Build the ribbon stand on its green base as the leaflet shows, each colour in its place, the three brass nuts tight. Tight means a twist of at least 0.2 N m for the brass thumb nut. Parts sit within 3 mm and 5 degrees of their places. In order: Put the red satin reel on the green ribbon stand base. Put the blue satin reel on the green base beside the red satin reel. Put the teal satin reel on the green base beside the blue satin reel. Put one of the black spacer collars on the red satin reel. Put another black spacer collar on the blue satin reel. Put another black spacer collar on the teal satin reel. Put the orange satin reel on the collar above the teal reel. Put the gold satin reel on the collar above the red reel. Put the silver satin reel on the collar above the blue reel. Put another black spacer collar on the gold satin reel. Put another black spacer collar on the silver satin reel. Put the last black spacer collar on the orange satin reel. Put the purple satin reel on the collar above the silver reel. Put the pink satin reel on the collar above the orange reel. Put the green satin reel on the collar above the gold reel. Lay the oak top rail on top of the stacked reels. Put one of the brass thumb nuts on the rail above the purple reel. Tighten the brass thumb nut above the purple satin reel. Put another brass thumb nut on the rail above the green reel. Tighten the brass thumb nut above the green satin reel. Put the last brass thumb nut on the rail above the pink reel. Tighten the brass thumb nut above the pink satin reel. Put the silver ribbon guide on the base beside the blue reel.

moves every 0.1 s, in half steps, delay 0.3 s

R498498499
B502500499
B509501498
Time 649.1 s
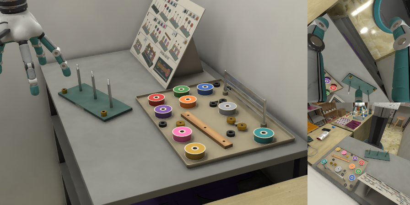C527 R423600491500600500458500591158t500410647i585472647m553573647r447573647l415472647e347469486

B517503496
B526504494
B533505492
B540506491
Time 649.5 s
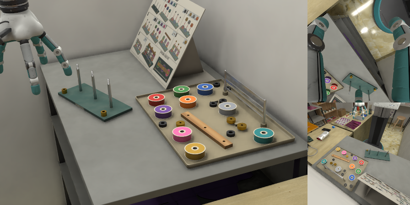C527 R424600491500600500459500591158t500410647i585472647m553573647r447573647l415472647e349469487

B545507489
B548507488
B550507488
B550507488
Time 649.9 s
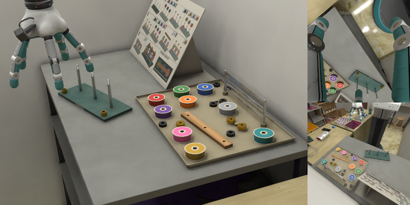C527 R437600496500600500461500592158t500410647i585472647m553573647r447573647l415472647e360469493

B549507488
B546506489
B542506490
B536505492
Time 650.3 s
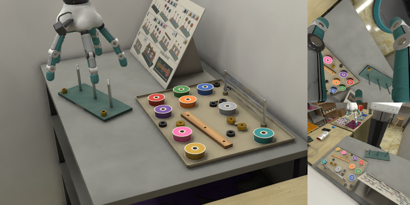C527 R457600503500600500464500593158t500410647i585472647m553573647r447573647l415472647e379469502

B529504493
B521503495
B513502497
hold
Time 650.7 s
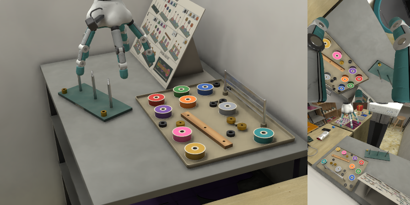C527 R473600508500600500467500594158t500410647i585472647m553573647r447573647l415472647e397469510

hold
hold
hold
hold
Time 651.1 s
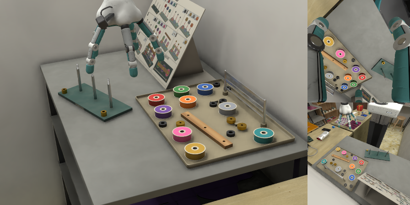C527 R476600509500600500468500595158t500410647i585472647m553573647r447573647l415472647e400469512

hold
R496508499e500510500
R496524499e498526499
R499540497e502540501
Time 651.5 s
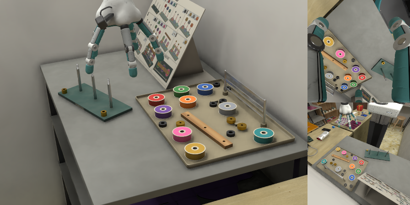C527 R476600509500600500468500595158t500410647i585472647m553573647r447573647l415472647e401469512

R499550497e506546500
R498548499e504544500
R498544499e502542501
R498538499e498540499
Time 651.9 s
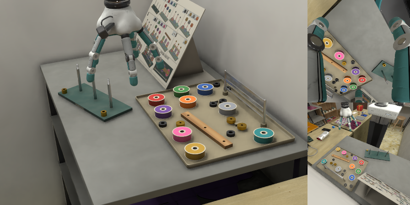C527 R476607509500600500468500595158t500410647i585472647m553573647r447573647l415472647e401474512

R496538499e498542499
R498540499e500542500
R499538497e500542500
R499528497e492538499
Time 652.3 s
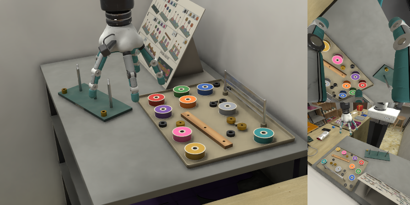C527 R476617509500600500468500595158t500410647i585472647m553573647r447573647l415472647e402483512

R498512499e491522501
hold
R498498499
hold
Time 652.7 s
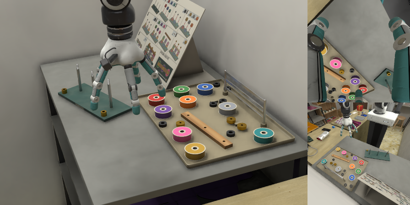C527 R476624509500600500468500595158t500410647i585472647m553573647r447573647l415472647e400493512

hold
R502506516500498500500t500501500i499501500m499499500r501499500l501501500
R505512536500496500500t500505500i495502500m497496500r503496500l505502500
R511520562500494500500t500508500i492503500m495494500r505494500l508503500
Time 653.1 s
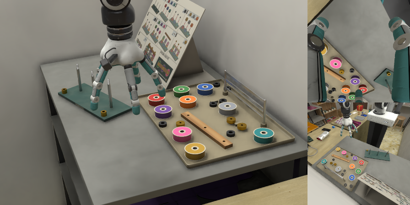C527 R476624509500600500468500595158t500410647i585472647m553573647r447573647l415472647e401493512

R516524581501492498500t500510500i491503500m494492500r506492500l509503500
R520532600501490498500t500510500i490503500m494492500r506492500l510503500
R521536609500488500500t500508500i490503500m494491500r506491500l510503500
R523536614502486501500t500506500i490503500m494491500r506491500l510503500
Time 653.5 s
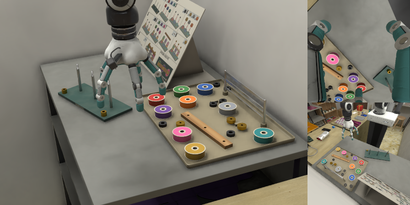C527 R478628519500600500465500594151t500416647i579475647m549568647r451568647l421475647e404494514

R522536616503486499500t500505500i490503500m494491500r506491500l510503500
R522536616501488498500t500506500i490503500m494491500r506491500l510503500
R523538614501488498500t500507500i490503500m494491500r506491500l510503500
R522536609503488499500t500508500i489503500m493491500r507491500l511503500
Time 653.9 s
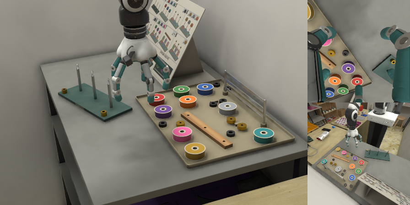C527 R484635542499600499456500590127t500427647i567478647m541557647r459557647l433478647e412500524

R521532602503490499500t500508500i489503500m493491500r507491500l511503500
R518528588503490499500t500508500i489504500m493491500r507491500l511504500
R513522571503492499500t500509500i489504500m493491500r507491500l511504500
R512516554503494499500t500508500i489504500m493490500r507490500l511504500
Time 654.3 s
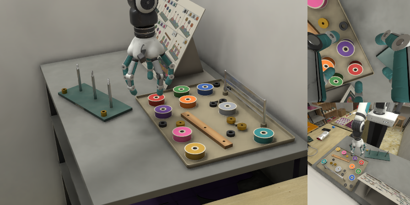C527 R489644567500600499448501586104t500435647i555482647m534547647r466547647l445482647e420509536

R508512540t500509500i495502500m497495500r503495500l505502500
R503506520500498500500t500510500i495502500m497495500r503495500l505502500
Rt500511500i497501500l503501500
Rt500502499i496501499m498497499r502497499l504501499
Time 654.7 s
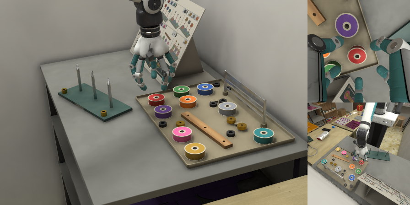C527 R492649582500600500444500583080t500445647i543486647m526536647r474536647l457486647e424518545

Rt500505498i490503497m494492497r506492497l510503497
Rt500503500i499500500m499500500r501500500l501500500
Rt500503500i497501500m498498500r502498500l503501500
Rt500507499i493502498m496494498r504494498l507502498
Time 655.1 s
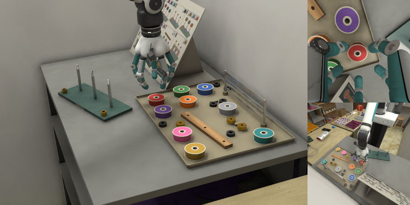C527 R493649583500600499443500582066t500454646i537488646m523532646r477532646l463488646e425519547

R498496495t500501500i503499500m502502500r498502500l497499500
Rt500501501
hold
Ri503499501m502503501r498503501l497499501
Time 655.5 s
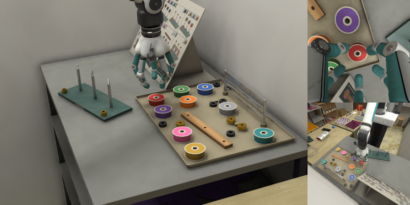C527 R493649583500600499443500582055t500461646i532490645m520527645r480527645l468490645e425519547

hold
R500510500
R501528503
R500548504
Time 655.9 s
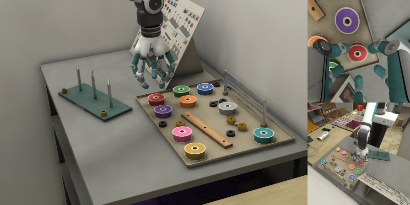C527 R492649583500600499443500582065t500459647i539487646m524533646r476533646l461487646e425519547

R502560507
R502558505
R499546502
R498526499503500499500
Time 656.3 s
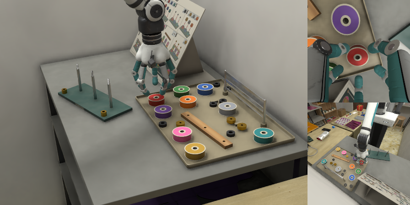C527 R493657584500600499443500582065t500459647i539487647m524533647r476533647l461487647e427523548

hold
R499500497
hold
hold
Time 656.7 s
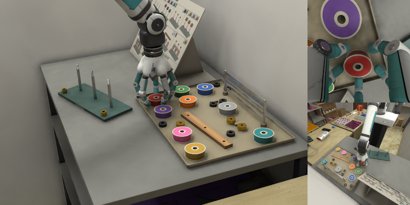C527 R493665585500600500443500582065t500459647i539487647m524533647r476533647l461487647e431529550

Rt500505499i497501500m498497500r502497500l503501500
Rt500506499i495502500m497496500r503496500l505502500
Rt500506500
Rt500505500i495501500m497496500r503496500l505501500
Rt500504500i495501500m497496500r503496500l505501500
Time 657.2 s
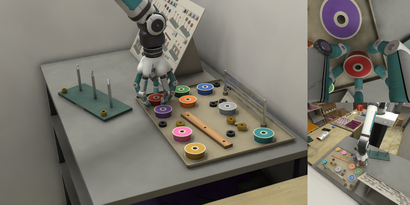C527 R493666585500600500443500582062t500462647i538488647m523532647r477532647l462488647e431530550

Ri495501500m497496500r503496500l505501500
Rt500500499i495502500m499500500r500500499l500500499
Rt500501499i499501499m499499499r501498499l502501499
Rt500506498i494502497m495494497r505493497l508503497
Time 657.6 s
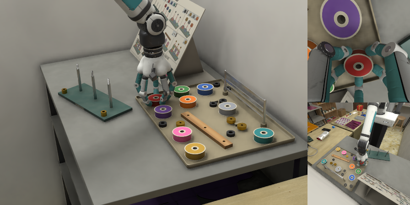C527 R493666585500600500443500582053t500467647i532489647m520528647r479529647l467489647e431529550

Rt500510497i489504495m492489495r509488495l514505495
Rt500512496i485505494m490486494r511485494l517506494
hold
R499496497m490487494l516505494
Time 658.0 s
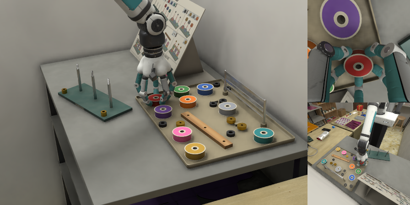C527 R493666585500600500443500582051t500467646i530490646m520527646r480528647l467489647e431530550

R499492497
R496482499
R494466500
R481448505
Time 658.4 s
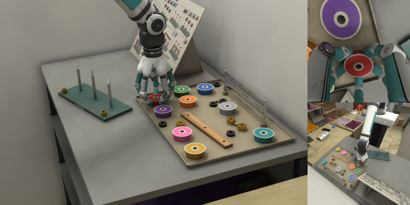C527 R493665585500600500443500582050t500468646i530490646m520526646r480528647l468490647e431529550

R458434516500502500500
R432428527500506500500
R411430537500508500500
R396436542499508502500
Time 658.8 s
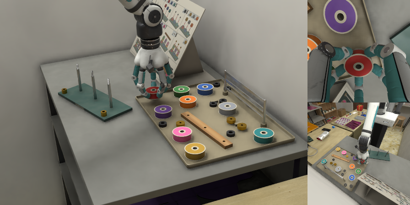C527 R490657586500600500444500583050t500468646i530490646m520526646r480528647l468490647e428525550

R390442546499508502500
R388446545499508502500m489488494r510486493l516504493
R388448545500508500500
R390448546502508501500
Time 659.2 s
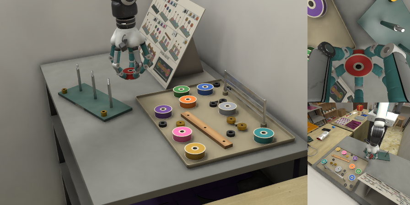C527 R471643595501600500448500586050t500468646i530490646m520526646r480528647l468490647e414511550

R393450545501508503500
R404454538499506502500
R419462533499506502500
R434470526501506503500
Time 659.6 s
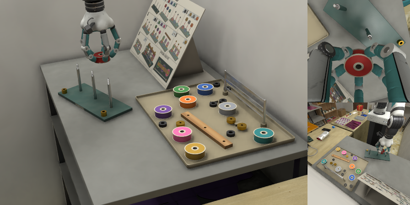C527 R447632606501600500454500589050t500468646i530490646m520526646r480527647l468490646e398501550

R450476519
R468482511
R486492503
hold
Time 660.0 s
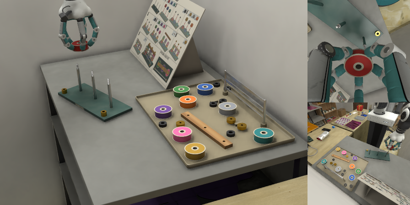C527 R430624613501600500458500591050t500468646i530490646m520526646r480527647l468490646e387495548

hold
hold
R498520495
R497542490
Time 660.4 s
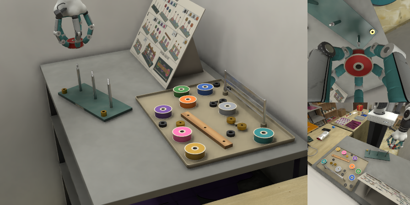C527 R428623614500600500458500591050t500468646i530490646m520526646r480527647l468490646e386495548

R498556489
R498556489
R497550490
R498542495
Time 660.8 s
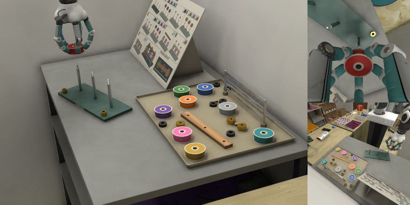C527 R428631613500600500458500591050t500468646i530490646m520526646r480527647l468490646e388497552

R497534497
R497530497
R499516497m488489494l516503494
R499504497
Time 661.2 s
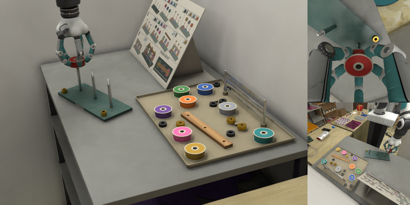C527 R428640612500600500458500591050t500468646i530490646m520526646r480527647l468490646e391500555

hold
hold
R499514497
R499534497
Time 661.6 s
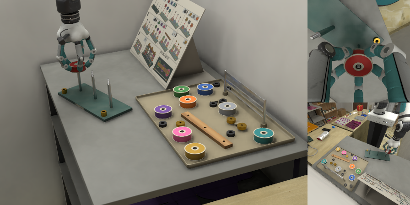C527 R428644612500600500458500591050t500468646i530490646m519527646r480527647l468489647e392502558

R501550498500502500500
R499558497
R499558497
R499550497
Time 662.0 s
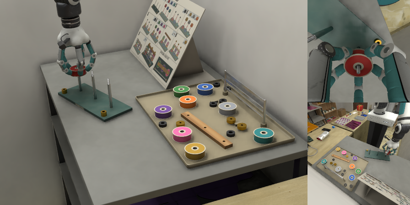C527 R428649612500600500458500591050t500468646i529490646m519527646r480527647l468489647e394504560

R499538497
R499528497
R499514497i487503495m490488494l516505494
hold
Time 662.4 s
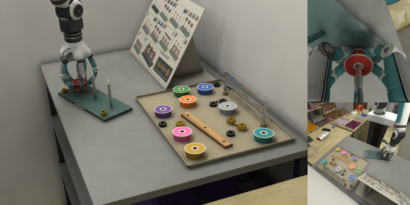C527 R428661612500600500458500591050t500468646i529490646m519527646r480527647l468489647e398511566

hold
Rt500508497i490503496m492491496r508490495l512504495
Rt500503499i496501499m497497499r503496499l504501499
Rt500499500i501500500m500501500r499500500l500499500
Rl499500500
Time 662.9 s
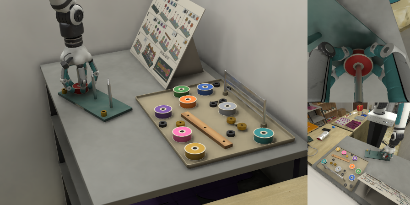C527 R428664612500600500459500591051t500467646i530490646m520527647r480528647l468489647e399513568

Rt500499500i501500500m500501500r500501500l499500500
Rt500499500m500501500r500501500
R499496497t500497500i503499500m502502500r499502500l498499500
R499490497t500494500i507498500m504506500r496505500l494498500
R499480497m504505500
R499470497m502503500r498503500l497499500
R499462497
R498450499
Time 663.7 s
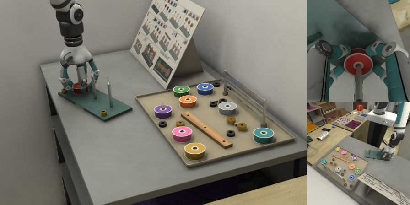C527 R428662612500600500459500591061t500462647i535488646m523531647r477531647l463488647e399513567

R498432499
R501414498
R506410496
R513420494
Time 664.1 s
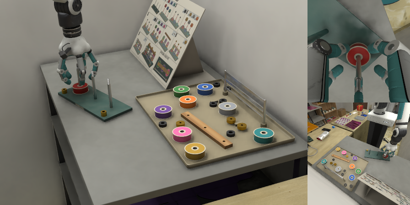C527 R428653612500600500459500591066t500460647i538488646m524533647r475533647l461487647e396508563

R539448493
R570478490
R599498487
R616508482
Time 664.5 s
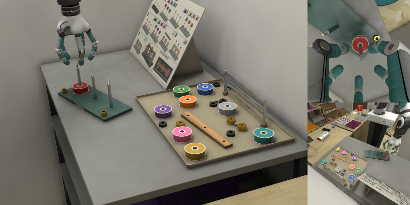C527 R430636612500600500458500591066t500460647i538487646m524533647r475533647l461487647e391500554

R622510483501502498500
R623510481
R619510481
R610510482
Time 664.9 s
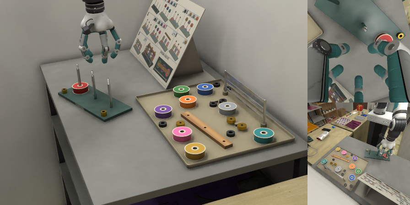C527 R452636609499600500459500591066t500460647i538488646m524533647r475533647l461487647e399503554

R596508485499502497500
R580506488
R559504491
R543502493
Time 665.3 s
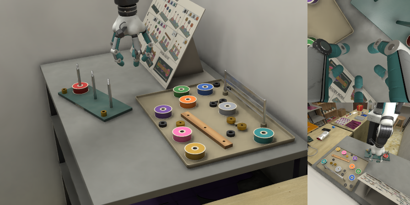C527 R477639605500600500459500591066t500460647i538488646m524533647r475533647l461487647e413512554

R523498496
R506498496
hold
hold
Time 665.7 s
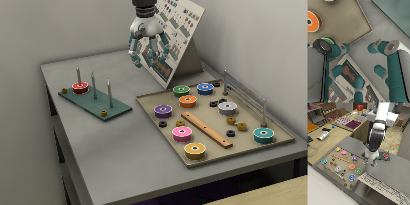C527 R490640603500600500460500592066t500460647i538488646m524533647r475533647l461487647e420520554

hold
B505506500
B512515500
B515519500
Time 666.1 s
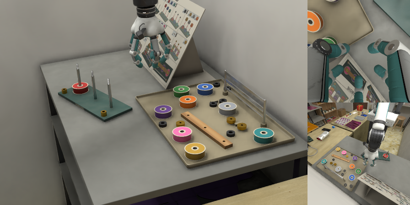C527 R490640603501600500460501592066t500460647i538488646m524533647r475533647l461487647e420519554

B512514500
hold
R497492490502500501500
hold
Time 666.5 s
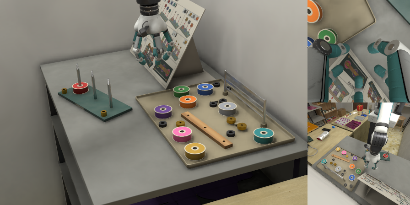C527 R493641612500600499460501592066t500460647i538488646m524533647r475533647l461487647e423520562

hold
R499502502
hold
hold
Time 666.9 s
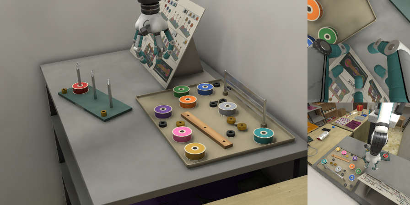C527 R492639611500600500460500592066t500460647i538488646m524533647r475533647l461487647e423520562

hold
R509500482
R522504466
R536506445
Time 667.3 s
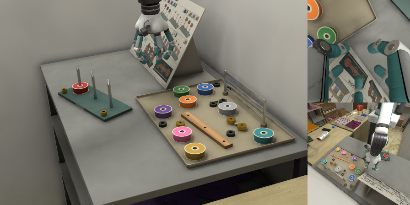C527 R493640611500600500460500592066t500460647i538488646m524533647r475533647l461487647e424520562

R547508432500502500500
R557512423
R566516422
R572520442
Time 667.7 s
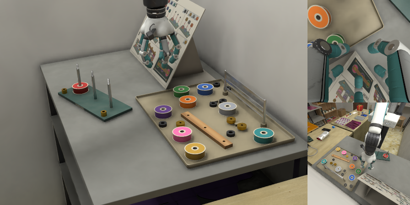C527 R498641603500600500460500592066t500460647i538488646m524533647r475533647l461487647e426520559

R574524468
R573528504
R570530531501502498500
R558530539
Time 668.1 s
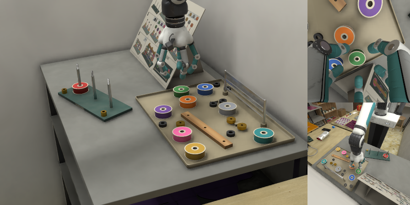C527 R513645589500600500461500592066t500460647i538488646m524533647r475533647l461487647e434526553

R543526534
R529520524
R518516513
R509508505
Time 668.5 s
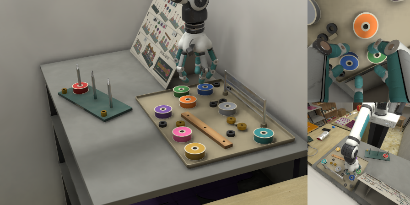C527 R527652595500600500461500592066t500460647i538488646m524533647r475533647l461487647e442544555

hold
R499498497
hold
hold
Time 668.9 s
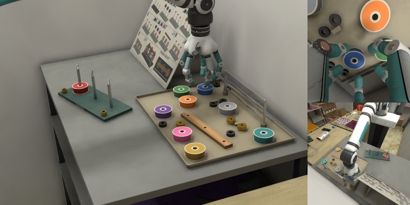C527 R531655598500600500462500592066t500460647i538488646m524533647r475533647l461487647e445554557

R505502504
R512506509
R512512509
R510518508
R507526505
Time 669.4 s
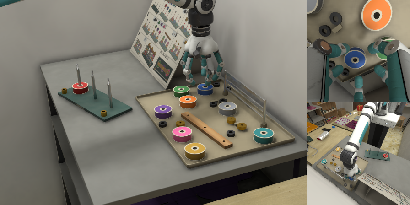C527 R532656599500600500462500592066t500460647i538488646m524533647r475533647l461487647e445556558

R503534503500500500500
R502534501
R500528500
R499514497
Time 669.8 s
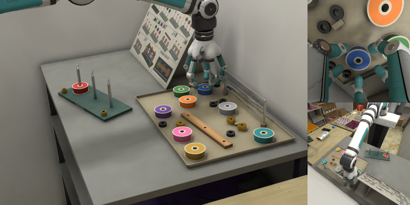C527 R534661600500600500462500592066t500460647i538488646m524533647r475533647l461487647e446565559

hold
hold
hold
hold
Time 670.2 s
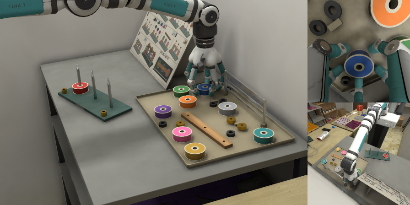C527 R534666601500600500461500592066t500460647i538488646m524533647r475533647l461487647e446573559

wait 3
Rt500504500i497501500m498497500r503496500l504501500
Rt500505500i496502500m497496500r504495500l506502500
Rt500505500i496501500m497496500
Rt500505500i496501500m497496500r504495500l506502500
Rt500505500i496501500m497496500r504495500l506502500
Rt500505500i496501500m497496500r504495500l506502500
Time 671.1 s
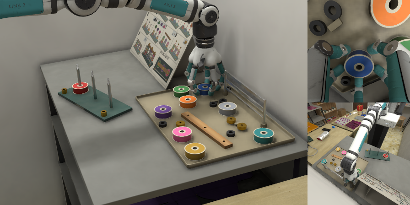C527 R534666601500600500462500592058t500464647i536489646m522530647r478530647l465488647e446573559

Rt500500499i495502500m500499500r501499499l501500499
Rt500504498i495502498m496494497r504494497l507503497
Rt500508496i489504495m492489494r508488494l513505494
Rt500512495i485505493m489486492r511484492l518506492
R497496497m490487494r510485493l517506493
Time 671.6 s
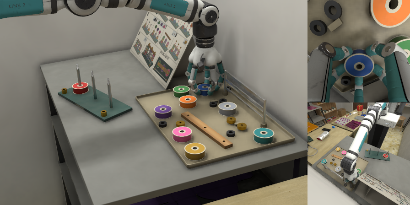C527 R534666601500600500462500592052t500467647i533489647m521528647r480528648l468489648e446573559

R497492497t500511496
R496482499
R496466499
R497446497
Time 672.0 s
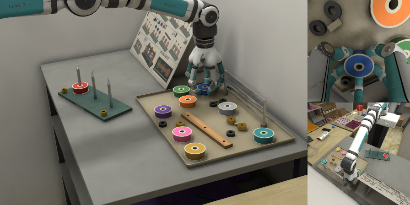C527 R534666601500600500462500592049t500468646i531489646m520527646r481526647l469489647e446573559

R498426495
R501410492
R504402489500502500500
R509412482500506500500
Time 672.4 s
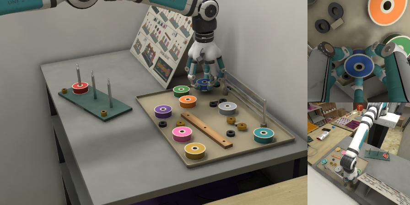C527 R534660601500600500462500592049t500468646i531489646m520527646r481527647l469489647e446566559

R514430473500508500500
R503450471499508502500
R476466474499510502500
R450476481500512500500
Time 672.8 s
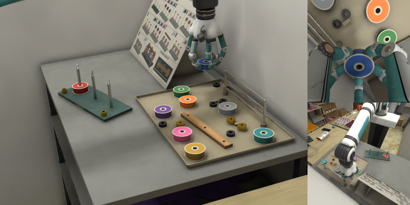C527 R536639598501600500464500593049t500468646i531489646m520527646r481527647l469489647e445554556

R428482487500516500500
R415486493500518500500
R399488496500522500500
R386488497500526500500
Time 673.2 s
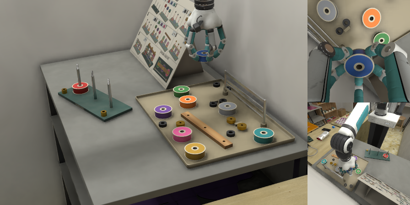C527 R530633594500600500472500596049t500468646i531489646m520527646r481527647l469489647e439536554

R377488498499526502500
R376490500501526503500
R376492500501526503500
R377492498499528502500
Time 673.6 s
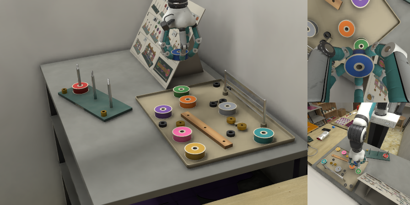C527 R511631594501600500487500599049t500468646i531489646m520527646r481527647l469489647e429520553

R377490498499528502500l516507493
R378490500499526502500
R382490500499524502500
R389490498501524503500
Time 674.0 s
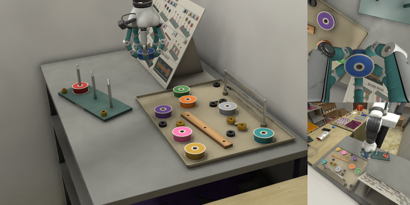C527 R484629594501600500507500600049t500468646i531489646m520527646r481527647l469489647e414505551

R403492497501520503500
R419494499499518502500
R438494500499514502500
R453494499500510500500
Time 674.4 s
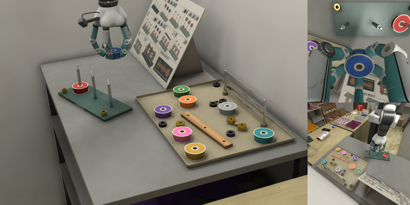C527 R459627595501600500526500597049t500468646i531489646m520527646r481527647l469490647e400496548

R473496498
R490498498
R499500497501500503500
R499498497
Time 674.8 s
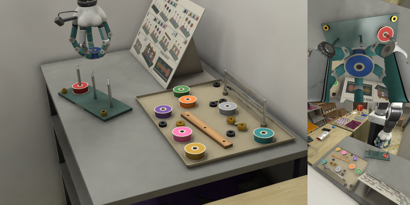C527 R444626596501600500537500593049t500468646i531489646m520527646r481527647l469490647e391492545

hold
R499498497
R497514497
R495532496
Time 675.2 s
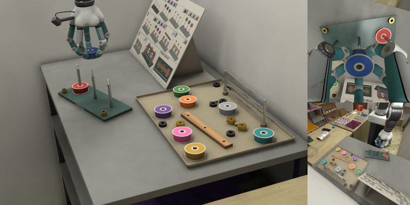C527 R444627596500600500537500593049t500468646i531489646m520527646r481527647l469490647e391492545

R493544495
R495546496
R497542497
R497536497i486506494m490487494r509485493
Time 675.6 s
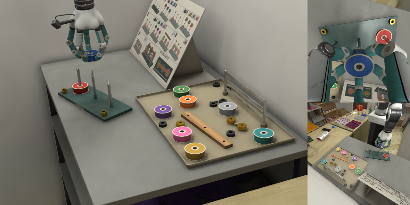C527 R443631595500600500537500593049t500468646i531489646m520527646r481527647l469490647e394494548

R497530497
R499528497
R499518497
hold
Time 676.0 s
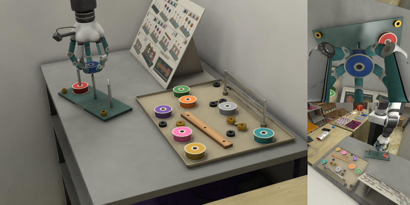C527 R442640595499600500537500593049t500468646i531490646m520527646r481527647l469490647e398496551

hold
hold
R499514497
R499534497
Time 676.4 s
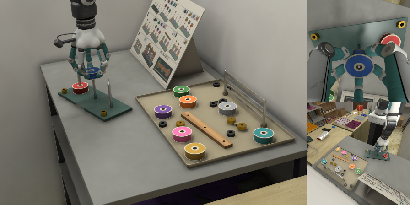C527 R442644595500600500537500593049t500468646i531490646m519527646r481527647l469490647e400498554

R499550497
R499558497
R499558497
R499552497
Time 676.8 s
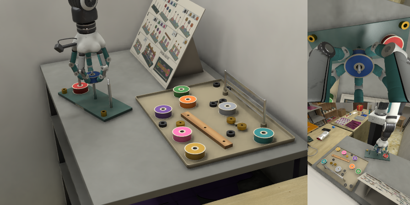C527 R442649595500600500537500593049t500468646i531490646m519527646r481527647l469490647e402500555

R499540497
R499528497
R499514497
Rt500510497m491486494l515508493
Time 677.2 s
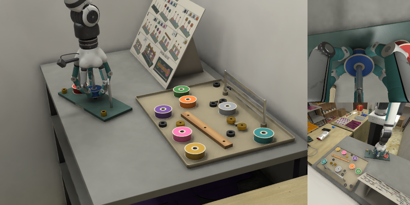C527 R443662595499600500537500593049t500468646i531490646m519527646r481527647l469490647e409508563

hold
hold
hold
hold
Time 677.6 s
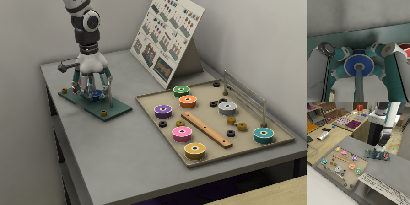C527 R443664595500600500537500593049t500468646i531490646m520527646r481527647l469490647e410510564

R501498498
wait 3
Rt500505498i493503497m495493497r505492497l508504497
Rt500501500i499500500m500499500r500499500l501500500
Rt500499500i501500500m500501500r500501500l499500500
hold
Rt500499500i501500500m500501500r500500499l499500500
R499496497t500499500m501500500r499500500
R499494497t500494500i505499500m503503500r497504500l495499500
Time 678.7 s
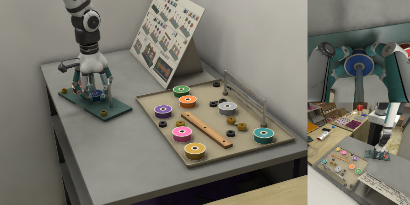C527 R443664595500600500537500593053t500467647i533489646m521529647r480529647l468489647e411510564

R499490497t500493500i506498500m504505500r495506500l494498500
R499480497m503504500r497504500
R499470497i502499500m501502500
R499462497
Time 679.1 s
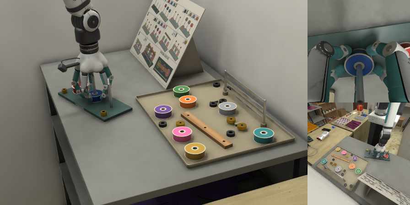C527 R443663595500600500537500593058t500463647i535489646m522530647r478530647l465489647e410509563

R499452497
R501432496
R507414494
R522410483501502498500
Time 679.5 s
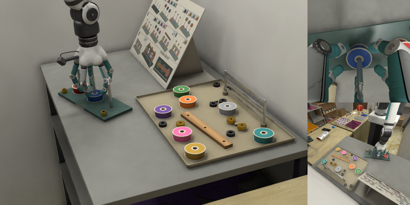C527 R443655595500600500537500593066t500459647i539487646m524533647r476533647l461487647e406504559

R539418470
R565442454500502500500
R587470441500504500500
R599498433501504498500
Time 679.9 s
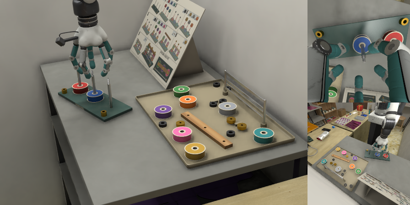C527 R447637592501600501537499593066t500459647i539487646m524533647r476533647l461487647e398496549

R604514430
R604522430500504496500
R603524428
R603524428501504496500
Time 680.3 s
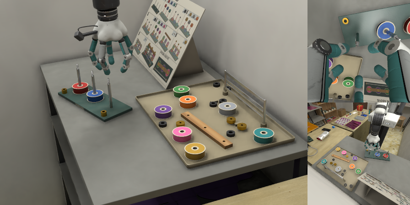C527 R465635580501600502539498592066t500459647i539487646m524533647r476533647l461487647e403496544

R602524430501504496500
R604524430500504496500
R602522430500504496500
R602522430
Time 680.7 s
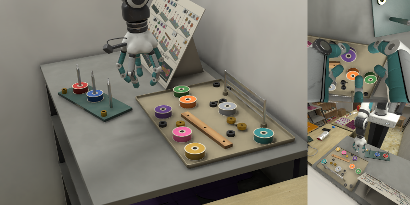C527 R487640565502600502542497591066t500459647i539487646m524533647r476533647l461487647e417503540

R602522430501504496500
R604524430501504496500
R604524430501504496500
R602524430500504496500
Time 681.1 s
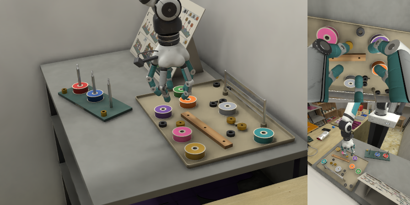C527 R512646548504600503544496590066t500459647i539487646m524533647r476533647l461487647e433517533

R600522429500504496500
R598520435501504496500
R592520439501504496500
R578518446
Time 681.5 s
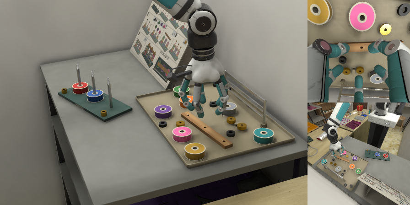C527 R534651533506600503546495588066t500459647i539487646m524533647r476533647l461487647e445533525

R565514454500502496500
R549510467
R535506477
R518502487
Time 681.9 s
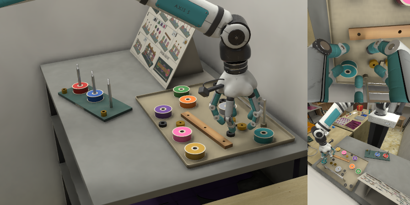C527 R550655522507600504548493587066t500459647i539487646m524533647r476533647l461487647e451549521

R506500496
hold
hold
hold
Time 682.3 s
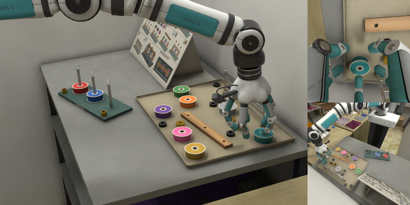C527 R557656517508600504548493587066t500459647i539487646m524533647r476533647l461487647e454564518

hold
R496498500
R495498502
hold
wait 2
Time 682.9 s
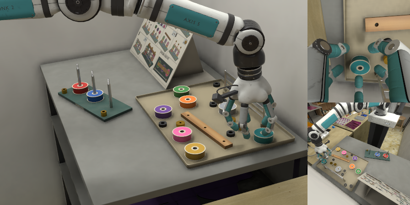C527 R557656518508600504548493587066t500459647i539487646m524533647r476533647l461487647e454564518

R499512502
R500526504500502500500
R498534506
R499526504
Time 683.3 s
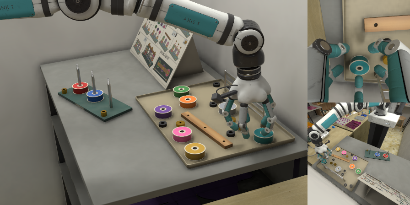C527 R557657518508600504548493587066t500459647i539487646m524533647r476533647l461487647e454564518

R497514501
hold
R496500499
hold
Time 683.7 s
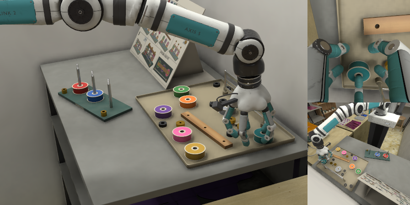C527 R557663519508600503549493587065t500459647i539487646m524533647r476533647l461487647e455570519

hold
R493500502
R490500503
R486498503
R483498506r501501500
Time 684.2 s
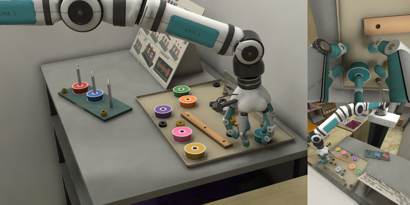C527 R557663519508600504549493587065t500459647i539487646m524533647r476533647l461487647e455570519

R481498505r501500499
R481496505r501500499
R483496504
R488498504
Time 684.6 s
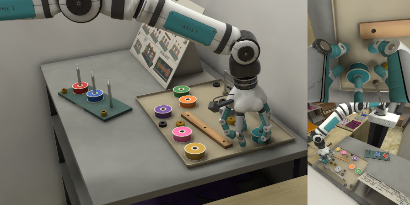C527 R554664520508600503549493587066t500459647i539487646m524533647r475533647l461487647e454563519

R493496502
R497492501r500500501
R502486501501498498500
R506480502499496497500
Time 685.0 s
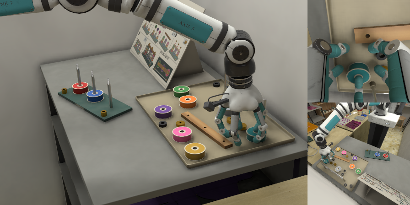C527 R552664521508600503549493587065t500459647i539487646m524533647r476533646l461487647e454560520

R515476506496494494500
R524478511495492492500
R525484512495492490500
R520492510497494492500
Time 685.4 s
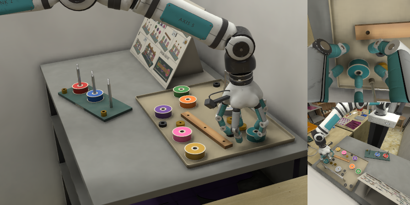C527 R554660521510599502547493588065t500459647i539487646m524533647r476533647l461487647e453558520

R511494504
hold
R498498499501500498500
hold
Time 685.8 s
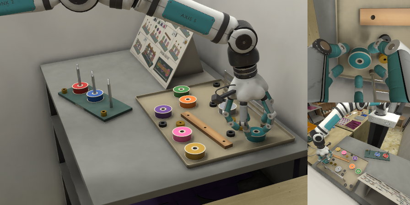C527 R559658523515599500542493590065t500459647i539487646m524533647r476533647l461487647e454559522

hold
R505504504
R512512509
R512524509
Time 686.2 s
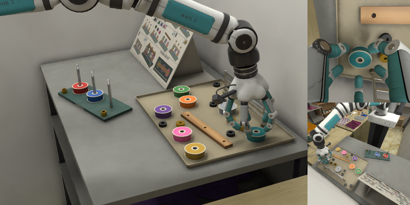C527 R559658523516599501542493590065t500459647i539487646m524533647r476533647l461487647e454560522

R506528507
R501526503
R498518499
hold
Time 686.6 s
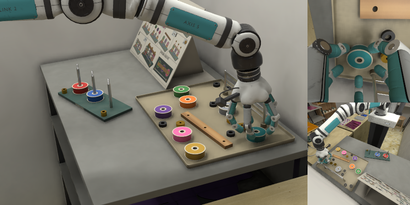C527 R561662525515599501542493590065t500459647i539487646m524533647r476533647l461487647e454567522

R498500499
hold
hold
Rt500502500i499501500m499498500r502498500l503501500
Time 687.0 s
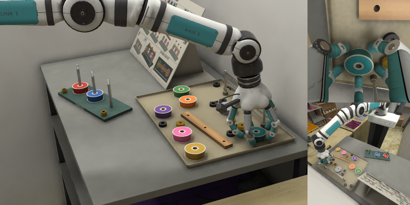C527 R562666525516599501542493590065t500459647i539487646m524533647r476533647l461487647e455572523

Rt500505500i496502500m497495500r504495500l506502500
Rt500505500
Rt500505500i495501500m497495500r504495500l506502500
Rt500505500i495501500m496495500r504495500l506502500
Rt500505500i495501500r504495500l506502500
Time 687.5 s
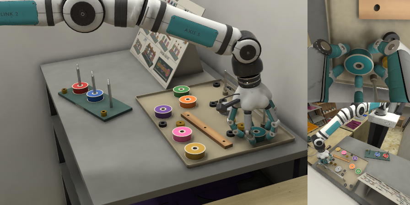C527 R562666525516599501542493590059t500462647i537488646m523531647r478530647l465488647e455572523

Rt500501500i499500500m499499500r501498499l502501499
Rt500505498i494502498m495494497r504493497l508503497
Rt500509496i488504495m492489494r508488494l513504494
Rt500512494i484505493m490486492r510485492l517506492
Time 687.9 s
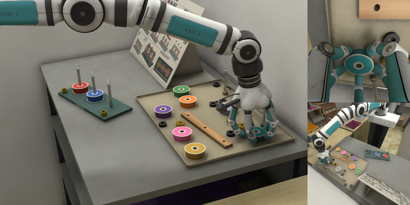C527 R562665525516599501542493590052t500466647i534489647m520527648r481527648l469490648e455572523

Rt500512495m490487493r510486493
R496494499
R496490499t500511496
R496476499
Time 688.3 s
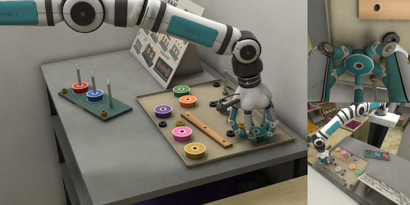C527 R562666525516599501542493590049t500467646i533490646m519526646r481526647l470490647e455572523

R496460500
R497436501
R495424502
R480426507500496500500
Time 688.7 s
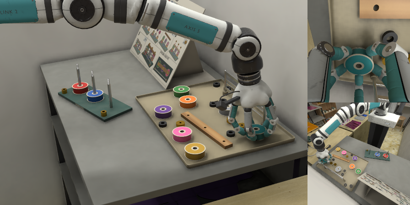C527 R562663525516599501542493590049t500467646i533490646m519526646r482526647l470490647e455570522

R462440515500490500500
R442458527500486500500
R427474534499484502500
R411480541499480502500
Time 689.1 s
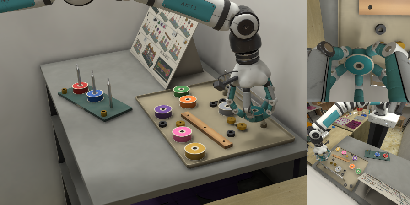C527 R559648526516599501540493591049t500467646i533490646m519526646r482526647l470490647e453556523

R399480547500476500500
R391478550500474500500
R389478554499474502500
R390480552499474502500
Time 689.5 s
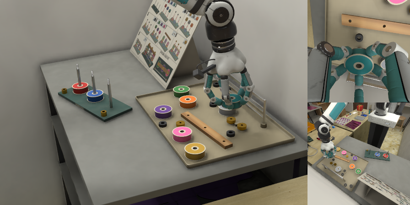C527 R543643534516599503528493596049t500467646i533490646m519526646r482526647l470490647e445534526

R390480552501474503500
R391478550501474503500
R391478550499474502500
R391480550499474502500
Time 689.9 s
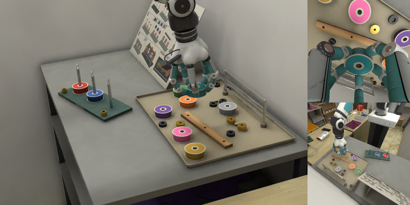C527 R520638546516599505508493599049t500467646i533490646m519526646r482526647l470490647e432515530

R390480552501474503500i484503494m491487494r508486494l515506494
R393478551501474503500
R393478551500474500500
R395480550500474500500
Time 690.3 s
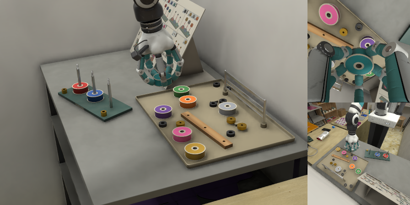C527 R497634558514599508489494599049t500467646i533490646m519526646r482526647l470490647e418503534

R401480546501476503500
R412482539501480503500
R425486533501482503500
R442488527501486503500
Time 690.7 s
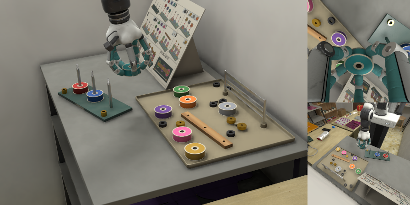C527 R471629571512599510468494595049t500467646i533489646m520526646r481526647l470490647e400493536

R456490520502490501500
R473494509500492500500
R489496502
R498498499501500503500
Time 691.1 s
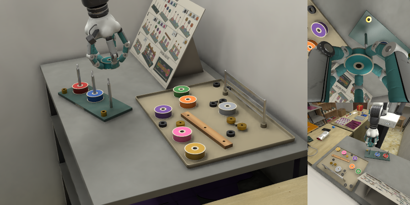C527 R459627577510599512459493591049t500467646i533489646m520526646r481526647l470490647e394490536

R499498497
hold
hold
hold
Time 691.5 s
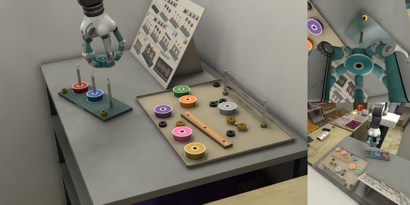C527 R457627579510599512457493590049t500467646i533489646m520526646r481526647l470490647e392490536

hold
R502498494
hold
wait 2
R498518499
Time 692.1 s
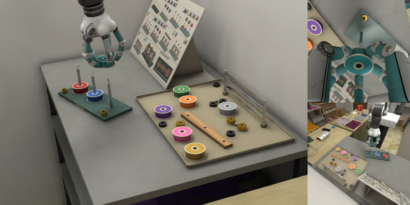C527 R457627578509599512457493590049t500467646i533489646m520526646r481526647l470490647e392490536

R498536499
R500546500
R501544498
R499540497
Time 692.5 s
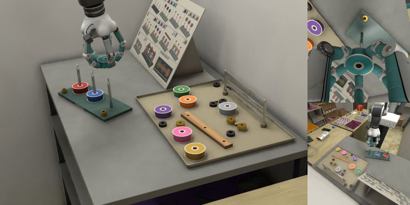C527 R457628578509599512457493590049t500467646i533489646m520526646r481526647l470490647e393490536

R499534497
R499530497
R499526497
R499514497
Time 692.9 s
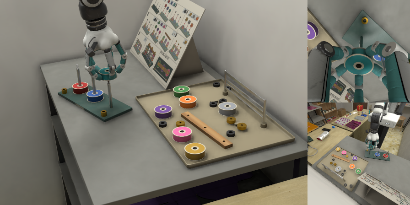C527 R457638578509599512457493590049t500467646i533489646m520526646r481526647l470490647e400494540

hold
R499498497
Rm491488494r507486494l516505493
R499502497
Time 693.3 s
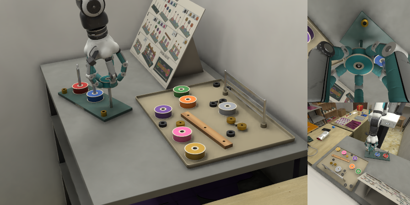C527 R457644578509599512457493590049t500467646i533489646m520526646r481526647l470490647e404496543

R499514497
R499530497
R499548497
R499560497
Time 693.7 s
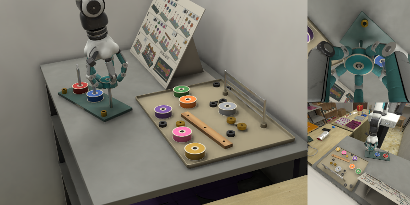C527 R457645578509599512457493590049t500467646i533489646m519526646r481526647l470489647e404496543

R499558497
R499550497
R500540496
R500528496
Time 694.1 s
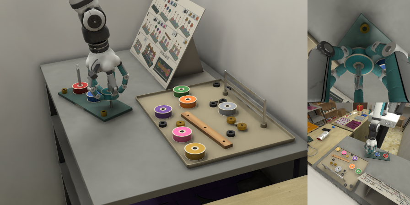C527 R457656579509599512457493590049t500467646i533489646m519526646r481526647l470489647e411502547

R499514497
hold
hold
R499498497
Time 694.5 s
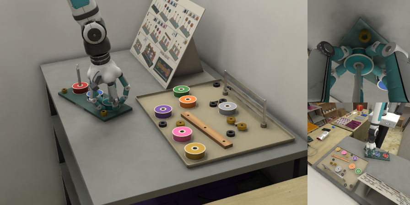C527 R457664578509599512457493590049t500467646i533489646m519526646r481526647l470490647e417507551

hold
hold
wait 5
Ri485502494m493488495r508487494l515506494
R499500497t500505499i492501498m496494498r504494498l507503498
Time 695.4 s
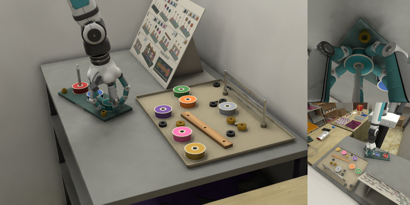C527 R457664578509599512457493590049t500467646i533489646m519526646r481526647l470490647e418508551

Rt500499500i500500501m499500500r500500501l501500500
Ri501500500m500501500r499500500l500499500
Rr500500499l500500499
Rt500499499i501500499m501500499r500500499l500500499
Rt500498500i501499500m501501500r499501500l499500500
R501496498t500494500i505498500m504505500r496504500l494498500
R501490498t500494500i507497500m505507500r494507499l491497499
R498480499m504505500r496506499l493498499
R498472499t500498500i502499500m502503500r498503500l496499500
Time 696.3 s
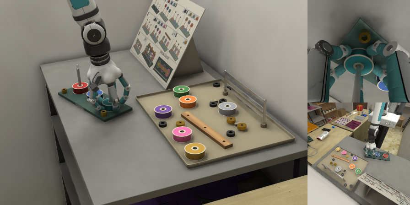C527 R457664578509599512457493590054t500464646i535489646m521528646r480528647l468489647e418508551

R499462497
R500450496
R501430496
R507414494500498500500
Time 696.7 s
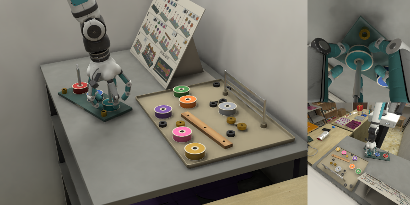C527 R457660578510599512457493590067t500458646i541487646m525534646r475534646l460487646e415505549

R521414489501496498500
R538426480501496498500l501500500
R561450470501494498500
R582474459503492497500
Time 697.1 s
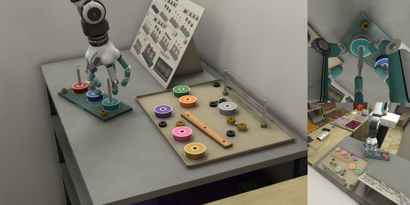C527 R459644578510599513456493590068t500458646i540487646m525534646r475534647l460487647e403496541

R600504452504490495500
R610522448504490495500
R612532447504490495500
R611534446504488495500
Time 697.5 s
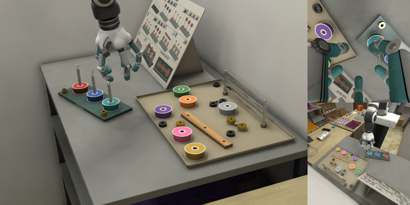C527 R473635571511598515452492587068t500458646i540487646m525534646r475534647l460487647e407496536

R611534446503488493500
R611532446503490493500
R611532446504490495500
R611534446504488495500
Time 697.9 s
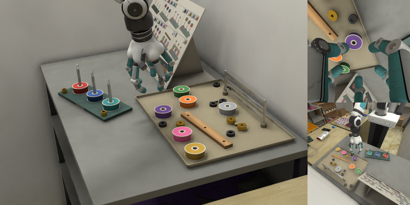C527 R495641561512598518445491583068t500458646i540487646m525534646r475534647l460487647e420504534

R607534449505490493500
R600530452505490493500
R585524458504492495500
R571520465503494497500
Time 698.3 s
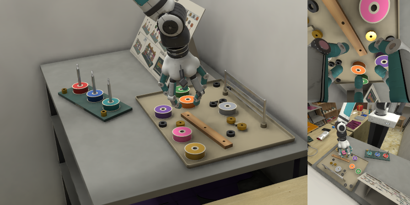C527 R522650548514596523437491577068t500458646i540487646m525534646r475534647l460487647e439523526

R555516474501496496500
R539510481501496496500
R519504490
R505500498
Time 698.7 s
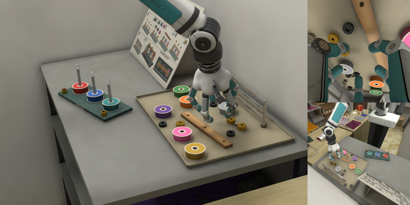C527 R538655540514596526433490573068t500458646i540487646m525534646r475534647l460487647e446535522

hold
hold
hold
hold
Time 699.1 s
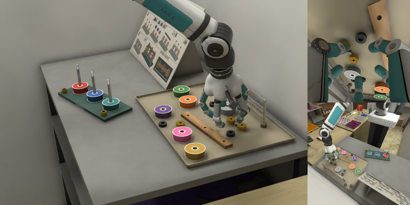C527 R544656538515595527431490572068t500458646i540487646m525534646r475534647l460487647e449541521

hold
R497498501
hold
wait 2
Rt500503500i498501500m498498500r502497500l503501500
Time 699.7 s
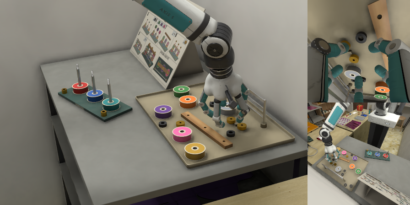C527 R543657538515595527431490572068t500458646i540487646m525534646r475534647l460487647e448541521

Rt500506500i494502500m496495500r504494500l506503500
Rt500509500i491503500m494492500r506492500l509503500
Rt500511500i490503500m493491500r507491500l511504500
Rt500511500i489503500m493490500r507491500l511504500
Rt500504500i491503500m497496500r503496500l505502500
Rt500504500i496501500m497496500r503496500l505501500
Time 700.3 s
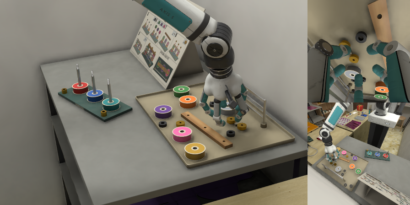C527 R543657538515595527431490572050t500467646i533489646m520527647r480527647l468490647e448541521

Rt500501500m499499499r501498499l502500499
Rt500505498i496502498m496494497r504494497l507502497
Rt500501500i499501500m499499500r501499500l501501500
R497506501t500502499i497501499m499498499r502498499l503501499
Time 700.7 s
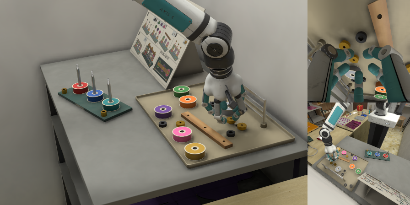C527 R543657538515595527431490572038t500473646i525492646m516522647r484522647l475492647e448541521

R499524502t500505498i492502497m496494497r505494497l507503497
R501534503t500499501i501500501m501501501r499501501l499500501
R499532502t500501500i498501500m499498500r501498500l502501500
R500522500t500497502i504499502m503504502r497504502l495498502
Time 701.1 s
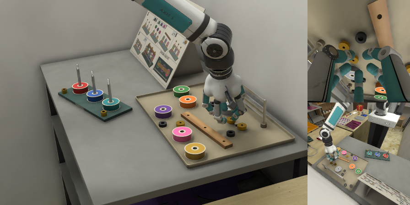C527 R543659538515595527431490572029t500477645i522493645m513518645r487518645l479493645e449542521

R501508496m502502501r498503501l497499501
R507500494
R513496488
R518498486
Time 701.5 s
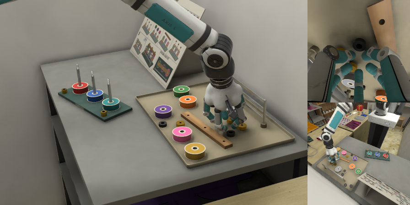C527 R544664538515595527431490572030t500476646i522493646m514518645r487518646l479493646e450546521

R519498484
R516500485
R515496489
R508496495
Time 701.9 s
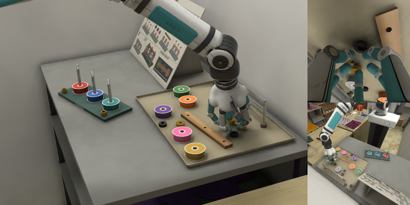C527 R548664536515595527431490572033t500475647i523493646m515520646r485520646l477493646e452550520

R503494499
R498490499
R497484497497498501500
R499480497493496502500
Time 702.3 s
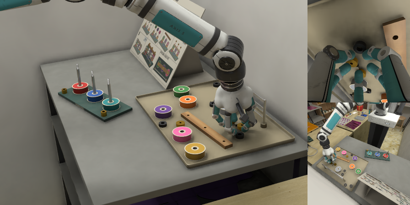C527 R550664534515595527431490572033t500475647i523493646m515520646r485520646l477493646e452553519

R500480496490492503500
R500480494487490506500
R500480489482488508500
R500478489480486507500
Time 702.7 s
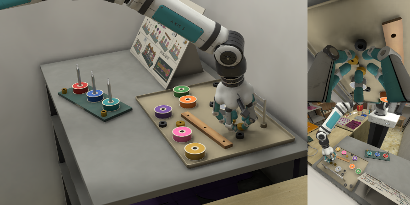C527 R550661534514596524430492571033t500475647i523493646m515520646r485520646l477493646e452552519

R501478487480486507500
R500482489482488508500
R499486491485490507500
R499488491487490506500
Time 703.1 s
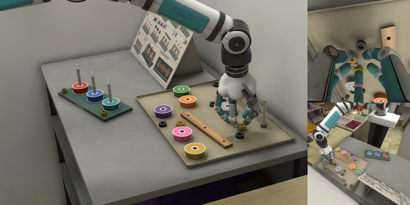C527 R550657531507599513424497565033t500475647i523493646m515520646r485520646l477493646e452553521

R498490493490492505500
R498492495493496502500
hold
hold
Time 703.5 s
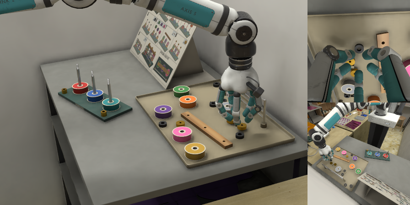C527 R551654529500600501419499558033t500475647i523493646m515520646r485520646l477493646e453559524

hold
R498516499
R501534496
R502548494
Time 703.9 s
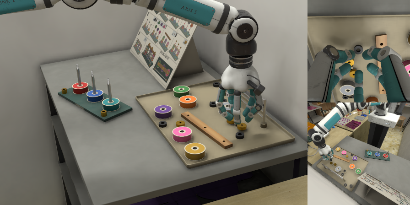C527 R551654528500600500418500558033t500475647i523493646m515520646r485520646l477493646e453558524

R500548496500500500500
R499542497
R499528497
R496514499
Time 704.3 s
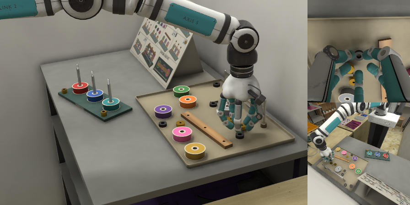C527 R551662528500600500418500558033t500475647i523493646m515520646r485520646l477493646e454565524

hold
hold
R498500499
Rt500502500i499500500m499500500r501499500l501500500
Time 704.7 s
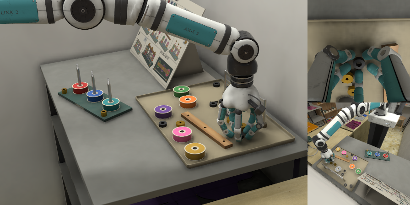C527 R551667527500600500418500558033t500475646i523493646m515520646r485520646l477493646e455571524

Rt500505500i496501500m497497500r502496500l504501500
hold
Rt500505500i496501500r502496500l504501500
Rt500506499i496501500m498497500r503496500l504501500
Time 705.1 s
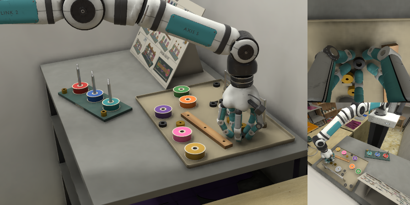C527 R551667527500600500418500558033t500476647i523493646m515520646r486520646l477493646e455571524

Ri496501500m498497500l504501500
Rt500506499i496501500m498497500r503496500l504501500
Rt500501500i496501500m500501500r502498500l502501500
Rt500502499i497501498m498497498r502497498l503502498
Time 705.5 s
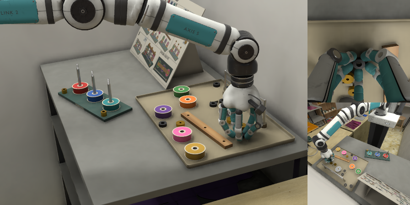C527 R552667527500600500418501558023t500481647i519494646m512516646r488516647l482494646e455571524

Rt500504497i494502496m496495496r504495496l506503496
Rm496495497
R496498499i495502497l505502497
R496492499t500503499
R493480502
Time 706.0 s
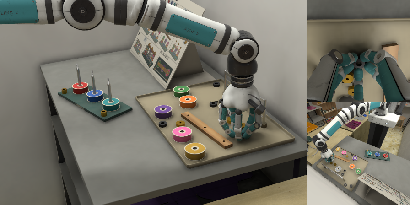C527 R551667527500600500418500558020t500483646i517494646m511515646r489514646l483494646e455571524

R488468508500502500500
R474464522500508500500
R457468539500514500500
R437472557500520500500
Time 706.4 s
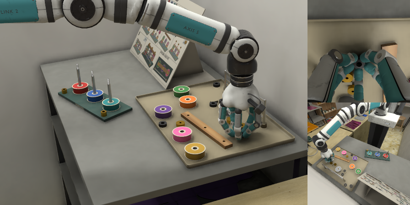C527 R551666527500600500418500558019t500483646i517495646m511515646r489514646l484494646e455569524

R422474569500524500500
R412474578500526500500
R407472580499528502500
R407474582501528503500
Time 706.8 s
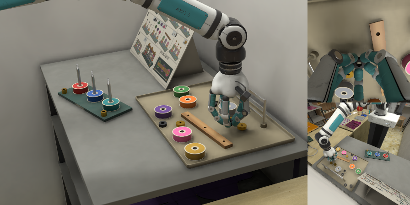C527 R541659538500600500426500567019t500483646i517495646m511515646r489514646l484494646e450545530

R407474582502528501500
R407474582500528500500
R408472583499528502500
R408474583501528503500
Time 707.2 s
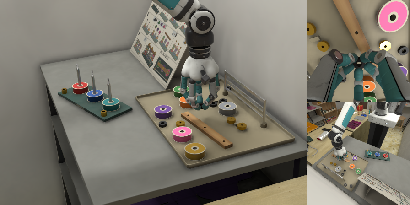C527 R524654553501600500439501580019t500483646i517495646m511515646r489514646l484494646e443531537

R405474579501528503500
R401474569501528503500
R395472561502528501500
R389474554502528501500
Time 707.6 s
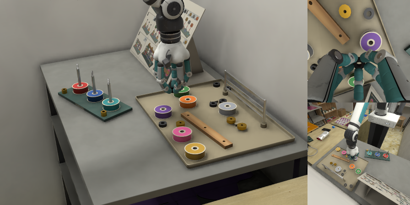C527 R504649572501600500458501591019t500483646i517495646m511515646r489514646l484494646e432519545

R388474551500528500500
R388474551499530502500
R388474551501528503500
R389474550501528503500
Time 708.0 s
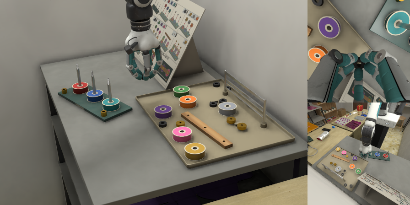C527 R482644586501600500478500597019t500483646i517495646m511515646r489514646l484494646e419509551

R389474550502528501500
R393474549502528501500
R399476545501526503500
R413480537501522503500
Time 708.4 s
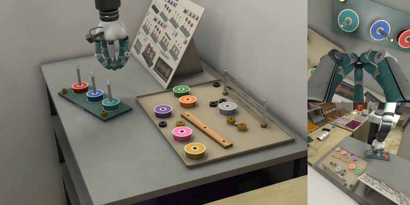C527 R458638598501600500499500600019t500483646i517495646m511515646r489514646l484494646e405501554

R428482532499518502500
R446484524499514502500
R461490517501510503500
R478494507t500504498i495500498l504502498
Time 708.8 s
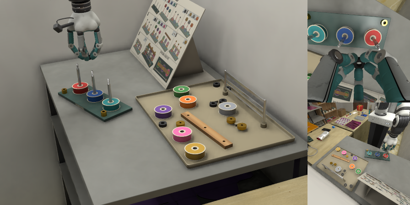C527 R437634608501600500518500598019t500483646i517495646m511515646r489514646l484494646e393496554

hold
R499498497
hold
hold
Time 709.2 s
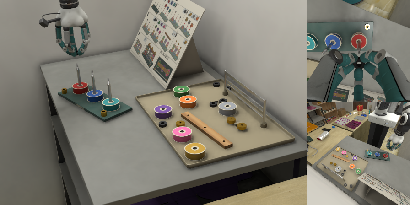C527 R428632613500600500526500597019t500483646i517494646m511515646r489514646l484494646e389495555

hold
hold
R500498496
hold
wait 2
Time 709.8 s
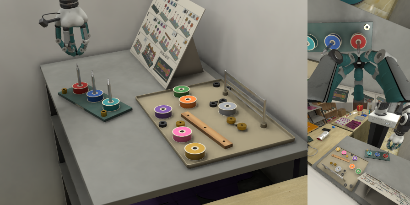C527 R428632613500600500526500597019t500483646i517494646m511515646r490514646l484494646e389495555

R499514497
R500528496i495502497m496497498
R498534495
R497534497
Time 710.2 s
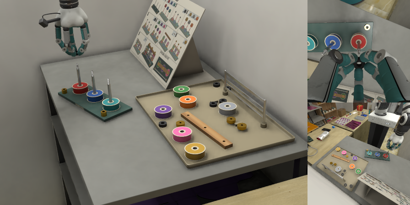C527 R428632613500600500526500597019t500483646i517494646m511515646r490514646l484494646e389495555

R499532497
R499530497
R499526497501500498500
R499522497
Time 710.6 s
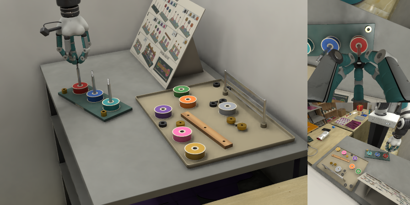C527 R428641612499600500526500597019t500483646i517495646m511515646r489514646l483494646e393498560

R499512497
hold
hold
hold
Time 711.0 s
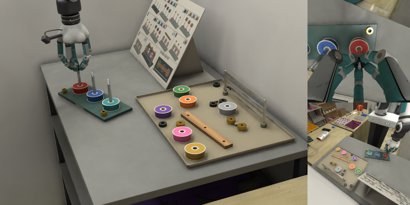C527 R428645612500600500526500597019t500483646i517495646m511515646r489514646l483494646e394500562

R499516497
R499536497
R501550498
R499554497
R499546497
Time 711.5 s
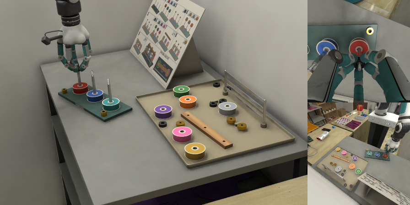C527 R428648612500600500526500597019t500484646i517495646m511515646r489514646l483494646e396502565

R499532497
R499516497i495501498m497496498
hold
hold
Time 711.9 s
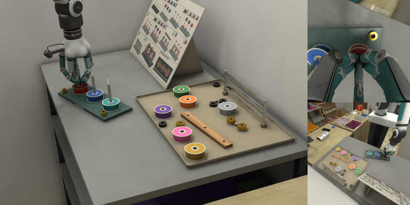C527 R428658612500600500526500597019t500484646i517495646m511515646r489514646l483494646e399507570

Rt500502499i498500499m499498499r502498499l502501499
Rt500499500i500500499m499500500r500499500l500500501
Ri501500500m500501500r500501500l499500500
Rt500499500m500501500r499501500
Rt500499500i501500500m501501500r499501500l498500500
Rt500498500m501502500r499502500
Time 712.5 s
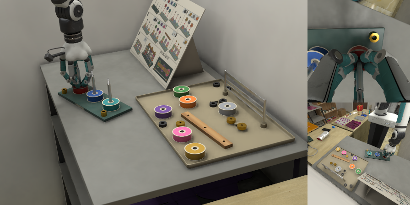C527 R428660612500600500526500597021t500482646i518494646m512516646r489515646l483494646e400508571

R499496497t500494500i505498500m503505500r497505500l494498500
R499490497t500491500i507497500m504507500r495506500l492498500
R499480497t500493500i505498500m503505500r497505500l494498500
R499470497t500497501i503499501m501501501r498502501
R499460497
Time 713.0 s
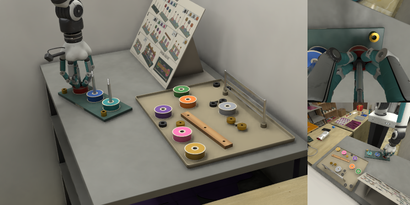C527 R428659612500600500526500597030t500477646i522493646m514520646r487519646l479493646e400508570

R499452497
R499438497
R501426498
R506430496
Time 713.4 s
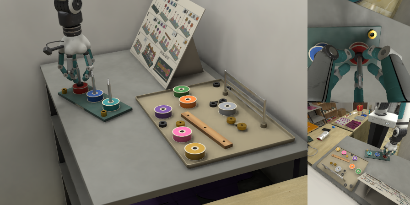C527 R428653612500600500526500597036t500474647i525492647m515521647r485521647l475492646e398505567

R518444492502498501500
R540468485503496499500
R563488481504494500500
R589506474507490498500
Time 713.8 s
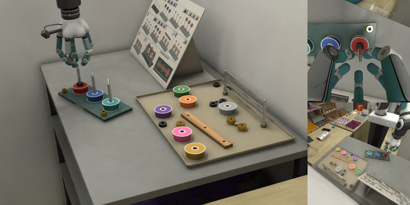C527 R430638612500600501525499597035t500474647i525492647m515521647r485521647l475492646e392497557

R606514470508490497500
R614516466510490497500
R618516466510488497500
R619516464510488497500
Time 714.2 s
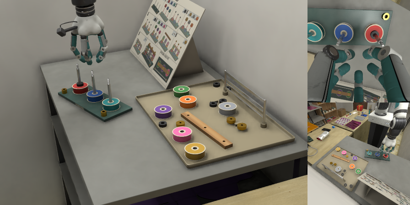C527 R445638608501600505520495598035t500474647i525492647m515521647r485521647l475492646e397498555

R619516464510488497500
R619516464510488497500
R619516464510488497500
R618516466510488497500
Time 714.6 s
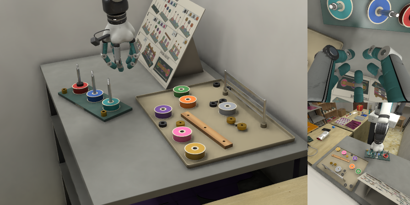C527 R470641600501599512511488599035t500474647i525492647m515521647r485521647l475492646e410504553

R618516466511490498500
R618516466511490498500
R617516463509488499500
R612516466509488499500
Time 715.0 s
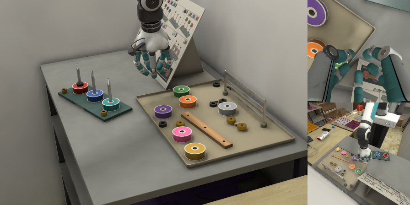C527 R496645593500598519502481598035t500474647i525492647m515521647r485521647l475492646e425514550

R606516470509490499500
R592512473509492499500
R575508477507494498500
R557506481504496500500
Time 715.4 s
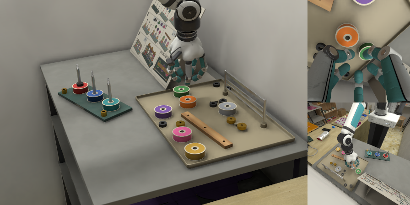C527 R521649586498597526494474596035t500474647i525492647m515521647r485521647l475492646e439530545

R539504487504496500500
R520502493
hold
hold
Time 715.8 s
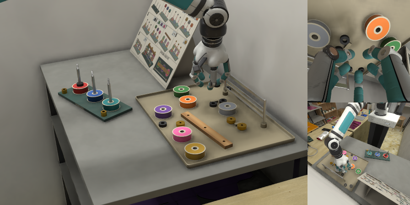C527 R537652582496595530489470595035t500474647i525492647m515521647r485521647l475492646e449549541

R498498499
R501500498
R500514500
R498530499
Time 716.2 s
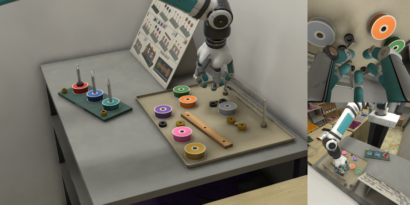C527 R538652581496595531489469594035t500474647i525492647m515521647r485521647l475492646e449550540

R496542500
R498544499
R498538499
R498526499
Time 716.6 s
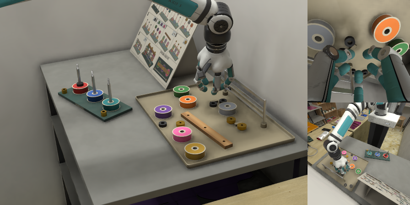C527 R538656582496595531489469594035t500474647i525492647m515521647r485521647l475492646e450553541

R498512499
hold
hold
R498500495
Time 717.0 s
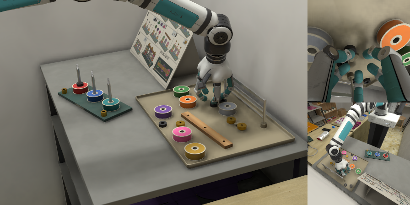C527 R538664582496595531489469594035t500475646i525492647m515521647r485521647l475492646e451559541

R495498492
R490498486
R486498482t500497501
R483498476
R480498473
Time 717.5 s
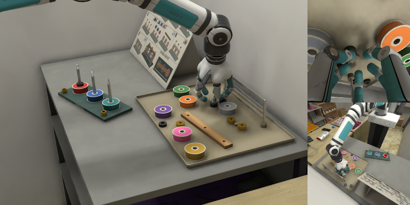C527 R538664581497595531489469594034t500476646i525492647m515521647r485521647l475492646e451557541

R481498471
R482498474
R483498476
R484498479t500497501
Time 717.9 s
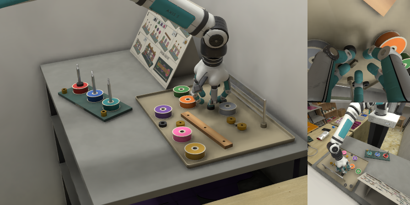C527 R535664577497595531489469594035t500475646i525492647m515521647r485521647l475492646e450553539

R487500484
R490500488
R495498492
R498494495
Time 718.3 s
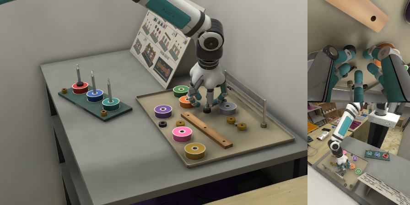C527 R531664572497595531489469594035t500475646i525492647m515521647r485521647l475492646e449547536

R499488497498496499500
R501482498496490499500t500499501
R500480500493480497500t500502500
R499482497489472496500
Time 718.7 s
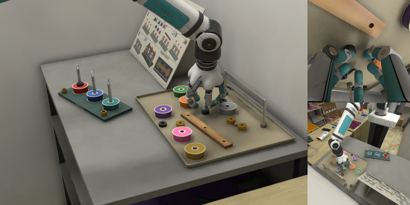C527 R530664571497595531489469594036t500473647i525492647m515521647r485521647l475492646e449546536

R500482496485462494500t500502499
R500480496481452493500
R498480495480448490500
R500480496481448488500
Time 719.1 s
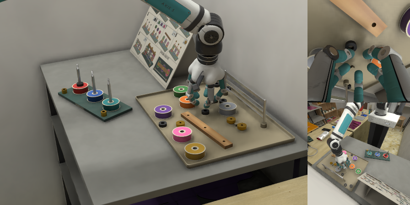C527 R530660570495597525476475594036t500474647i525492647m515521647r485521647l475492646e449545537

R498482495485454490500
R498484493486460491500
R498488495490470492500
R499492497494478493500
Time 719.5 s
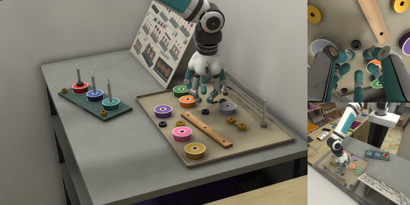C527 R530657569495599509442490580035t500475647i525492647m515521647r485521647l475492646e447544541

R499494497497488497500
hold
hold
R499516491500496500500
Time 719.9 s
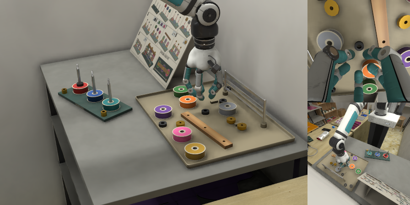C527 R531654568499600501424499565035t500475647i525492647m515521647r485521647l475492646e445541543

R500532483500492500500
R501546481500492500500
R501548485501492498500
R499544491
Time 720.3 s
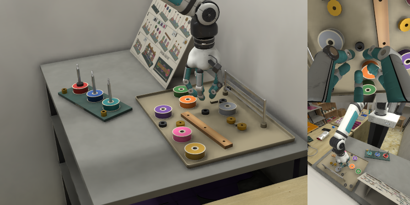C527 R531655567500600500422500562035t500475647i525492647m515521647r485521647l475492646e446541543

R500530496
R499514497
hold
hold
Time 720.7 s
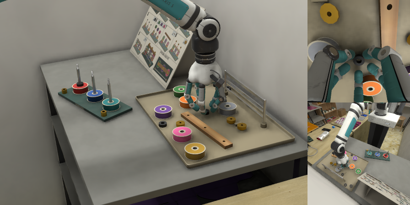C527 R531666564500600500418500558035t500475647i525492647m515521647r485521647l475492646e448548542

Rt500504500i496501500m498497500r503497500l502501501
Rt500505500i495501500m497496500r503496500l504501501
Rt500505500m497495500r504496500
Rt500505500i494502500m496495500r504495500l505502500
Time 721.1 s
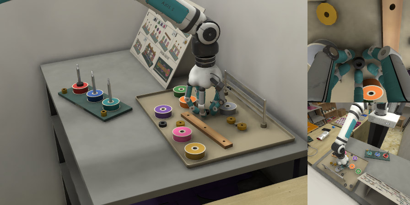C527 R531667564500600500418500558035t500475647i525492647m515521647r485521647l475492646e448548542

Rt500505500i495502500m497495500r504494499l506502500
Rt500505500i495502500m496495500r504494499l506502500
Rt500505500i494502500m496495500r504493499l506502500
Rt500500499i499500500m499499499r504493499l502501499
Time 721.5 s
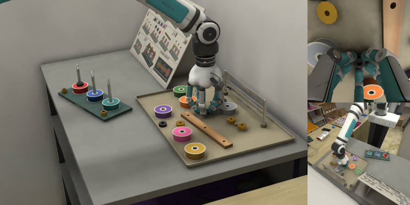C527 R531667565500600501418500558025t500481647i519494647m512516647r487519648l480493647e448548542

R497504497t500503498i496501497m497495497r503496497l506502497
Rt500505497i493502495m495492495r505493495l510502495
R498502495r504494495l509503495
R498498495
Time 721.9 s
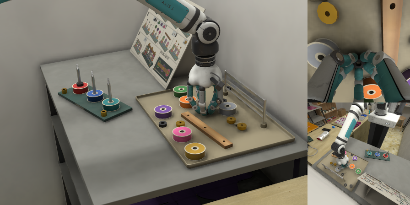C527 R531667565500600501418500558020t500483647i517495648m510515648r489516649l482494648e448548542

R494488498i493502497
R489472500500502500500r504495497l508502496
R474460507500510500500
R449460515500520500500
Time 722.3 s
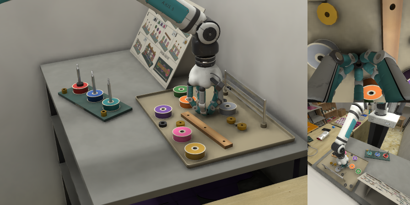C527 R531667564500600500419500558018t500484647i516495647m510514647r489515647l483494647e448548542

R424462525500530500500
R407462531500536500500
R395460533499540502500
R391460533499542502500
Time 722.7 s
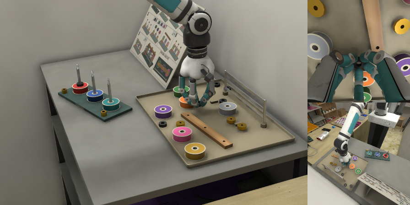C527 R521659568501600500427500569018t500484647i516495647m510514647r489515647l483494647e442534544

R390462535499544502500
R390462535502544501500
R390462535502542501500
R388460534501542503500
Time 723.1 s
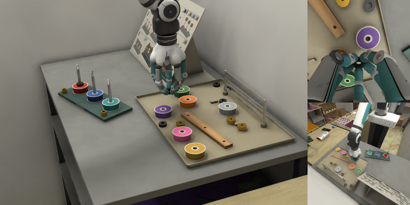C527 R501651575501600500448501586018t500484647i516495647m510514647r489515647l483494647e433521547

R388460534499544502500
R391462533499544502500
R395464533501540503500
R401464530501538503500
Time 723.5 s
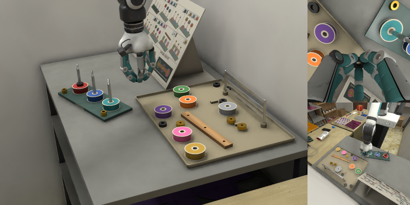C527 R475642584501600500482500598018t500484647i516495647m510514647r489515647l483494647e414504549

R410468528501536503500
R422472524501530503500
R439478519499524502500
R455484513499518502500
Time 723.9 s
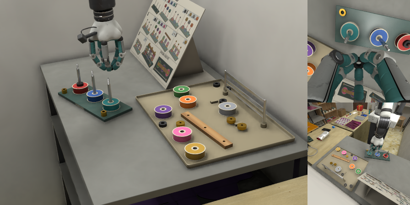C527 R455636591501600500508500600018t500484647i516495647m510514647r489515647l483494647e403498549

R471490508502510501500
R489494502502504501500i492502496r504496498
hold
R499498497
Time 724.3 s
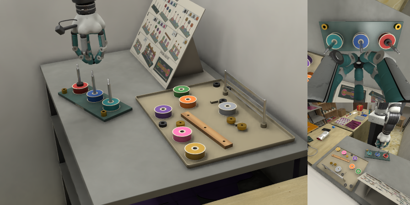C527 R443632595500600500525500597018t500484647i516495647m510514647r489515647l483494647e395494548

hold
R498508499
R498528499
R497542497
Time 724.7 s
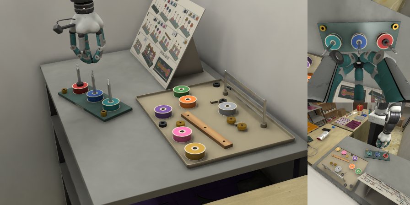C527 R443632595500600500525500597019t500484647i516495647m510514647r489515647l483494647e394493547

R497544497
R499538497
R499534497
R499526497
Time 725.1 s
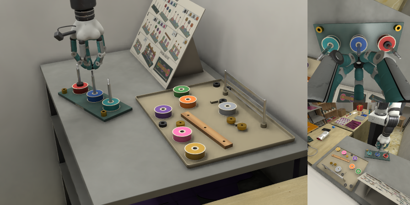C527 R443638595500600500525500597018t500484647i516495647m510514647r489515647l483494647e396495550

hold
R499500497
hold
hold
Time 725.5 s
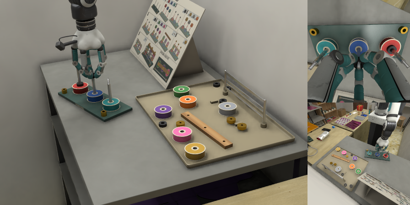C527 R442645595500600500525500597018t500484647i516495647m510514647r489515647l483494647e400499554

R499518497
R499536497
R499550497
R501554498
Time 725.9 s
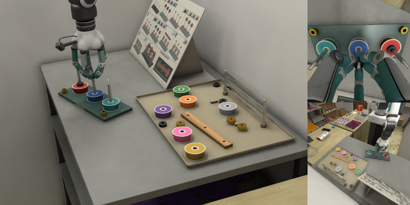C527 R443646595500600500525500597018t500484647i516495647m510514647r489515647l483494647e401499554

R499546497
R499532497
R497516497
hold
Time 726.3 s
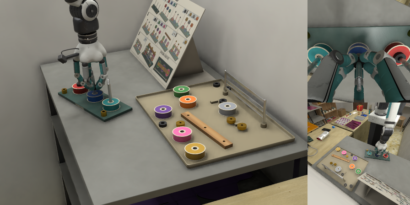C527 R443657595500600500525500597018t500484647i516495647m510514647r489515647l483494647e406504560

hold
Rt500504498i494502497m496495497r502496498l506501497
Rt500501499i498501499m499498499r501499499l502500499
Rt500499500i501500500m500501500r500501500l499500500
Rm501501500r500501500
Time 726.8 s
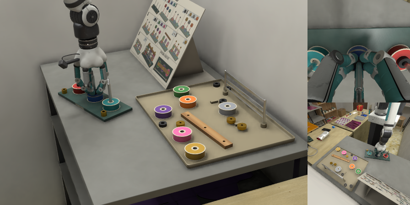C527 R443660595500600500525500597019t500484647i516495647m510514647r489515647l483494647e408507562

Rt500499500r500501500l499500500
R499500497t500499500i501499500m501501500r499501500
R499496497t500497500i503499500m502503500r498503500l497499500
R499492497t500493500i507497500m505507500r496506500l493498500
R499482497t500491500i509497500m506508500r494507500l491497500
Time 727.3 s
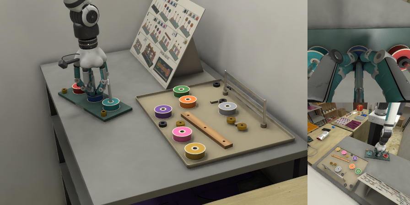C527 R443660595500600500525500597021t500482647i517494647m511515647r489516647l481494647e408507562

R499470497t500489500i510497500m506509500r494508500l490497500
R499460497t500489500i511497500m506508500r493509500l490497500
R499452497t500489500i511497500m506509500r493509500l489497500
R498438499t500489500i511497500m506508500r494509500l490497500
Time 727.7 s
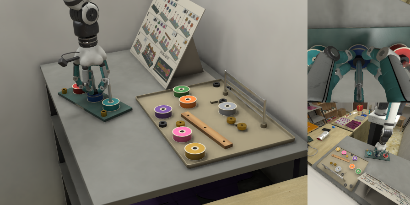C527 R443656595500600500525500597039t500473647i525491647m516522647r483523647l474491647e406505560

R499426497t500493500r496505500
R504428491
R510442480
R520464458
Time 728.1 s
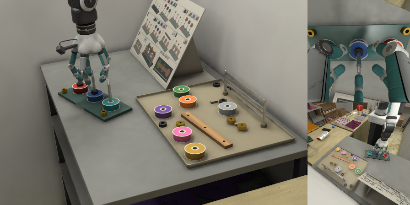C527 R442646595500600500525500597061t500461647i536488647m522531647r477532647l463488647e402500556

R533480436500498500500
R547492415
R555498401498498499500
R562502395498496499500
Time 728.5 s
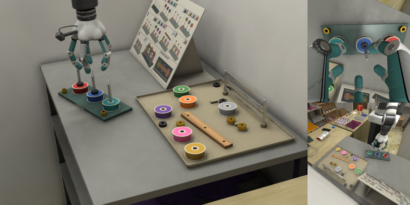C527 R447635587500600501525499597065t500459647i539488647m524533647r476533647l461488647e396494546

R568508400
R580524419498498499500
R592540439498496499500
R597548449
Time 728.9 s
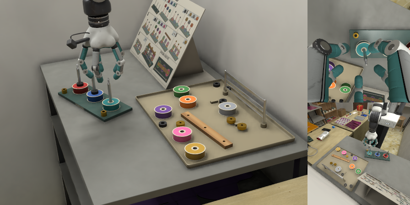C527 R458635568500600501523500597065t500459647i539488647m524533647r476533647l461488647e400493539

R592548456
R581540462499498497500
R565532469
R550524476
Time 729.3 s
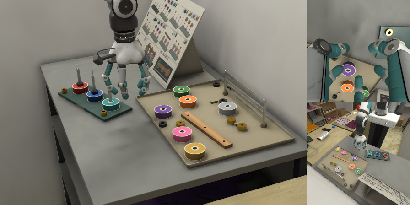C527 R477644555499600500521500598065t500459647i539488647m524533647r476533647l461488647e414500536

R537518482
R519510490
hold
R498498499500498500500
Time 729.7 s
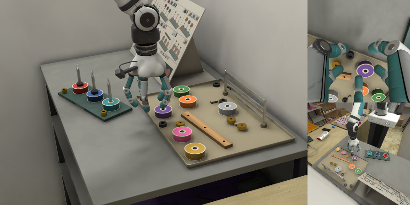C527 R490651549500600500520500598065t500459647i539488647m524533647r476533647l461488647e426509535

hold
hold
hold
hold
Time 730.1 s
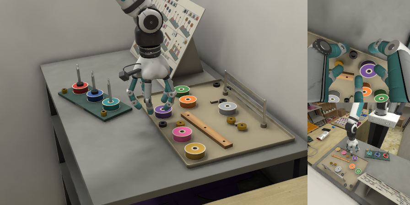C527 R492651548500600500519500598065t500459647i539488647m524533647r476533647l461488647e427511534

R499514497
R500530500
R500540500
R500542500
R499534497
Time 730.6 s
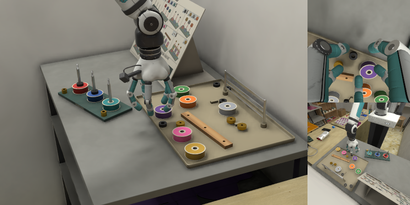C527 R492655548500600500519500598065t500459647i539488647m524533647r476533647l461488647e429513535

R499524497
R497512501
R498504506
R498498512
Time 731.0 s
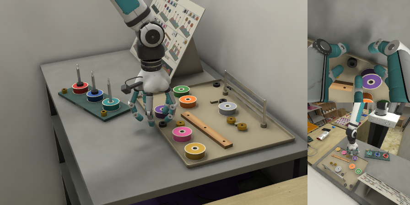C527 R492662549500600500519500598065t500459647i539488647m524533647r476533647l461488647e433517535

R497498518
R494498526
R495498530
R496498528
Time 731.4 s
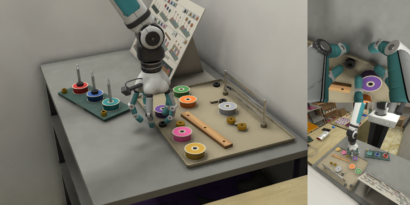C527 R492663551500600500519500598065t500459647i539488647m524533647r476533647l461488647e434518536

R496498526
R495498524
R497498520
R496498516
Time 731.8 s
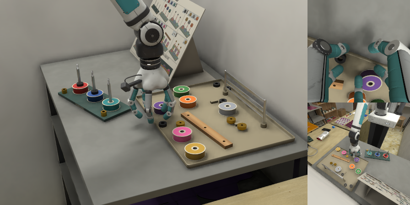C527 R491663557500600500519501598065t500459647i539488647m524533647r476533647l461488647e433518540

R498498512
hold
R499494497
R503488493503502499500
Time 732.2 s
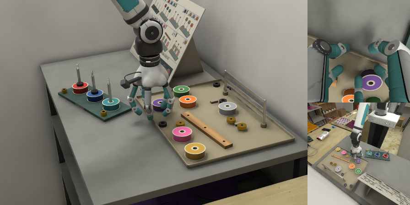C527 R491663561500600500519500598065t500459647i539488647m524533647r476533647l461488647e433519542

R509482488505504498500
R517484479507508498500
R527486470510512497500
R533490463512514496500
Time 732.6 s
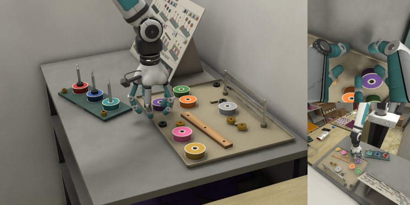C527 R491662561500600501520499598065t500459647i539488647m524533647r476533647l461488647e432518542

R536492462514516497500
R530496466512514496500
R522498476508510497500
R509498486
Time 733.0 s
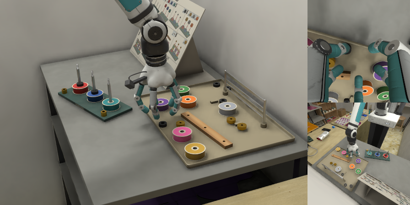C527 R497659555503600508529491595065t500459647i539488647m524533647r476533647l461488647e433517537

hold
hold
hold
hold
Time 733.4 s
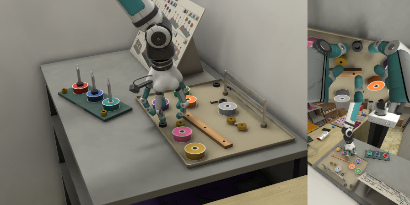C527 R502659551505599513535486593065t500459647i539488647m524533647r476533647l461488647e434518532

hold
R497498501502500501500
hold
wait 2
Rt500504500i496501500m497496500r503497500l505501500
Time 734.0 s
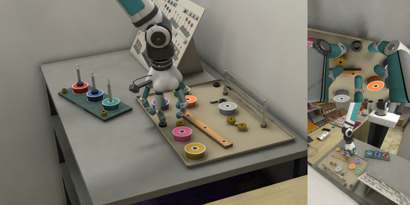C527 R501659551505599513535486593065t500459647i539488647m524533647r476533647l461488647e434518532

Rt500508500i493502500m495493500r505494500l508502500
Rt500510500i490503500m494491500r507491500l511503500
Rt500511500i489503500m493490500r507490500l511504500
Rt500506500i494502500m496495500r504495500l506502500
Rt500506499i494502499m497496499r504495499l506502499
Rt500503499i496501498m497496498r503496498l505502498
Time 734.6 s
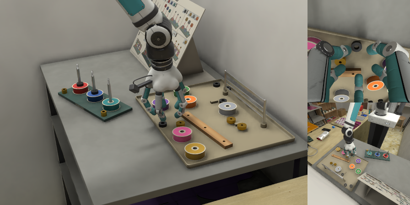C527 R501659551505599513535486593052t500466647i534489647m520527647r480528647l467489647e434518532

Rt500507497i490503496m494491496r506491496l510503496
R496504505t500501500i498501500m499499500r501499500l501500500
R491514514t500503499i496501498m497496498r503496498l504501498
R488522515t500498502i503499502m503504502r498503502l496499502
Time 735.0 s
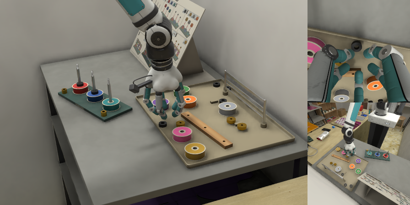C527 R501659551505599513535486593034t500475646i525492646m515520646r485520646l476492646e434518532

R492526510
R497520503t500498501
R498508499
hold
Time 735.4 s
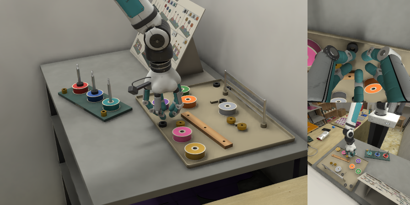C527 R500662554505599513535486593027t500477645i521493645m512517645r488517645l480493645e435520534

hold
hold
hold
R502500501
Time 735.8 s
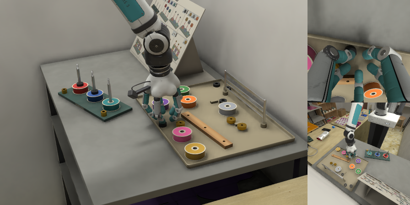C527 R500665554505599513535486593033t500476646i524492646m515520647r486520647l476492647e436521534

R503500503
R506500511
R511498517
R514498520
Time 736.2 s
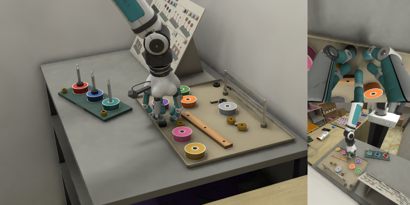C527 R500665555505599513535486593033t500475646i524492646m515520647r486520647l476492647e437521534

R514498520
R514498520
R511500517
R508498514
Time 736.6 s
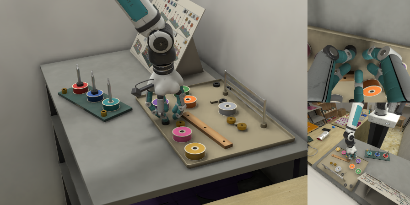C527 R503665559505599513535486593033t500475646i524492646m515520647r486520647l476492647e438523537

R507498509
R504496506
R500494500
R498484495498496499500
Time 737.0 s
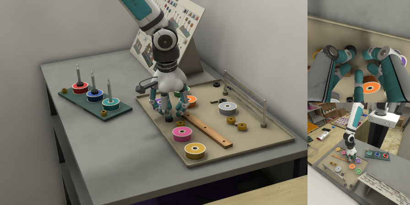C527 R505665562505599513535486593033t500475646i524492646m515520647r486520647l476492647e438525538

R498474493496492500500
R499470491493486502500
R496470488489480502500
R497470486487476501500
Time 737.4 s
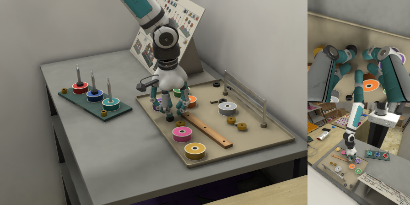C527 R505663562505599512533487594033t500475646i524492646m515520647r486520647l476492647e438524538

R497472486489476502500
R494478487490480503500
R495484490492486503500
R498490495495492502500
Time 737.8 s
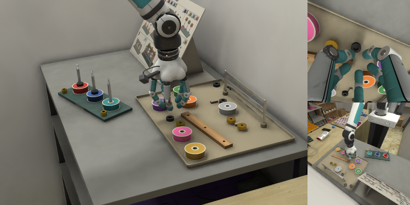C527 R505657560502600505518495598033t500475646i524492646m515520647r486520647l476493647e435521539

hold
hold
hold
R497514497
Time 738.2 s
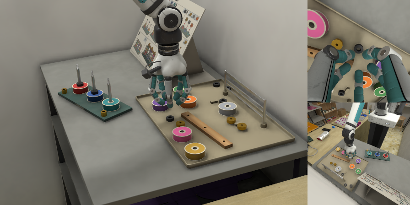C527 R505654558500600500509500600033t500475646i524492646m515520647r486520647l476493647e434520539

R494532493
R495546492
R494550493501500498500
R497542497
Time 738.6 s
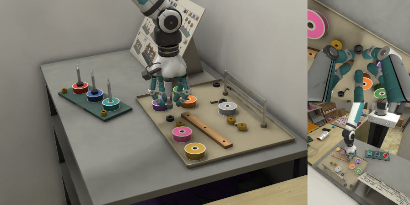C527 R504658558500600500509500600033t500475646i524492646m515520647r486520647l476493647e436522539

R497530497
R499514497
hold
hold
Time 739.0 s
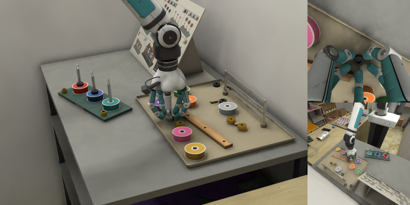C527 R504666557500600500509500600033t500475646i524492646m515520647r486520647l476492647e438526540

Rt500503500i497501500m498498500r502497500l503501500
Rt500505500i496501500m497496500r503496500l505501500
hold
Rt500505500i495502500m497496500r503496500l505502500
Rt500505500i495502500m496495500r503496500l505502500
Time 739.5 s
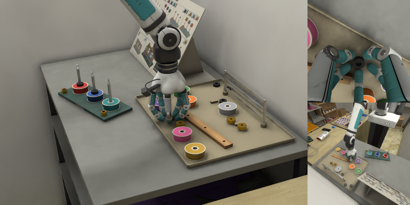C527 R503667557500600500509500600032t500476646i524492647m515520647r486519647l477493647e439527540

Rt500505500i495502500r503496500l505502500
Rt500505500i495502500m495495499r503495500l505502500
Rt500499500i499500500m494494499r500499500l501500500
Ri500500499m494493498r500499499
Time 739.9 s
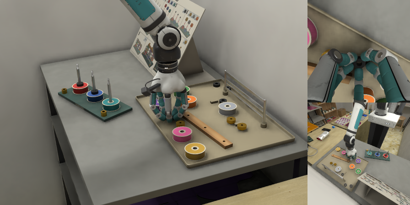C527 R503667557500600501509499600022t500483647i518494647m514518648r490515647l483495647e439527540

Rt500504498i495501497m497496497r503495497l505501497
Rt500508497i490503495m494493495r506491495l510503495
hold
R500500496i491503496l508503496
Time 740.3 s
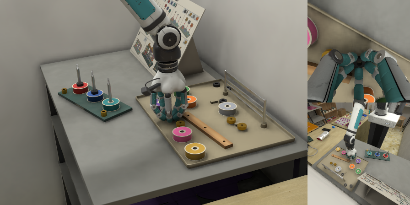C527 R503667557500600501509499600021t500482647i518494647m512516648r490514648l483494648e439527540

R500496496t500505498
R494488498
R489474502
R472458511500502500500
R454450519500506500500
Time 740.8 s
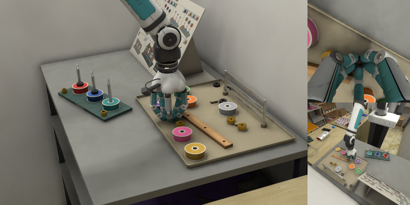C527 R504667557500600500509500600019t500484647i517495647m512515647r490514647l485495647e439526540

R436442527500508500500
R419438533500508500500
R408436538499508502500t500506497m495494497l507504497
R403438540499510502500
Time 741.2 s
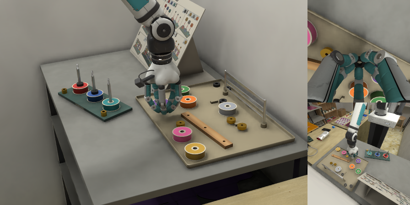C527 R498659559501600500511500599019t500484647i517495647m512515647r490514647l485495647e434519541

R408440540501510503500
R413444537501508503500
R421450532499508502500
R432456526500506500500
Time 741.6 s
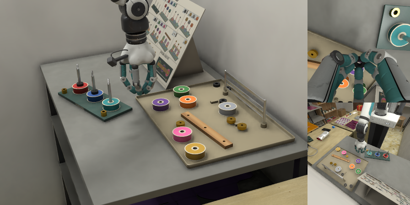C527 R480646568501600500518500598019t500484647i517495647m512515648r490514647l484495648e419505543

R447464520502504501500
R460474515501504503500
R475484510
R489492502
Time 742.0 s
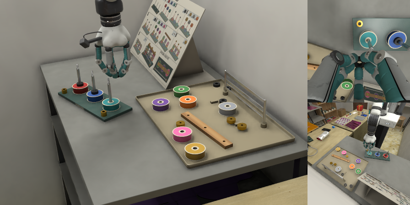C527 R463636576501600499524500597019t500484647i517495647m512515648r490514648l484495648e404496542

Rm495495497r507492496l508504496
hold
hold
hold
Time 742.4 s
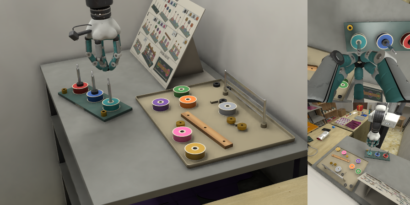C527 R457632578500600500525500597019t500484647i517495647m512515648r490514648l484495648e399494542

hold
hold
hold
R501518496
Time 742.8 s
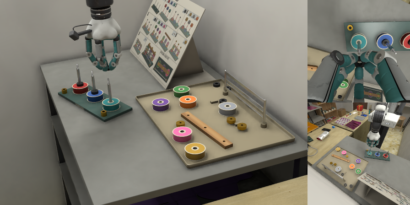C527 R457632578500600500525500597019t500484647i517495647m512516648r491514648l485495648e399494542

R501538496
R501546498
R501540498r506491494
R499536497
R498532495
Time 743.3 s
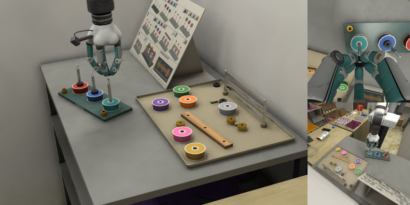C527 R458637578500600500525500597019t500484647i517495647m512516648r491514648l485495648e402495543

R499518497
R499504497
hold
hold
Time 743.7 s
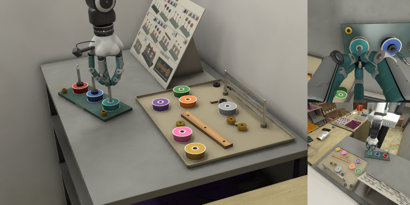C527 R458645578500600500525500597018t500484647i517495647m512516648r491514648l485495648e407499546

R499518497
R499538497
R501552498
R501552498
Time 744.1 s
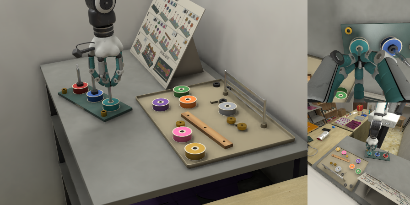C527 R458645578500600500525500597018t500484647i517495647m512516648r491514648l485495648e408499547

R499544497i492503497
R501532498
R501518498
hold
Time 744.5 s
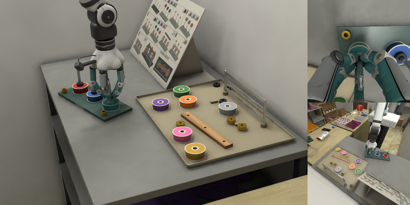C527 R458657578500600500525500597018t500484647i518495647m512516648r491514648l485495648e414505551

R499502497i491502496m494493496r505492496l508502496
hold
R501498498
hold
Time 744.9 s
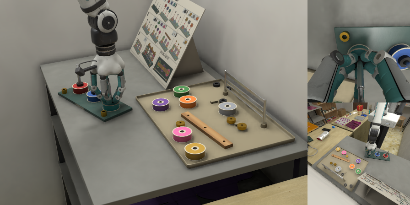C527 R458660578500600500525500597018t500484647i518495648m512515648r491514648l485495647e417507552

hold
Ri491503495l507504495
R499498497
hold
hold
hold
Rr505492495l507503497
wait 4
R499500497t500503499i495501498m496496498r503495498l504502498
R499502497t500501500i499500500m499500500r500499500l501500500
Rt500499500i501500500m500501500r500501500l499500500
Rm501501500r500501500
Rt500499499i501500499r499501499l499500499
Rt500499500m501501500l499500500
R499498497t500495500i504498500m503504500r497504500l495498500
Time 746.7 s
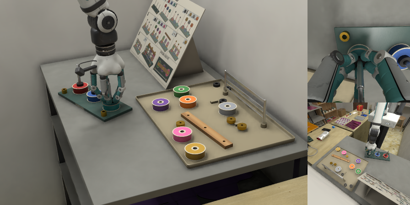C527 R458659578500600500525500597021t500483648i519494648m513516648r491515648l484495648e416507552

R499492497t500492499i508497499m505508499r495506499l492497499
R499482497t500490500i509497500m506510499r493508500l490497500
R499472497t500490499i510497499m505509499r493508499l489497499
R499464497t500490500i510497500m505508500r493509500l489497500
R498454499t500489500i510496500m505508500r493509500l488497500
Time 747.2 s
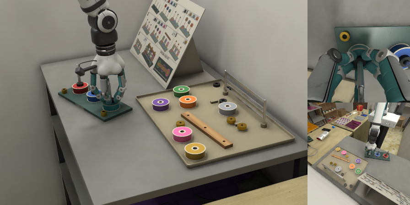C527 R458659578500600500525500597029t500478647i522493647m515519647r488518647l481493647e416507552

R498438499t500490500i509497500m505507500r494508500l490497500
R499424497i505498500m503504500
R500418496
R505422498
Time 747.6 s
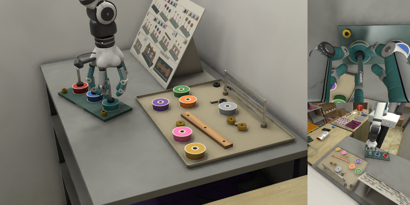C527 R458652578500600500525500597053t500466647i534489647m521529647r480527647l468490646e412503549

R526448499500494500500r499501500
R549480500500490500500
R572512502500484500500
R589534502500482500500
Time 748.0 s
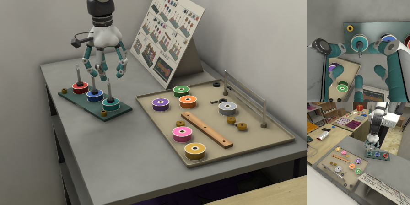C527 R459634578501600500525500597065t500459646i539487647m524533647r477532646l462488646e401495542

R600544502500480500500
R604546501500478500500
R606546502501476498500
R606546502501478498500
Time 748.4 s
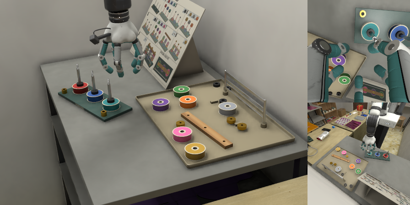C527 R473636579500600500515500599065t500459646i539487647m524533647r476533647l462488646e410500545

R601542500501480498500
R592540501501480498500
R579534500501482498500
R566528500501486498500
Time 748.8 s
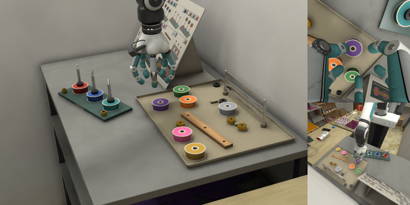C527 R499648579499600500496500600065t500459646i539487647m524533647r476533647l462488646e431519549

R551520500501490496500
R536514501501492498500
R518506498
hold
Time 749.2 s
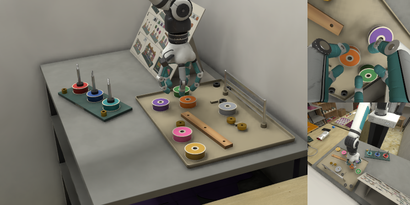C527 R514654579499600500485500599065t500459646i539487647m524533647r476533647l462488646e438530549

R499498497501500498500
hold
R498500499
R499510497
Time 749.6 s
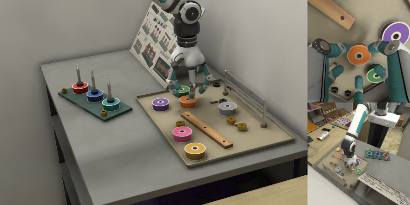C527 R519657580499600500482500598065t500459646i539487647m524533647r476533647l462488646e441535549

R499524497
R499534497
R499536497
R499530497
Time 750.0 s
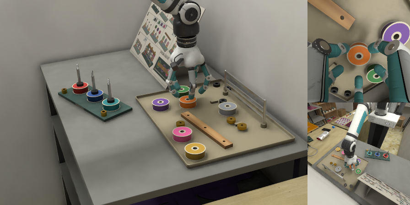C527 R519658580500600500481500598065t500459646i539487647m524533647r476533647l462488646e441536550

R499520497
R499510497
hold
hold
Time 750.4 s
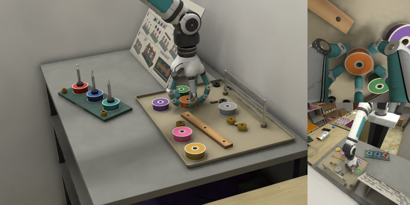C527 R519666580500600500481500598065t500459646i539487647m524533647r476533647l462488646e443541550

hold
Rt500503500i497501500m498497500r502497500l503501500
Rt500505500i495502500m497496500r503496500l504501500
Rm497496500
Rt500505500i495501500m497496500r503496500l504501500
Rt500505500i495501500m497496500r503496500l504501500
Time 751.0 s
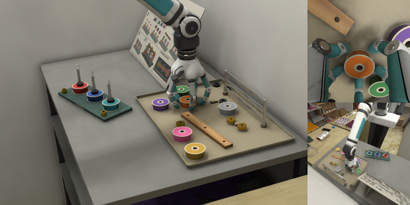C527 R519667579500600500482500598065t500460646i538488647m524532647r476533647l462488646e443541550

Rt500505500i495501500m497496500r503496500l504501500
Rt500502500i500501500m499500500r501500500l504501500
Rt500502499i496502498m497497498r502497498l503501499
Rt500506497i490504496m494491496r506492496l508503497
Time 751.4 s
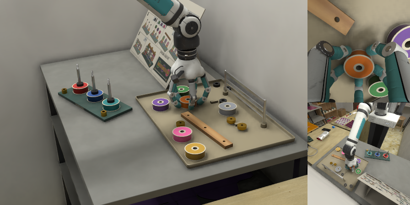C527 R519667579500600500482500598053t500466647i533489647m520528647r479528647l467489646e443541550

Rt500510496i484505494m490486494r510486494l513504495
R499496497t500511496i484505494m490486494r510486494l514505494
R499492497m491487494
R496484499r510488494
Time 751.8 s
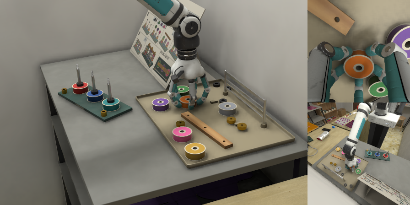C527 R519667579500600500482500598050t500467646i532490646m519527646r480528646l468490646e443541550

R492472499500502500500
R477460498500504500500
R456452498500508500500
R432448498500514500500
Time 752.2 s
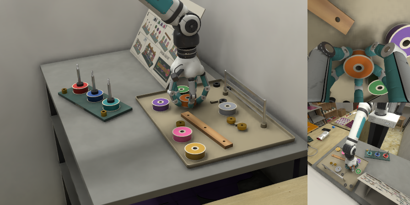C527 R518665579500600500482500598049t500468646i531489646m519526646r480527646l469489646e443540550

R413444497500518500500
R401444496500520500500
R396444497500522500500
R396442497499522502500
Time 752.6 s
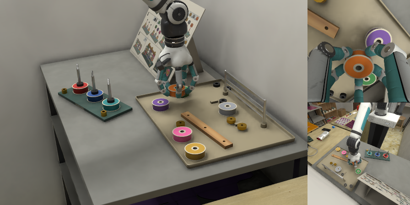C527 R507655580500600500490500599049t500468646i531489646m519526646r480527646l469490646e437528550

R398442497499520502500
R401444496499518502500
R407448497501518503500
R418454496501516503500
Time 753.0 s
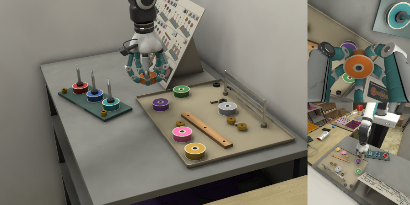C527 R486643580501600500506500600049t500468646i531489646m519526646r480527646l469490646e422510548

R430462497499514502500m492487494r509487494l514506494
R445468498499512502500
R458476497499508502500
R473484498500506500500
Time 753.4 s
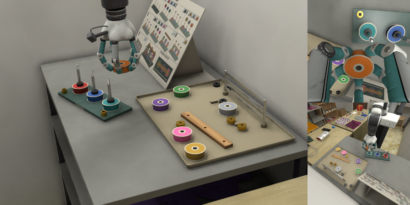C527 R467633579501600500518500598049t500468646i531489646m519526646r480527646l469490646e406498544

R486492497
hold
R501498498501500503500
R501498498
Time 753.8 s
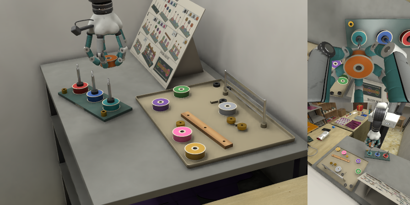C527 R459628580501600500524500597049t500468646i531489646m519526646r480527646l469490646e398493541

hold
R497508497
R494526493
R492540493
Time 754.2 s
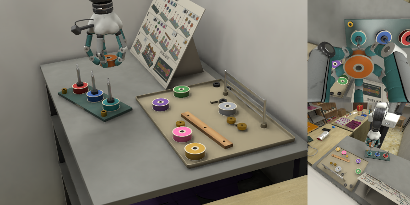C527 R459628580500600500524500597049t500468646i531489646m519526646r480527646l469490646e398493541

R492544493
R494542493
R496538494
R497532497
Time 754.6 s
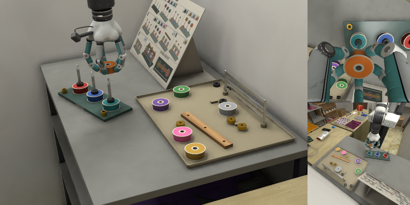C527 R458635579500600500524500597049t500468646i531489646m519526646r480527646l469490646e401495543

R499530497
R501520498
R499508497
hold
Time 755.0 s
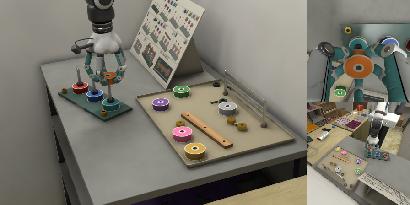C527 R457643579500600500524500597049t500468646i531489646m519526646r480527646l469490646e406498546

hold
R499514497
R499532497
R501544498
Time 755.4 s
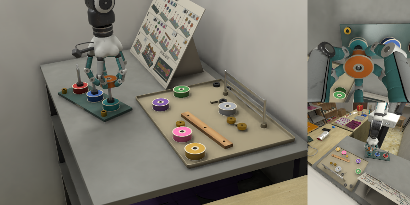C527 R457645579500600500524500597049t500468646i531489646m519526646r480527646l469490646e407499547

R499544497
R499538497501498498500
R499528497
R499514497
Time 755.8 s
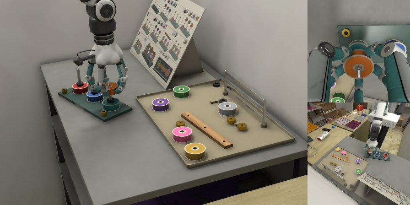C527 R457653578500600500524500597049t500468646i531489646m519526646r481527646l469490646e411502549

hold
hold
R499498497
hold
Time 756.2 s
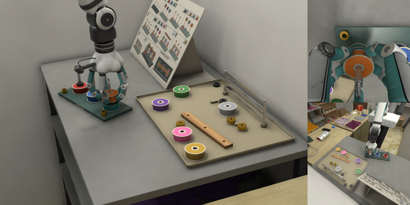C527 R457657578500600500523500597049t500468646i531489646m519526646r481527646l469490646e415506552

Ri485505494m493486494
hold
Rt500509496i487504495m494488495r507489495l512505495
R499500497t500504498i494502498m497495498r503495498l505502498
R498500499500502500500t500499500i500501500m500501500r499500500l500499500
Ri501500500l499500500
R499500497500500500500t500499500m500501500r500501500
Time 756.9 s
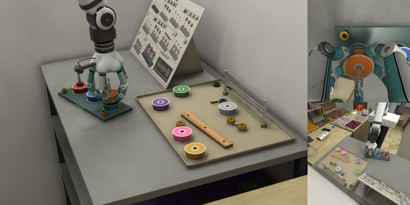C527 R457657578500600500523500597049t500468646i531489646m520526646r481527646l469490646e415506551

Ri501500500m501501500r500501500l499500500
Rt500498500i502499500m501502500r499502500l498500500
R499496497t500494500i506498500m504505500r496505500l494498500
R499492497
R499482497i504499500r498503500l496499500
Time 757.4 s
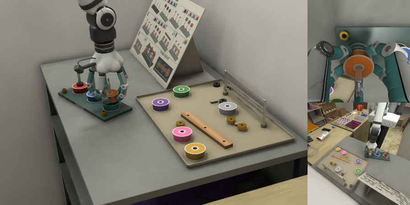C527 R457658578500600500524500597053t500466646i533489647m520528647r480529646l467489646e415506552

R498474499r499501500
R498464499
R499456497
R500440496
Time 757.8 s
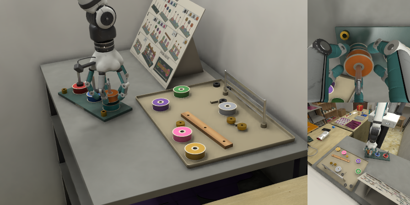C527 R457656578500600500524500597064t500460646i538487647m524532647r476533647l462487646e414505551

R500426496
R510434485500502500500
R525454469500504500500
R546482447500506500500
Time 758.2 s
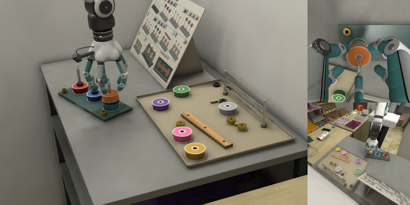C527 R457647578501600500524500597065t500460646i539487647m524533647r476533647l462488646e408500547

R561504429500510500500
R571518416499512502500
R579518410500512500500
R581520407498512499500
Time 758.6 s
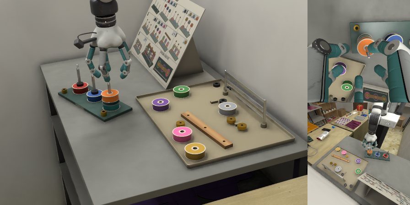C527 R463636572501600500527500596065t500460646i539487647m524533647r476533647l462488646e404496541

R579520406499512497500
R579520406499512497500
R581520407500514500500
R581520407500514500500
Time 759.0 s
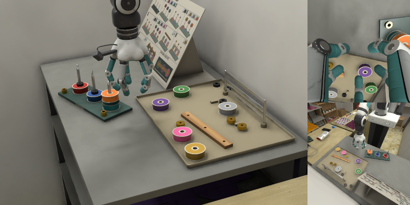C527 R479641554500600500535500594065t500460646i539487647m524533647r476533647l461488646e415501535

R581520407499512497500
R577518410499512497500
R571518416498512499500
R562516427498510499500
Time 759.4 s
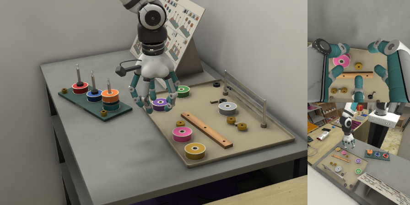C527 R496645534499600501544500590065t500460646i539487647m524533647r476533647l461488646e427509526

R551512438499508497500
R540508451499506497500
R531506465499506497500
R516504480
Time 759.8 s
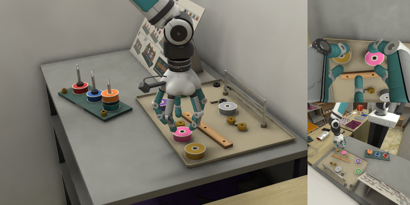C527 R513650514500600500552500585065t500460646i539487647m524533647r476533647l461488646e437521517

R505500493
R498498499500500500500
hold
hold
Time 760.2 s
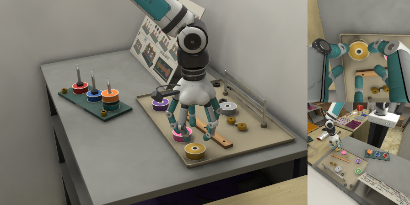C527 R519652507500600500555500584065t500460646i539487647m524533647r476533647l461488646e439524514

R499510502
R499528502
R499544502
R500550500
R498542499
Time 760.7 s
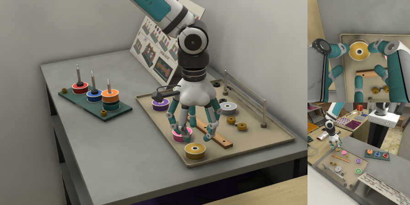C527 R519652507500600500555500584065t500460646i539487647m524533647r476533647l461488646e440525514

R496530499
R498516499
hold
hold
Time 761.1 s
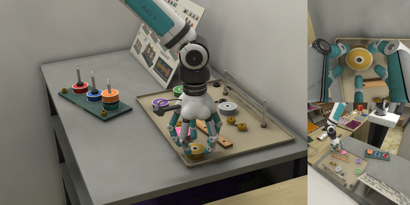C527 R519662507500600500555500584065t500460646i539487647m524533647r476533647l461488646e444531514

hold
hold
R497498501
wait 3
Rt500502500i497501500m498498500r502498500l502501500
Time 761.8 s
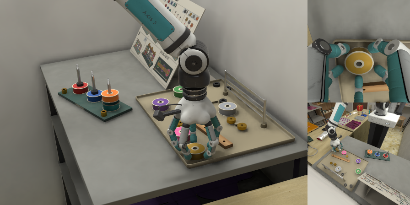C527 R519665507500600500555500584065t500460646i539487647m524533647r476533647l461488646e444532514

Rt500504500i495502500m497496500r503496500l504501500
Rm497496500
Rt500504500i495502500m497496500r503496500l504501500
Rt500504500i495502500m497496500r503496500l504501500
Rt500504500i495502500m497496500r503496500l504501500
Rt500499500i499500500m497496500r501499500l504501500
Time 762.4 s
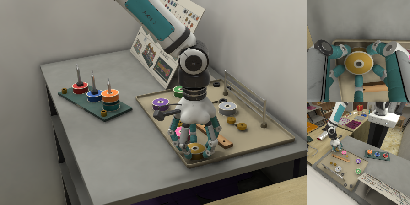C527 R519665508500600500555500584057t500463646i535489647m522530647r479530647l465489646e444532514

Rt500501500i497501499m499499499r501498499l501500500
Rt500505498i491503497m496494497r505493497l506502498
Rt500510496i486505494m492489494r508489494l512504495
R497496501t500512496i483505493m490487494r510486494l515505494
R497494501t500511496
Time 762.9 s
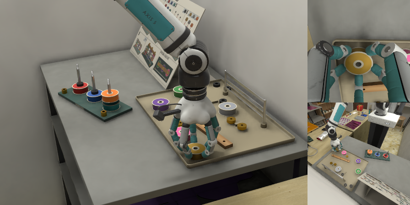C527 R519665508500600500555500584052t500465647i533489647m520527647r480528647l467489647e444532514

R497486503
R492474510500498500500l514506494
R484462524
R470454544500496500500
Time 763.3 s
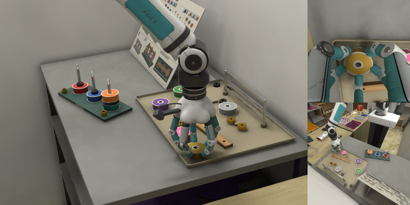C527 R519664508500600500555500584049t500466646i531490647m518526646r481526646l469489646e444531514

R458446565500494500500
R447442583500492500500
R441442593500492500500
R439444597500492500500
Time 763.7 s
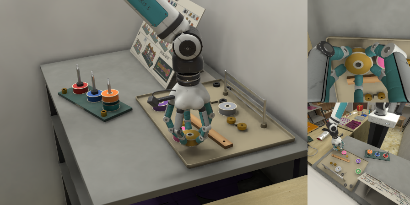C527 R513654517501600500552500585049t500467646i531490647m518526646r481526646l468489646e438522519

R439444599501492503500
R439444599501492503500
R438446596502492501500
R436448595502490501500
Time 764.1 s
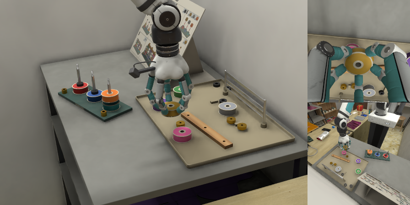C527 R501642538501600500547500588049t500467646i531490647m518526646r481526646l468489646e427509529

R431452596501490503500
R425458595499492502500
R419466593500492500500
R414476589502490501500
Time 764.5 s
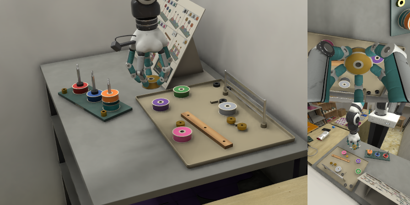C527 R489633557501600500542500591049t500467646i531490647m518526646r481526646l468489646e418502534

R410484585501490503500
R407492582501490503500
R405496581502490501500
R403498581502490501500
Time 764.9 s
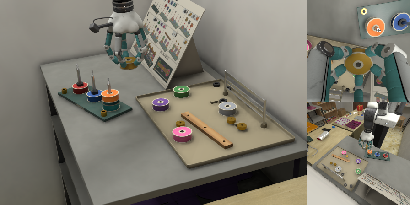C527 R472626577501600499536500593049t500467646i531490647m518526646r481526646l468489646e405496541

R402500578502492501500
R408500574502492501500
R414498568501492503500
R428498560501492503500
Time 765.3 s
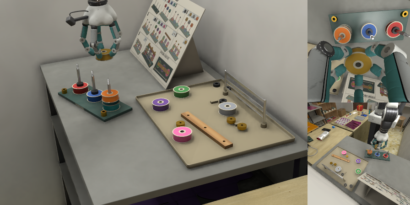C527 R452626595501600499529500596049t500467646i531490647m518526646r481526646l468489646e396494546

R441498548502494501500
R457498535502496501500
R470498523
R486500510
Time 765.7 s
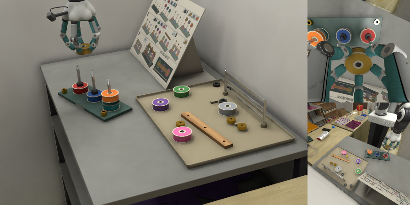C527 R433626611501600499523500597049t500467646i531490647m518526646r481526646l468489646e389493551

hold
R499498497i484503493m492488494r510488493l514507494
hold
hold
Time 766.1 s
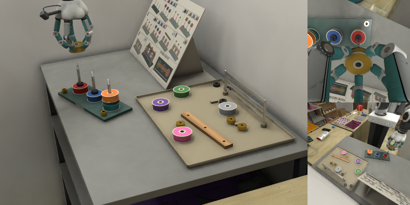C527 R429626614501600500522500597049t500467646i531490647m518526646r481526646l468489646e388493553

hold
R500498496
hold
hold
hold
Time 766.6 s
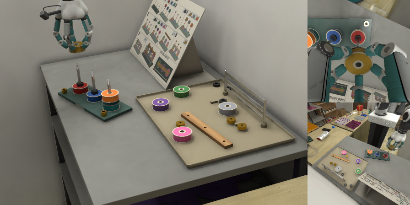C527 R429626614500600500522500597049t500466646i531490646m519525646r482527646l469490646e388493553

R496516494
R495536492i484504494m491489495r508487494l514505494
R493544491
R495544492
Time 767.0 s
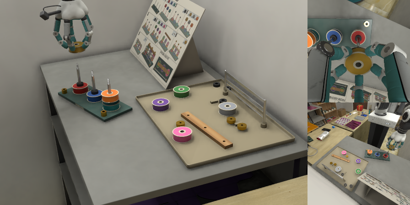C527 R429627614500600500522500597049t500466646i531490646m519525646r482527646l469490646e388494553

R496540494
R498536495
R497530497
R497526497
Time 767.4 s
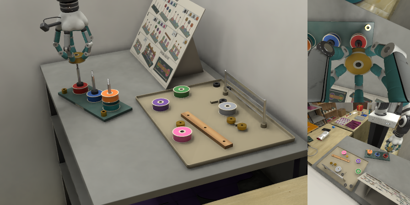C527 R428636613500600500522500597049t500466646i531490647m519525646r481526646l469490646e390496557

R499514497
R499504497
hold
hold
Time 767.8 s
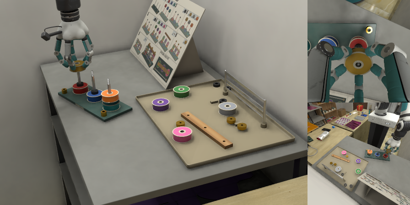C527 R428643613500600500522500597049t500466646i531490647m519525646r481526646l469490646e393499561

R499514497
R499530497500498500500
R501542498
R501544498
R499538497
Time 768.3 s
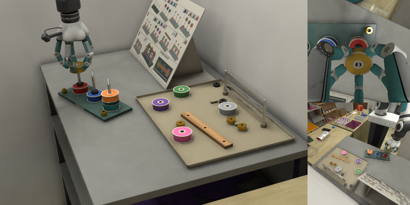C527 R428645613500600500522500597049t500466646i531490647m519526646r481526646l469490646e395501563

R499528497
R499514497
hold
hold
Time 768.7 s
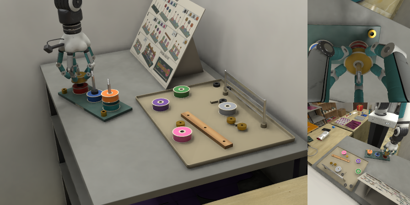C527 R428654613500600500522500598049t500466646i531490647m519526646r481526646l469490646e398505568

R499498497
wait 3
Rt500509497i486504495m492491496r507489496l512505496
R499500497t500504498i494502498m497496498r503495498l505502498
Rt500499500i500499500m501500500r500500499l499500500
Ri501499500r500501500
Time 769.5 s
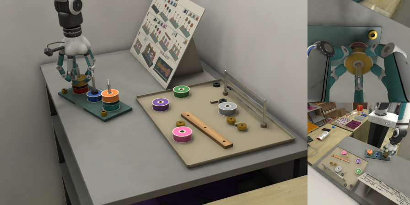C527 R428655613500600500522500598049t500467646i531490647m519526646r481526646l469490646e398506568

Rt500499500m501500500
Rt500499500i501500500m500501500r499500500l499500500
R499496497t500498500i502499500m501502500r499501500l498499500
R498490499t500494500i507498500m504506500r496505500l494498500
R498480499t500495500i506498500m504506500r496505500
R499470497i504499500
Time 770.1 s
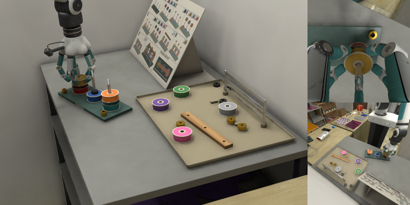C527 R428655613500600500522500598053t500464646i533489647m520527647r480528646l467489646e398506568

R500462496
R501454496
R510444491
R524440481
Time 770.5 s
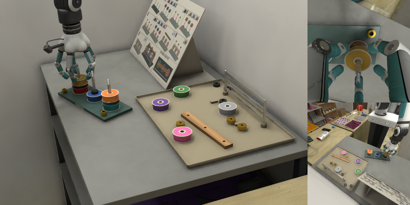C527 R428652613500600500522500598065t500459646i539487647m524532647r477533646l462487646e397504566

R546452464
R567468448
R586474437
R597476430
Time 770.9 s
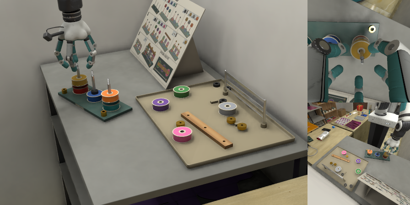C527 R432639610500600500521500598066t500459646i539487647m524533647r476533646l461487646e394497557

R601474427
R601474427
R599474426498498499500
R601476427
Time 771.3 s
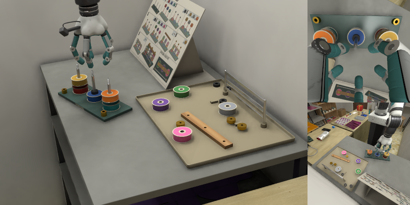C527 R448635598500600500522500598066t500459646i539487647m524533647r476533646l461487646e398496551

R604484430
R605498438
R607520449
R611540463
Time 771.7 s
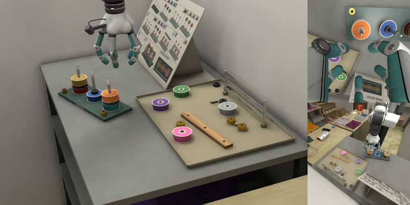C527 R472629581499600500521500598066t500459646i539487647m524533647r476533646l461487646e408499543

R610550469501498498500
R610552469
R608552469
R608552471
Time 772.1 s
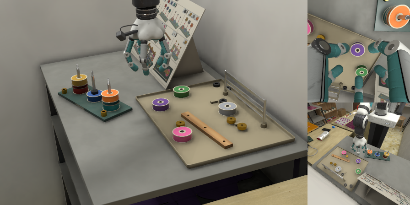C527 R496635571499600500520500598066t500459646i539487647m524533647r476533646l461487646e424510542

R603550471
R598548473
R586542477
R569534481
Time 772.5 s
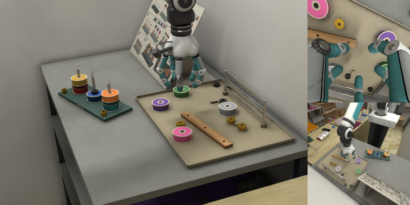C527 R517645565499600500520500598066t500459646i539487647m524533647r476533646l461487646e437524541

R552524488
R538516491499498497500
R520508493
hold
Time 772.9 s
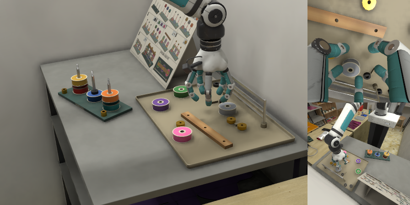C527 R536654559499600500520500598066t500459646i539487647m524533647r476533646l461487646e448544539

R498498499
hold
hold
hold
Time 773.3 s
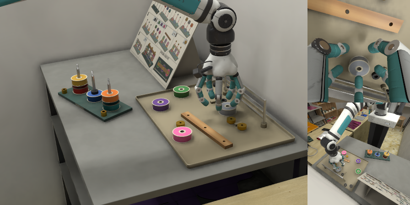C527 R541656558500600500519500598066t500459646i539487647m524533647r476533646l461487646e450551539

R498498499
hold
R500498500
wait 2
R496498499
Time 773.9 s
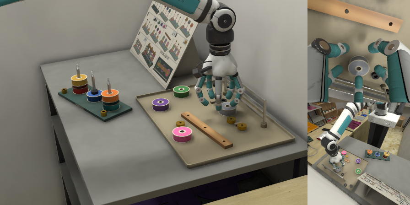C527 R541656558500600500519500598066t500459646i539487647m524533647r476533646l461487646e450551539

R496506499
R497518497
R497526497
R497524497
R496516499
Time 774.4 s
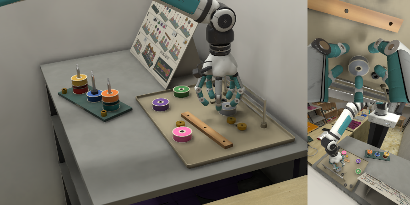C527 R541657558500600500519500598066t500459646i539487647m524533647r476533646l461487646e450551539

hold
R498500499
hold
hold
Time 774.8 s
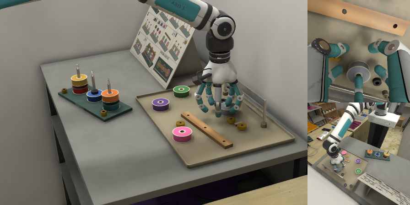C527 R541662558500600500519500598066t500459646i539487647m524533647r476533646l461487646e451554539

R496498499r500501501
R492498499
R483500500
R477500500
R474498501r501500500
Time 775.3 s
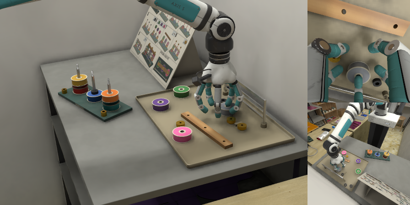C527 R540662558500600500519500598066t500459646i539487647m524533647r475533646l461487646e451554539

R472498500
R477498500
R483498500
R492496499r502500500
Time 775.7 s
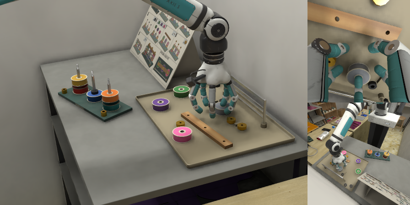C527 R536663559500600500519500598067t500459646i539487647m524533647r475533647l461487646e449549539

R496494499
R500488500r501500500
R505482504502498501500
R514482509502494501500r499500500
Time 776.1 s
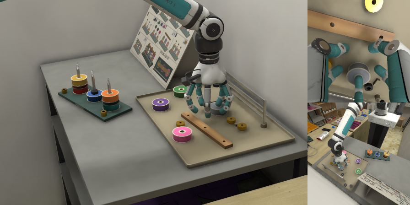C527 R533662559500600500519500598066t500459646i539487647m524533647r476534647l461487646e448546539

R520488514500488500500
R523494519500488500500
R521496517500490500500
R512498509500494500500
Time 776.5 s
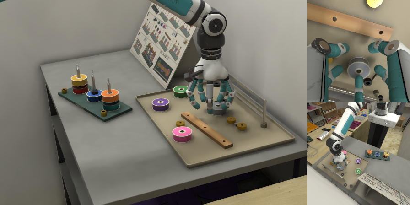C527 R535660560500600500516500599066t500459646i539487647m524533647r476534647l461487646e448546540

hold
R498496499
hold
R500498500
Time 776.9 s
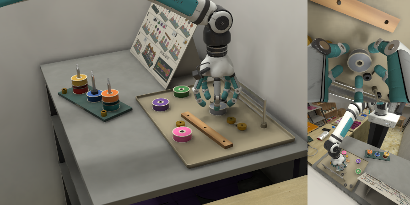C527 R539659563499600500510500600066t500459646i539487647m524533647r476534647l461487646e450552541

R504504506
R506512511
R506522511
R503528508
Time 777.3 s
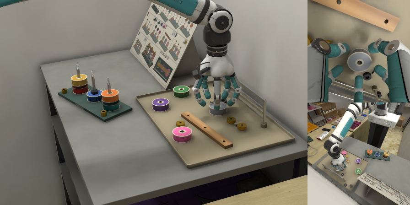C527 R539659564500600500510500600066t500459646i539487647m524533647r476534647l461487646e450552541

R500526504
R500520500
R499510497
hold
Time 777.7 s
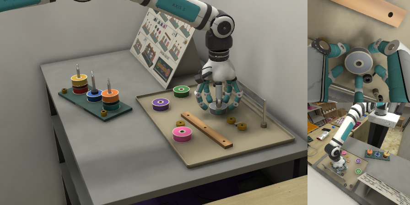C527 R541664566499600500510500600066t500459646i539487647m524533647r476534647l461487646e451559543

R498498499
hold
Rt500501501i498501500m499498500r501498500l501501501
Rt500504501i494502500m497496500r503495500l504502501
Rt500504500
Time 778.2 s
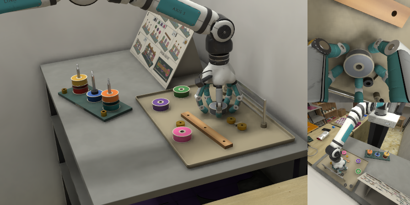C527 R541667566500600500510500600066t500459646i539487647m524533647r476534647l461487646e451561543

Rt500506500i494502500m497496500r503495500l505502500
Rt500506500i494502500m497496500r504495500l506502500
Rt500505500i494502500m497496500r504495500l506502500
Ri499500500m497496500r504495500l501500500
Ri497501499m499499500r502498499l503501499
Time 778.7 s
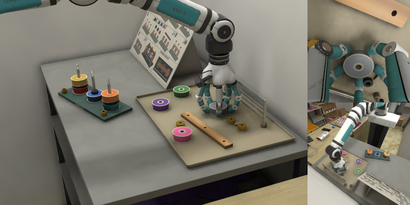C527 R541667566500600500510500600057t500463647i534489647m522530647r479529647l465489647e451562543

Rt500506497i491503496m496494497r505493496l509502496
Rt500511496i484505494m492490495r508488494l515505494
Rt500513495i481506492m490487493r510485492l518505493
R497494497r510486493
R496490499i483505493
R491480501m492487494
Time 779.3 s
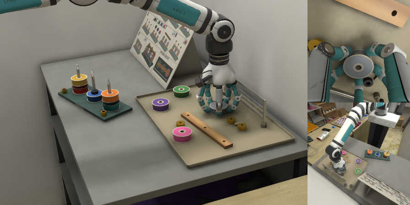C527 R541667566500600500510500600050t500467647i532490647m519527647r481526647l467490647e451562543

R479470505
R457464511
R435462520500502500500
R409460530500504500500
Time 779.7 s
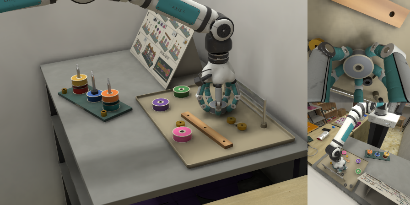C527 R540664567500600500510500600049t500467647i531490647m519526646r481526647l468490647e450556543

R395460535500506500500
R386462536500506500500
R384466535499506502500
R383466537499506502500
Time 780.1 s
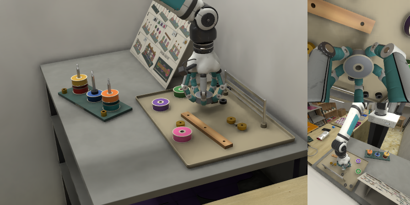C527 R524657572500600500512500599049t500467647i531490647m519526646r481526647l468490647e441534546

R383466537501506503500
R383464537501506503500
R386466536
R385466537499504502500
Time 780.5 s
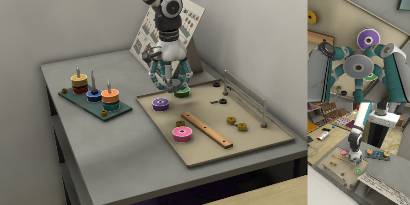C527 R500649581501600500516500599049t500467647i531490647m519526646r481526647l468490647e428517550

R386466536499506502500
R388466534502506501500
R396470531502504501500
R410474528499504502500
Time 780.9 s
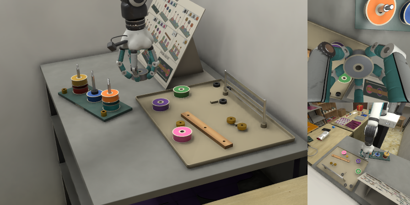C527 R478643588501600500519500598049t500467647i531490647m519526646r481526647l468490647e417507551

R427476523499504502500
R444482517
R460486510501502503500
R477492504
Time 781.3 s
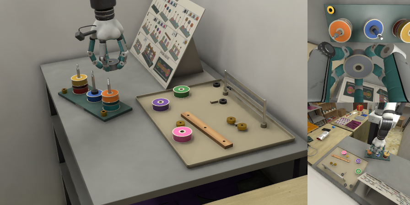C527 R456637596501600500523500597049t500467647i531490647m519526646r481526647l468490647e403499552

hold
R498498499
hold
R497500497
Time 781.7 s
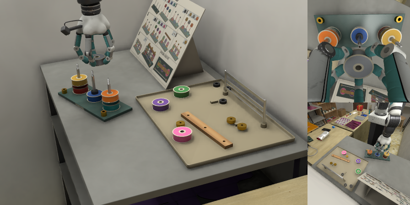C527 R447634599500600500525500597049t500467647i531490647m519526646r481526647l468490647e398496551

R485508488
R474520479
R476530480
R487534489
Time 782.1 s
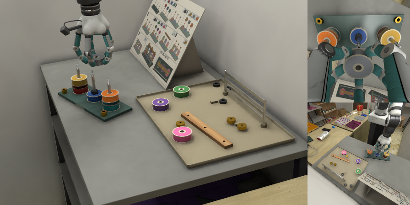C527 R447635599500600500525500597049t500467647i531490647m519526646r481526647l468490647e398496551

R496534494
R498532495
R499518497
hold
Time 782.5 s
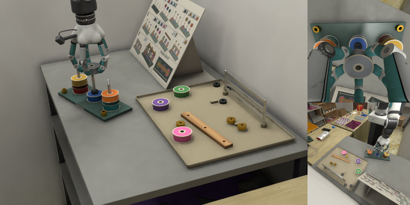C527 R443641596500600500525500597049t500467647i531490647m519526646r481526647l468490647e398497552

R499498497
R499498497i483506493m492487494r509485493
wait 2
R499514497
R499530497
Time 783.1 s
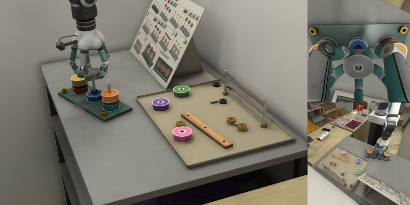C527 R443645596500600500525500597049t500467647i531490647m519526646r481526647l468490647e401499555

R501542498
R499544497
R499538497
R499528497
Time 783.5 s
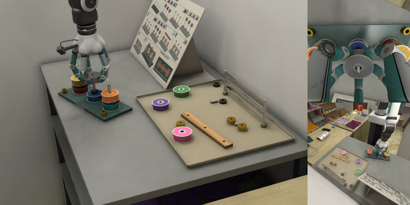C527 R443650596500600500525500597049t500467647i531490647m519526646r481526647l468490647e403501556

R499514497
hold
hold
Rt500509497i487504495m494490496r507489496l513503496
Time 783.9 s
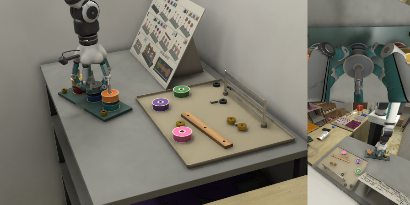C527 R443657596500600500525500597049t500467647i531490647m519526646r481526647l468490647e407505561

Rt500503499i495501499m498496499r502496499l504501499
Rt500499500i501500500m500501500r500501500l499500500
hold
Rt500499500i501500500m501501500r500501500
Rr499500500l499500500
R499496497t500497500i503499500m502502500r498502500l497499500
R499490497t500494500i507498500m504505500r496505500l494498500
R499480497i506498499m503504500l496498499
R499470497i503499499
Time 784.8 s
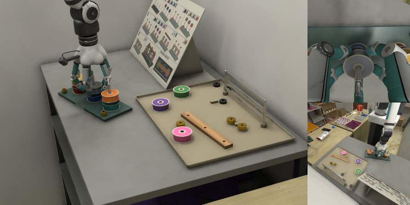C527 R443657596500600500525500597054t500465647i533489647m520528647r479528647l465489647e407506561

R499462497t500499500
R501452498
R511436498l501500500
R526424495
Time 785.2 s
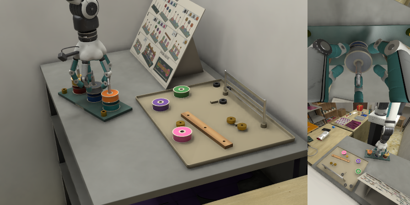C527 R443653596500600500525500597064t500459647i538488647m523532647r476532647l461487646e405504559

R548432493
R570450490
R593480491
R611506489
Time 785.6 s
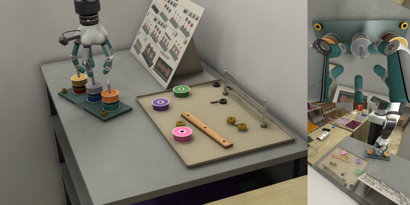C527 R448638595500600500525500597065t500459647i538488646m523532647r476533647l462487646e400497551

R621524486
R623530485501498498500
R623530487
R621530486
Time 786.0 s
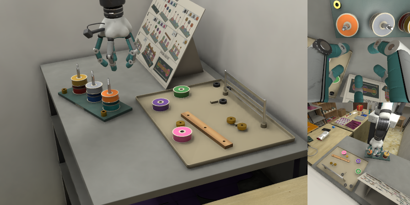C527 R468637593499600500525500597065t500459647i538488646m523532647r476533647l462487646e407501551

R621532486
R620532488
R618530489
R609528488499498497500
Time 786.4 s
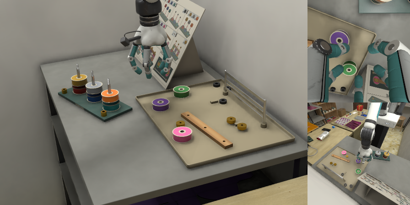C527 R495644590499600500524500597065t500459647i538488646m523532647r476533647l462487646e424514553

R594524489
R578520491
R560514493
R543510495
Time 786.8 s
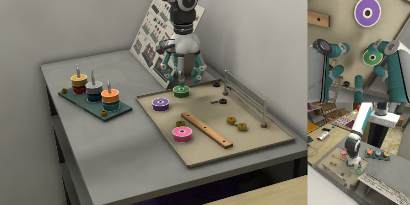C527 R521651587499600500523501597065t500459647i538488646m523532647r476533647l462487646e440537553

R523504496
hold
R499498497
hold
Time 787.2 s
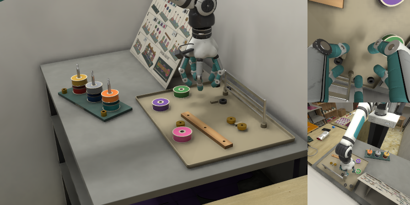C527 R531654587500600500523501597065t500459647i538488646m523532647r476533647l462487646e445547552

Rt500507501i497501501m498497501r502497501l494498501
Rt500506501l492498501
Rt500506501i497501501
Rt500508499i497501501m498497501r503497500l493498501
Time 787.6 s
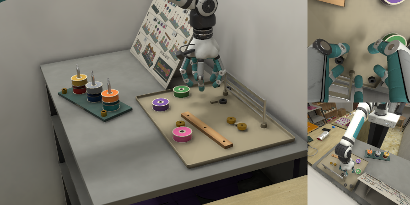C527 R532654586500600500523500597064t500459647i538488646m523532647r476533647l462487646e445548552

Rt500508499i496501501m497496500r503496500l493498501
Ri496501500m497496500r503496500l493498500
Ri495501499m497495499r503496499l494498499
Ri494502499m497495499r504495499l495498500
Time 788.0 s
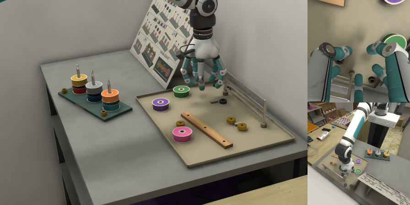C527 R532654586500600500523500597051t500470647i534489648m521528648r479529648l452485648e445548552

Rm497496499r504495499l494498500
Ri495502499l494498499
hold
hold
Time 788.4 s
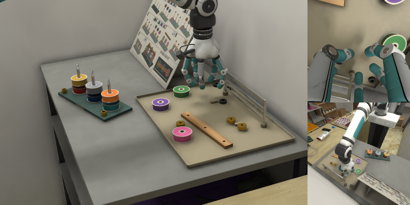C527 R532654586500600500523500597041t500473647i529491647m518524647r482524647l447483647e445548552

R503512503i499500500
R508528507
R510542508
R508544507
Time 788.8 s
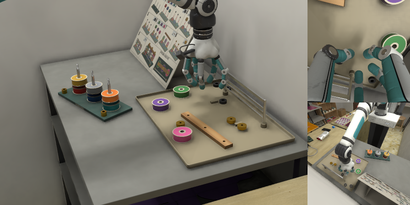C527 R532655587500600500523500597038t500473647i526492647m516522647r485521647l442481646e445550552

R503538503
R500526500
R501512498
Rl500500501
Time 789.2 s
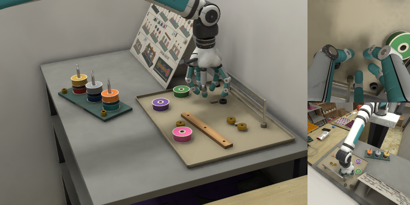C527 R534663589500600500523501597038t500473647i525492647m516522647r485521647l441481646e447558553

R498502499502500501500l500500501
R496502499
hold
R497502497
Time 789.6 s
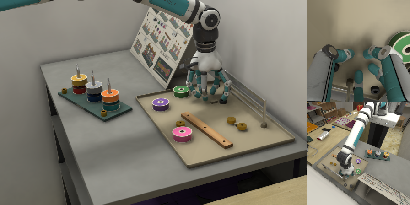C527 R534665589501600500523500597038t500473647i525492647m516522647r485521647l442481646e447561554

hold
R495502496
R492500493
R488500487
R482502480
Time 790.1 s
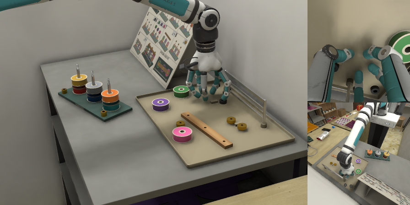C527 R534665589501600500523500597038t500473647i525492647m516522647r485521647l442480646e447560554

R479498477
R476496474
R476496474
R476498474
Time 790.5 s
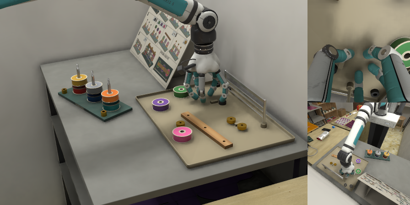C527 R532666586501600500523500597038t500473647i525492647m516522647r485521647l441482647e447557553

R479498477
R483498483l500501500
R486498486
R489498489
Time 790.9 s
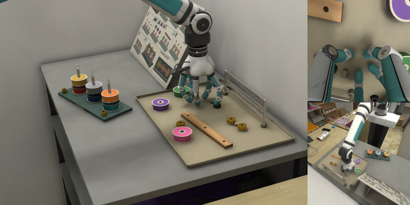C527 R527666581500600500523500597038t500473647i525492647m516522647r485521647l442481647e446549551

R492494493
R498488495
R499476497
R499466497
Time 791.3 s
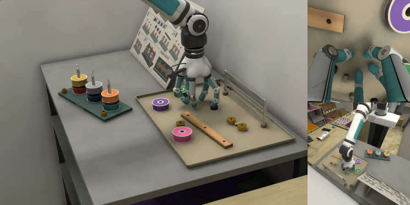C527 R524666579500600500523500597038t500473647i525492647m516522647r485521647l441483647e445545550

R498472499
hold
hold
hold
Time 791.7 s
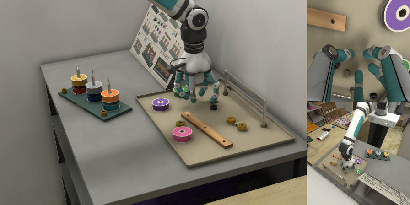C527 R524661579500600500523500597038t500473647i525492647m516522647r485521647l441482647e444542549

R513488488t500502500i498501500m499498500r501499500l504500500
R529478479l507501500
R545470472l510502500
R550466470m499499500l511503500
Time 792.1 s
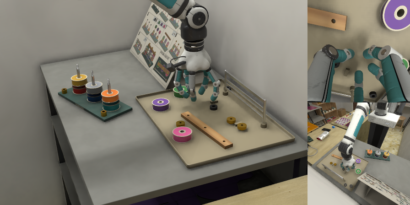C527 R524660579500600500523500597037t500473647i525492647m516522647r485521647l441482647e444541549

R542470473l511503500
R532476478l511504500
R518486487l512504500
Rl512504500
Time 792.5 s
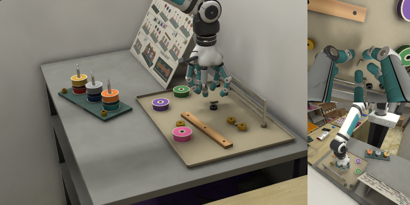C527 R534654573500600500523500597034t500475647i523493647m515520647r485520647l452484647e446545546

Rl512504500
Rl511504500
R498502499t500502499i498500499m499499499r501498499l502500499
R499518497500494500500t500500499i500499500m500500499r500499500l507502500
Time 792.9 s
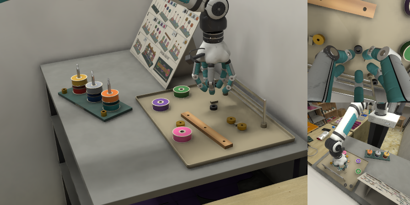C527 R537652571500600500523500597034t500475647i523493647m515520647r485520647l467489647e448548545

R501536498500488500500m500501500
R503554499500484500500t500499500i501500500m500501500l505502500
R503558499501480498500
R499550497501486498500
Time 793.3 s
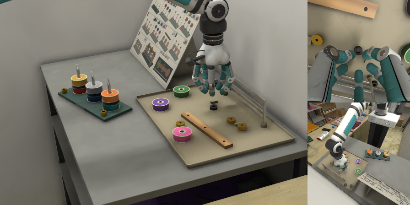C527 R538656571500600500519500598033t500475646i523492646m514520646r486519647l474491647e448551545

R499534497
R499516497
R499504497500500500500
Rr500501500
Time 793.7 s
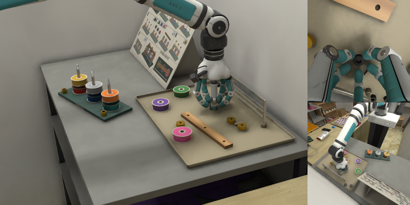C527 R538666571500600500510500600033t500475646i523492646m514520646r485520647l476492647e450557545

hold
Rt500501500i499500500m500499500r501499500l501500500
Rt500504500i496501500m498497500r503496500l505501500
hold
Rt500504500i496501500m498497500r503496500
Rt500504500i496502500m498496500r504495499l505502500
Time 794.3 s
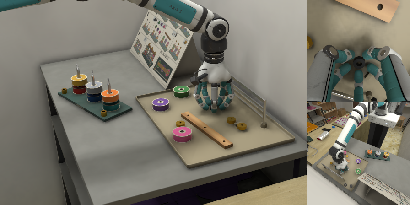C527 R538667571500600500509500600033t500475646i523492646m514520646r486520647l477493647e450559545

Rt500504500i496502500m498496500r504495499l505502500
Rt500504500i496502500m498496500r504495499l505502500
Rt500504500i497501500m500501500r503495500l501500500
Rt500501499i497500498m498498498r501498498l504501498
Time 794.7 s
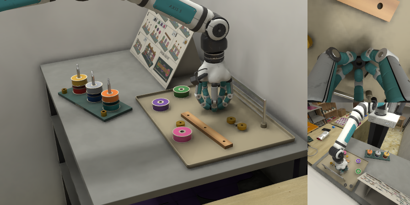C527 R538667571500600500509500600025t500480646i519494646m512517646r487517647l481494647e450559545

Rt500504498i493502496m495494496r504494496l508502496
hold
R496498499m496494497r504495497
R494492500
R487480501
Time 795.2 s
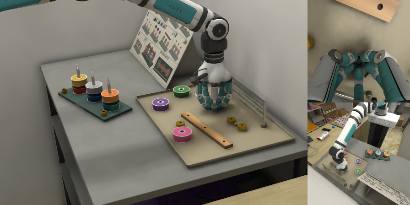C527 R538667571500600500509500600020t500482646i517495647m511515646r490514647l483495647e450559545

R476466506l506502497
R451460516500502500500
R426460525
R404460534500504500500
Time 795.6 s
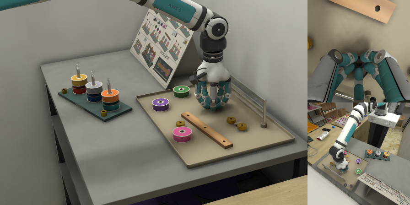C527 R537666571500600500510500600019t500483647i517495646m511515646r490514646l484495647e450557545

R389462539500504500500
R382464540499504502500
R382466540499506502500
R382468540
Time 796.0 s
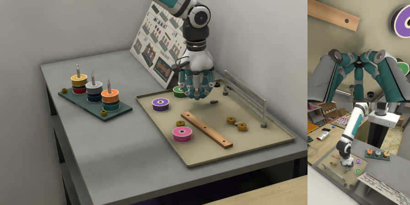C527 R523658577501600500511500599019t500483647i517495646m511515646r490514646l484495647e442538548

R382468539501504503500
R382466539501506503500
R382466540
R382466540500504500500t500504498i494502497m497495498r503495497l506503497
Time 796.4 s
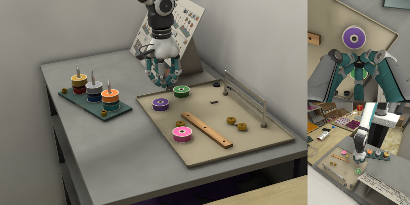C527 R498651587501600500515500599019t500483647i517495646m511515646r490514646l484495647e429520552

R384466539500506500500
R382466539501506503500
R384468539501504503500
R389468539499504502500
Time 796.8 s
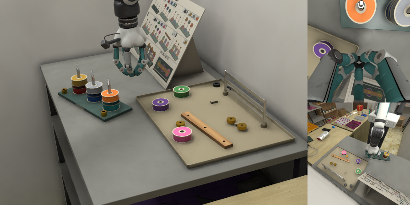C527 R472644596501600500518500598019t500483647i517495646m511515646r490514646l484495647e414507555

R394470537499504502500
R407474531501504503500
R424478526
R441482520
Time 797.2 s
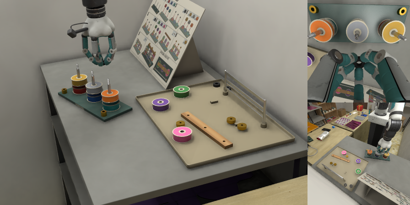C527 R445636606501600499522500597019t500483646i517495646m511515647r490514646l484495647e396497555

R458486514499502502500
R476492506
hold
R499498497502500501500
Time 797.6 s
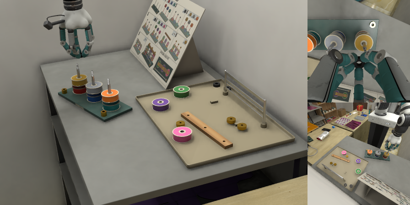C527 R431633611501600500524500597019t500483646i517495646m511515647r490514646l484495647e390495555

hold
hold
R501520498
R501540498
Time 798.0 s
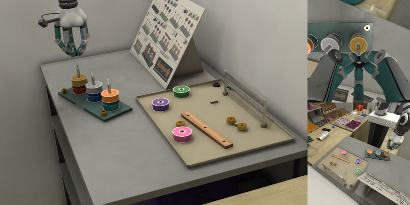C527 R428632613500600500525500597019t500483646i517495646m511515647r490514646l484495647e389495555

R503546499
R501540498
R500536496
R499532497
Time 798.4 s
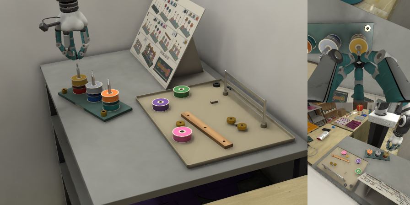C527 R428636613500600500525500597019t500483646i517495646m511515647r490514646l484495647e391496557

R499518497
hold
hold
R499498497
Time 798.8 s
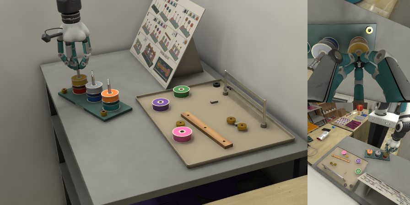C527 R428645613500600500525500597019t500483646i517495646m511515647r490514646l484495647e394500562

hold
hold
R500498496
hold
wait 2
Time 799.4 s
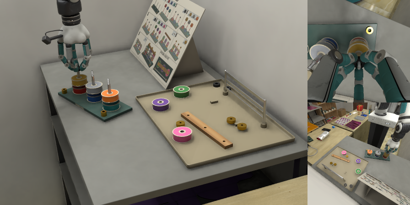C527 R428646613500600500525500597019t500483646i517495646m511515647r490514646l484495647e395500562

R499514497
R499530497
R499534497
R499528497
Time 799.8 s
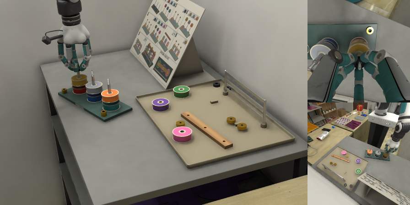C527 R428646612500600500525500597019t500483646i517495646m511515647r490514646l484495647e395500562

R499514497
hold
hold
R499498497
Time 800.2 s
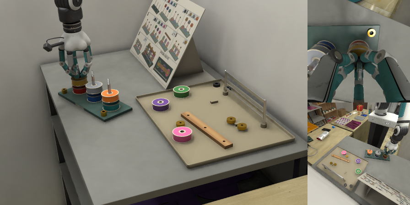C527 R428652612500600500525500597019t500483646i517495646m511515647r490514646l484495647e397504566

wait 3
R499500497t500502499i496501498m497497498r502497498l504501498
R498502499t500501500i499500500m500499500r500499500l501500500
Rt500499500i501500500m500501500r500501500l499500500
Ri501500500m501501500r499501500l499500500
R499502497t500499500i501500500m501501500l498500500
Rt500498500i502500500m501501500r499501500
R499498497t500495500i505498500m503504500r497504500l495499500
R499492497t500490500i509497500m506508500r494508500l490497500
R499482497t500488500i511496500m507510500r493509500l486495500
R499470497t500489500i511496500m507510500r493509500l488496500
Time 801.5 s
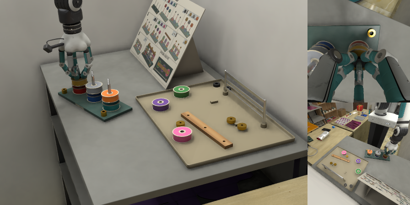C527 R428652612500600500525500597022t500482646i518494646m512516646r489515646l483495646e397504567

R499460497t500490500i511496500m506509500r493509500l489496500
R499452497t500491500i510497500m505508500r494509500l491497500
R504444495
R514442492m502503500
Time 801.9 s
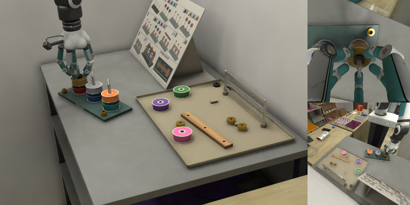C527 R428649612500600500525500597044t500469646i529491646m518525646r483524646l471491646e396502565

R539456483
R564476473
R589490463
R606496457
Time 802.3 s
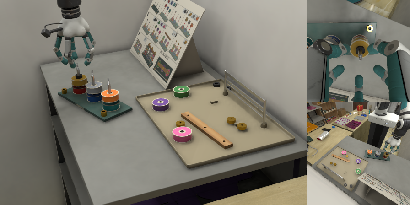C527 R430638612500600500525500597063t500461646i538488646m523532646r477532646l463488646e392497558

R615498452
R617498451499498497500
R617498451
R619500453
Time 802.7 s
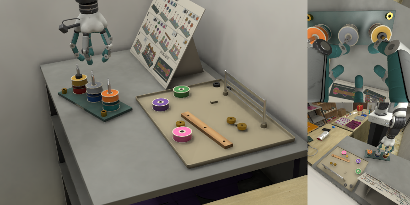C527 R448635605499600500525500597064t500460646i538488646m523533646r477532646l462488646e399498554

R621502465
R622506478
R624512490
R625514499
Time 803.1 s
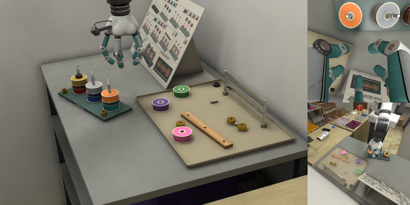C527 R476635593500600500524500597064t500460646i538488646m523533646r477532646l462488646e415506551

R624516500501498498500
R623516502
R613514501
R602512503
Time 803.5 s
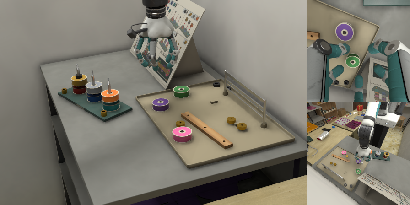C527 R504638592500600500524500597064t500460646i538488646m523533646r477532646l462488646e430521553

R587514501
R575522501
R551528500
R526534499
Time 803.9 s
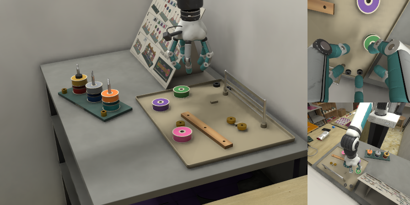C527 R525641592500600500523500597064t500460646i538488646m523533646r477532646l462488646e440537554

R509524499
R501510498
hold
R499498497500500500500
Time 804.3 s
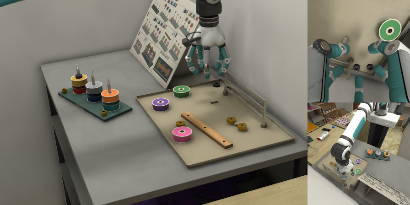C527 R537647592500600500523500597064t500460646i538488646m523533646r477532646l462488646e446556554

hold
hold
hold
hold
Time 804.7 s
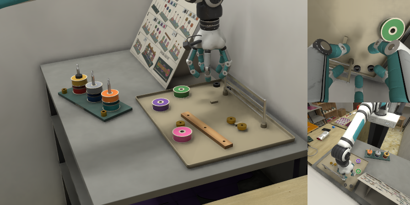C527 R537649592500600500523500597064t500460646i538488646m523533646r477532646l462488646e447557554

hold
R497496497
hold
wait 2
Rt500505502i497501501m498497501r496505501l503501501
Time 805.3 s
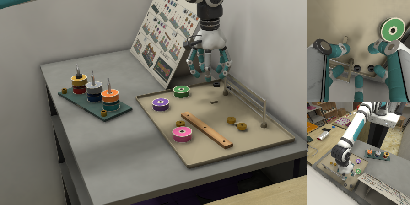C527 R537649592500600500523500597064t500460646i538488646m523533646r477532646l462488646e447557554

Rt500504502r495506501
Rt500504502i497501501r495506501l503501501
Rt500505501i497501501m498497501r495506501l503501501
Rt500505501i497501501m498497501r495507501l503501501
Rt500505501i497501501r495507501l503501501
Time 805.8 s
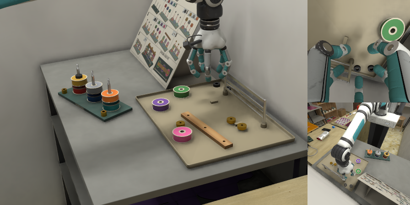C527 R537649592500600500523500597063t500464648i537488647m522531647r474536647l464488647e447557554

Rt500506501i497501501m498497501r495507501l503501501
Rt500507499i497501500r495507500l503501500
Rt500509498i497501501m498497501r495507500l503501501
Rt500510498i497501501r495507500l503501501
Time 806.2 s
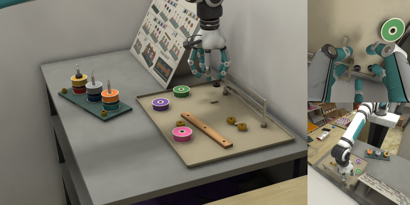C527 R537649592500600500523500597063t500469649i534489648m520528648r469543648l467489648e447557554

Rt500508498i497501501m498497501r495507500l503501501
Ri497501500m498497500r495507499l504501500
R497500497i496501500m497496500r495507499l505501500
R499512497i495501500m497495499r495507499l505501499
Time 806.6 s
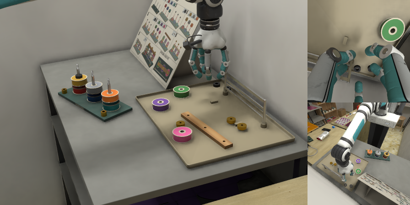C527 R537649592500600500523500597061t500479648i531490649m518526649r463551649l470490649e447557554

R501526496m497495499r495507499l505502499
R503542493i494502499m497495499r496506499l506502499
R503550493i494502498m496495499l505502499
R500550494i494502498m496495498l506502498
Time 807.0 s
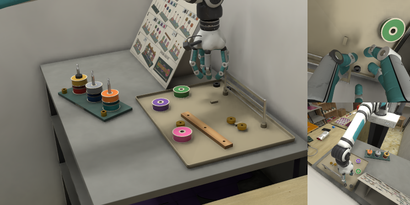C527 R537650592500600500523500597061t500483647i527492650m516522649r457559648l475492650e447558554

R500542496i494502498m497496498l505502498
R500530496i495502499
R499520497
R499510497m499499500
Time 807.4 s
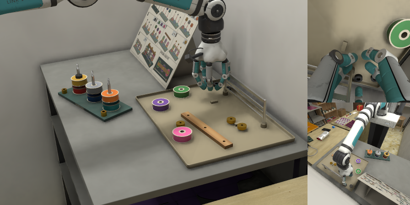C527 R538660591500600500523500597061t500483647i520493648m512516648r453564647l480494648e448566554

Rl501500500
hold
hold
R493498495
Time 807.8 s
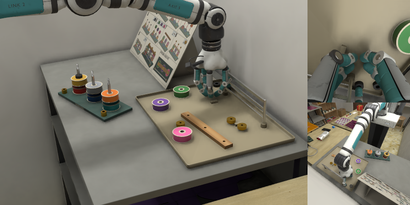C527 R539665591500600500523500597060t500483647i516495647m510514647r453565647l484495647e448571554

R489498496
R483498494
R478498491r501499500
R471498487
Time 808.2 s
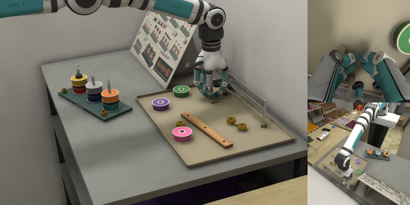C527 R538665591501600500523500597060t500483647i515495647m510513647r453565647l484495647e448570554

R466498483r500499500
R463498479
R464496478
R467496474
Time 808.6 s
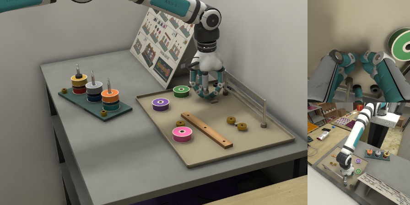C527 R533666589501600500523500597060t500483647i515495647m510513647r452566646l484495647e447558554

R468496473
R468498471
R470498471
R472498472
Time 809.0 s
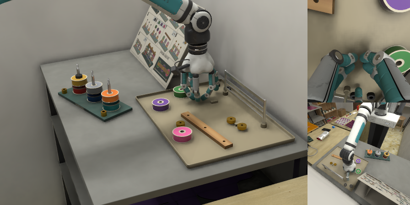C527 R527665585500600500523500597060t500483647i515495647m510513647r452565646l484495647e445549553

R473498475
R476498478
R479498481
R484496485
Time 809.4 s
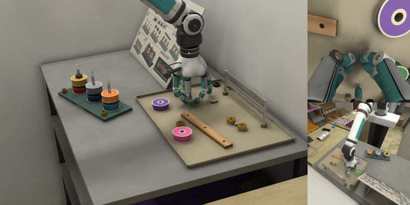C527 R520665580500600500523500597060t500483647i515495647m510513647r452565646l484495647e443542550

R487498489
R494494493
R497488497
R499474497
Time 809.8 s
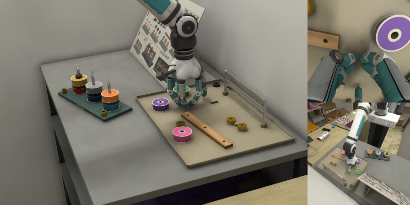C527 R516665576500600500523500597060t500483647i515495647m510513647r452565646l484495647e442537549

R499466497
R499474497
hold
hold
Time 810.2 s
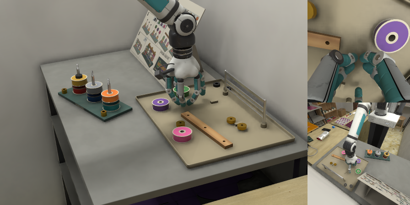C527 R515663576500600500523500597060t500483647i515495647m510513647r452565646l484495647e441535548

hold
hold
hold
R503496514
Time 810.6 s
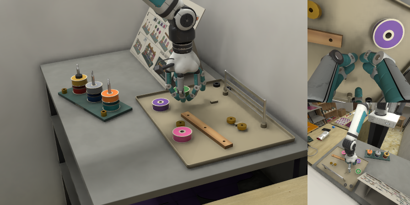C527 R515660575500600500523500597060t500483647i515495647m510513647r452565646l484495647e440533548

R511492532
R519490550
R529488558
R548486555
R565484544
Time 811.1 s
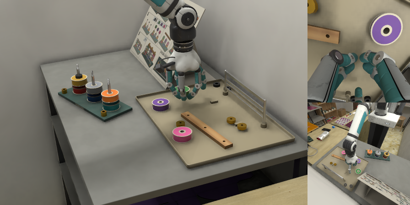C527 R517659580500600500523500597060t500483647i515495647m510513647r452565646l484495647e441536551

R571496521
R566510502
R546528492
R526536495
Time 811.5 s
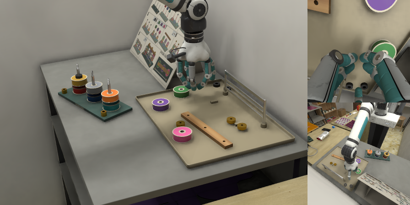C527 R527657590500600500523500597060t500483647i515495647m510513647r452565646l484495647e444547554

R510534497
R503524499
R499512497
hold
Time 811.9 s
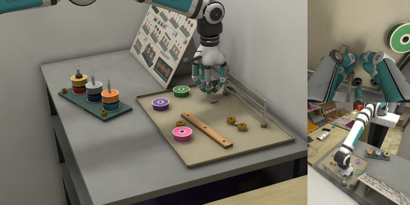C527 R537662591500600500523500597060t500483647i515495647m509513647r452565646l484495647e448566554

hold
hold
hold
R493500495
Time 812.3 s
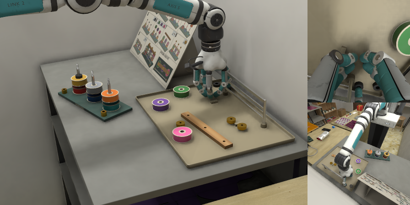C527 R538666591501600500523500597060t500483647i515495647m509513647r452565646l484495647e448570554

R491500495
R489500496
R483500494r501499500
R479498492r501499500
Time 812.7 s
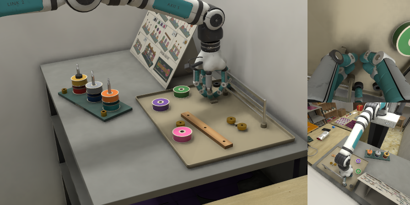C527 R538666590501600500523499597061t500483647i515495647m509513647r451566646l484495647e448568554

R478498491
R477498493r501499500
R477498493
R479498492r500499500
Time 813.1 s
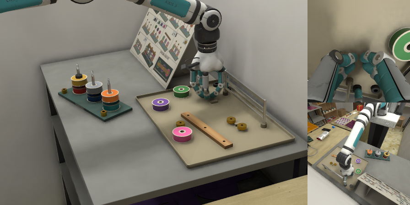C527 R534666589501600500523500597062t500483647i515495647m509513647r450567645l484495647e447561554

R488498493
hold
hold
hold
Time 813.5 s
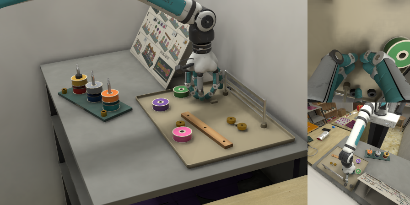C527 R531666589500600500523500597061t500483647i515495647m509513647r450566645l484495647e446556554

R500486500
R503476503500502500500
R511478511500512500500
R516492515500520500500
R520502516500522500500
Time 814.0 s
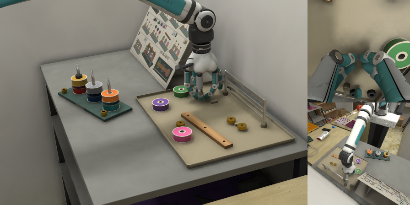C527 R531665589500600500523500597061t500483647i515495647m509513647r450566645l484495647e446556554

R518504513500520500500
R510510506500512500500
R504514501
R499510497
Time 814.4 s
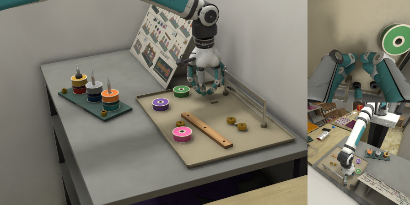C527 R534663592500600500534500594061t500483647i515495647m509513647r450566645l484495647e447561555

hold
hold
hold
hold
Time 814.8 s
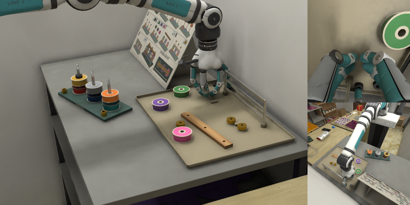C527 R536666593500600499539501592061t500483647i515495647m509513647r450566645l484495647e447568556

R499500497
hold
R497500497
hold
hold
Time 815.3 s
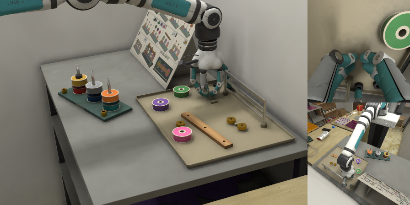C527 R536666593500600500539500592061t500483647i515495647m509513647r450566645l484495647e447568556

R494500498
R493500497
R491500496
R491500496r501499500
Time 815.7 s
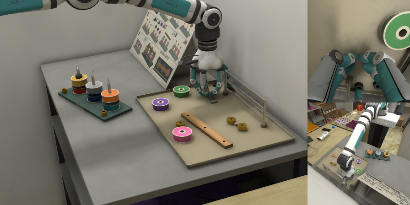C527 R536666593500600500539500592061t500483647i515495647m509513647r450567645l484495647e447568555

R491500496r501499500
R490500494
R490498494
R491498495r501499501
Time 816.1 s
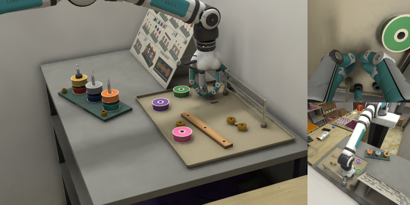C527 R535666593501600500539500592063t500483647i515495647m509513647r448568644l484495647e447565556

R495498496r500499500
hold
hold
R495498496
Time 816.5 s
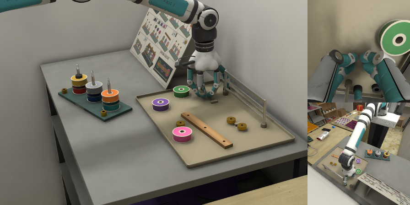C527 R533666592500600500539500592063t500483647i515495647m509513647r448568644l484495647e447563556

R491498495
R490498494r500499500
R488500493r501500500
R486500492r501499500
R483500494
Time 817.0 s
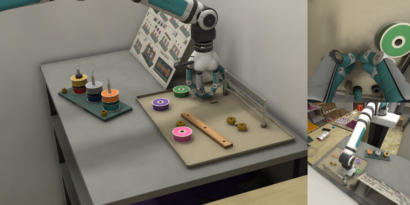C527 R532666592500600500539500592064t500483647i515495647m509513647r447569643l484495647e447561555

R483500494r501499501
R484500492r501499501
R486500492r501499501
R486498492r502498501
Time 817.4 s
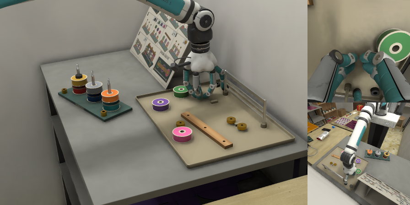C527 R529666591501600500539500592065t500483647i515495647m509513647r445570642l484495647e446556555

hold
hold
hold
R503498499
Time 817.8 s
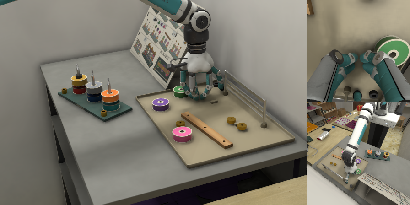C527 R527667590500600500539500592067t500483647i515495647m509513647r444572642l484495647e445553555

R504498500
R508498501
R510498502
R512500502r500499500
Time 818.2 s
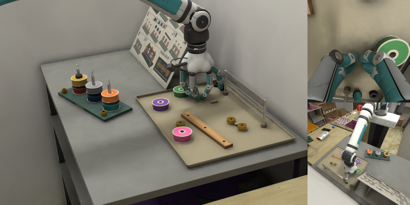C527 R527666590500600500539500592066t500483647i515495647m509513647r445571642l484495647e445553555

R514498503
R514498503
R512498502
R511498500
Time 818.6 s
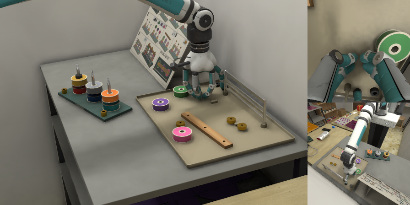C527 R530666591500600500539500592065t500483647i515495647m509513647r446570642l484495647e446558555

R510498502
R506498500
R503498499
R501498498
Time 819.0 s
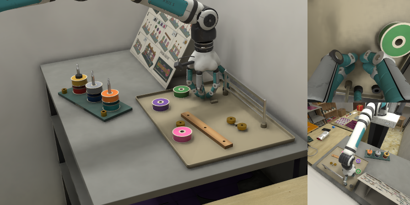C527 R533666592500600499539501592064t500483647i515495647m509513647r446569642l484495647e447562555

hold
hold
R499500497502498501500
R497500497502496501500
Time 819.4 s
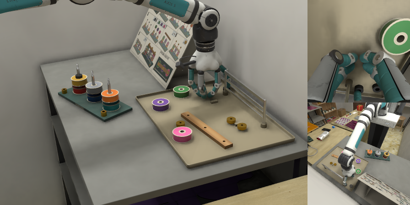C527 R534666592500600499539500592064t500483647i515495647m509513647r446569642l484495647e447564555

R495500496500494500500
R494500498500494500500
R494500498500492500500r501500500
R493500495499490502500r501500500
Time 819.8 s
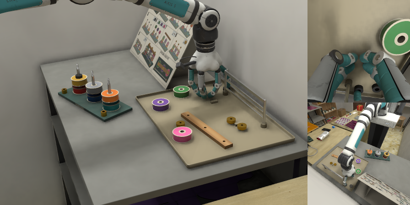C527 R534667592500600500538500593065t500483647i515495647m509513647r445569642l484495647e447564555

R493500495499488502500r501500500
R493500495500488500500r501500500
R493500497500488500500r501500500
R493498497500488500500
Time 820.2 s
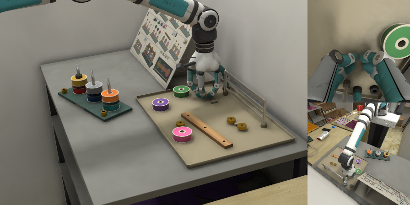C527 R533667592500600500532500595065t500483647i515495647m509513647r444570642l484495647e447563555

R495496496499490502500i500499500
R495496496499494502500i501499499
R497498497
hold
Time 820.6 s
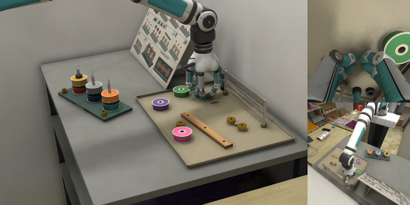C527 R532667592500600500523500597065t500483647i515495647m509513647r444570641l484495647e447561555

hold
R497498497i500500501
R496498494
R495498492
R493498491
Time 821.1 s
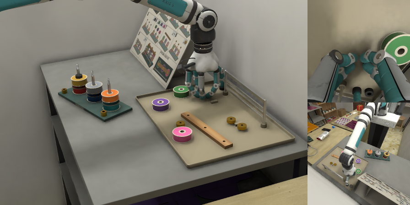C527 R532667592500600500522500598065t500483647i516495646m509513647r444570641l484495647e447561555

R490498488r500499500
R488500487500502500500r500499500
R489498485
R489498485500502500500r500499500
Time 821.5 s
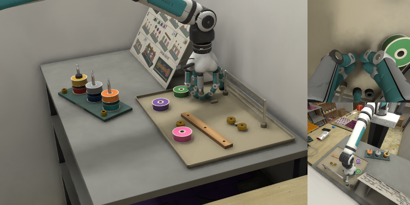C527 R531667591500600500522500598066t500483647i516495647m509513647r444571641l484495647e447559555

R491500486
R490500488
R488498487499502502500
R489498485
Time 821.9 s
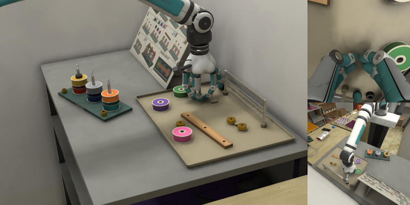C527 R529667588500600500523499597067t500483647i516495647m509513647r443572640l484495647e446554554

R490498486500502500500
R490498488
R491498490500502500500
hold
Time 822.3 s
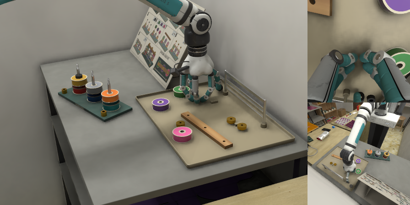C527 R527667586500600500524500597067t500483647i516495647m509513647r443571640l484495647e446551553

R498498495
hold
hold
hold
R500474500
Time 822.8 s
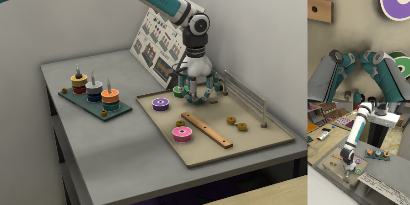C527 R526667584500600500525500597066t500483647i515495647m509513647r443571640l484495647e445549552

R505456504
R522460521
R540478537
R539492538
R530498529500498500500
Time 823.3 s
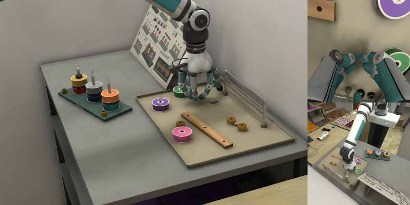C527 R527661585500600500525500597066t500483647i515495647m509513647r443571640l484495647e445548553

R514498514
hold
hold
hold
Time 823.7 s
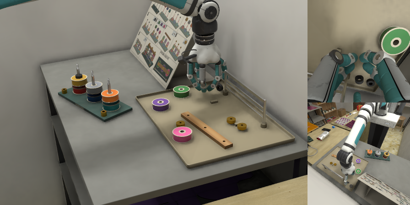C527 R534660592499600500524500597066t500483647i515495647m509513647r443571640l484495647e447559555

Rr508495505
hold
Rr508495505
Rr506494503
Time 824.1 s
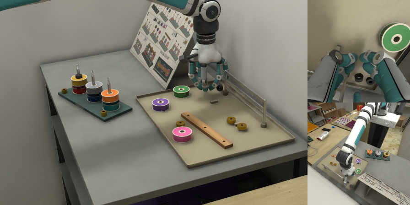C527 R534660593500600500524500597066t500483647i515495647m509513647r443571640l484495647e447560555

Rr504496502
hold
hold
hold
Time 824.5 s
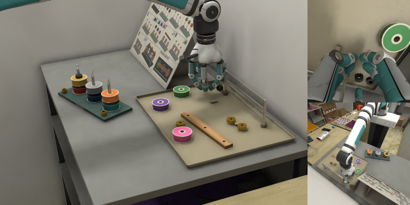C527 R534660593500600500524500597059t500483647i515495647m509513647r453565646l484495647e447560555

hold
R500512500
R502526501
R497526497
R491514490
R486504486
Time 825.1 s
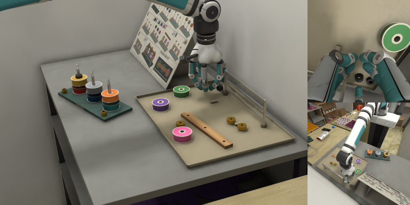C527 R535661593500600500524500597058t500483647i515495647m509513647r454563647l484495647e447562555

R484498485
R489498489
hold
hold
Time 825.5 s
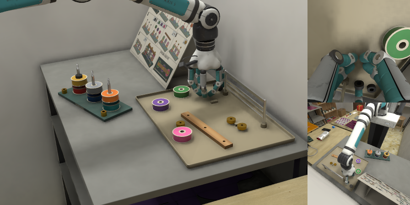C527 R533665592500600500524500597058t500483647i515495647m509513647r454563647l484495647e447562555

hold
R498500499
R500504500
R499502497
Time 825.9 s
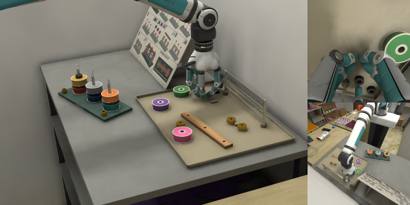C527 R532665591500600500524500597058t500483647i515495647m509513647r454563647l484495647e447559555

R494500493
R487496489
R480498484
R476496478
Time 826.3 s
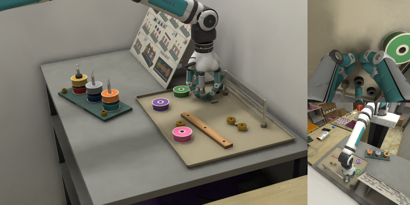C527 R532666591500600500524500597058t500483647i515495647m509513647r454563647l484495647e447560555

R471498474
R470498473
R471498474
R474496477
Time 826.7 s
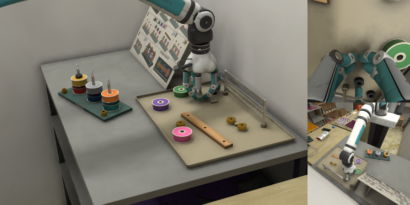C527 R529666588500600500524500597058t500483647i515495647m509513647r454563647l484495647e446554554

R477498481
R482498485
R488498487
R492496493
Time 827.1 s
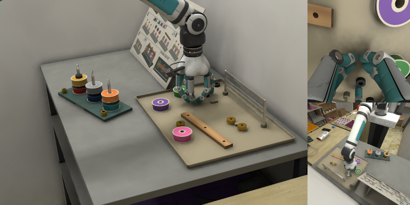C527 R523666583500600500524500597058t500483647i515495647m509513647r454563647l484495647e444546552

R497492497
R501484498
R501480498
R499484497
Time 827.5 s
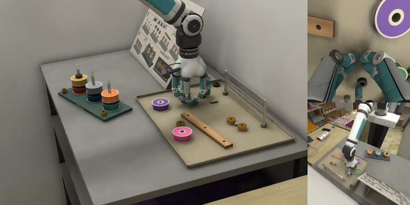C527 R520666581500600500524500597058t500483647i515495647m509513647r454563647l484495647e444543551

hold
hold
hold
R506490507500498500500t500492500i508498500m505507500r528462502l492497500
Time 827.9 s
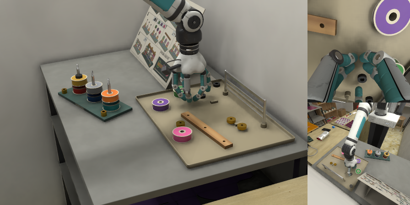C527 R520663581500600500524500597058t500483647i515495647m509513647r454563647l484495647e443541551

R515480516500494500500r530458500
R524470526501490498500i507498500r527462498l493498500
R528464532501488498500
R528464534500486500500
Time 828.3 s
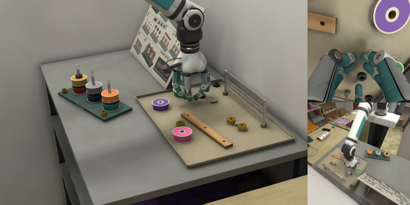C527 R522661583500600500522500598044t500478647i520494647m512517647r472538650l480493647e443542551

R525468531500486500500
R523472524500490500500
R518478515500494500500
R508488507
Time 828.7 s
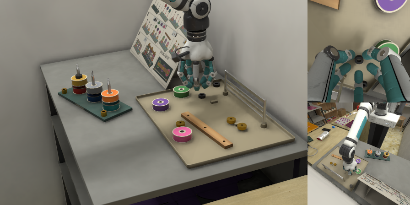C527 R528655589500600500514500599034t500475647i523493647m514520647r485520647l477493647e444545553

hold
hold
R499496497
hold
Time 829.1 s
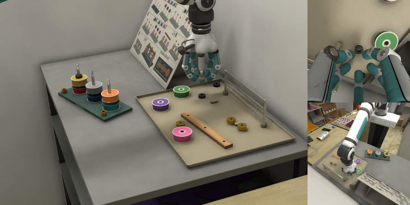C527 R531652593500600500510500600033t500475647i523493647m514520647r485520646l477493647e444549555

hold
R499518497
R501538498
R501556498
R499560497
R499550497
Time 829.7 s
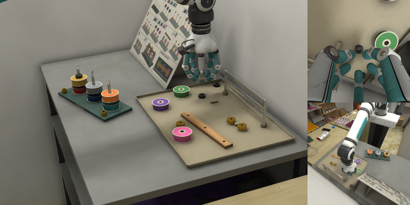C527 R531654593500600500510500600033t500475647i523493647m514520647r485520646l477493647e445552555

R498532499
R498514499
R497504497
hold
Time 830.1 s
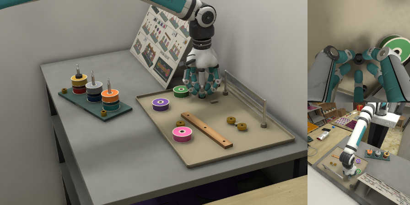C527 R531665593500600500510500600033t500475647i523493647m514520647r485520646l477493647e446559556

hold
R499500497t500502500i498500500m499498500r501499500l502501500
Rt500505500i495501500m497495500r503496500l505502500
Rt500506500
Rt500506500i494502500m497495500r503496500l506502500
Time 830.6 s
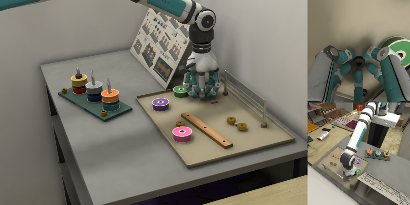C527 R531667593500600500510500600033t500475647i523493647m514520647r485520646l477493647e446560556

R500502496500498500500t500506500i494502500m496494499r503496500l506502500
Rt500506500i494502500m495494499r503496500l506502500
R498502495t500502500i498501500m495493499r501500500l506502500
Rt500503498i496501497m497496497r502497498l503501498
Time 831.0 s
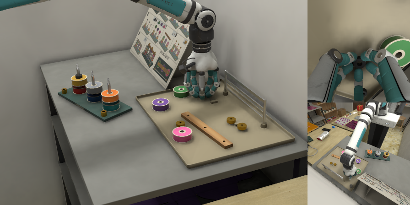C527 R531667593500600500510500600024t500482647i518494647m513518648r488516647l482494647e446560556

Rt500506496i491503495m494492494r505493495l508502495
Rr505493496l507502495
Rm495492496
R498498495t500505498i492502496r504494497
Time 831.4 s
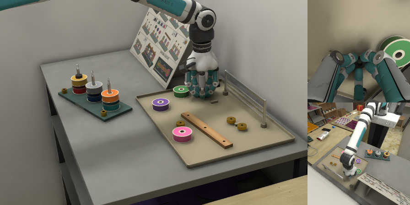C527 R531667593500600500509500600021t500484647i517495647m512517648r489516647l485495648e447560556

R498492495
R495476496
R485458499
R461442500500502500500
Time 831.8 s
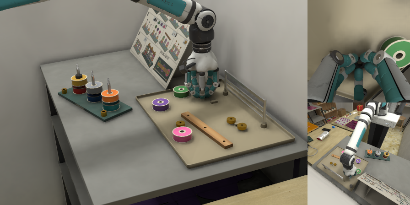C527 R531667593500600500509500600020t500484647i516495647m511516647r489515647l485496647e446560556

R438436500500504500500
R413440499500506500500
R396450499500506500500
R384458501500506500500
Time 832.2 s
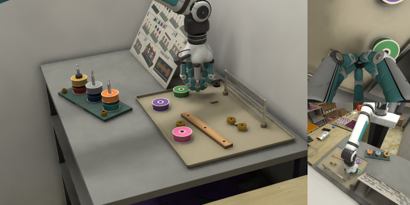C527 R526658593500600500510500599020t500484647i516495647m511516647r489515647l485495647e444550556

R376462500499506502500
R372464498501506503500
R371464500501506503500
R371464500499506502500
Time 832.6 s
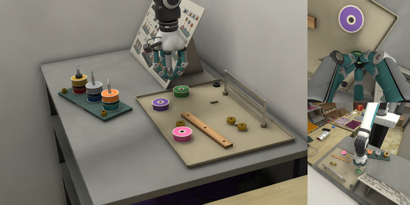C527 R500647594501600500515500599020t500484647i516495647m511516647r489515647l485495647e429521555

R373466501499506502500
R378466500499506502500
R382466500499506502500
R396470499501506503500
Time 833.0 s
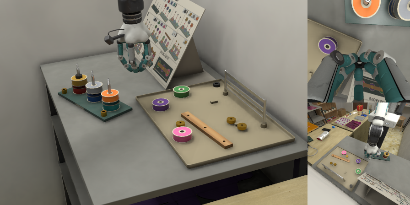C527 R476640594501600500519499598020t500484647i516495647m511516647r489515647l485495647e416508554

R413476499501504503500
R434482500499504502500
R451486500
R470490499
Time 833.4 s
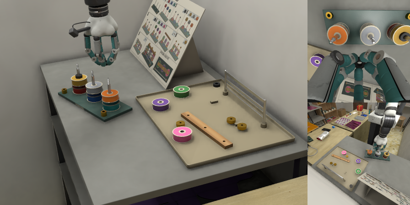C527 R452634595501600501523499597020t500484647i516495647m511516647r489515647l485495647e401497550

hold
hold
hold
hold
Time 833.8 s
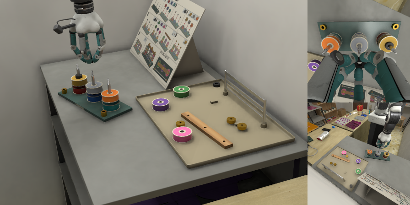C527 R443632595501600500525500597020t500484647i516495647m511516647r489515647l485495647e394493548

Ri493503496m497493496
hold
hold
R499518497
R500538496
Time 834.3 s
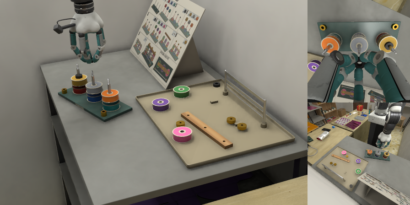C527 R443632595500600500524500597020t500484647i516495647m512516647r489515647l485495647e394493548

R500546496
R500540496
R499536497
R497532497
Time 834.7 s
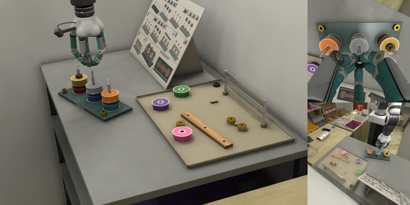C527 R443636595500600500524500597020t500484647i516495647m512516647r489515647l485495647e396495550

R499518497
R499504497
hold
hold
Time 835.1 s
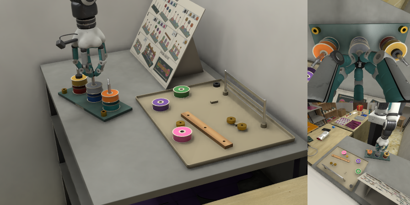C527 R443644595500600500524500597020t500484647i516495647m512516647r489515647l485495647e400499554

R499514497
R499530497
R498534499
R498528499
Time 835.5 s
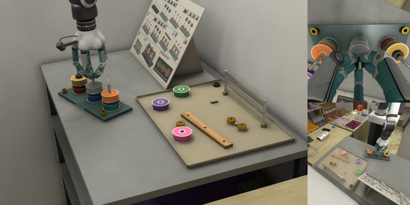C527 R443645595500600500524500597020t500484647i516495647m512516647r489515647l485495647e401499554

R499514497
hold
R499500497
hold
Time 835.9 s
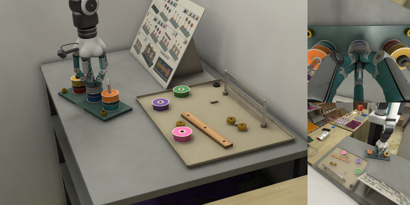C527 R443652595500600500524500597020t500484647i516495647m512516647r489515647l485495647e404503558

Rt500505498i495503498m497495498r503495498l505501498
Rt500502499i498501499m499498499r501498499l502500499
Rt500499500i501500500m500501500r500501500l499500500
hold
Rt500499500m501501500r499501500l499500500
Rt500499500i501499500l499500500
Rt500496500i503499500m502503500r498503500l497499500
R499496497t500491500i507498500m505506500r496505500l493498500
R499490497t500487499i511496499m507510499r495507499l490497499
R499480497t500487500i512496500m507510500r494509500l489496500
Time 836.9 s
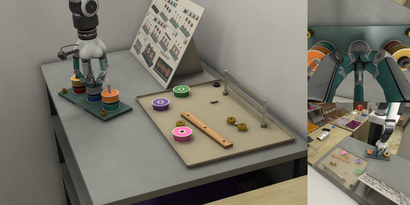C527 R443652595500600500524500597023t500483647i518494647m513517647r488517647l484495647e405503558

R499470497t500490500i511496500m506509500r493510500l488496500
R499460497t500491500i510497500m506508500r493510500l488496500
R501452498t500492500i508498500m505507500r494508500l490496500
R506444496m503504500
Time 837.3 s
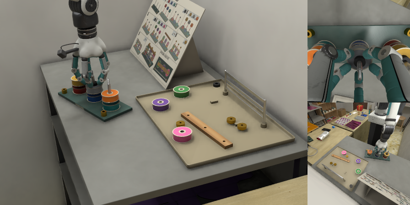C527 R443650595500600500524500597046t500469647i528491646m519526647r483524646l474492646e403501556

R517442494i503499500m501501500r499501500
R545456487500498500500m499499500
R573474483500496500500
R599486476500496500500
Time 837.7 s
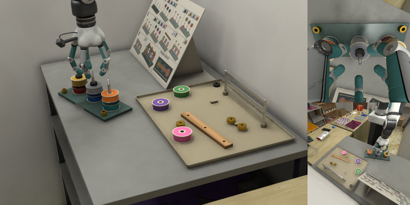C527 R443641595500600500524500597064t500461647i537488647m524533647r476533646l464488646e399497552

R617490474500494500500
R625492471500494500500
R624492473500494500500
R624490483501494498500
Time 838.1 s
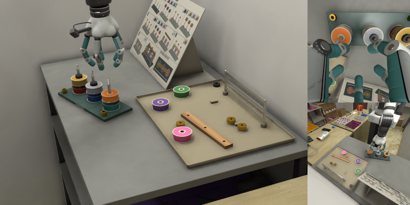C527 R458634592500600500522500597064t500460647i538488647m524532647r477532646l462487647e402497549

R625490497499494497500
R624490513499494497500
R622492528501494498500
R614492531501494498500
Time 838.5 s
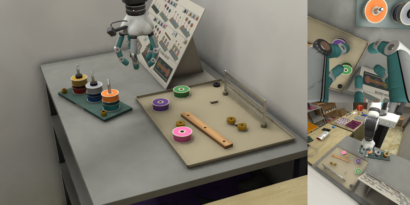C527 R485632587499600501518499598064t500460647i538488647m523532647r477532646l462487647e416505548

R606492530501494498500
R593492527501496498500
R579494522501496498500
R558502516
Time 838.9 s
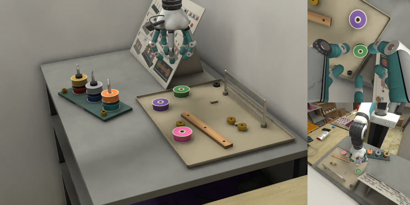C527 R512631591499600500513500599064t500460647i538488647m523532647r477532646l462487647e430521552

R540514509
R524526505
R512536502
R503550499
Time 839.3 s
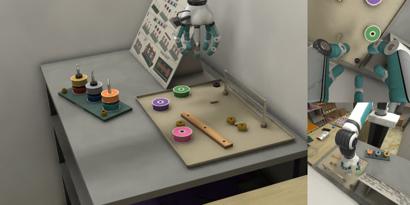C527 R530631596499600500510500600064t500460647i538488647m523532647r477532646l462487647e442542555

R499560497
R499556497
R498544499
R498524499
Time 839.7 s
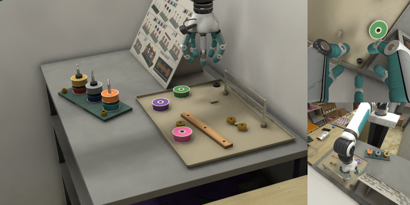C527 R533639597500600500510500599064t500460647i538488647m523532647r477532646l462487647e443548556

hold
hold
hold
hold
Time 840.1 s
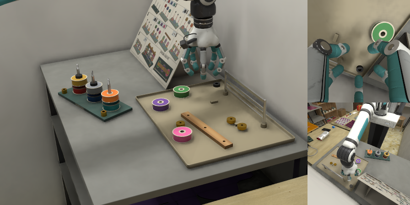C527 R533649597500600500510500599064t500460647i538488647m523532647r477532646l462487647e445553557

Rt500504502i497501501m498497501r495506502l503501501
hold
Rt500504502i497501501r495507501
Rt500505502i497501501m498497501r495507501l503501501
Ri497501501m498497501r495507501l503501501
Rt500506501i497501501r495507501l503501501
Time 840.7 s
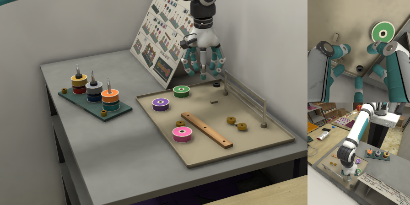C527 R533649597500600500510500599064t500463649i536488647m522530647r473537648l464488647e445553557

Rt500508499i497501501m498497501r495507500l503501501
Rt500509498i497501501m498497501r495507500l503501501
Rt500510498i497501501r495507500l503501501
Rt500509498i497501501m498497501r495507500l503501501
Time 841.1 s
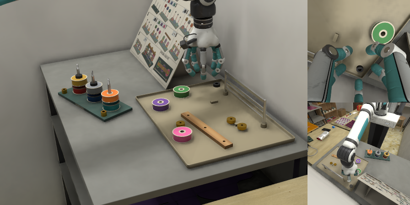C527 R533649597500600500510500599064t500469650i533489649m520527649r467545649l467489649e445553557

Rt500508498i497501500m498497500r495507499l503501500
Ri496501500m497496500r495507499l504502500
R499500497i495502499m497496499r495507499l505502499
R499514502500498500500i495502499m496496499r496506499l505502499
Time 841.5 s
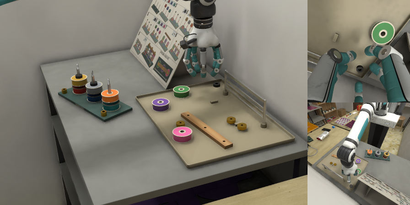C527 R533649597500600500510500599061t500480648i530490650m518525650r462553649l470490650e445553557

R502528507i495502499m496495499l505502499
R502542511i495502499m496495499r498504500l505502499
R502550511i495501499m497495498r498503500l505502499
R501550509i495501499m497495498l505502499
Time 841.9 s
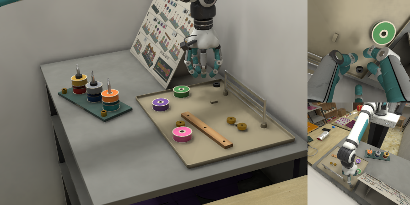C527 R533652598500600500509500600061t500484647i524492649m514520649r456560648l476492649e445557557

R500542504i495502499r498503500l505502499
R499532502i495502499l504501499
R498524499r498503500
R497510497r498503500l502500499
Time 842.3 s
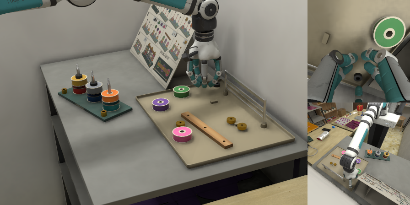C527 R534662601500600500509500600059t500484647i519494648m511515647r454563648l481494648e446566559

R495502492r498503499
R494498483500496500500r497502499
R491498473500492500500r496502499
R488496465500490500500
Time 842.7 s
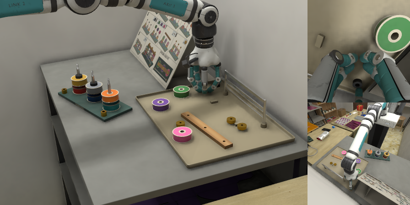C527 R534666601500600500509500600062t500484647i515495647m510513647r451568648l484495647e446572559

R486496463500490500500r499500501
R487498467500490500500r500500501
R489498472500492500500r501500500
R491498477500494500500
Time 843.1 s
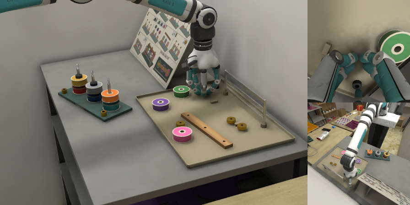C527 R532666595500600500503500600065t500484647i515495647m510513647r447571646l484495647e446564557

R495496481500496500500
R494498487
hold
hold
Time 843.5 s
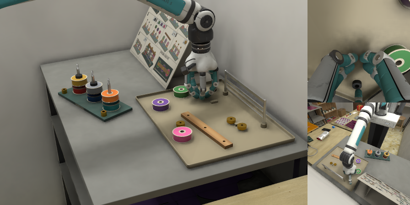C527 R530666590500600500498500600064t500484647i515495647m510513647r448571647l484495647e446557555

hold
R508496497
R514496492
hold
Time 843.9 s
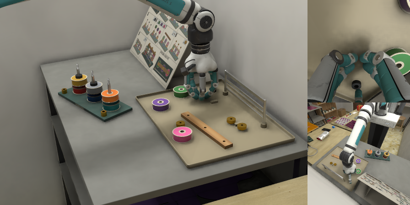C527 R530666589500600500497500600064t500484647i515495647m510513647r448571646l484495647e446556554

R498498493
R492496488
R486498482500498500500
R481498478
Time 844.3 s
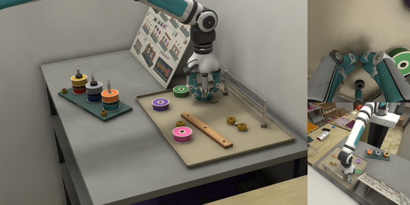C527 R532666588500600500497500600064t500484647i515495647m510513647r448571646l484495647e447558554

R480498475
R478498474
R480498475500498500500
R483496478
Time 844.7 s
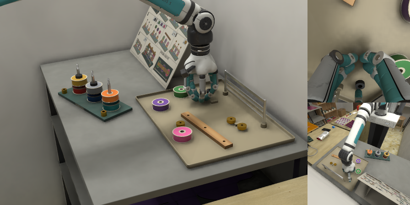C527 R529666585500600500496500600064t500484647i515495647m510513647r448571646l484495647e446553553

R484498481
R487498484
R490498488
R494496493
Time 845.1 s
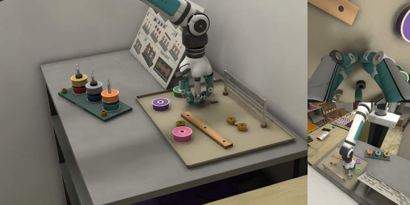C527 R525666580500600500496500600064t500484647i515495647m510513647r448571646l484495647e445547551

R499492497
R500484500
R501480498
R499484497
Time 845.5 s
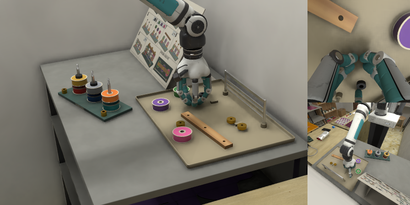C527 R523666579500600500496500600064t500484647i515495647m510513647r448571646l484495647e445544550

hold
hold
hold
R505490510t500492500i508497499m505507500r536451501l492498500
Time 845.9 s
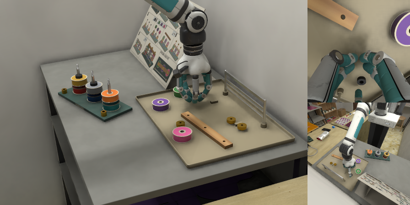C527 R523663579500600500496500600064t500484647i515495647m510513647r448571646l484495647e444543549

R510480523
R518470537t500493500l493498500
R521466545r514481495
R523464545
R522466543
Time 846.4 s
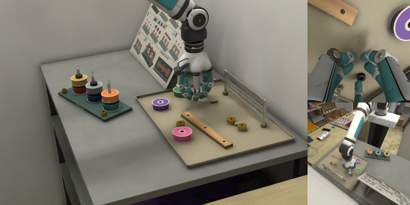C527 R525661582500600500496500600040t500477647i521493646m513518647r477532650l479493646e444544551

R518472532
R513480522
R506486511
hold
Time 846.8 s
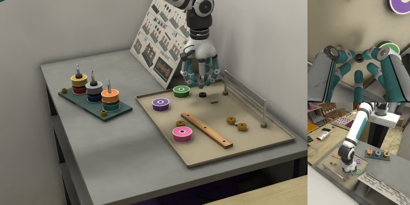C527 R530653592500600500495500600033t500476647i523492646m515520647r485520646l477493647e445550555

hold
hold
R498518499
R498540499
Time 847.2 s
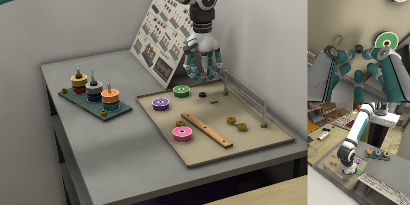C527 R532652595500600500496500600033t500476647i523492646m515520647r485520646l477493647e445552556

R499556497
R499558497
R499550497
R498534499
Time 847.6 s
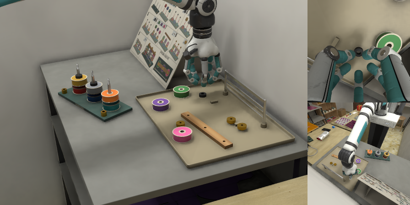C527 R532659595500600500496500600033t500476647i523492646m515520647r485520646l477493647e446557556

R499516497
hold
hold
Rt500504500i498501500m498497500r502498500l503501500
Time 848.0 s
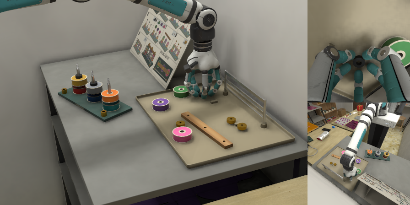C527 R532667595500600500496500600033t500476647i523492646m515520647r485520646l477493647e446563557

Rt500505500i496501500m497496500r503497500l505501500
Rt500505500r503497500
Rt500505500i496501500m496495499r503496500l505501500
Rt500505500i496501500m496495499r503496500l505502500
Rt500505500i496501500m496495499r503496500l505502500
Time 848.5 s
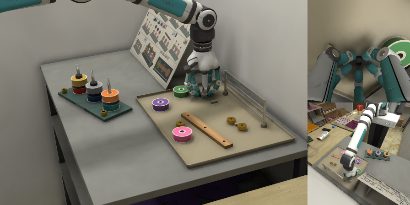C527 R532667595500600500495500600027t500480647i520493646m514519647r487518646l480493647e447563557

Rt500505500i496502500m496496500r503496500l505502500
Rt500501499i499501499m498498499r501498499l502500499
Rt500505497i495502497m495494496r504494496l506502496
Ri494502496l507502495
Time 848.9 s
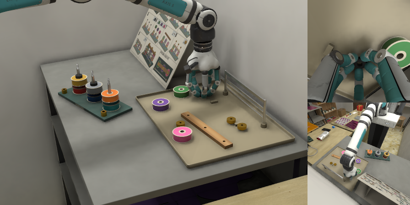C527 R532667595500600500496500600021t500484647i518494647m512516647r489515647l484495647e447563557

R497500497l506502496
R497496497
R495486496l505501498
R493470495i495502498
R483454494
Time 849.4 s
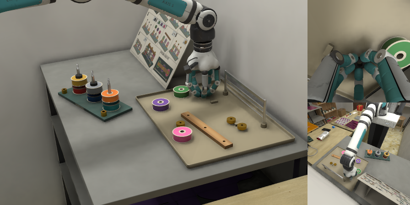C527 R532667595500600500496500600019t500484647i517494646m511515647r489515647l485495646e447563557

R463442490501502498500
R441438486500506500500
R420442480500508500500
R407450475500510500500
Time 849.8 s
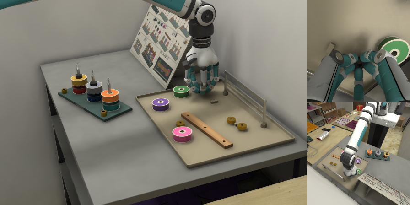C527 R530662594500600500496500600019t500484647i517494646m511515647r489514647l485495647e446556556

R397456471499510502500
R391462471499510502500
R389464472499510502500
R387462472501510503500
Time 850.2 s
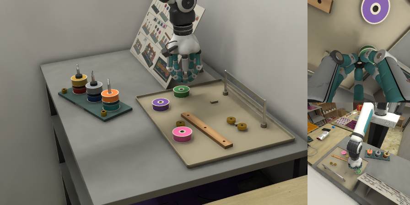C527 R512649590501600500502500600019t500484647i517494646m511515647r489514647l485495647e433526553

R389462470501510503500
R391464471499510502500
R397468473499510502500
R406470477499510502500
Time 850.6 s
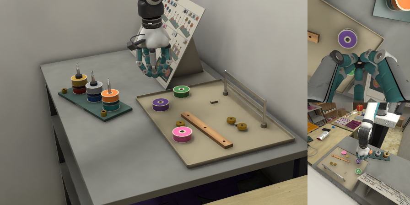C527 R491642586501600501509499600019t500484647i517494646m511515647r489514647l485495647e423512550

R422474481499508502500
R436478482499506502500
R452484486
R468488490499502502500m497494496r505496497l506502497
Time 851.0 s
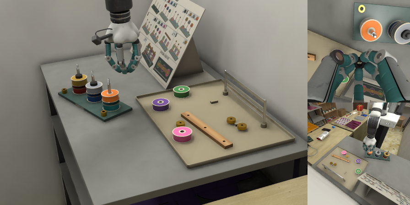C527 R469635581501600501516499599019t500484647i517494646m511515647r489514647l485495647e407499545

R485494494
hold
hold
hold
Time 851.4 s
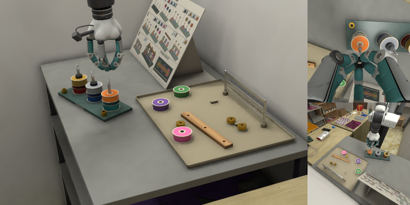C527 R458632578501600500519500598019t500484647i517494646m511515647r489515647l485495647e399494542

R497518497
R498538495
R500546496
R501540496
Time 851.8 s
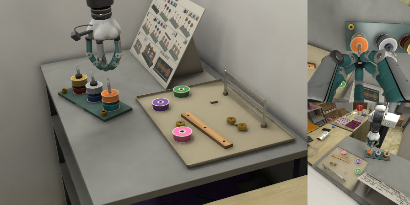C527 R458632578500600500519500598019t500484647i517494646m512515646r490515647l485496646e400494542

R499536497
R497532497i494503497m495495497r504495497
R499518497
hold
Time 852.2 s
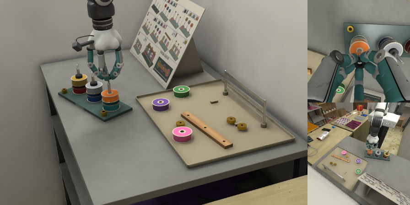C527 R458641578500600500519500598019t500484647i517494646m512515646r490515647l485496646e405497545

R499498497
hold
R499500497
R499514497
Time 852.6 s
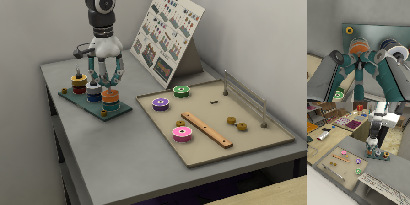C527 R458645578500600500519500598019t500484647i517494646m512515646r490515647l485496646e408499547

R499528497
R499534497
R498528499
R498514499t500505497r504495497l505500497
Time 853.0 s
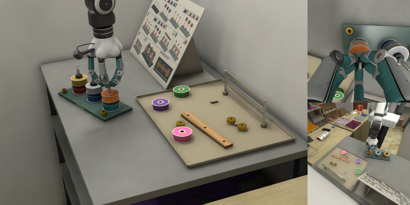C527 R457648578500600500519500598019t500484647i517494646m512515646r490515647l485496646e410501548

R499502497
hold
hold
hold
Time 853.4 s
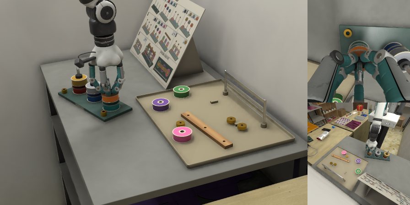C527 R458652578500600500519500598019t500484647i517494646m512515646r490515646l485496646e412503549

Rt500502499i497501499m498497499r502497499l503500499
Rt500500501i499500500m500499500r500499500l500500501
Rt500499500i501500500m500501500r500501500l499500500
Rm501501500r500501500
Rt500499499i501500499r499501499l499500499
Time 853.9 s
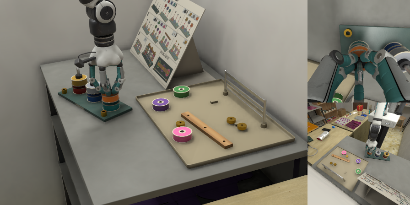C527 R458652578500600500519500598020t500484647i517494647m512516647r490515647l484495647e412503549

Rt500498500i502500500m501501500r499501500l499499500
R499496497t500494500i505498500m503505500r497505500l495498500
R499490497t500488500i509497500m506509500r494508500l492497500
R499480497t500487500i510497500m507511500r493510500l489496500
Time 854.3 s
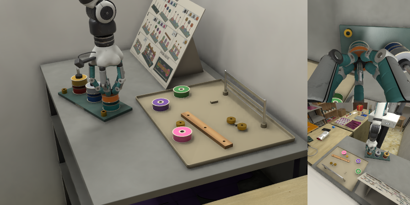C527 R458652578500600500519500598022t500483646i518494646m512516646r489516646l483495646e412503549

R499472497t500488500i511497500m507510500r493509500l488496500
R499464497t500490500i511496500m507509500r493509500l488496500
R499458497t500490500i511496500m506509500r493508500l488496500
R502448501i507498500m504505500r496506500
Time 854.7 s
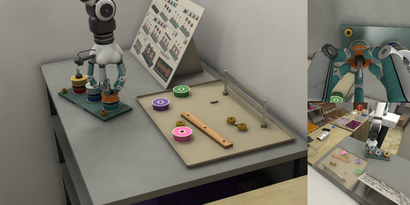C527 R458650578500600500519500598043t500471646i527491646m518525646r483524646l475492646e411502549

R509444504
R525454512500502500500m500499500r499501500
R545472523500504500500
R567486537502506501500m499499500
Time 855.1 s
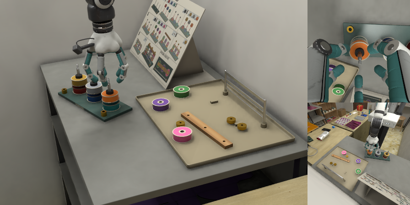C527 R458640578500600500519500598065t500460646i538488646m524534646r477532646l463488646e405498545

R583500540502508501500
R590524522500508500500
R589548498500506500500
R580560477501506498500
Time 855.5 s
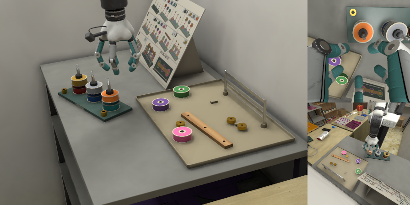C527 R472635586500600500524500597065t500459646i538488646m524533646r476533646l461487646e410501547

R567564466501504498500
R552558464501504498500
R543548471
R534534479501502498500
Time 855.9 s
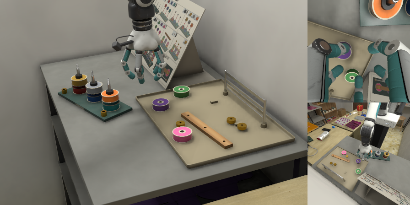C527 R488646583499600500528500596065t500459646i538488646m524533646r476533646l461487646e421510550

R524526483
R512514490
hold
hold
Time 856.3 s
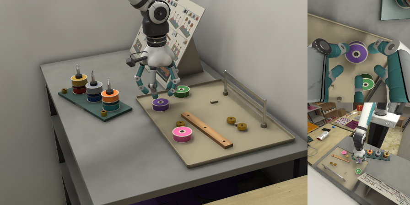C527 R497655578499600500529500596065t500459646i538488646m524533646r476533646l461487646e431519549

hold
R497510497500510500500
R495522496500518500500
R495534496500518500500
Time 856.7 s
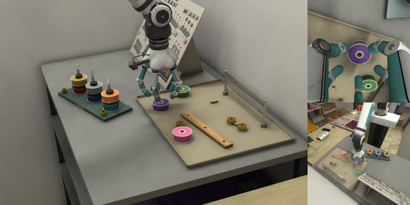C527 R498657577500600500529500596065t500459646i538488646m524533646r476533646l461487646e432521549

R497536497500516500500
R497532497500510500500
R499522497501504498500
R499510497
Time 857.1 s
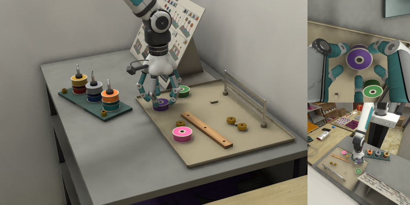C527 R497662577500600500540500592065t500459646i538488646m524533646r476533646l461487646e434524550

hold
hold
Rt500503500i497501500m498498500r502498500l502501500
Rt500505500i496501500m497496500r503497500l504501500
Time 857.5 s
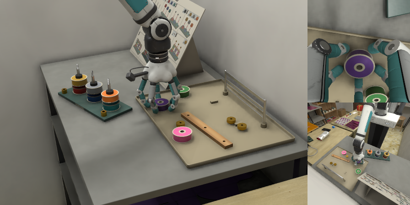C527 R497667577500600500543500590065t500459646i538488646m524533646r476533646l461487646e435527550

Rr503497500
Rt500505500i496501500m498496500r503496500l504501500
Rt500505500i496501500m498496500r502496500l504501500
Ri496501500m497496500r502496500
Rt500499500i501500500m499499500r499500500l504501500
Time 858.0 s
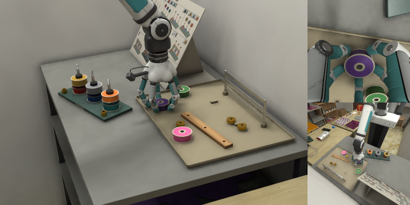C527 R497667577500600500543500590057t500464646i535489646m521529646r479530646l465488646e435527550

Rt500499500i501500500m500501500l504501501
Rt500501500i499500500m499499500r501499500l499500501
Rt500506499i493502498m496494498r505494498l505502498
Rt500510496i487504495m492489495r508489495l511504495
Rt500512495i484505493m490486493r510486493l515505493
Ri485505494
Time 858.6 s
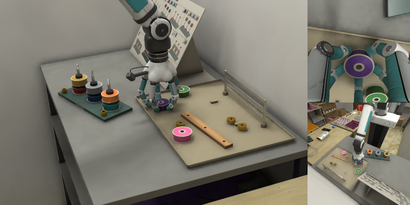C527 R497667577500600500543500590053t500466647i534489647m520528647r479528647l468489647e435527550

R499494497
R498484499l513505495
R496470499
R489454502
R476440506500498500500
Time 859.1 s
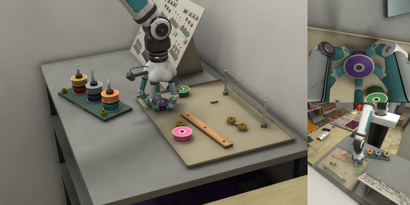C527 R497666577500600500543500590049t500468646i532490646m519527646r480527646l470490646e435527550

R456430513500496500500
R434428522500492500500
R415432527499490502500
R405442530499490502500
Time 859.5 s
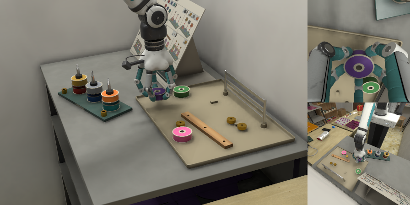C527 R494656578501600500542500591049t500468646i532490646m519527646r480527646l469490646e431520549

R402450531499490502500
R400452532502490501500
R402454533502490501500
R409458531499490502500
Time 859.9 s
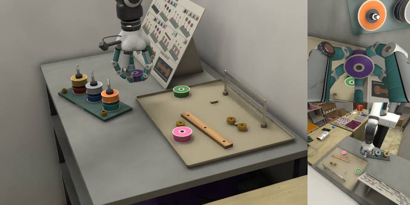C527 R475642585501600500536500593049t500468646i532490646m519527646r480527646l469490646e417507550

R419464527499492502500
R432470521501494503500
R447474516501494503500
R459480512
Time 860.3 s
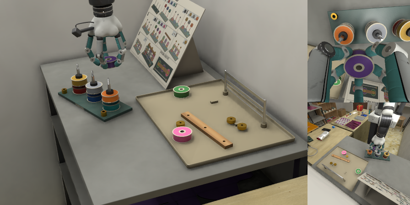C527 R455633593501600500529500596049t500468646i532490646m519527646r480527646l469490646e402497549

R472486506500498500500
hold
hold
Ri485503495l512505495
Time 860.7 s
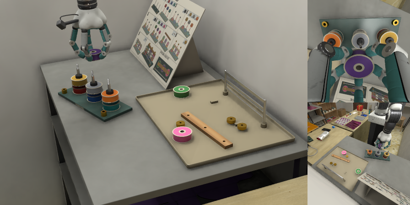C527 R445629596500600500526500597049t500468646i532490646m519527646r480527646l469490646e394493547

hold
R497508497
R493526495
R494540493
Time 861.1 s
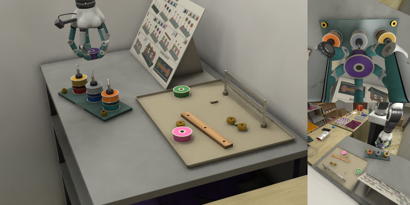C527 R444628597500600500525500597049t500468646i532490646m519527646r480527646l469490646e393493547

R495544492
R494542493
R495536496
R497532497
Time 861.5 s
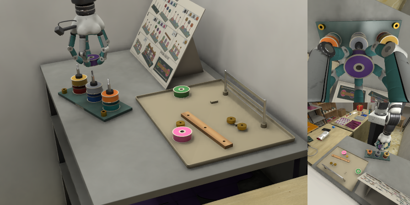C527 R443635596500600500525500597049t500468646i532490646m519527646r480527646l469490646e395494549

R499528497
R501522498
hold
R499500497
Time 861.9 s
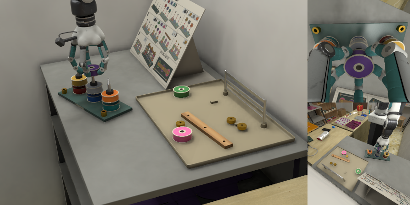C527 R443643596500600500525500597049t500468646i532490646m519526646r480527646l469490646e399497553

hold
hold
R499508497i485504494m490487494r508487494
R499520497
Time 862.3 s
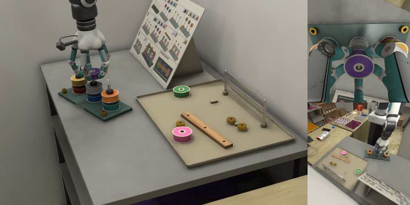C527 R443645596500600500525500597049t500467646i532490646m519526646r480527646l469490646e401499554

R499522497
R499518497
R499510497
hold
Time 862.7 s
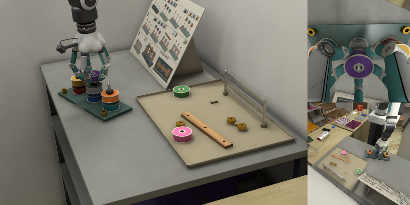C527 R443648596500600500525500597049t500467646i532490646m519526646r480526646l469490646e402500556

hold
Rt500506498i492502497m495493497r504493497l506502498
Rt500499500i499500500m500499500r501500500l501500500
Ri501500500m501500500r500501500l499500500
Rm501501500r500501500
Rt500499500i501500500l499500500
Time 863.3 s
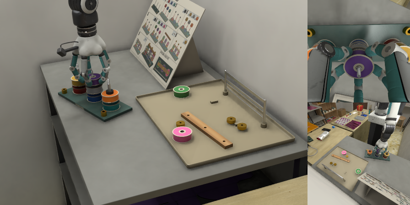C527 R443650596500600500525500597050t500467646i532490646m519527646r480527646l469489646e403501557

R499498497m500501500r499501500
R499496497t500495500i505498500m503504500r497504500l495499500
R499490497t500494500i506498500m504505500r496506500l494498500
R499480497i505498500r497504500l495499500
R499470497i502499500m502502500r499502500
R499462497
R500458496
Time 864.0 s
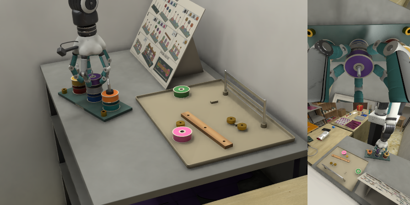C527 R443649595500600500525500597060t500462647i537488646m522531646r477531646l464488646e403501557

R508452486500502500500
R518450470500504500500
R534464445500508500500
R549486422499512502500
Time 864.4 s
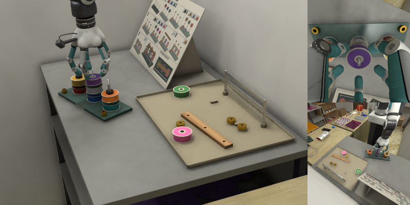C527 R443642595501600500525500597065t500459647i539487646m524533647r476533646l462488646e399497553

R558498409499516502500
R565498403500516500500
R565498398501516498500
R566500399498516499500
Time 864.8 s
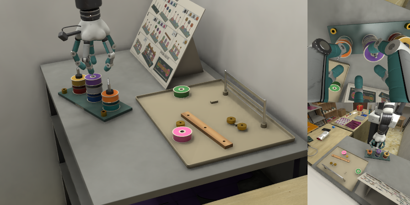C527 R451635582500600500532500595065t500459647i539487646m524533647r476533646l462488646e399494543

R571508405498516499500
R577516412498516499500
R584530425499516497500
R593542437499516497500
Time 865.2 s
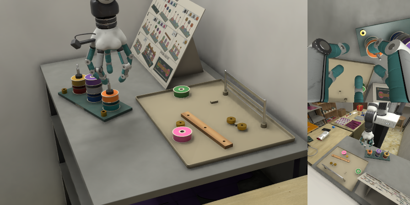C527 R464635564499600501542499591065t500459647i539487646m524533647r476533646l462488646e403495537

R594548444498516499500
R594546446498514499500
R588544448499514497500
R581542452499512497500
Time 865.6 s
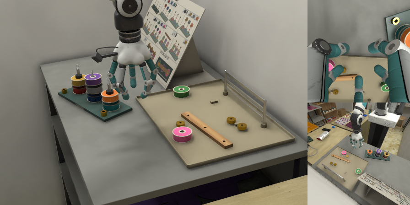C527 R481641547500600501553500585065t500459647i539487646m524533647r476533646l462488646e417501532

R570536458501510498500
R558528466501510498500
R544520474499508497500
R531516482498506499500
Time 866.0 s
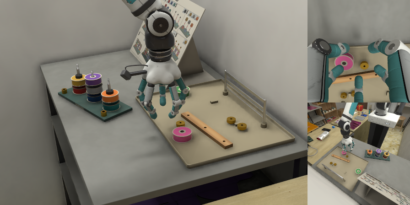C527 R500651536499600500561500579065t500459647i539487646m524533647r476533646l462488646e431514528

R517508489
hold
R498498499501500498500
hold
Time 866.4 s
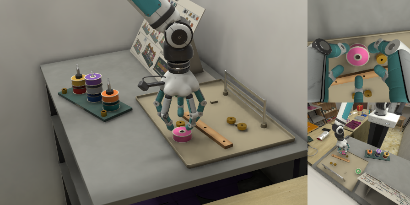C527 R511656530499600500566500575065t500459647i539487646m524533647r476533646l462488646e438522525

hold
R499514502t500502500i499500500m499499500r501499500l501500500
R497532503i497501499m498497499r502498499l503501499
R495538502t500507499i491503498m494492498r505493498l509503498
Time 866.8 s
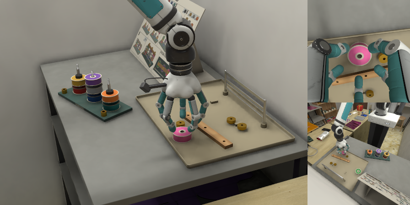C527 R511657529500600500566500575065t500459647i539487646m524533647r476533646l462488646e439523525

R497530501t500501500i500500501m499500500r500500501l500500501
R498516499t500499500i501500501m501502501r499501501l498499501
hold
hold
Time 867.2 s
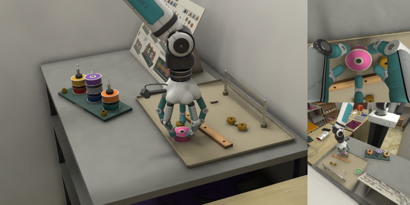C527 R511662530500600500566500575060t500462646i536488646m522530646r478531646l465489646e441526525

hold
Rt500501500i498500500m499498500r501499500l502501500
Rt500505500i495501500m497496500r503496500l505502500
hold
Rt500505500i495502500m497496500r503496500l505502500
Rt500505500i495502500m497496500r503496500l505502500
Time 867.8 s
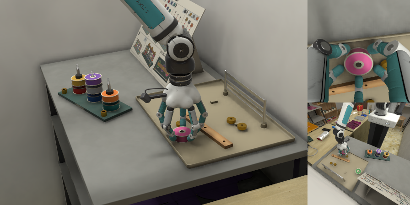C527 R511665530500600500566500575062t500461646i537488647m523532647r477532647l463488647e442527525

Rt500500501i500501500m500499500r503496500l501500500
Rt500502499i497501499m498497499r501498499l504501499
R498500499t500506497i491503496m495492496r505493496l510503496
Rt500511496i485505494m491487494r508489495l515505494
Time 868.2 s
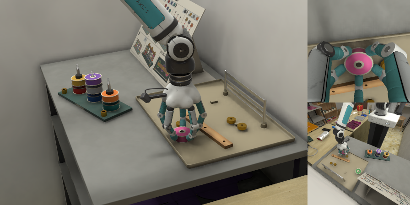C527 R511665530500600500566500575052t500466647i532489647m520528647r480527647l467490647e442527525

Rt500511496i483505493m490486493r509487494l517505493
Ri484505494
R498496499
R498490499m491487494
R492478505500498500500
R484466515500496500500
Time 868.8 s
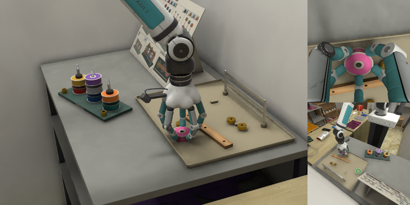C527 R511665530500600500566500575049t500467646i531489646m519527646r481526646l468490647e442527525

R466456532500494500500
R449452549500490500500
R431448563500486500500
R420448574500484500500
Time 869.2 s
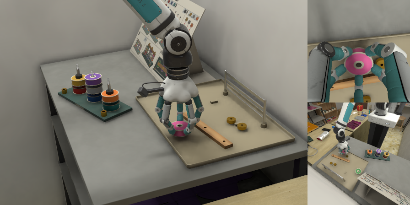C527 R508659534500600500564500577049t500467646i531489646m519527646r481526646l468490647e438522527

R416448579500482500500
R416450579500482500500
R414450579501484503500
R414450579501484503500
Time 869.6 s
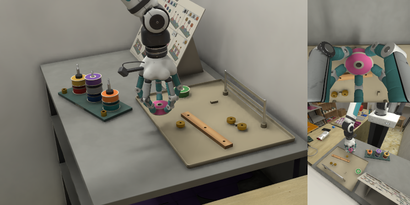C527 R494649547501600500556500583049t500467646i531489646m519527646r481526646l468490647e429512532

R419452576502484501500
R423456571502484501500
R434462560499486502500
R445468549499488502500
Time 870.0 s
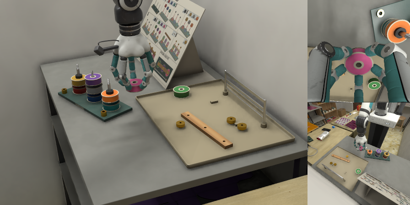C527 R474637567501600500544500590049t500467646i531489646m519527646r481526646l468490647e411499540

R458474537501492503500
R470480527502494501500
R484488513
hold
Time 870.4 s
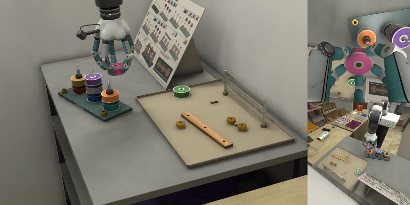C527 R463631577500600499537500593049t500467646i531489646m519527646r481526646l468490647e403495542

hold
hold
R491512495
R485526490
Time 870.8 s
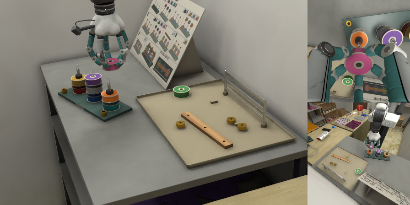C527 R460629580501600500535500594049t500467646i531489646m519527646r481526646l468490647e399494542

R483534489
R486532491
R492532493
R495530496
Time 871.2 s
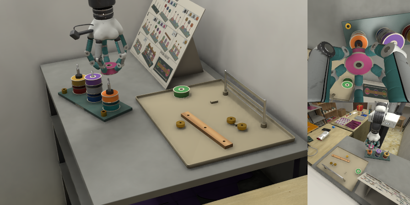C527 R458634579500600500535500594049t500467646i531489646m519527646r481526646l468490647e401495543

R499528497
R499522497
R499512497t500511496i485506494m492487494l517503493
hold
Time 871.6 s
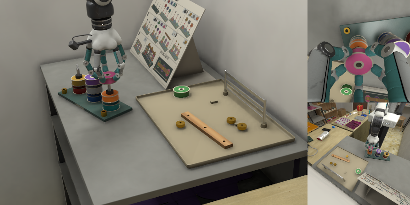C527 R457640579500600500535500594049t500467646i531489646m519527646r481526646l468490647e404497545

hold
R499510497
R499522497
R499524497
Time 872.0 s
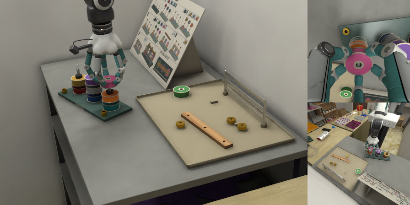C527 R457643579500600500535500594049t500467646i531490646m519527646r481526646l468490647e406498546

R499518497
hold
hold
Rt500508497i488504496m494490496r507491496l512503495
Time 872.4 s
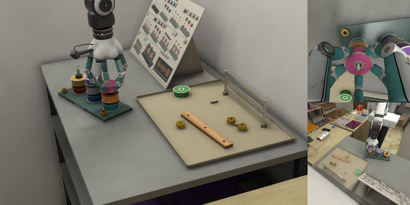C527 R457647579500600500535500594049t500467646i531490646m519527646r481526646l469490647e408500548

R498500499t500503499i496501499m498496499r502497499l504501499
Rt500499500i501500500m500501500r500501500l499500500
hold
Rt500499500i501500500m501501500r500501500
R499500497t500499500i501500500r500501500l500499500
R499496497t500497500i503499500m502502500r498502500l498499500
R499490497t500493500i507498500m504505500r496505500l494498500
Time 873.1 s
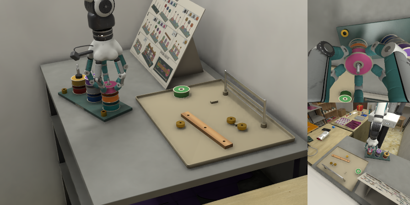C527 R457648579500600500535500594052t500466646i533489647m519528646r480527646l467489647e409501548

R499480497t500495500i506499500l494498500
R499470497i504499500l496499500
R499460497i501500500r499502500
R506456500
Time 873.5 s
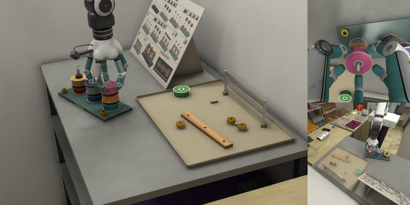C527 R457647579500600500535500594060t500461647i537488647m522531647r478530646l464488647e408500548

R525464512
R549476523
R576498537
R595516547
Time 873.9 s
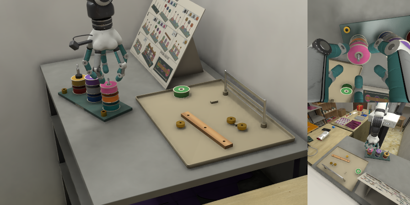C527 R458639579501600500535500594065t500459647i539487647m524533647r476533646l461487647e404497545

R603526550
R599526549
R586520544
R574516537
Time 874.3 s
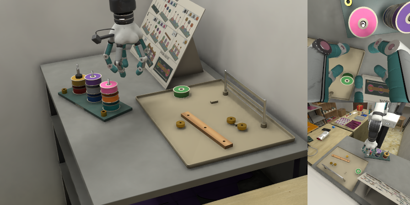C527 R476640588500600500535500594065t500459647i539487647m524533647r476533646l461487647e412503549

R556512528
R540508518
R521502508
hold
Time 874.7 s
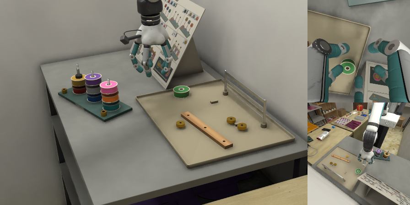C527 R494644597500600500535500594065t500459647i539487647m524533647r476533646l461487647e425516556

hold
hold
R499514497
R501530498
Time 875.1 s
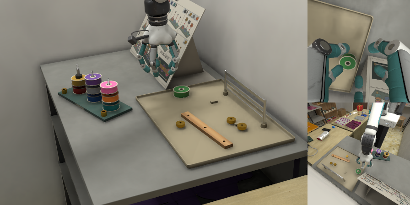C527 R498645599500600500535500594065t500459647i539487647m524533647r476533646l461487647e428521557

R501544498
R499550497
R499552497
R499546497
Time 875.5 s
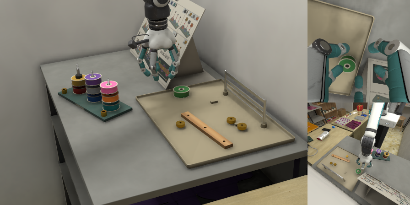C527 R498650599500600500535500594065t500459647i539487647m524533647r476533646l461487647e429523558

R499534497500498500500
R499524497
R501510496
R505502493
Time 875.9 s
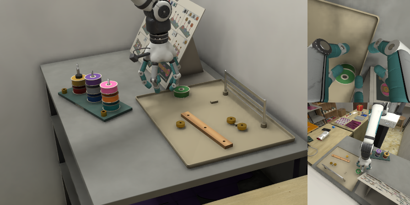C527 R498661599500600500535500594065t500459647i539487647m524533647r476533646l461487647e432529560

R510498491
R513498488
R514498486
R513498488
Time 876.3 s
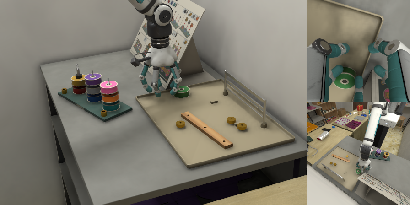C527 R499663598500600500534500594065t500459647i539487647m524533647r476533646l461487647e434532560

R511498489
R507498492
R504496495
R501492498502502501500
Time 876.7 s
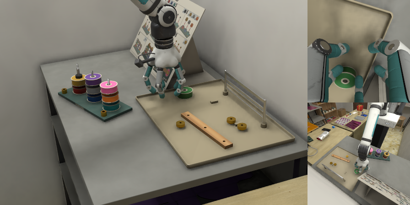C527 R502663596500600500534500594065t500459647i539487647m524533647r477533646l461487647e435533559

R501478496502504501500
R506460496500510500500
R521440495500522500500
R533426493500534500500
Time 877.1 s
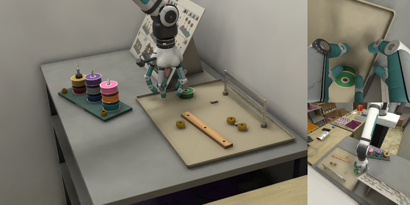C527 R503662596499600500535500594065t500459647i539487647m524533647r476533646l461487647e435533558

R540418492500542500500
R543414493500546500500
R539424493500540500500
R532438495500534500500
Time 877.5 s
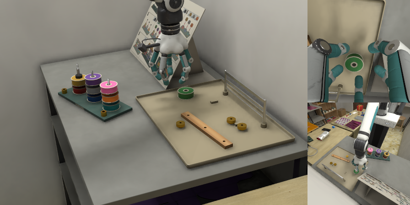C527 R508649595500600500552500585065t500459647i539487647m524533647r476533646l461487647e434529556

R524460494500526500500
R519480495500520500500
R512510496500514500500
R505536498500508500500
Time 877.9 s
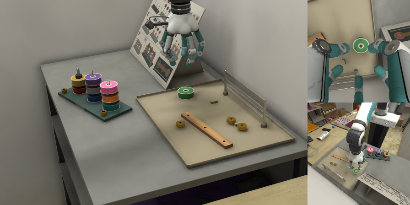C527 R516634594500600500574500567065t500459647i539487647m524533647r476533646l461487647e434526554

R501562498
R499576497
R497578497
R499570497
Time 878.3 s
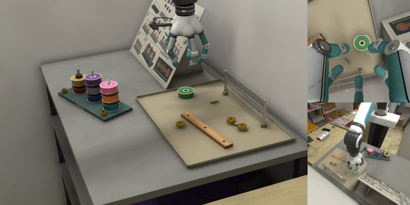C527 R519639593500600500580500560065t500459647i539487647m524533647r476533646l461487647e436530554

R499556497
R499540497
R499520497
hold
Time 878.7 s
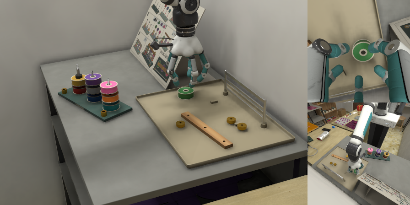C527 R519655593499600500580500560065t500459647i539487647m524533647r476533646l461487647e440538556

hold
hold
R495504507
R495512513
R495520513
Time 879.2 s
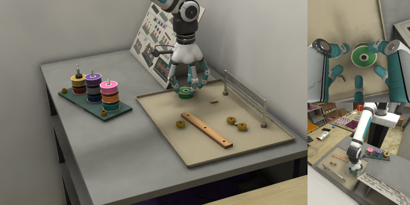C527 R519659593500600500580500560065t500459647i539487647m524533647r476533646l461487647e441542556

R497524507
R497524501
R498520499
R498512499
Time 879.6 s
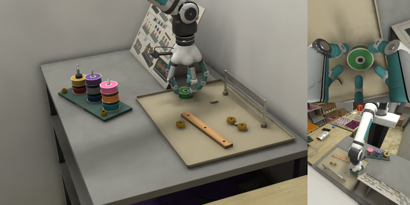C527 R518663596500600500580500560065t500459647i539487647m524533647r476533646l461487647e441545558

hold
R499498497
hold
Rt500502500i498501500m499498500r501499500l502501500
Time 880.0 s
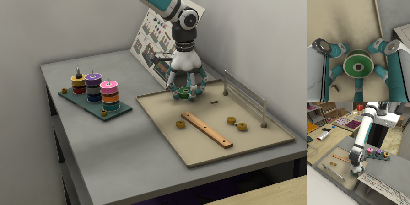C527 R518667596500600500580500560065t500459647i539487647m524533647r476533646l461487647e442547558

Rt500505500i495502500m497496500r502496500l505502500
Rl505502500
Rt500505500i495501500m497496500r502496500l506502500
Rt500505500i495501500m497496500r503496500l506502500
Rt500505500i495501500m497496500l506502500
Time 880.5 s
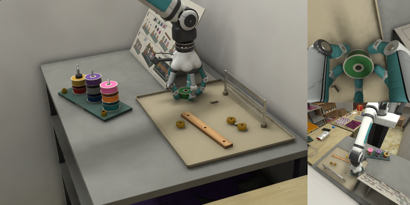C527 R518667596500600500580500560060t500462647i536488647m522531647r477531646l463488647e442547558

Rt500501500i495502500m497496500r501499500l503501500
Rt500503499i496501499m498497499r502497499l505501498
Rt500507497i490503496m494492496r506492496l511503495
Rt500512495i485505493m491488493r509487494l516505493
Ri485505493m491487493r510487494l516505493
R499494497
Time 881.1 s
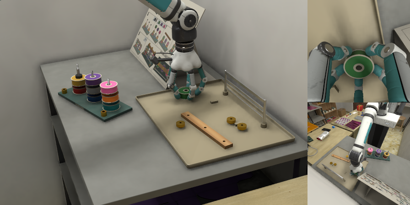C527 R518667596500600500580500560053t500466647i532490647m520528647r479528647l468490648e442547558

R499488497
R499474497
R499456497i485504494r509488495
R499432497
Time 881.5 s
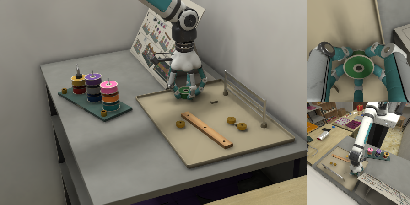C527 R518666596500600500580500560050t500468646i531490646m519527646r480527646l469490647e442546558

R499412497
R499404497
R499406497
R499420497
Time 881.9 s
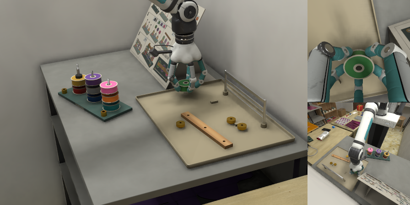C527 R518658596500600500580500560050t500468646i531490646m519527646r480527646l469490647e440541557

R496436499
R489450500500498500500
R480460503500494500500
R457472505499488502500
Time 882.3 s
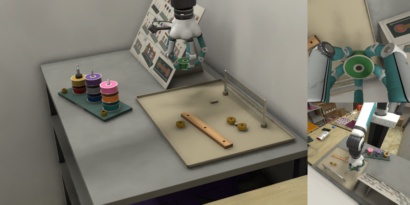C527 R518639596500600500580500560050t500468646i531490646m519527646r480527646l469490647e436531555

R434484511499482502500
R408492516500474500500
R390498520500468500500
R378500522500466500500
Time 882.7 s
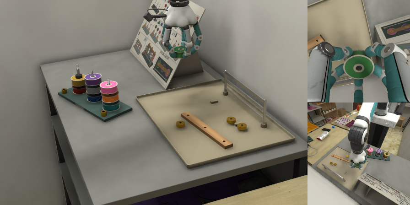C527 R513631597500600500577500564050t500468646i531490646m519527646r480527646l469490647e431524555

R376500523500464500500
R376500523499464502500
R374500522501464503500
R373500524501464503500
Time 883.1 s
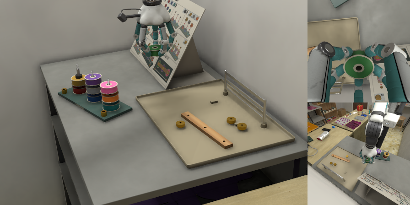C527 R491630602500600500561500579050t500468646i531490646m519527646r480527646l469490647e419511555

R376500523500464500500
R380500523500466500500
R387500521501468503500
R402500516501472503500
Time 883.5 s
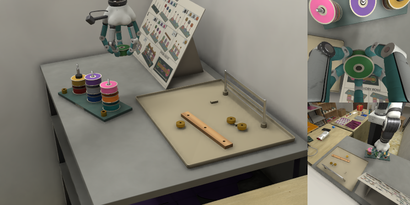C527 R464631608500600500537500593050t500468646i531490646m519527646r480527646l469490647e406502556

R418500513499478502500
R438498511500482500500
R455498506502488501500
R476498501501494503500
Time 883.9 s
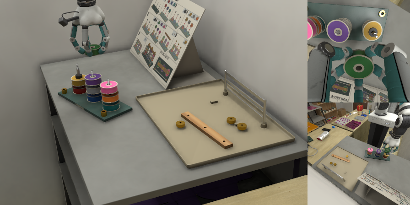C527 R440631613500600500514500599050t500468646i531490646m519527646r480527646l469490647e394497556

Ri485503493m491489494l515506493
hold
R499498497500500500500
hold
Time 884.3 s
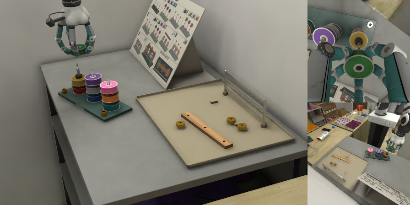C527 R430631615500600500505500600050t500468646i531490646m519527646r480527646l469490647e390496556

R497500497
R495512492
R490526486
R491532484
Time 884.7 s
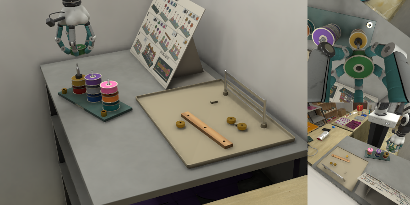C527 R430631615500600500505500600050t500468646i531490646m519527646r480527646l469490646e390496556

R492532486
R495532490
R496532494
R499528497
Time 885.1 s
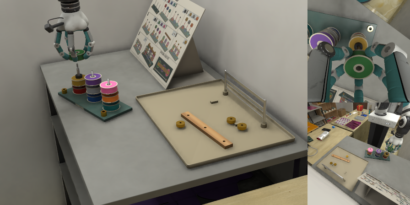C527 R429636613500600500505500600050t500468646i531490646m519527646r480527646l469490646e391497558

R499522497i485503494r508487494
R499512497
hold
hold
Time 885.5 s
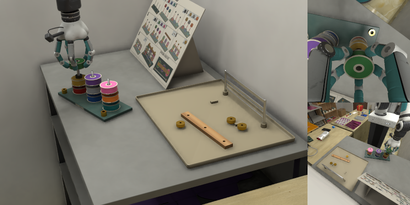C527 R428643613500600500505500600050t500468646i531490646m519527646r480527646l469490646e394499561

hold
R499508497
R499520497
R499524497
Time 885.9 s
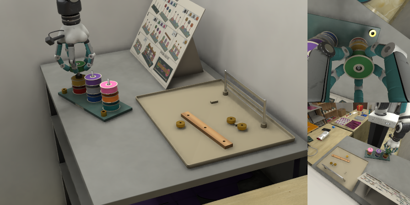C527 R428645613500600500505500600050t500468646i531490646m519527646r480527646l469490646e394500562

R499518497
R499508497
Rm490489495l515504494
hold
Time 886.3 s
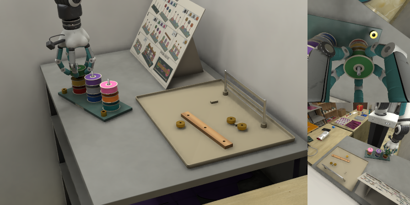C527 R428649613500600500505500600050t500468646i531490646m519527646r480527646l469490646e396502565

hold
Rt500505498i492502497m495494497r505494497l508503497
Rt500501500i499500500m500499500r501500500l500501500
Rt500499500i501500500m501500500r500501500l499500500
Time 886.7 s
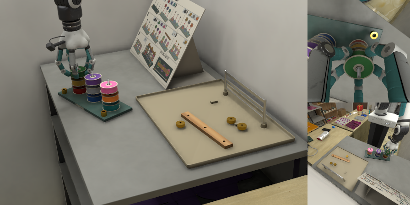C527 R428650613500600500505500600050t500468646i531490646m519527646r480527646l469490646e396503565

Rm500501500
Rt500499500i501500500m500501500r499500500l499500500
Rt500499500i501499500m500501500r499501500
R499496497t500495500i504498500m503504500r497504500l495498500
R499490497t500491500i507497500m505507500r495507500l492497500
R499480497t500493500m504506500r496506500
R501470498m503503500r498503500
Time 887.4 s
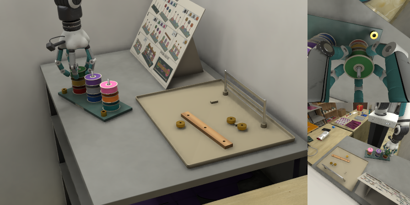C527 R428650613500600500505500600054t500465646i533489646m520529646r478529646l467490647e396503565

R503464497t500499500m501501500
R509460493i501500500
R529462485500502500500
R554464476500506500500
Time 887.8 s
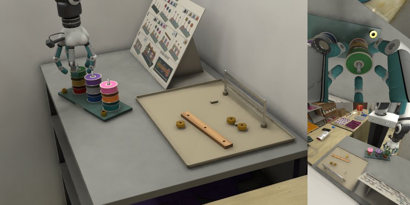C527 R428646613500600500505500600069t500458647i540487646m525535647r474535646l460487647e395501563

R579470466500508500500
R597474460500510500500
R604476456501510498500
R609476456501510498500
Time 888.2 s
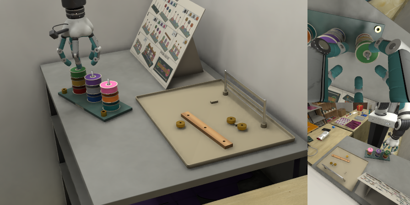C527 R437638609499600500507500600070t500457647i540487646m525535647r474535646l459487647e396498556

R610476454498510499500
R610476454498510499500
R610476454499510497500
R608478452501510498500
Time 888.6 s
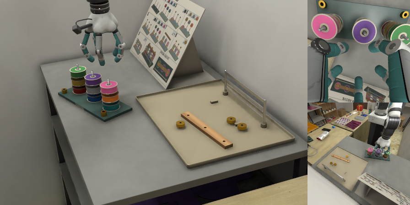C527 R457634601500600501514499599070t500457647i540487646m525535647r474535646l459487647e402499553

R604490446501510498500
R601504438499510497500
R595522431498510499500
R588534427500512500500
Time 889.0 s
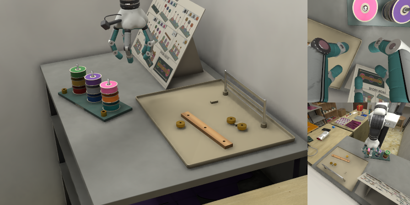C527 R480629591499600500521500598070t500457647i540487646m525535647r474535646l459487647e412503549

R585540423501510498500
R583540423501510498500
R583542423499510497500
R583542423499510497500
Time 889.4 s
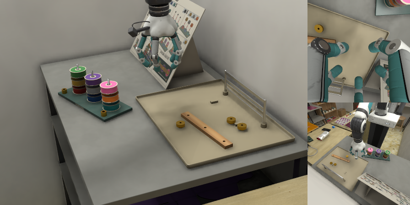C527 R501633577499600500529500596070t500457647i540487646m525535647r474535646l459487647e425511545

R579538427501510498500
R573534432501508498500
R563530441499506497500
R553526452499506497500
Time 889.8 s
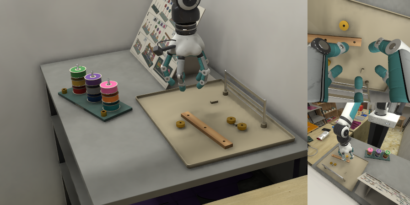C527 R519643560499600500536500593070t500457647i540487646m525535647r474535646l459487647e437523539

R540518464501506498500
R527512474
R512506485
R504500495
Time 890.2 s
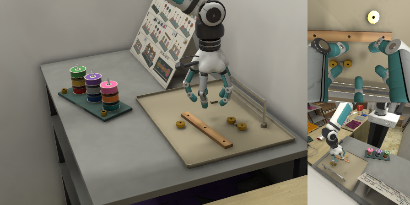C527 R534650547500600500541500591070t500457647i540487646m525535647r474535646l459487647e446536533

hold
R498498499
hold
hold
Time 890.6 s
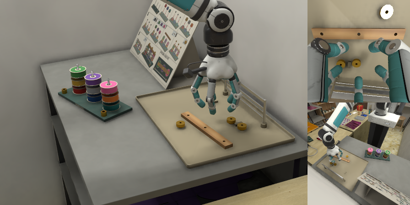C527 R538651544500600501542499591070t500457647i540487646m525535647r474535646l459487647e448541531

R490508494
R481522488
R473536486500502500500
R472544485
R475546486
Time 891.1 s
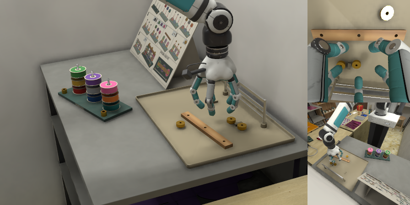C527 R536653543500600500542499591070t500457647i540487646m525535647r474535646l459487647e448540531

R483542489
R490534494
R495524496
hold
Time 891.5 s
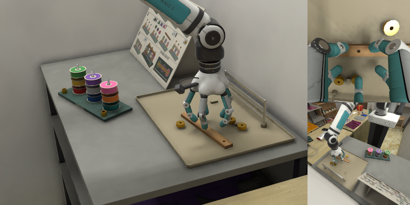C527 R531663540500600500543500590070t500457647i541487646m525535647r474535646l459487647e448541530

R498502499
hold
hold
hold
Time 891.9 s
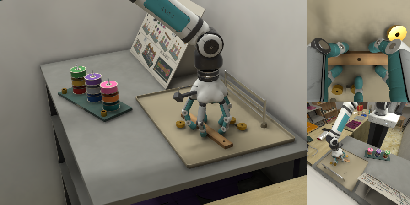C527 R531667540500600500543500590070t500457647i540487646m525535647r474535646l459487647e449543530

hold
Rt500503500i497501500m498497500r502498500l504501500
Rt500507500i494502500m496494500r504495500l507502500
Rt500510500i491503500m494492500r506492500l510503500
R498500499i490503500m494492500r507491500l511504500
Rt500504499i494502499m496495499r504495499l507503498
Rt500507497i491503496m495492496r505493496l512504495
Rt500510496i487505494m494489494r506491495l516504493
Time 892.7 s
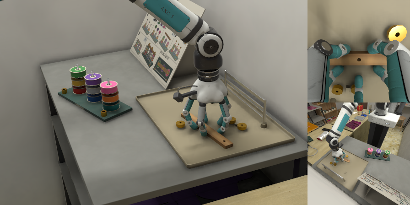C527 R531667540501600500543500590059t500463647i536488647m522530647r477531646l463488647e449543530

Rt500509496i489505495l512501496
R499496497500500500500t500511497i488506496m498489497r505494498l509498498
R499494497t500511497i488506496m500490498l508495499
R494484504t500511496i488507495m501490498r502498499
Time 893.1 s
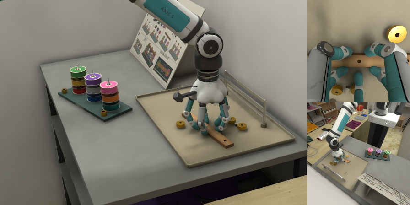C527 R531667540500600500543500590043t500468646i530489645m515525645r484522643l471493644e449543530

R487472512500498500500t500511495i487507494m501488497r502498499l511495497
R470462527t500511495i487507494r502497499
R452456546500496500500
R434454565500494500500t500510496i487508494m503487496l510493497
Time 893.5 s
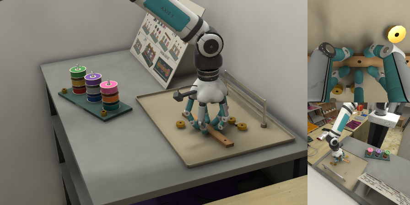C527 R530666540500600500543500590034t500471646i527490645m512523644r488516641l473495644e449542530

R419454578500494500500
R412456584500494500500
R410458585499492502500t500509497i490508495m504487497r499501501l510491497
R407460582501492503500
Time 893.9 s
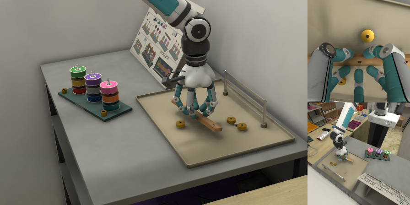C527 R521658550500600500540500592031t500472645i526491645m511523645r490514640l473496645e443531535

R402458578501492503500t500508497i491509496m506487497l509491498
R396458570500492500500t500507497i492509496m506489497r498502501l507491498
R393458562500494500500t500506498i494508497m506491498r497503502l505492499
R389458556501494503500t500505498i495507497m506492498r497504502l504492499
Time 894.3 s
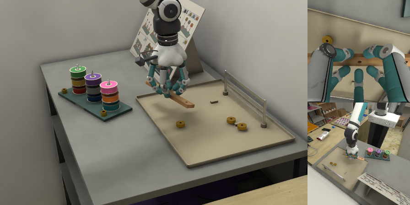C527 R500648570501600500535500594032t500472645i527490645m511523645r490514641l474495645e427514545

R387458549501492503500t500504499i496506498m506493499r497504502l503492500
R387460543501492503500i497506499m506494500l502493500
R389462539501494503500r498503501
R398464536499494502500t500504499m506495500
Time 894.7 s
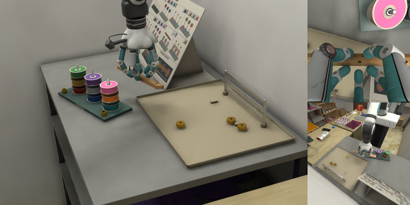C527 R479640583501600500531500595034t500471646i527491645m511523645r487517643l474495645e416505548

R413470531499494502500t500503499i498505499m506496500r499502501l501493500
R431476523t500502499i498504499m506497500r499502501l501494500
R449482517502498501500t500501499i499503499m506498500r498503501l500494500
R469486509502498501500i500502499m506499500r498503501l500495500
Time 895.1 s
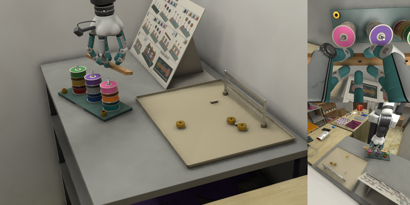C527 R456632592501600500526500597037t500471646i528491646m512523646r485520644l473495645e400496548

R486492503t500503499i498504499m505496500r499501501l502495500
Rt500506498i494505498m501492498r503496499l506495499
Rt500509496i489507495m498487495r506492496l512497496
Rt500510496i488507494m497486494r506491495l514497495
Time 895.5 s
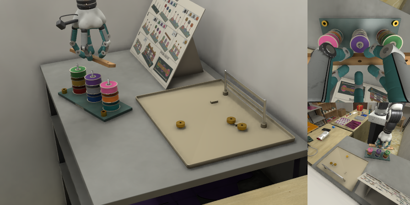C527 R445629597501600500524500597041t500470646i528490646m514525646r484523645l471493646e393493547

Rt500508497i489507495m498487495r504495497l513496496
R498500495503500497500i491507496m501488496r500499500l511495496
R496500494509500493500t500506498i493507497m503489497r499502502l509494497
R496502494513500488500t500505498i494507497m505491498r498503502l507493498
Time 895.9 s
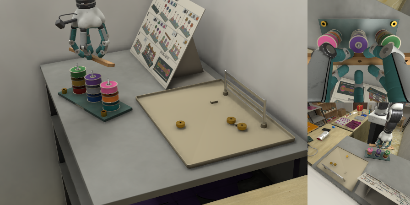C527 R444628597500600500523500597035t500472645i527490646m513524646r488517642l471494646e393493547

R496502494515500484500t500504499i496506498m505493499r497504502l505494499
R494504493515500484500t500503499i497505499m505494499r497504502l503494499
R494502493515502484500i498504499m505495499r497504501
R495502492514502486500t500502500m506497500r498503502l502495500
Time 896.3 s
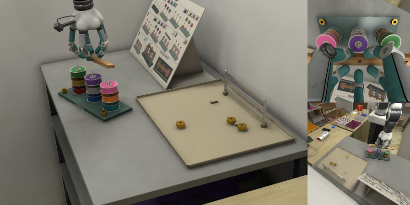C527 R444629597505600505523494597034t500471646i527491645m512524645r488516643l473494646e391492545

R496502494511500489500i499503499r498503501l501495500
R498502495507500492500t500503499i498504499r499501501l502495500
R499500497507500494500l502495500
R499498497503500497500t500502499i499503500m504497500r499501500l501496500
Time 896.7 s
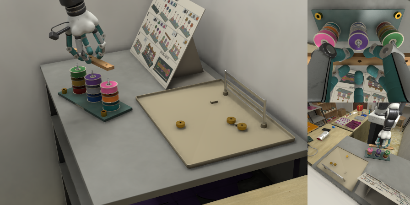C527 R443630596517597515523481596038t500470646i528490646m512523645r485521644l473494646e387490541

Rm503497500
hold
R499498497m502496499l503496499
R499500497t500503499i497504498m502495499r501499500l504496499
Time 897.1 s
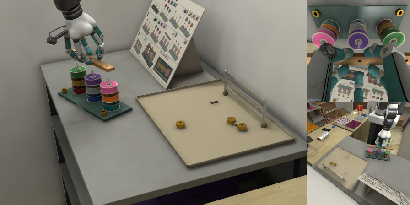C527 R443631596521596519522476595041t500471646i528490646m515524646r484522645l471494646e386489540

R499506497
R501510498i496505498m502494499
R501510498i497505499
R500508496
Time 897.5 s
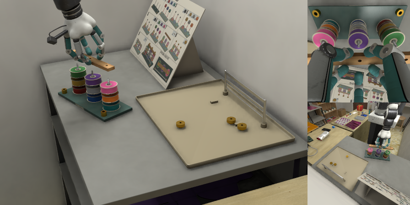C527 R443631596521596519522476595042t500470646i528490646m515525646r483523645l471493646e386489541

R500510496i497504499m502495499
R499510497i498504499
R501510498t500502499i499503499m502497499r499501500l503496499
R499508497
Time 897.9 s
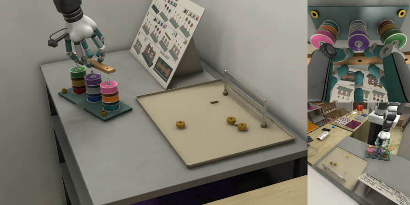C527 R443633596521596519522476595041t500471646i528490646m515524646r484522645l471493646e388490542

R499510497t500501500r499502501l502497500
R499510497t500503499i497504499m502495499r501500500l504496499
R501510498t500506498i493505497m500492497r503496498l508496498
R499508497i494506498r503496498l507496498
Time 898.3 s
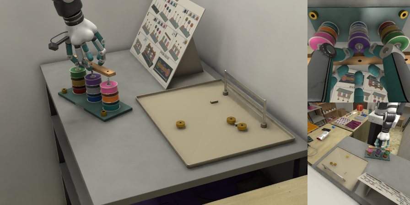C527 R444636596521596519522476595041t500470646i528490646m515525646r484522645l471493646e390491544

R499508497t500504498i495506498m501493498r501498499
R499510497i496505498m502493498l506496498
R499510497t500503499i497505499m502494499r499502501l505496499
R499510497i497505498m502493498r499501500
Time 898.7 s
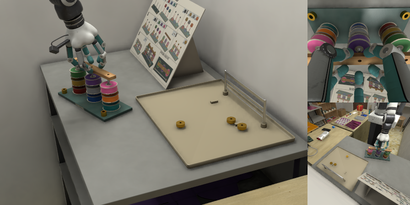C527 R444638596521596519522476595039t500471646i528490646m515525646r486520644l471493646e391492545

R499510497t500505498i494507497m502491498r500499500l507495498
R499510497t500505499i495506498
R499508497t500504499i496506498m502492498r500499500l506496498
R501508498m502493498r500501500
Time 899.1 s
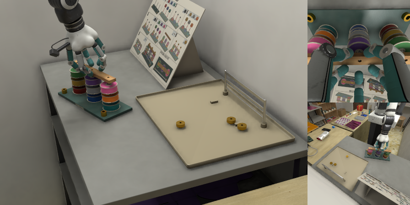C527 R444641596521596519522476595040t500471646i528490646m515525646r485521644l471493646e393493547

Rt500503499i497505499m503494499r499502501l505496499
R499498497t500502499i499503499m503496499r498503501l503496499
Rt500501499m503497499
hold
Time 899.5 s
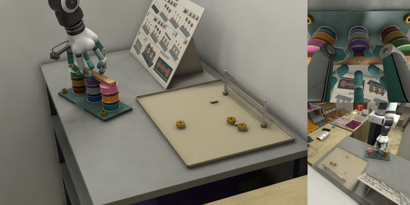C527 R444643596521596519522476595039t500471646i528490646m515525646r485520644l471493646e395494549

Rl502497500
Rt500502500
hold
Rm502497500
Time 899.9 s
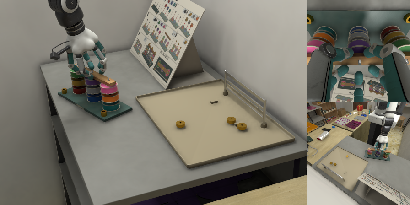C527 R444643596521596519522476595042t500470646i528490646m515525646r484522645l471493646e395494549

R499498497500502500500t500501500i499501500m501499500l501499500
Rt500500499i501500500m500501500l499500500
R501498498500500500500t500499500
Rt500498500m501501500r499501500l499499500
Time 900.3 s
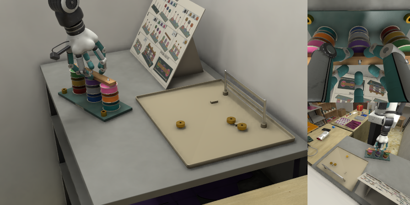C527 R444643596521596519522476595042t500470646i528490646m515525646r483523645l471493646e394494549

Rt500498500i502500500m501501500r499502500l498499500
Rt500497500i503499500m502502500r498503500l497499500
R499496497t500493500i507498500m505505500r496506501l494497500
R499492497m506505500r495506501l494496500
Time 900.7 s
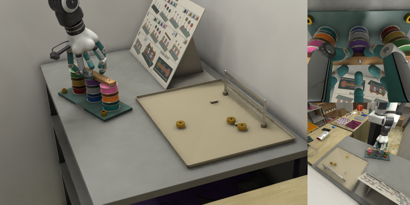C527 R444643596521596519522477595043t500469646i529490646m515526646r483523645l470493646e395494549

R499482497r496505501
R499472497
R507474488m502501500r499502500l499499500
R518480475497500501500l500499500
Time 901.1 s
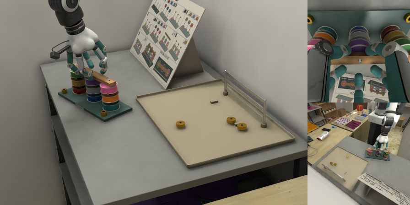C527 R444642596521596519522477595055t500463646i534488646m519529646r480528646l465491646e394494548

R534480457496500505500r499501500
R547476439495500507500
R560474420493500506500
R573472410491500507500
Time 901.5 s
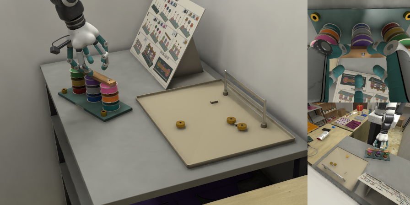C527 R445638593521596518522477595060t500462646i536487646m522531646r478531646l463489647e392492544

R583478407490500509500
R588490410490500509500
R594510416491500507500
R599526426491500507500
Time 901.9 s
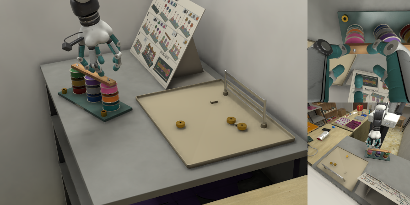C527 R460632575514598513523484596061t500462646i536487646m523531646r477531646l463488647e396491536

R601544438491500507500
R601558449491500507500
R596566457492500505500
R590564462492500503500
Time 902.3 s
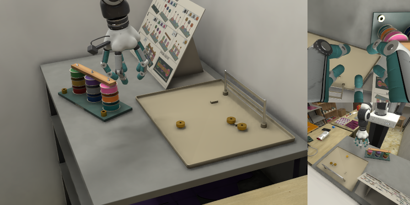C527 R477634560509599509524490597061t500462646i536487646m523531646r477531646l463488647e407496534

R579556468494500504500
R566548472494500504500
R551538479
R536526484496500500500
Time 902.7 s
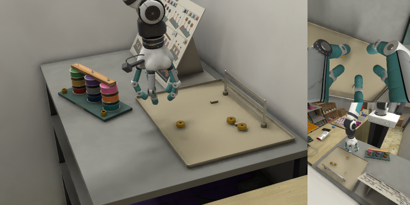C527 R498647550503600503524496597061t500462646i536487646m523531646r477531646l463488647e427510533

R519514490
hold
R500498500
hold
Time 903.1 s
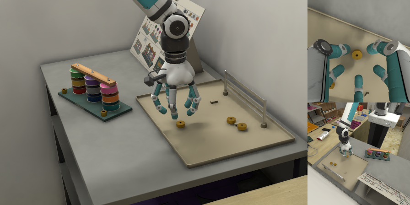C527 R510655545500600500524500597061t500462646i536487646m523531646r477531646l463488647e437522533

Rl501500500
Rt500504500i497502500m498497500r502497500l504501500
Rt500507500i494503500m496494500r504495500l507502500
Rt500510500i491504500m494492500r506492500l510503500
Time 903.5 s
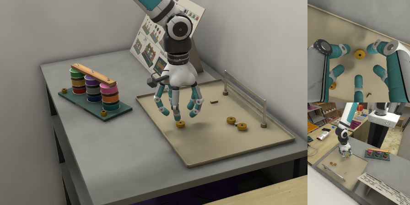C527 R511656545500600499524501597061t500462646i536487646m523531646r477531646l464488646e438523533

Rt500502500i498501500m499498500r501498500l502501500
Rt500504498i494502498m496495498r504495498l507502497
Rt500501500i499500500m500499500r501499500l502501500
Rt500504501i497501501m498497501r502497501l504501501
Rt500502501r501498501
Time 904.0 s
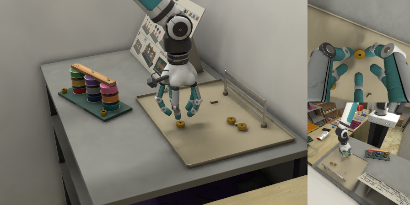C527 R511656545500600499524501597046t500470646i530491646m518525646r481525646l471490647e438523533

Rt500503501i497501501m498497501r502497501
Rt500505498i494502497m496495497r504495497l507502497
Rt500501500i499500500m499499500r501500500l501500500
Ri499500500r501500500
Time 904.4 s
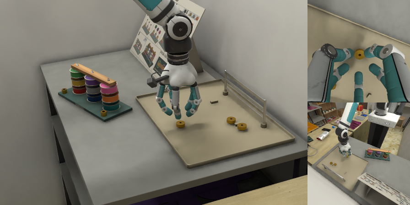C527 R511656545500600499524501597040t500472647i527491647m517523647r483523647l474491647e438523533

R498510499m501501501r499501501
R500522500
R499534502l499500500
R499538502
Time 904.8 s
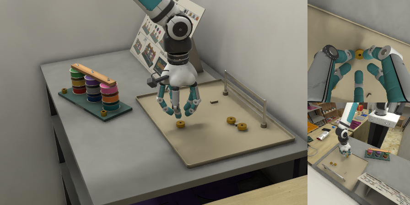C527 R511656545500600499524501597035t500475646i525492646m515521646r485521646l477492646e438523533

R498532499
R499522497
R499512497
R498504499
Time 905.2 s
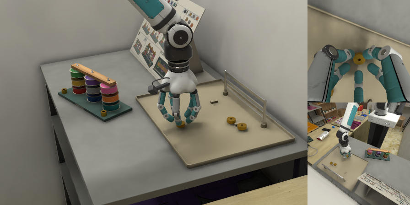C527 R511664545500600499524501597036t500474647i525492646m515521646r485521646l475492647e441528534

hold
R498498499
Rt500501500l501501500
Rt500505500i496501500m498497500r502497500l505502500
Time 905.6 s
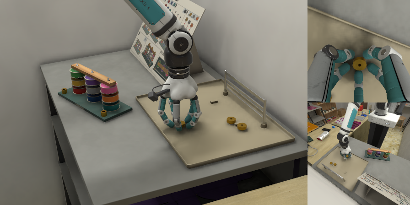C527 R511667545500600499524501597036t500474647i525492646m515521646r485521646l475492647e442529534

Rm497496500r503497500
Rt500505500i496502500r503497500l505502500
Rt500505500i495502500m497496500r503496500l506502500
Rt500505500m497496500l506502500
Rt500505500i495501500m497496500r502496500l506502499
Rt500501500i500500499m500500499r503496500l501500499
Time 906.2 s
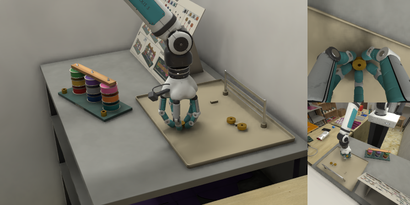C527 R511667545500600499524501597028t500479647i521493647m513518646r487519646l479493647e442529534

Rt500502499i497501498m498497498r501498499l505501498
Rt500505497i492502496m495493496r504495496l510503495
Rt500509495i487504494m492489494r506492494l514505493
Rt500510495i486504493m491488493r507490493l515505492
Rm491489493
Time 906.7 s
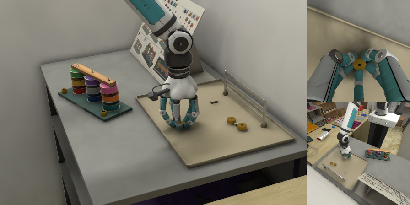C527 R511666545500600499524501597023t500482647i520494647m513517647r489516647l482494648e442529534

R498496499
R498492499r507491494
R493480506502492501500
R486468514502482501500
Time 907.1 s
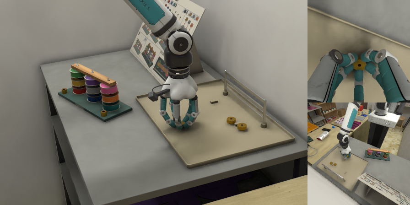C527 R511667545500600499524501597021t500483646i518495646m512516647r489515646l483494647e442529534

R471460532500468500500
R458456548500450500500
R446456563500434500500
R438456573500424500500
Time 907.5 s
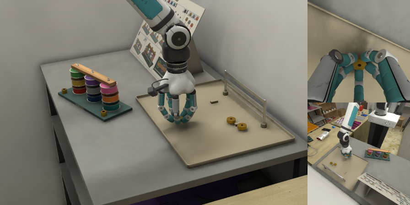C527 R509662548500600500515500599021t500483646i518495646m512516647r489515646l483495647e440526534

R432458577500420500500
R428460575500420500500
R426462570502420501500
R422460564501420503500
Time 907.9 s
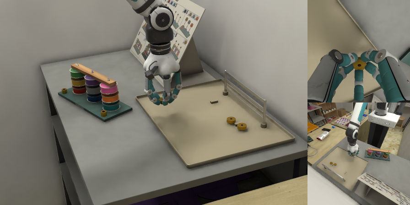C527 R497653562501600499465501594021t500483646i518495646m512516647r489515646l483495647e432517540

R418460558499420502500
R413460554500418500500
R407460546502418501500
R406460539501420503500
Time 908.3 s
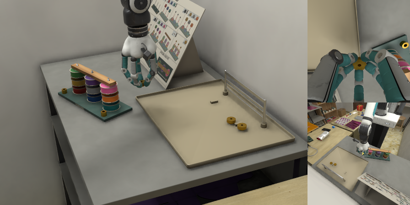C527 R479644579501600499414501551021t500483646i518495646m512516647r489515646l483495647e417506547

R407464535499424502500
R413466531499426502500
R424472526501436503500
R436478521502446501500
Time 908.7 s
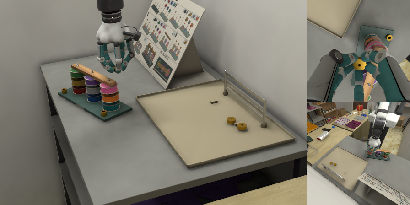C527 R462637588501600500400501500021t500483646i518495646m512516647r489515646l483495647e407499548

R451486516500460500500
R466492511499472502500
R481496505501484503500i487502494m490490493r506491494l514506492
hold
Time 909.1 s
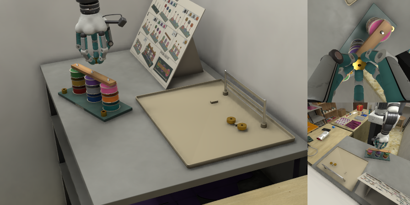C527 R446631594501600500410501456021t500483646i518495646m512516647r489515646l483495647e396494547

hold
R499516497
R496534499
R496536500
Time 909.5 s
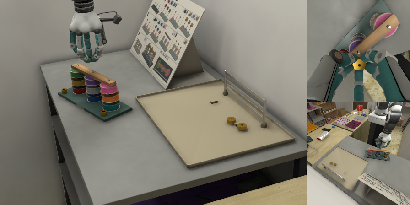C527 R443631596500600500415500447021t500483646i518494647m512516647r489515646l483495647e393493547

R498526499
R499518497
R499516497
hold
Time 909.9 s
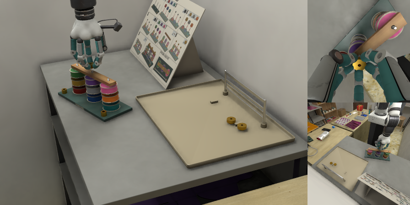C527 R443637596500600500415500447021t500483646i518494647m512516647r489515646l483495647e396495550

R499506497
hold
hold
R499494497
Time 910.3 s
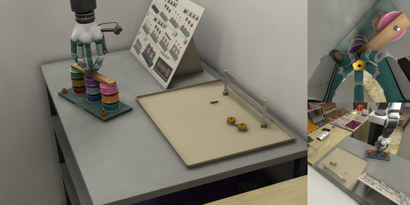C527 R443639596500600500415500448021t500484646i518495646m512516647r489515646l483495647e398496552

R499480497
R499472497
R499470497
R497480497
hold
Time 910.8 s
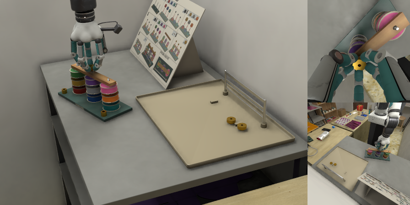C527 R443638596500600500415500448021t500484646i518494647m512516647r489515646l483495647e397496551

hold
hold
R501510498
R500522496
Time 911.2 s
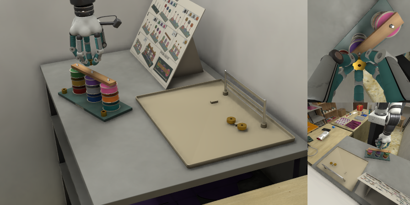C527 R442634596500600500415500448021t500484646i518494647m512516647r489515646l483495647e395494549

R500522496
R500516496
R499512497
R499512497
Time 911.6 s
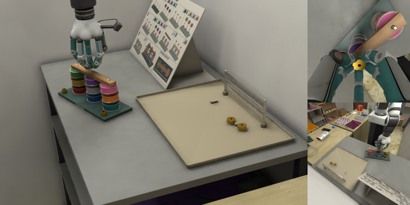C527 R443637596500600500415500448021t500484646i518494647m512516647r489515646l483495647e396495550

hold
Ri488503493r507491495l514505492
hold
hold
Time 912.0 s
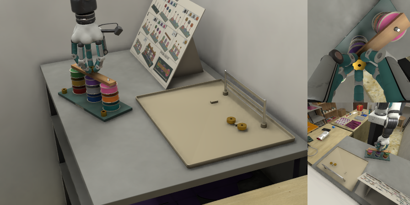C527 R443640596500600500415500448021t500483646i518494647m512516647r489515646l483495647e398497552

R499500497500522500500t500512493i483505491m487486490r509487492l519506489
R499500497500548500500t500513493i482505490r510486491l520507488
R499500497500574500500m486485489
R499500497500592500500
R500500496500602500500
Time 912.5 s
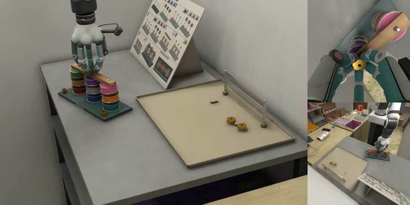C527 R443640596500600500412500453020t500484646i518495646m512516647r489515646l483495647e398497552

R500500496500604500500
R500500496500604500500
R500500496500604500500
R498500495500606500500
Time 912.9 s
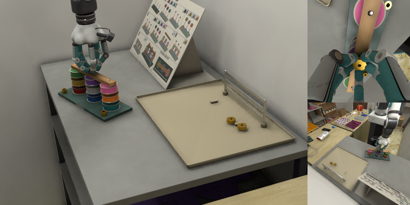C527 R443640596500600500401500514020t500484646i518495646m512516646r489515646l484495647e398497552

R497500497500606500500
R497500497500604500500
R497500497500604500500
R497500497500604500500
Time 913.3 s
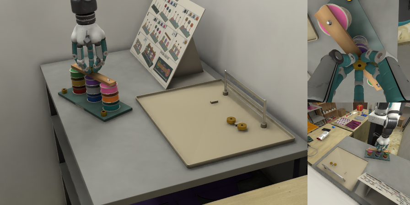C527 R443640595500600500439500579020t500484646i518495646m512516647r489515646l484495647e398497552

R498500495502604501500
R497500497502604501500
R497500497500604500500m485486489l519508488
R497500497500604500500
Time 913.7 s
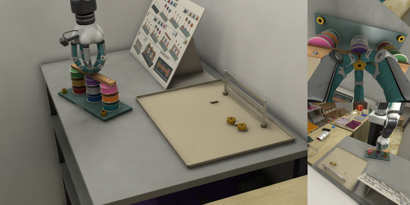C527 R443640595500600500512500599020t500484646i518495646m512516647r489515646l484495647e398497552

R497500497500606500500
R499500497500606500500
R499500497500604500500
R497500497502604501500
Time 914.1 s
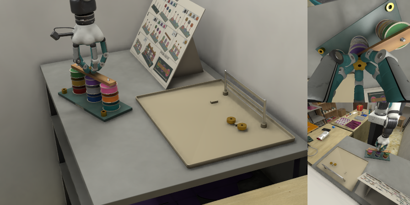C527 R442640595500600500577500563020t500484646i518495646m512516647r490516646l484495647e398497552

R499500497502604501500
R499500497500604500500
R499500497500604500500
R499500497500604500500
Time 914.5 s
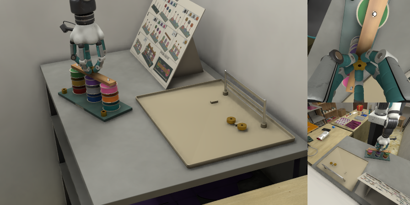C527 R442640595500600500600500491020t500484646i518495646m512516647r490515646l484495647e398497552

R499500497500606500500
R499500497500606500500
R499500497500604500500
R499500497500604500500
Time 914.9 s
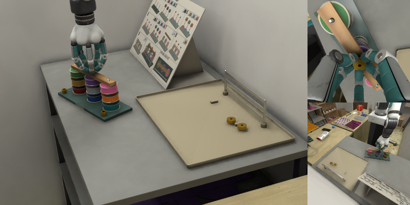C527 R442640596500600500565500424020t500484646i518495646m512516647r490515646l484495647e398497552

R499500497500604500500
R500500496500604500500
R500500496500578500500
R497500497500536500500
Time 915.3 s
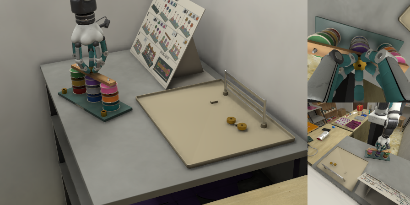C527 R442640596500600500494500400020t500484646i518495646m512516647r490515646l484495647e398497552

R497500497500510500500
Rt501512493i483504491r510485490l518509489
R499498497
hold
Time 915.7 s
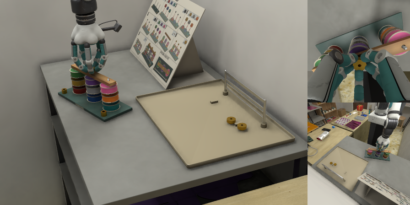C527 R443640596500600500443500418020t500484646i518495646m512516647r490515646l484495647e398497552

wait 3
R497500497t500507496i490502495m491492494r506491495l511504494
Rt500501500i499500500m499499500r501499500l501500500
Rt500499500i501500500m500501500r500501500l499500500
R497500497500498500500m500501500r499501500
Rt500500499i500500499m500501499l499500499
R497500497500492500500t500499499i501500499r499501499
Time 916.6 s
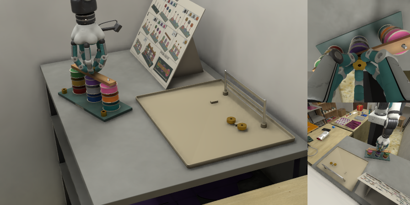C527 R443640596500600500443500418023t500482647i519494647m513517647r489516647l482495648e398497552

R500498496500472500500t500496500i504499500m502504500r497504500l496499500
R500496494500448500500t500493500i506498500m503505500l493498500
R500496494501424498500t500493500m502504500l495498500
R500498496501406498500t500496500i501499500m501501500
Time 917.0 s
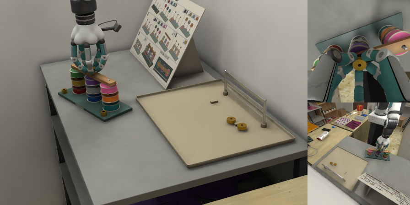C527 R442641596500600500447500415025t500481646i521494646m513518646r488517646l481494647e398497552

R499498497500398500500t500499500m499499500
R501498498500396500500t500501500
R501498498500396500500
R499498497500398500500
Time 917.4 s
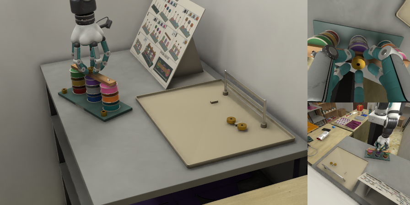C527 R443640595501600500504500400035t500474646i525493646m515521647r486520646l476492647e398497552

R499498497500398500500
R499498497500396500500
R499498497500396500500
R499498497500398500500
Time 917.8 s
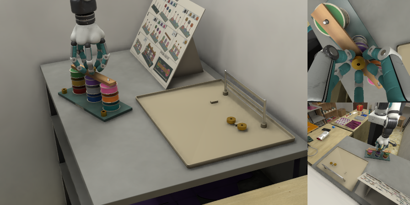C527 R443640595500600500572500431034t500475646i524493646m515520646r486521646l476492647e398497552

R499498497500398500500
R499498497500396500500
R499498497500396500500
R499498497500398500500
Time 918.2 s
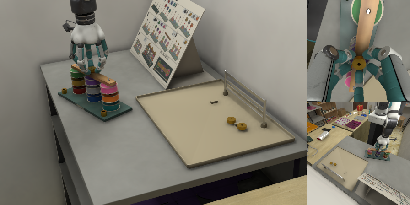C527 R443640595500600500600500501034t500475646i524493646m515520646r486521646l476492647e398497552

R498498499500398500500
R498498499498396499500
R499498497498396499500
R499498497500398500500
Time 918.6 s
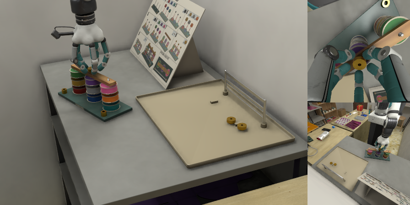C527 R443640595500600500564500576034t500475646i524493646m514520646r486521646l476492647e398497552

R499498497500398500500
R499498497500396500500
R499498497500396500500
R499498497500398500500
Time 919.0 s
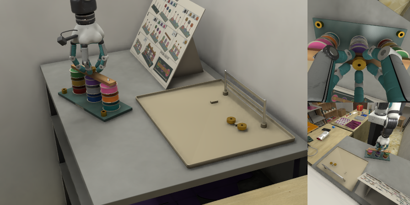C527 R443640595500600500503500600034t500475646i524493646m514520646r486521646l476492647e398497552

R499498497500398500500
R499498497500396500500
R499498497500396500500
R499498497500396500500
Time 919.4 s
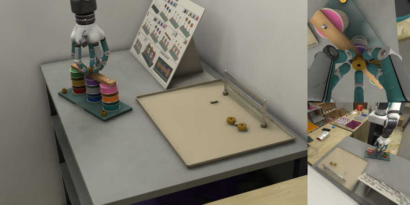C527 R443640595500600500426500567034t500475646i524493646m514520646r486521646l476492647e398497552

R499498497500398500500
R499498497500398500500
R499498497500398500500
R499498497500424500500
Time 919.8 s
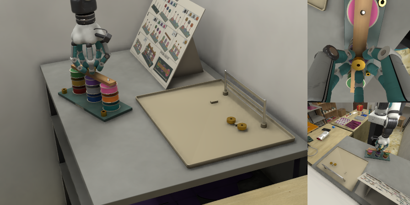C527 R443640595500600500400500505034t500475646i524493646m514520646r486521646l476492647e398497552

R499498497500464500500
hold
hold
Rt500501500i498500500m499498500r501498500l503501499
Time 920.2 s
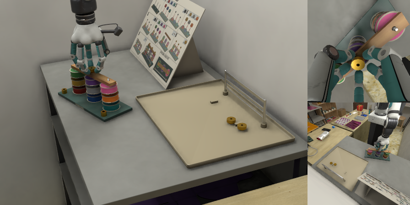C527 R443640595500600499416500446034t500475646i524493646m514520646r486521646l476492647e398497552

Rt500504500i496501500m497496500r502496500l506502499
Ri496501500
R499498497502502501500t500504500i496501500m497496500r503496500l505501500
R499498497502508501500t500504500i495501500m497496500r503496500l500499500
R499498497501516498500t500504500m497496500r503496500l499500500
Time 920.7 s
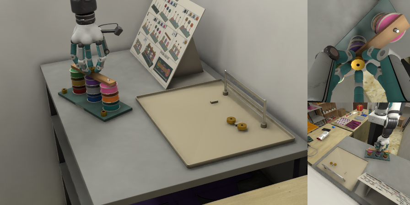C527 R443640595500600499416500445029t500477646i522493646m513518647r487519647l479493646e398497552

R499500497501534498500t500499500i495502500m497496500r500500499
R499500497500556500500t500502499i497501499m498497498r502496498l504501499
R499500497500580500500t500507496i491504494m494492494r506490494l511503495
R500500500500598500500t500512494i485506490m490487490r511485491l517505491
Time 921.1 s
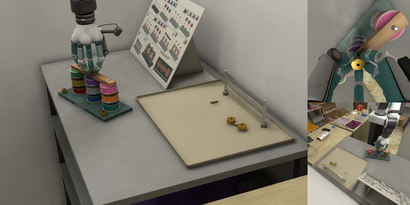C527 R443640595500600500412500453023t500480647i518494647m511515647r489517648l480494647e398497552

R500498500500606500500t500513493i483507489m489485489r512483489l519505489
R501498498500608500500t500512494r511483489l518505490
R501498498501608498500i484507490
R501498498501608498500r509483489
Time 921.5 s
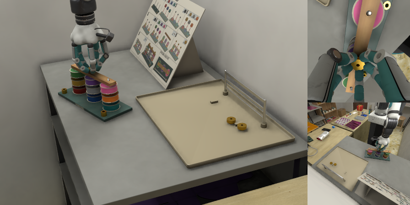C527 R443640595500600500401500514020t500482646i516494646m510513646r490516646l481495646e398497552

R501498498502608501500r509482489
R501498496502608501500
R501498496500608500500
R501498496500606500500
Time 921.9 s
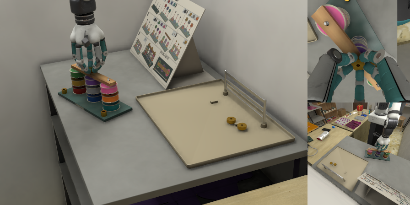C527 R442640595500600500441500581020t500482646i516494646m510513646r491516646l481495646e398497552

R501498496500606500500
R501498496500608500500
R501498496500608500500i485508491m489486490r508482489
R502498494500608500500
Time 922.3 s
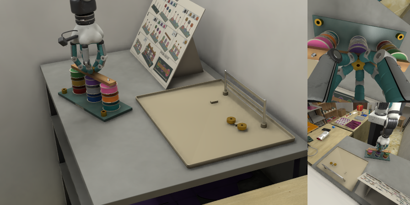C527 R442640596500600500526500597020t500482646i516493646m510513646r491517646l482495646e398497552

R500498494500608500500
R500498494500608500500
R500498494500608500500
R500498494500606500500
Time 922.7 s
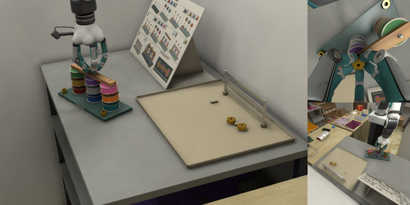C527 R443641596500600500582500557020t500482646i516493646m511513646r491516646l482495646e398497552

R498498493500606500500
R498498493500608500500i485509490r508482489
R498498493500608500500
R498498495500608500500
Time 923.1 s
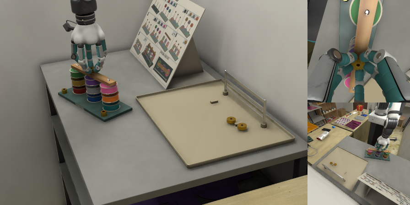C527 R443641596500600500598500481020t500482646i516493646m510513646r490516646l482495646e398497552

R498498495500608500500
R498498495500608500500
R498498495500608500500
R498498495500608500500
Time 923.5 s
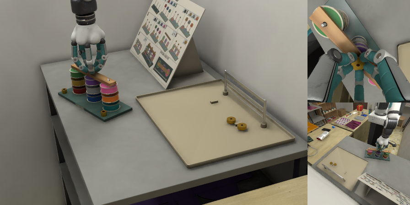C527 R443641595500600500546500411020t500482646i516494646m510513646r490516646l482494646e398497552

R497498497500606500500
R497498497500600500500
R497498497500564500500
hold
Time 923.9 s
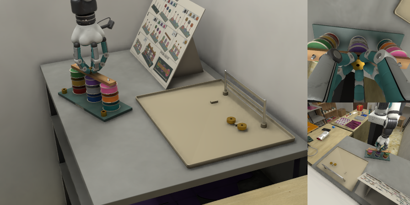C527 R443641595500600500468500405020t500482646i516494646m510513646r490516646l482494646e398497552

hold
R499498497500500500500
Rt501509495i489507494m492489493r507486492l513504493
Rt500503499i496502498m497496498r502495498l505502498
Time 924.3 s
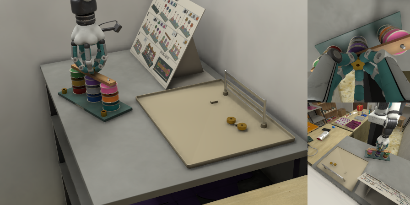C527 R443641595500600500443500418020t500482646i516494646m510513646r490516646l482494646e398497552

Rt500499500i501500500m501500500r499500500l499500500
R499498497500498500500m500501500
Rt500499500m500501500r500501500
R498498499500498500500i501500499m500501499r500501499l500500499
R498498499500492500500t500497499i503499499m502502499r499502499l498499499
R499498497500472500500t500495499i504499499m503503499r497503499l496499499
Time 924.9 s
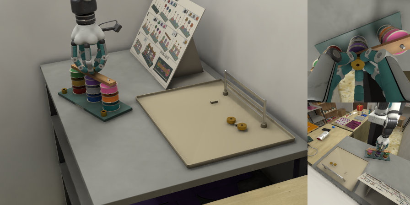C527 R443640595500600500444500417023t500480647i518493646m511515647r489517647l480494647e398497552

R499498497500448500500i503499500l496499500
R499498497500422500500t500498501i503499501m503503501l498499501
R499498497500402500500t500500501i502500501r499501501
R499498497502396501500i502500501m501502501
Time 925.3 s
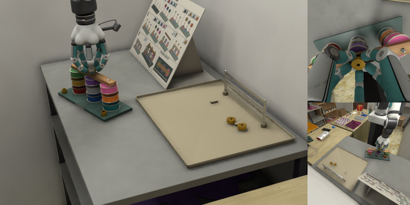C527 R443640595500600500462500408030t500476646i521492645m513517646r487520646l477493646e398497552

R499498497502396501500
R499498497500394500500
R499498497501392498500
R499498497500394500500
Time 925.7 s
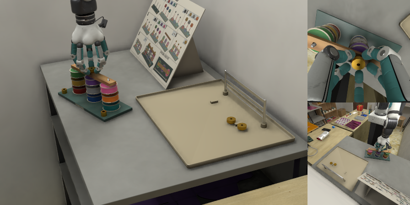C527 R443641595500600500525500403033t500475647i523492646m514519647r486521647l476492647e398497552

R499498497500396500500
R501498498500396500500
R499498497500394500500
R499498497500392500500
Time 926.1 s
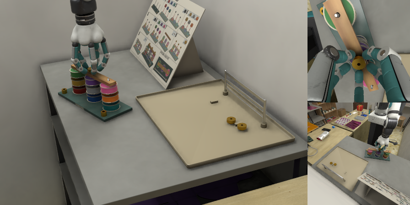C527 R443640595500600500587500450033t500476647i523492646m514520647r486521647l476492647e398497552

R499498497500392500500
R499498497500392500500
R499498497500392500500
R499498497500394500500
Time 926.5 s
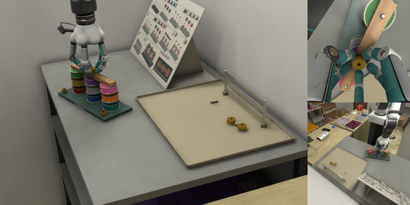C527 R443640595500600500596500527033t500476647i523492646m514520647r486521647l476492647e398497552

R499498497500396500500
R498498499500394500500
R498498499500392500500
R499498497500394500500
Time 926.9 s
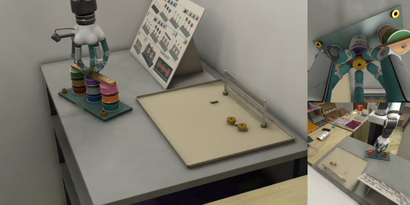C527 R443640595500600500549500587033t500476647i523492646m514520647r486521647l476492647e398497552

R499498497501396498500
R499498497501398498500
R499498497500398500500
R499498497500396500500
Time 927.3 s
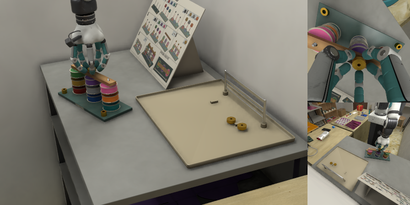C527 R443640595500600500472500596033t500476647i523492646m514520647r486521647l476492647e398497552

R499498497500394500500
R499498497500392500500
R499498497500394500500
R499498497501396498500
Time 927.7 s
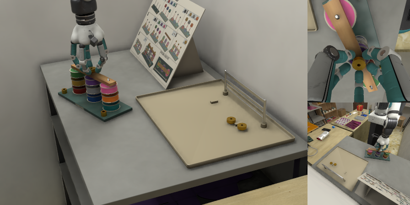C527 R443640595500600500413500549033t500476647i523492646m514520647r486521647l476492647e398497552

R499498497501398498500
R499498497500414500500
R499498497500452500500
hold
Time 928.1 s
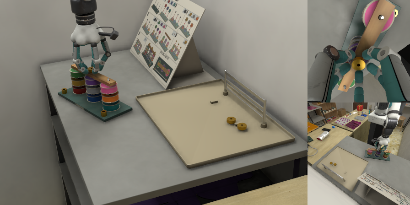C527 R443640595500600500404500473033t500476647i523492646m514520647r486521647l476492647e398497552

hold
Rt500501500i499500500m499499500r500499500l501500500
Rt500505500i496501500m497496500r502496500l504501500
Rr503495500l505502500
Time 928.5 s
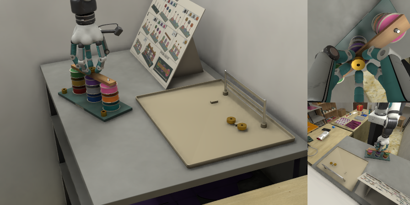C527 R443640595500600500416500446033t500476647i523492647m514520647r486521647l476492647e398497552

R499498497500502500500t500505500i495502500m497496500l505502500
R499498497500506500500t500505500i495502500m497495500r503495500l505502500
R499498497500516500500t500500499i495502500m497495500r503495500l501500500
R499498497500536500500t500500499i495502499m499499499r500499499
R499500497500556500500t500505498i496502498m496495497r503495497l506502497
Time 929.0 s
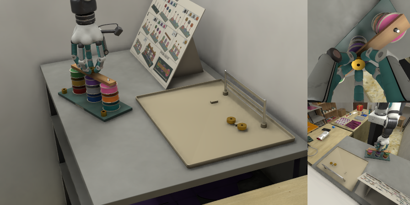C527 R443640595500600500415500447024t500480647i518494647m512516647r488516647l480494647e398497552

R501500498500580500500t500511496i490504494m492490493r507490493l514504493
R499500497500598500500t500515493i485505490m488485489r511485490l519506489
R499498497500606500500t500514492i483505489m487484488r511483488l520506489
R499498497500608500500
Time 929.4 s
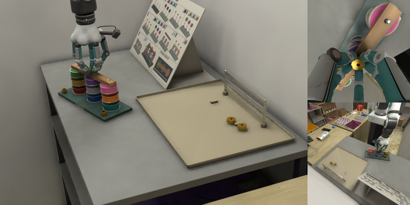C527 R443640595500600500403500476022t500481647i517494647m512515647r489516647l481494647e398497552

R499498497501608498500t500513493r511483489
R499498497501608498500l518506489
R501498498502608501500
R501498498502606501500
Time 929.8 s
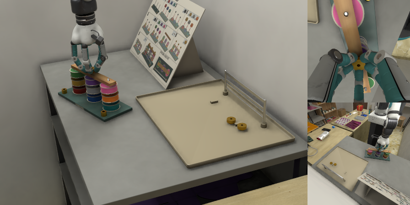C527 R443641595500600500414500552020t500483646i516495646m512514647r489516647l483494646e398497552

R501498498500606500500
R501498498500608500500
R501498498500608500500m485485489l517506490
R501498498500608500500
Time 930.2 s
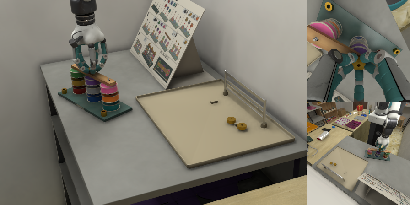C527 R443641595500600500477500597020t500483646i516495646m512514647r490516647l483494646e398497552

R501498498500608500500
R501498496500608500500
R501498496500608500500
R501498496501608498500
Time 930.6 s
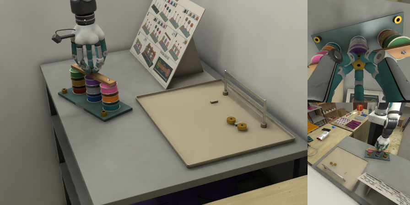C527 R442641595500600500554500584020t500482646i516495646m512514647r490515646l483494646e398497552

R501498496501608498500
R501498496500606500500
R500498496502606501500m484486488r510484489l517508490
R500498496500608500500
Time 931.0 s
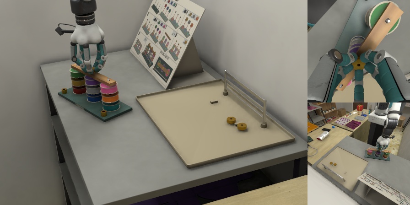C527 R443641596500600500598500520020t500482647i516495646m512514647r490515646l483494646e398497552

R500498496500608500500
R500498496500608500500
R500498496500608500500
R500498496500608500500
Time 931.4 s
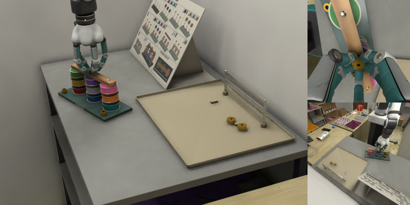C527 R443641596500600500583500444020t500482647i516495646m511514647r489515646l482494647e398497552

R500498496500608500500
R498498495500608500500
R498498495500608500500i483503490
R498498495500600500500
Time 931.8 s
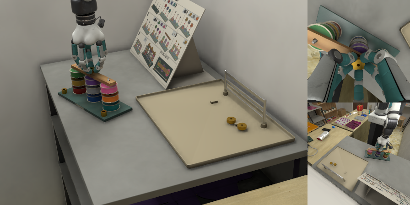C527 R443641596500600500517500401020t500482647i516495646m511514647r489515646l482494647e398497552

R497498497500562500500
R499498497500522500500
hold
hold
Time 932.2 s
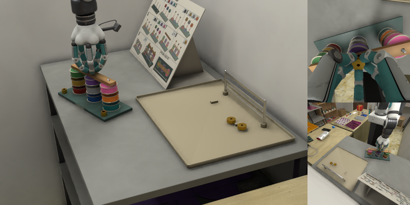C527 R443641595500600500446500416020t500482647i516495646m511514647r489515646l482494647e398497552

Rt500507497i491502496m492492495r506492495l509505495
Rt500499500i499500500m500499500r500499500l501500500
Ri501500500m500501500r500501500l499500500
Rm500501500
R499498497500498500500t500500499i501500499m500501499r500500499l500500499
R499498497500492500500t500499499i501499499m500501499r499501499l499500499
R499498497500472500500t500495499i504498499m503504499r497504499l496499499
R499498497500448500500t500494500i505498501m503505500r497505500l494499500
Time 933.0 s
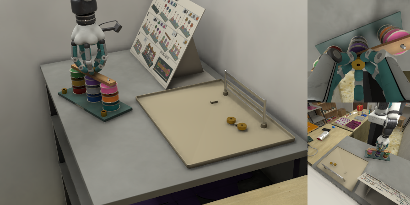C527 R443641595500600500443500418024t500480647i518494647m512516648r488516647l480493647e398497552

R499498497501422498500t500496500m503504500r498503500l495499500
R499498497501402498500i503499501m501502500l498500500
R499498497500394500500
R499498497500392500500l501501500
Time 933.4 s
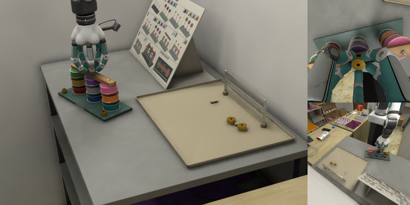C527 R443641595500600500461500408031t500476646i521493646m514519647r486519646l478492646e398497552

R499498497500392500500
R499498497500392500500l501500500
R499498497500392500500
R499498497500392500500
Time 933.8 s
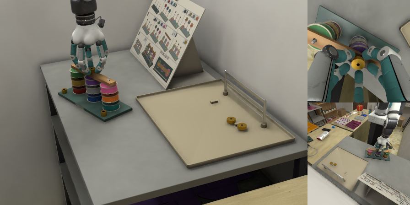C527 R443641595500600500535500406034t500475646i523492647m515520647r485520646l475492646e398497552

R499498497500392500500
R499498497500392500500
R499498497500392500500
R499498497500392500500
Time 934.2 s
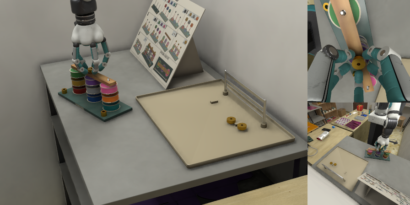C527 R443641595500600500595500470034t500475646i524492647m515520647r485520646l476492646e398497552

R499498497500392500500
R499498497500392500500
R499498497500392500500
R499498497500392500500
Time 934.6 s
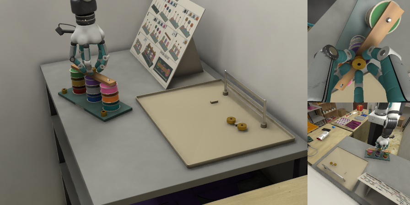C527 R443641595500600500588500548034t500475646i524492647m515520647r485520646l476492646e398497552

R499498497500392500500
R498498499500390500500
R498498499501390498500
R499498497501392498500
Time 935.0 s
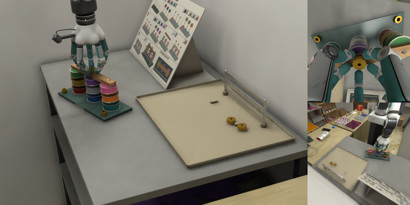C527 R443641595500600500526500596034t500475646i524492647m515520647r485520646l476492646e398497552

R499498497500392500500
R499498497500392500500
R499498497500392500500
R499498497500392500500
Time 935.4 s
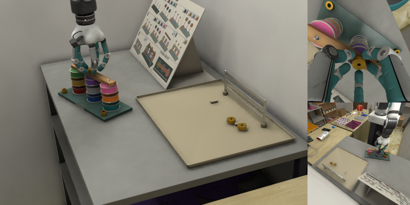C527 R443641595500600500457500590034t500475646i524492647m515520647r485520646l476492646e398497552

R499498497501392498500
R499498497501392498500
R499498497500392500500
R499498497500400500500
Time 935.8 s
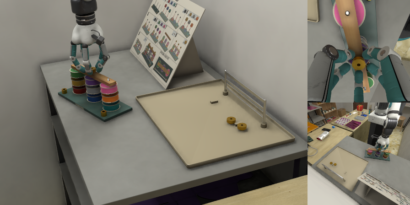C527 R443640595500600500405500531034t500475646i524492647m515520647r485520646l476492646e398497552

R499500497500438500500
R499498497500476500500
hold
hold
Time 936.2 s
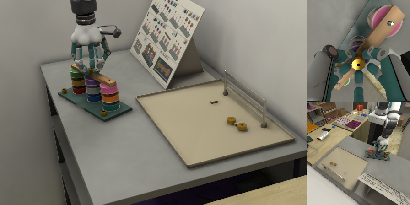C527 R443641595500600500411500455034t500475646i524492647m515520647r485520646l476492646e398497552

Rt500501500i498501500m499499500r501499500l501501500
Rt500504500i495502500m497496500r502497500l504502500
R499498497500502500500
Rt500504500i495502500m497496500r502496500l505501500
R499498497501506498500t500504500i495502500m497496500r503496500l505501500
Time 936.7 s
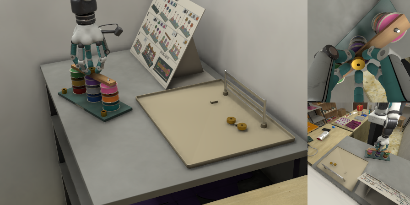C527 R443641595500600500416500446033t500475646i523493647m514520647r486520646l477492647e398497552

R499498497501516498500t500504500i495502500m497496500l505501500
R499498497500536500500t500504501i499500500m497496500r500501500l500500499
R499500497500556500500t500502499i494502497m497496498r502496498l505501498
R499500497500580500500t500506496i487504492m493491493r507490494l512503493
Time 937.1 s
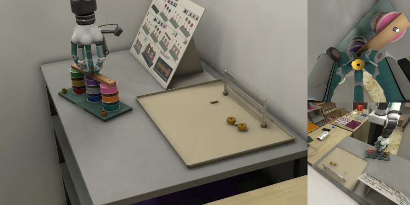C527 R443640595500600500414500449024t500480646i518494648m511516647r488517647l481494647e398497552

R499500497502598501500t500511493i482507489m489486489r511484490l519505490
R501500498502606501500t500512493i481507488m489485489r511484489l520505489
R501498498500608500500t500511494
R501498498500608500500
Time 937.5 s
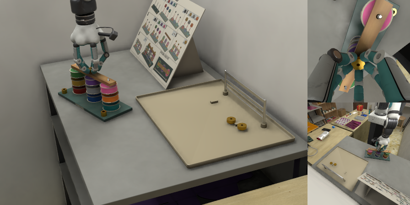C527 R443641595500600500400500505020t500482646i517494647m510514646r489516646l481495646e398497552

R501498498500608500500i482508489l519503489
R501498498500608500500r510485490
R501498498500606500500
R501498498500606500500
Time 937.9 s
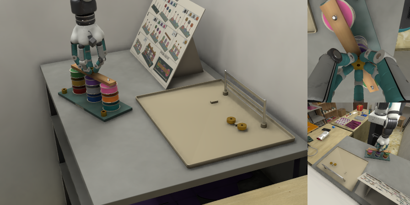C527 R443641595500600500427500568020t500482646i517494647m511514646r489515646l482496646e398497552

R501498498501608498500m488486489l519503490
R501498496501608498500
R501498496500608500500
R501498496500608500500
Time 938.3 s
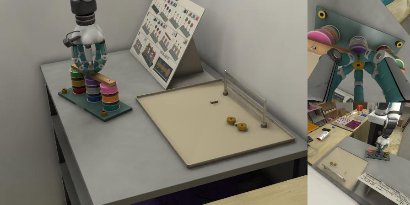C527 R442641595500600500498500600020t500482646i517494647m511514646r489515646l482495646e398497552

R501498496500608500500
R501498496500606500500
R501498496500606500500
R500498496501608498500
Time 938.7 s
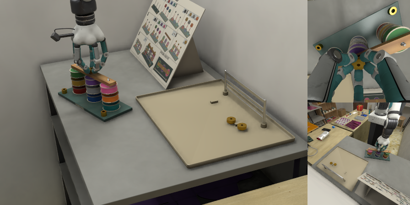C527 R443641596500600500577500564020t500482646i517494647m510514646r489515646l482495646e398497552

R500498496501608498500i482509489m488487490r511486491l519502490
R500498496500608500500
R500498494502608501500
R500498496500608500500
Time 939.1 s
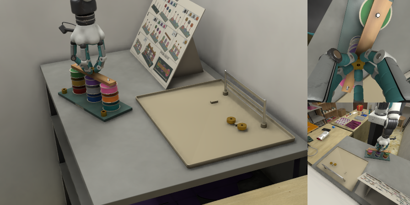C527 R443641596500600500600500499020t500482646i517494647m510514646r489515646l482495646e398497552

R500498496500608500500
R500498496500606500500
R498498495500606500500
R498498495500608500500
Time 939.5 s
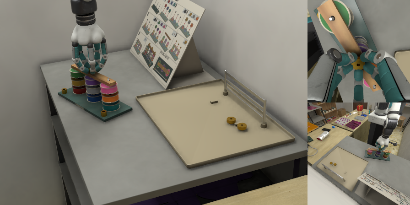C527 R443641596500600500569500428020t500482646i517495647m510514646r489515646l482494647e398497552

R497498497500608500500
R499498497500608500500
R499498497500600500500
R499498497500564500500
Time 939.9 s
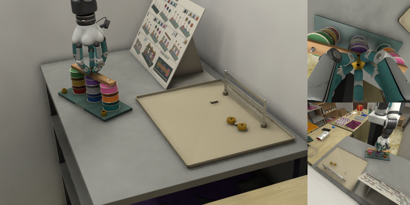C527 R443641595500600500486500401020t500482646i517495647m510514646r489515646l482494647e398497552

hold
hold
hold
Rt500506497i490504495m494493495r506493495l510502495
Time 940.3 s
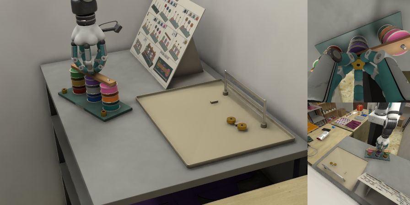C527 R443641595500600500442500419020t500482646i517495647m510514646r488515646l482494647e399497552

Rt500499500i499500500m500499500r500499500l501500500
Ri501500500m500501500r500501500l499500500
Rt500499500m500501500
R499498497501498498500i501500499m500501499r500500499l500500499
R499498497501492498500t500499499m501501499r499501499l499499499
R499498497500472500500t500496499i504499499m503503499r497503499l496498499
R499498497500448500500t500495500i504499500m502503500r497504500l496498500
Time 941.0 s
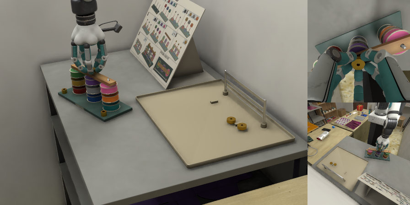C527 R443641595500600500442500418024t500480646i519494647m511516647r487517647l480494647e399497552

R499498497500422500500t500497500m502503500r498502500
R499498497500404500500t500499501i503499501m502502501r500501501
R499498497500398500500i502499500
R499498497500396500500t500500501
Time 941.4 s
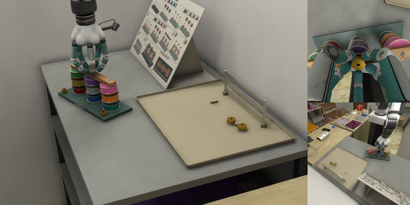C527 R443641595500600500467500406031t500476646i522493646m513518646r485519646l477492646e398497552

R499498497500394500500t500499500l500501500
R499498497500394500500
R499498497500396500500
R499498497500396500500
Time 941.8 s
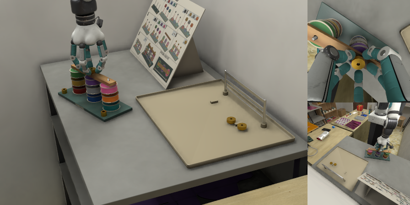C527 R443641595500600500542500409033t500476646i524492647m514519647r485520647l476492647e398497552

R499500497500396500500
R499500497500396500500
R499498497500394500500
R499498497500394500500
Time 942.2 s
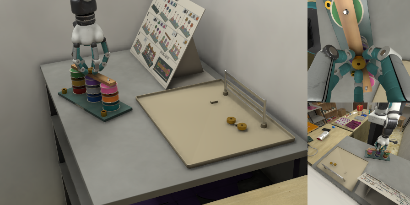C527 R443641595500600500594500465033t500475646i524492647m514519647r485520647l476493647e398497552

R499498497500396500500
R499498497500396500500
R499498497500394500500
R499498497500394500500
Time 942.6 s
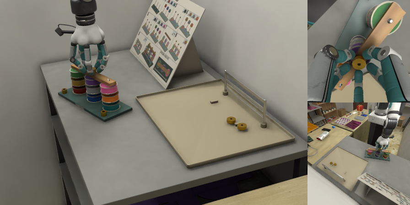C527 R443641595500600500591500541033t500475646i524492647m514519647r485520647l476493647e398497552

R499498497500396500500
R498498499500396500500
R498498499500404500500
R499498497500442500500
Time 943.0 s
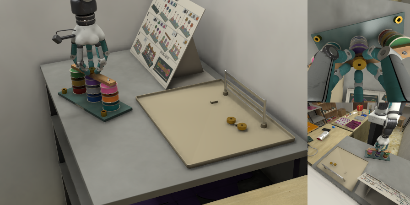C527 R443641595500600500536500593033t500475646i524492647m514519647r485520647l476493647e398497552

hold
R499498497501498498500
hold
hold
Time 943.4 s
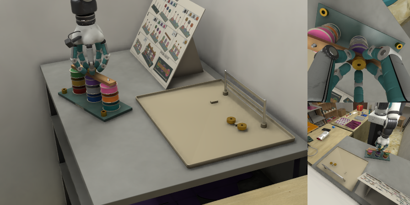C527 R443641595500600500482500598033t500475646i524492647m514519647r485520647l476493647e398497552

Rt500501500i498501500m499498500r502498500l502500500
Rt500504500i495502500m497496500r504496500l505501500
R499498497500502500500r504496500
Rt500504501i495501500m497496500r504495500l505502500
R499498497500506500500t500504501i495501500m497496500r502497500l505502500
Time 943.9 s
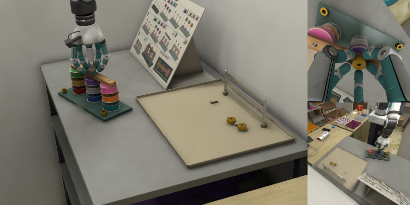C527 R443641595500600500482500598032t500475646i523492647m514519647r486519647l477493647e398497552

R499498497500516500500t500505500i497501500m499500500r500499499l505502500
R499498497500536500500t500506500i500500499l501500500
R499500497500556500500t500503498i495502497m496495497r504494497l505501497
R499500497500580500500t500507495i488505493m491489493r509488493l512503493
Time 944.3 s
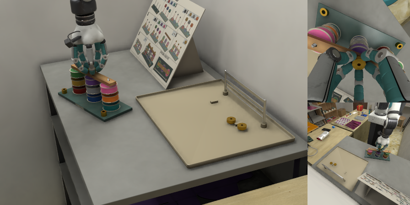C527 R443641595500600500484500599024t500480647i519493647m512516647r488516648l481494647e398497552

R499500497500598500500t500511493i481507490m487483489r512483490l518504490
R499498497502606501500t500513493i480507489m486483488r513483489l519505489
R499498497502606501500i481508489
R499498497500606500500r513485489
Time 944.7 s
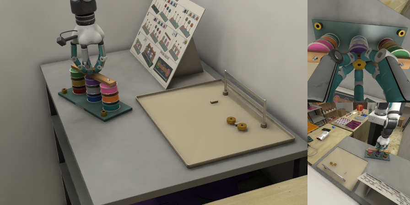C527 R443641595500600500533500594021t500482646i518493647m512515647r489515647l483495646e398497552

R499498497500608500500m487485489l519504489
R499498497500608500500i482509489
R501498498500608500500
R501498498500608500500
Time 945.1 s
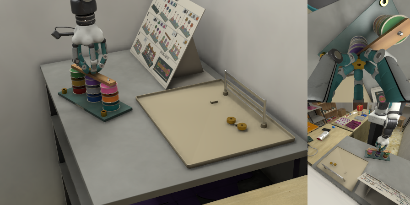C527 R443641595500600500586500552020t500482646i517493647m511514647r489514647l483495646e398497552

R499498497501606498500
R501498496501606498500
R501498496502608501500
R501498498502608501500
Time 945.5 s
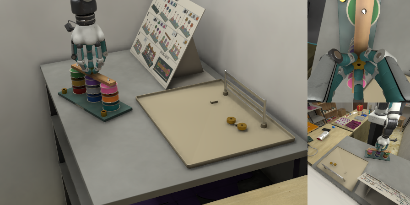C527 R443641595500600499597500474020t500482646i517493647m511514647r489514647l483495646e399497552

R501498498501604498500i483511489m486486489l519502489
R501498498501586498500
R501498496500566500500i483512489m483487489r510484490l520499489
R501498496500556500500i483513489m482489489r508483490l520497490
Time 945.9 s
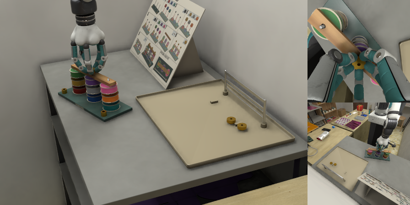C527 R443641595500600500549500413019t500482646i517492647m512513647r490515647l483496646e399497552

R501498496500556500500m481490489r507483490l521496490
R501498496500556500500
R501498496500556500500i484514489m479491489r506482490l521495489
R501498496501554498500
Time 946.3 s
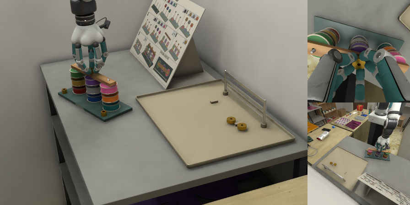C527 R442641595500600500498500400020t500482646i517492647m514511647r493516646l482498646e398497552

R500498496501552498500i486514490m478492489r504479490l520499489
R497498497500534500500
Ri489515491m477495489r501477489l522498488
hold
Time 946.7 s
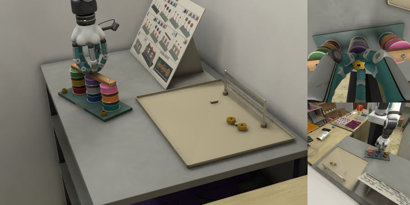C527 R443641595500600500459500409020t500483646i515493646m514510646r494517647l482494647e399497552

Rt501512493i490516491r500476489l523496488
Rt501509495i490509494m484493492r503482492l517501492
Rt500503498i497504498m494498498r500494498l506499497
Rt500499500i501500500m500501500r500501500l499500500
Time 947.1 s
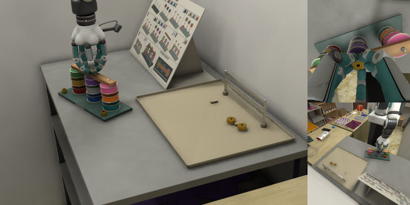C527 R443641595500600500447500415019t500483646i514492646m515509646r494518647l482495647e399497552

R497498497
Rt500499500m499502500r498500500
Ri501501500m499502500r498500500l499499500
Rt500497500i503500500m500504500r497502500l497498500
Rt500494500i507500500m501508500r493504500l494497500
Rt500494500i508502500m501509500r493502500l496497500
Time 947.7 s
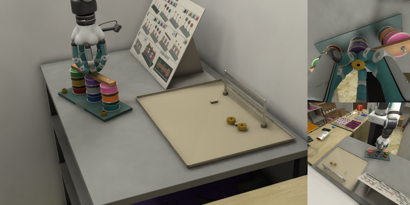C527 R443641595500600500446500416024t500480647i516490646m517510646r494520647l480496647e398497552

Rt500497500m499507500r494500500l498498500
Ri503501501
Rm498501501
Rm499500500r499499500
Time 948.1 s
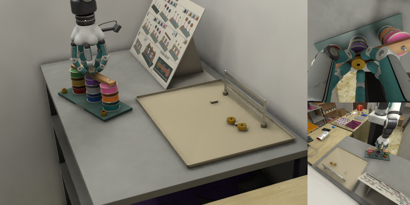C527 R443641595500600500446500416034t500475647i522491646m517518646r488522647l475493647e398497552

Rm499500500
hold
R499496497t500499500i501500500m500502500r499501500l499500500
R499494497t500495500i504499500m503504500r497504500l496499500
R499490497t500492500i508498500m505507500r495507500l493498500
R499480497t500492500m505507500r495507500l493497500
R501472496
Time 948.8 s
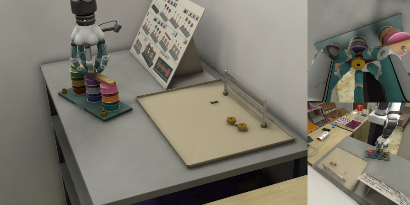C527 R443641595500600500446500416034t500475647i524492647m515520647r485520647l475492647e398497552

R509466493500492500500
R522468487500482500500
R547478477500464500500
R572492468500448500500
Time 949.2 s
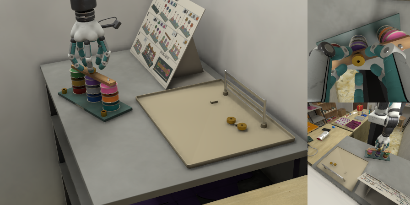C527 R443636595500600500447500415052t500466647i532490647m520527647r480527647l468489647e396495549

R591508458500434500500
R601518453500424500500
R607524451500420500500
R609526450501420498500
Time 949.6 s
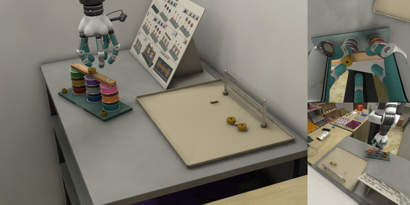C527 R453633591500600500469500405053t500466647i532490647m520528647r480528647l468489647e399495547

R607526449501420498500
R607526451499420497500
R607526451499420497500
R608526452501420498500
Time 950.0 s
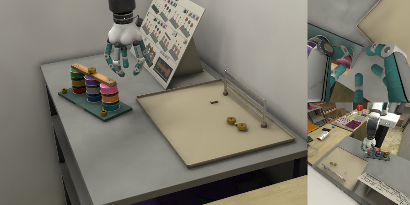C527 R475638581499600500526500403053t500466647i532490647m520528647r480528647l468489647e413502546

R608526452501420498500
R607526451501420498500
R607526451499420497500
R607526451499420497500
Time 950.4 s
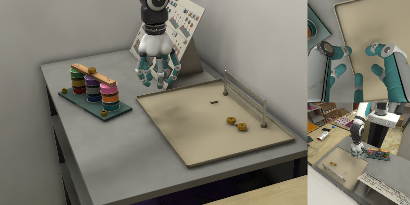C527 R502645569499600500580501440053t500466647i532490647m520528647r480528647l468489647e431517543

R604526452501422498500
R596524455501428498500
R583520461501438498500
R570516469499448497500
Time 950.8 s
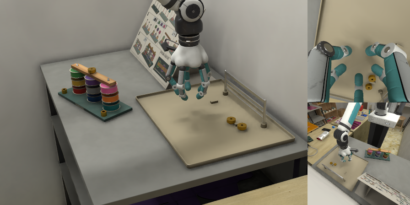C527 R522650560500600500599500488053t500466647i532490647m520528647r480528647l468489647e441529539

R552512475499458497500
R537508482501470498500
R519502490501484498500
hold
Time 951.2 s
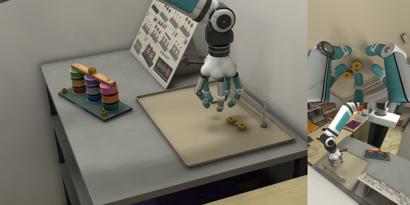C527 R542655550500600500592500539053t500466647i532490647m520528647r480528647l468489647e451552535

hold
hold
R500512500
R500526500
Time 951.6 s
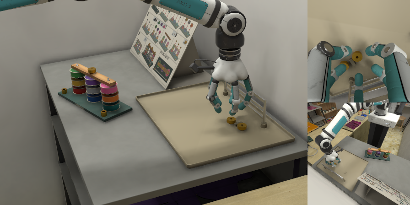C527 R546656549500600500588500548053t500466647i532490647m520528647r480528647l468489647e452556534

R500536500
R500536500
R498532499
R496522499
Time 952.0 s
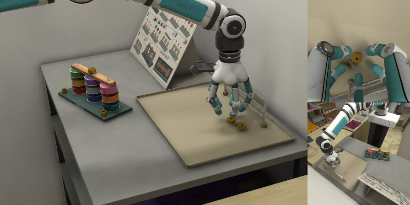C527 R546659549500600500588500548053t500466647i532490647m520528647r480528647l468489647e452558534

R498510499
hold
hold
hold
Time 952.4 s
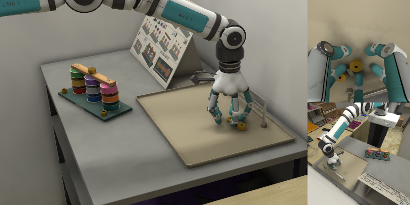C527 R546666549500600500588500548053t500466647i532490647m520528647r480528647l468489647e453564534

Rt500504500i495501500m498497500r502496500l504502500
Rt500505500i494502500m497496500r503495500l506502500
Rt500505500i494502500r503495500
Rt500505500i494502500m497496500r504495500l506502500
Rt500505500i494502500m497496500r504495500l506502500
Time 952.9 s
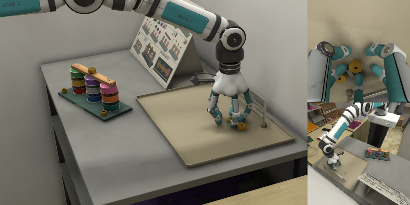C527 R547667549500600500588500548050t500467647i530490647m520527647r481527647l469490647e453564534

Rt500505500i494502500m497496500r504495500l506502500
Rt500505500i493502499m497496500r504495499l502501499
Rt500505500i493502499m497496500r500499499
Rt500505500i494502499m497496500
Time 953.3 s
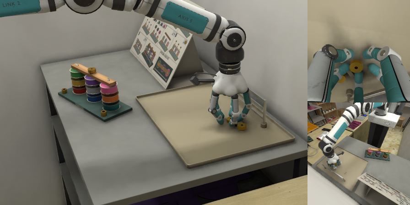C527 R547667549500600500588500548037t500474647i523492647m516522647r485521647l475492648e453564534

Rt500505500i495502500m497496500
Rt500505500i495502500m497496500
Rt500505500i495502500m497496500
Rt500500499i499500499m497495499
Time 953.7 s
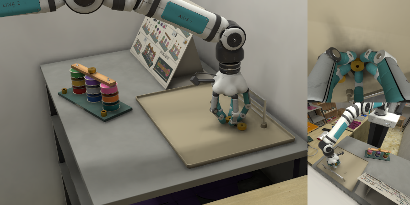C527 R547667549500600500588500548028t500480647i516495647m513518647r486519646l477492647e453564534

Rt500499499i500499499m496495499
Rt500503499i497500499m499498499r501499500l501500500
Rt500507498i492502497m496496497r504495498l506502498
Rt500510496i488504494m494492494r507491495l511504495
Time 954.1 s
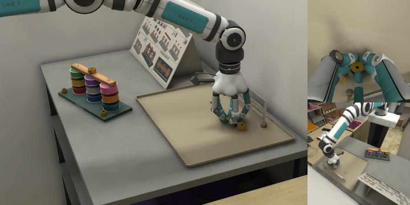C527 R547667549500600500588500548024t500483647i513496647m510514647r485520647l477492647e453564534

Rt500510495i487504493m492490493r508489494l513504494
hold
R496494499t500505497i493503496m495494496r505492496l509502496
R494484500500498500500
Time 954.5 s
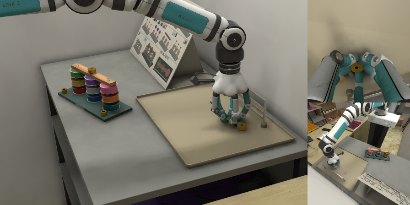C527 R547667549500600500588500548020t500485646i511496646m509512646r486520646l478493646e453564534

R489472506500492500500m495495496
R475462516500478500500
R456454530500462500500
R438448545500446500500
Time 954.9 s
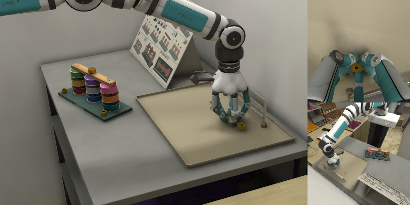C527 R546664550500600500587500550020t500485646i511497646m509512646r486520646l478493646e453561535

R423448556500434500500t500507497i491504495m494493495r506491495l510503495
R416448562499426502500t500508496i490504493m493492494r506490494l511504494
R414450563499422502500i489504493r507489494l512504494
R412450563499422502500
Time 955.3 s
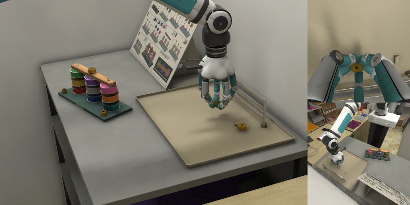C527 R536655557501600500567499574020t500485646i511497646m509512646r486520646l478493646e449546537

R412450563500422500500
R412452563500422500500i490504494
R412454563499422502500
R411458558499422502500
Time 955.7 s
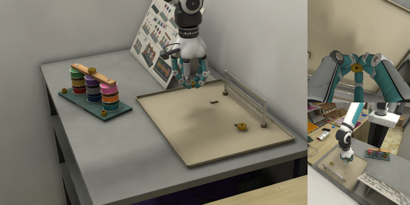C527 R518645571500600500516500599019t500485646i510497646m509512646r486519646l478493646e438527544

R408462555499422502500m492493495l512504494
R404470549501422503500
R403476546501422503500
R401482541500424500500
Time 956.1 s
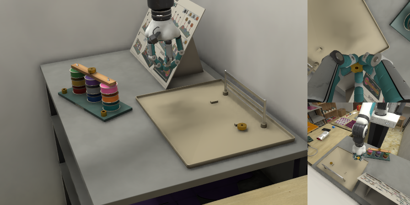C527 R499636585501600500458501591019t500485646i510497646m509512646r486519646l478493646e426514549

R400488537500424500500
R399492534499422502500
R398496532499422502500
R396498531502422501500
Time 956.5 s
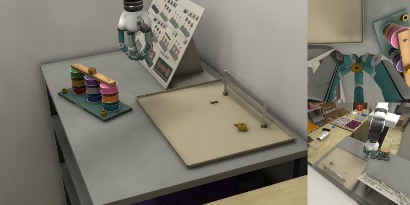C527 R478632596501600500415501553019t500486646i510497646m509512646r486520646l478493646e413505551

R394498530501422503500
R399498530499424502500
R404498527500428500500
R413498525502436501500
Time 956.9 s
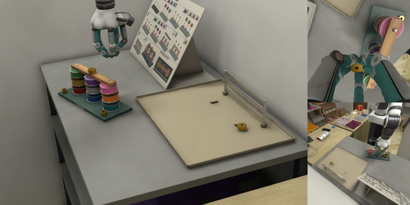C527 R453631604500600500400500490019t500486646i510497646m509512646r486520646l478493646e400498553

R426498521501444503500
R440498516501456503500
R455498513499468502500
R472498506500480500500t500507497i492504496m493495496r505491496l510504495
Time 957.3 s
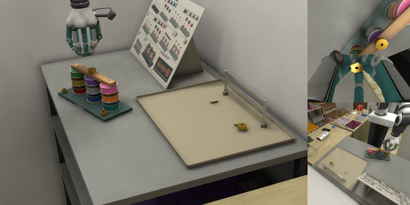C527 R434631610501600500417500444019t500486646i510497646m509512646r486520646l478493646e391495554

R487498501t500505497i494504497m495497497r504493496l508504496
R497498497502498501500r505492496
Rm495496497r506491495
R501498498
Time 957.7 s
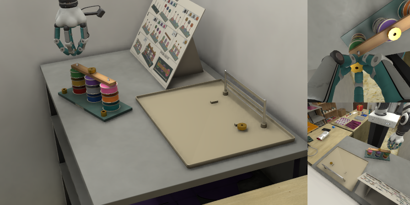C527 R428631613501600500427500431020t500486646i511497646m509513646r486520646l478494646e389494555

R503506499
R506524496
R508534495
R507530494
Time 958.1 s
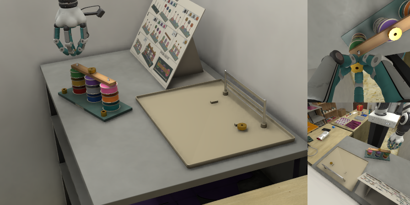C527 R428632613500600500428500431021t500486646i511498646m509513646r486520646l478494646e389494554

R504522495
R501518496
R499512497
hold
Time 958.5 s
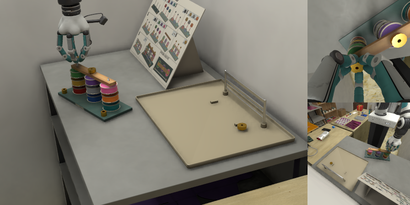C527 R430638612500600500427500431021t500486646i511498646m509513646r486520646l478494646e392497558

Ri492503495m494494496r506490495l509504496
Rt500506497i491503494m493493495r507489494l510504495
Rt500505498i492503495m494494496r507490495l509504496
R499500497500512500500t500509496i487505492m491491493r509486492l513506493
R497500497500534500500t499511494i484506489m488488490r511484490l517507491
R495500496500560500500r511483490
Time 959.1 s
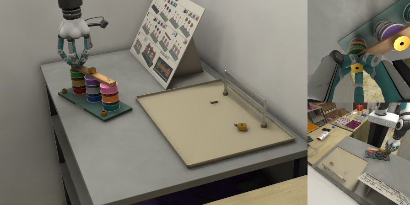C527 R430640612500600500427500431020t500486646i511498646m509513646r486520646l478494646e393498559

R496500494500584500500
R494498493500598500500r509483490l517505491
R493498495500604500500i484507489m487489491r509483491
R493500497500606500500r509483490
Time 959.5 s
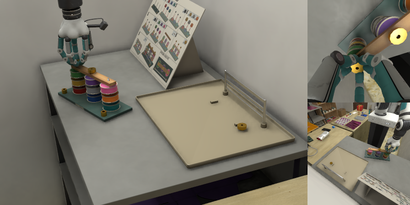C527 R430641612500600500409500458019t500487646i510497646m509512646r488520646l478495646e393498559

R493498497501604498500
R492498499501604498500
R493500502500604500500
R493498502502604501500
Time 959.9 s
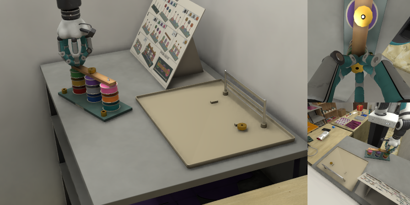C527 R428641611500600500405500532019t500487646i510498646m509512646r487520646l478495646e392498559

R495498502502604501500
R495498502500604500500
R496498505500604500500
R498500506500604500500
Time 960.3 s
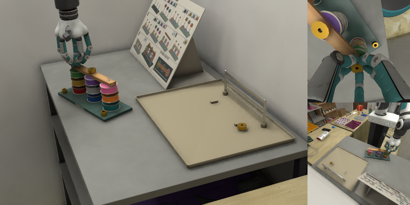C527 R427641611500600500446500584019t500487646i510497646m509512646r487520646l478495646e392497559

R499498504502606501500i485508490m487490491r509483491l517505491
R500498504502604501500
R500500504500604500500
R502498505500604500500
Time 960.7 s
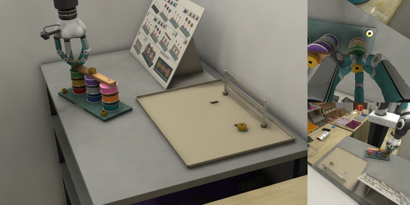C527 R426641612500600500530500595019t500487646i510498646m509512646r487520646l478495646e392498560

R503498503500604500500
R504500501500604500500
R504500500500606500500
R504500500502608501500
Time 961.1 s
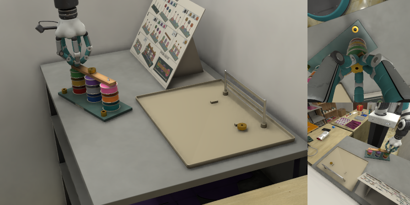C527 R427641614500600500588500547019t500487646i510498646m508512646r486520646l478494646e392498560

R505500498503608499500
R505498498500610500500
R506498496500610500500
R504500495500610500500m487490491r510483490l517506490
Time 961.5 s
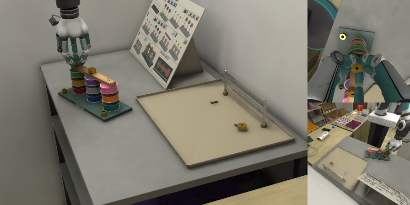C527 R428641614500600500598500480019t500487646i510498646m508512646r486520646l478494646e392499561

R503500493500608500500
R503500493500608500500
R501498492501610498500
R499498491501610498500
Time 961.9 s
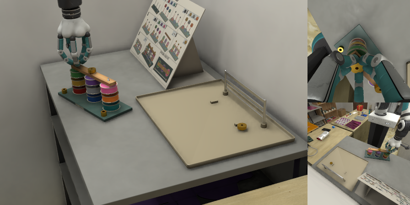C527 R429641614500600500553500415019t500487645i510498646m508513646r486520646l478494646e393499561

R498500493500582500500
R498500495500538500500
hold
hold
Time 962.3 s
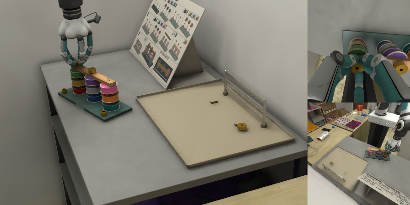C527 R430641613500600500475500403019t500487645i510498646m509513646r486520646l478494646e393499560

R499498497500500500500
hold
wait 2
Rt500508496i488505492m490491493r508486492l514505493
R496500499502498501500t500503499i495502498m496497498r503495498l505502498
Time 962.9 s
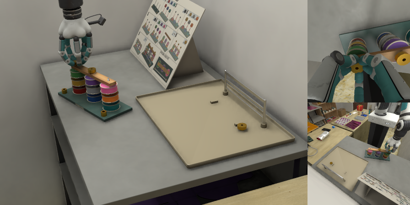C527 R430641613500600499458500409019t500487645i510498646m508513646r486520646l478494646e393499560

Rt500499500i501500500m500501500r500501500l499500500
R498500499500498500500
Rt500499499m500501499r499500499
R497500497500492500500i501500500r499500500l499500500
R491496496500472500500t500497500i502499500m501502500r498501500l498499500
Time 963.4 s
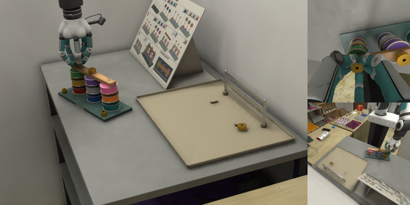C527 R430641613500600500459500409022t500485646i512498646m510514647r486522646l477494646e393499560

R487494495500448500500t500491500i508497499m504506500r496505500l493497500
R489496496500422500500t500490500i512495499m505507500r497504500
R494496498502404501500t500491500i511494498r498502500l496498500
R498496499502398501500t500497501i509494500m502502501l500499501
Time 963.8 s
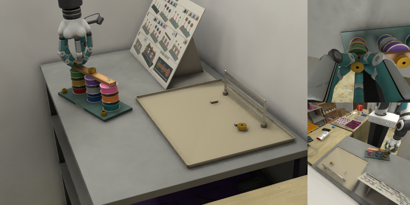C527 R429640613500600499479499402028t500481646i516497647m511516646r484523646l475493646e393498560

R501498498500398500500i502498501r501499501l502500501
R501498498500396500500t500502500i499500501r501498500l503500500
R499498497500396500500r502497500l503501500
R500498496500396500500t500501500i498501500r502497500l503501500
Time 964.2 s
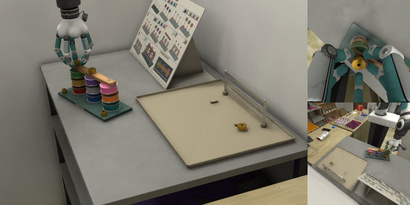C527 R428640613500600500541500409039t500473646i526491645m515521646r482525646l471491646e392498559

R499498497500396500500r502497500l503501500
R499498497500398500500
R499498497500398500500r501498500
R499498497500396500500r501499500l501500500
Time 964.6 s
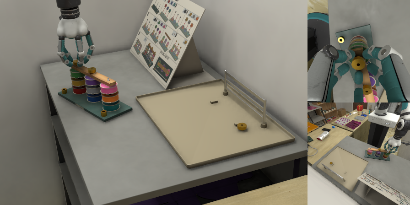C527 R428640613500600500593500464036t500475646i525492646m515520647r484522647l474492647e392498560

R499498497502396501500
R499498497500396500500
R499498497500396500500
R498498499500396500500
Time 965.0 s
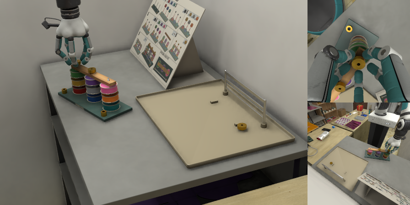C527 R428640613500600500588500547034t500475647i524492646m515520647r485520647l476492647e392498559

R499498497500398500500
R499498497500398500500
R499498497500396500500
R499498497500396500500
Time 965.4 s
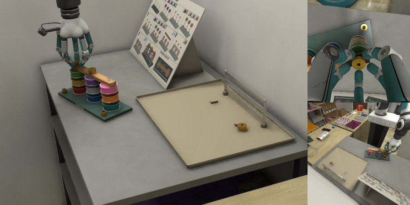C527 R428640613500600500530500595034t500475647i524492646m515520647r485520647l476492647e392498559

R499498497500396500500
R499498497500398500500
R499498497500398500500
R499498497500396500500
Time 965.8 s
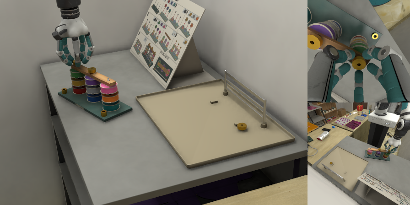C527 R428640613500600500464500593034t500475647i524492646m515520647r485520647l476492647e392498560

R499498497500396500500
R499498497500396500500
R499498497502396501500
R499498497502398501500
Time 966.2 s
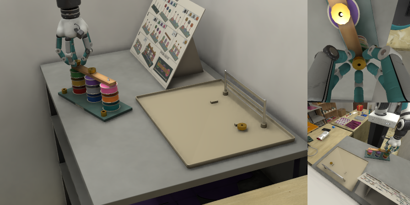C527 R428640613500600499406500533034t500475647i524492646m515520647r485520647l476492647e392498560

R499498497501398498500
R499498497501396498500
R499498497500422500500
R501498498500466500500
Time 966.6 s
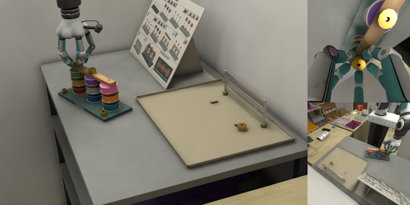C527 R428640613500600500406500467034t500475647i524492646m515520647r485520647l476492647e392498560

R499498497500492500500
R499498497
hold
Ri501500500
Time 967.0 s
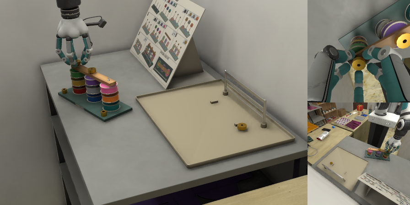C527 R428640613500600500429500429034t500475647i524492646m515520647r485520647l476492647e392498560

Rt500504500i497501500m497496500r502497500l503501500
Rt500505500i496501500r503496500l505502500
R499498497500502500500t500505500m497495500r503496500
Rt500505500i496502500m497495499r503496500l505502500
R499498497500504500500t500505500i496502500m497495500r500499500l505502500
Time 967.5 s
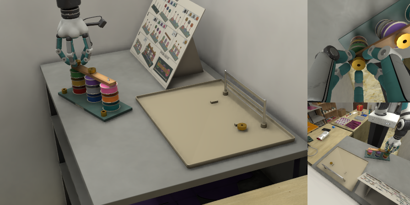C527 R428640613500600500429500429031t500477647i523492646m514519647r486519647l477492647e392498560

R499498497502510501500t500505500m499499500l505502500
R499498497502526501500t500500499i496501500l500500499
R499500497500548500500t500504498i496501498m495494496r504495497l506501497
R499500497498572499500t500509495i490503494m491488493r508489494l513503493
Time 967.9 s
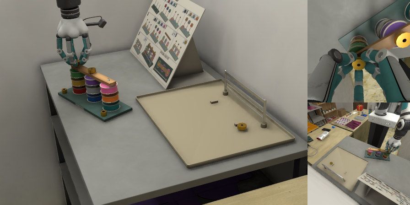C527 R428640613500600500427500431023t500482647i519494647m512515648r488517647l481494647e392498560

R499498497500592500500t500514493i484506490m487484489r512484490l519505489
R499498497501604498500t500514493i483506490m486483488r512484490l520505489
R499498497501608498500i484507490m486484488r511485490l519504489
R499498497500608500500
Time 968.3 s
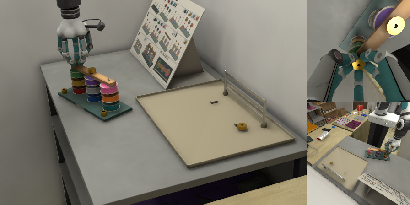C527 R428640613500600500406500467021t500483647i517494646m512514647r488516646l482495647e392498560

R499498497500608500500r511486490l519503489
R498498499500608500500
R498498499500606500500
R500498500500606500500
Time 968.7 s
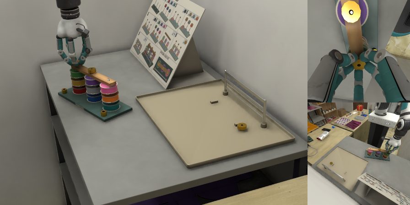C527 R428640612500600500410500544020t500483647i517493646m512514647r489515646l483496646e392498560

R500498500500608500500i485508490m486485488
R500498500503608499500
R501498498503608499500
R500498500500608500500
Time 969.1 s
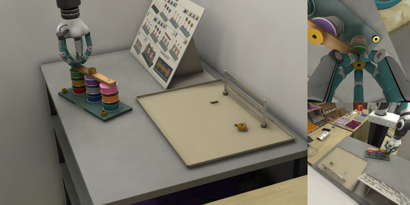C527 R428640612500600499469501595020t500483647i517493646m512514647r489515646l483495646e392498560

R500498500500608500500i485509491r511487491l519502490
R501498498500608500500
R501498498502608501500
R501498498502608501500
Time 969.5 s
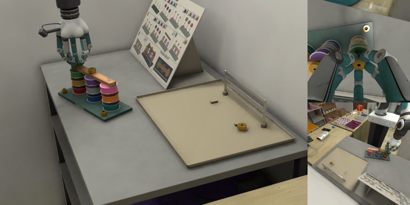C527 R428640612500600499547501588020t500483647i517494646m511514647r488515646l483495646e392498560

R501498498500608500500
R501498498500608500500
R501498498501608498500
R501498498501608498500
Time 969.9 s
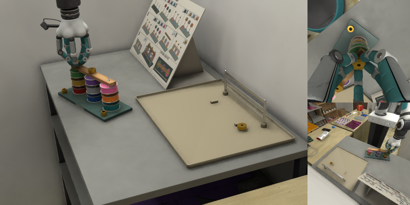C527 R428640613499600500598501518020t500483647i517494646m511514647r488515646l483494647e392498560

R501498498500606500500t500514492r513488491
R501498496500606500500
R501498496500608500500
R501498496500608500500
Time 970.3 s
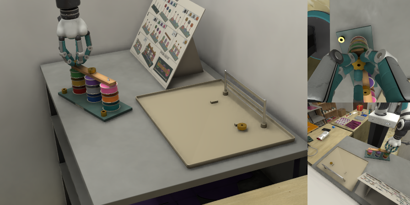C527 R428640613500600500587500450020t500483647i517494646m511514647r488515646l483494647e392498560

R501498496500608500500
R500498496501608498500
R500498496501608498500
R499498497500580500500
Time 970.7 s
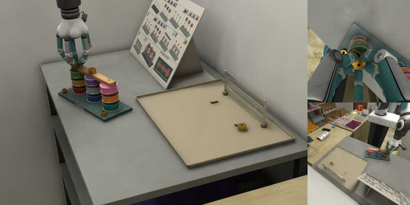C527 R428640613499600500525500403020t500483647i517494646m511514647r488515646l483494647e393498560

R499498497500536500500
hold
hold
Rt500510495i489506494m491489493r510491494l514502493
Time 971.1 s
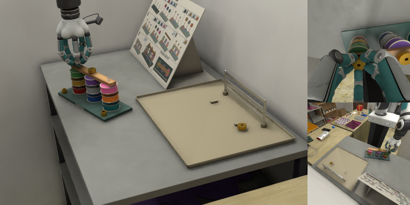C527 R428640613500600500461500408020t500483647i517494646m511515647r488515647l483495647e393498560

Rt500503498i497502498m497497498r503497498l504501498
Rt500499500i501500500m500501500r500501500l499500500
hold
R499498497500498500500t500499500m500500499r500501500
R499498497500492500500i501500500m500500499r500501500l500499500
R500498496500472500500t500497499i503499499m502502499r498503499l497499499
R500498496500448500500t500493499i507498499m504505499r497505499l494498499
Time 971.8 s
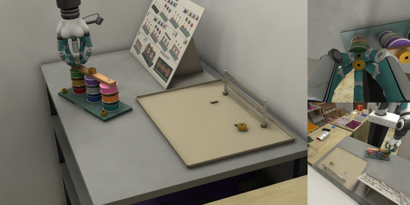C527 R428640613500600500460500408024t500481647i519494646m512516647r487516647l481494647e392498560

R500498496500424500500t500493499i505498500m503504500
R499498497500406500500t500496500i503499501r499502500l497499500
R499498497500398500500
R499498497500396500500t500501500
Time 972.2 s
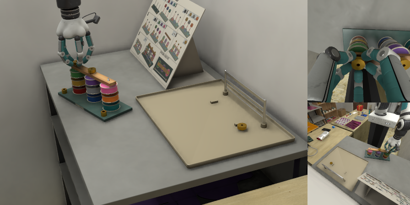C527 R428640612500600500496500400033t500475646i523492645m515519646r485520646l477493646e392498560

R499498497500396500500t500501500r501499500
R499498497502398501500
R499498497502398501500
R499498497500396500500
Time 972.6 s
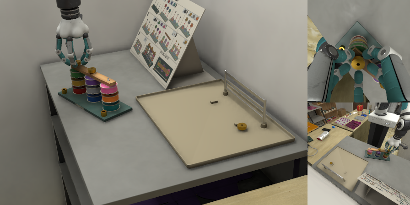C527 R428640612500600500559500419035t500474646i524492646m515520646r485521646l476492646e392498560

R500498500500396500500
R500498500500398500500
R499498497500398500500
R497498497500396500500
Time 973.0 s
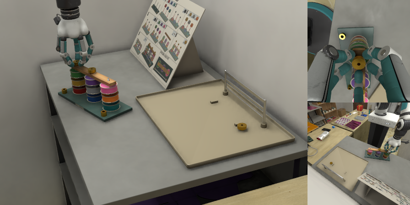C527 R428640613500600500600500492034t500475646i524492646m515520646r485520646l476492646e392498560

R499498497500396500500
R499498497500398500500
R499498497500398500500
R499498497500396500500
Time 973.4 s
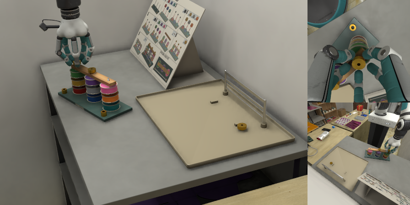C527 R428640613500600500583500556034t500475646i524492646m515520646r485520646l476492646e392498560

R499498497500396500500
R499498497500398500500
R499498497500398500500
R499498497500396500500
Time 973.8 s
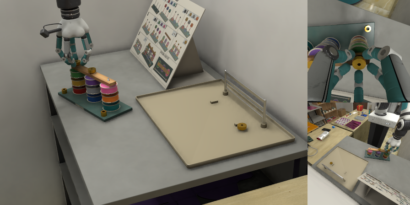C527 R428640613500600500521500598034t500475646i524492646m515520646r485520646l476492646e392498560

R499498497500396500500
R499498497502398501500
R499498497502398501500
R499498497501396498500
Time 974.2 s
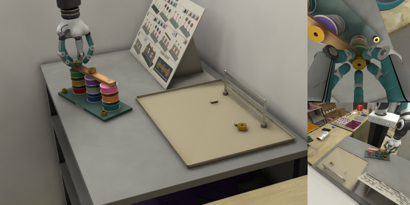C527 R428640612500600500447500585034t500475646i524492646m515520646r485520646l476492646e392498560

R499498497501396498500
R499498497500396500500
R499498497500398500500
R499498497500398500500
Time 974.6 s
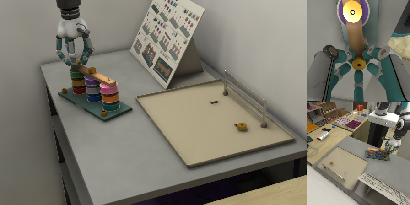C527 R428640612500600500403500524034t500475646i524492646m515520646r485520646l476492646e392498560

R499498497500398500500
R499498497500424500500
R499498497500464500500
hold
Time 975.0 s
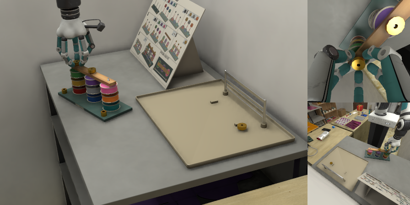C527 R428640612500600500419500442034t500475646i524492646m515520646r485520646l476492646e392498560

hold
Rt500501500i498501500m499499500r501499500l502500500
Rt500504500i496502500m497496500r503497500l504501500
Ri496502500l504501500
R499498497503502499500t500504500i495501500m497496500r502497500l504501500
R499498497503508499500t500504500i495501500m497496500r502496500l505501500
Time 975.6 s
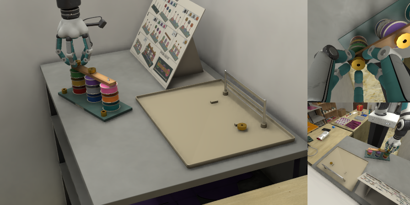C527 R428640612500600499429500430034t500475646i524492646m515520647r485520646l476492646e392498560

R499498497500516500500t500504500i495501500m497496500r502496500l505501500
R499498497500534500500t500499500i495502500m499500500r503496500l501500500
R499498497500556500500t500501499i499501499m498498499r501499499l502501499
R501498498500580500500t500506497i492503496m494492495r504493496l509503496
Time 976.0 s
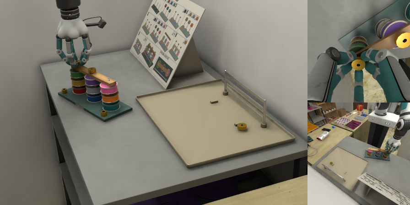C527 R428640612500600500427500432025t500480646i519494647m512516647r488517646l480493647e392498559

R501500498500598500500t500512495i486505492m490487492r508488492l516505492
R501498498500606500500t500514493i482506489m487484488r511484489l520505489
R499498497500608500500t500512494r510483489
R500498500500608500500l518504489
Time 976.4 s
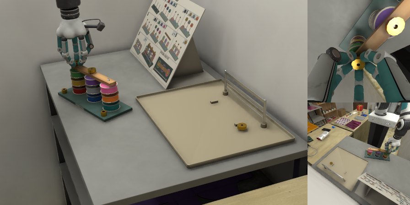C527 R428640612500600500403500474022t500481646i517494647m512515647r489516647l481495647e392498560

R500498500500608500500i484507490
R501498498500608500500r508483490
R501498498501608498500
R501498498501608498500
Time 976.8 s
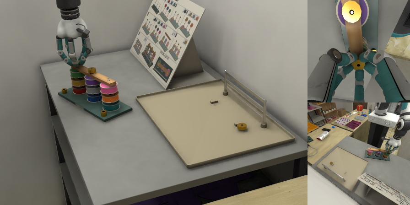C527 R428641612500600500410500543021t500482646i516494646m511515647r490516646l482495647e392498560

R501498498502606501500
R503498499502606501500
R503498499500608500500
R501498498500608500500i484508489r507482489l517503490
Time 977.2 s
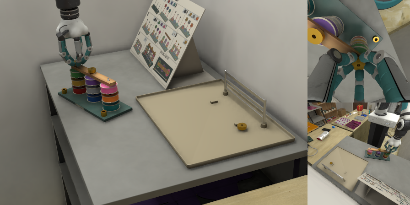C527 R428641612500600500468500595021t500482646i516494646m511515647r490516646l482495646e392498560

R501498496500608500500
R501498496500608500500
R501498496500608500500
R501498496500608500500
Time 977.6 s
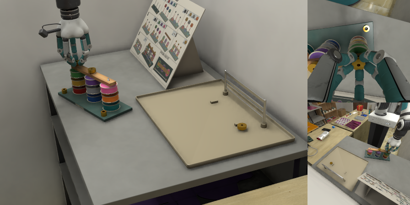C527 R428641613500600500545500589021t500482646i516494646m511515647r490516646l482495646e392498560

R501498496500606500500
R501498496501606498500m489484489r508484490l517506490
R500498496501608498500
R500498496500608500500
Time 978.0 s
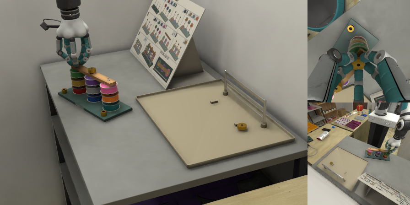C527 R428641613500600500598500520020t500481646i516495646m510515646r489514646l483493646e393498560

R500498496500608500500
R500498496500608500500i484506490m490485490r509485490l517508490
R500498496500608500500
R500498496500608500500
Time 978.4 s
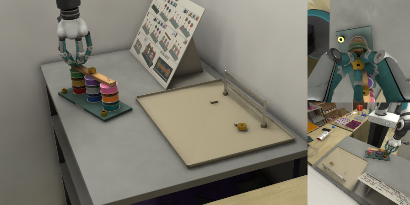C527 R428641613500600500588500452020t500481646i516495646m510515646r489514646l483493646e393498560

R500498496500606500500
R499498497500606500500
R499498497500600500500
R499496497500564500500
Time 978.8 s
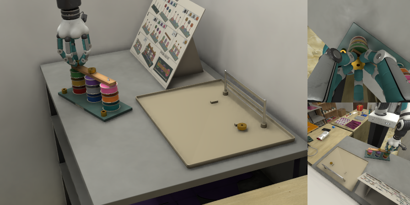C527 R428641613500600500527500404021t500481646i516495646m511514646r489515646l482494646e393498560

R499496497501524498500
hold
hold
hold
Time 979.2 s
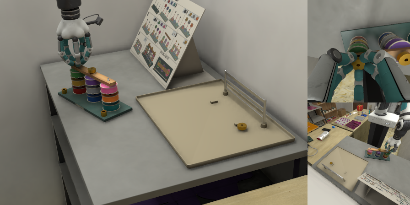C527 R428641612499600500462500408021t500481646i516494646m511514646r489515646l482494646e393498560

hold
hold
R499496497
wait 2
Rt500507497i492503496m495492496r505492496l509503496
Rt500499500i499500500m500499500r500499500l501500500
Ri501500500m500501500r499500500l499500500
R499496497500498500500r499500499
Rt500500499i501500499m500501499r500500499l499500499
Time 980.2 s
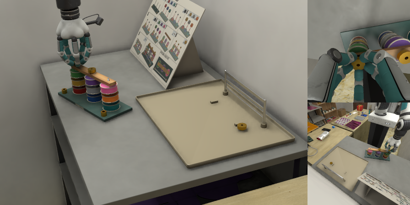C527 R428641612500600500460501408021t500481646i516494646m511515647r489515646l482494647e392498559

R499498497500494500500t500499499m501501499r500501499
R499498497500472500500t500496499i504499499m503503499r498503499l496499499
R499498497500448500500t500495500r497504500
R499498497500424500500t500497500i503499500m502502500r498502500l497499500
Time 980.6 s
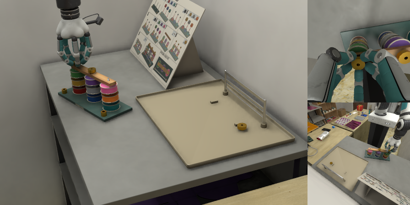C527 R428640612500600500461500408025t500479646i518494646m512516647r488517646l480493647e392498559

R499498497500406500500t500499501i503499501m501502501r499501501
R499498497500398500500
R499498497500396500500
R499498497500396500500i502500500
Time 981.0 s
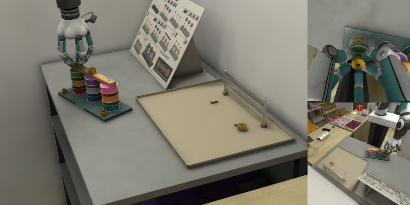C527 R428640612500600500514500401033t500475646i521493646m514519646r486520646l477492646e392498559

R499498497500398500500i501500500
R499498497500396500500r500501500
R499498497500394500500
R499498497500394500500
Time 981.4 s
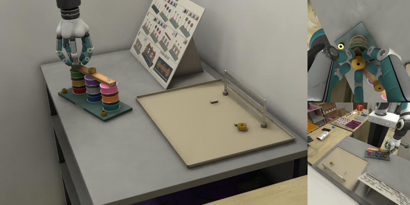C527 R428640612500600500573500432033t500475647i523492646m515520647r486520647l476492646e392498560

R499498497500394500500
R499498497500396500500
R499498497500398500500
R499498497500398500500
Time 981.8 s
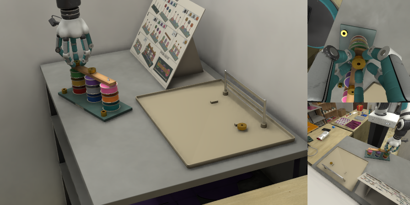C527 R428640612500600500600500503034t500475647i523493646m515520647r486520647l476492646e392498560

R499498497500396500500
R499498497500396500500
R499498497500398500500
R499498497500398500500
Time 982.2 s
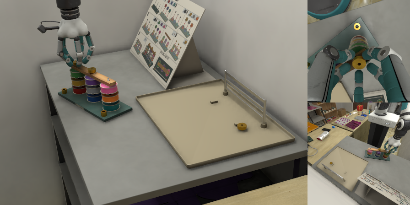C527 R428640612500600500562500578034t500475647i523493646m515520647r486521647l476492646e392498560

R499498497500396500500
R499498497500396500500
R499498497500394500500
R499498497500394500500
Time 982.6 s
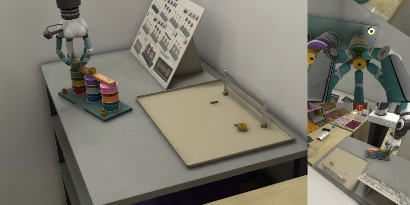C527 R428640612500600500500500600034t500475647i523493646m515520647r486521647l476492646e392498560

R499498497500394500500
R499498497500396500500
R499498497500396500500
R499498497500398500500
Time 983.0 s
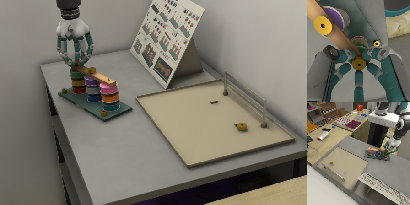C527 R428640612500600500429500571034t500475647i523493646m515520647r486521647l476492646e392498560

R499498497500398500500
R499498497502396501500
R499498497502394501500
R499498497501398498500
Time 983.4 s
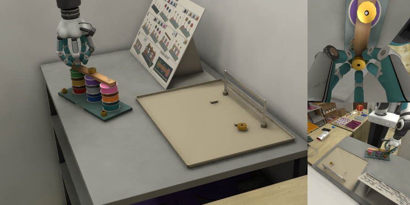C527 R428640612500600499400500502034t500475647i523493646m515520647r486521647l476492646e393498560

R499498497501432498500
R499498497500474500500
hold
hold
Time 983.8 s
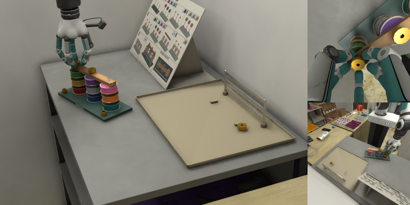C527 R428640612500600500425500433034t500475647i523492646m515520647r486521647l476492646e392498560

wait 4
Rt500504500i498501500m498497500r502497500l502501500
Rt500505500i496501500m497496500r503496500l504502500
Rt500506500m497495500r503496500
R499500497500502500500t500506500i496501500m496495500r503495500l504501500
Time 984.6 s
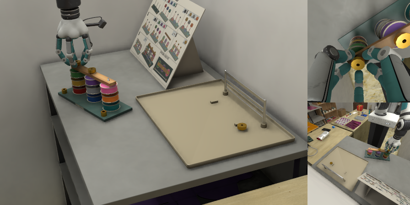C527 R428640612500600500429500430034t500475647i523493646m515520647r486520647l476492646e392498560

R499500497500508500500t500505500i496501500m496495500r503495500
R499498497500516500500t500500499i496501501m496495500r500499500l500499500
R499498497500534500500i496501500m499499499
R499500497500556500500t500506498i497501498m496495497r504494497l505501498
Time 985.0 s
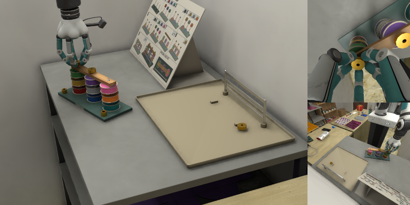C527 R428641612500600500428500430024t500481647i520494646m512516647r488517647l479494647e393498560

R499500497500580500500t500511496i491504494m492490493r508488493l513504494
R498498499501598498500t500515494i486505491m488486490r511483490l518506491
R499498497501606498500t500515492i484506490m486484487r512482488l519506489
R499498497502608501500i484505490l518505490
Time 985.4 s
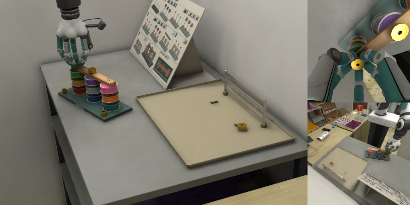C527 R428641612500600500410500457021t500481647i517494647m511514648r489516647l479494647e393498560

R499498497502608501500l518504490
R501498498500608500500
R501498498500608500500
R501498498500608500500
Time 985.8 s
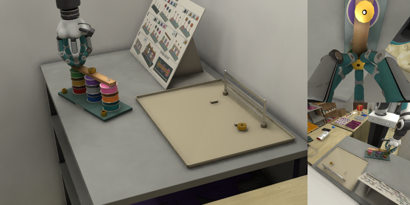C527 R428641612500600500403500524019t500483647i516495646m511513647r490516647l481495646e392498560

R501498498500606500500m485485488
R501498498500606500500
R501498496500608500500
R501498496500608500500
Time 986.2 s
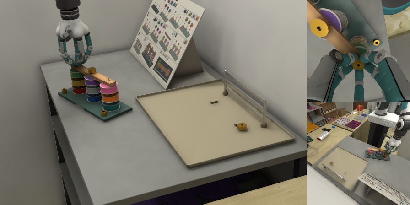C527 R428641612500600500450500586019t500483647i516495646m511513647r490516647l481495646e392498560

R501498496500608500500i484504491m484486488r510482489l518503490
R501498496500608500500
R501498496500608500500
R502498494500606500500
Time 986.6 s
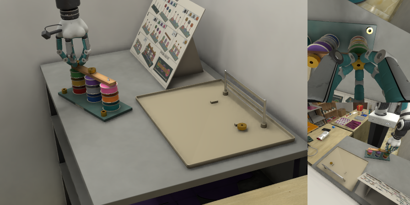C527 R428641612500600500527500596019t500483647i517495646m511513647r490516647l481495646e392498560

R502498494500606500500
R500498494500608500500
R500498494500608500500
R500498494500608500500m483486487l517505490
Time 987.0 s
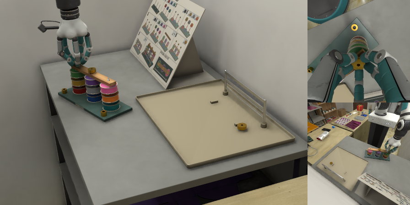C527 R428641613500600500588500548019t500483647i517495646m511513647r490515647l482494646e392498560

R500498494500608500500
R500498494500608500500
R498498493500608500500
R498498495500608500500
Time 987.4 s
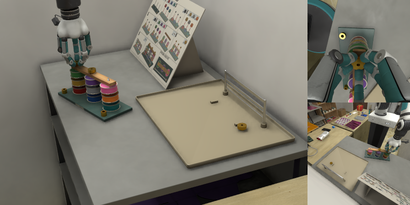C527 R428641613500600500596500471019t500482647i517495646m511513647r490515647l481494646e393498560

R498498495500606500500
R498498495500606500500
R498498495500608500500
R498498495500600500500i484503491m484487488r511484489l518505490
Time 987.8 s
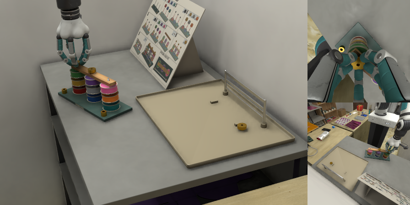C527 R428641613500600500545500411019t500482647i517495646m510513647r489515647l481494646e393498560

R497498497498564499500
hold
hold
hold
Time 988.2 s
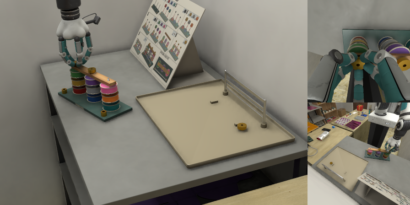C527 R428641612500600501470501405019t500482647i516495646m510513647r489515647l481494646e393498559

Rt500508496i492502496m491493495r506491495l510503495
Rt500501500i499500500m500499500r500499500l501500500
Rt500499500i501500500m500501500r500501500l499500500
hold
R499500497500496500500t500499499i500500499m500501499r500500499l499500499
R499498497502492501500i501500499m500501499r499501499
R499498497502472501500t500495499i504498499m502505499r497504499l495499499
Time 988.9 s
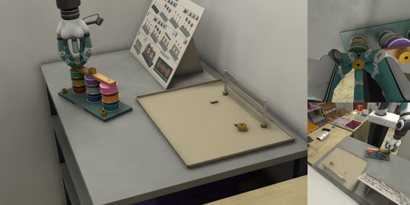C527 R428641612500600500460500408022t500481648i518494647m512514648r488516648l480493647e392498560

R499498497500448500500t500493499i507497499m504507499r496505499l494498500
R499498497500424500500t500495499i506497500m503505500r497503500l496498500
R501498498500406500500t500498500i503499501l499499501
R501498498500398500500t500501500i500500501
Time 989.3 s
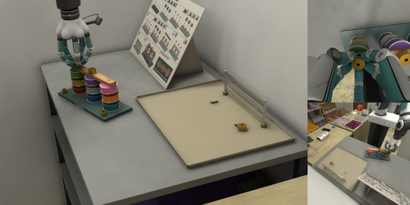C527 R428641612500600500475500403028t500478647i520493646m512517646r487518646l477493646e393498560

R499498497500396500500r501500500l502501500
R499498497500396500500r501500500
R499498497500396500500
R499498497500398500500
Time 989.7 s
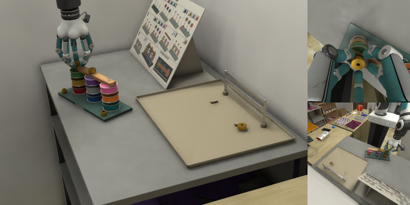C527 R428641612500600500533500406035t500474646i525492646m515520647r485520646l475492647e393498560

R499498497500398500500
R499498497502396501500
R498498499502396501500
R499498497500396500500
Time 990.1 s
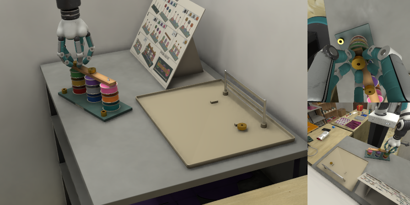C527 R428641612500600500590500456034t500475646i524492646m515520647r485521646l476492646e393498560

R499498497500396500500
R499498497500396500500
R499498497501398498500
R499498497501398498500
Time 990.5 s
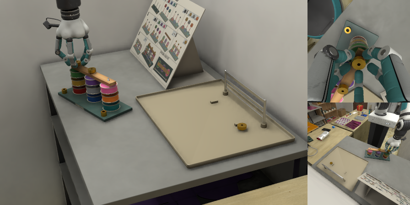C527 R428641612500600500595500531034t500475646i524492646m515520647r485521646l476492646e393498560

R499498497500396500500
R499498497500396500500
R499498497500396500500
R499498497500406500500
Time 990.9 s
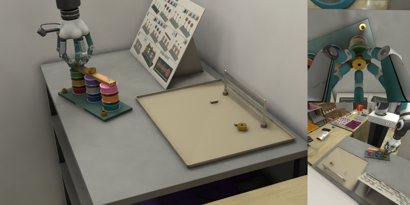C527 R428641612500600500547500588034t500475646i524492646m515520647r485521646l476492646e392498560

R501498498500444500500
hold
R499498497
hold
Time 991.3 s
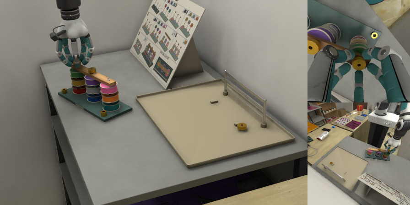C527 R428641612500600500474500597034t500475646i524492646m515520647r485521646l476492646e393498560

Rt500501500i499501500m499498500r501498500l501500500
Rt500504500i496502500m497496500r503496500l504501500
hold
Rt500504500i496501500m497496500r503496500l504501500
R499498497500502500500t500504500i496501500m497496500r503496500l504501500
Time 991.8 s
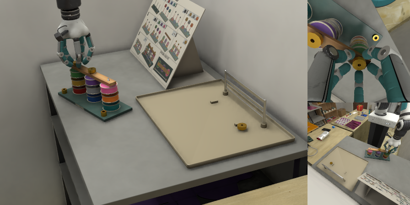C527 R428641612500600500467500594034t500475646i524492646m515520647r486520646l476492646e393498560

R499498497500506500500t500504500i496501500m499500500r503496500l504501500
R499498497500516500500t500504500i495501500r500500499l504502500
R499498497500538500500t500500499i499501500m498498499r501498499l501501500
R499500497500560500500t500505497i492503496m493491495r506491495l508502496
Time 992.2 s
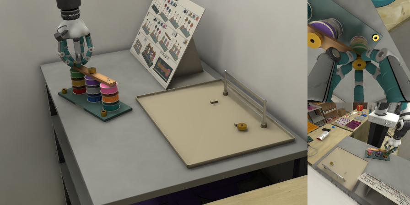C527 R428641612500600500467500595025t500480646i520494647m512517647r488516647l480493646e393498560

R499500497501580498500t500509495i486505491m489485491r510485491l514504491
R499498497500596500500t500512494i482507489m487483489r512483489l518505489
R499498497500604500500m486485489r511484489
R499498497500606500500
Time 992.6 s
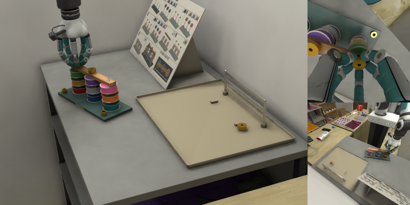C527 R428641612500600500494500600023t500482646i518494647m513516647r489516647l482495647e393498560

R499496497500604500500
R501498498500604500500
R501498498500606500500l516506490
R499496497500606500500
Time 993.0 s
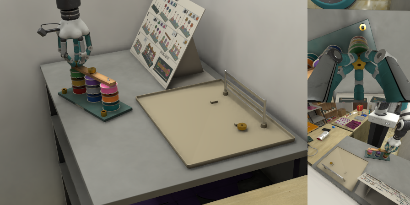C527 R428641612500600500563500578020t500483646i517494646m512514647r490515646l483494646e393498560

R501496498500606500500
R501498498501604498500
R501498496501604498500
R500496496502604501500
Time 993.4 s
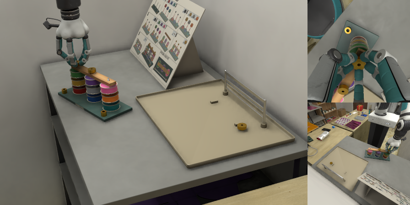C527 R428641612500600500599500511020t500482646i517494646m512514647r490514646l483494646e393498560

R501496496502606501500m486487490r510485490
R501498496500600500500
R499496497500582500500
R499496497500564500500
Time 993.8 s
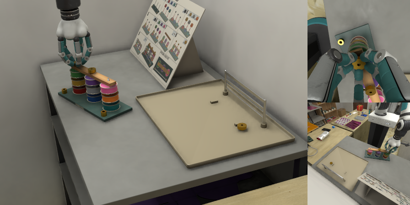C527 R428641613500600500579500438020t500482646i517494646m512514647r490514646l483493646e393498560

R501498496500556500500
R501498496500554500500i484509489m483489489r508484490
R501496496500554500500i485510490l516503491
R501496496500554500500
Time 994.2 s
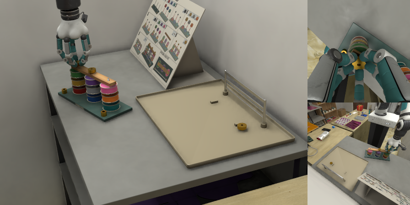C527 R428641613500600500528501404020t500482646i517493646m513513647r491515646l483495646e393498560

R500496496500554500500t500513493i487512491m482490490r505482490l518499491
R499496497500550500500i489514491m483491490r504480490l519497490
R499496497500530500500i490517491m483492491r502479490l520494490
R499496497500512500500
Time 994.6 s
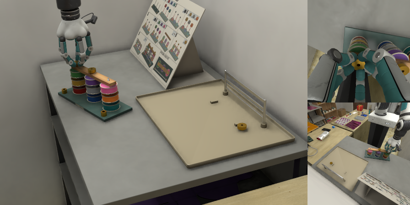C527 R428641613500600500489500401020t500482646i514490645m513513646r493517646l482498646e393498560

Ri491519491r500478490l520492490
hold
Rm483493491r499477490l521491490
hold
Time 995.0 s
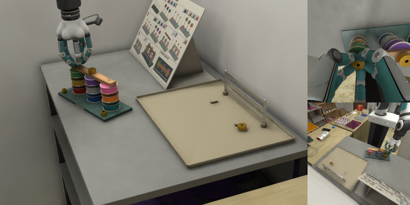C527 R428641612500600500466500406019t500482646i514490645m512512646r494517646l482498646e393498560

R499496497
hold
hold
Rt500509495i492511494m491493495r501484493l514499493
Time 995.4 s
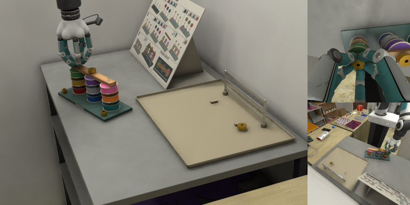C527 R428641612500600500467500406019t500482646i515492645m510513646r493516646l482495646e393498560

Rt500503498i498503498m497498498r500495498l504500498
Rt500499500i500499500m501500500r499500500l499500500
R499496497i501500500m500501500r499500500
Rt500499500r499500500l500499500
Ri501501500m500501500r499500500l500499500
Rt500497499i503500499m501503499r497502499l497498499
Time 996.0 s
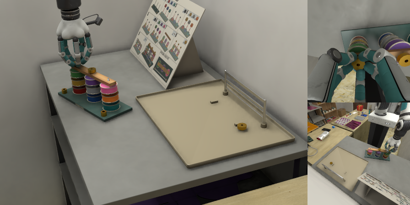C527 R428641612500600500466500406021t500481646i516491646m511514646r493518647l481495647e393498560

Rt500496500i506500500m503505500r494504500l495497500
Rt500496500i506501500r493503499l496498500
Rr496501500l498499500
Ri502501501
hold
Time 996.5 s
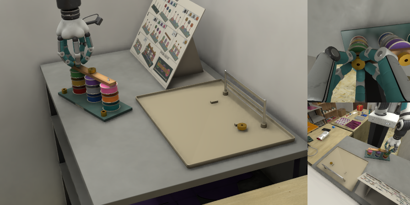C527 R428641612500600500466500406028t500477646i519491645m512517646r490520646l478493646e393498560

hold
hold
Rr499499500
hold
R499500497
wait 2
R499498497500496500500
R499496497501478498500
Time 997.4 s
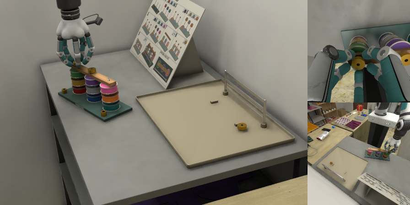C527 R428641612500600500466500406034t500475646i523492647m514520647r485520646l476492646e393498560

R501496498501456498500
R499498497498440499500
R499498497498432499500
R498498499500430500500
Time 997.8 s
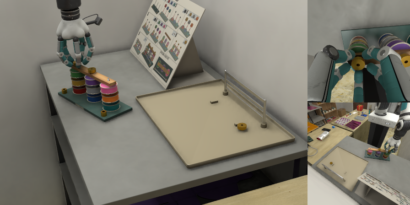C527 R428641612500600500472500404034t500475646i523492647m514520647r485520646l476492646e393498560

R499498497502434501500
R499498497500460500500
R499498497500486500500
hold
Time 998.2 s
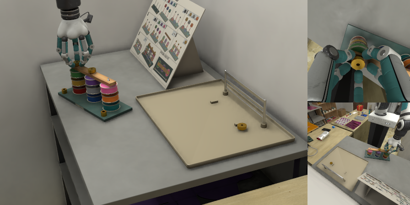C527 R428641613500600500520500402034t500475646i523492647m514520647r485520646l476492646e393498560

hold
Rt500501500i499501500m499498500r501499500l501501500
Rt500504500i495502500m497496500r503497500l504502500
Rm497496500
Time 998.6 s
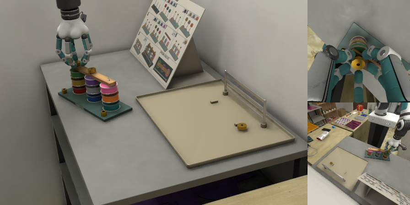C527 R428641613500600500537500407034t500475646i523492647m514520647r485520646l476492646e393498560

R499498497500502500500t500504500i495502500m497495500r503497500l504501500
R499498497500508500500t500504500i495502500m497495500r503496500l504501500
R499498497500516500500t500504500i495502500m497495500r503496500l504501500
R499498497500534500500t500499500i500500499m499499499r501498500l500499500
R499498497500552500500t500504497i492503495m495494495r504494496l507502496
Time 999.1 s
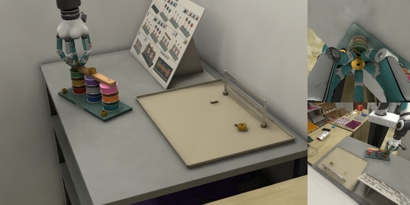C527 R428641612500600500536500407025t500479646i519494647m511516647r488517646l480494646e393498560

R499500497500552500500t500509494i486505491m490489491r507489492l514503492
R499498497501546498500t500514493i482507490m486486489r509485490l519504489
R499496497501542498500l519502490
R499496497500540500500i485508491m484489490r506485491
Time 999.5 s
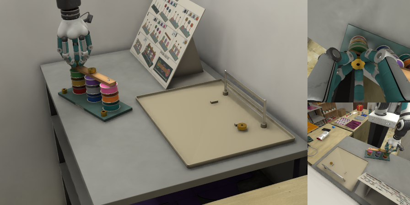C527 R428641612500600500508500400021t500480646i517494646m512513647r490515646l480495647e393498560

R499496497500540500500t500512494m483490490r505484491l519499491
R499496497502538501500i487510491m482491490r504483491l520497490
R499496497502524501500i488512491m481492490r503482491l521495490
R498496499500510500500
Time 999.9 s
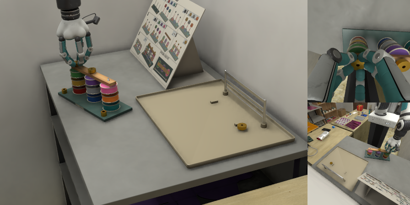C527 R429641612500600500478500402020t500482646i514492646m513510646r493517646l480498646e393498560

R498496499i489514492m480493490r501481491l521493490
Ri490515492r500481491l521492490
Rt500509495i490508494m487492492r504487493l516498492
Rt500503499i497504498m497496498r500495498l505499498
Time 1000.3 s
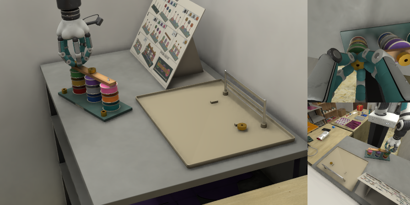C527 R429641612500600500464500407019t500482646i513491645m513510646r494517645l480498646e393498560

Rt500499500i500500499m502498500r500501500l499502500
Ri501500500m502499500r499500500l499501500
Rr499500500l499500500
Rt500499500i501501500m501500499r498500500l499499500
Rt500497500i503500500m502502499r497502500l497499500
Rt500496500i504500500m503503499r496502500l497499500
Rt500498499r497502499
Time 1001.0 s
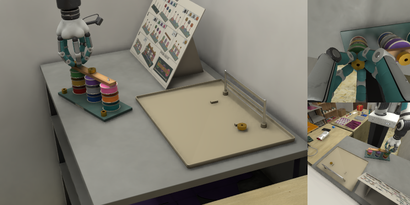C527 R428641612500600500464500407023t500480646i515489646m514513647r494519646l479498646e393498560

Rt500499500i504500500m501503500r498501500l499499500
Rt500499500i504501500m500504500r497500500l500497500
Ri504502501m499504501r496499501
Ri503502501m499503501l500497500
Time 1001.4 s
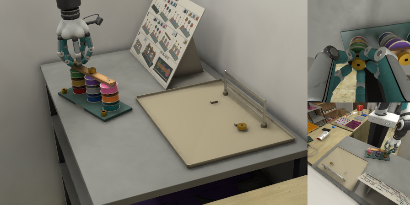C527 R428641613500600500464500407030t500477646i519489646m517516646r490521645l476497646e393498560

Rt500499501
Ri501501500m499501500l500498500
Rt500498500i502500500m500502500r498501500l499499500
R499494497i502500500
R499490497t500499500
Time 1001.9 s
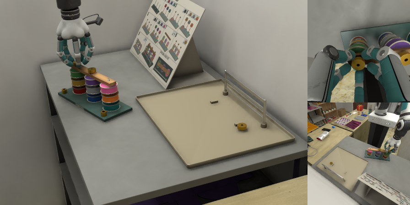C527 R428641613500600500464500407033t500475647i523492647m515520647r486520646l476493646e393498560

R499480497
R500472496
R507466492
R518466487
R540472475
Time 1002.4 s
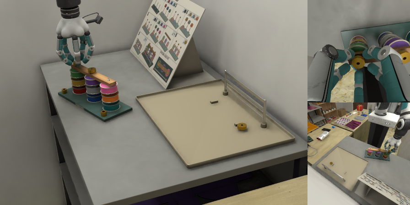C527 R428639613500600500464500407036t500474647i525492647m516521647r485521646l476492646e392497559

R560482461
R580492447
R591500441
R597508437
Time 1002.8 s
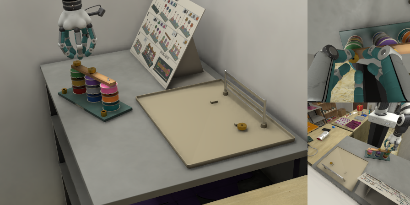C527 R433633610500600500464500407036t500474647i525492647m516521647r485521646l475492646e391495554

R597510437
R591510441
R583510444
R572508453499498497500
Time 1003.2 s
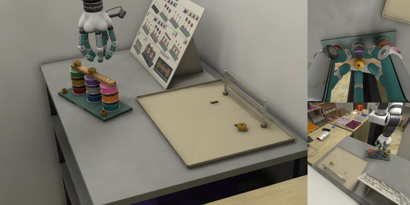C527 R452633598499600500464500407036t500474647i525492647m516521647r485521646l475492646e399496550

R560504461
R546504470
R533502476
R516500485
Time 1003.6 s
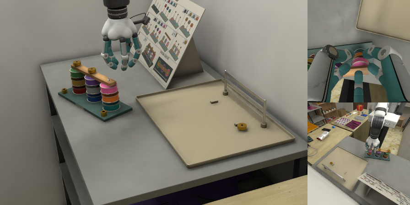C527 R470635586500600500464500407036t500474647i525492647m516521647r485521646l475492646e409500547

hold
hold
hold
B501497500
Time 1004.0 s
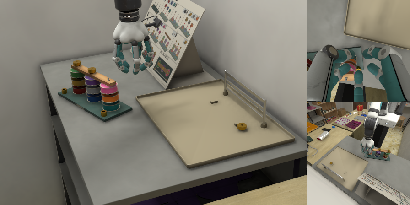C527 R477636581500600500465500406036t500474647i525492647m516521647r485521646l475492646e413502546

B502488500
B502481500
B502483500
hold
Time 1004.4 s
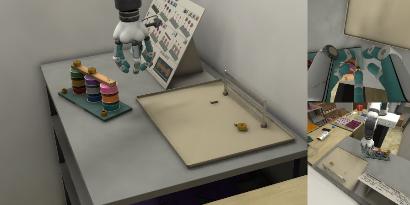C527 R478636581500600500465500406036t500474647i525492647m516521647r485521646l475492646e413502546

R496500505500500500500
R495500507
hold
hold
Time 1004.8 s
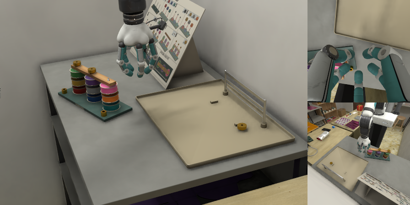C527 R481636574500600500465500406036t500474647i525492647m516521647r485521646l475492646e416502540

hold
R516504487
R536510478
R559516465
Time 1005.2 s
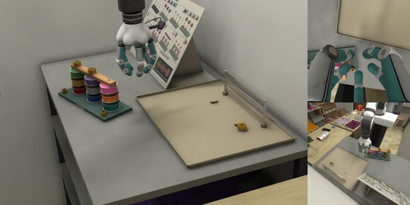C527 R480636576500600500465500406036t500474647i525492647m516521647r485521646l475492646e416502541

R578520453
R594526444
R603528439
R608530436
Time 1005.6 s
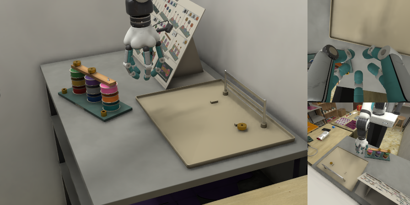C527 R488638572500600500465500406036t500474647i525492647m516521647r485521646l475492646e420505540

R609530434
R609530434
R608530436
R605530437
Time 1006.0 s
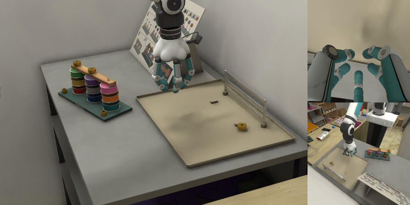C527 R509644559500600500465500406036t500474647i525492647m516521647r485521646l475492646e434517535

R599528442501498498500
R586522449
R571518459
R553514469
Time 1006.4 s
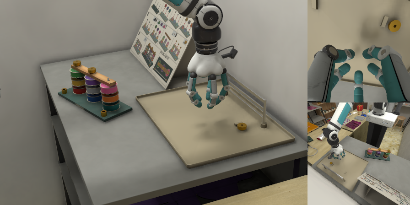C527 R533651545499600500465500406036t500474647i525492647m516521647r485521646l475492646e448535529

R537510476
R520504486
hold
hold
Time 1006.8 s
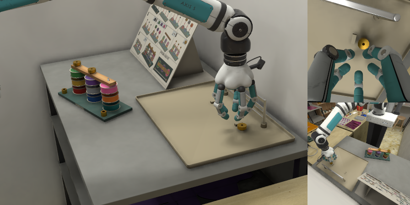C527 R550656535499600500465500406036t500474647i525492647m516521647r485521646l475492646e456557524

hold
hold
hold
R497498503
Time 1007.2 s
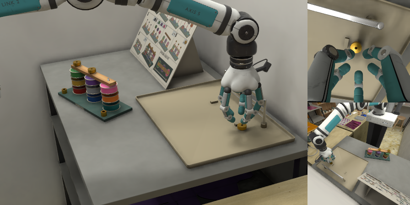C527 R552657534500600500465500406036t500474647i525492647m516521647r484521646l475492646e456559524

hold
hold
hold
R505504504
R510514508
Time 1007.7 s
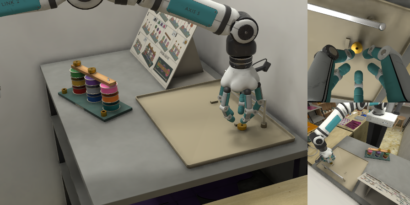C527 R551657535500600500465500406036t500474647i525492647m516521647r484521646l475492646e456559524

R510524508
R507526505
R501526503
R498522499
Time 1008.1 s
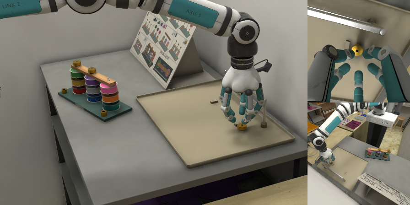C527 R553658535500600500465500406036t500474647i525492647m516521647r484521646l475492646e456563525

R497510497
R495502492
R494498487
R490498481
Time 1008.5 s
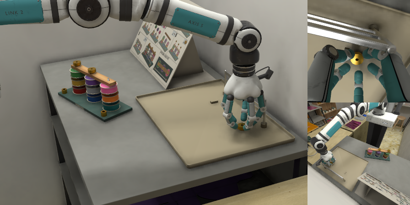C527 R554664536500600500465500406036t500474647i525492647m516521647r484521646l475492646e457571525

R490498481
R493498485
R497496492
R497490497
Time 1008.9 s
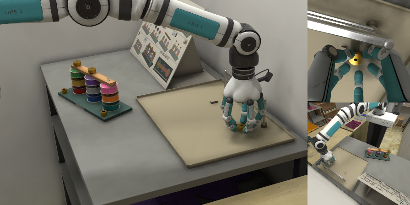C527 R553664533500600500465500406036t500474647i525492647m516521647r484521646l475492646e457567524

R497476501500502500500
R499460504499504497500
R500444506500508496500
R499436508501512496500
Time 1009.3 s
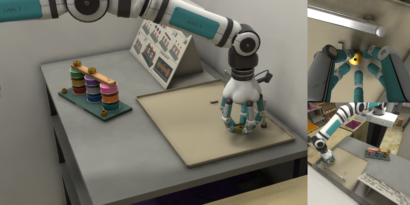C527 R553664532500600500465500406036t500474647i525492647m516521647r484521646l475492646e457566523

R500442506501510496500
R500456506501506498500
R499474504
R497490501500502500500
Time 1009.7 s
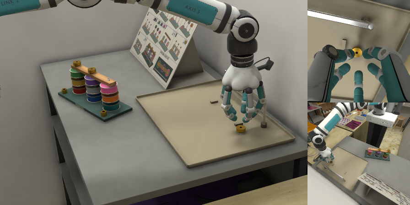C527 R553654533502600500460501408036t500474647i525492647m516521647r484521646l475492646e455556524

hold
hold
R498514499
R498530499
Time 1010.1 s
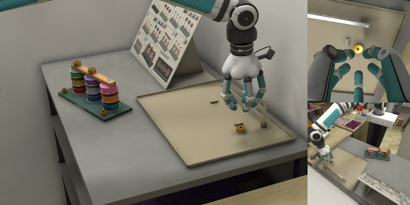C527 R553648534503600500457502410036t500474647i525492647m516521647r484521646l475492646e455552524

R498548499
R496556499
R496556499
R499550497
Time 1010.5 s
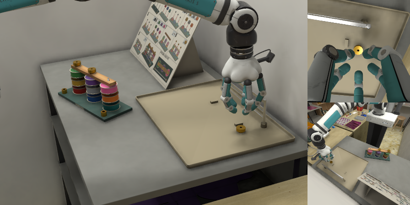C527 R553652534503600500457502410036t500474647i525492647m516521647r485521646l475492646e455556524

R499538497
R496526499
R498510499
hold
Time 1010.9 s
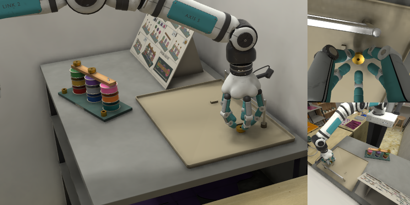C527 R553663534503600500457502410036t500474647i525492647m516521647r484521646l475492646e456563524

R498498499
hold
Rt500502500i498501500m499498500r501500500l501500500
Rt500505500i495502500m497496500r502497500l504501500
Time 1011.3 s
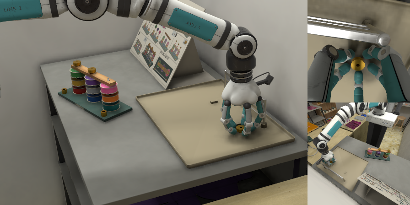C527 R553667534503600500457502410036t500474647i525492647m516521647r484521646l475492646e457566524

Rt500505500m497496500
Rt500505500i495502500m497496500r502497501l504501501
Rt500505500i495502500m497496500r503497500l504501500
Rt500505500i495502500m497496500r503496500l505501500
Rt500506500i495502500m496495500r503496500l506502500
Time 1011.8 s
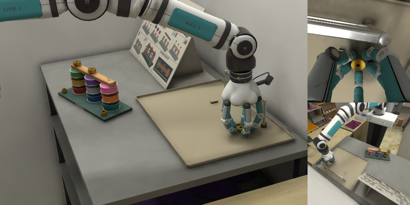C527 R553667534503600500457502410029t500478647i521493647m513518647r486519646l478493646e457566524

Rt500500499i499500499m499499499r501498500l501500499
Rt500504497i494501496m496495496r503496497l506502496
Rt500508495i489503493m494491493r506492494l511503493
Rt500510495i486504493m492489493r507490493l514504493
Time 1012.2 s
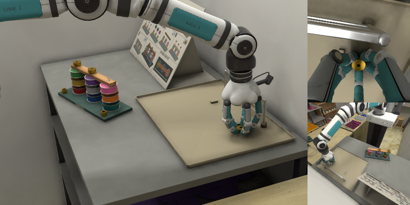C527 R553667534503600500457502410022t500482648i518495648m511516648r488517647l480494648e457565524

R498494499i487504494
R496488500
R488478504
R475468510
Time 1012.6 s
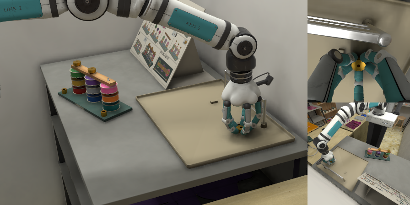C527 R553667534503600500457502410021t500482646i517495646m511514646r489516646l481494646e457566524

R452458520
R429458529
R411460537
R400462543
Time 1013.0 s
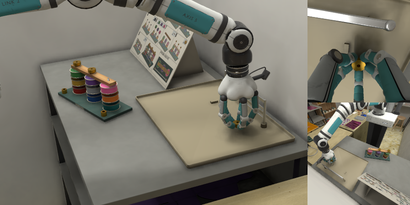C527 R550662536504600500457502410020t500483646i517495647m511514646r489516646l481494647e456558525

R392462547499498502500
R385462548
R383464547
R383464547
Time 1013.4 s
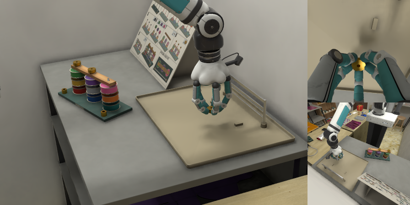C527 R531654545504600500457502410020t500483646i517495647m511514646r489516646l481494647e447535529

R383464547
R385462550
R385462550i487502493m492490494
R383464549
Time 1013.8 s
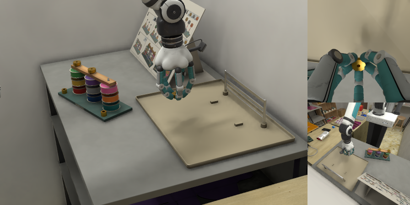C527 R506646556504600500458502409020t500483646i517495647m511514646r489516646l481494647e434516534

R388464547
R393466545
R405468541501498503500
R419474533
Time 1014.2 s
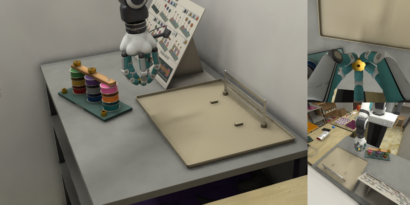C527 R481639567504600500458502409020t500483646i517495647m511514647r489516646l481494647e418503537

R437480525
R452484518
R472490511
hold
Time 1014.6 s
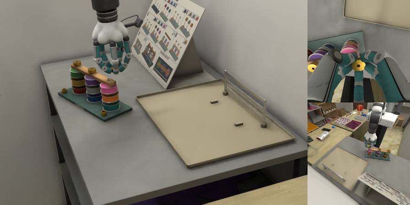C527 R462633576504600500459502409020t500483646i517495647m511514647r489516646l481494647e404495538

R499498497500500500500
hold
hold
Rm491491494l513504493
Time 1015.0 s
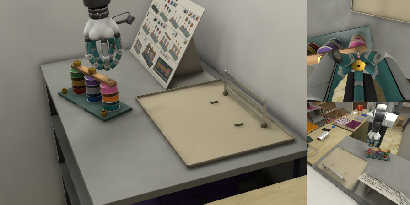C527 R457631578503600500459501409020t500483646i517495647m511514647r489516646l481494647e400493538

hold
hold
hold
R500498496
hold
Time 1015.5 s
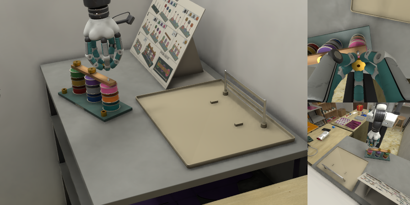C527 R457631578503600500459501409020t500483646i517495647m511515647r489516646l481494647e400493538

R499498497
hold
R499504497
R501520498
R500532500
R500532500
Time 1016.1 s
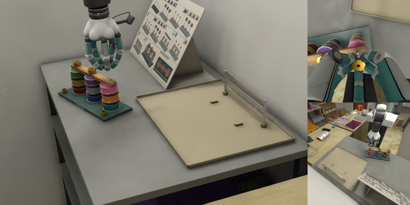C527 R457631578503600500459501409020t500483646i517495647m511515647r489516646l481494647e400493537

R501524498
R499518497
R499514497
hold
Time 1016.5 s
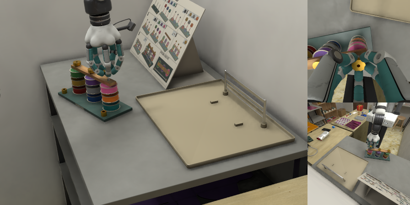C527 R457637578503600500459501409020t500483646i517495647m511515647r489516646l481494647e403495540

R499500497
hold
hold
Rt500506498i492501496m495494496r505494497l509503496
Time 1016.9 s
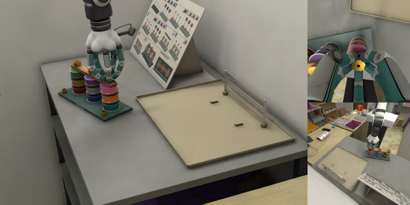C527 R458640578503600500459501409020t500483646i516495647m511515647r488515646l481494647e405497542

Rt500501499i498500499m499498499r501499499l502501499
Rt500499500i501500500m500501500r500501500l499500500
R499500497500498500500m500501500r500501500
Rt500499500i501500500m500501500r499501500l499500500
R499500497500492500500m501501500l499500500
R499496497500472504500t500496500i503499500m502503500r498503500l497499500
R500494496500448506500t500494500i506498500m503504500r497504500l495498500
R500494496499422504500i506497499l497499499
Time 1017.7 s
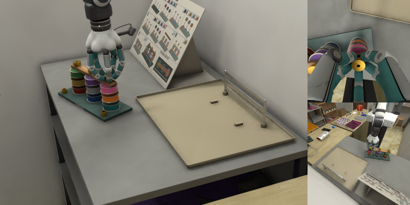C527 R458641578503600500460501408024t500480647i518494647m512516647r487517646l479493647e405497542

R499498497499404502500t500498500i504498500r499502500
R498498499500398500500i501499500
R499498497500396500500r501499500
R499498497500394500500
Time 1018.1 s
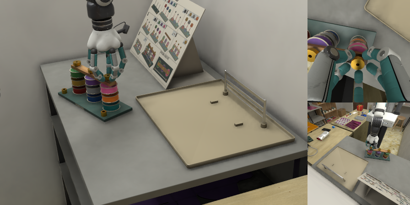C527 R457640578500600500504500400034t500475647i523493646m514520647r485520646l476492647e406497541

R499498497500394500500
R499498497500394500500
R499498497500394500500
R499498497500396500500
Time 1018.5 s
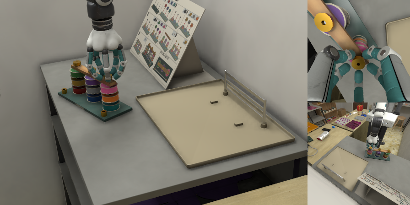C527 R457640578500600500573500432033t500475647i524492647m515520647r485520646l476492646e406497541

R499498497500396500500
R499498497500394500500
R499498497500394500500
R499498497500396500500
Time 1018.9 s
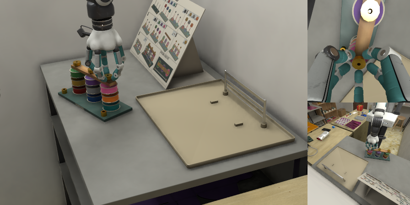C527 R457640578500600500600500503033t500475647i524492647m515520647r486520646l476492646e406497541

R499498497500396500500
R499498497500394500500
R499498497500394500500
R499498497500394500500
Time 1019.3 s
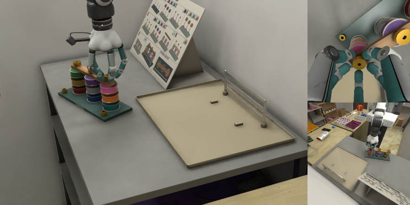C527 R457640578500600500561500579033t500475647i524492647m515520647r486520646l476492646e406497541

R499498497500394500500
R498500499500396500500
R498500499500396500500
R499498497500394500500
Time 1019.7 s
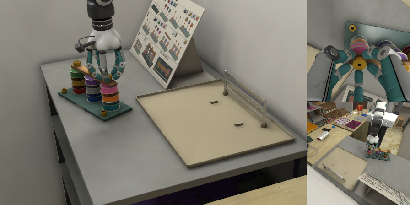C527 R457640578500600500496500600033t500475647i524492647m515520647r486520646l476492646e406497541

R499498497501394498500
R499498497501396498500
R499498497500396500500
R499498497500394500500
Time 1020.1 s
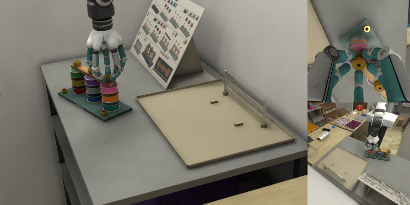C527 R457640578500600500421500561033t500475647i524492647m515520647r486520646l476492646e406497541

R499498497500394500500
R499498497500396500500
R499498497500426500500
R499498497500468500500
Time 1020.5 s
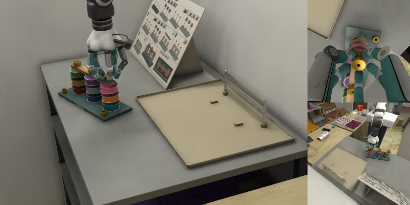C527 R457640578500600500400500497033t500475647i524492647m515520647r486520646l476492646e406497542

hold
hold
Rt500503500i498501500m498497500r501498500l501500501
Rt500506500i495502500m496495500r503496500l504501501
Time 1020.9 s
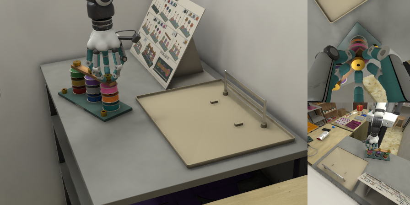C527 R457640578500600500411500455033t500475647i524492647m515520647r486520646l476492646e406497542

Rl504501500
R499498497500502500500t500506500i495502500m496495499r503496500l505502500
R499498497500508500500t500506500i495502500m496495500r503496500l506502500
R499498497502516501500t500501500i495502500m499499500r500500499l505502500
R499498497502534501500t500503499i498501499m498497499r502498499l503501499
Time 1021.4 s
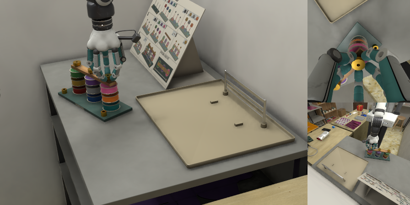C527 R457640578500600500411500455024t500480647i520494647m511516647r488517647l479493647e406497542

R499500497500556500500t500508496i491503495m493491494r505492495l509502495
R499500497500580500500t500513493i485505491m489486490r510486492l515504491
R499500497500598500500t500515491i482506488m487483487r511483489l519505488
R499498497500606500500i482505489
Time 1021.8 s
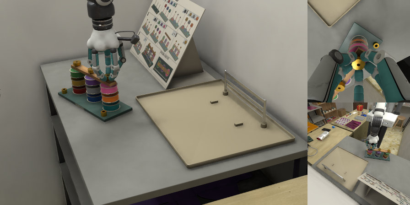C527 R457640578500600500402500480022t500482648i518494647m511515648r488517647l481494648e406497541

R499498497500608500500i483505490
R499498497500610500500m487485488l518504490
R501498498500610500500
R501498498500608500500
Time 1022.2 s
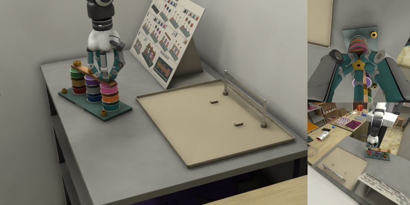C527 R457640578500600500410500544020t500483647i517495646m511514647r489515646l482495646e406497541

R501498498500608500500
R501498498500608500500
R501498498500608500500
R501498498500608500500t500513493i483504490m486485488r511485490
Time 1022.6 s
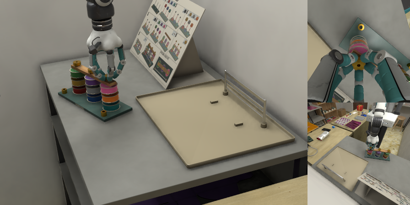C527 R457640578500600500470500595020t500483647i517496646m511514647r489515646l482495646e406497541

R501498496500608500500
R501498496500608500500
R501498496500608500500
R501498496500608500500
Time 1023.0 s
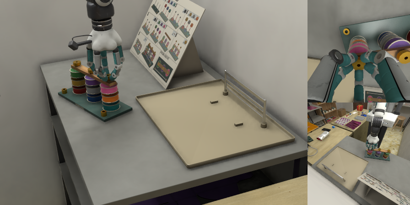C527 R457640578500600500548500588020t500483647i517495646m511514647r489515646l482495646e406497542

R501498496501610498500m485486488r510485490l517504490
R501498496501610498500
R501498496500608500500
R501498496500608500500
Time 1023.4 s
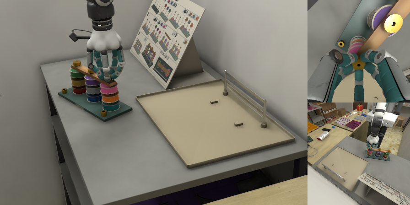C527 R457640578500600500596500527019t500483647i517495646m511514647r490515646l482494646e406497542

R500498496500608500500
R500498496500608500500
R500498496500608500500
R500498496500608500500
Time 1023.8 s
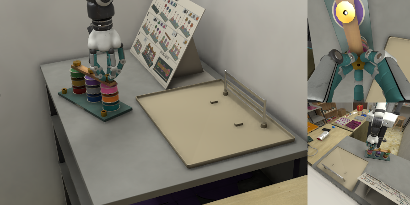C527 R457640578500600500586500449019t500482647i517495646m511514647r489515646l482494646e406497542

R500498496500610500500
R500498496500610500500
R500498496501608498500
R500498496501608498500m485487489r511486491l518504490
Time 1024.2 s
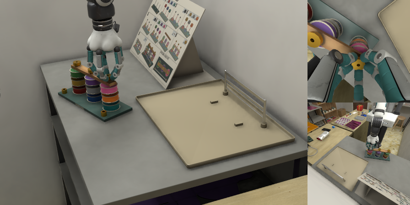C527 R457640578500600500523500403019t500482647i517495646m511514647r489515646l482494646e406497542

R499498497500600500500
R499498497500564500500
R499498497500524500500
hold
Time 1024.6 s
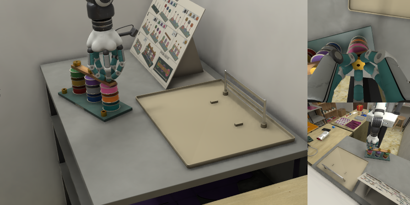C527 R457640578500600500446501416019t500483647i517495646m510514646r489515646l481494646e406497541

hold
Rt500507497i491502496m492493495r506493496l509502496
Rt500499500i499500500m500499500r500499500l501500500
Ri501500500m500501500r500501500l499500500
R499498497500498500500m500501500r500501500
Rt500500499i501500499m500501499r500501499l500500499
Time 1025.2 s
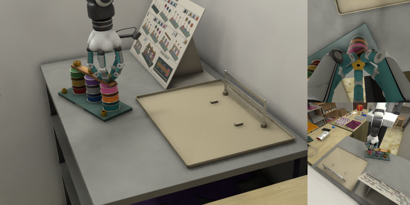C527 R457640578500600500431500428021t500482647i517495647m510515647r488515647l481494647e406497542

R499498497500492500500t500499499m500501499r500501499l499500499
R499498497500472500500t500495499i504498499m503504499r497504499l496498499
R499498497500448500500t500493500i505498500m504505500r496505500l494498500
R499498497500422500500t500495500m503504500r497504500l496499500
R499498497500402500500t500498500r500501500l499500500
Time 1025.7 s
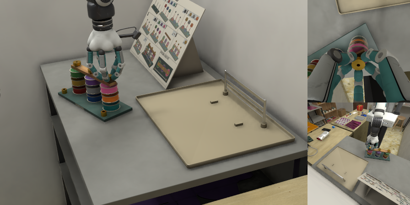C527 R457640578500600500433500426024t500480647i519495646m511516647r487517647l479493647e406497542

R499498497500394500500r501500500
R499498497500392500500
R499498497500394500500
R499498497502396501500
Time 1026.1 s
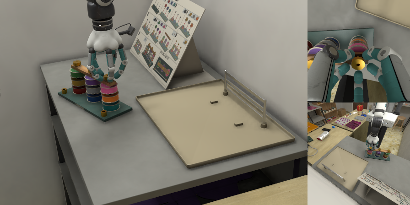C527 R457640578500600500481500402035t500474647i524493646m514520646r484521646l475492646e406497542

R499498497502394501500
R499498497500392500500
R499498497501392498500
R499498497500392500500
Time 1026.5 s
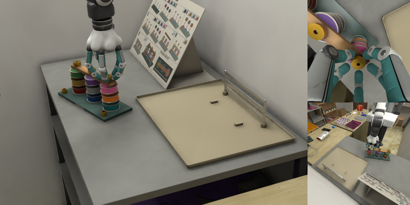C527 R457640578500600500556500417035t500475646i524493646m515521646r485521646l475492646e406497542

R499498497500392500500
R499498497500392500500
R499498497500392500500
R499498497500392500500
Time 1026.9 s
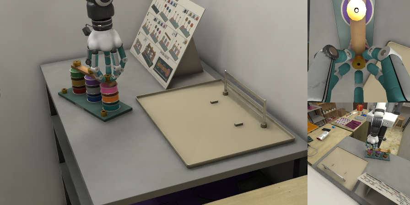C527 R457640578500600500599500483035t500475646i524493646m515521646r485521646l475492646e406497541

R499498497500392500500
R499498497500392500500
R499498497500392500500
R499500497500392500500
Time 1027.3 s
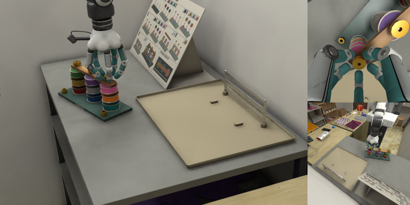C527 R457640578500600500580500559035t500475646i524493646m515521646r485521646l475492646e406497541

R499500497500392500500
R499498497500392500500
R499496497500392500500
R498498499501392498500
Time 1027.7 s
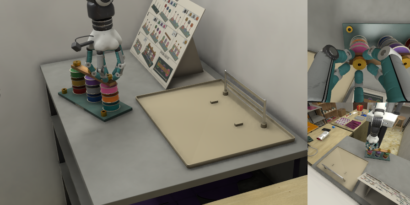C527 R457640578500600500503500600035t500475646i524493646m515521646r485521646l475492646e406497542

R498498499501394498500
R499498497500396500500
R499498497500394500500
R499498497500394500500
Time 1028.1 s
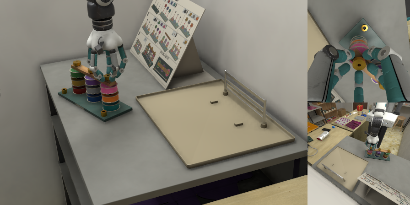C527 R457640578500600500437500578035t500475646i524493646m515521646r485521646l475492646e406497542

R499498497500392500500
R499498497500394500500
R499498497500428500500
R499498497500472500500
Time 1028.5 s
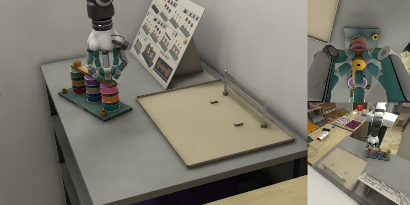C527 R457640578500600500400500501035t500475646i524493646m515521646r485521646l475492646e406497542

hold
hold
Rt500502500i498500500m499498500r501498500l502501500
Rt500505500i496501500m498496500r502497500l504501500
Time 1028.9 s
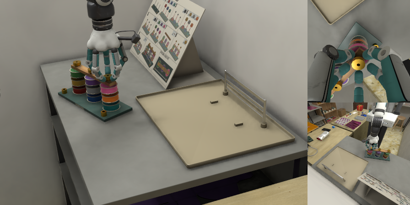C527 R457640578500600500409500460035t500475646i524493646m515521646r485521646l475492646e406497542

Rr502497500
Rt500505500i496501500m497496500r503497500l504501500
R499498497500506500500t500505500i496501500m497496500r503496500l504501500
R499498497500516500500t500505500i496501500m497496500l504501500
R499498497500536500500t500499500i495501500m499500500r499500500l504502500
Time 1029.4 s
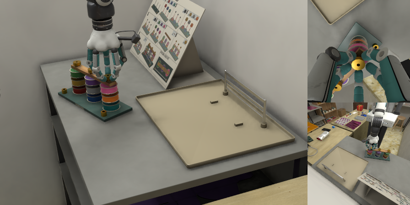C527 R457640578500600500408500460027t500479646i521494646m513517647r487518646l479493646e406497542

R499500497501556498500i495501500l499500500
R499500497501580498500t500505498i496501498m496495498r503495498l504501498
R499500497502598501500t500511496i490504494m492489494r508489494l512503494
R499500497502606501500t500515493i484506489m488484489r512483490l518505490
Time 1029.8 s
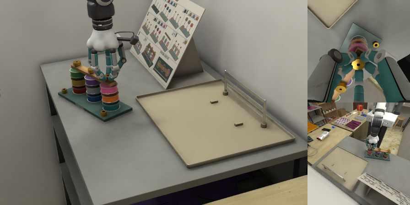C527 R457640578500600500402500478024t500480647i517494647m512516647r488518647l481494647e406497542

R499498497500608500500i483507489m488484489r511483489l519505490
R499498497500606500500t500513493r511482489l518504490
R501498498500606500500i485507490
R501498498500608500500m488485489r510482489
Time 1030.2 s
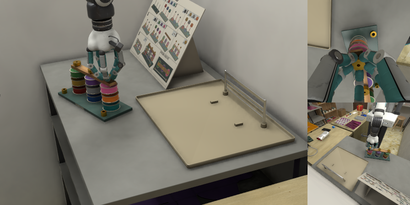C527 R457640578500600500412500548020t500483647i515493646m511514647r489517647l482496646e406497541

R501498498500608500500
R501498498500608500500
R501498498500608500500
R501498498500608500500
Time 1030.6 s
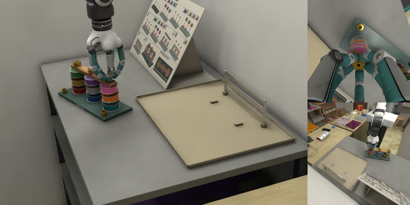C527 R457640578500600500483500598020t500483646i516493646m511514647r490517647l482496646e406497542

R501498496500606500500
R501498496501606498500i485509490l517503490
R501498496501608498500
R501498496502608501500
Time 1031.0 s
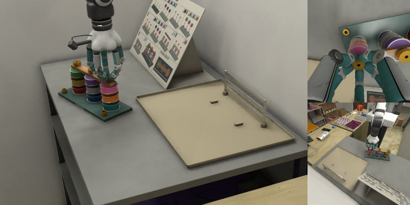C527 R457640578500600500550501586020t500483647i516493646m511514647r490517647l482496646e406497542

R501498496502608501500
R501498496500608500500
R501498496500606500500
R500498494500606500500
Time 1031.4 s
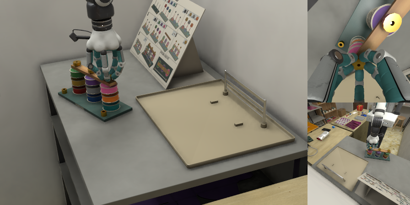C527 R457640578500600500597500524020t500483647i516493646m511514647r490517646l482495646e406497542

R500498494500608500500
R500498494500608500500
R500498496500608500500
R500498496500608500500
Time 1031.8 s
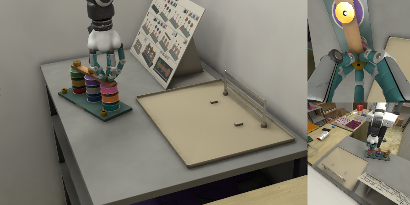C527 R457640579500600500585500448020t500483647i516493646m511514647r490516646l482495646e406497542

R498498495500608500500t501514492i486509491m487486489r509483489
R498498495500606500500
R498498495500606500500
R498498495500608500500
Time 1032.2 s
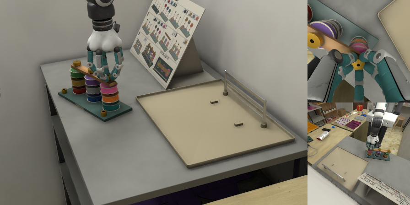C527 R458640578500600501521501402020t500483647i516493646m510514646r489516646l482495646e406497542

R498498495500600500500
R497498497500562500500
R497498497499524502500t501514492m489485489r510483489
hold
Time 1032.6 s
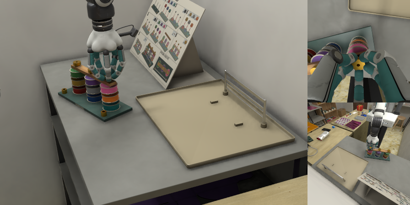C527 R458640578500600501446501416020t500483647i516494646m510514646r489516647l482494646e406497541

hold
Rt500511494i490506494m492488492r508487492l513504493
Rt500504498i496502498m497496498r503495498l505501498
R497498497500498500500t500499500i501500500m500501500r500501500l499500500
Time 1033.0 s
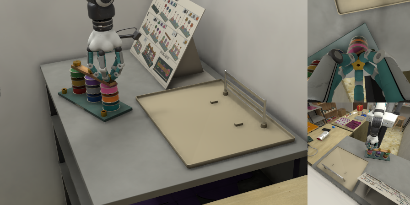C527 R458640578500600500431500428020t500482647i516494646m510514646r489516647l482494646e406497542

hold
R499498497500496500500m500501500r499501500
R499498497500492500500t500500499i501500499l499500499
R499498497501472498500t500498499i503500499m502502499r498502499l497499499
R499498497499448497500t500494499i506499499m504505499r497504499l494498499
R499498497498420499500t500493500i506499501
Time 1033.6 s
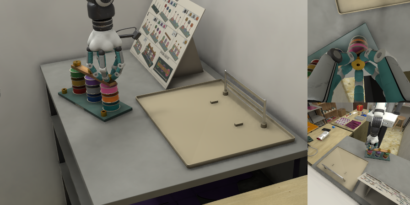C527 R457640578500600500433500426024t500480647i518493646m511516647r487518647l480494647e406497541

R499498497500402500500t500495500r499502500l498499501
R499498497500394500500t500499501i502500501m501501501
R499498497500392500500t500501500
R499498497500392500500r500499500
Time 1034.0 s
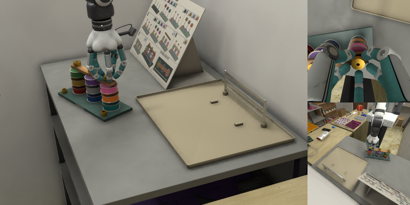C527 R457640578500600500481500402035t500474646i523492646m514520646r485521646l475492646e406497542

R499498497500392500500t500501500
R499498497500392500500
R499498497500392500500
R499498497500392500500
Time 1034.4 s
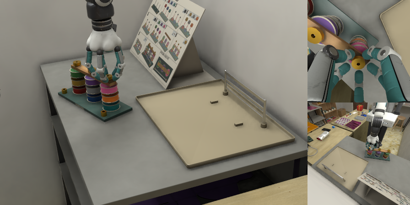C527 R457640578501600500558500418034t500475647i524492646m515520647r485520646l476492647e406497542

R499498497500392500500
R501498498500392500500
R501498498500392500500
R498500499500392500500
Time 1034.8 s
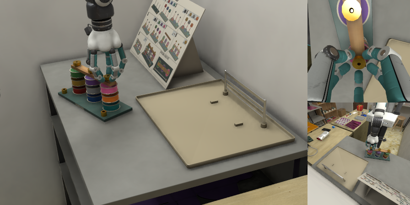C527 R457640578500600500599500485034t500475647i524492646m515520647r485520646l476492647e406497541

R498500499500392500500
R499498497498392499500
R499498497498392499500
R499498497500392500500
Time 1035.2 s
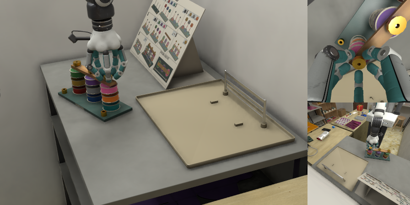C527 R457640578500600500585500553034t500475647i524492646m515520647r485520646l476492647e406497541

R499498497500392500500
R499498497500392500500
R499498497500392500500
R499498497500392500500
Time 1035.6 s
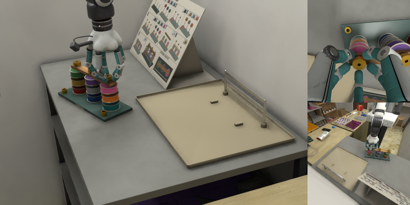C527 R458640578500600500521500598034t500475647i524492646m515520647r485520646l476492647e406497542

R499498497500392500500
R499498497500392500500
R499498497500392500500
R499498497500392500500
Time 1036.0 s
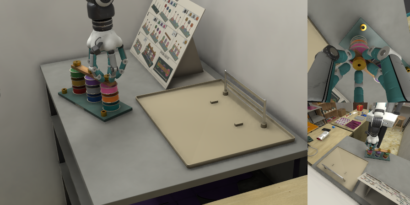C527 R457640578500600500444500583034t500475647i524492646m515520647r485520646l476492647e406497542

R499498497501392498500
R499498497501392498500
R499498497500398500500
R499498497500436500500
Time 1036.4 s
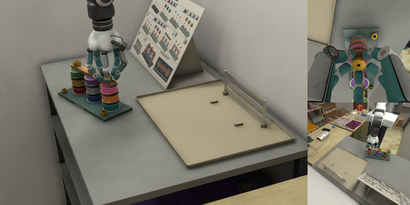C527 R457640578500600500401500517034t500475647i524492646m515520647r485520646l476492647e406497542

R499498497500478500500
hold
R499498497500500500500
Rt500502500i499501500m499498500l502501500
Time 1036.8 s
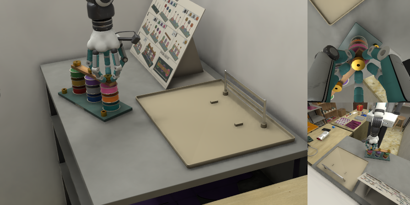C527 R458640578500600500408500460034t500475647i524492646m515520647r485520646l476492647e406497542

Rt500505500i496502500m497496500r502497500l505502500
Rt500505500m497495500
Rt500505500i495501500m497495500r503497501l505502500
R499498497500502500500t500505500i495501500m496495500r503497501l505502500
R499498497500508500500t500506500i495501500m496495500r503496500l501500500
R499498497500516500500t500500499i495502500m499499499r503495499l500500499
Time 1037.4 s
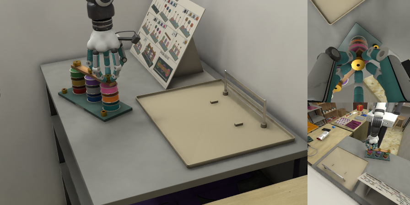C527 R457640578500600500409500460028t500479647i521494647m513517647r486519646l479493647e406497542

R499500497500534500500t500502499i499500500m497497498r501498499l503501499
R499500497500556500500t500508496i493502496m493491494r505492495l511503495
R499500497503580499500t500513494i487504492m489486491r509487492l518505492
R499500497503598499500t500516491i482506488m486482487r512483488l521506488
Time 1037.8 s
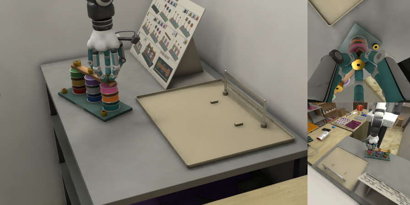C527 R457640578500600500405500468023t500481648i517494647m512515648r488516648l479494647e406497542

R499498497500606500500t500515492i483505489
R499498497500608500500l519507489
R498498499500608500500m486484488
R501498498500606500500
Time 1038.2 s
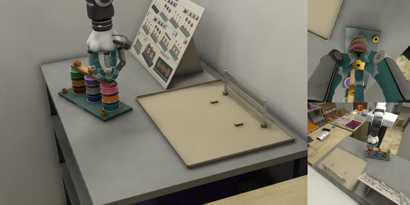C527 R457640578500600500402500520020t500483647i516495646m511514647r489516647l482494647e406497541

R501498498500606500500
R501498498500608500500
R501498498500608500500
R501498498501608498500
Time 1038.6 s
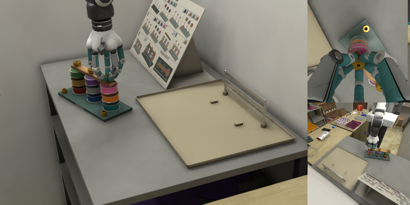C527 R457640578500600500454500589020t500483647i516495646m512514647r490516647l483494647e406497542

R501498498501608498500
R501498496502608501500i482504490m484484488l518507490
R501498496502606501500
R501498496500606500500
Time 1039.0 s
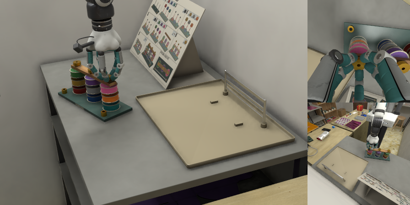C527 R457641578500600500523500597020t500483647i516495646m512514647r490516647l483494647e406497542

R501498496500608500500
R501498496500608500500
R501498496500608500500i482505489m483485487r509483490
R501498496500608500500
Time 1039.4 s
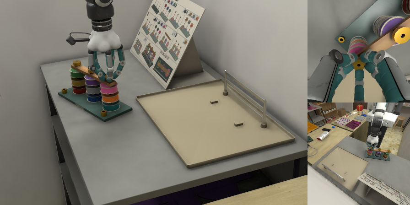C527 R457641578500600500585500552020t500483647i516495646m512514648r490516647l483494647e406497542

R502498494501608498500
R500498494501606498500
R500498494500606500500
R500498494500608500500
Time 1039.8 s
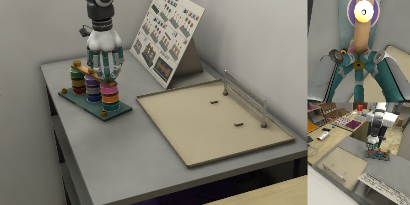C527 R457641579500600500597500475020t500483647i516495646m512514647r489515647l483494647e406497542

R500498496500608500500
R498498495500608500500m484485488r511485490l518509489
R498498495500608500500
R498498495500606500500
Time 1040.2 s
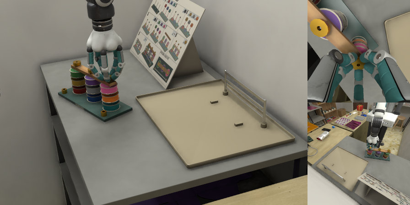C527 R457641579500600500550500413020t500482647i516495646m511514647r489515647l482493647e406497542

R498498495500606500500
R498498495500600500500
R498498495500564500500
hold
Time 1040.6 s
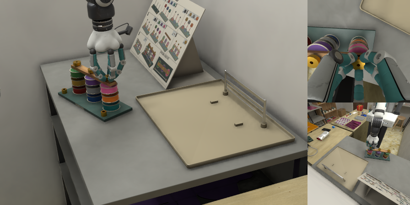C527 R458641578500600500463500407020t500482647i516495646m511514647r489515647l482494647e406497542

hold
Ri482503489r511484489
Rt500511494i486503492m488488491r509488492l514507491
Rt500504499i495501498m496496498r503496498l505502498
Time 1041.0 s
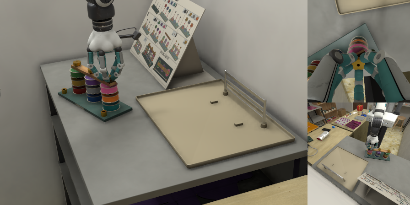C527 R458641578500600500431500428020t500483647i516495646m511514647r489515647l482494647e406497542

Rt500499500i501500500m500501500r500501500l499500500
hold
Rt500499499i501500499m500501499r500501499
R499500497500498500500m500501499r500501499l500500499
R499498497500492500500t500498500i503499500m502503500r498502500l498500500
R497498497500472500500t500494499i507498500m504506499r496505500l494499499
R497498497500448500500t500494499i506498500m503505500r497504500l494499499
R499498497500422500500t500496499i504499500r499502500l497500499
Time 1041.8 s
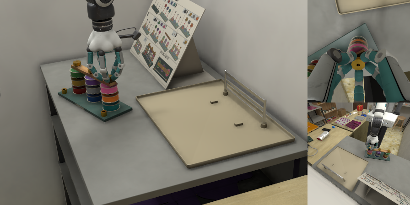C527 R457641578500600500432500427025t500480647i518494646m512515647r488517647l480493648e406497542

R501498498500402500500t500499500m500501500
R501498498500394500500t500501500l501500500
R499498497500392500500l501500500
R498498499500392500500
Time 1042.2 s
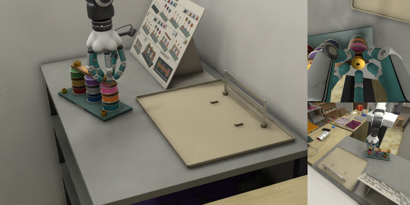C527 R457641578500600500471500404035t500474646i524493646m515520647r485521647l475492647e406497542

R498498499500392500500
R499498497500392500500
R500498496502392501500
R499498497502392501500
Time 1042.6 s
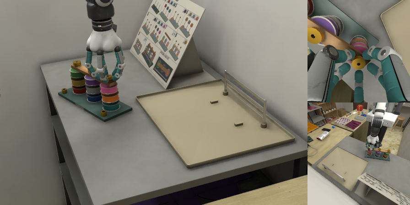C527 R457641578500600499549500413034t500475646i524493646m515520647r486521647l476492647e406497542

R499498497500392500500
R499498497500390500500
R499498497500392500500
R499500497500392500500
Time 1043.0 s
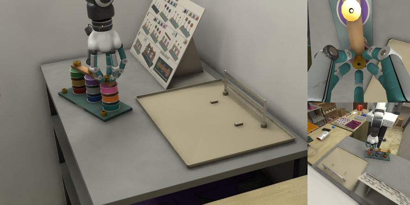C527 R457641578500600500599500485034t500475646i524493646m515520647r486521647l476492647e406497542

R499500497500392500500
R499498497500392500500
R499496497500392500500
R499498497500392500500
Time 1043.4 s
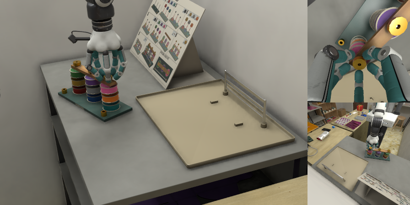C527 R457641578500600500579500561034t500475646i524493646m515520647r486521647l476492647e406497542

R499498497500392500500
R499498497501392498500
R498498499501392498500
R498498499500392500500
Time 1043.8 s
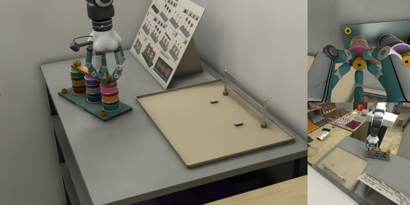C527 R457641578500600500521500598034t500475646i524493646m515520647r486521647l476492647e406497542

R499498497500392500500
R499498497500392500500
R499498497500392500500
R499498497500392500500
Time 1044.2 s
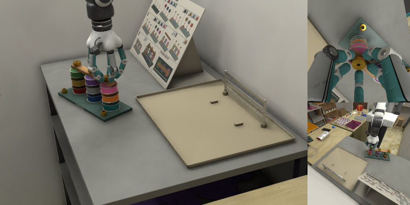C527 R457641578500600500444500583034t500475646i524493646m515520647r486521647l476492647e406497542

R499498497500392500500
R499498497501392498500
R499500497501398498500
R499498497500436500500
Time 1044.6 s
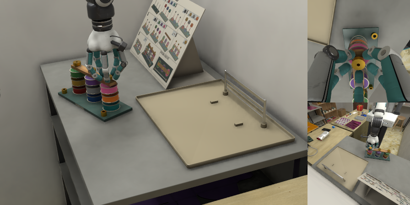C527 R457641578500600500401500517034t500475646i524493646m515520647r486521647l476492647e406497542

R499498497500476500500
hold
hold
R499498497500502500500t500501500i499500500m499499500r501498500l501501500
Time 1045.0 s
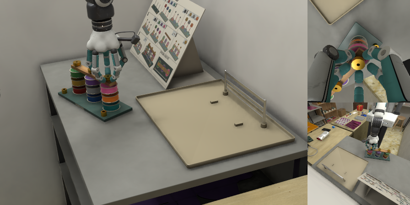C527 R457641578500600500409500460034t500475646i524493646m515520647r486521647l476492647e406497542

Rt500504500i496501500m497496500r503495500l505502500
hold
R499498497500502500500t500504500i496501500m497496500r503495500l505501500
R499498497500508500500t500504501i496501501m497496500r503495500l505501500
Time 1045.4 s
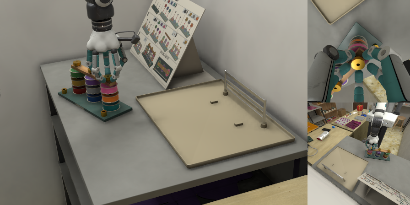C527 R457641578500600500409500459033t500476646i524493646m515520647r486520647l476492647e406497542

R499498497500516500500t500504501i496501501m497496500r501499500l501500500
R501498498500534500500t500499500i495501500m497495500
R501500498500556500500t500503499i497501499m498498499r503496498l504501499
R499500497500580500500t500507496i492503495m494493495r507489494l511503495
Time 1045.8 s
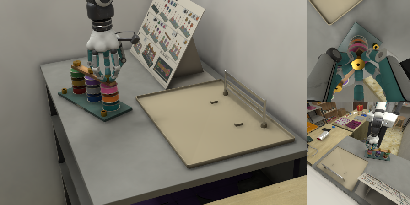C527 R457640578500600500407500463023t500480647i519494647m511515647r489516648l481494647e406497542

R499500497501598498500t500513494i485505491m490488490r511484490l517505491
R501500498501606498500t500514492i482507488m488484488r512481487l521506488
R501498498500608500500l520505489
R501498498502608501500t500513493m488485489l520504489
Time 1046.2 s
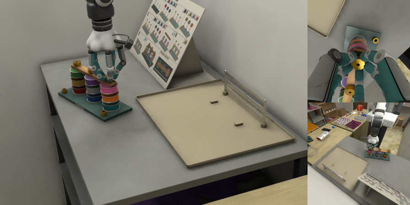C527 R457641578500600500401500510021t500481647i517494647m511514647r490516648l481495647e406497542

R501498496500608500500m488486489
R501498496500608500500l519503489
R501498496500608500500
R500498496501608498500
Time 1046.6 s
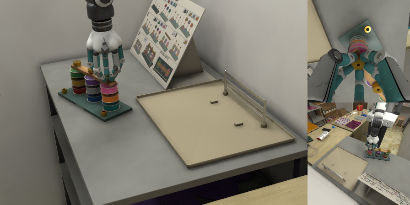C527 R457641578500600500446500584020t500482646i517494646m511513647r490516647l482496647e406497542

R500498496501606498500i483506490m487487489l519502489
R500498496500606500500
R500498496500608500500
R500498496500608500500
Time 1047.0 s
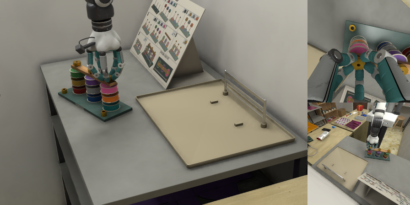C527 R457641578501600500513500599020t500482646i517494646m511513647r490516647l482496646e406497542

R500498496502608501500
R500498496502608501500
R500498496500608500500
R500498496500608500500m486487489r512482488l519501489
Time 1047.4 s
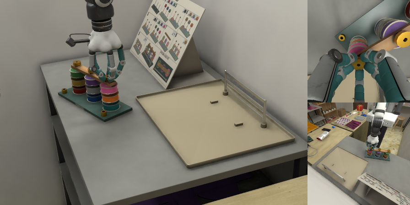C527 R457641578500600500580500560020t500482646i517494646m511513646r490516647l482496646e406497542

R500498496500608500500
R500498496500608500500
R498498495500606500500
R498498495500606500500
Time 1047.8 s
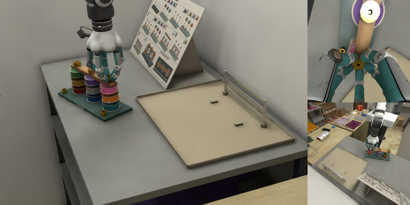C527 R457641578500600500599500484020t500482646i517494646m511513646r491516647l482496646e406497542

R498498495500608500500
R498498495500608500500
R498498495500608500500
R497498497500608500500t501514493m487488491
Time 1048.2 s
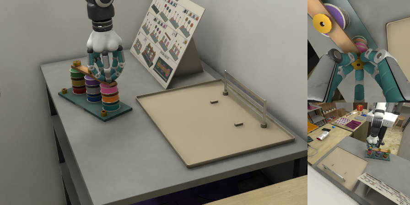C527 R457641578500600500558500418019t500482647i517494646m511513646r491516647l482495646e406498542

R497498497500608500500
R499498497500608500500
R499498497500600500500
R499498497501562498500
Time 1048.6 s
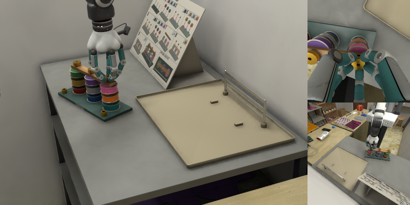C527 R457641578500600500481500402019t500482647i517494646m511513646r491516647l482495646e406498542

R499498497501524498500
R499498497500504500500
hold
Rt501511494i487505493m490491493r509487492l515502492
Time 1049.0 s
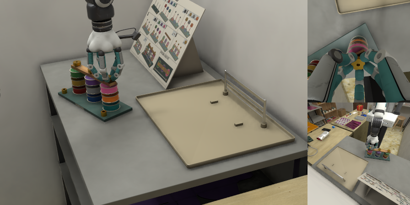C527 R457641578500600500431500428019t500482647i517494646m510513646r490516647l482495646e406497542

Rt500504498i495502498m497497498r503495498l505501498
Rt500499500i501500500m501500500r500501500l499500500
hold
R499498497500498500500t500499500m500501500r500500499
Ri501500499m500501499r500500499l500499499
R499498497500492500500t500497499i503499499m501503499r498502499l498499499
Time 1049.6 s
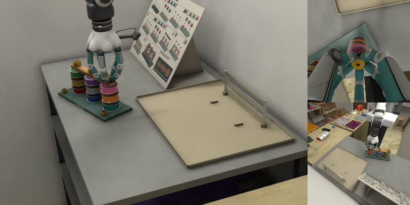C527 R457641578500600500430500428022t500480647i518494647m511514647r489517648l480495647e406497542

R499498497500472500500t500494499i506498499m504506499r496504499l495497499
R499498497500448500500i505499500m503505500
R499498497500422500500t500497500i503499501r497502500l497499501
R499498497500404500500l500500501
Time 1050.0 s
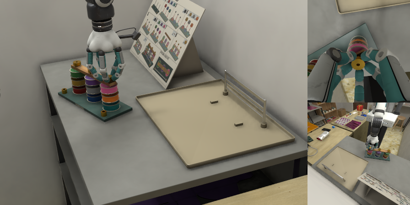C527 R457641578500600500435500424026t500478647i520493646m512516646r488518647l479494646e406497542

R499498497500398500500t500501500
R499498497500396500500
R499498497500394500500
R499498497500394500500
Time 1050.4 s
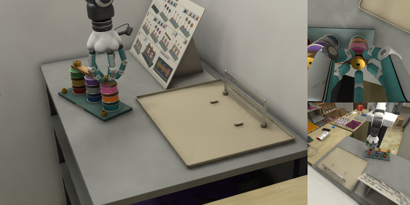C527 R457641578500600500489500401035t500474646i524492647m515520646r485521646l475492647e406497542

R501498498500396500500
R501498498500396500500
R499498497500396500500
R499498497500396500500
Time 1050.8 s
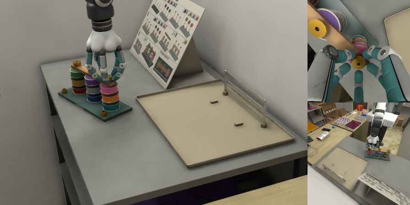C527 R457641578500600500570499428034t500475646i524492647m515520646r485521646l476493647e406497542

R499498497499394502500
R499498497499394502500
R499500497500396500500
R499498497500396500500
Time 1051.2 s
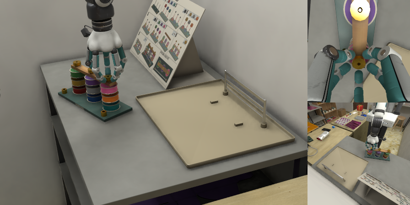C527 R457641578500600500600500498034t500475646i524492647m515520646r485521646l476493647e406497542

R498498499500394500500
R498498499500394500500
R499498497500396500500
R499498497500396500500
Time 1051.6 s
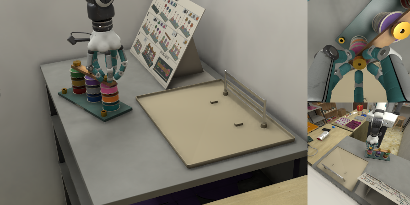C527 R457641578500600500579500562034t500475646i524492647m515520646r485521646l476493647e406498542

R499498497500404500500
R499498497500442500500
hold
R499498497500498500500
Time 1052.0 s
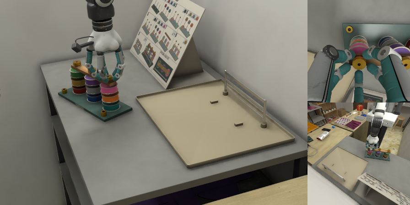C527 R457641578500600500505500600034t500475646i524492647m515520646r485521646l476493647e406497542

hold
Rt500501500i498501500m499499500r501499500l503501500
Rt500504500i495502500m498497500r503496500l505501500
Rl505501500
Rt500504501i495502500m497497501r503496500l506502500
R499498497500502500500t500504501i495502500m497497501r503496500l506502500
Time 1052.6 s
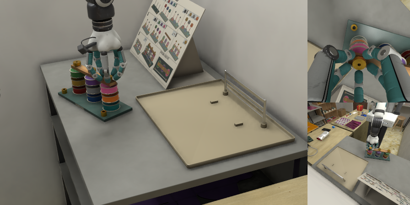C527 R457641578500600500496500600034t500475646i524492647m515520646r485521646l477493647e406497542

R499498497500508500500t500504500i499500499m497496500r503496500l506502499
R499498497500518500500t500506500i500500499m499499499r500499500l501500499
R499500497502536501500t500502499i496501498m498497498r501498499l505501498
R499500497502558501500t500506497i488504495m493492495r505492495l512503494
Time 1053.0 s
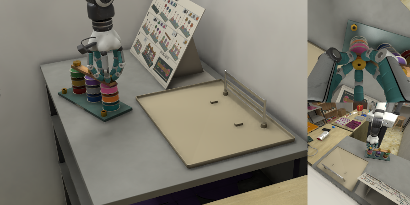C527 R457641578500600500497500600025t500480647i520494647m512517647r488517647l482494648e406497542

R499500497500582500500t500511493i482506491m489486491r510486491l518505490
R498498499500600500500t500513492i480507488m487483488r512484488l521506487
R499498497500606500500i480507489m487484489r511485489
R499498497501606498500i481508489l521505488
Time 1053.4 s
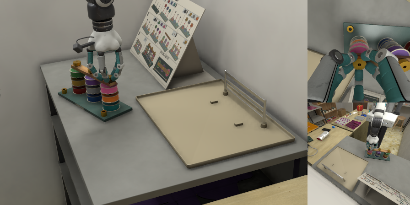C527 R457641578500600500524500597022t500482647i519493647m512516647r489516647l483495648e407498542

R501498498501606498500r511486490
R501498498500608500500
R501498498500608500500
R501498498500606500500
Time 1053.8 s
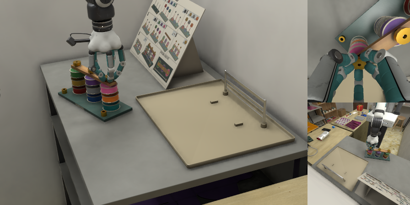C527 R457641578500600500589500546020t500483646i518493647m511515647r489514646l483495647e406497542

R501498498500606500500
R501498496501608498500
R501498496501608498500
R501498496500606500500
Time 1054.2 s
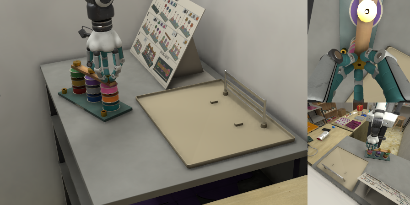C527 R457641578500600500598500478020t500483646i518493647m511515647r489514646l483495647e407498542

R501498496500606500500i482509489m487486490r512487490l521504488
R501498496501602498500
R501498496501584498500
R501498496500564500500
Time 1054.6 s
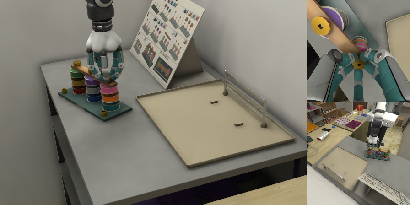C527 R457641578499600500544500410020t500483646i518493647m511514646r489514646l483495647e407498542

R501498496500556500500r510486490l522502488
R501498496500554500500i482510489m484488489l522501488
R502498494500554500500m483489489r508484491l522500488
R502498494500556500500
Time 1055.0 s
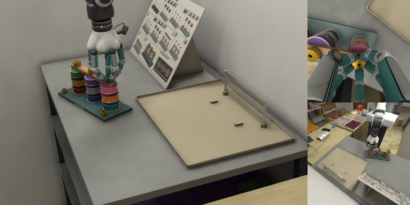C527 R457641578500600500488500401020t500483646i518493647m513513647r491516646l483496647e407498542

R500498494500556500500i484513489m481490489r506483490l523500487
R500498494500550500500
R500498494500530500500i486514490m479491489r505481490l522500488
Rm479492489r504480490
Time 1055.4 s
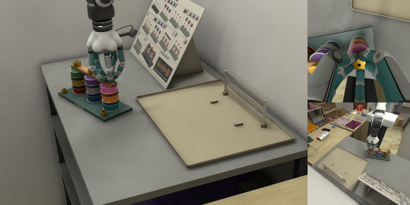C527 R457641579500600500455500411020t500483646i516492646m514513647r492517646l483495647e407498542

Ri488514491m479493489r503479489l523499487
R498498495498502499500
Ri489515492m478494490r503478489l524498487
hold
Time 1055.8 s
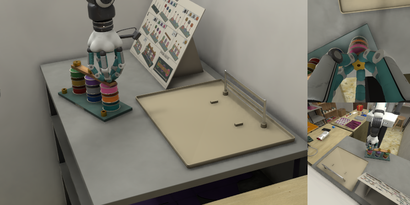C527 R458641578499600500436500423020t500483646i514492646m514512646r493518646l483496648e407498542

Rt500509495i492509494m485495493r503485492l517501491
Rt500503499i498503498m496498498r501495498l505500498
Rt500499500i500499500m501500500r500501500l500501500
Ri501499500l500499500
R497498497m500501500r499500500l500499500
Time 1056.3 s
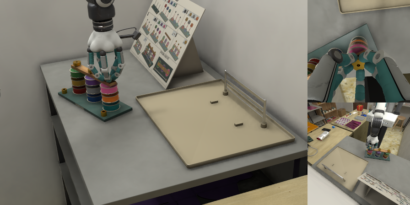C527 R458641578500600500436500424020t500483646i515493646m513512646r492517647l482495648e407498542

Rt500500499i501500499m500502499r499500499l500499499
Rt500497499i503500499m501504499r497502499l498499499
Rt500494500i507500500m501507500r495503500l494497499
Rt500494500i507500501m500506501l494497499
Rt500497500i505501501r496501501l497498499
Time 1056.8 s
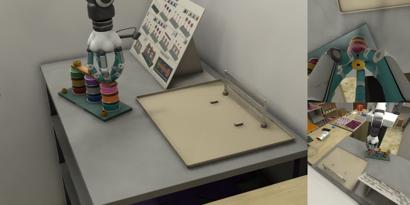C527 R457641578500600500435500424024t500480647i517491646m516513646r491519647l480495648e407498542

hold
Rt500501500m499501500r499499500l501500500
hold
hold
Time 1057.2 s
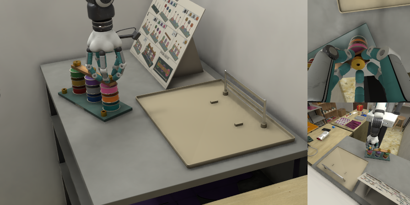C527 R457641578500600499435499424034t500474646i523492646m515519647r486521647l475492647e407498542

hold
R499498497503478499500
R499498497503454499500
R499498497500438500500
R499498497500430500500
R499498497500428500500
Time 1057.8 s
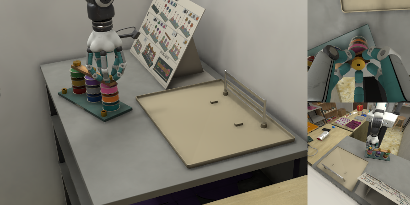C527 R457641578500600500444500417033t500475646i523492646m515520647r486521647l476492647e406498542

R499498497500432500500
R499498497500458500500
hold
R499498497500498500500
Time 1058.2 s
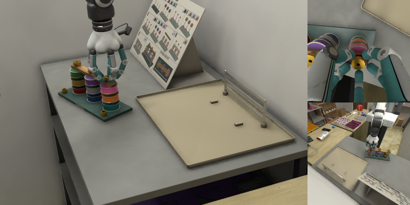C527 R457641578500600500492500400033t500475646i523492646m515520647r486521647l476492647e406497542

hold
Rt500501500i499500500m499499500r501498500l502501500
Rt500504500i496501500m497496500r503496500l505502500
Rt500504500r503496500
Rt500504500i496502500m497496500r503495500l505501500
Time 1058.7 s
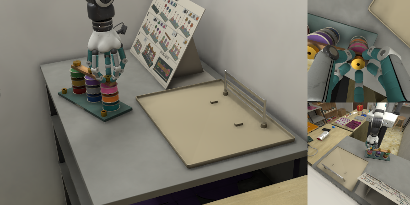C527 R457641578500600500504500400033t500475646i523492646m515520647r486521647l476492647e406498542

R499498497500502500500t500504500i496502500m497496500r503495500l505501500
R499498497500508500500t500503500i496502500m497496500r503495500l506502500
R499500497501516498500t500499500i499500500m497496500r500500499l501500499
R499500497501534498500t500504498i495502497m497496497r504494496l506502496
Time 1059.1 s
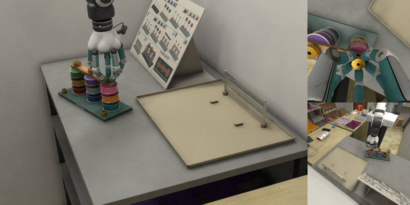C527 R457641578500600500504500400024t500479647i520494647m512516647r488516647l480494647e406498542

R499500497500552500500t500509495i489504493m493491493r507488492l513503492
R499500497502554501500t500514493i483507489m488487489r510483489l520505489
R499498497502546501500i483508489m487487489r509482489l520503489
R499496497500542500500i484509490m486489490l520500490
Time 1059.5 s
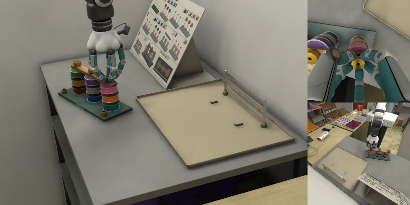C527 R457641578500600500480500402021t500480646i518492646m512513647r491516647l481496647e406498542

R501496498500538500500i484510490m484490490r506482490l520497490
R501496498500530500500i485512490m483491490r504482490l520495490
R501496498500520500500i485513490m481492490r502481491l520492490
R501496498500516500500i486514490m480493490l521491490
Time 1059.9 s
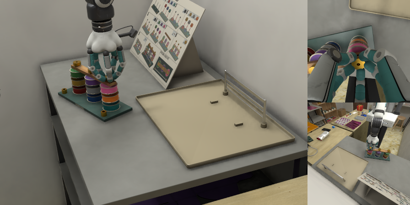C527 R457641578500600500453500412020t500481646i516491646m514510646r494516646l482499646e406498542

R501496498501516498500i486515490r501480491l521490490
R501496496501516498500m479494490l521489490
R501496496500514500500
R501498498500510500500i486514490m478495489r501480490l522489489
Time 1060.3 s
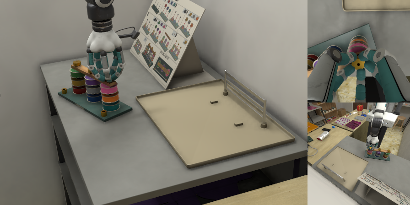C527 R457641578500600500441500419020t500481646i516491646m514510646r494516646l482500646e407498542

hold
hold
Rt501510495i489510493m486493492r504487493l517496492
Rt500503498i496503498m495498498r501495498l506498498
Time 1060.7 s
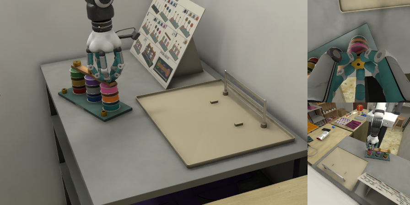C527 R457641578500600500436500423019t500481646i517494646m514510646r493515646l482499646e406498542

Rt500499500i500499500m500501500r500501500l499500500
Ri500499500m500501500
Rt500499500i501500500r499500500
Rt500499500m500501500l500498500
Rt500497500i503499500m501503500r498501500l498497500
Rt500496500i504499500m502505500r497502500l497496500
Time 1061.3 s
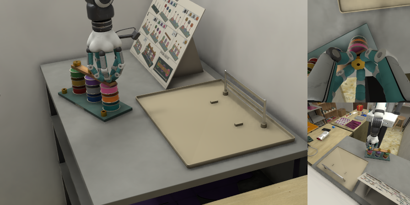C527 R457641578500600500435500424023t500479647i518493646m515511646r493517647l480500646e406497542

Rt500497500m502504500r496503499l497496499
R499498497t500499500i502500500m501502500r498502500
Ri501500500m500503500r497502500l498498500
Ri501500500m499504500r497501500l499497501
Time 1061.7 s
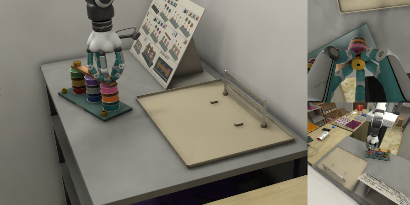C527 R457641578500600500435500424030t500475647i521492646m517515646r490519646l477497646e406498542

Rm498504500r497500500l500497501
hold
Ri501500500
R499496497t500498500i502500501m500502501r498501501l499499500
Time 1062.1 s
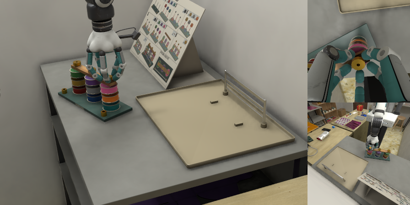C527 R457641578500600500435500424033t500475647i523492646m516518646r487521646l476494646e406497542

R499494497
R499490497i502500500r498501500
R499480497
R501472496
R510466495500492500500
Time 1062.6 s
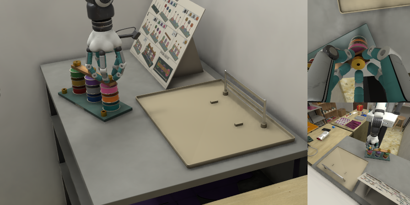C527 R457641578500600500435500424035t500474647i524492647m515520647r485521647l476493647e406497542

R523466496499482502500
R545474494497464501500
R567484492497446501500
R585494490495432502500
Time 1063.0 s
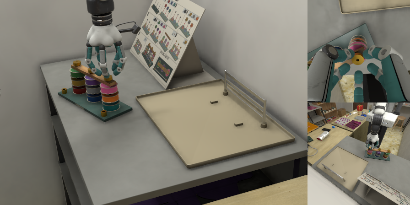C527 R459634578500600500438500421037t500473647i525492646m515521647r484521646l475492647e404495539

R596502490496426500500
R600508489496422500500
R601510487494420498500
R601510487494420498500
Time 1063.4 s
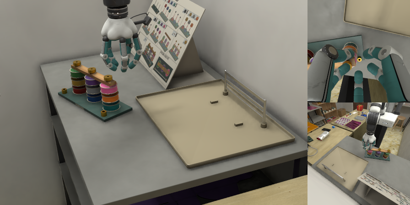C527 R472632576499600498469497405037t500473647i525492646m515521647r484521646l475492647e410498540

R601510487495420496500
R601512487495420496500
R601512487495420496500
R601510487498422495500
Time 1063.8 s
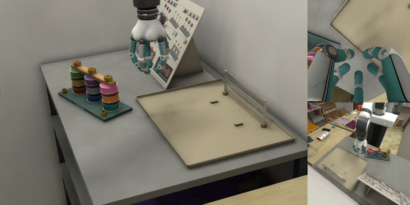C527 R497634574502600493534493406037t500473647i525492646m515521647r484521646l475492647e425510542

R601510487498422493500
R601510487498420493500
R599510488498420493500
R597510488498424493500
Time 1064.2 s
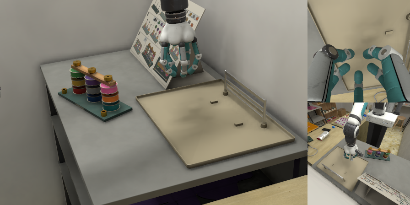C527 R516637572507600493576490435037t500473647i525492646m515521647r484521646l475492647e433519542

R590510487500428494500
R580508488500438494500
R566506491502448494500
R550504493501460496500
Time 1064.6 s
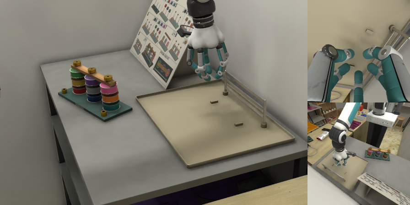C527 R538640569514599498598486488037t500473647i525492646m515521647r484521646l475492647e443532541

R534502494501470496500
R517500496501484496500
hold
hold
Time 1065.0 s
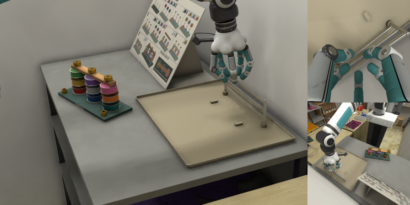C527 R554642567516599505594484529037t500473647i525492646m515521647r484521646l475492647e451549538

R498498499500500500500
hold
hold
R508512501
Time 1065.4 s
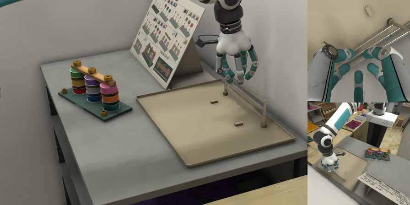C527 R556642567517598506593482533037t500473647i525492646m515521647r484521646l475492647e451549538

R516528504
R511536504500502500500
R506530502
R503516499
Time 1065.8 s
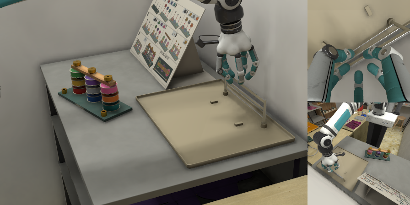C527 R557643567517598506593482533037t500473647i525492646m515521647r484521646l475492647e452551538

R503502499
hold
hold
hold
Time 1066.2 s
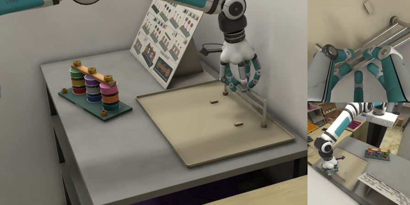C527 R559649568516598506593483533037t500473647i525492646m515521647r484521646l475492647e453560538

hold
R501498496
R502496494
R501498492
R501498492
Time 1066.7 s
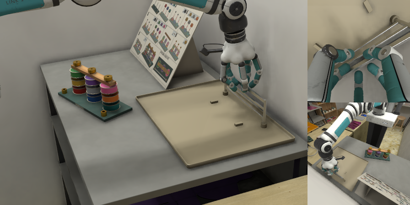C527 R559649568517598506593482533037t500473647i525492646m515521647r484521646l475492647e454561538

R500498494
hold
hold
hold
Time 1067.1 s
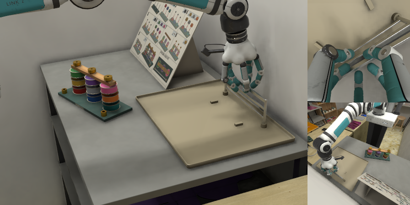C527 R560649567517598506593482533037t500473647i525492646m515521647r484521646l475492647e454563538

hold
R496498499
hold
R496496499
hold
R496498499
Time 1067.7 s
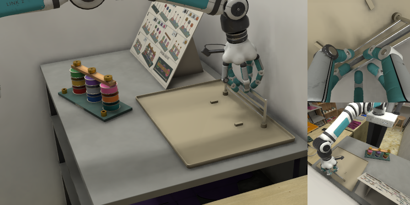C527 R560649567516598506593482533037t500473647i525492646m515521647r484521646l475492647e454562538

hold
Rm498497500r502497500
hold
hold
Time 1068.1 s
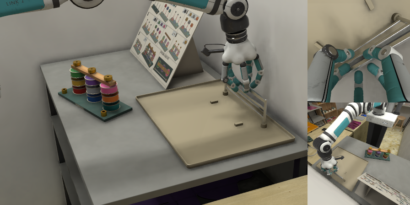C527 R560649567516598506593483533037t500473647i525492646m515521647r484521646l475492647e454562538

Rm498497500r502497500
Rm498497500r502497500
Rm498497500r502497500
Rm497496499r502497500
Rm497496499r502497500
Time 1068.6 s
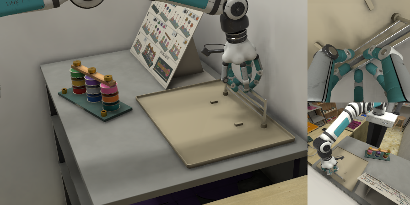C527 R560649567516598506593482533031t500473647i525492646m513518647r487518646l475492647e454562538

Rm497496499r503497500
Rm497496498r503496499
Rm497495498r503496498
Rm496494497r504495498
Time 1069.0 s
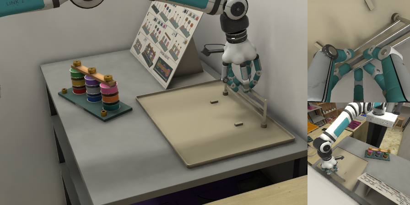C527 R560649567516598506593482533025t500473647i525492646m510514646r489515647l475492647e454562538

Rm496494497r504495498
Rr503495498
Rm496495497r504495497
Rm497495497r503496497
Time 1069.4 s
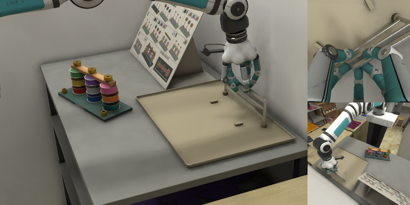C527 R560649567516598506593483533019t500473647i525491646m508510645r492511646l475491647e454562538

Rm497496497
hold
Ri500503500r502497498l500503500
hold
hold
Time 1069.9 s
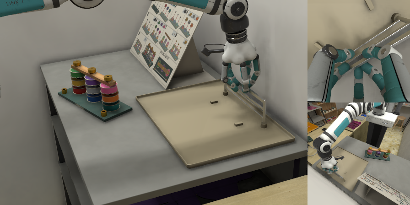C527 R560649567516598506593483533018t500473647i525490646m507509645r493510645l475490647e454562538

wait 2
R497494497
R497488497
R499480497
R496474499
R489470500
R478468500
R460468504500498500500
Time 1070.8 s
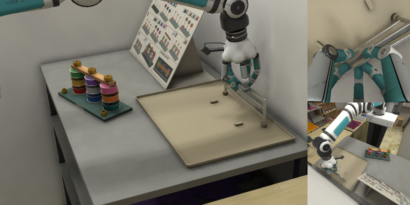C527 R560647567516598506593483533018t500473647i525490647m507509645r493510645l475490647e454560538

R440468505500496500500
R422470507500496500500
R411474509500496500500
R404478510499494502500
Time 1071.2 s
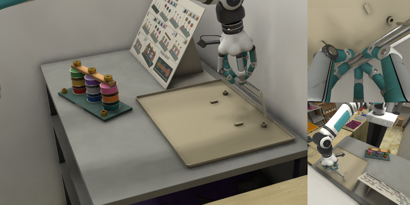C527 R556642568517598506593482533017t500473647i525490647m507509645r493509645l475490647e451549538

R392478512499492502500
R379476514499492502500
R372474515499492502500
R375474514499490502500
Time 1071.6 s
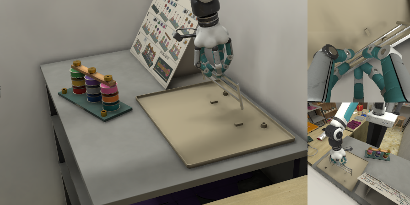C527 R538636571517598507591482537017t500473647i525490647m507509645r493509645l475490647e441527538

R377474515501490503500
R375472514501490503500
R375470514499490502500
R377470515499488502500
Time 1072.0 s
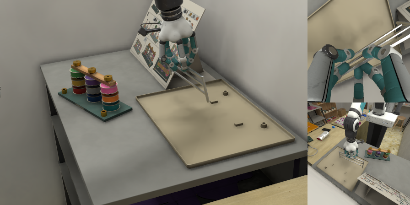C527 R512632574517598507589482543017t500473647i525490647m507509645r493509645l475490647e425509538

R377470515501488503500
R377470515501488503500
R377470515499488502500
R378470516499488502500
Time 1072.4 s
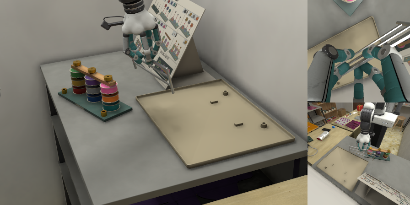C527 R485626578516598508585482550017t500473647i525490647m507509645r493509645l475490647e408496536

R383472515499488502500
R390480514501490503500
R406496511501492503500
R424516509501492503500
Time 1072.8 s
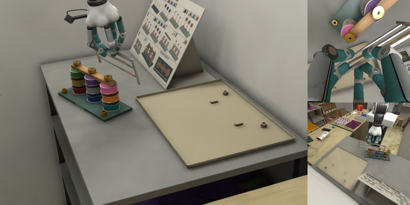C527 R458620582515598510580482557017t500473647i525490647m507509645r493509645l475490647e390489531

R443544508499494502500
R461568507500496500500
R480578503
R494572500501498503500
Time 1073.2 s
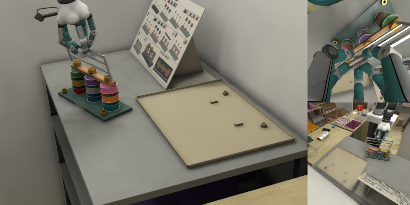C527 R438619585514598511576482562017t500473647i525490647m507509645r493509645l475490647e379486526

R499558497
R500542496
R499520497
hold
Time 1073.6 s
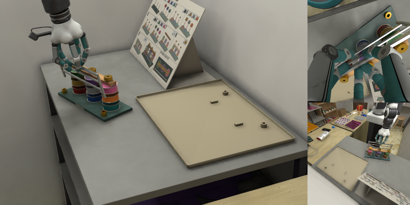C527 R432635587513599511575483564017t500473647i525490647m507509645r493509645l475490647e387489536

R499496497501500498500
hold
hold
R500500500499500504500
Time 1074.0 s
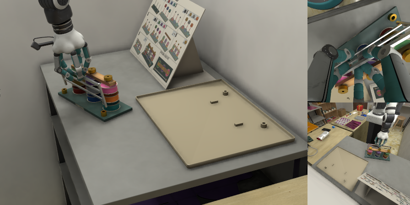C527 R432641587513599511575483564017t500473647i525490647m507509645r493509645l475490647e391491540

R502500501496500505500
R502500501493500506500
R500500500493500508500
R502500501493500508500
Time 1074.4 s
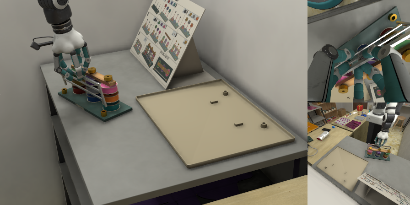C527 R432641587512599511575484564017t500473647i525490647m507509645r493509645l475490647e391491541

R503500499495500507500
R503500499495500507500
R501502498493500506500
R502502501493500506500
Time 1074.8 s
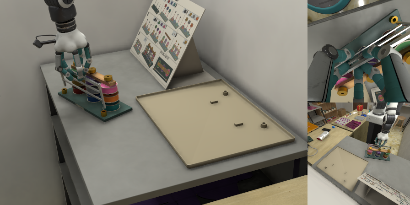C527 R433641587507600506576491565017t500473647i525490647m507509645r493509645l475490647e393492543

R502500501493500506500
R503500499495500507500
R501500498495500507500
hold
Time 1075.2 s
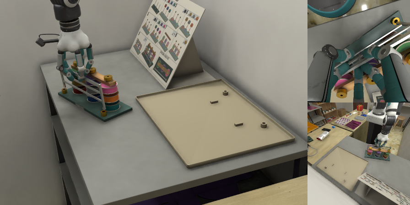C527 R433642587502600501576498565017t500473647i525490647m507509645r493509645l475490647e395494545

hold
hold
R499498497499500502500
R500500500497500503500
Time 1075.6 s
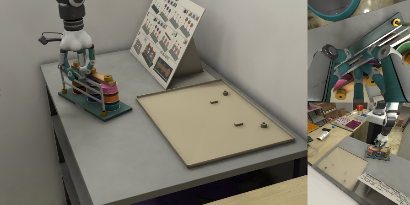C527 R434642588498600498576503565017t500473647i525490647m507509645r493509645l475490647e397495546

R500502500497500503500
R500502500497500503500
R499506497
R499508497
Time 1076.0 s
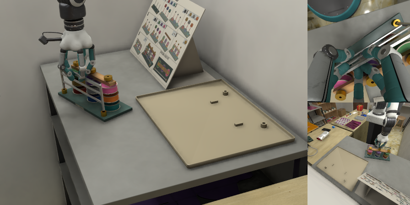C527 R434643588497600497576505565017t500473647i525490647m507509645r493509645l475490647e397496547

R499506497
hold
hold
hold
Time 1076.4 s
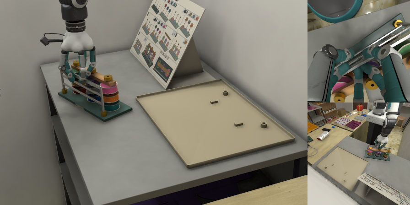C527 R434645588495600495576507565017t500473647i525490647m507509645r493509645l475490647e399497549

hold
hold
R501498498
hold
hold
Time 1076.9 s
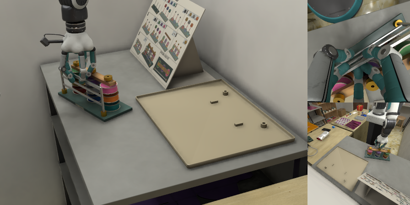C527 R434645588495600495576507565017t500473647i525490647m507509645r493509645l475490647e399497549

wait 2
R499508497
R499516497
R499512497
hold
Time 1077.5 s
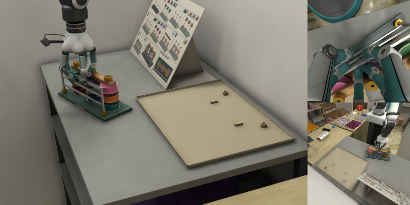C527 R434645588495600495576507565017t500473647i525490647m507509645r493509645l475490647e399497549

R499500497
R499500497
Rm502503500r498503500
hold
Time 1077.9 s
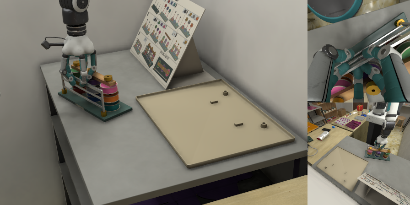C527 R434647588495600495576507565017t500473647i525490647m507509644r493509645l475490647e401498550

hold
Rm503502500r497502500
Rm503502500r497502500
hold
Rm504502500r497502500
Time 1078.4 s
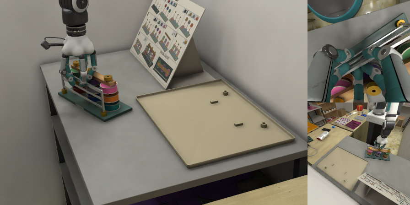C527 R434647588495600495576507565020t500473647i525491647m507511644r492511644l475491647e401498550

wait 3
R501500498i500501500m500502500r499502500l500501500
R497498497i500499500m499500500r501500500l500499500
R497482497t500499500i501500500m500501500r500501500l499500500
R497462497
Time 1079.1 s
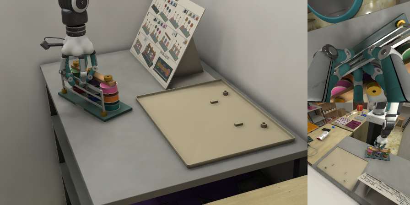C527 R433647587495600495576507565022t500473647i525492647m510511642r490512643l475492647e400498550

R493438491t500498500i502500500m502501500r498502500l498500500
R485420484t500495500i505499500m507509503r493509502l495499500
R471414470t500492500i508497500m509513504r491513503l493498500
R459418456t500490500i510497500m510516503r490515503l490497500
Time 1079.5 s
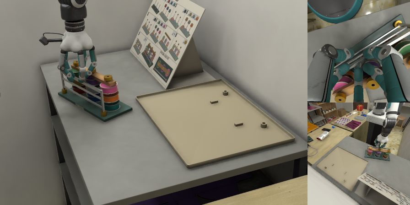C527 R433642587495600495576507565023t500472647i526492647m510512642r490513643l474492647e398496548

R458430454t500489500i511496500m510514502r491514502l489496500
R464442460m507510501r493510501
R471458470t500496500
R480470480m502503500
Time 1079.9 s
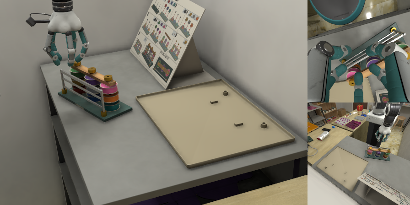C527 R426625581496600496576506565051t500463647i534489647m519526646r481526646l467489647e385488533

R492484488
hold
R499500497
hold
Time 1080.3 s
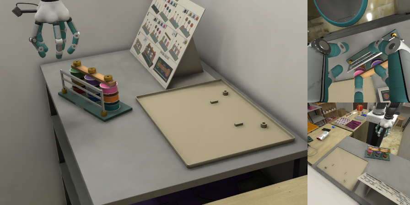C527 R421616575496600496576506565067t500458647i540487647m524533647r476533647l460487647e375485522

hold
hold
hold
hold
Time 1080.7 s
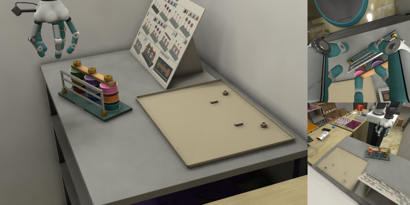C527 R421616575495600495576507565068t500458647i540487647m525533646r476534647l460487647e374485521

hold
hold
hold
hold
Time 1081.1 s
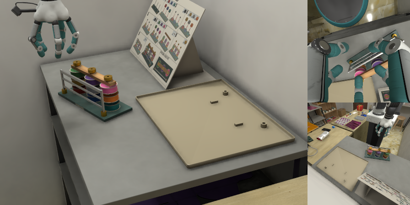C527 R421616575495600495576507565068t500458647i540487647m525533646r476534647l460487647e374485521

hold
hold
hold
hold
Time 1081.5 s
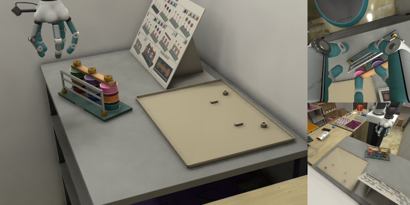C527 R421616575495600495576507565068t500458647i540487647m525533646r476534647l460487647e374485521

done
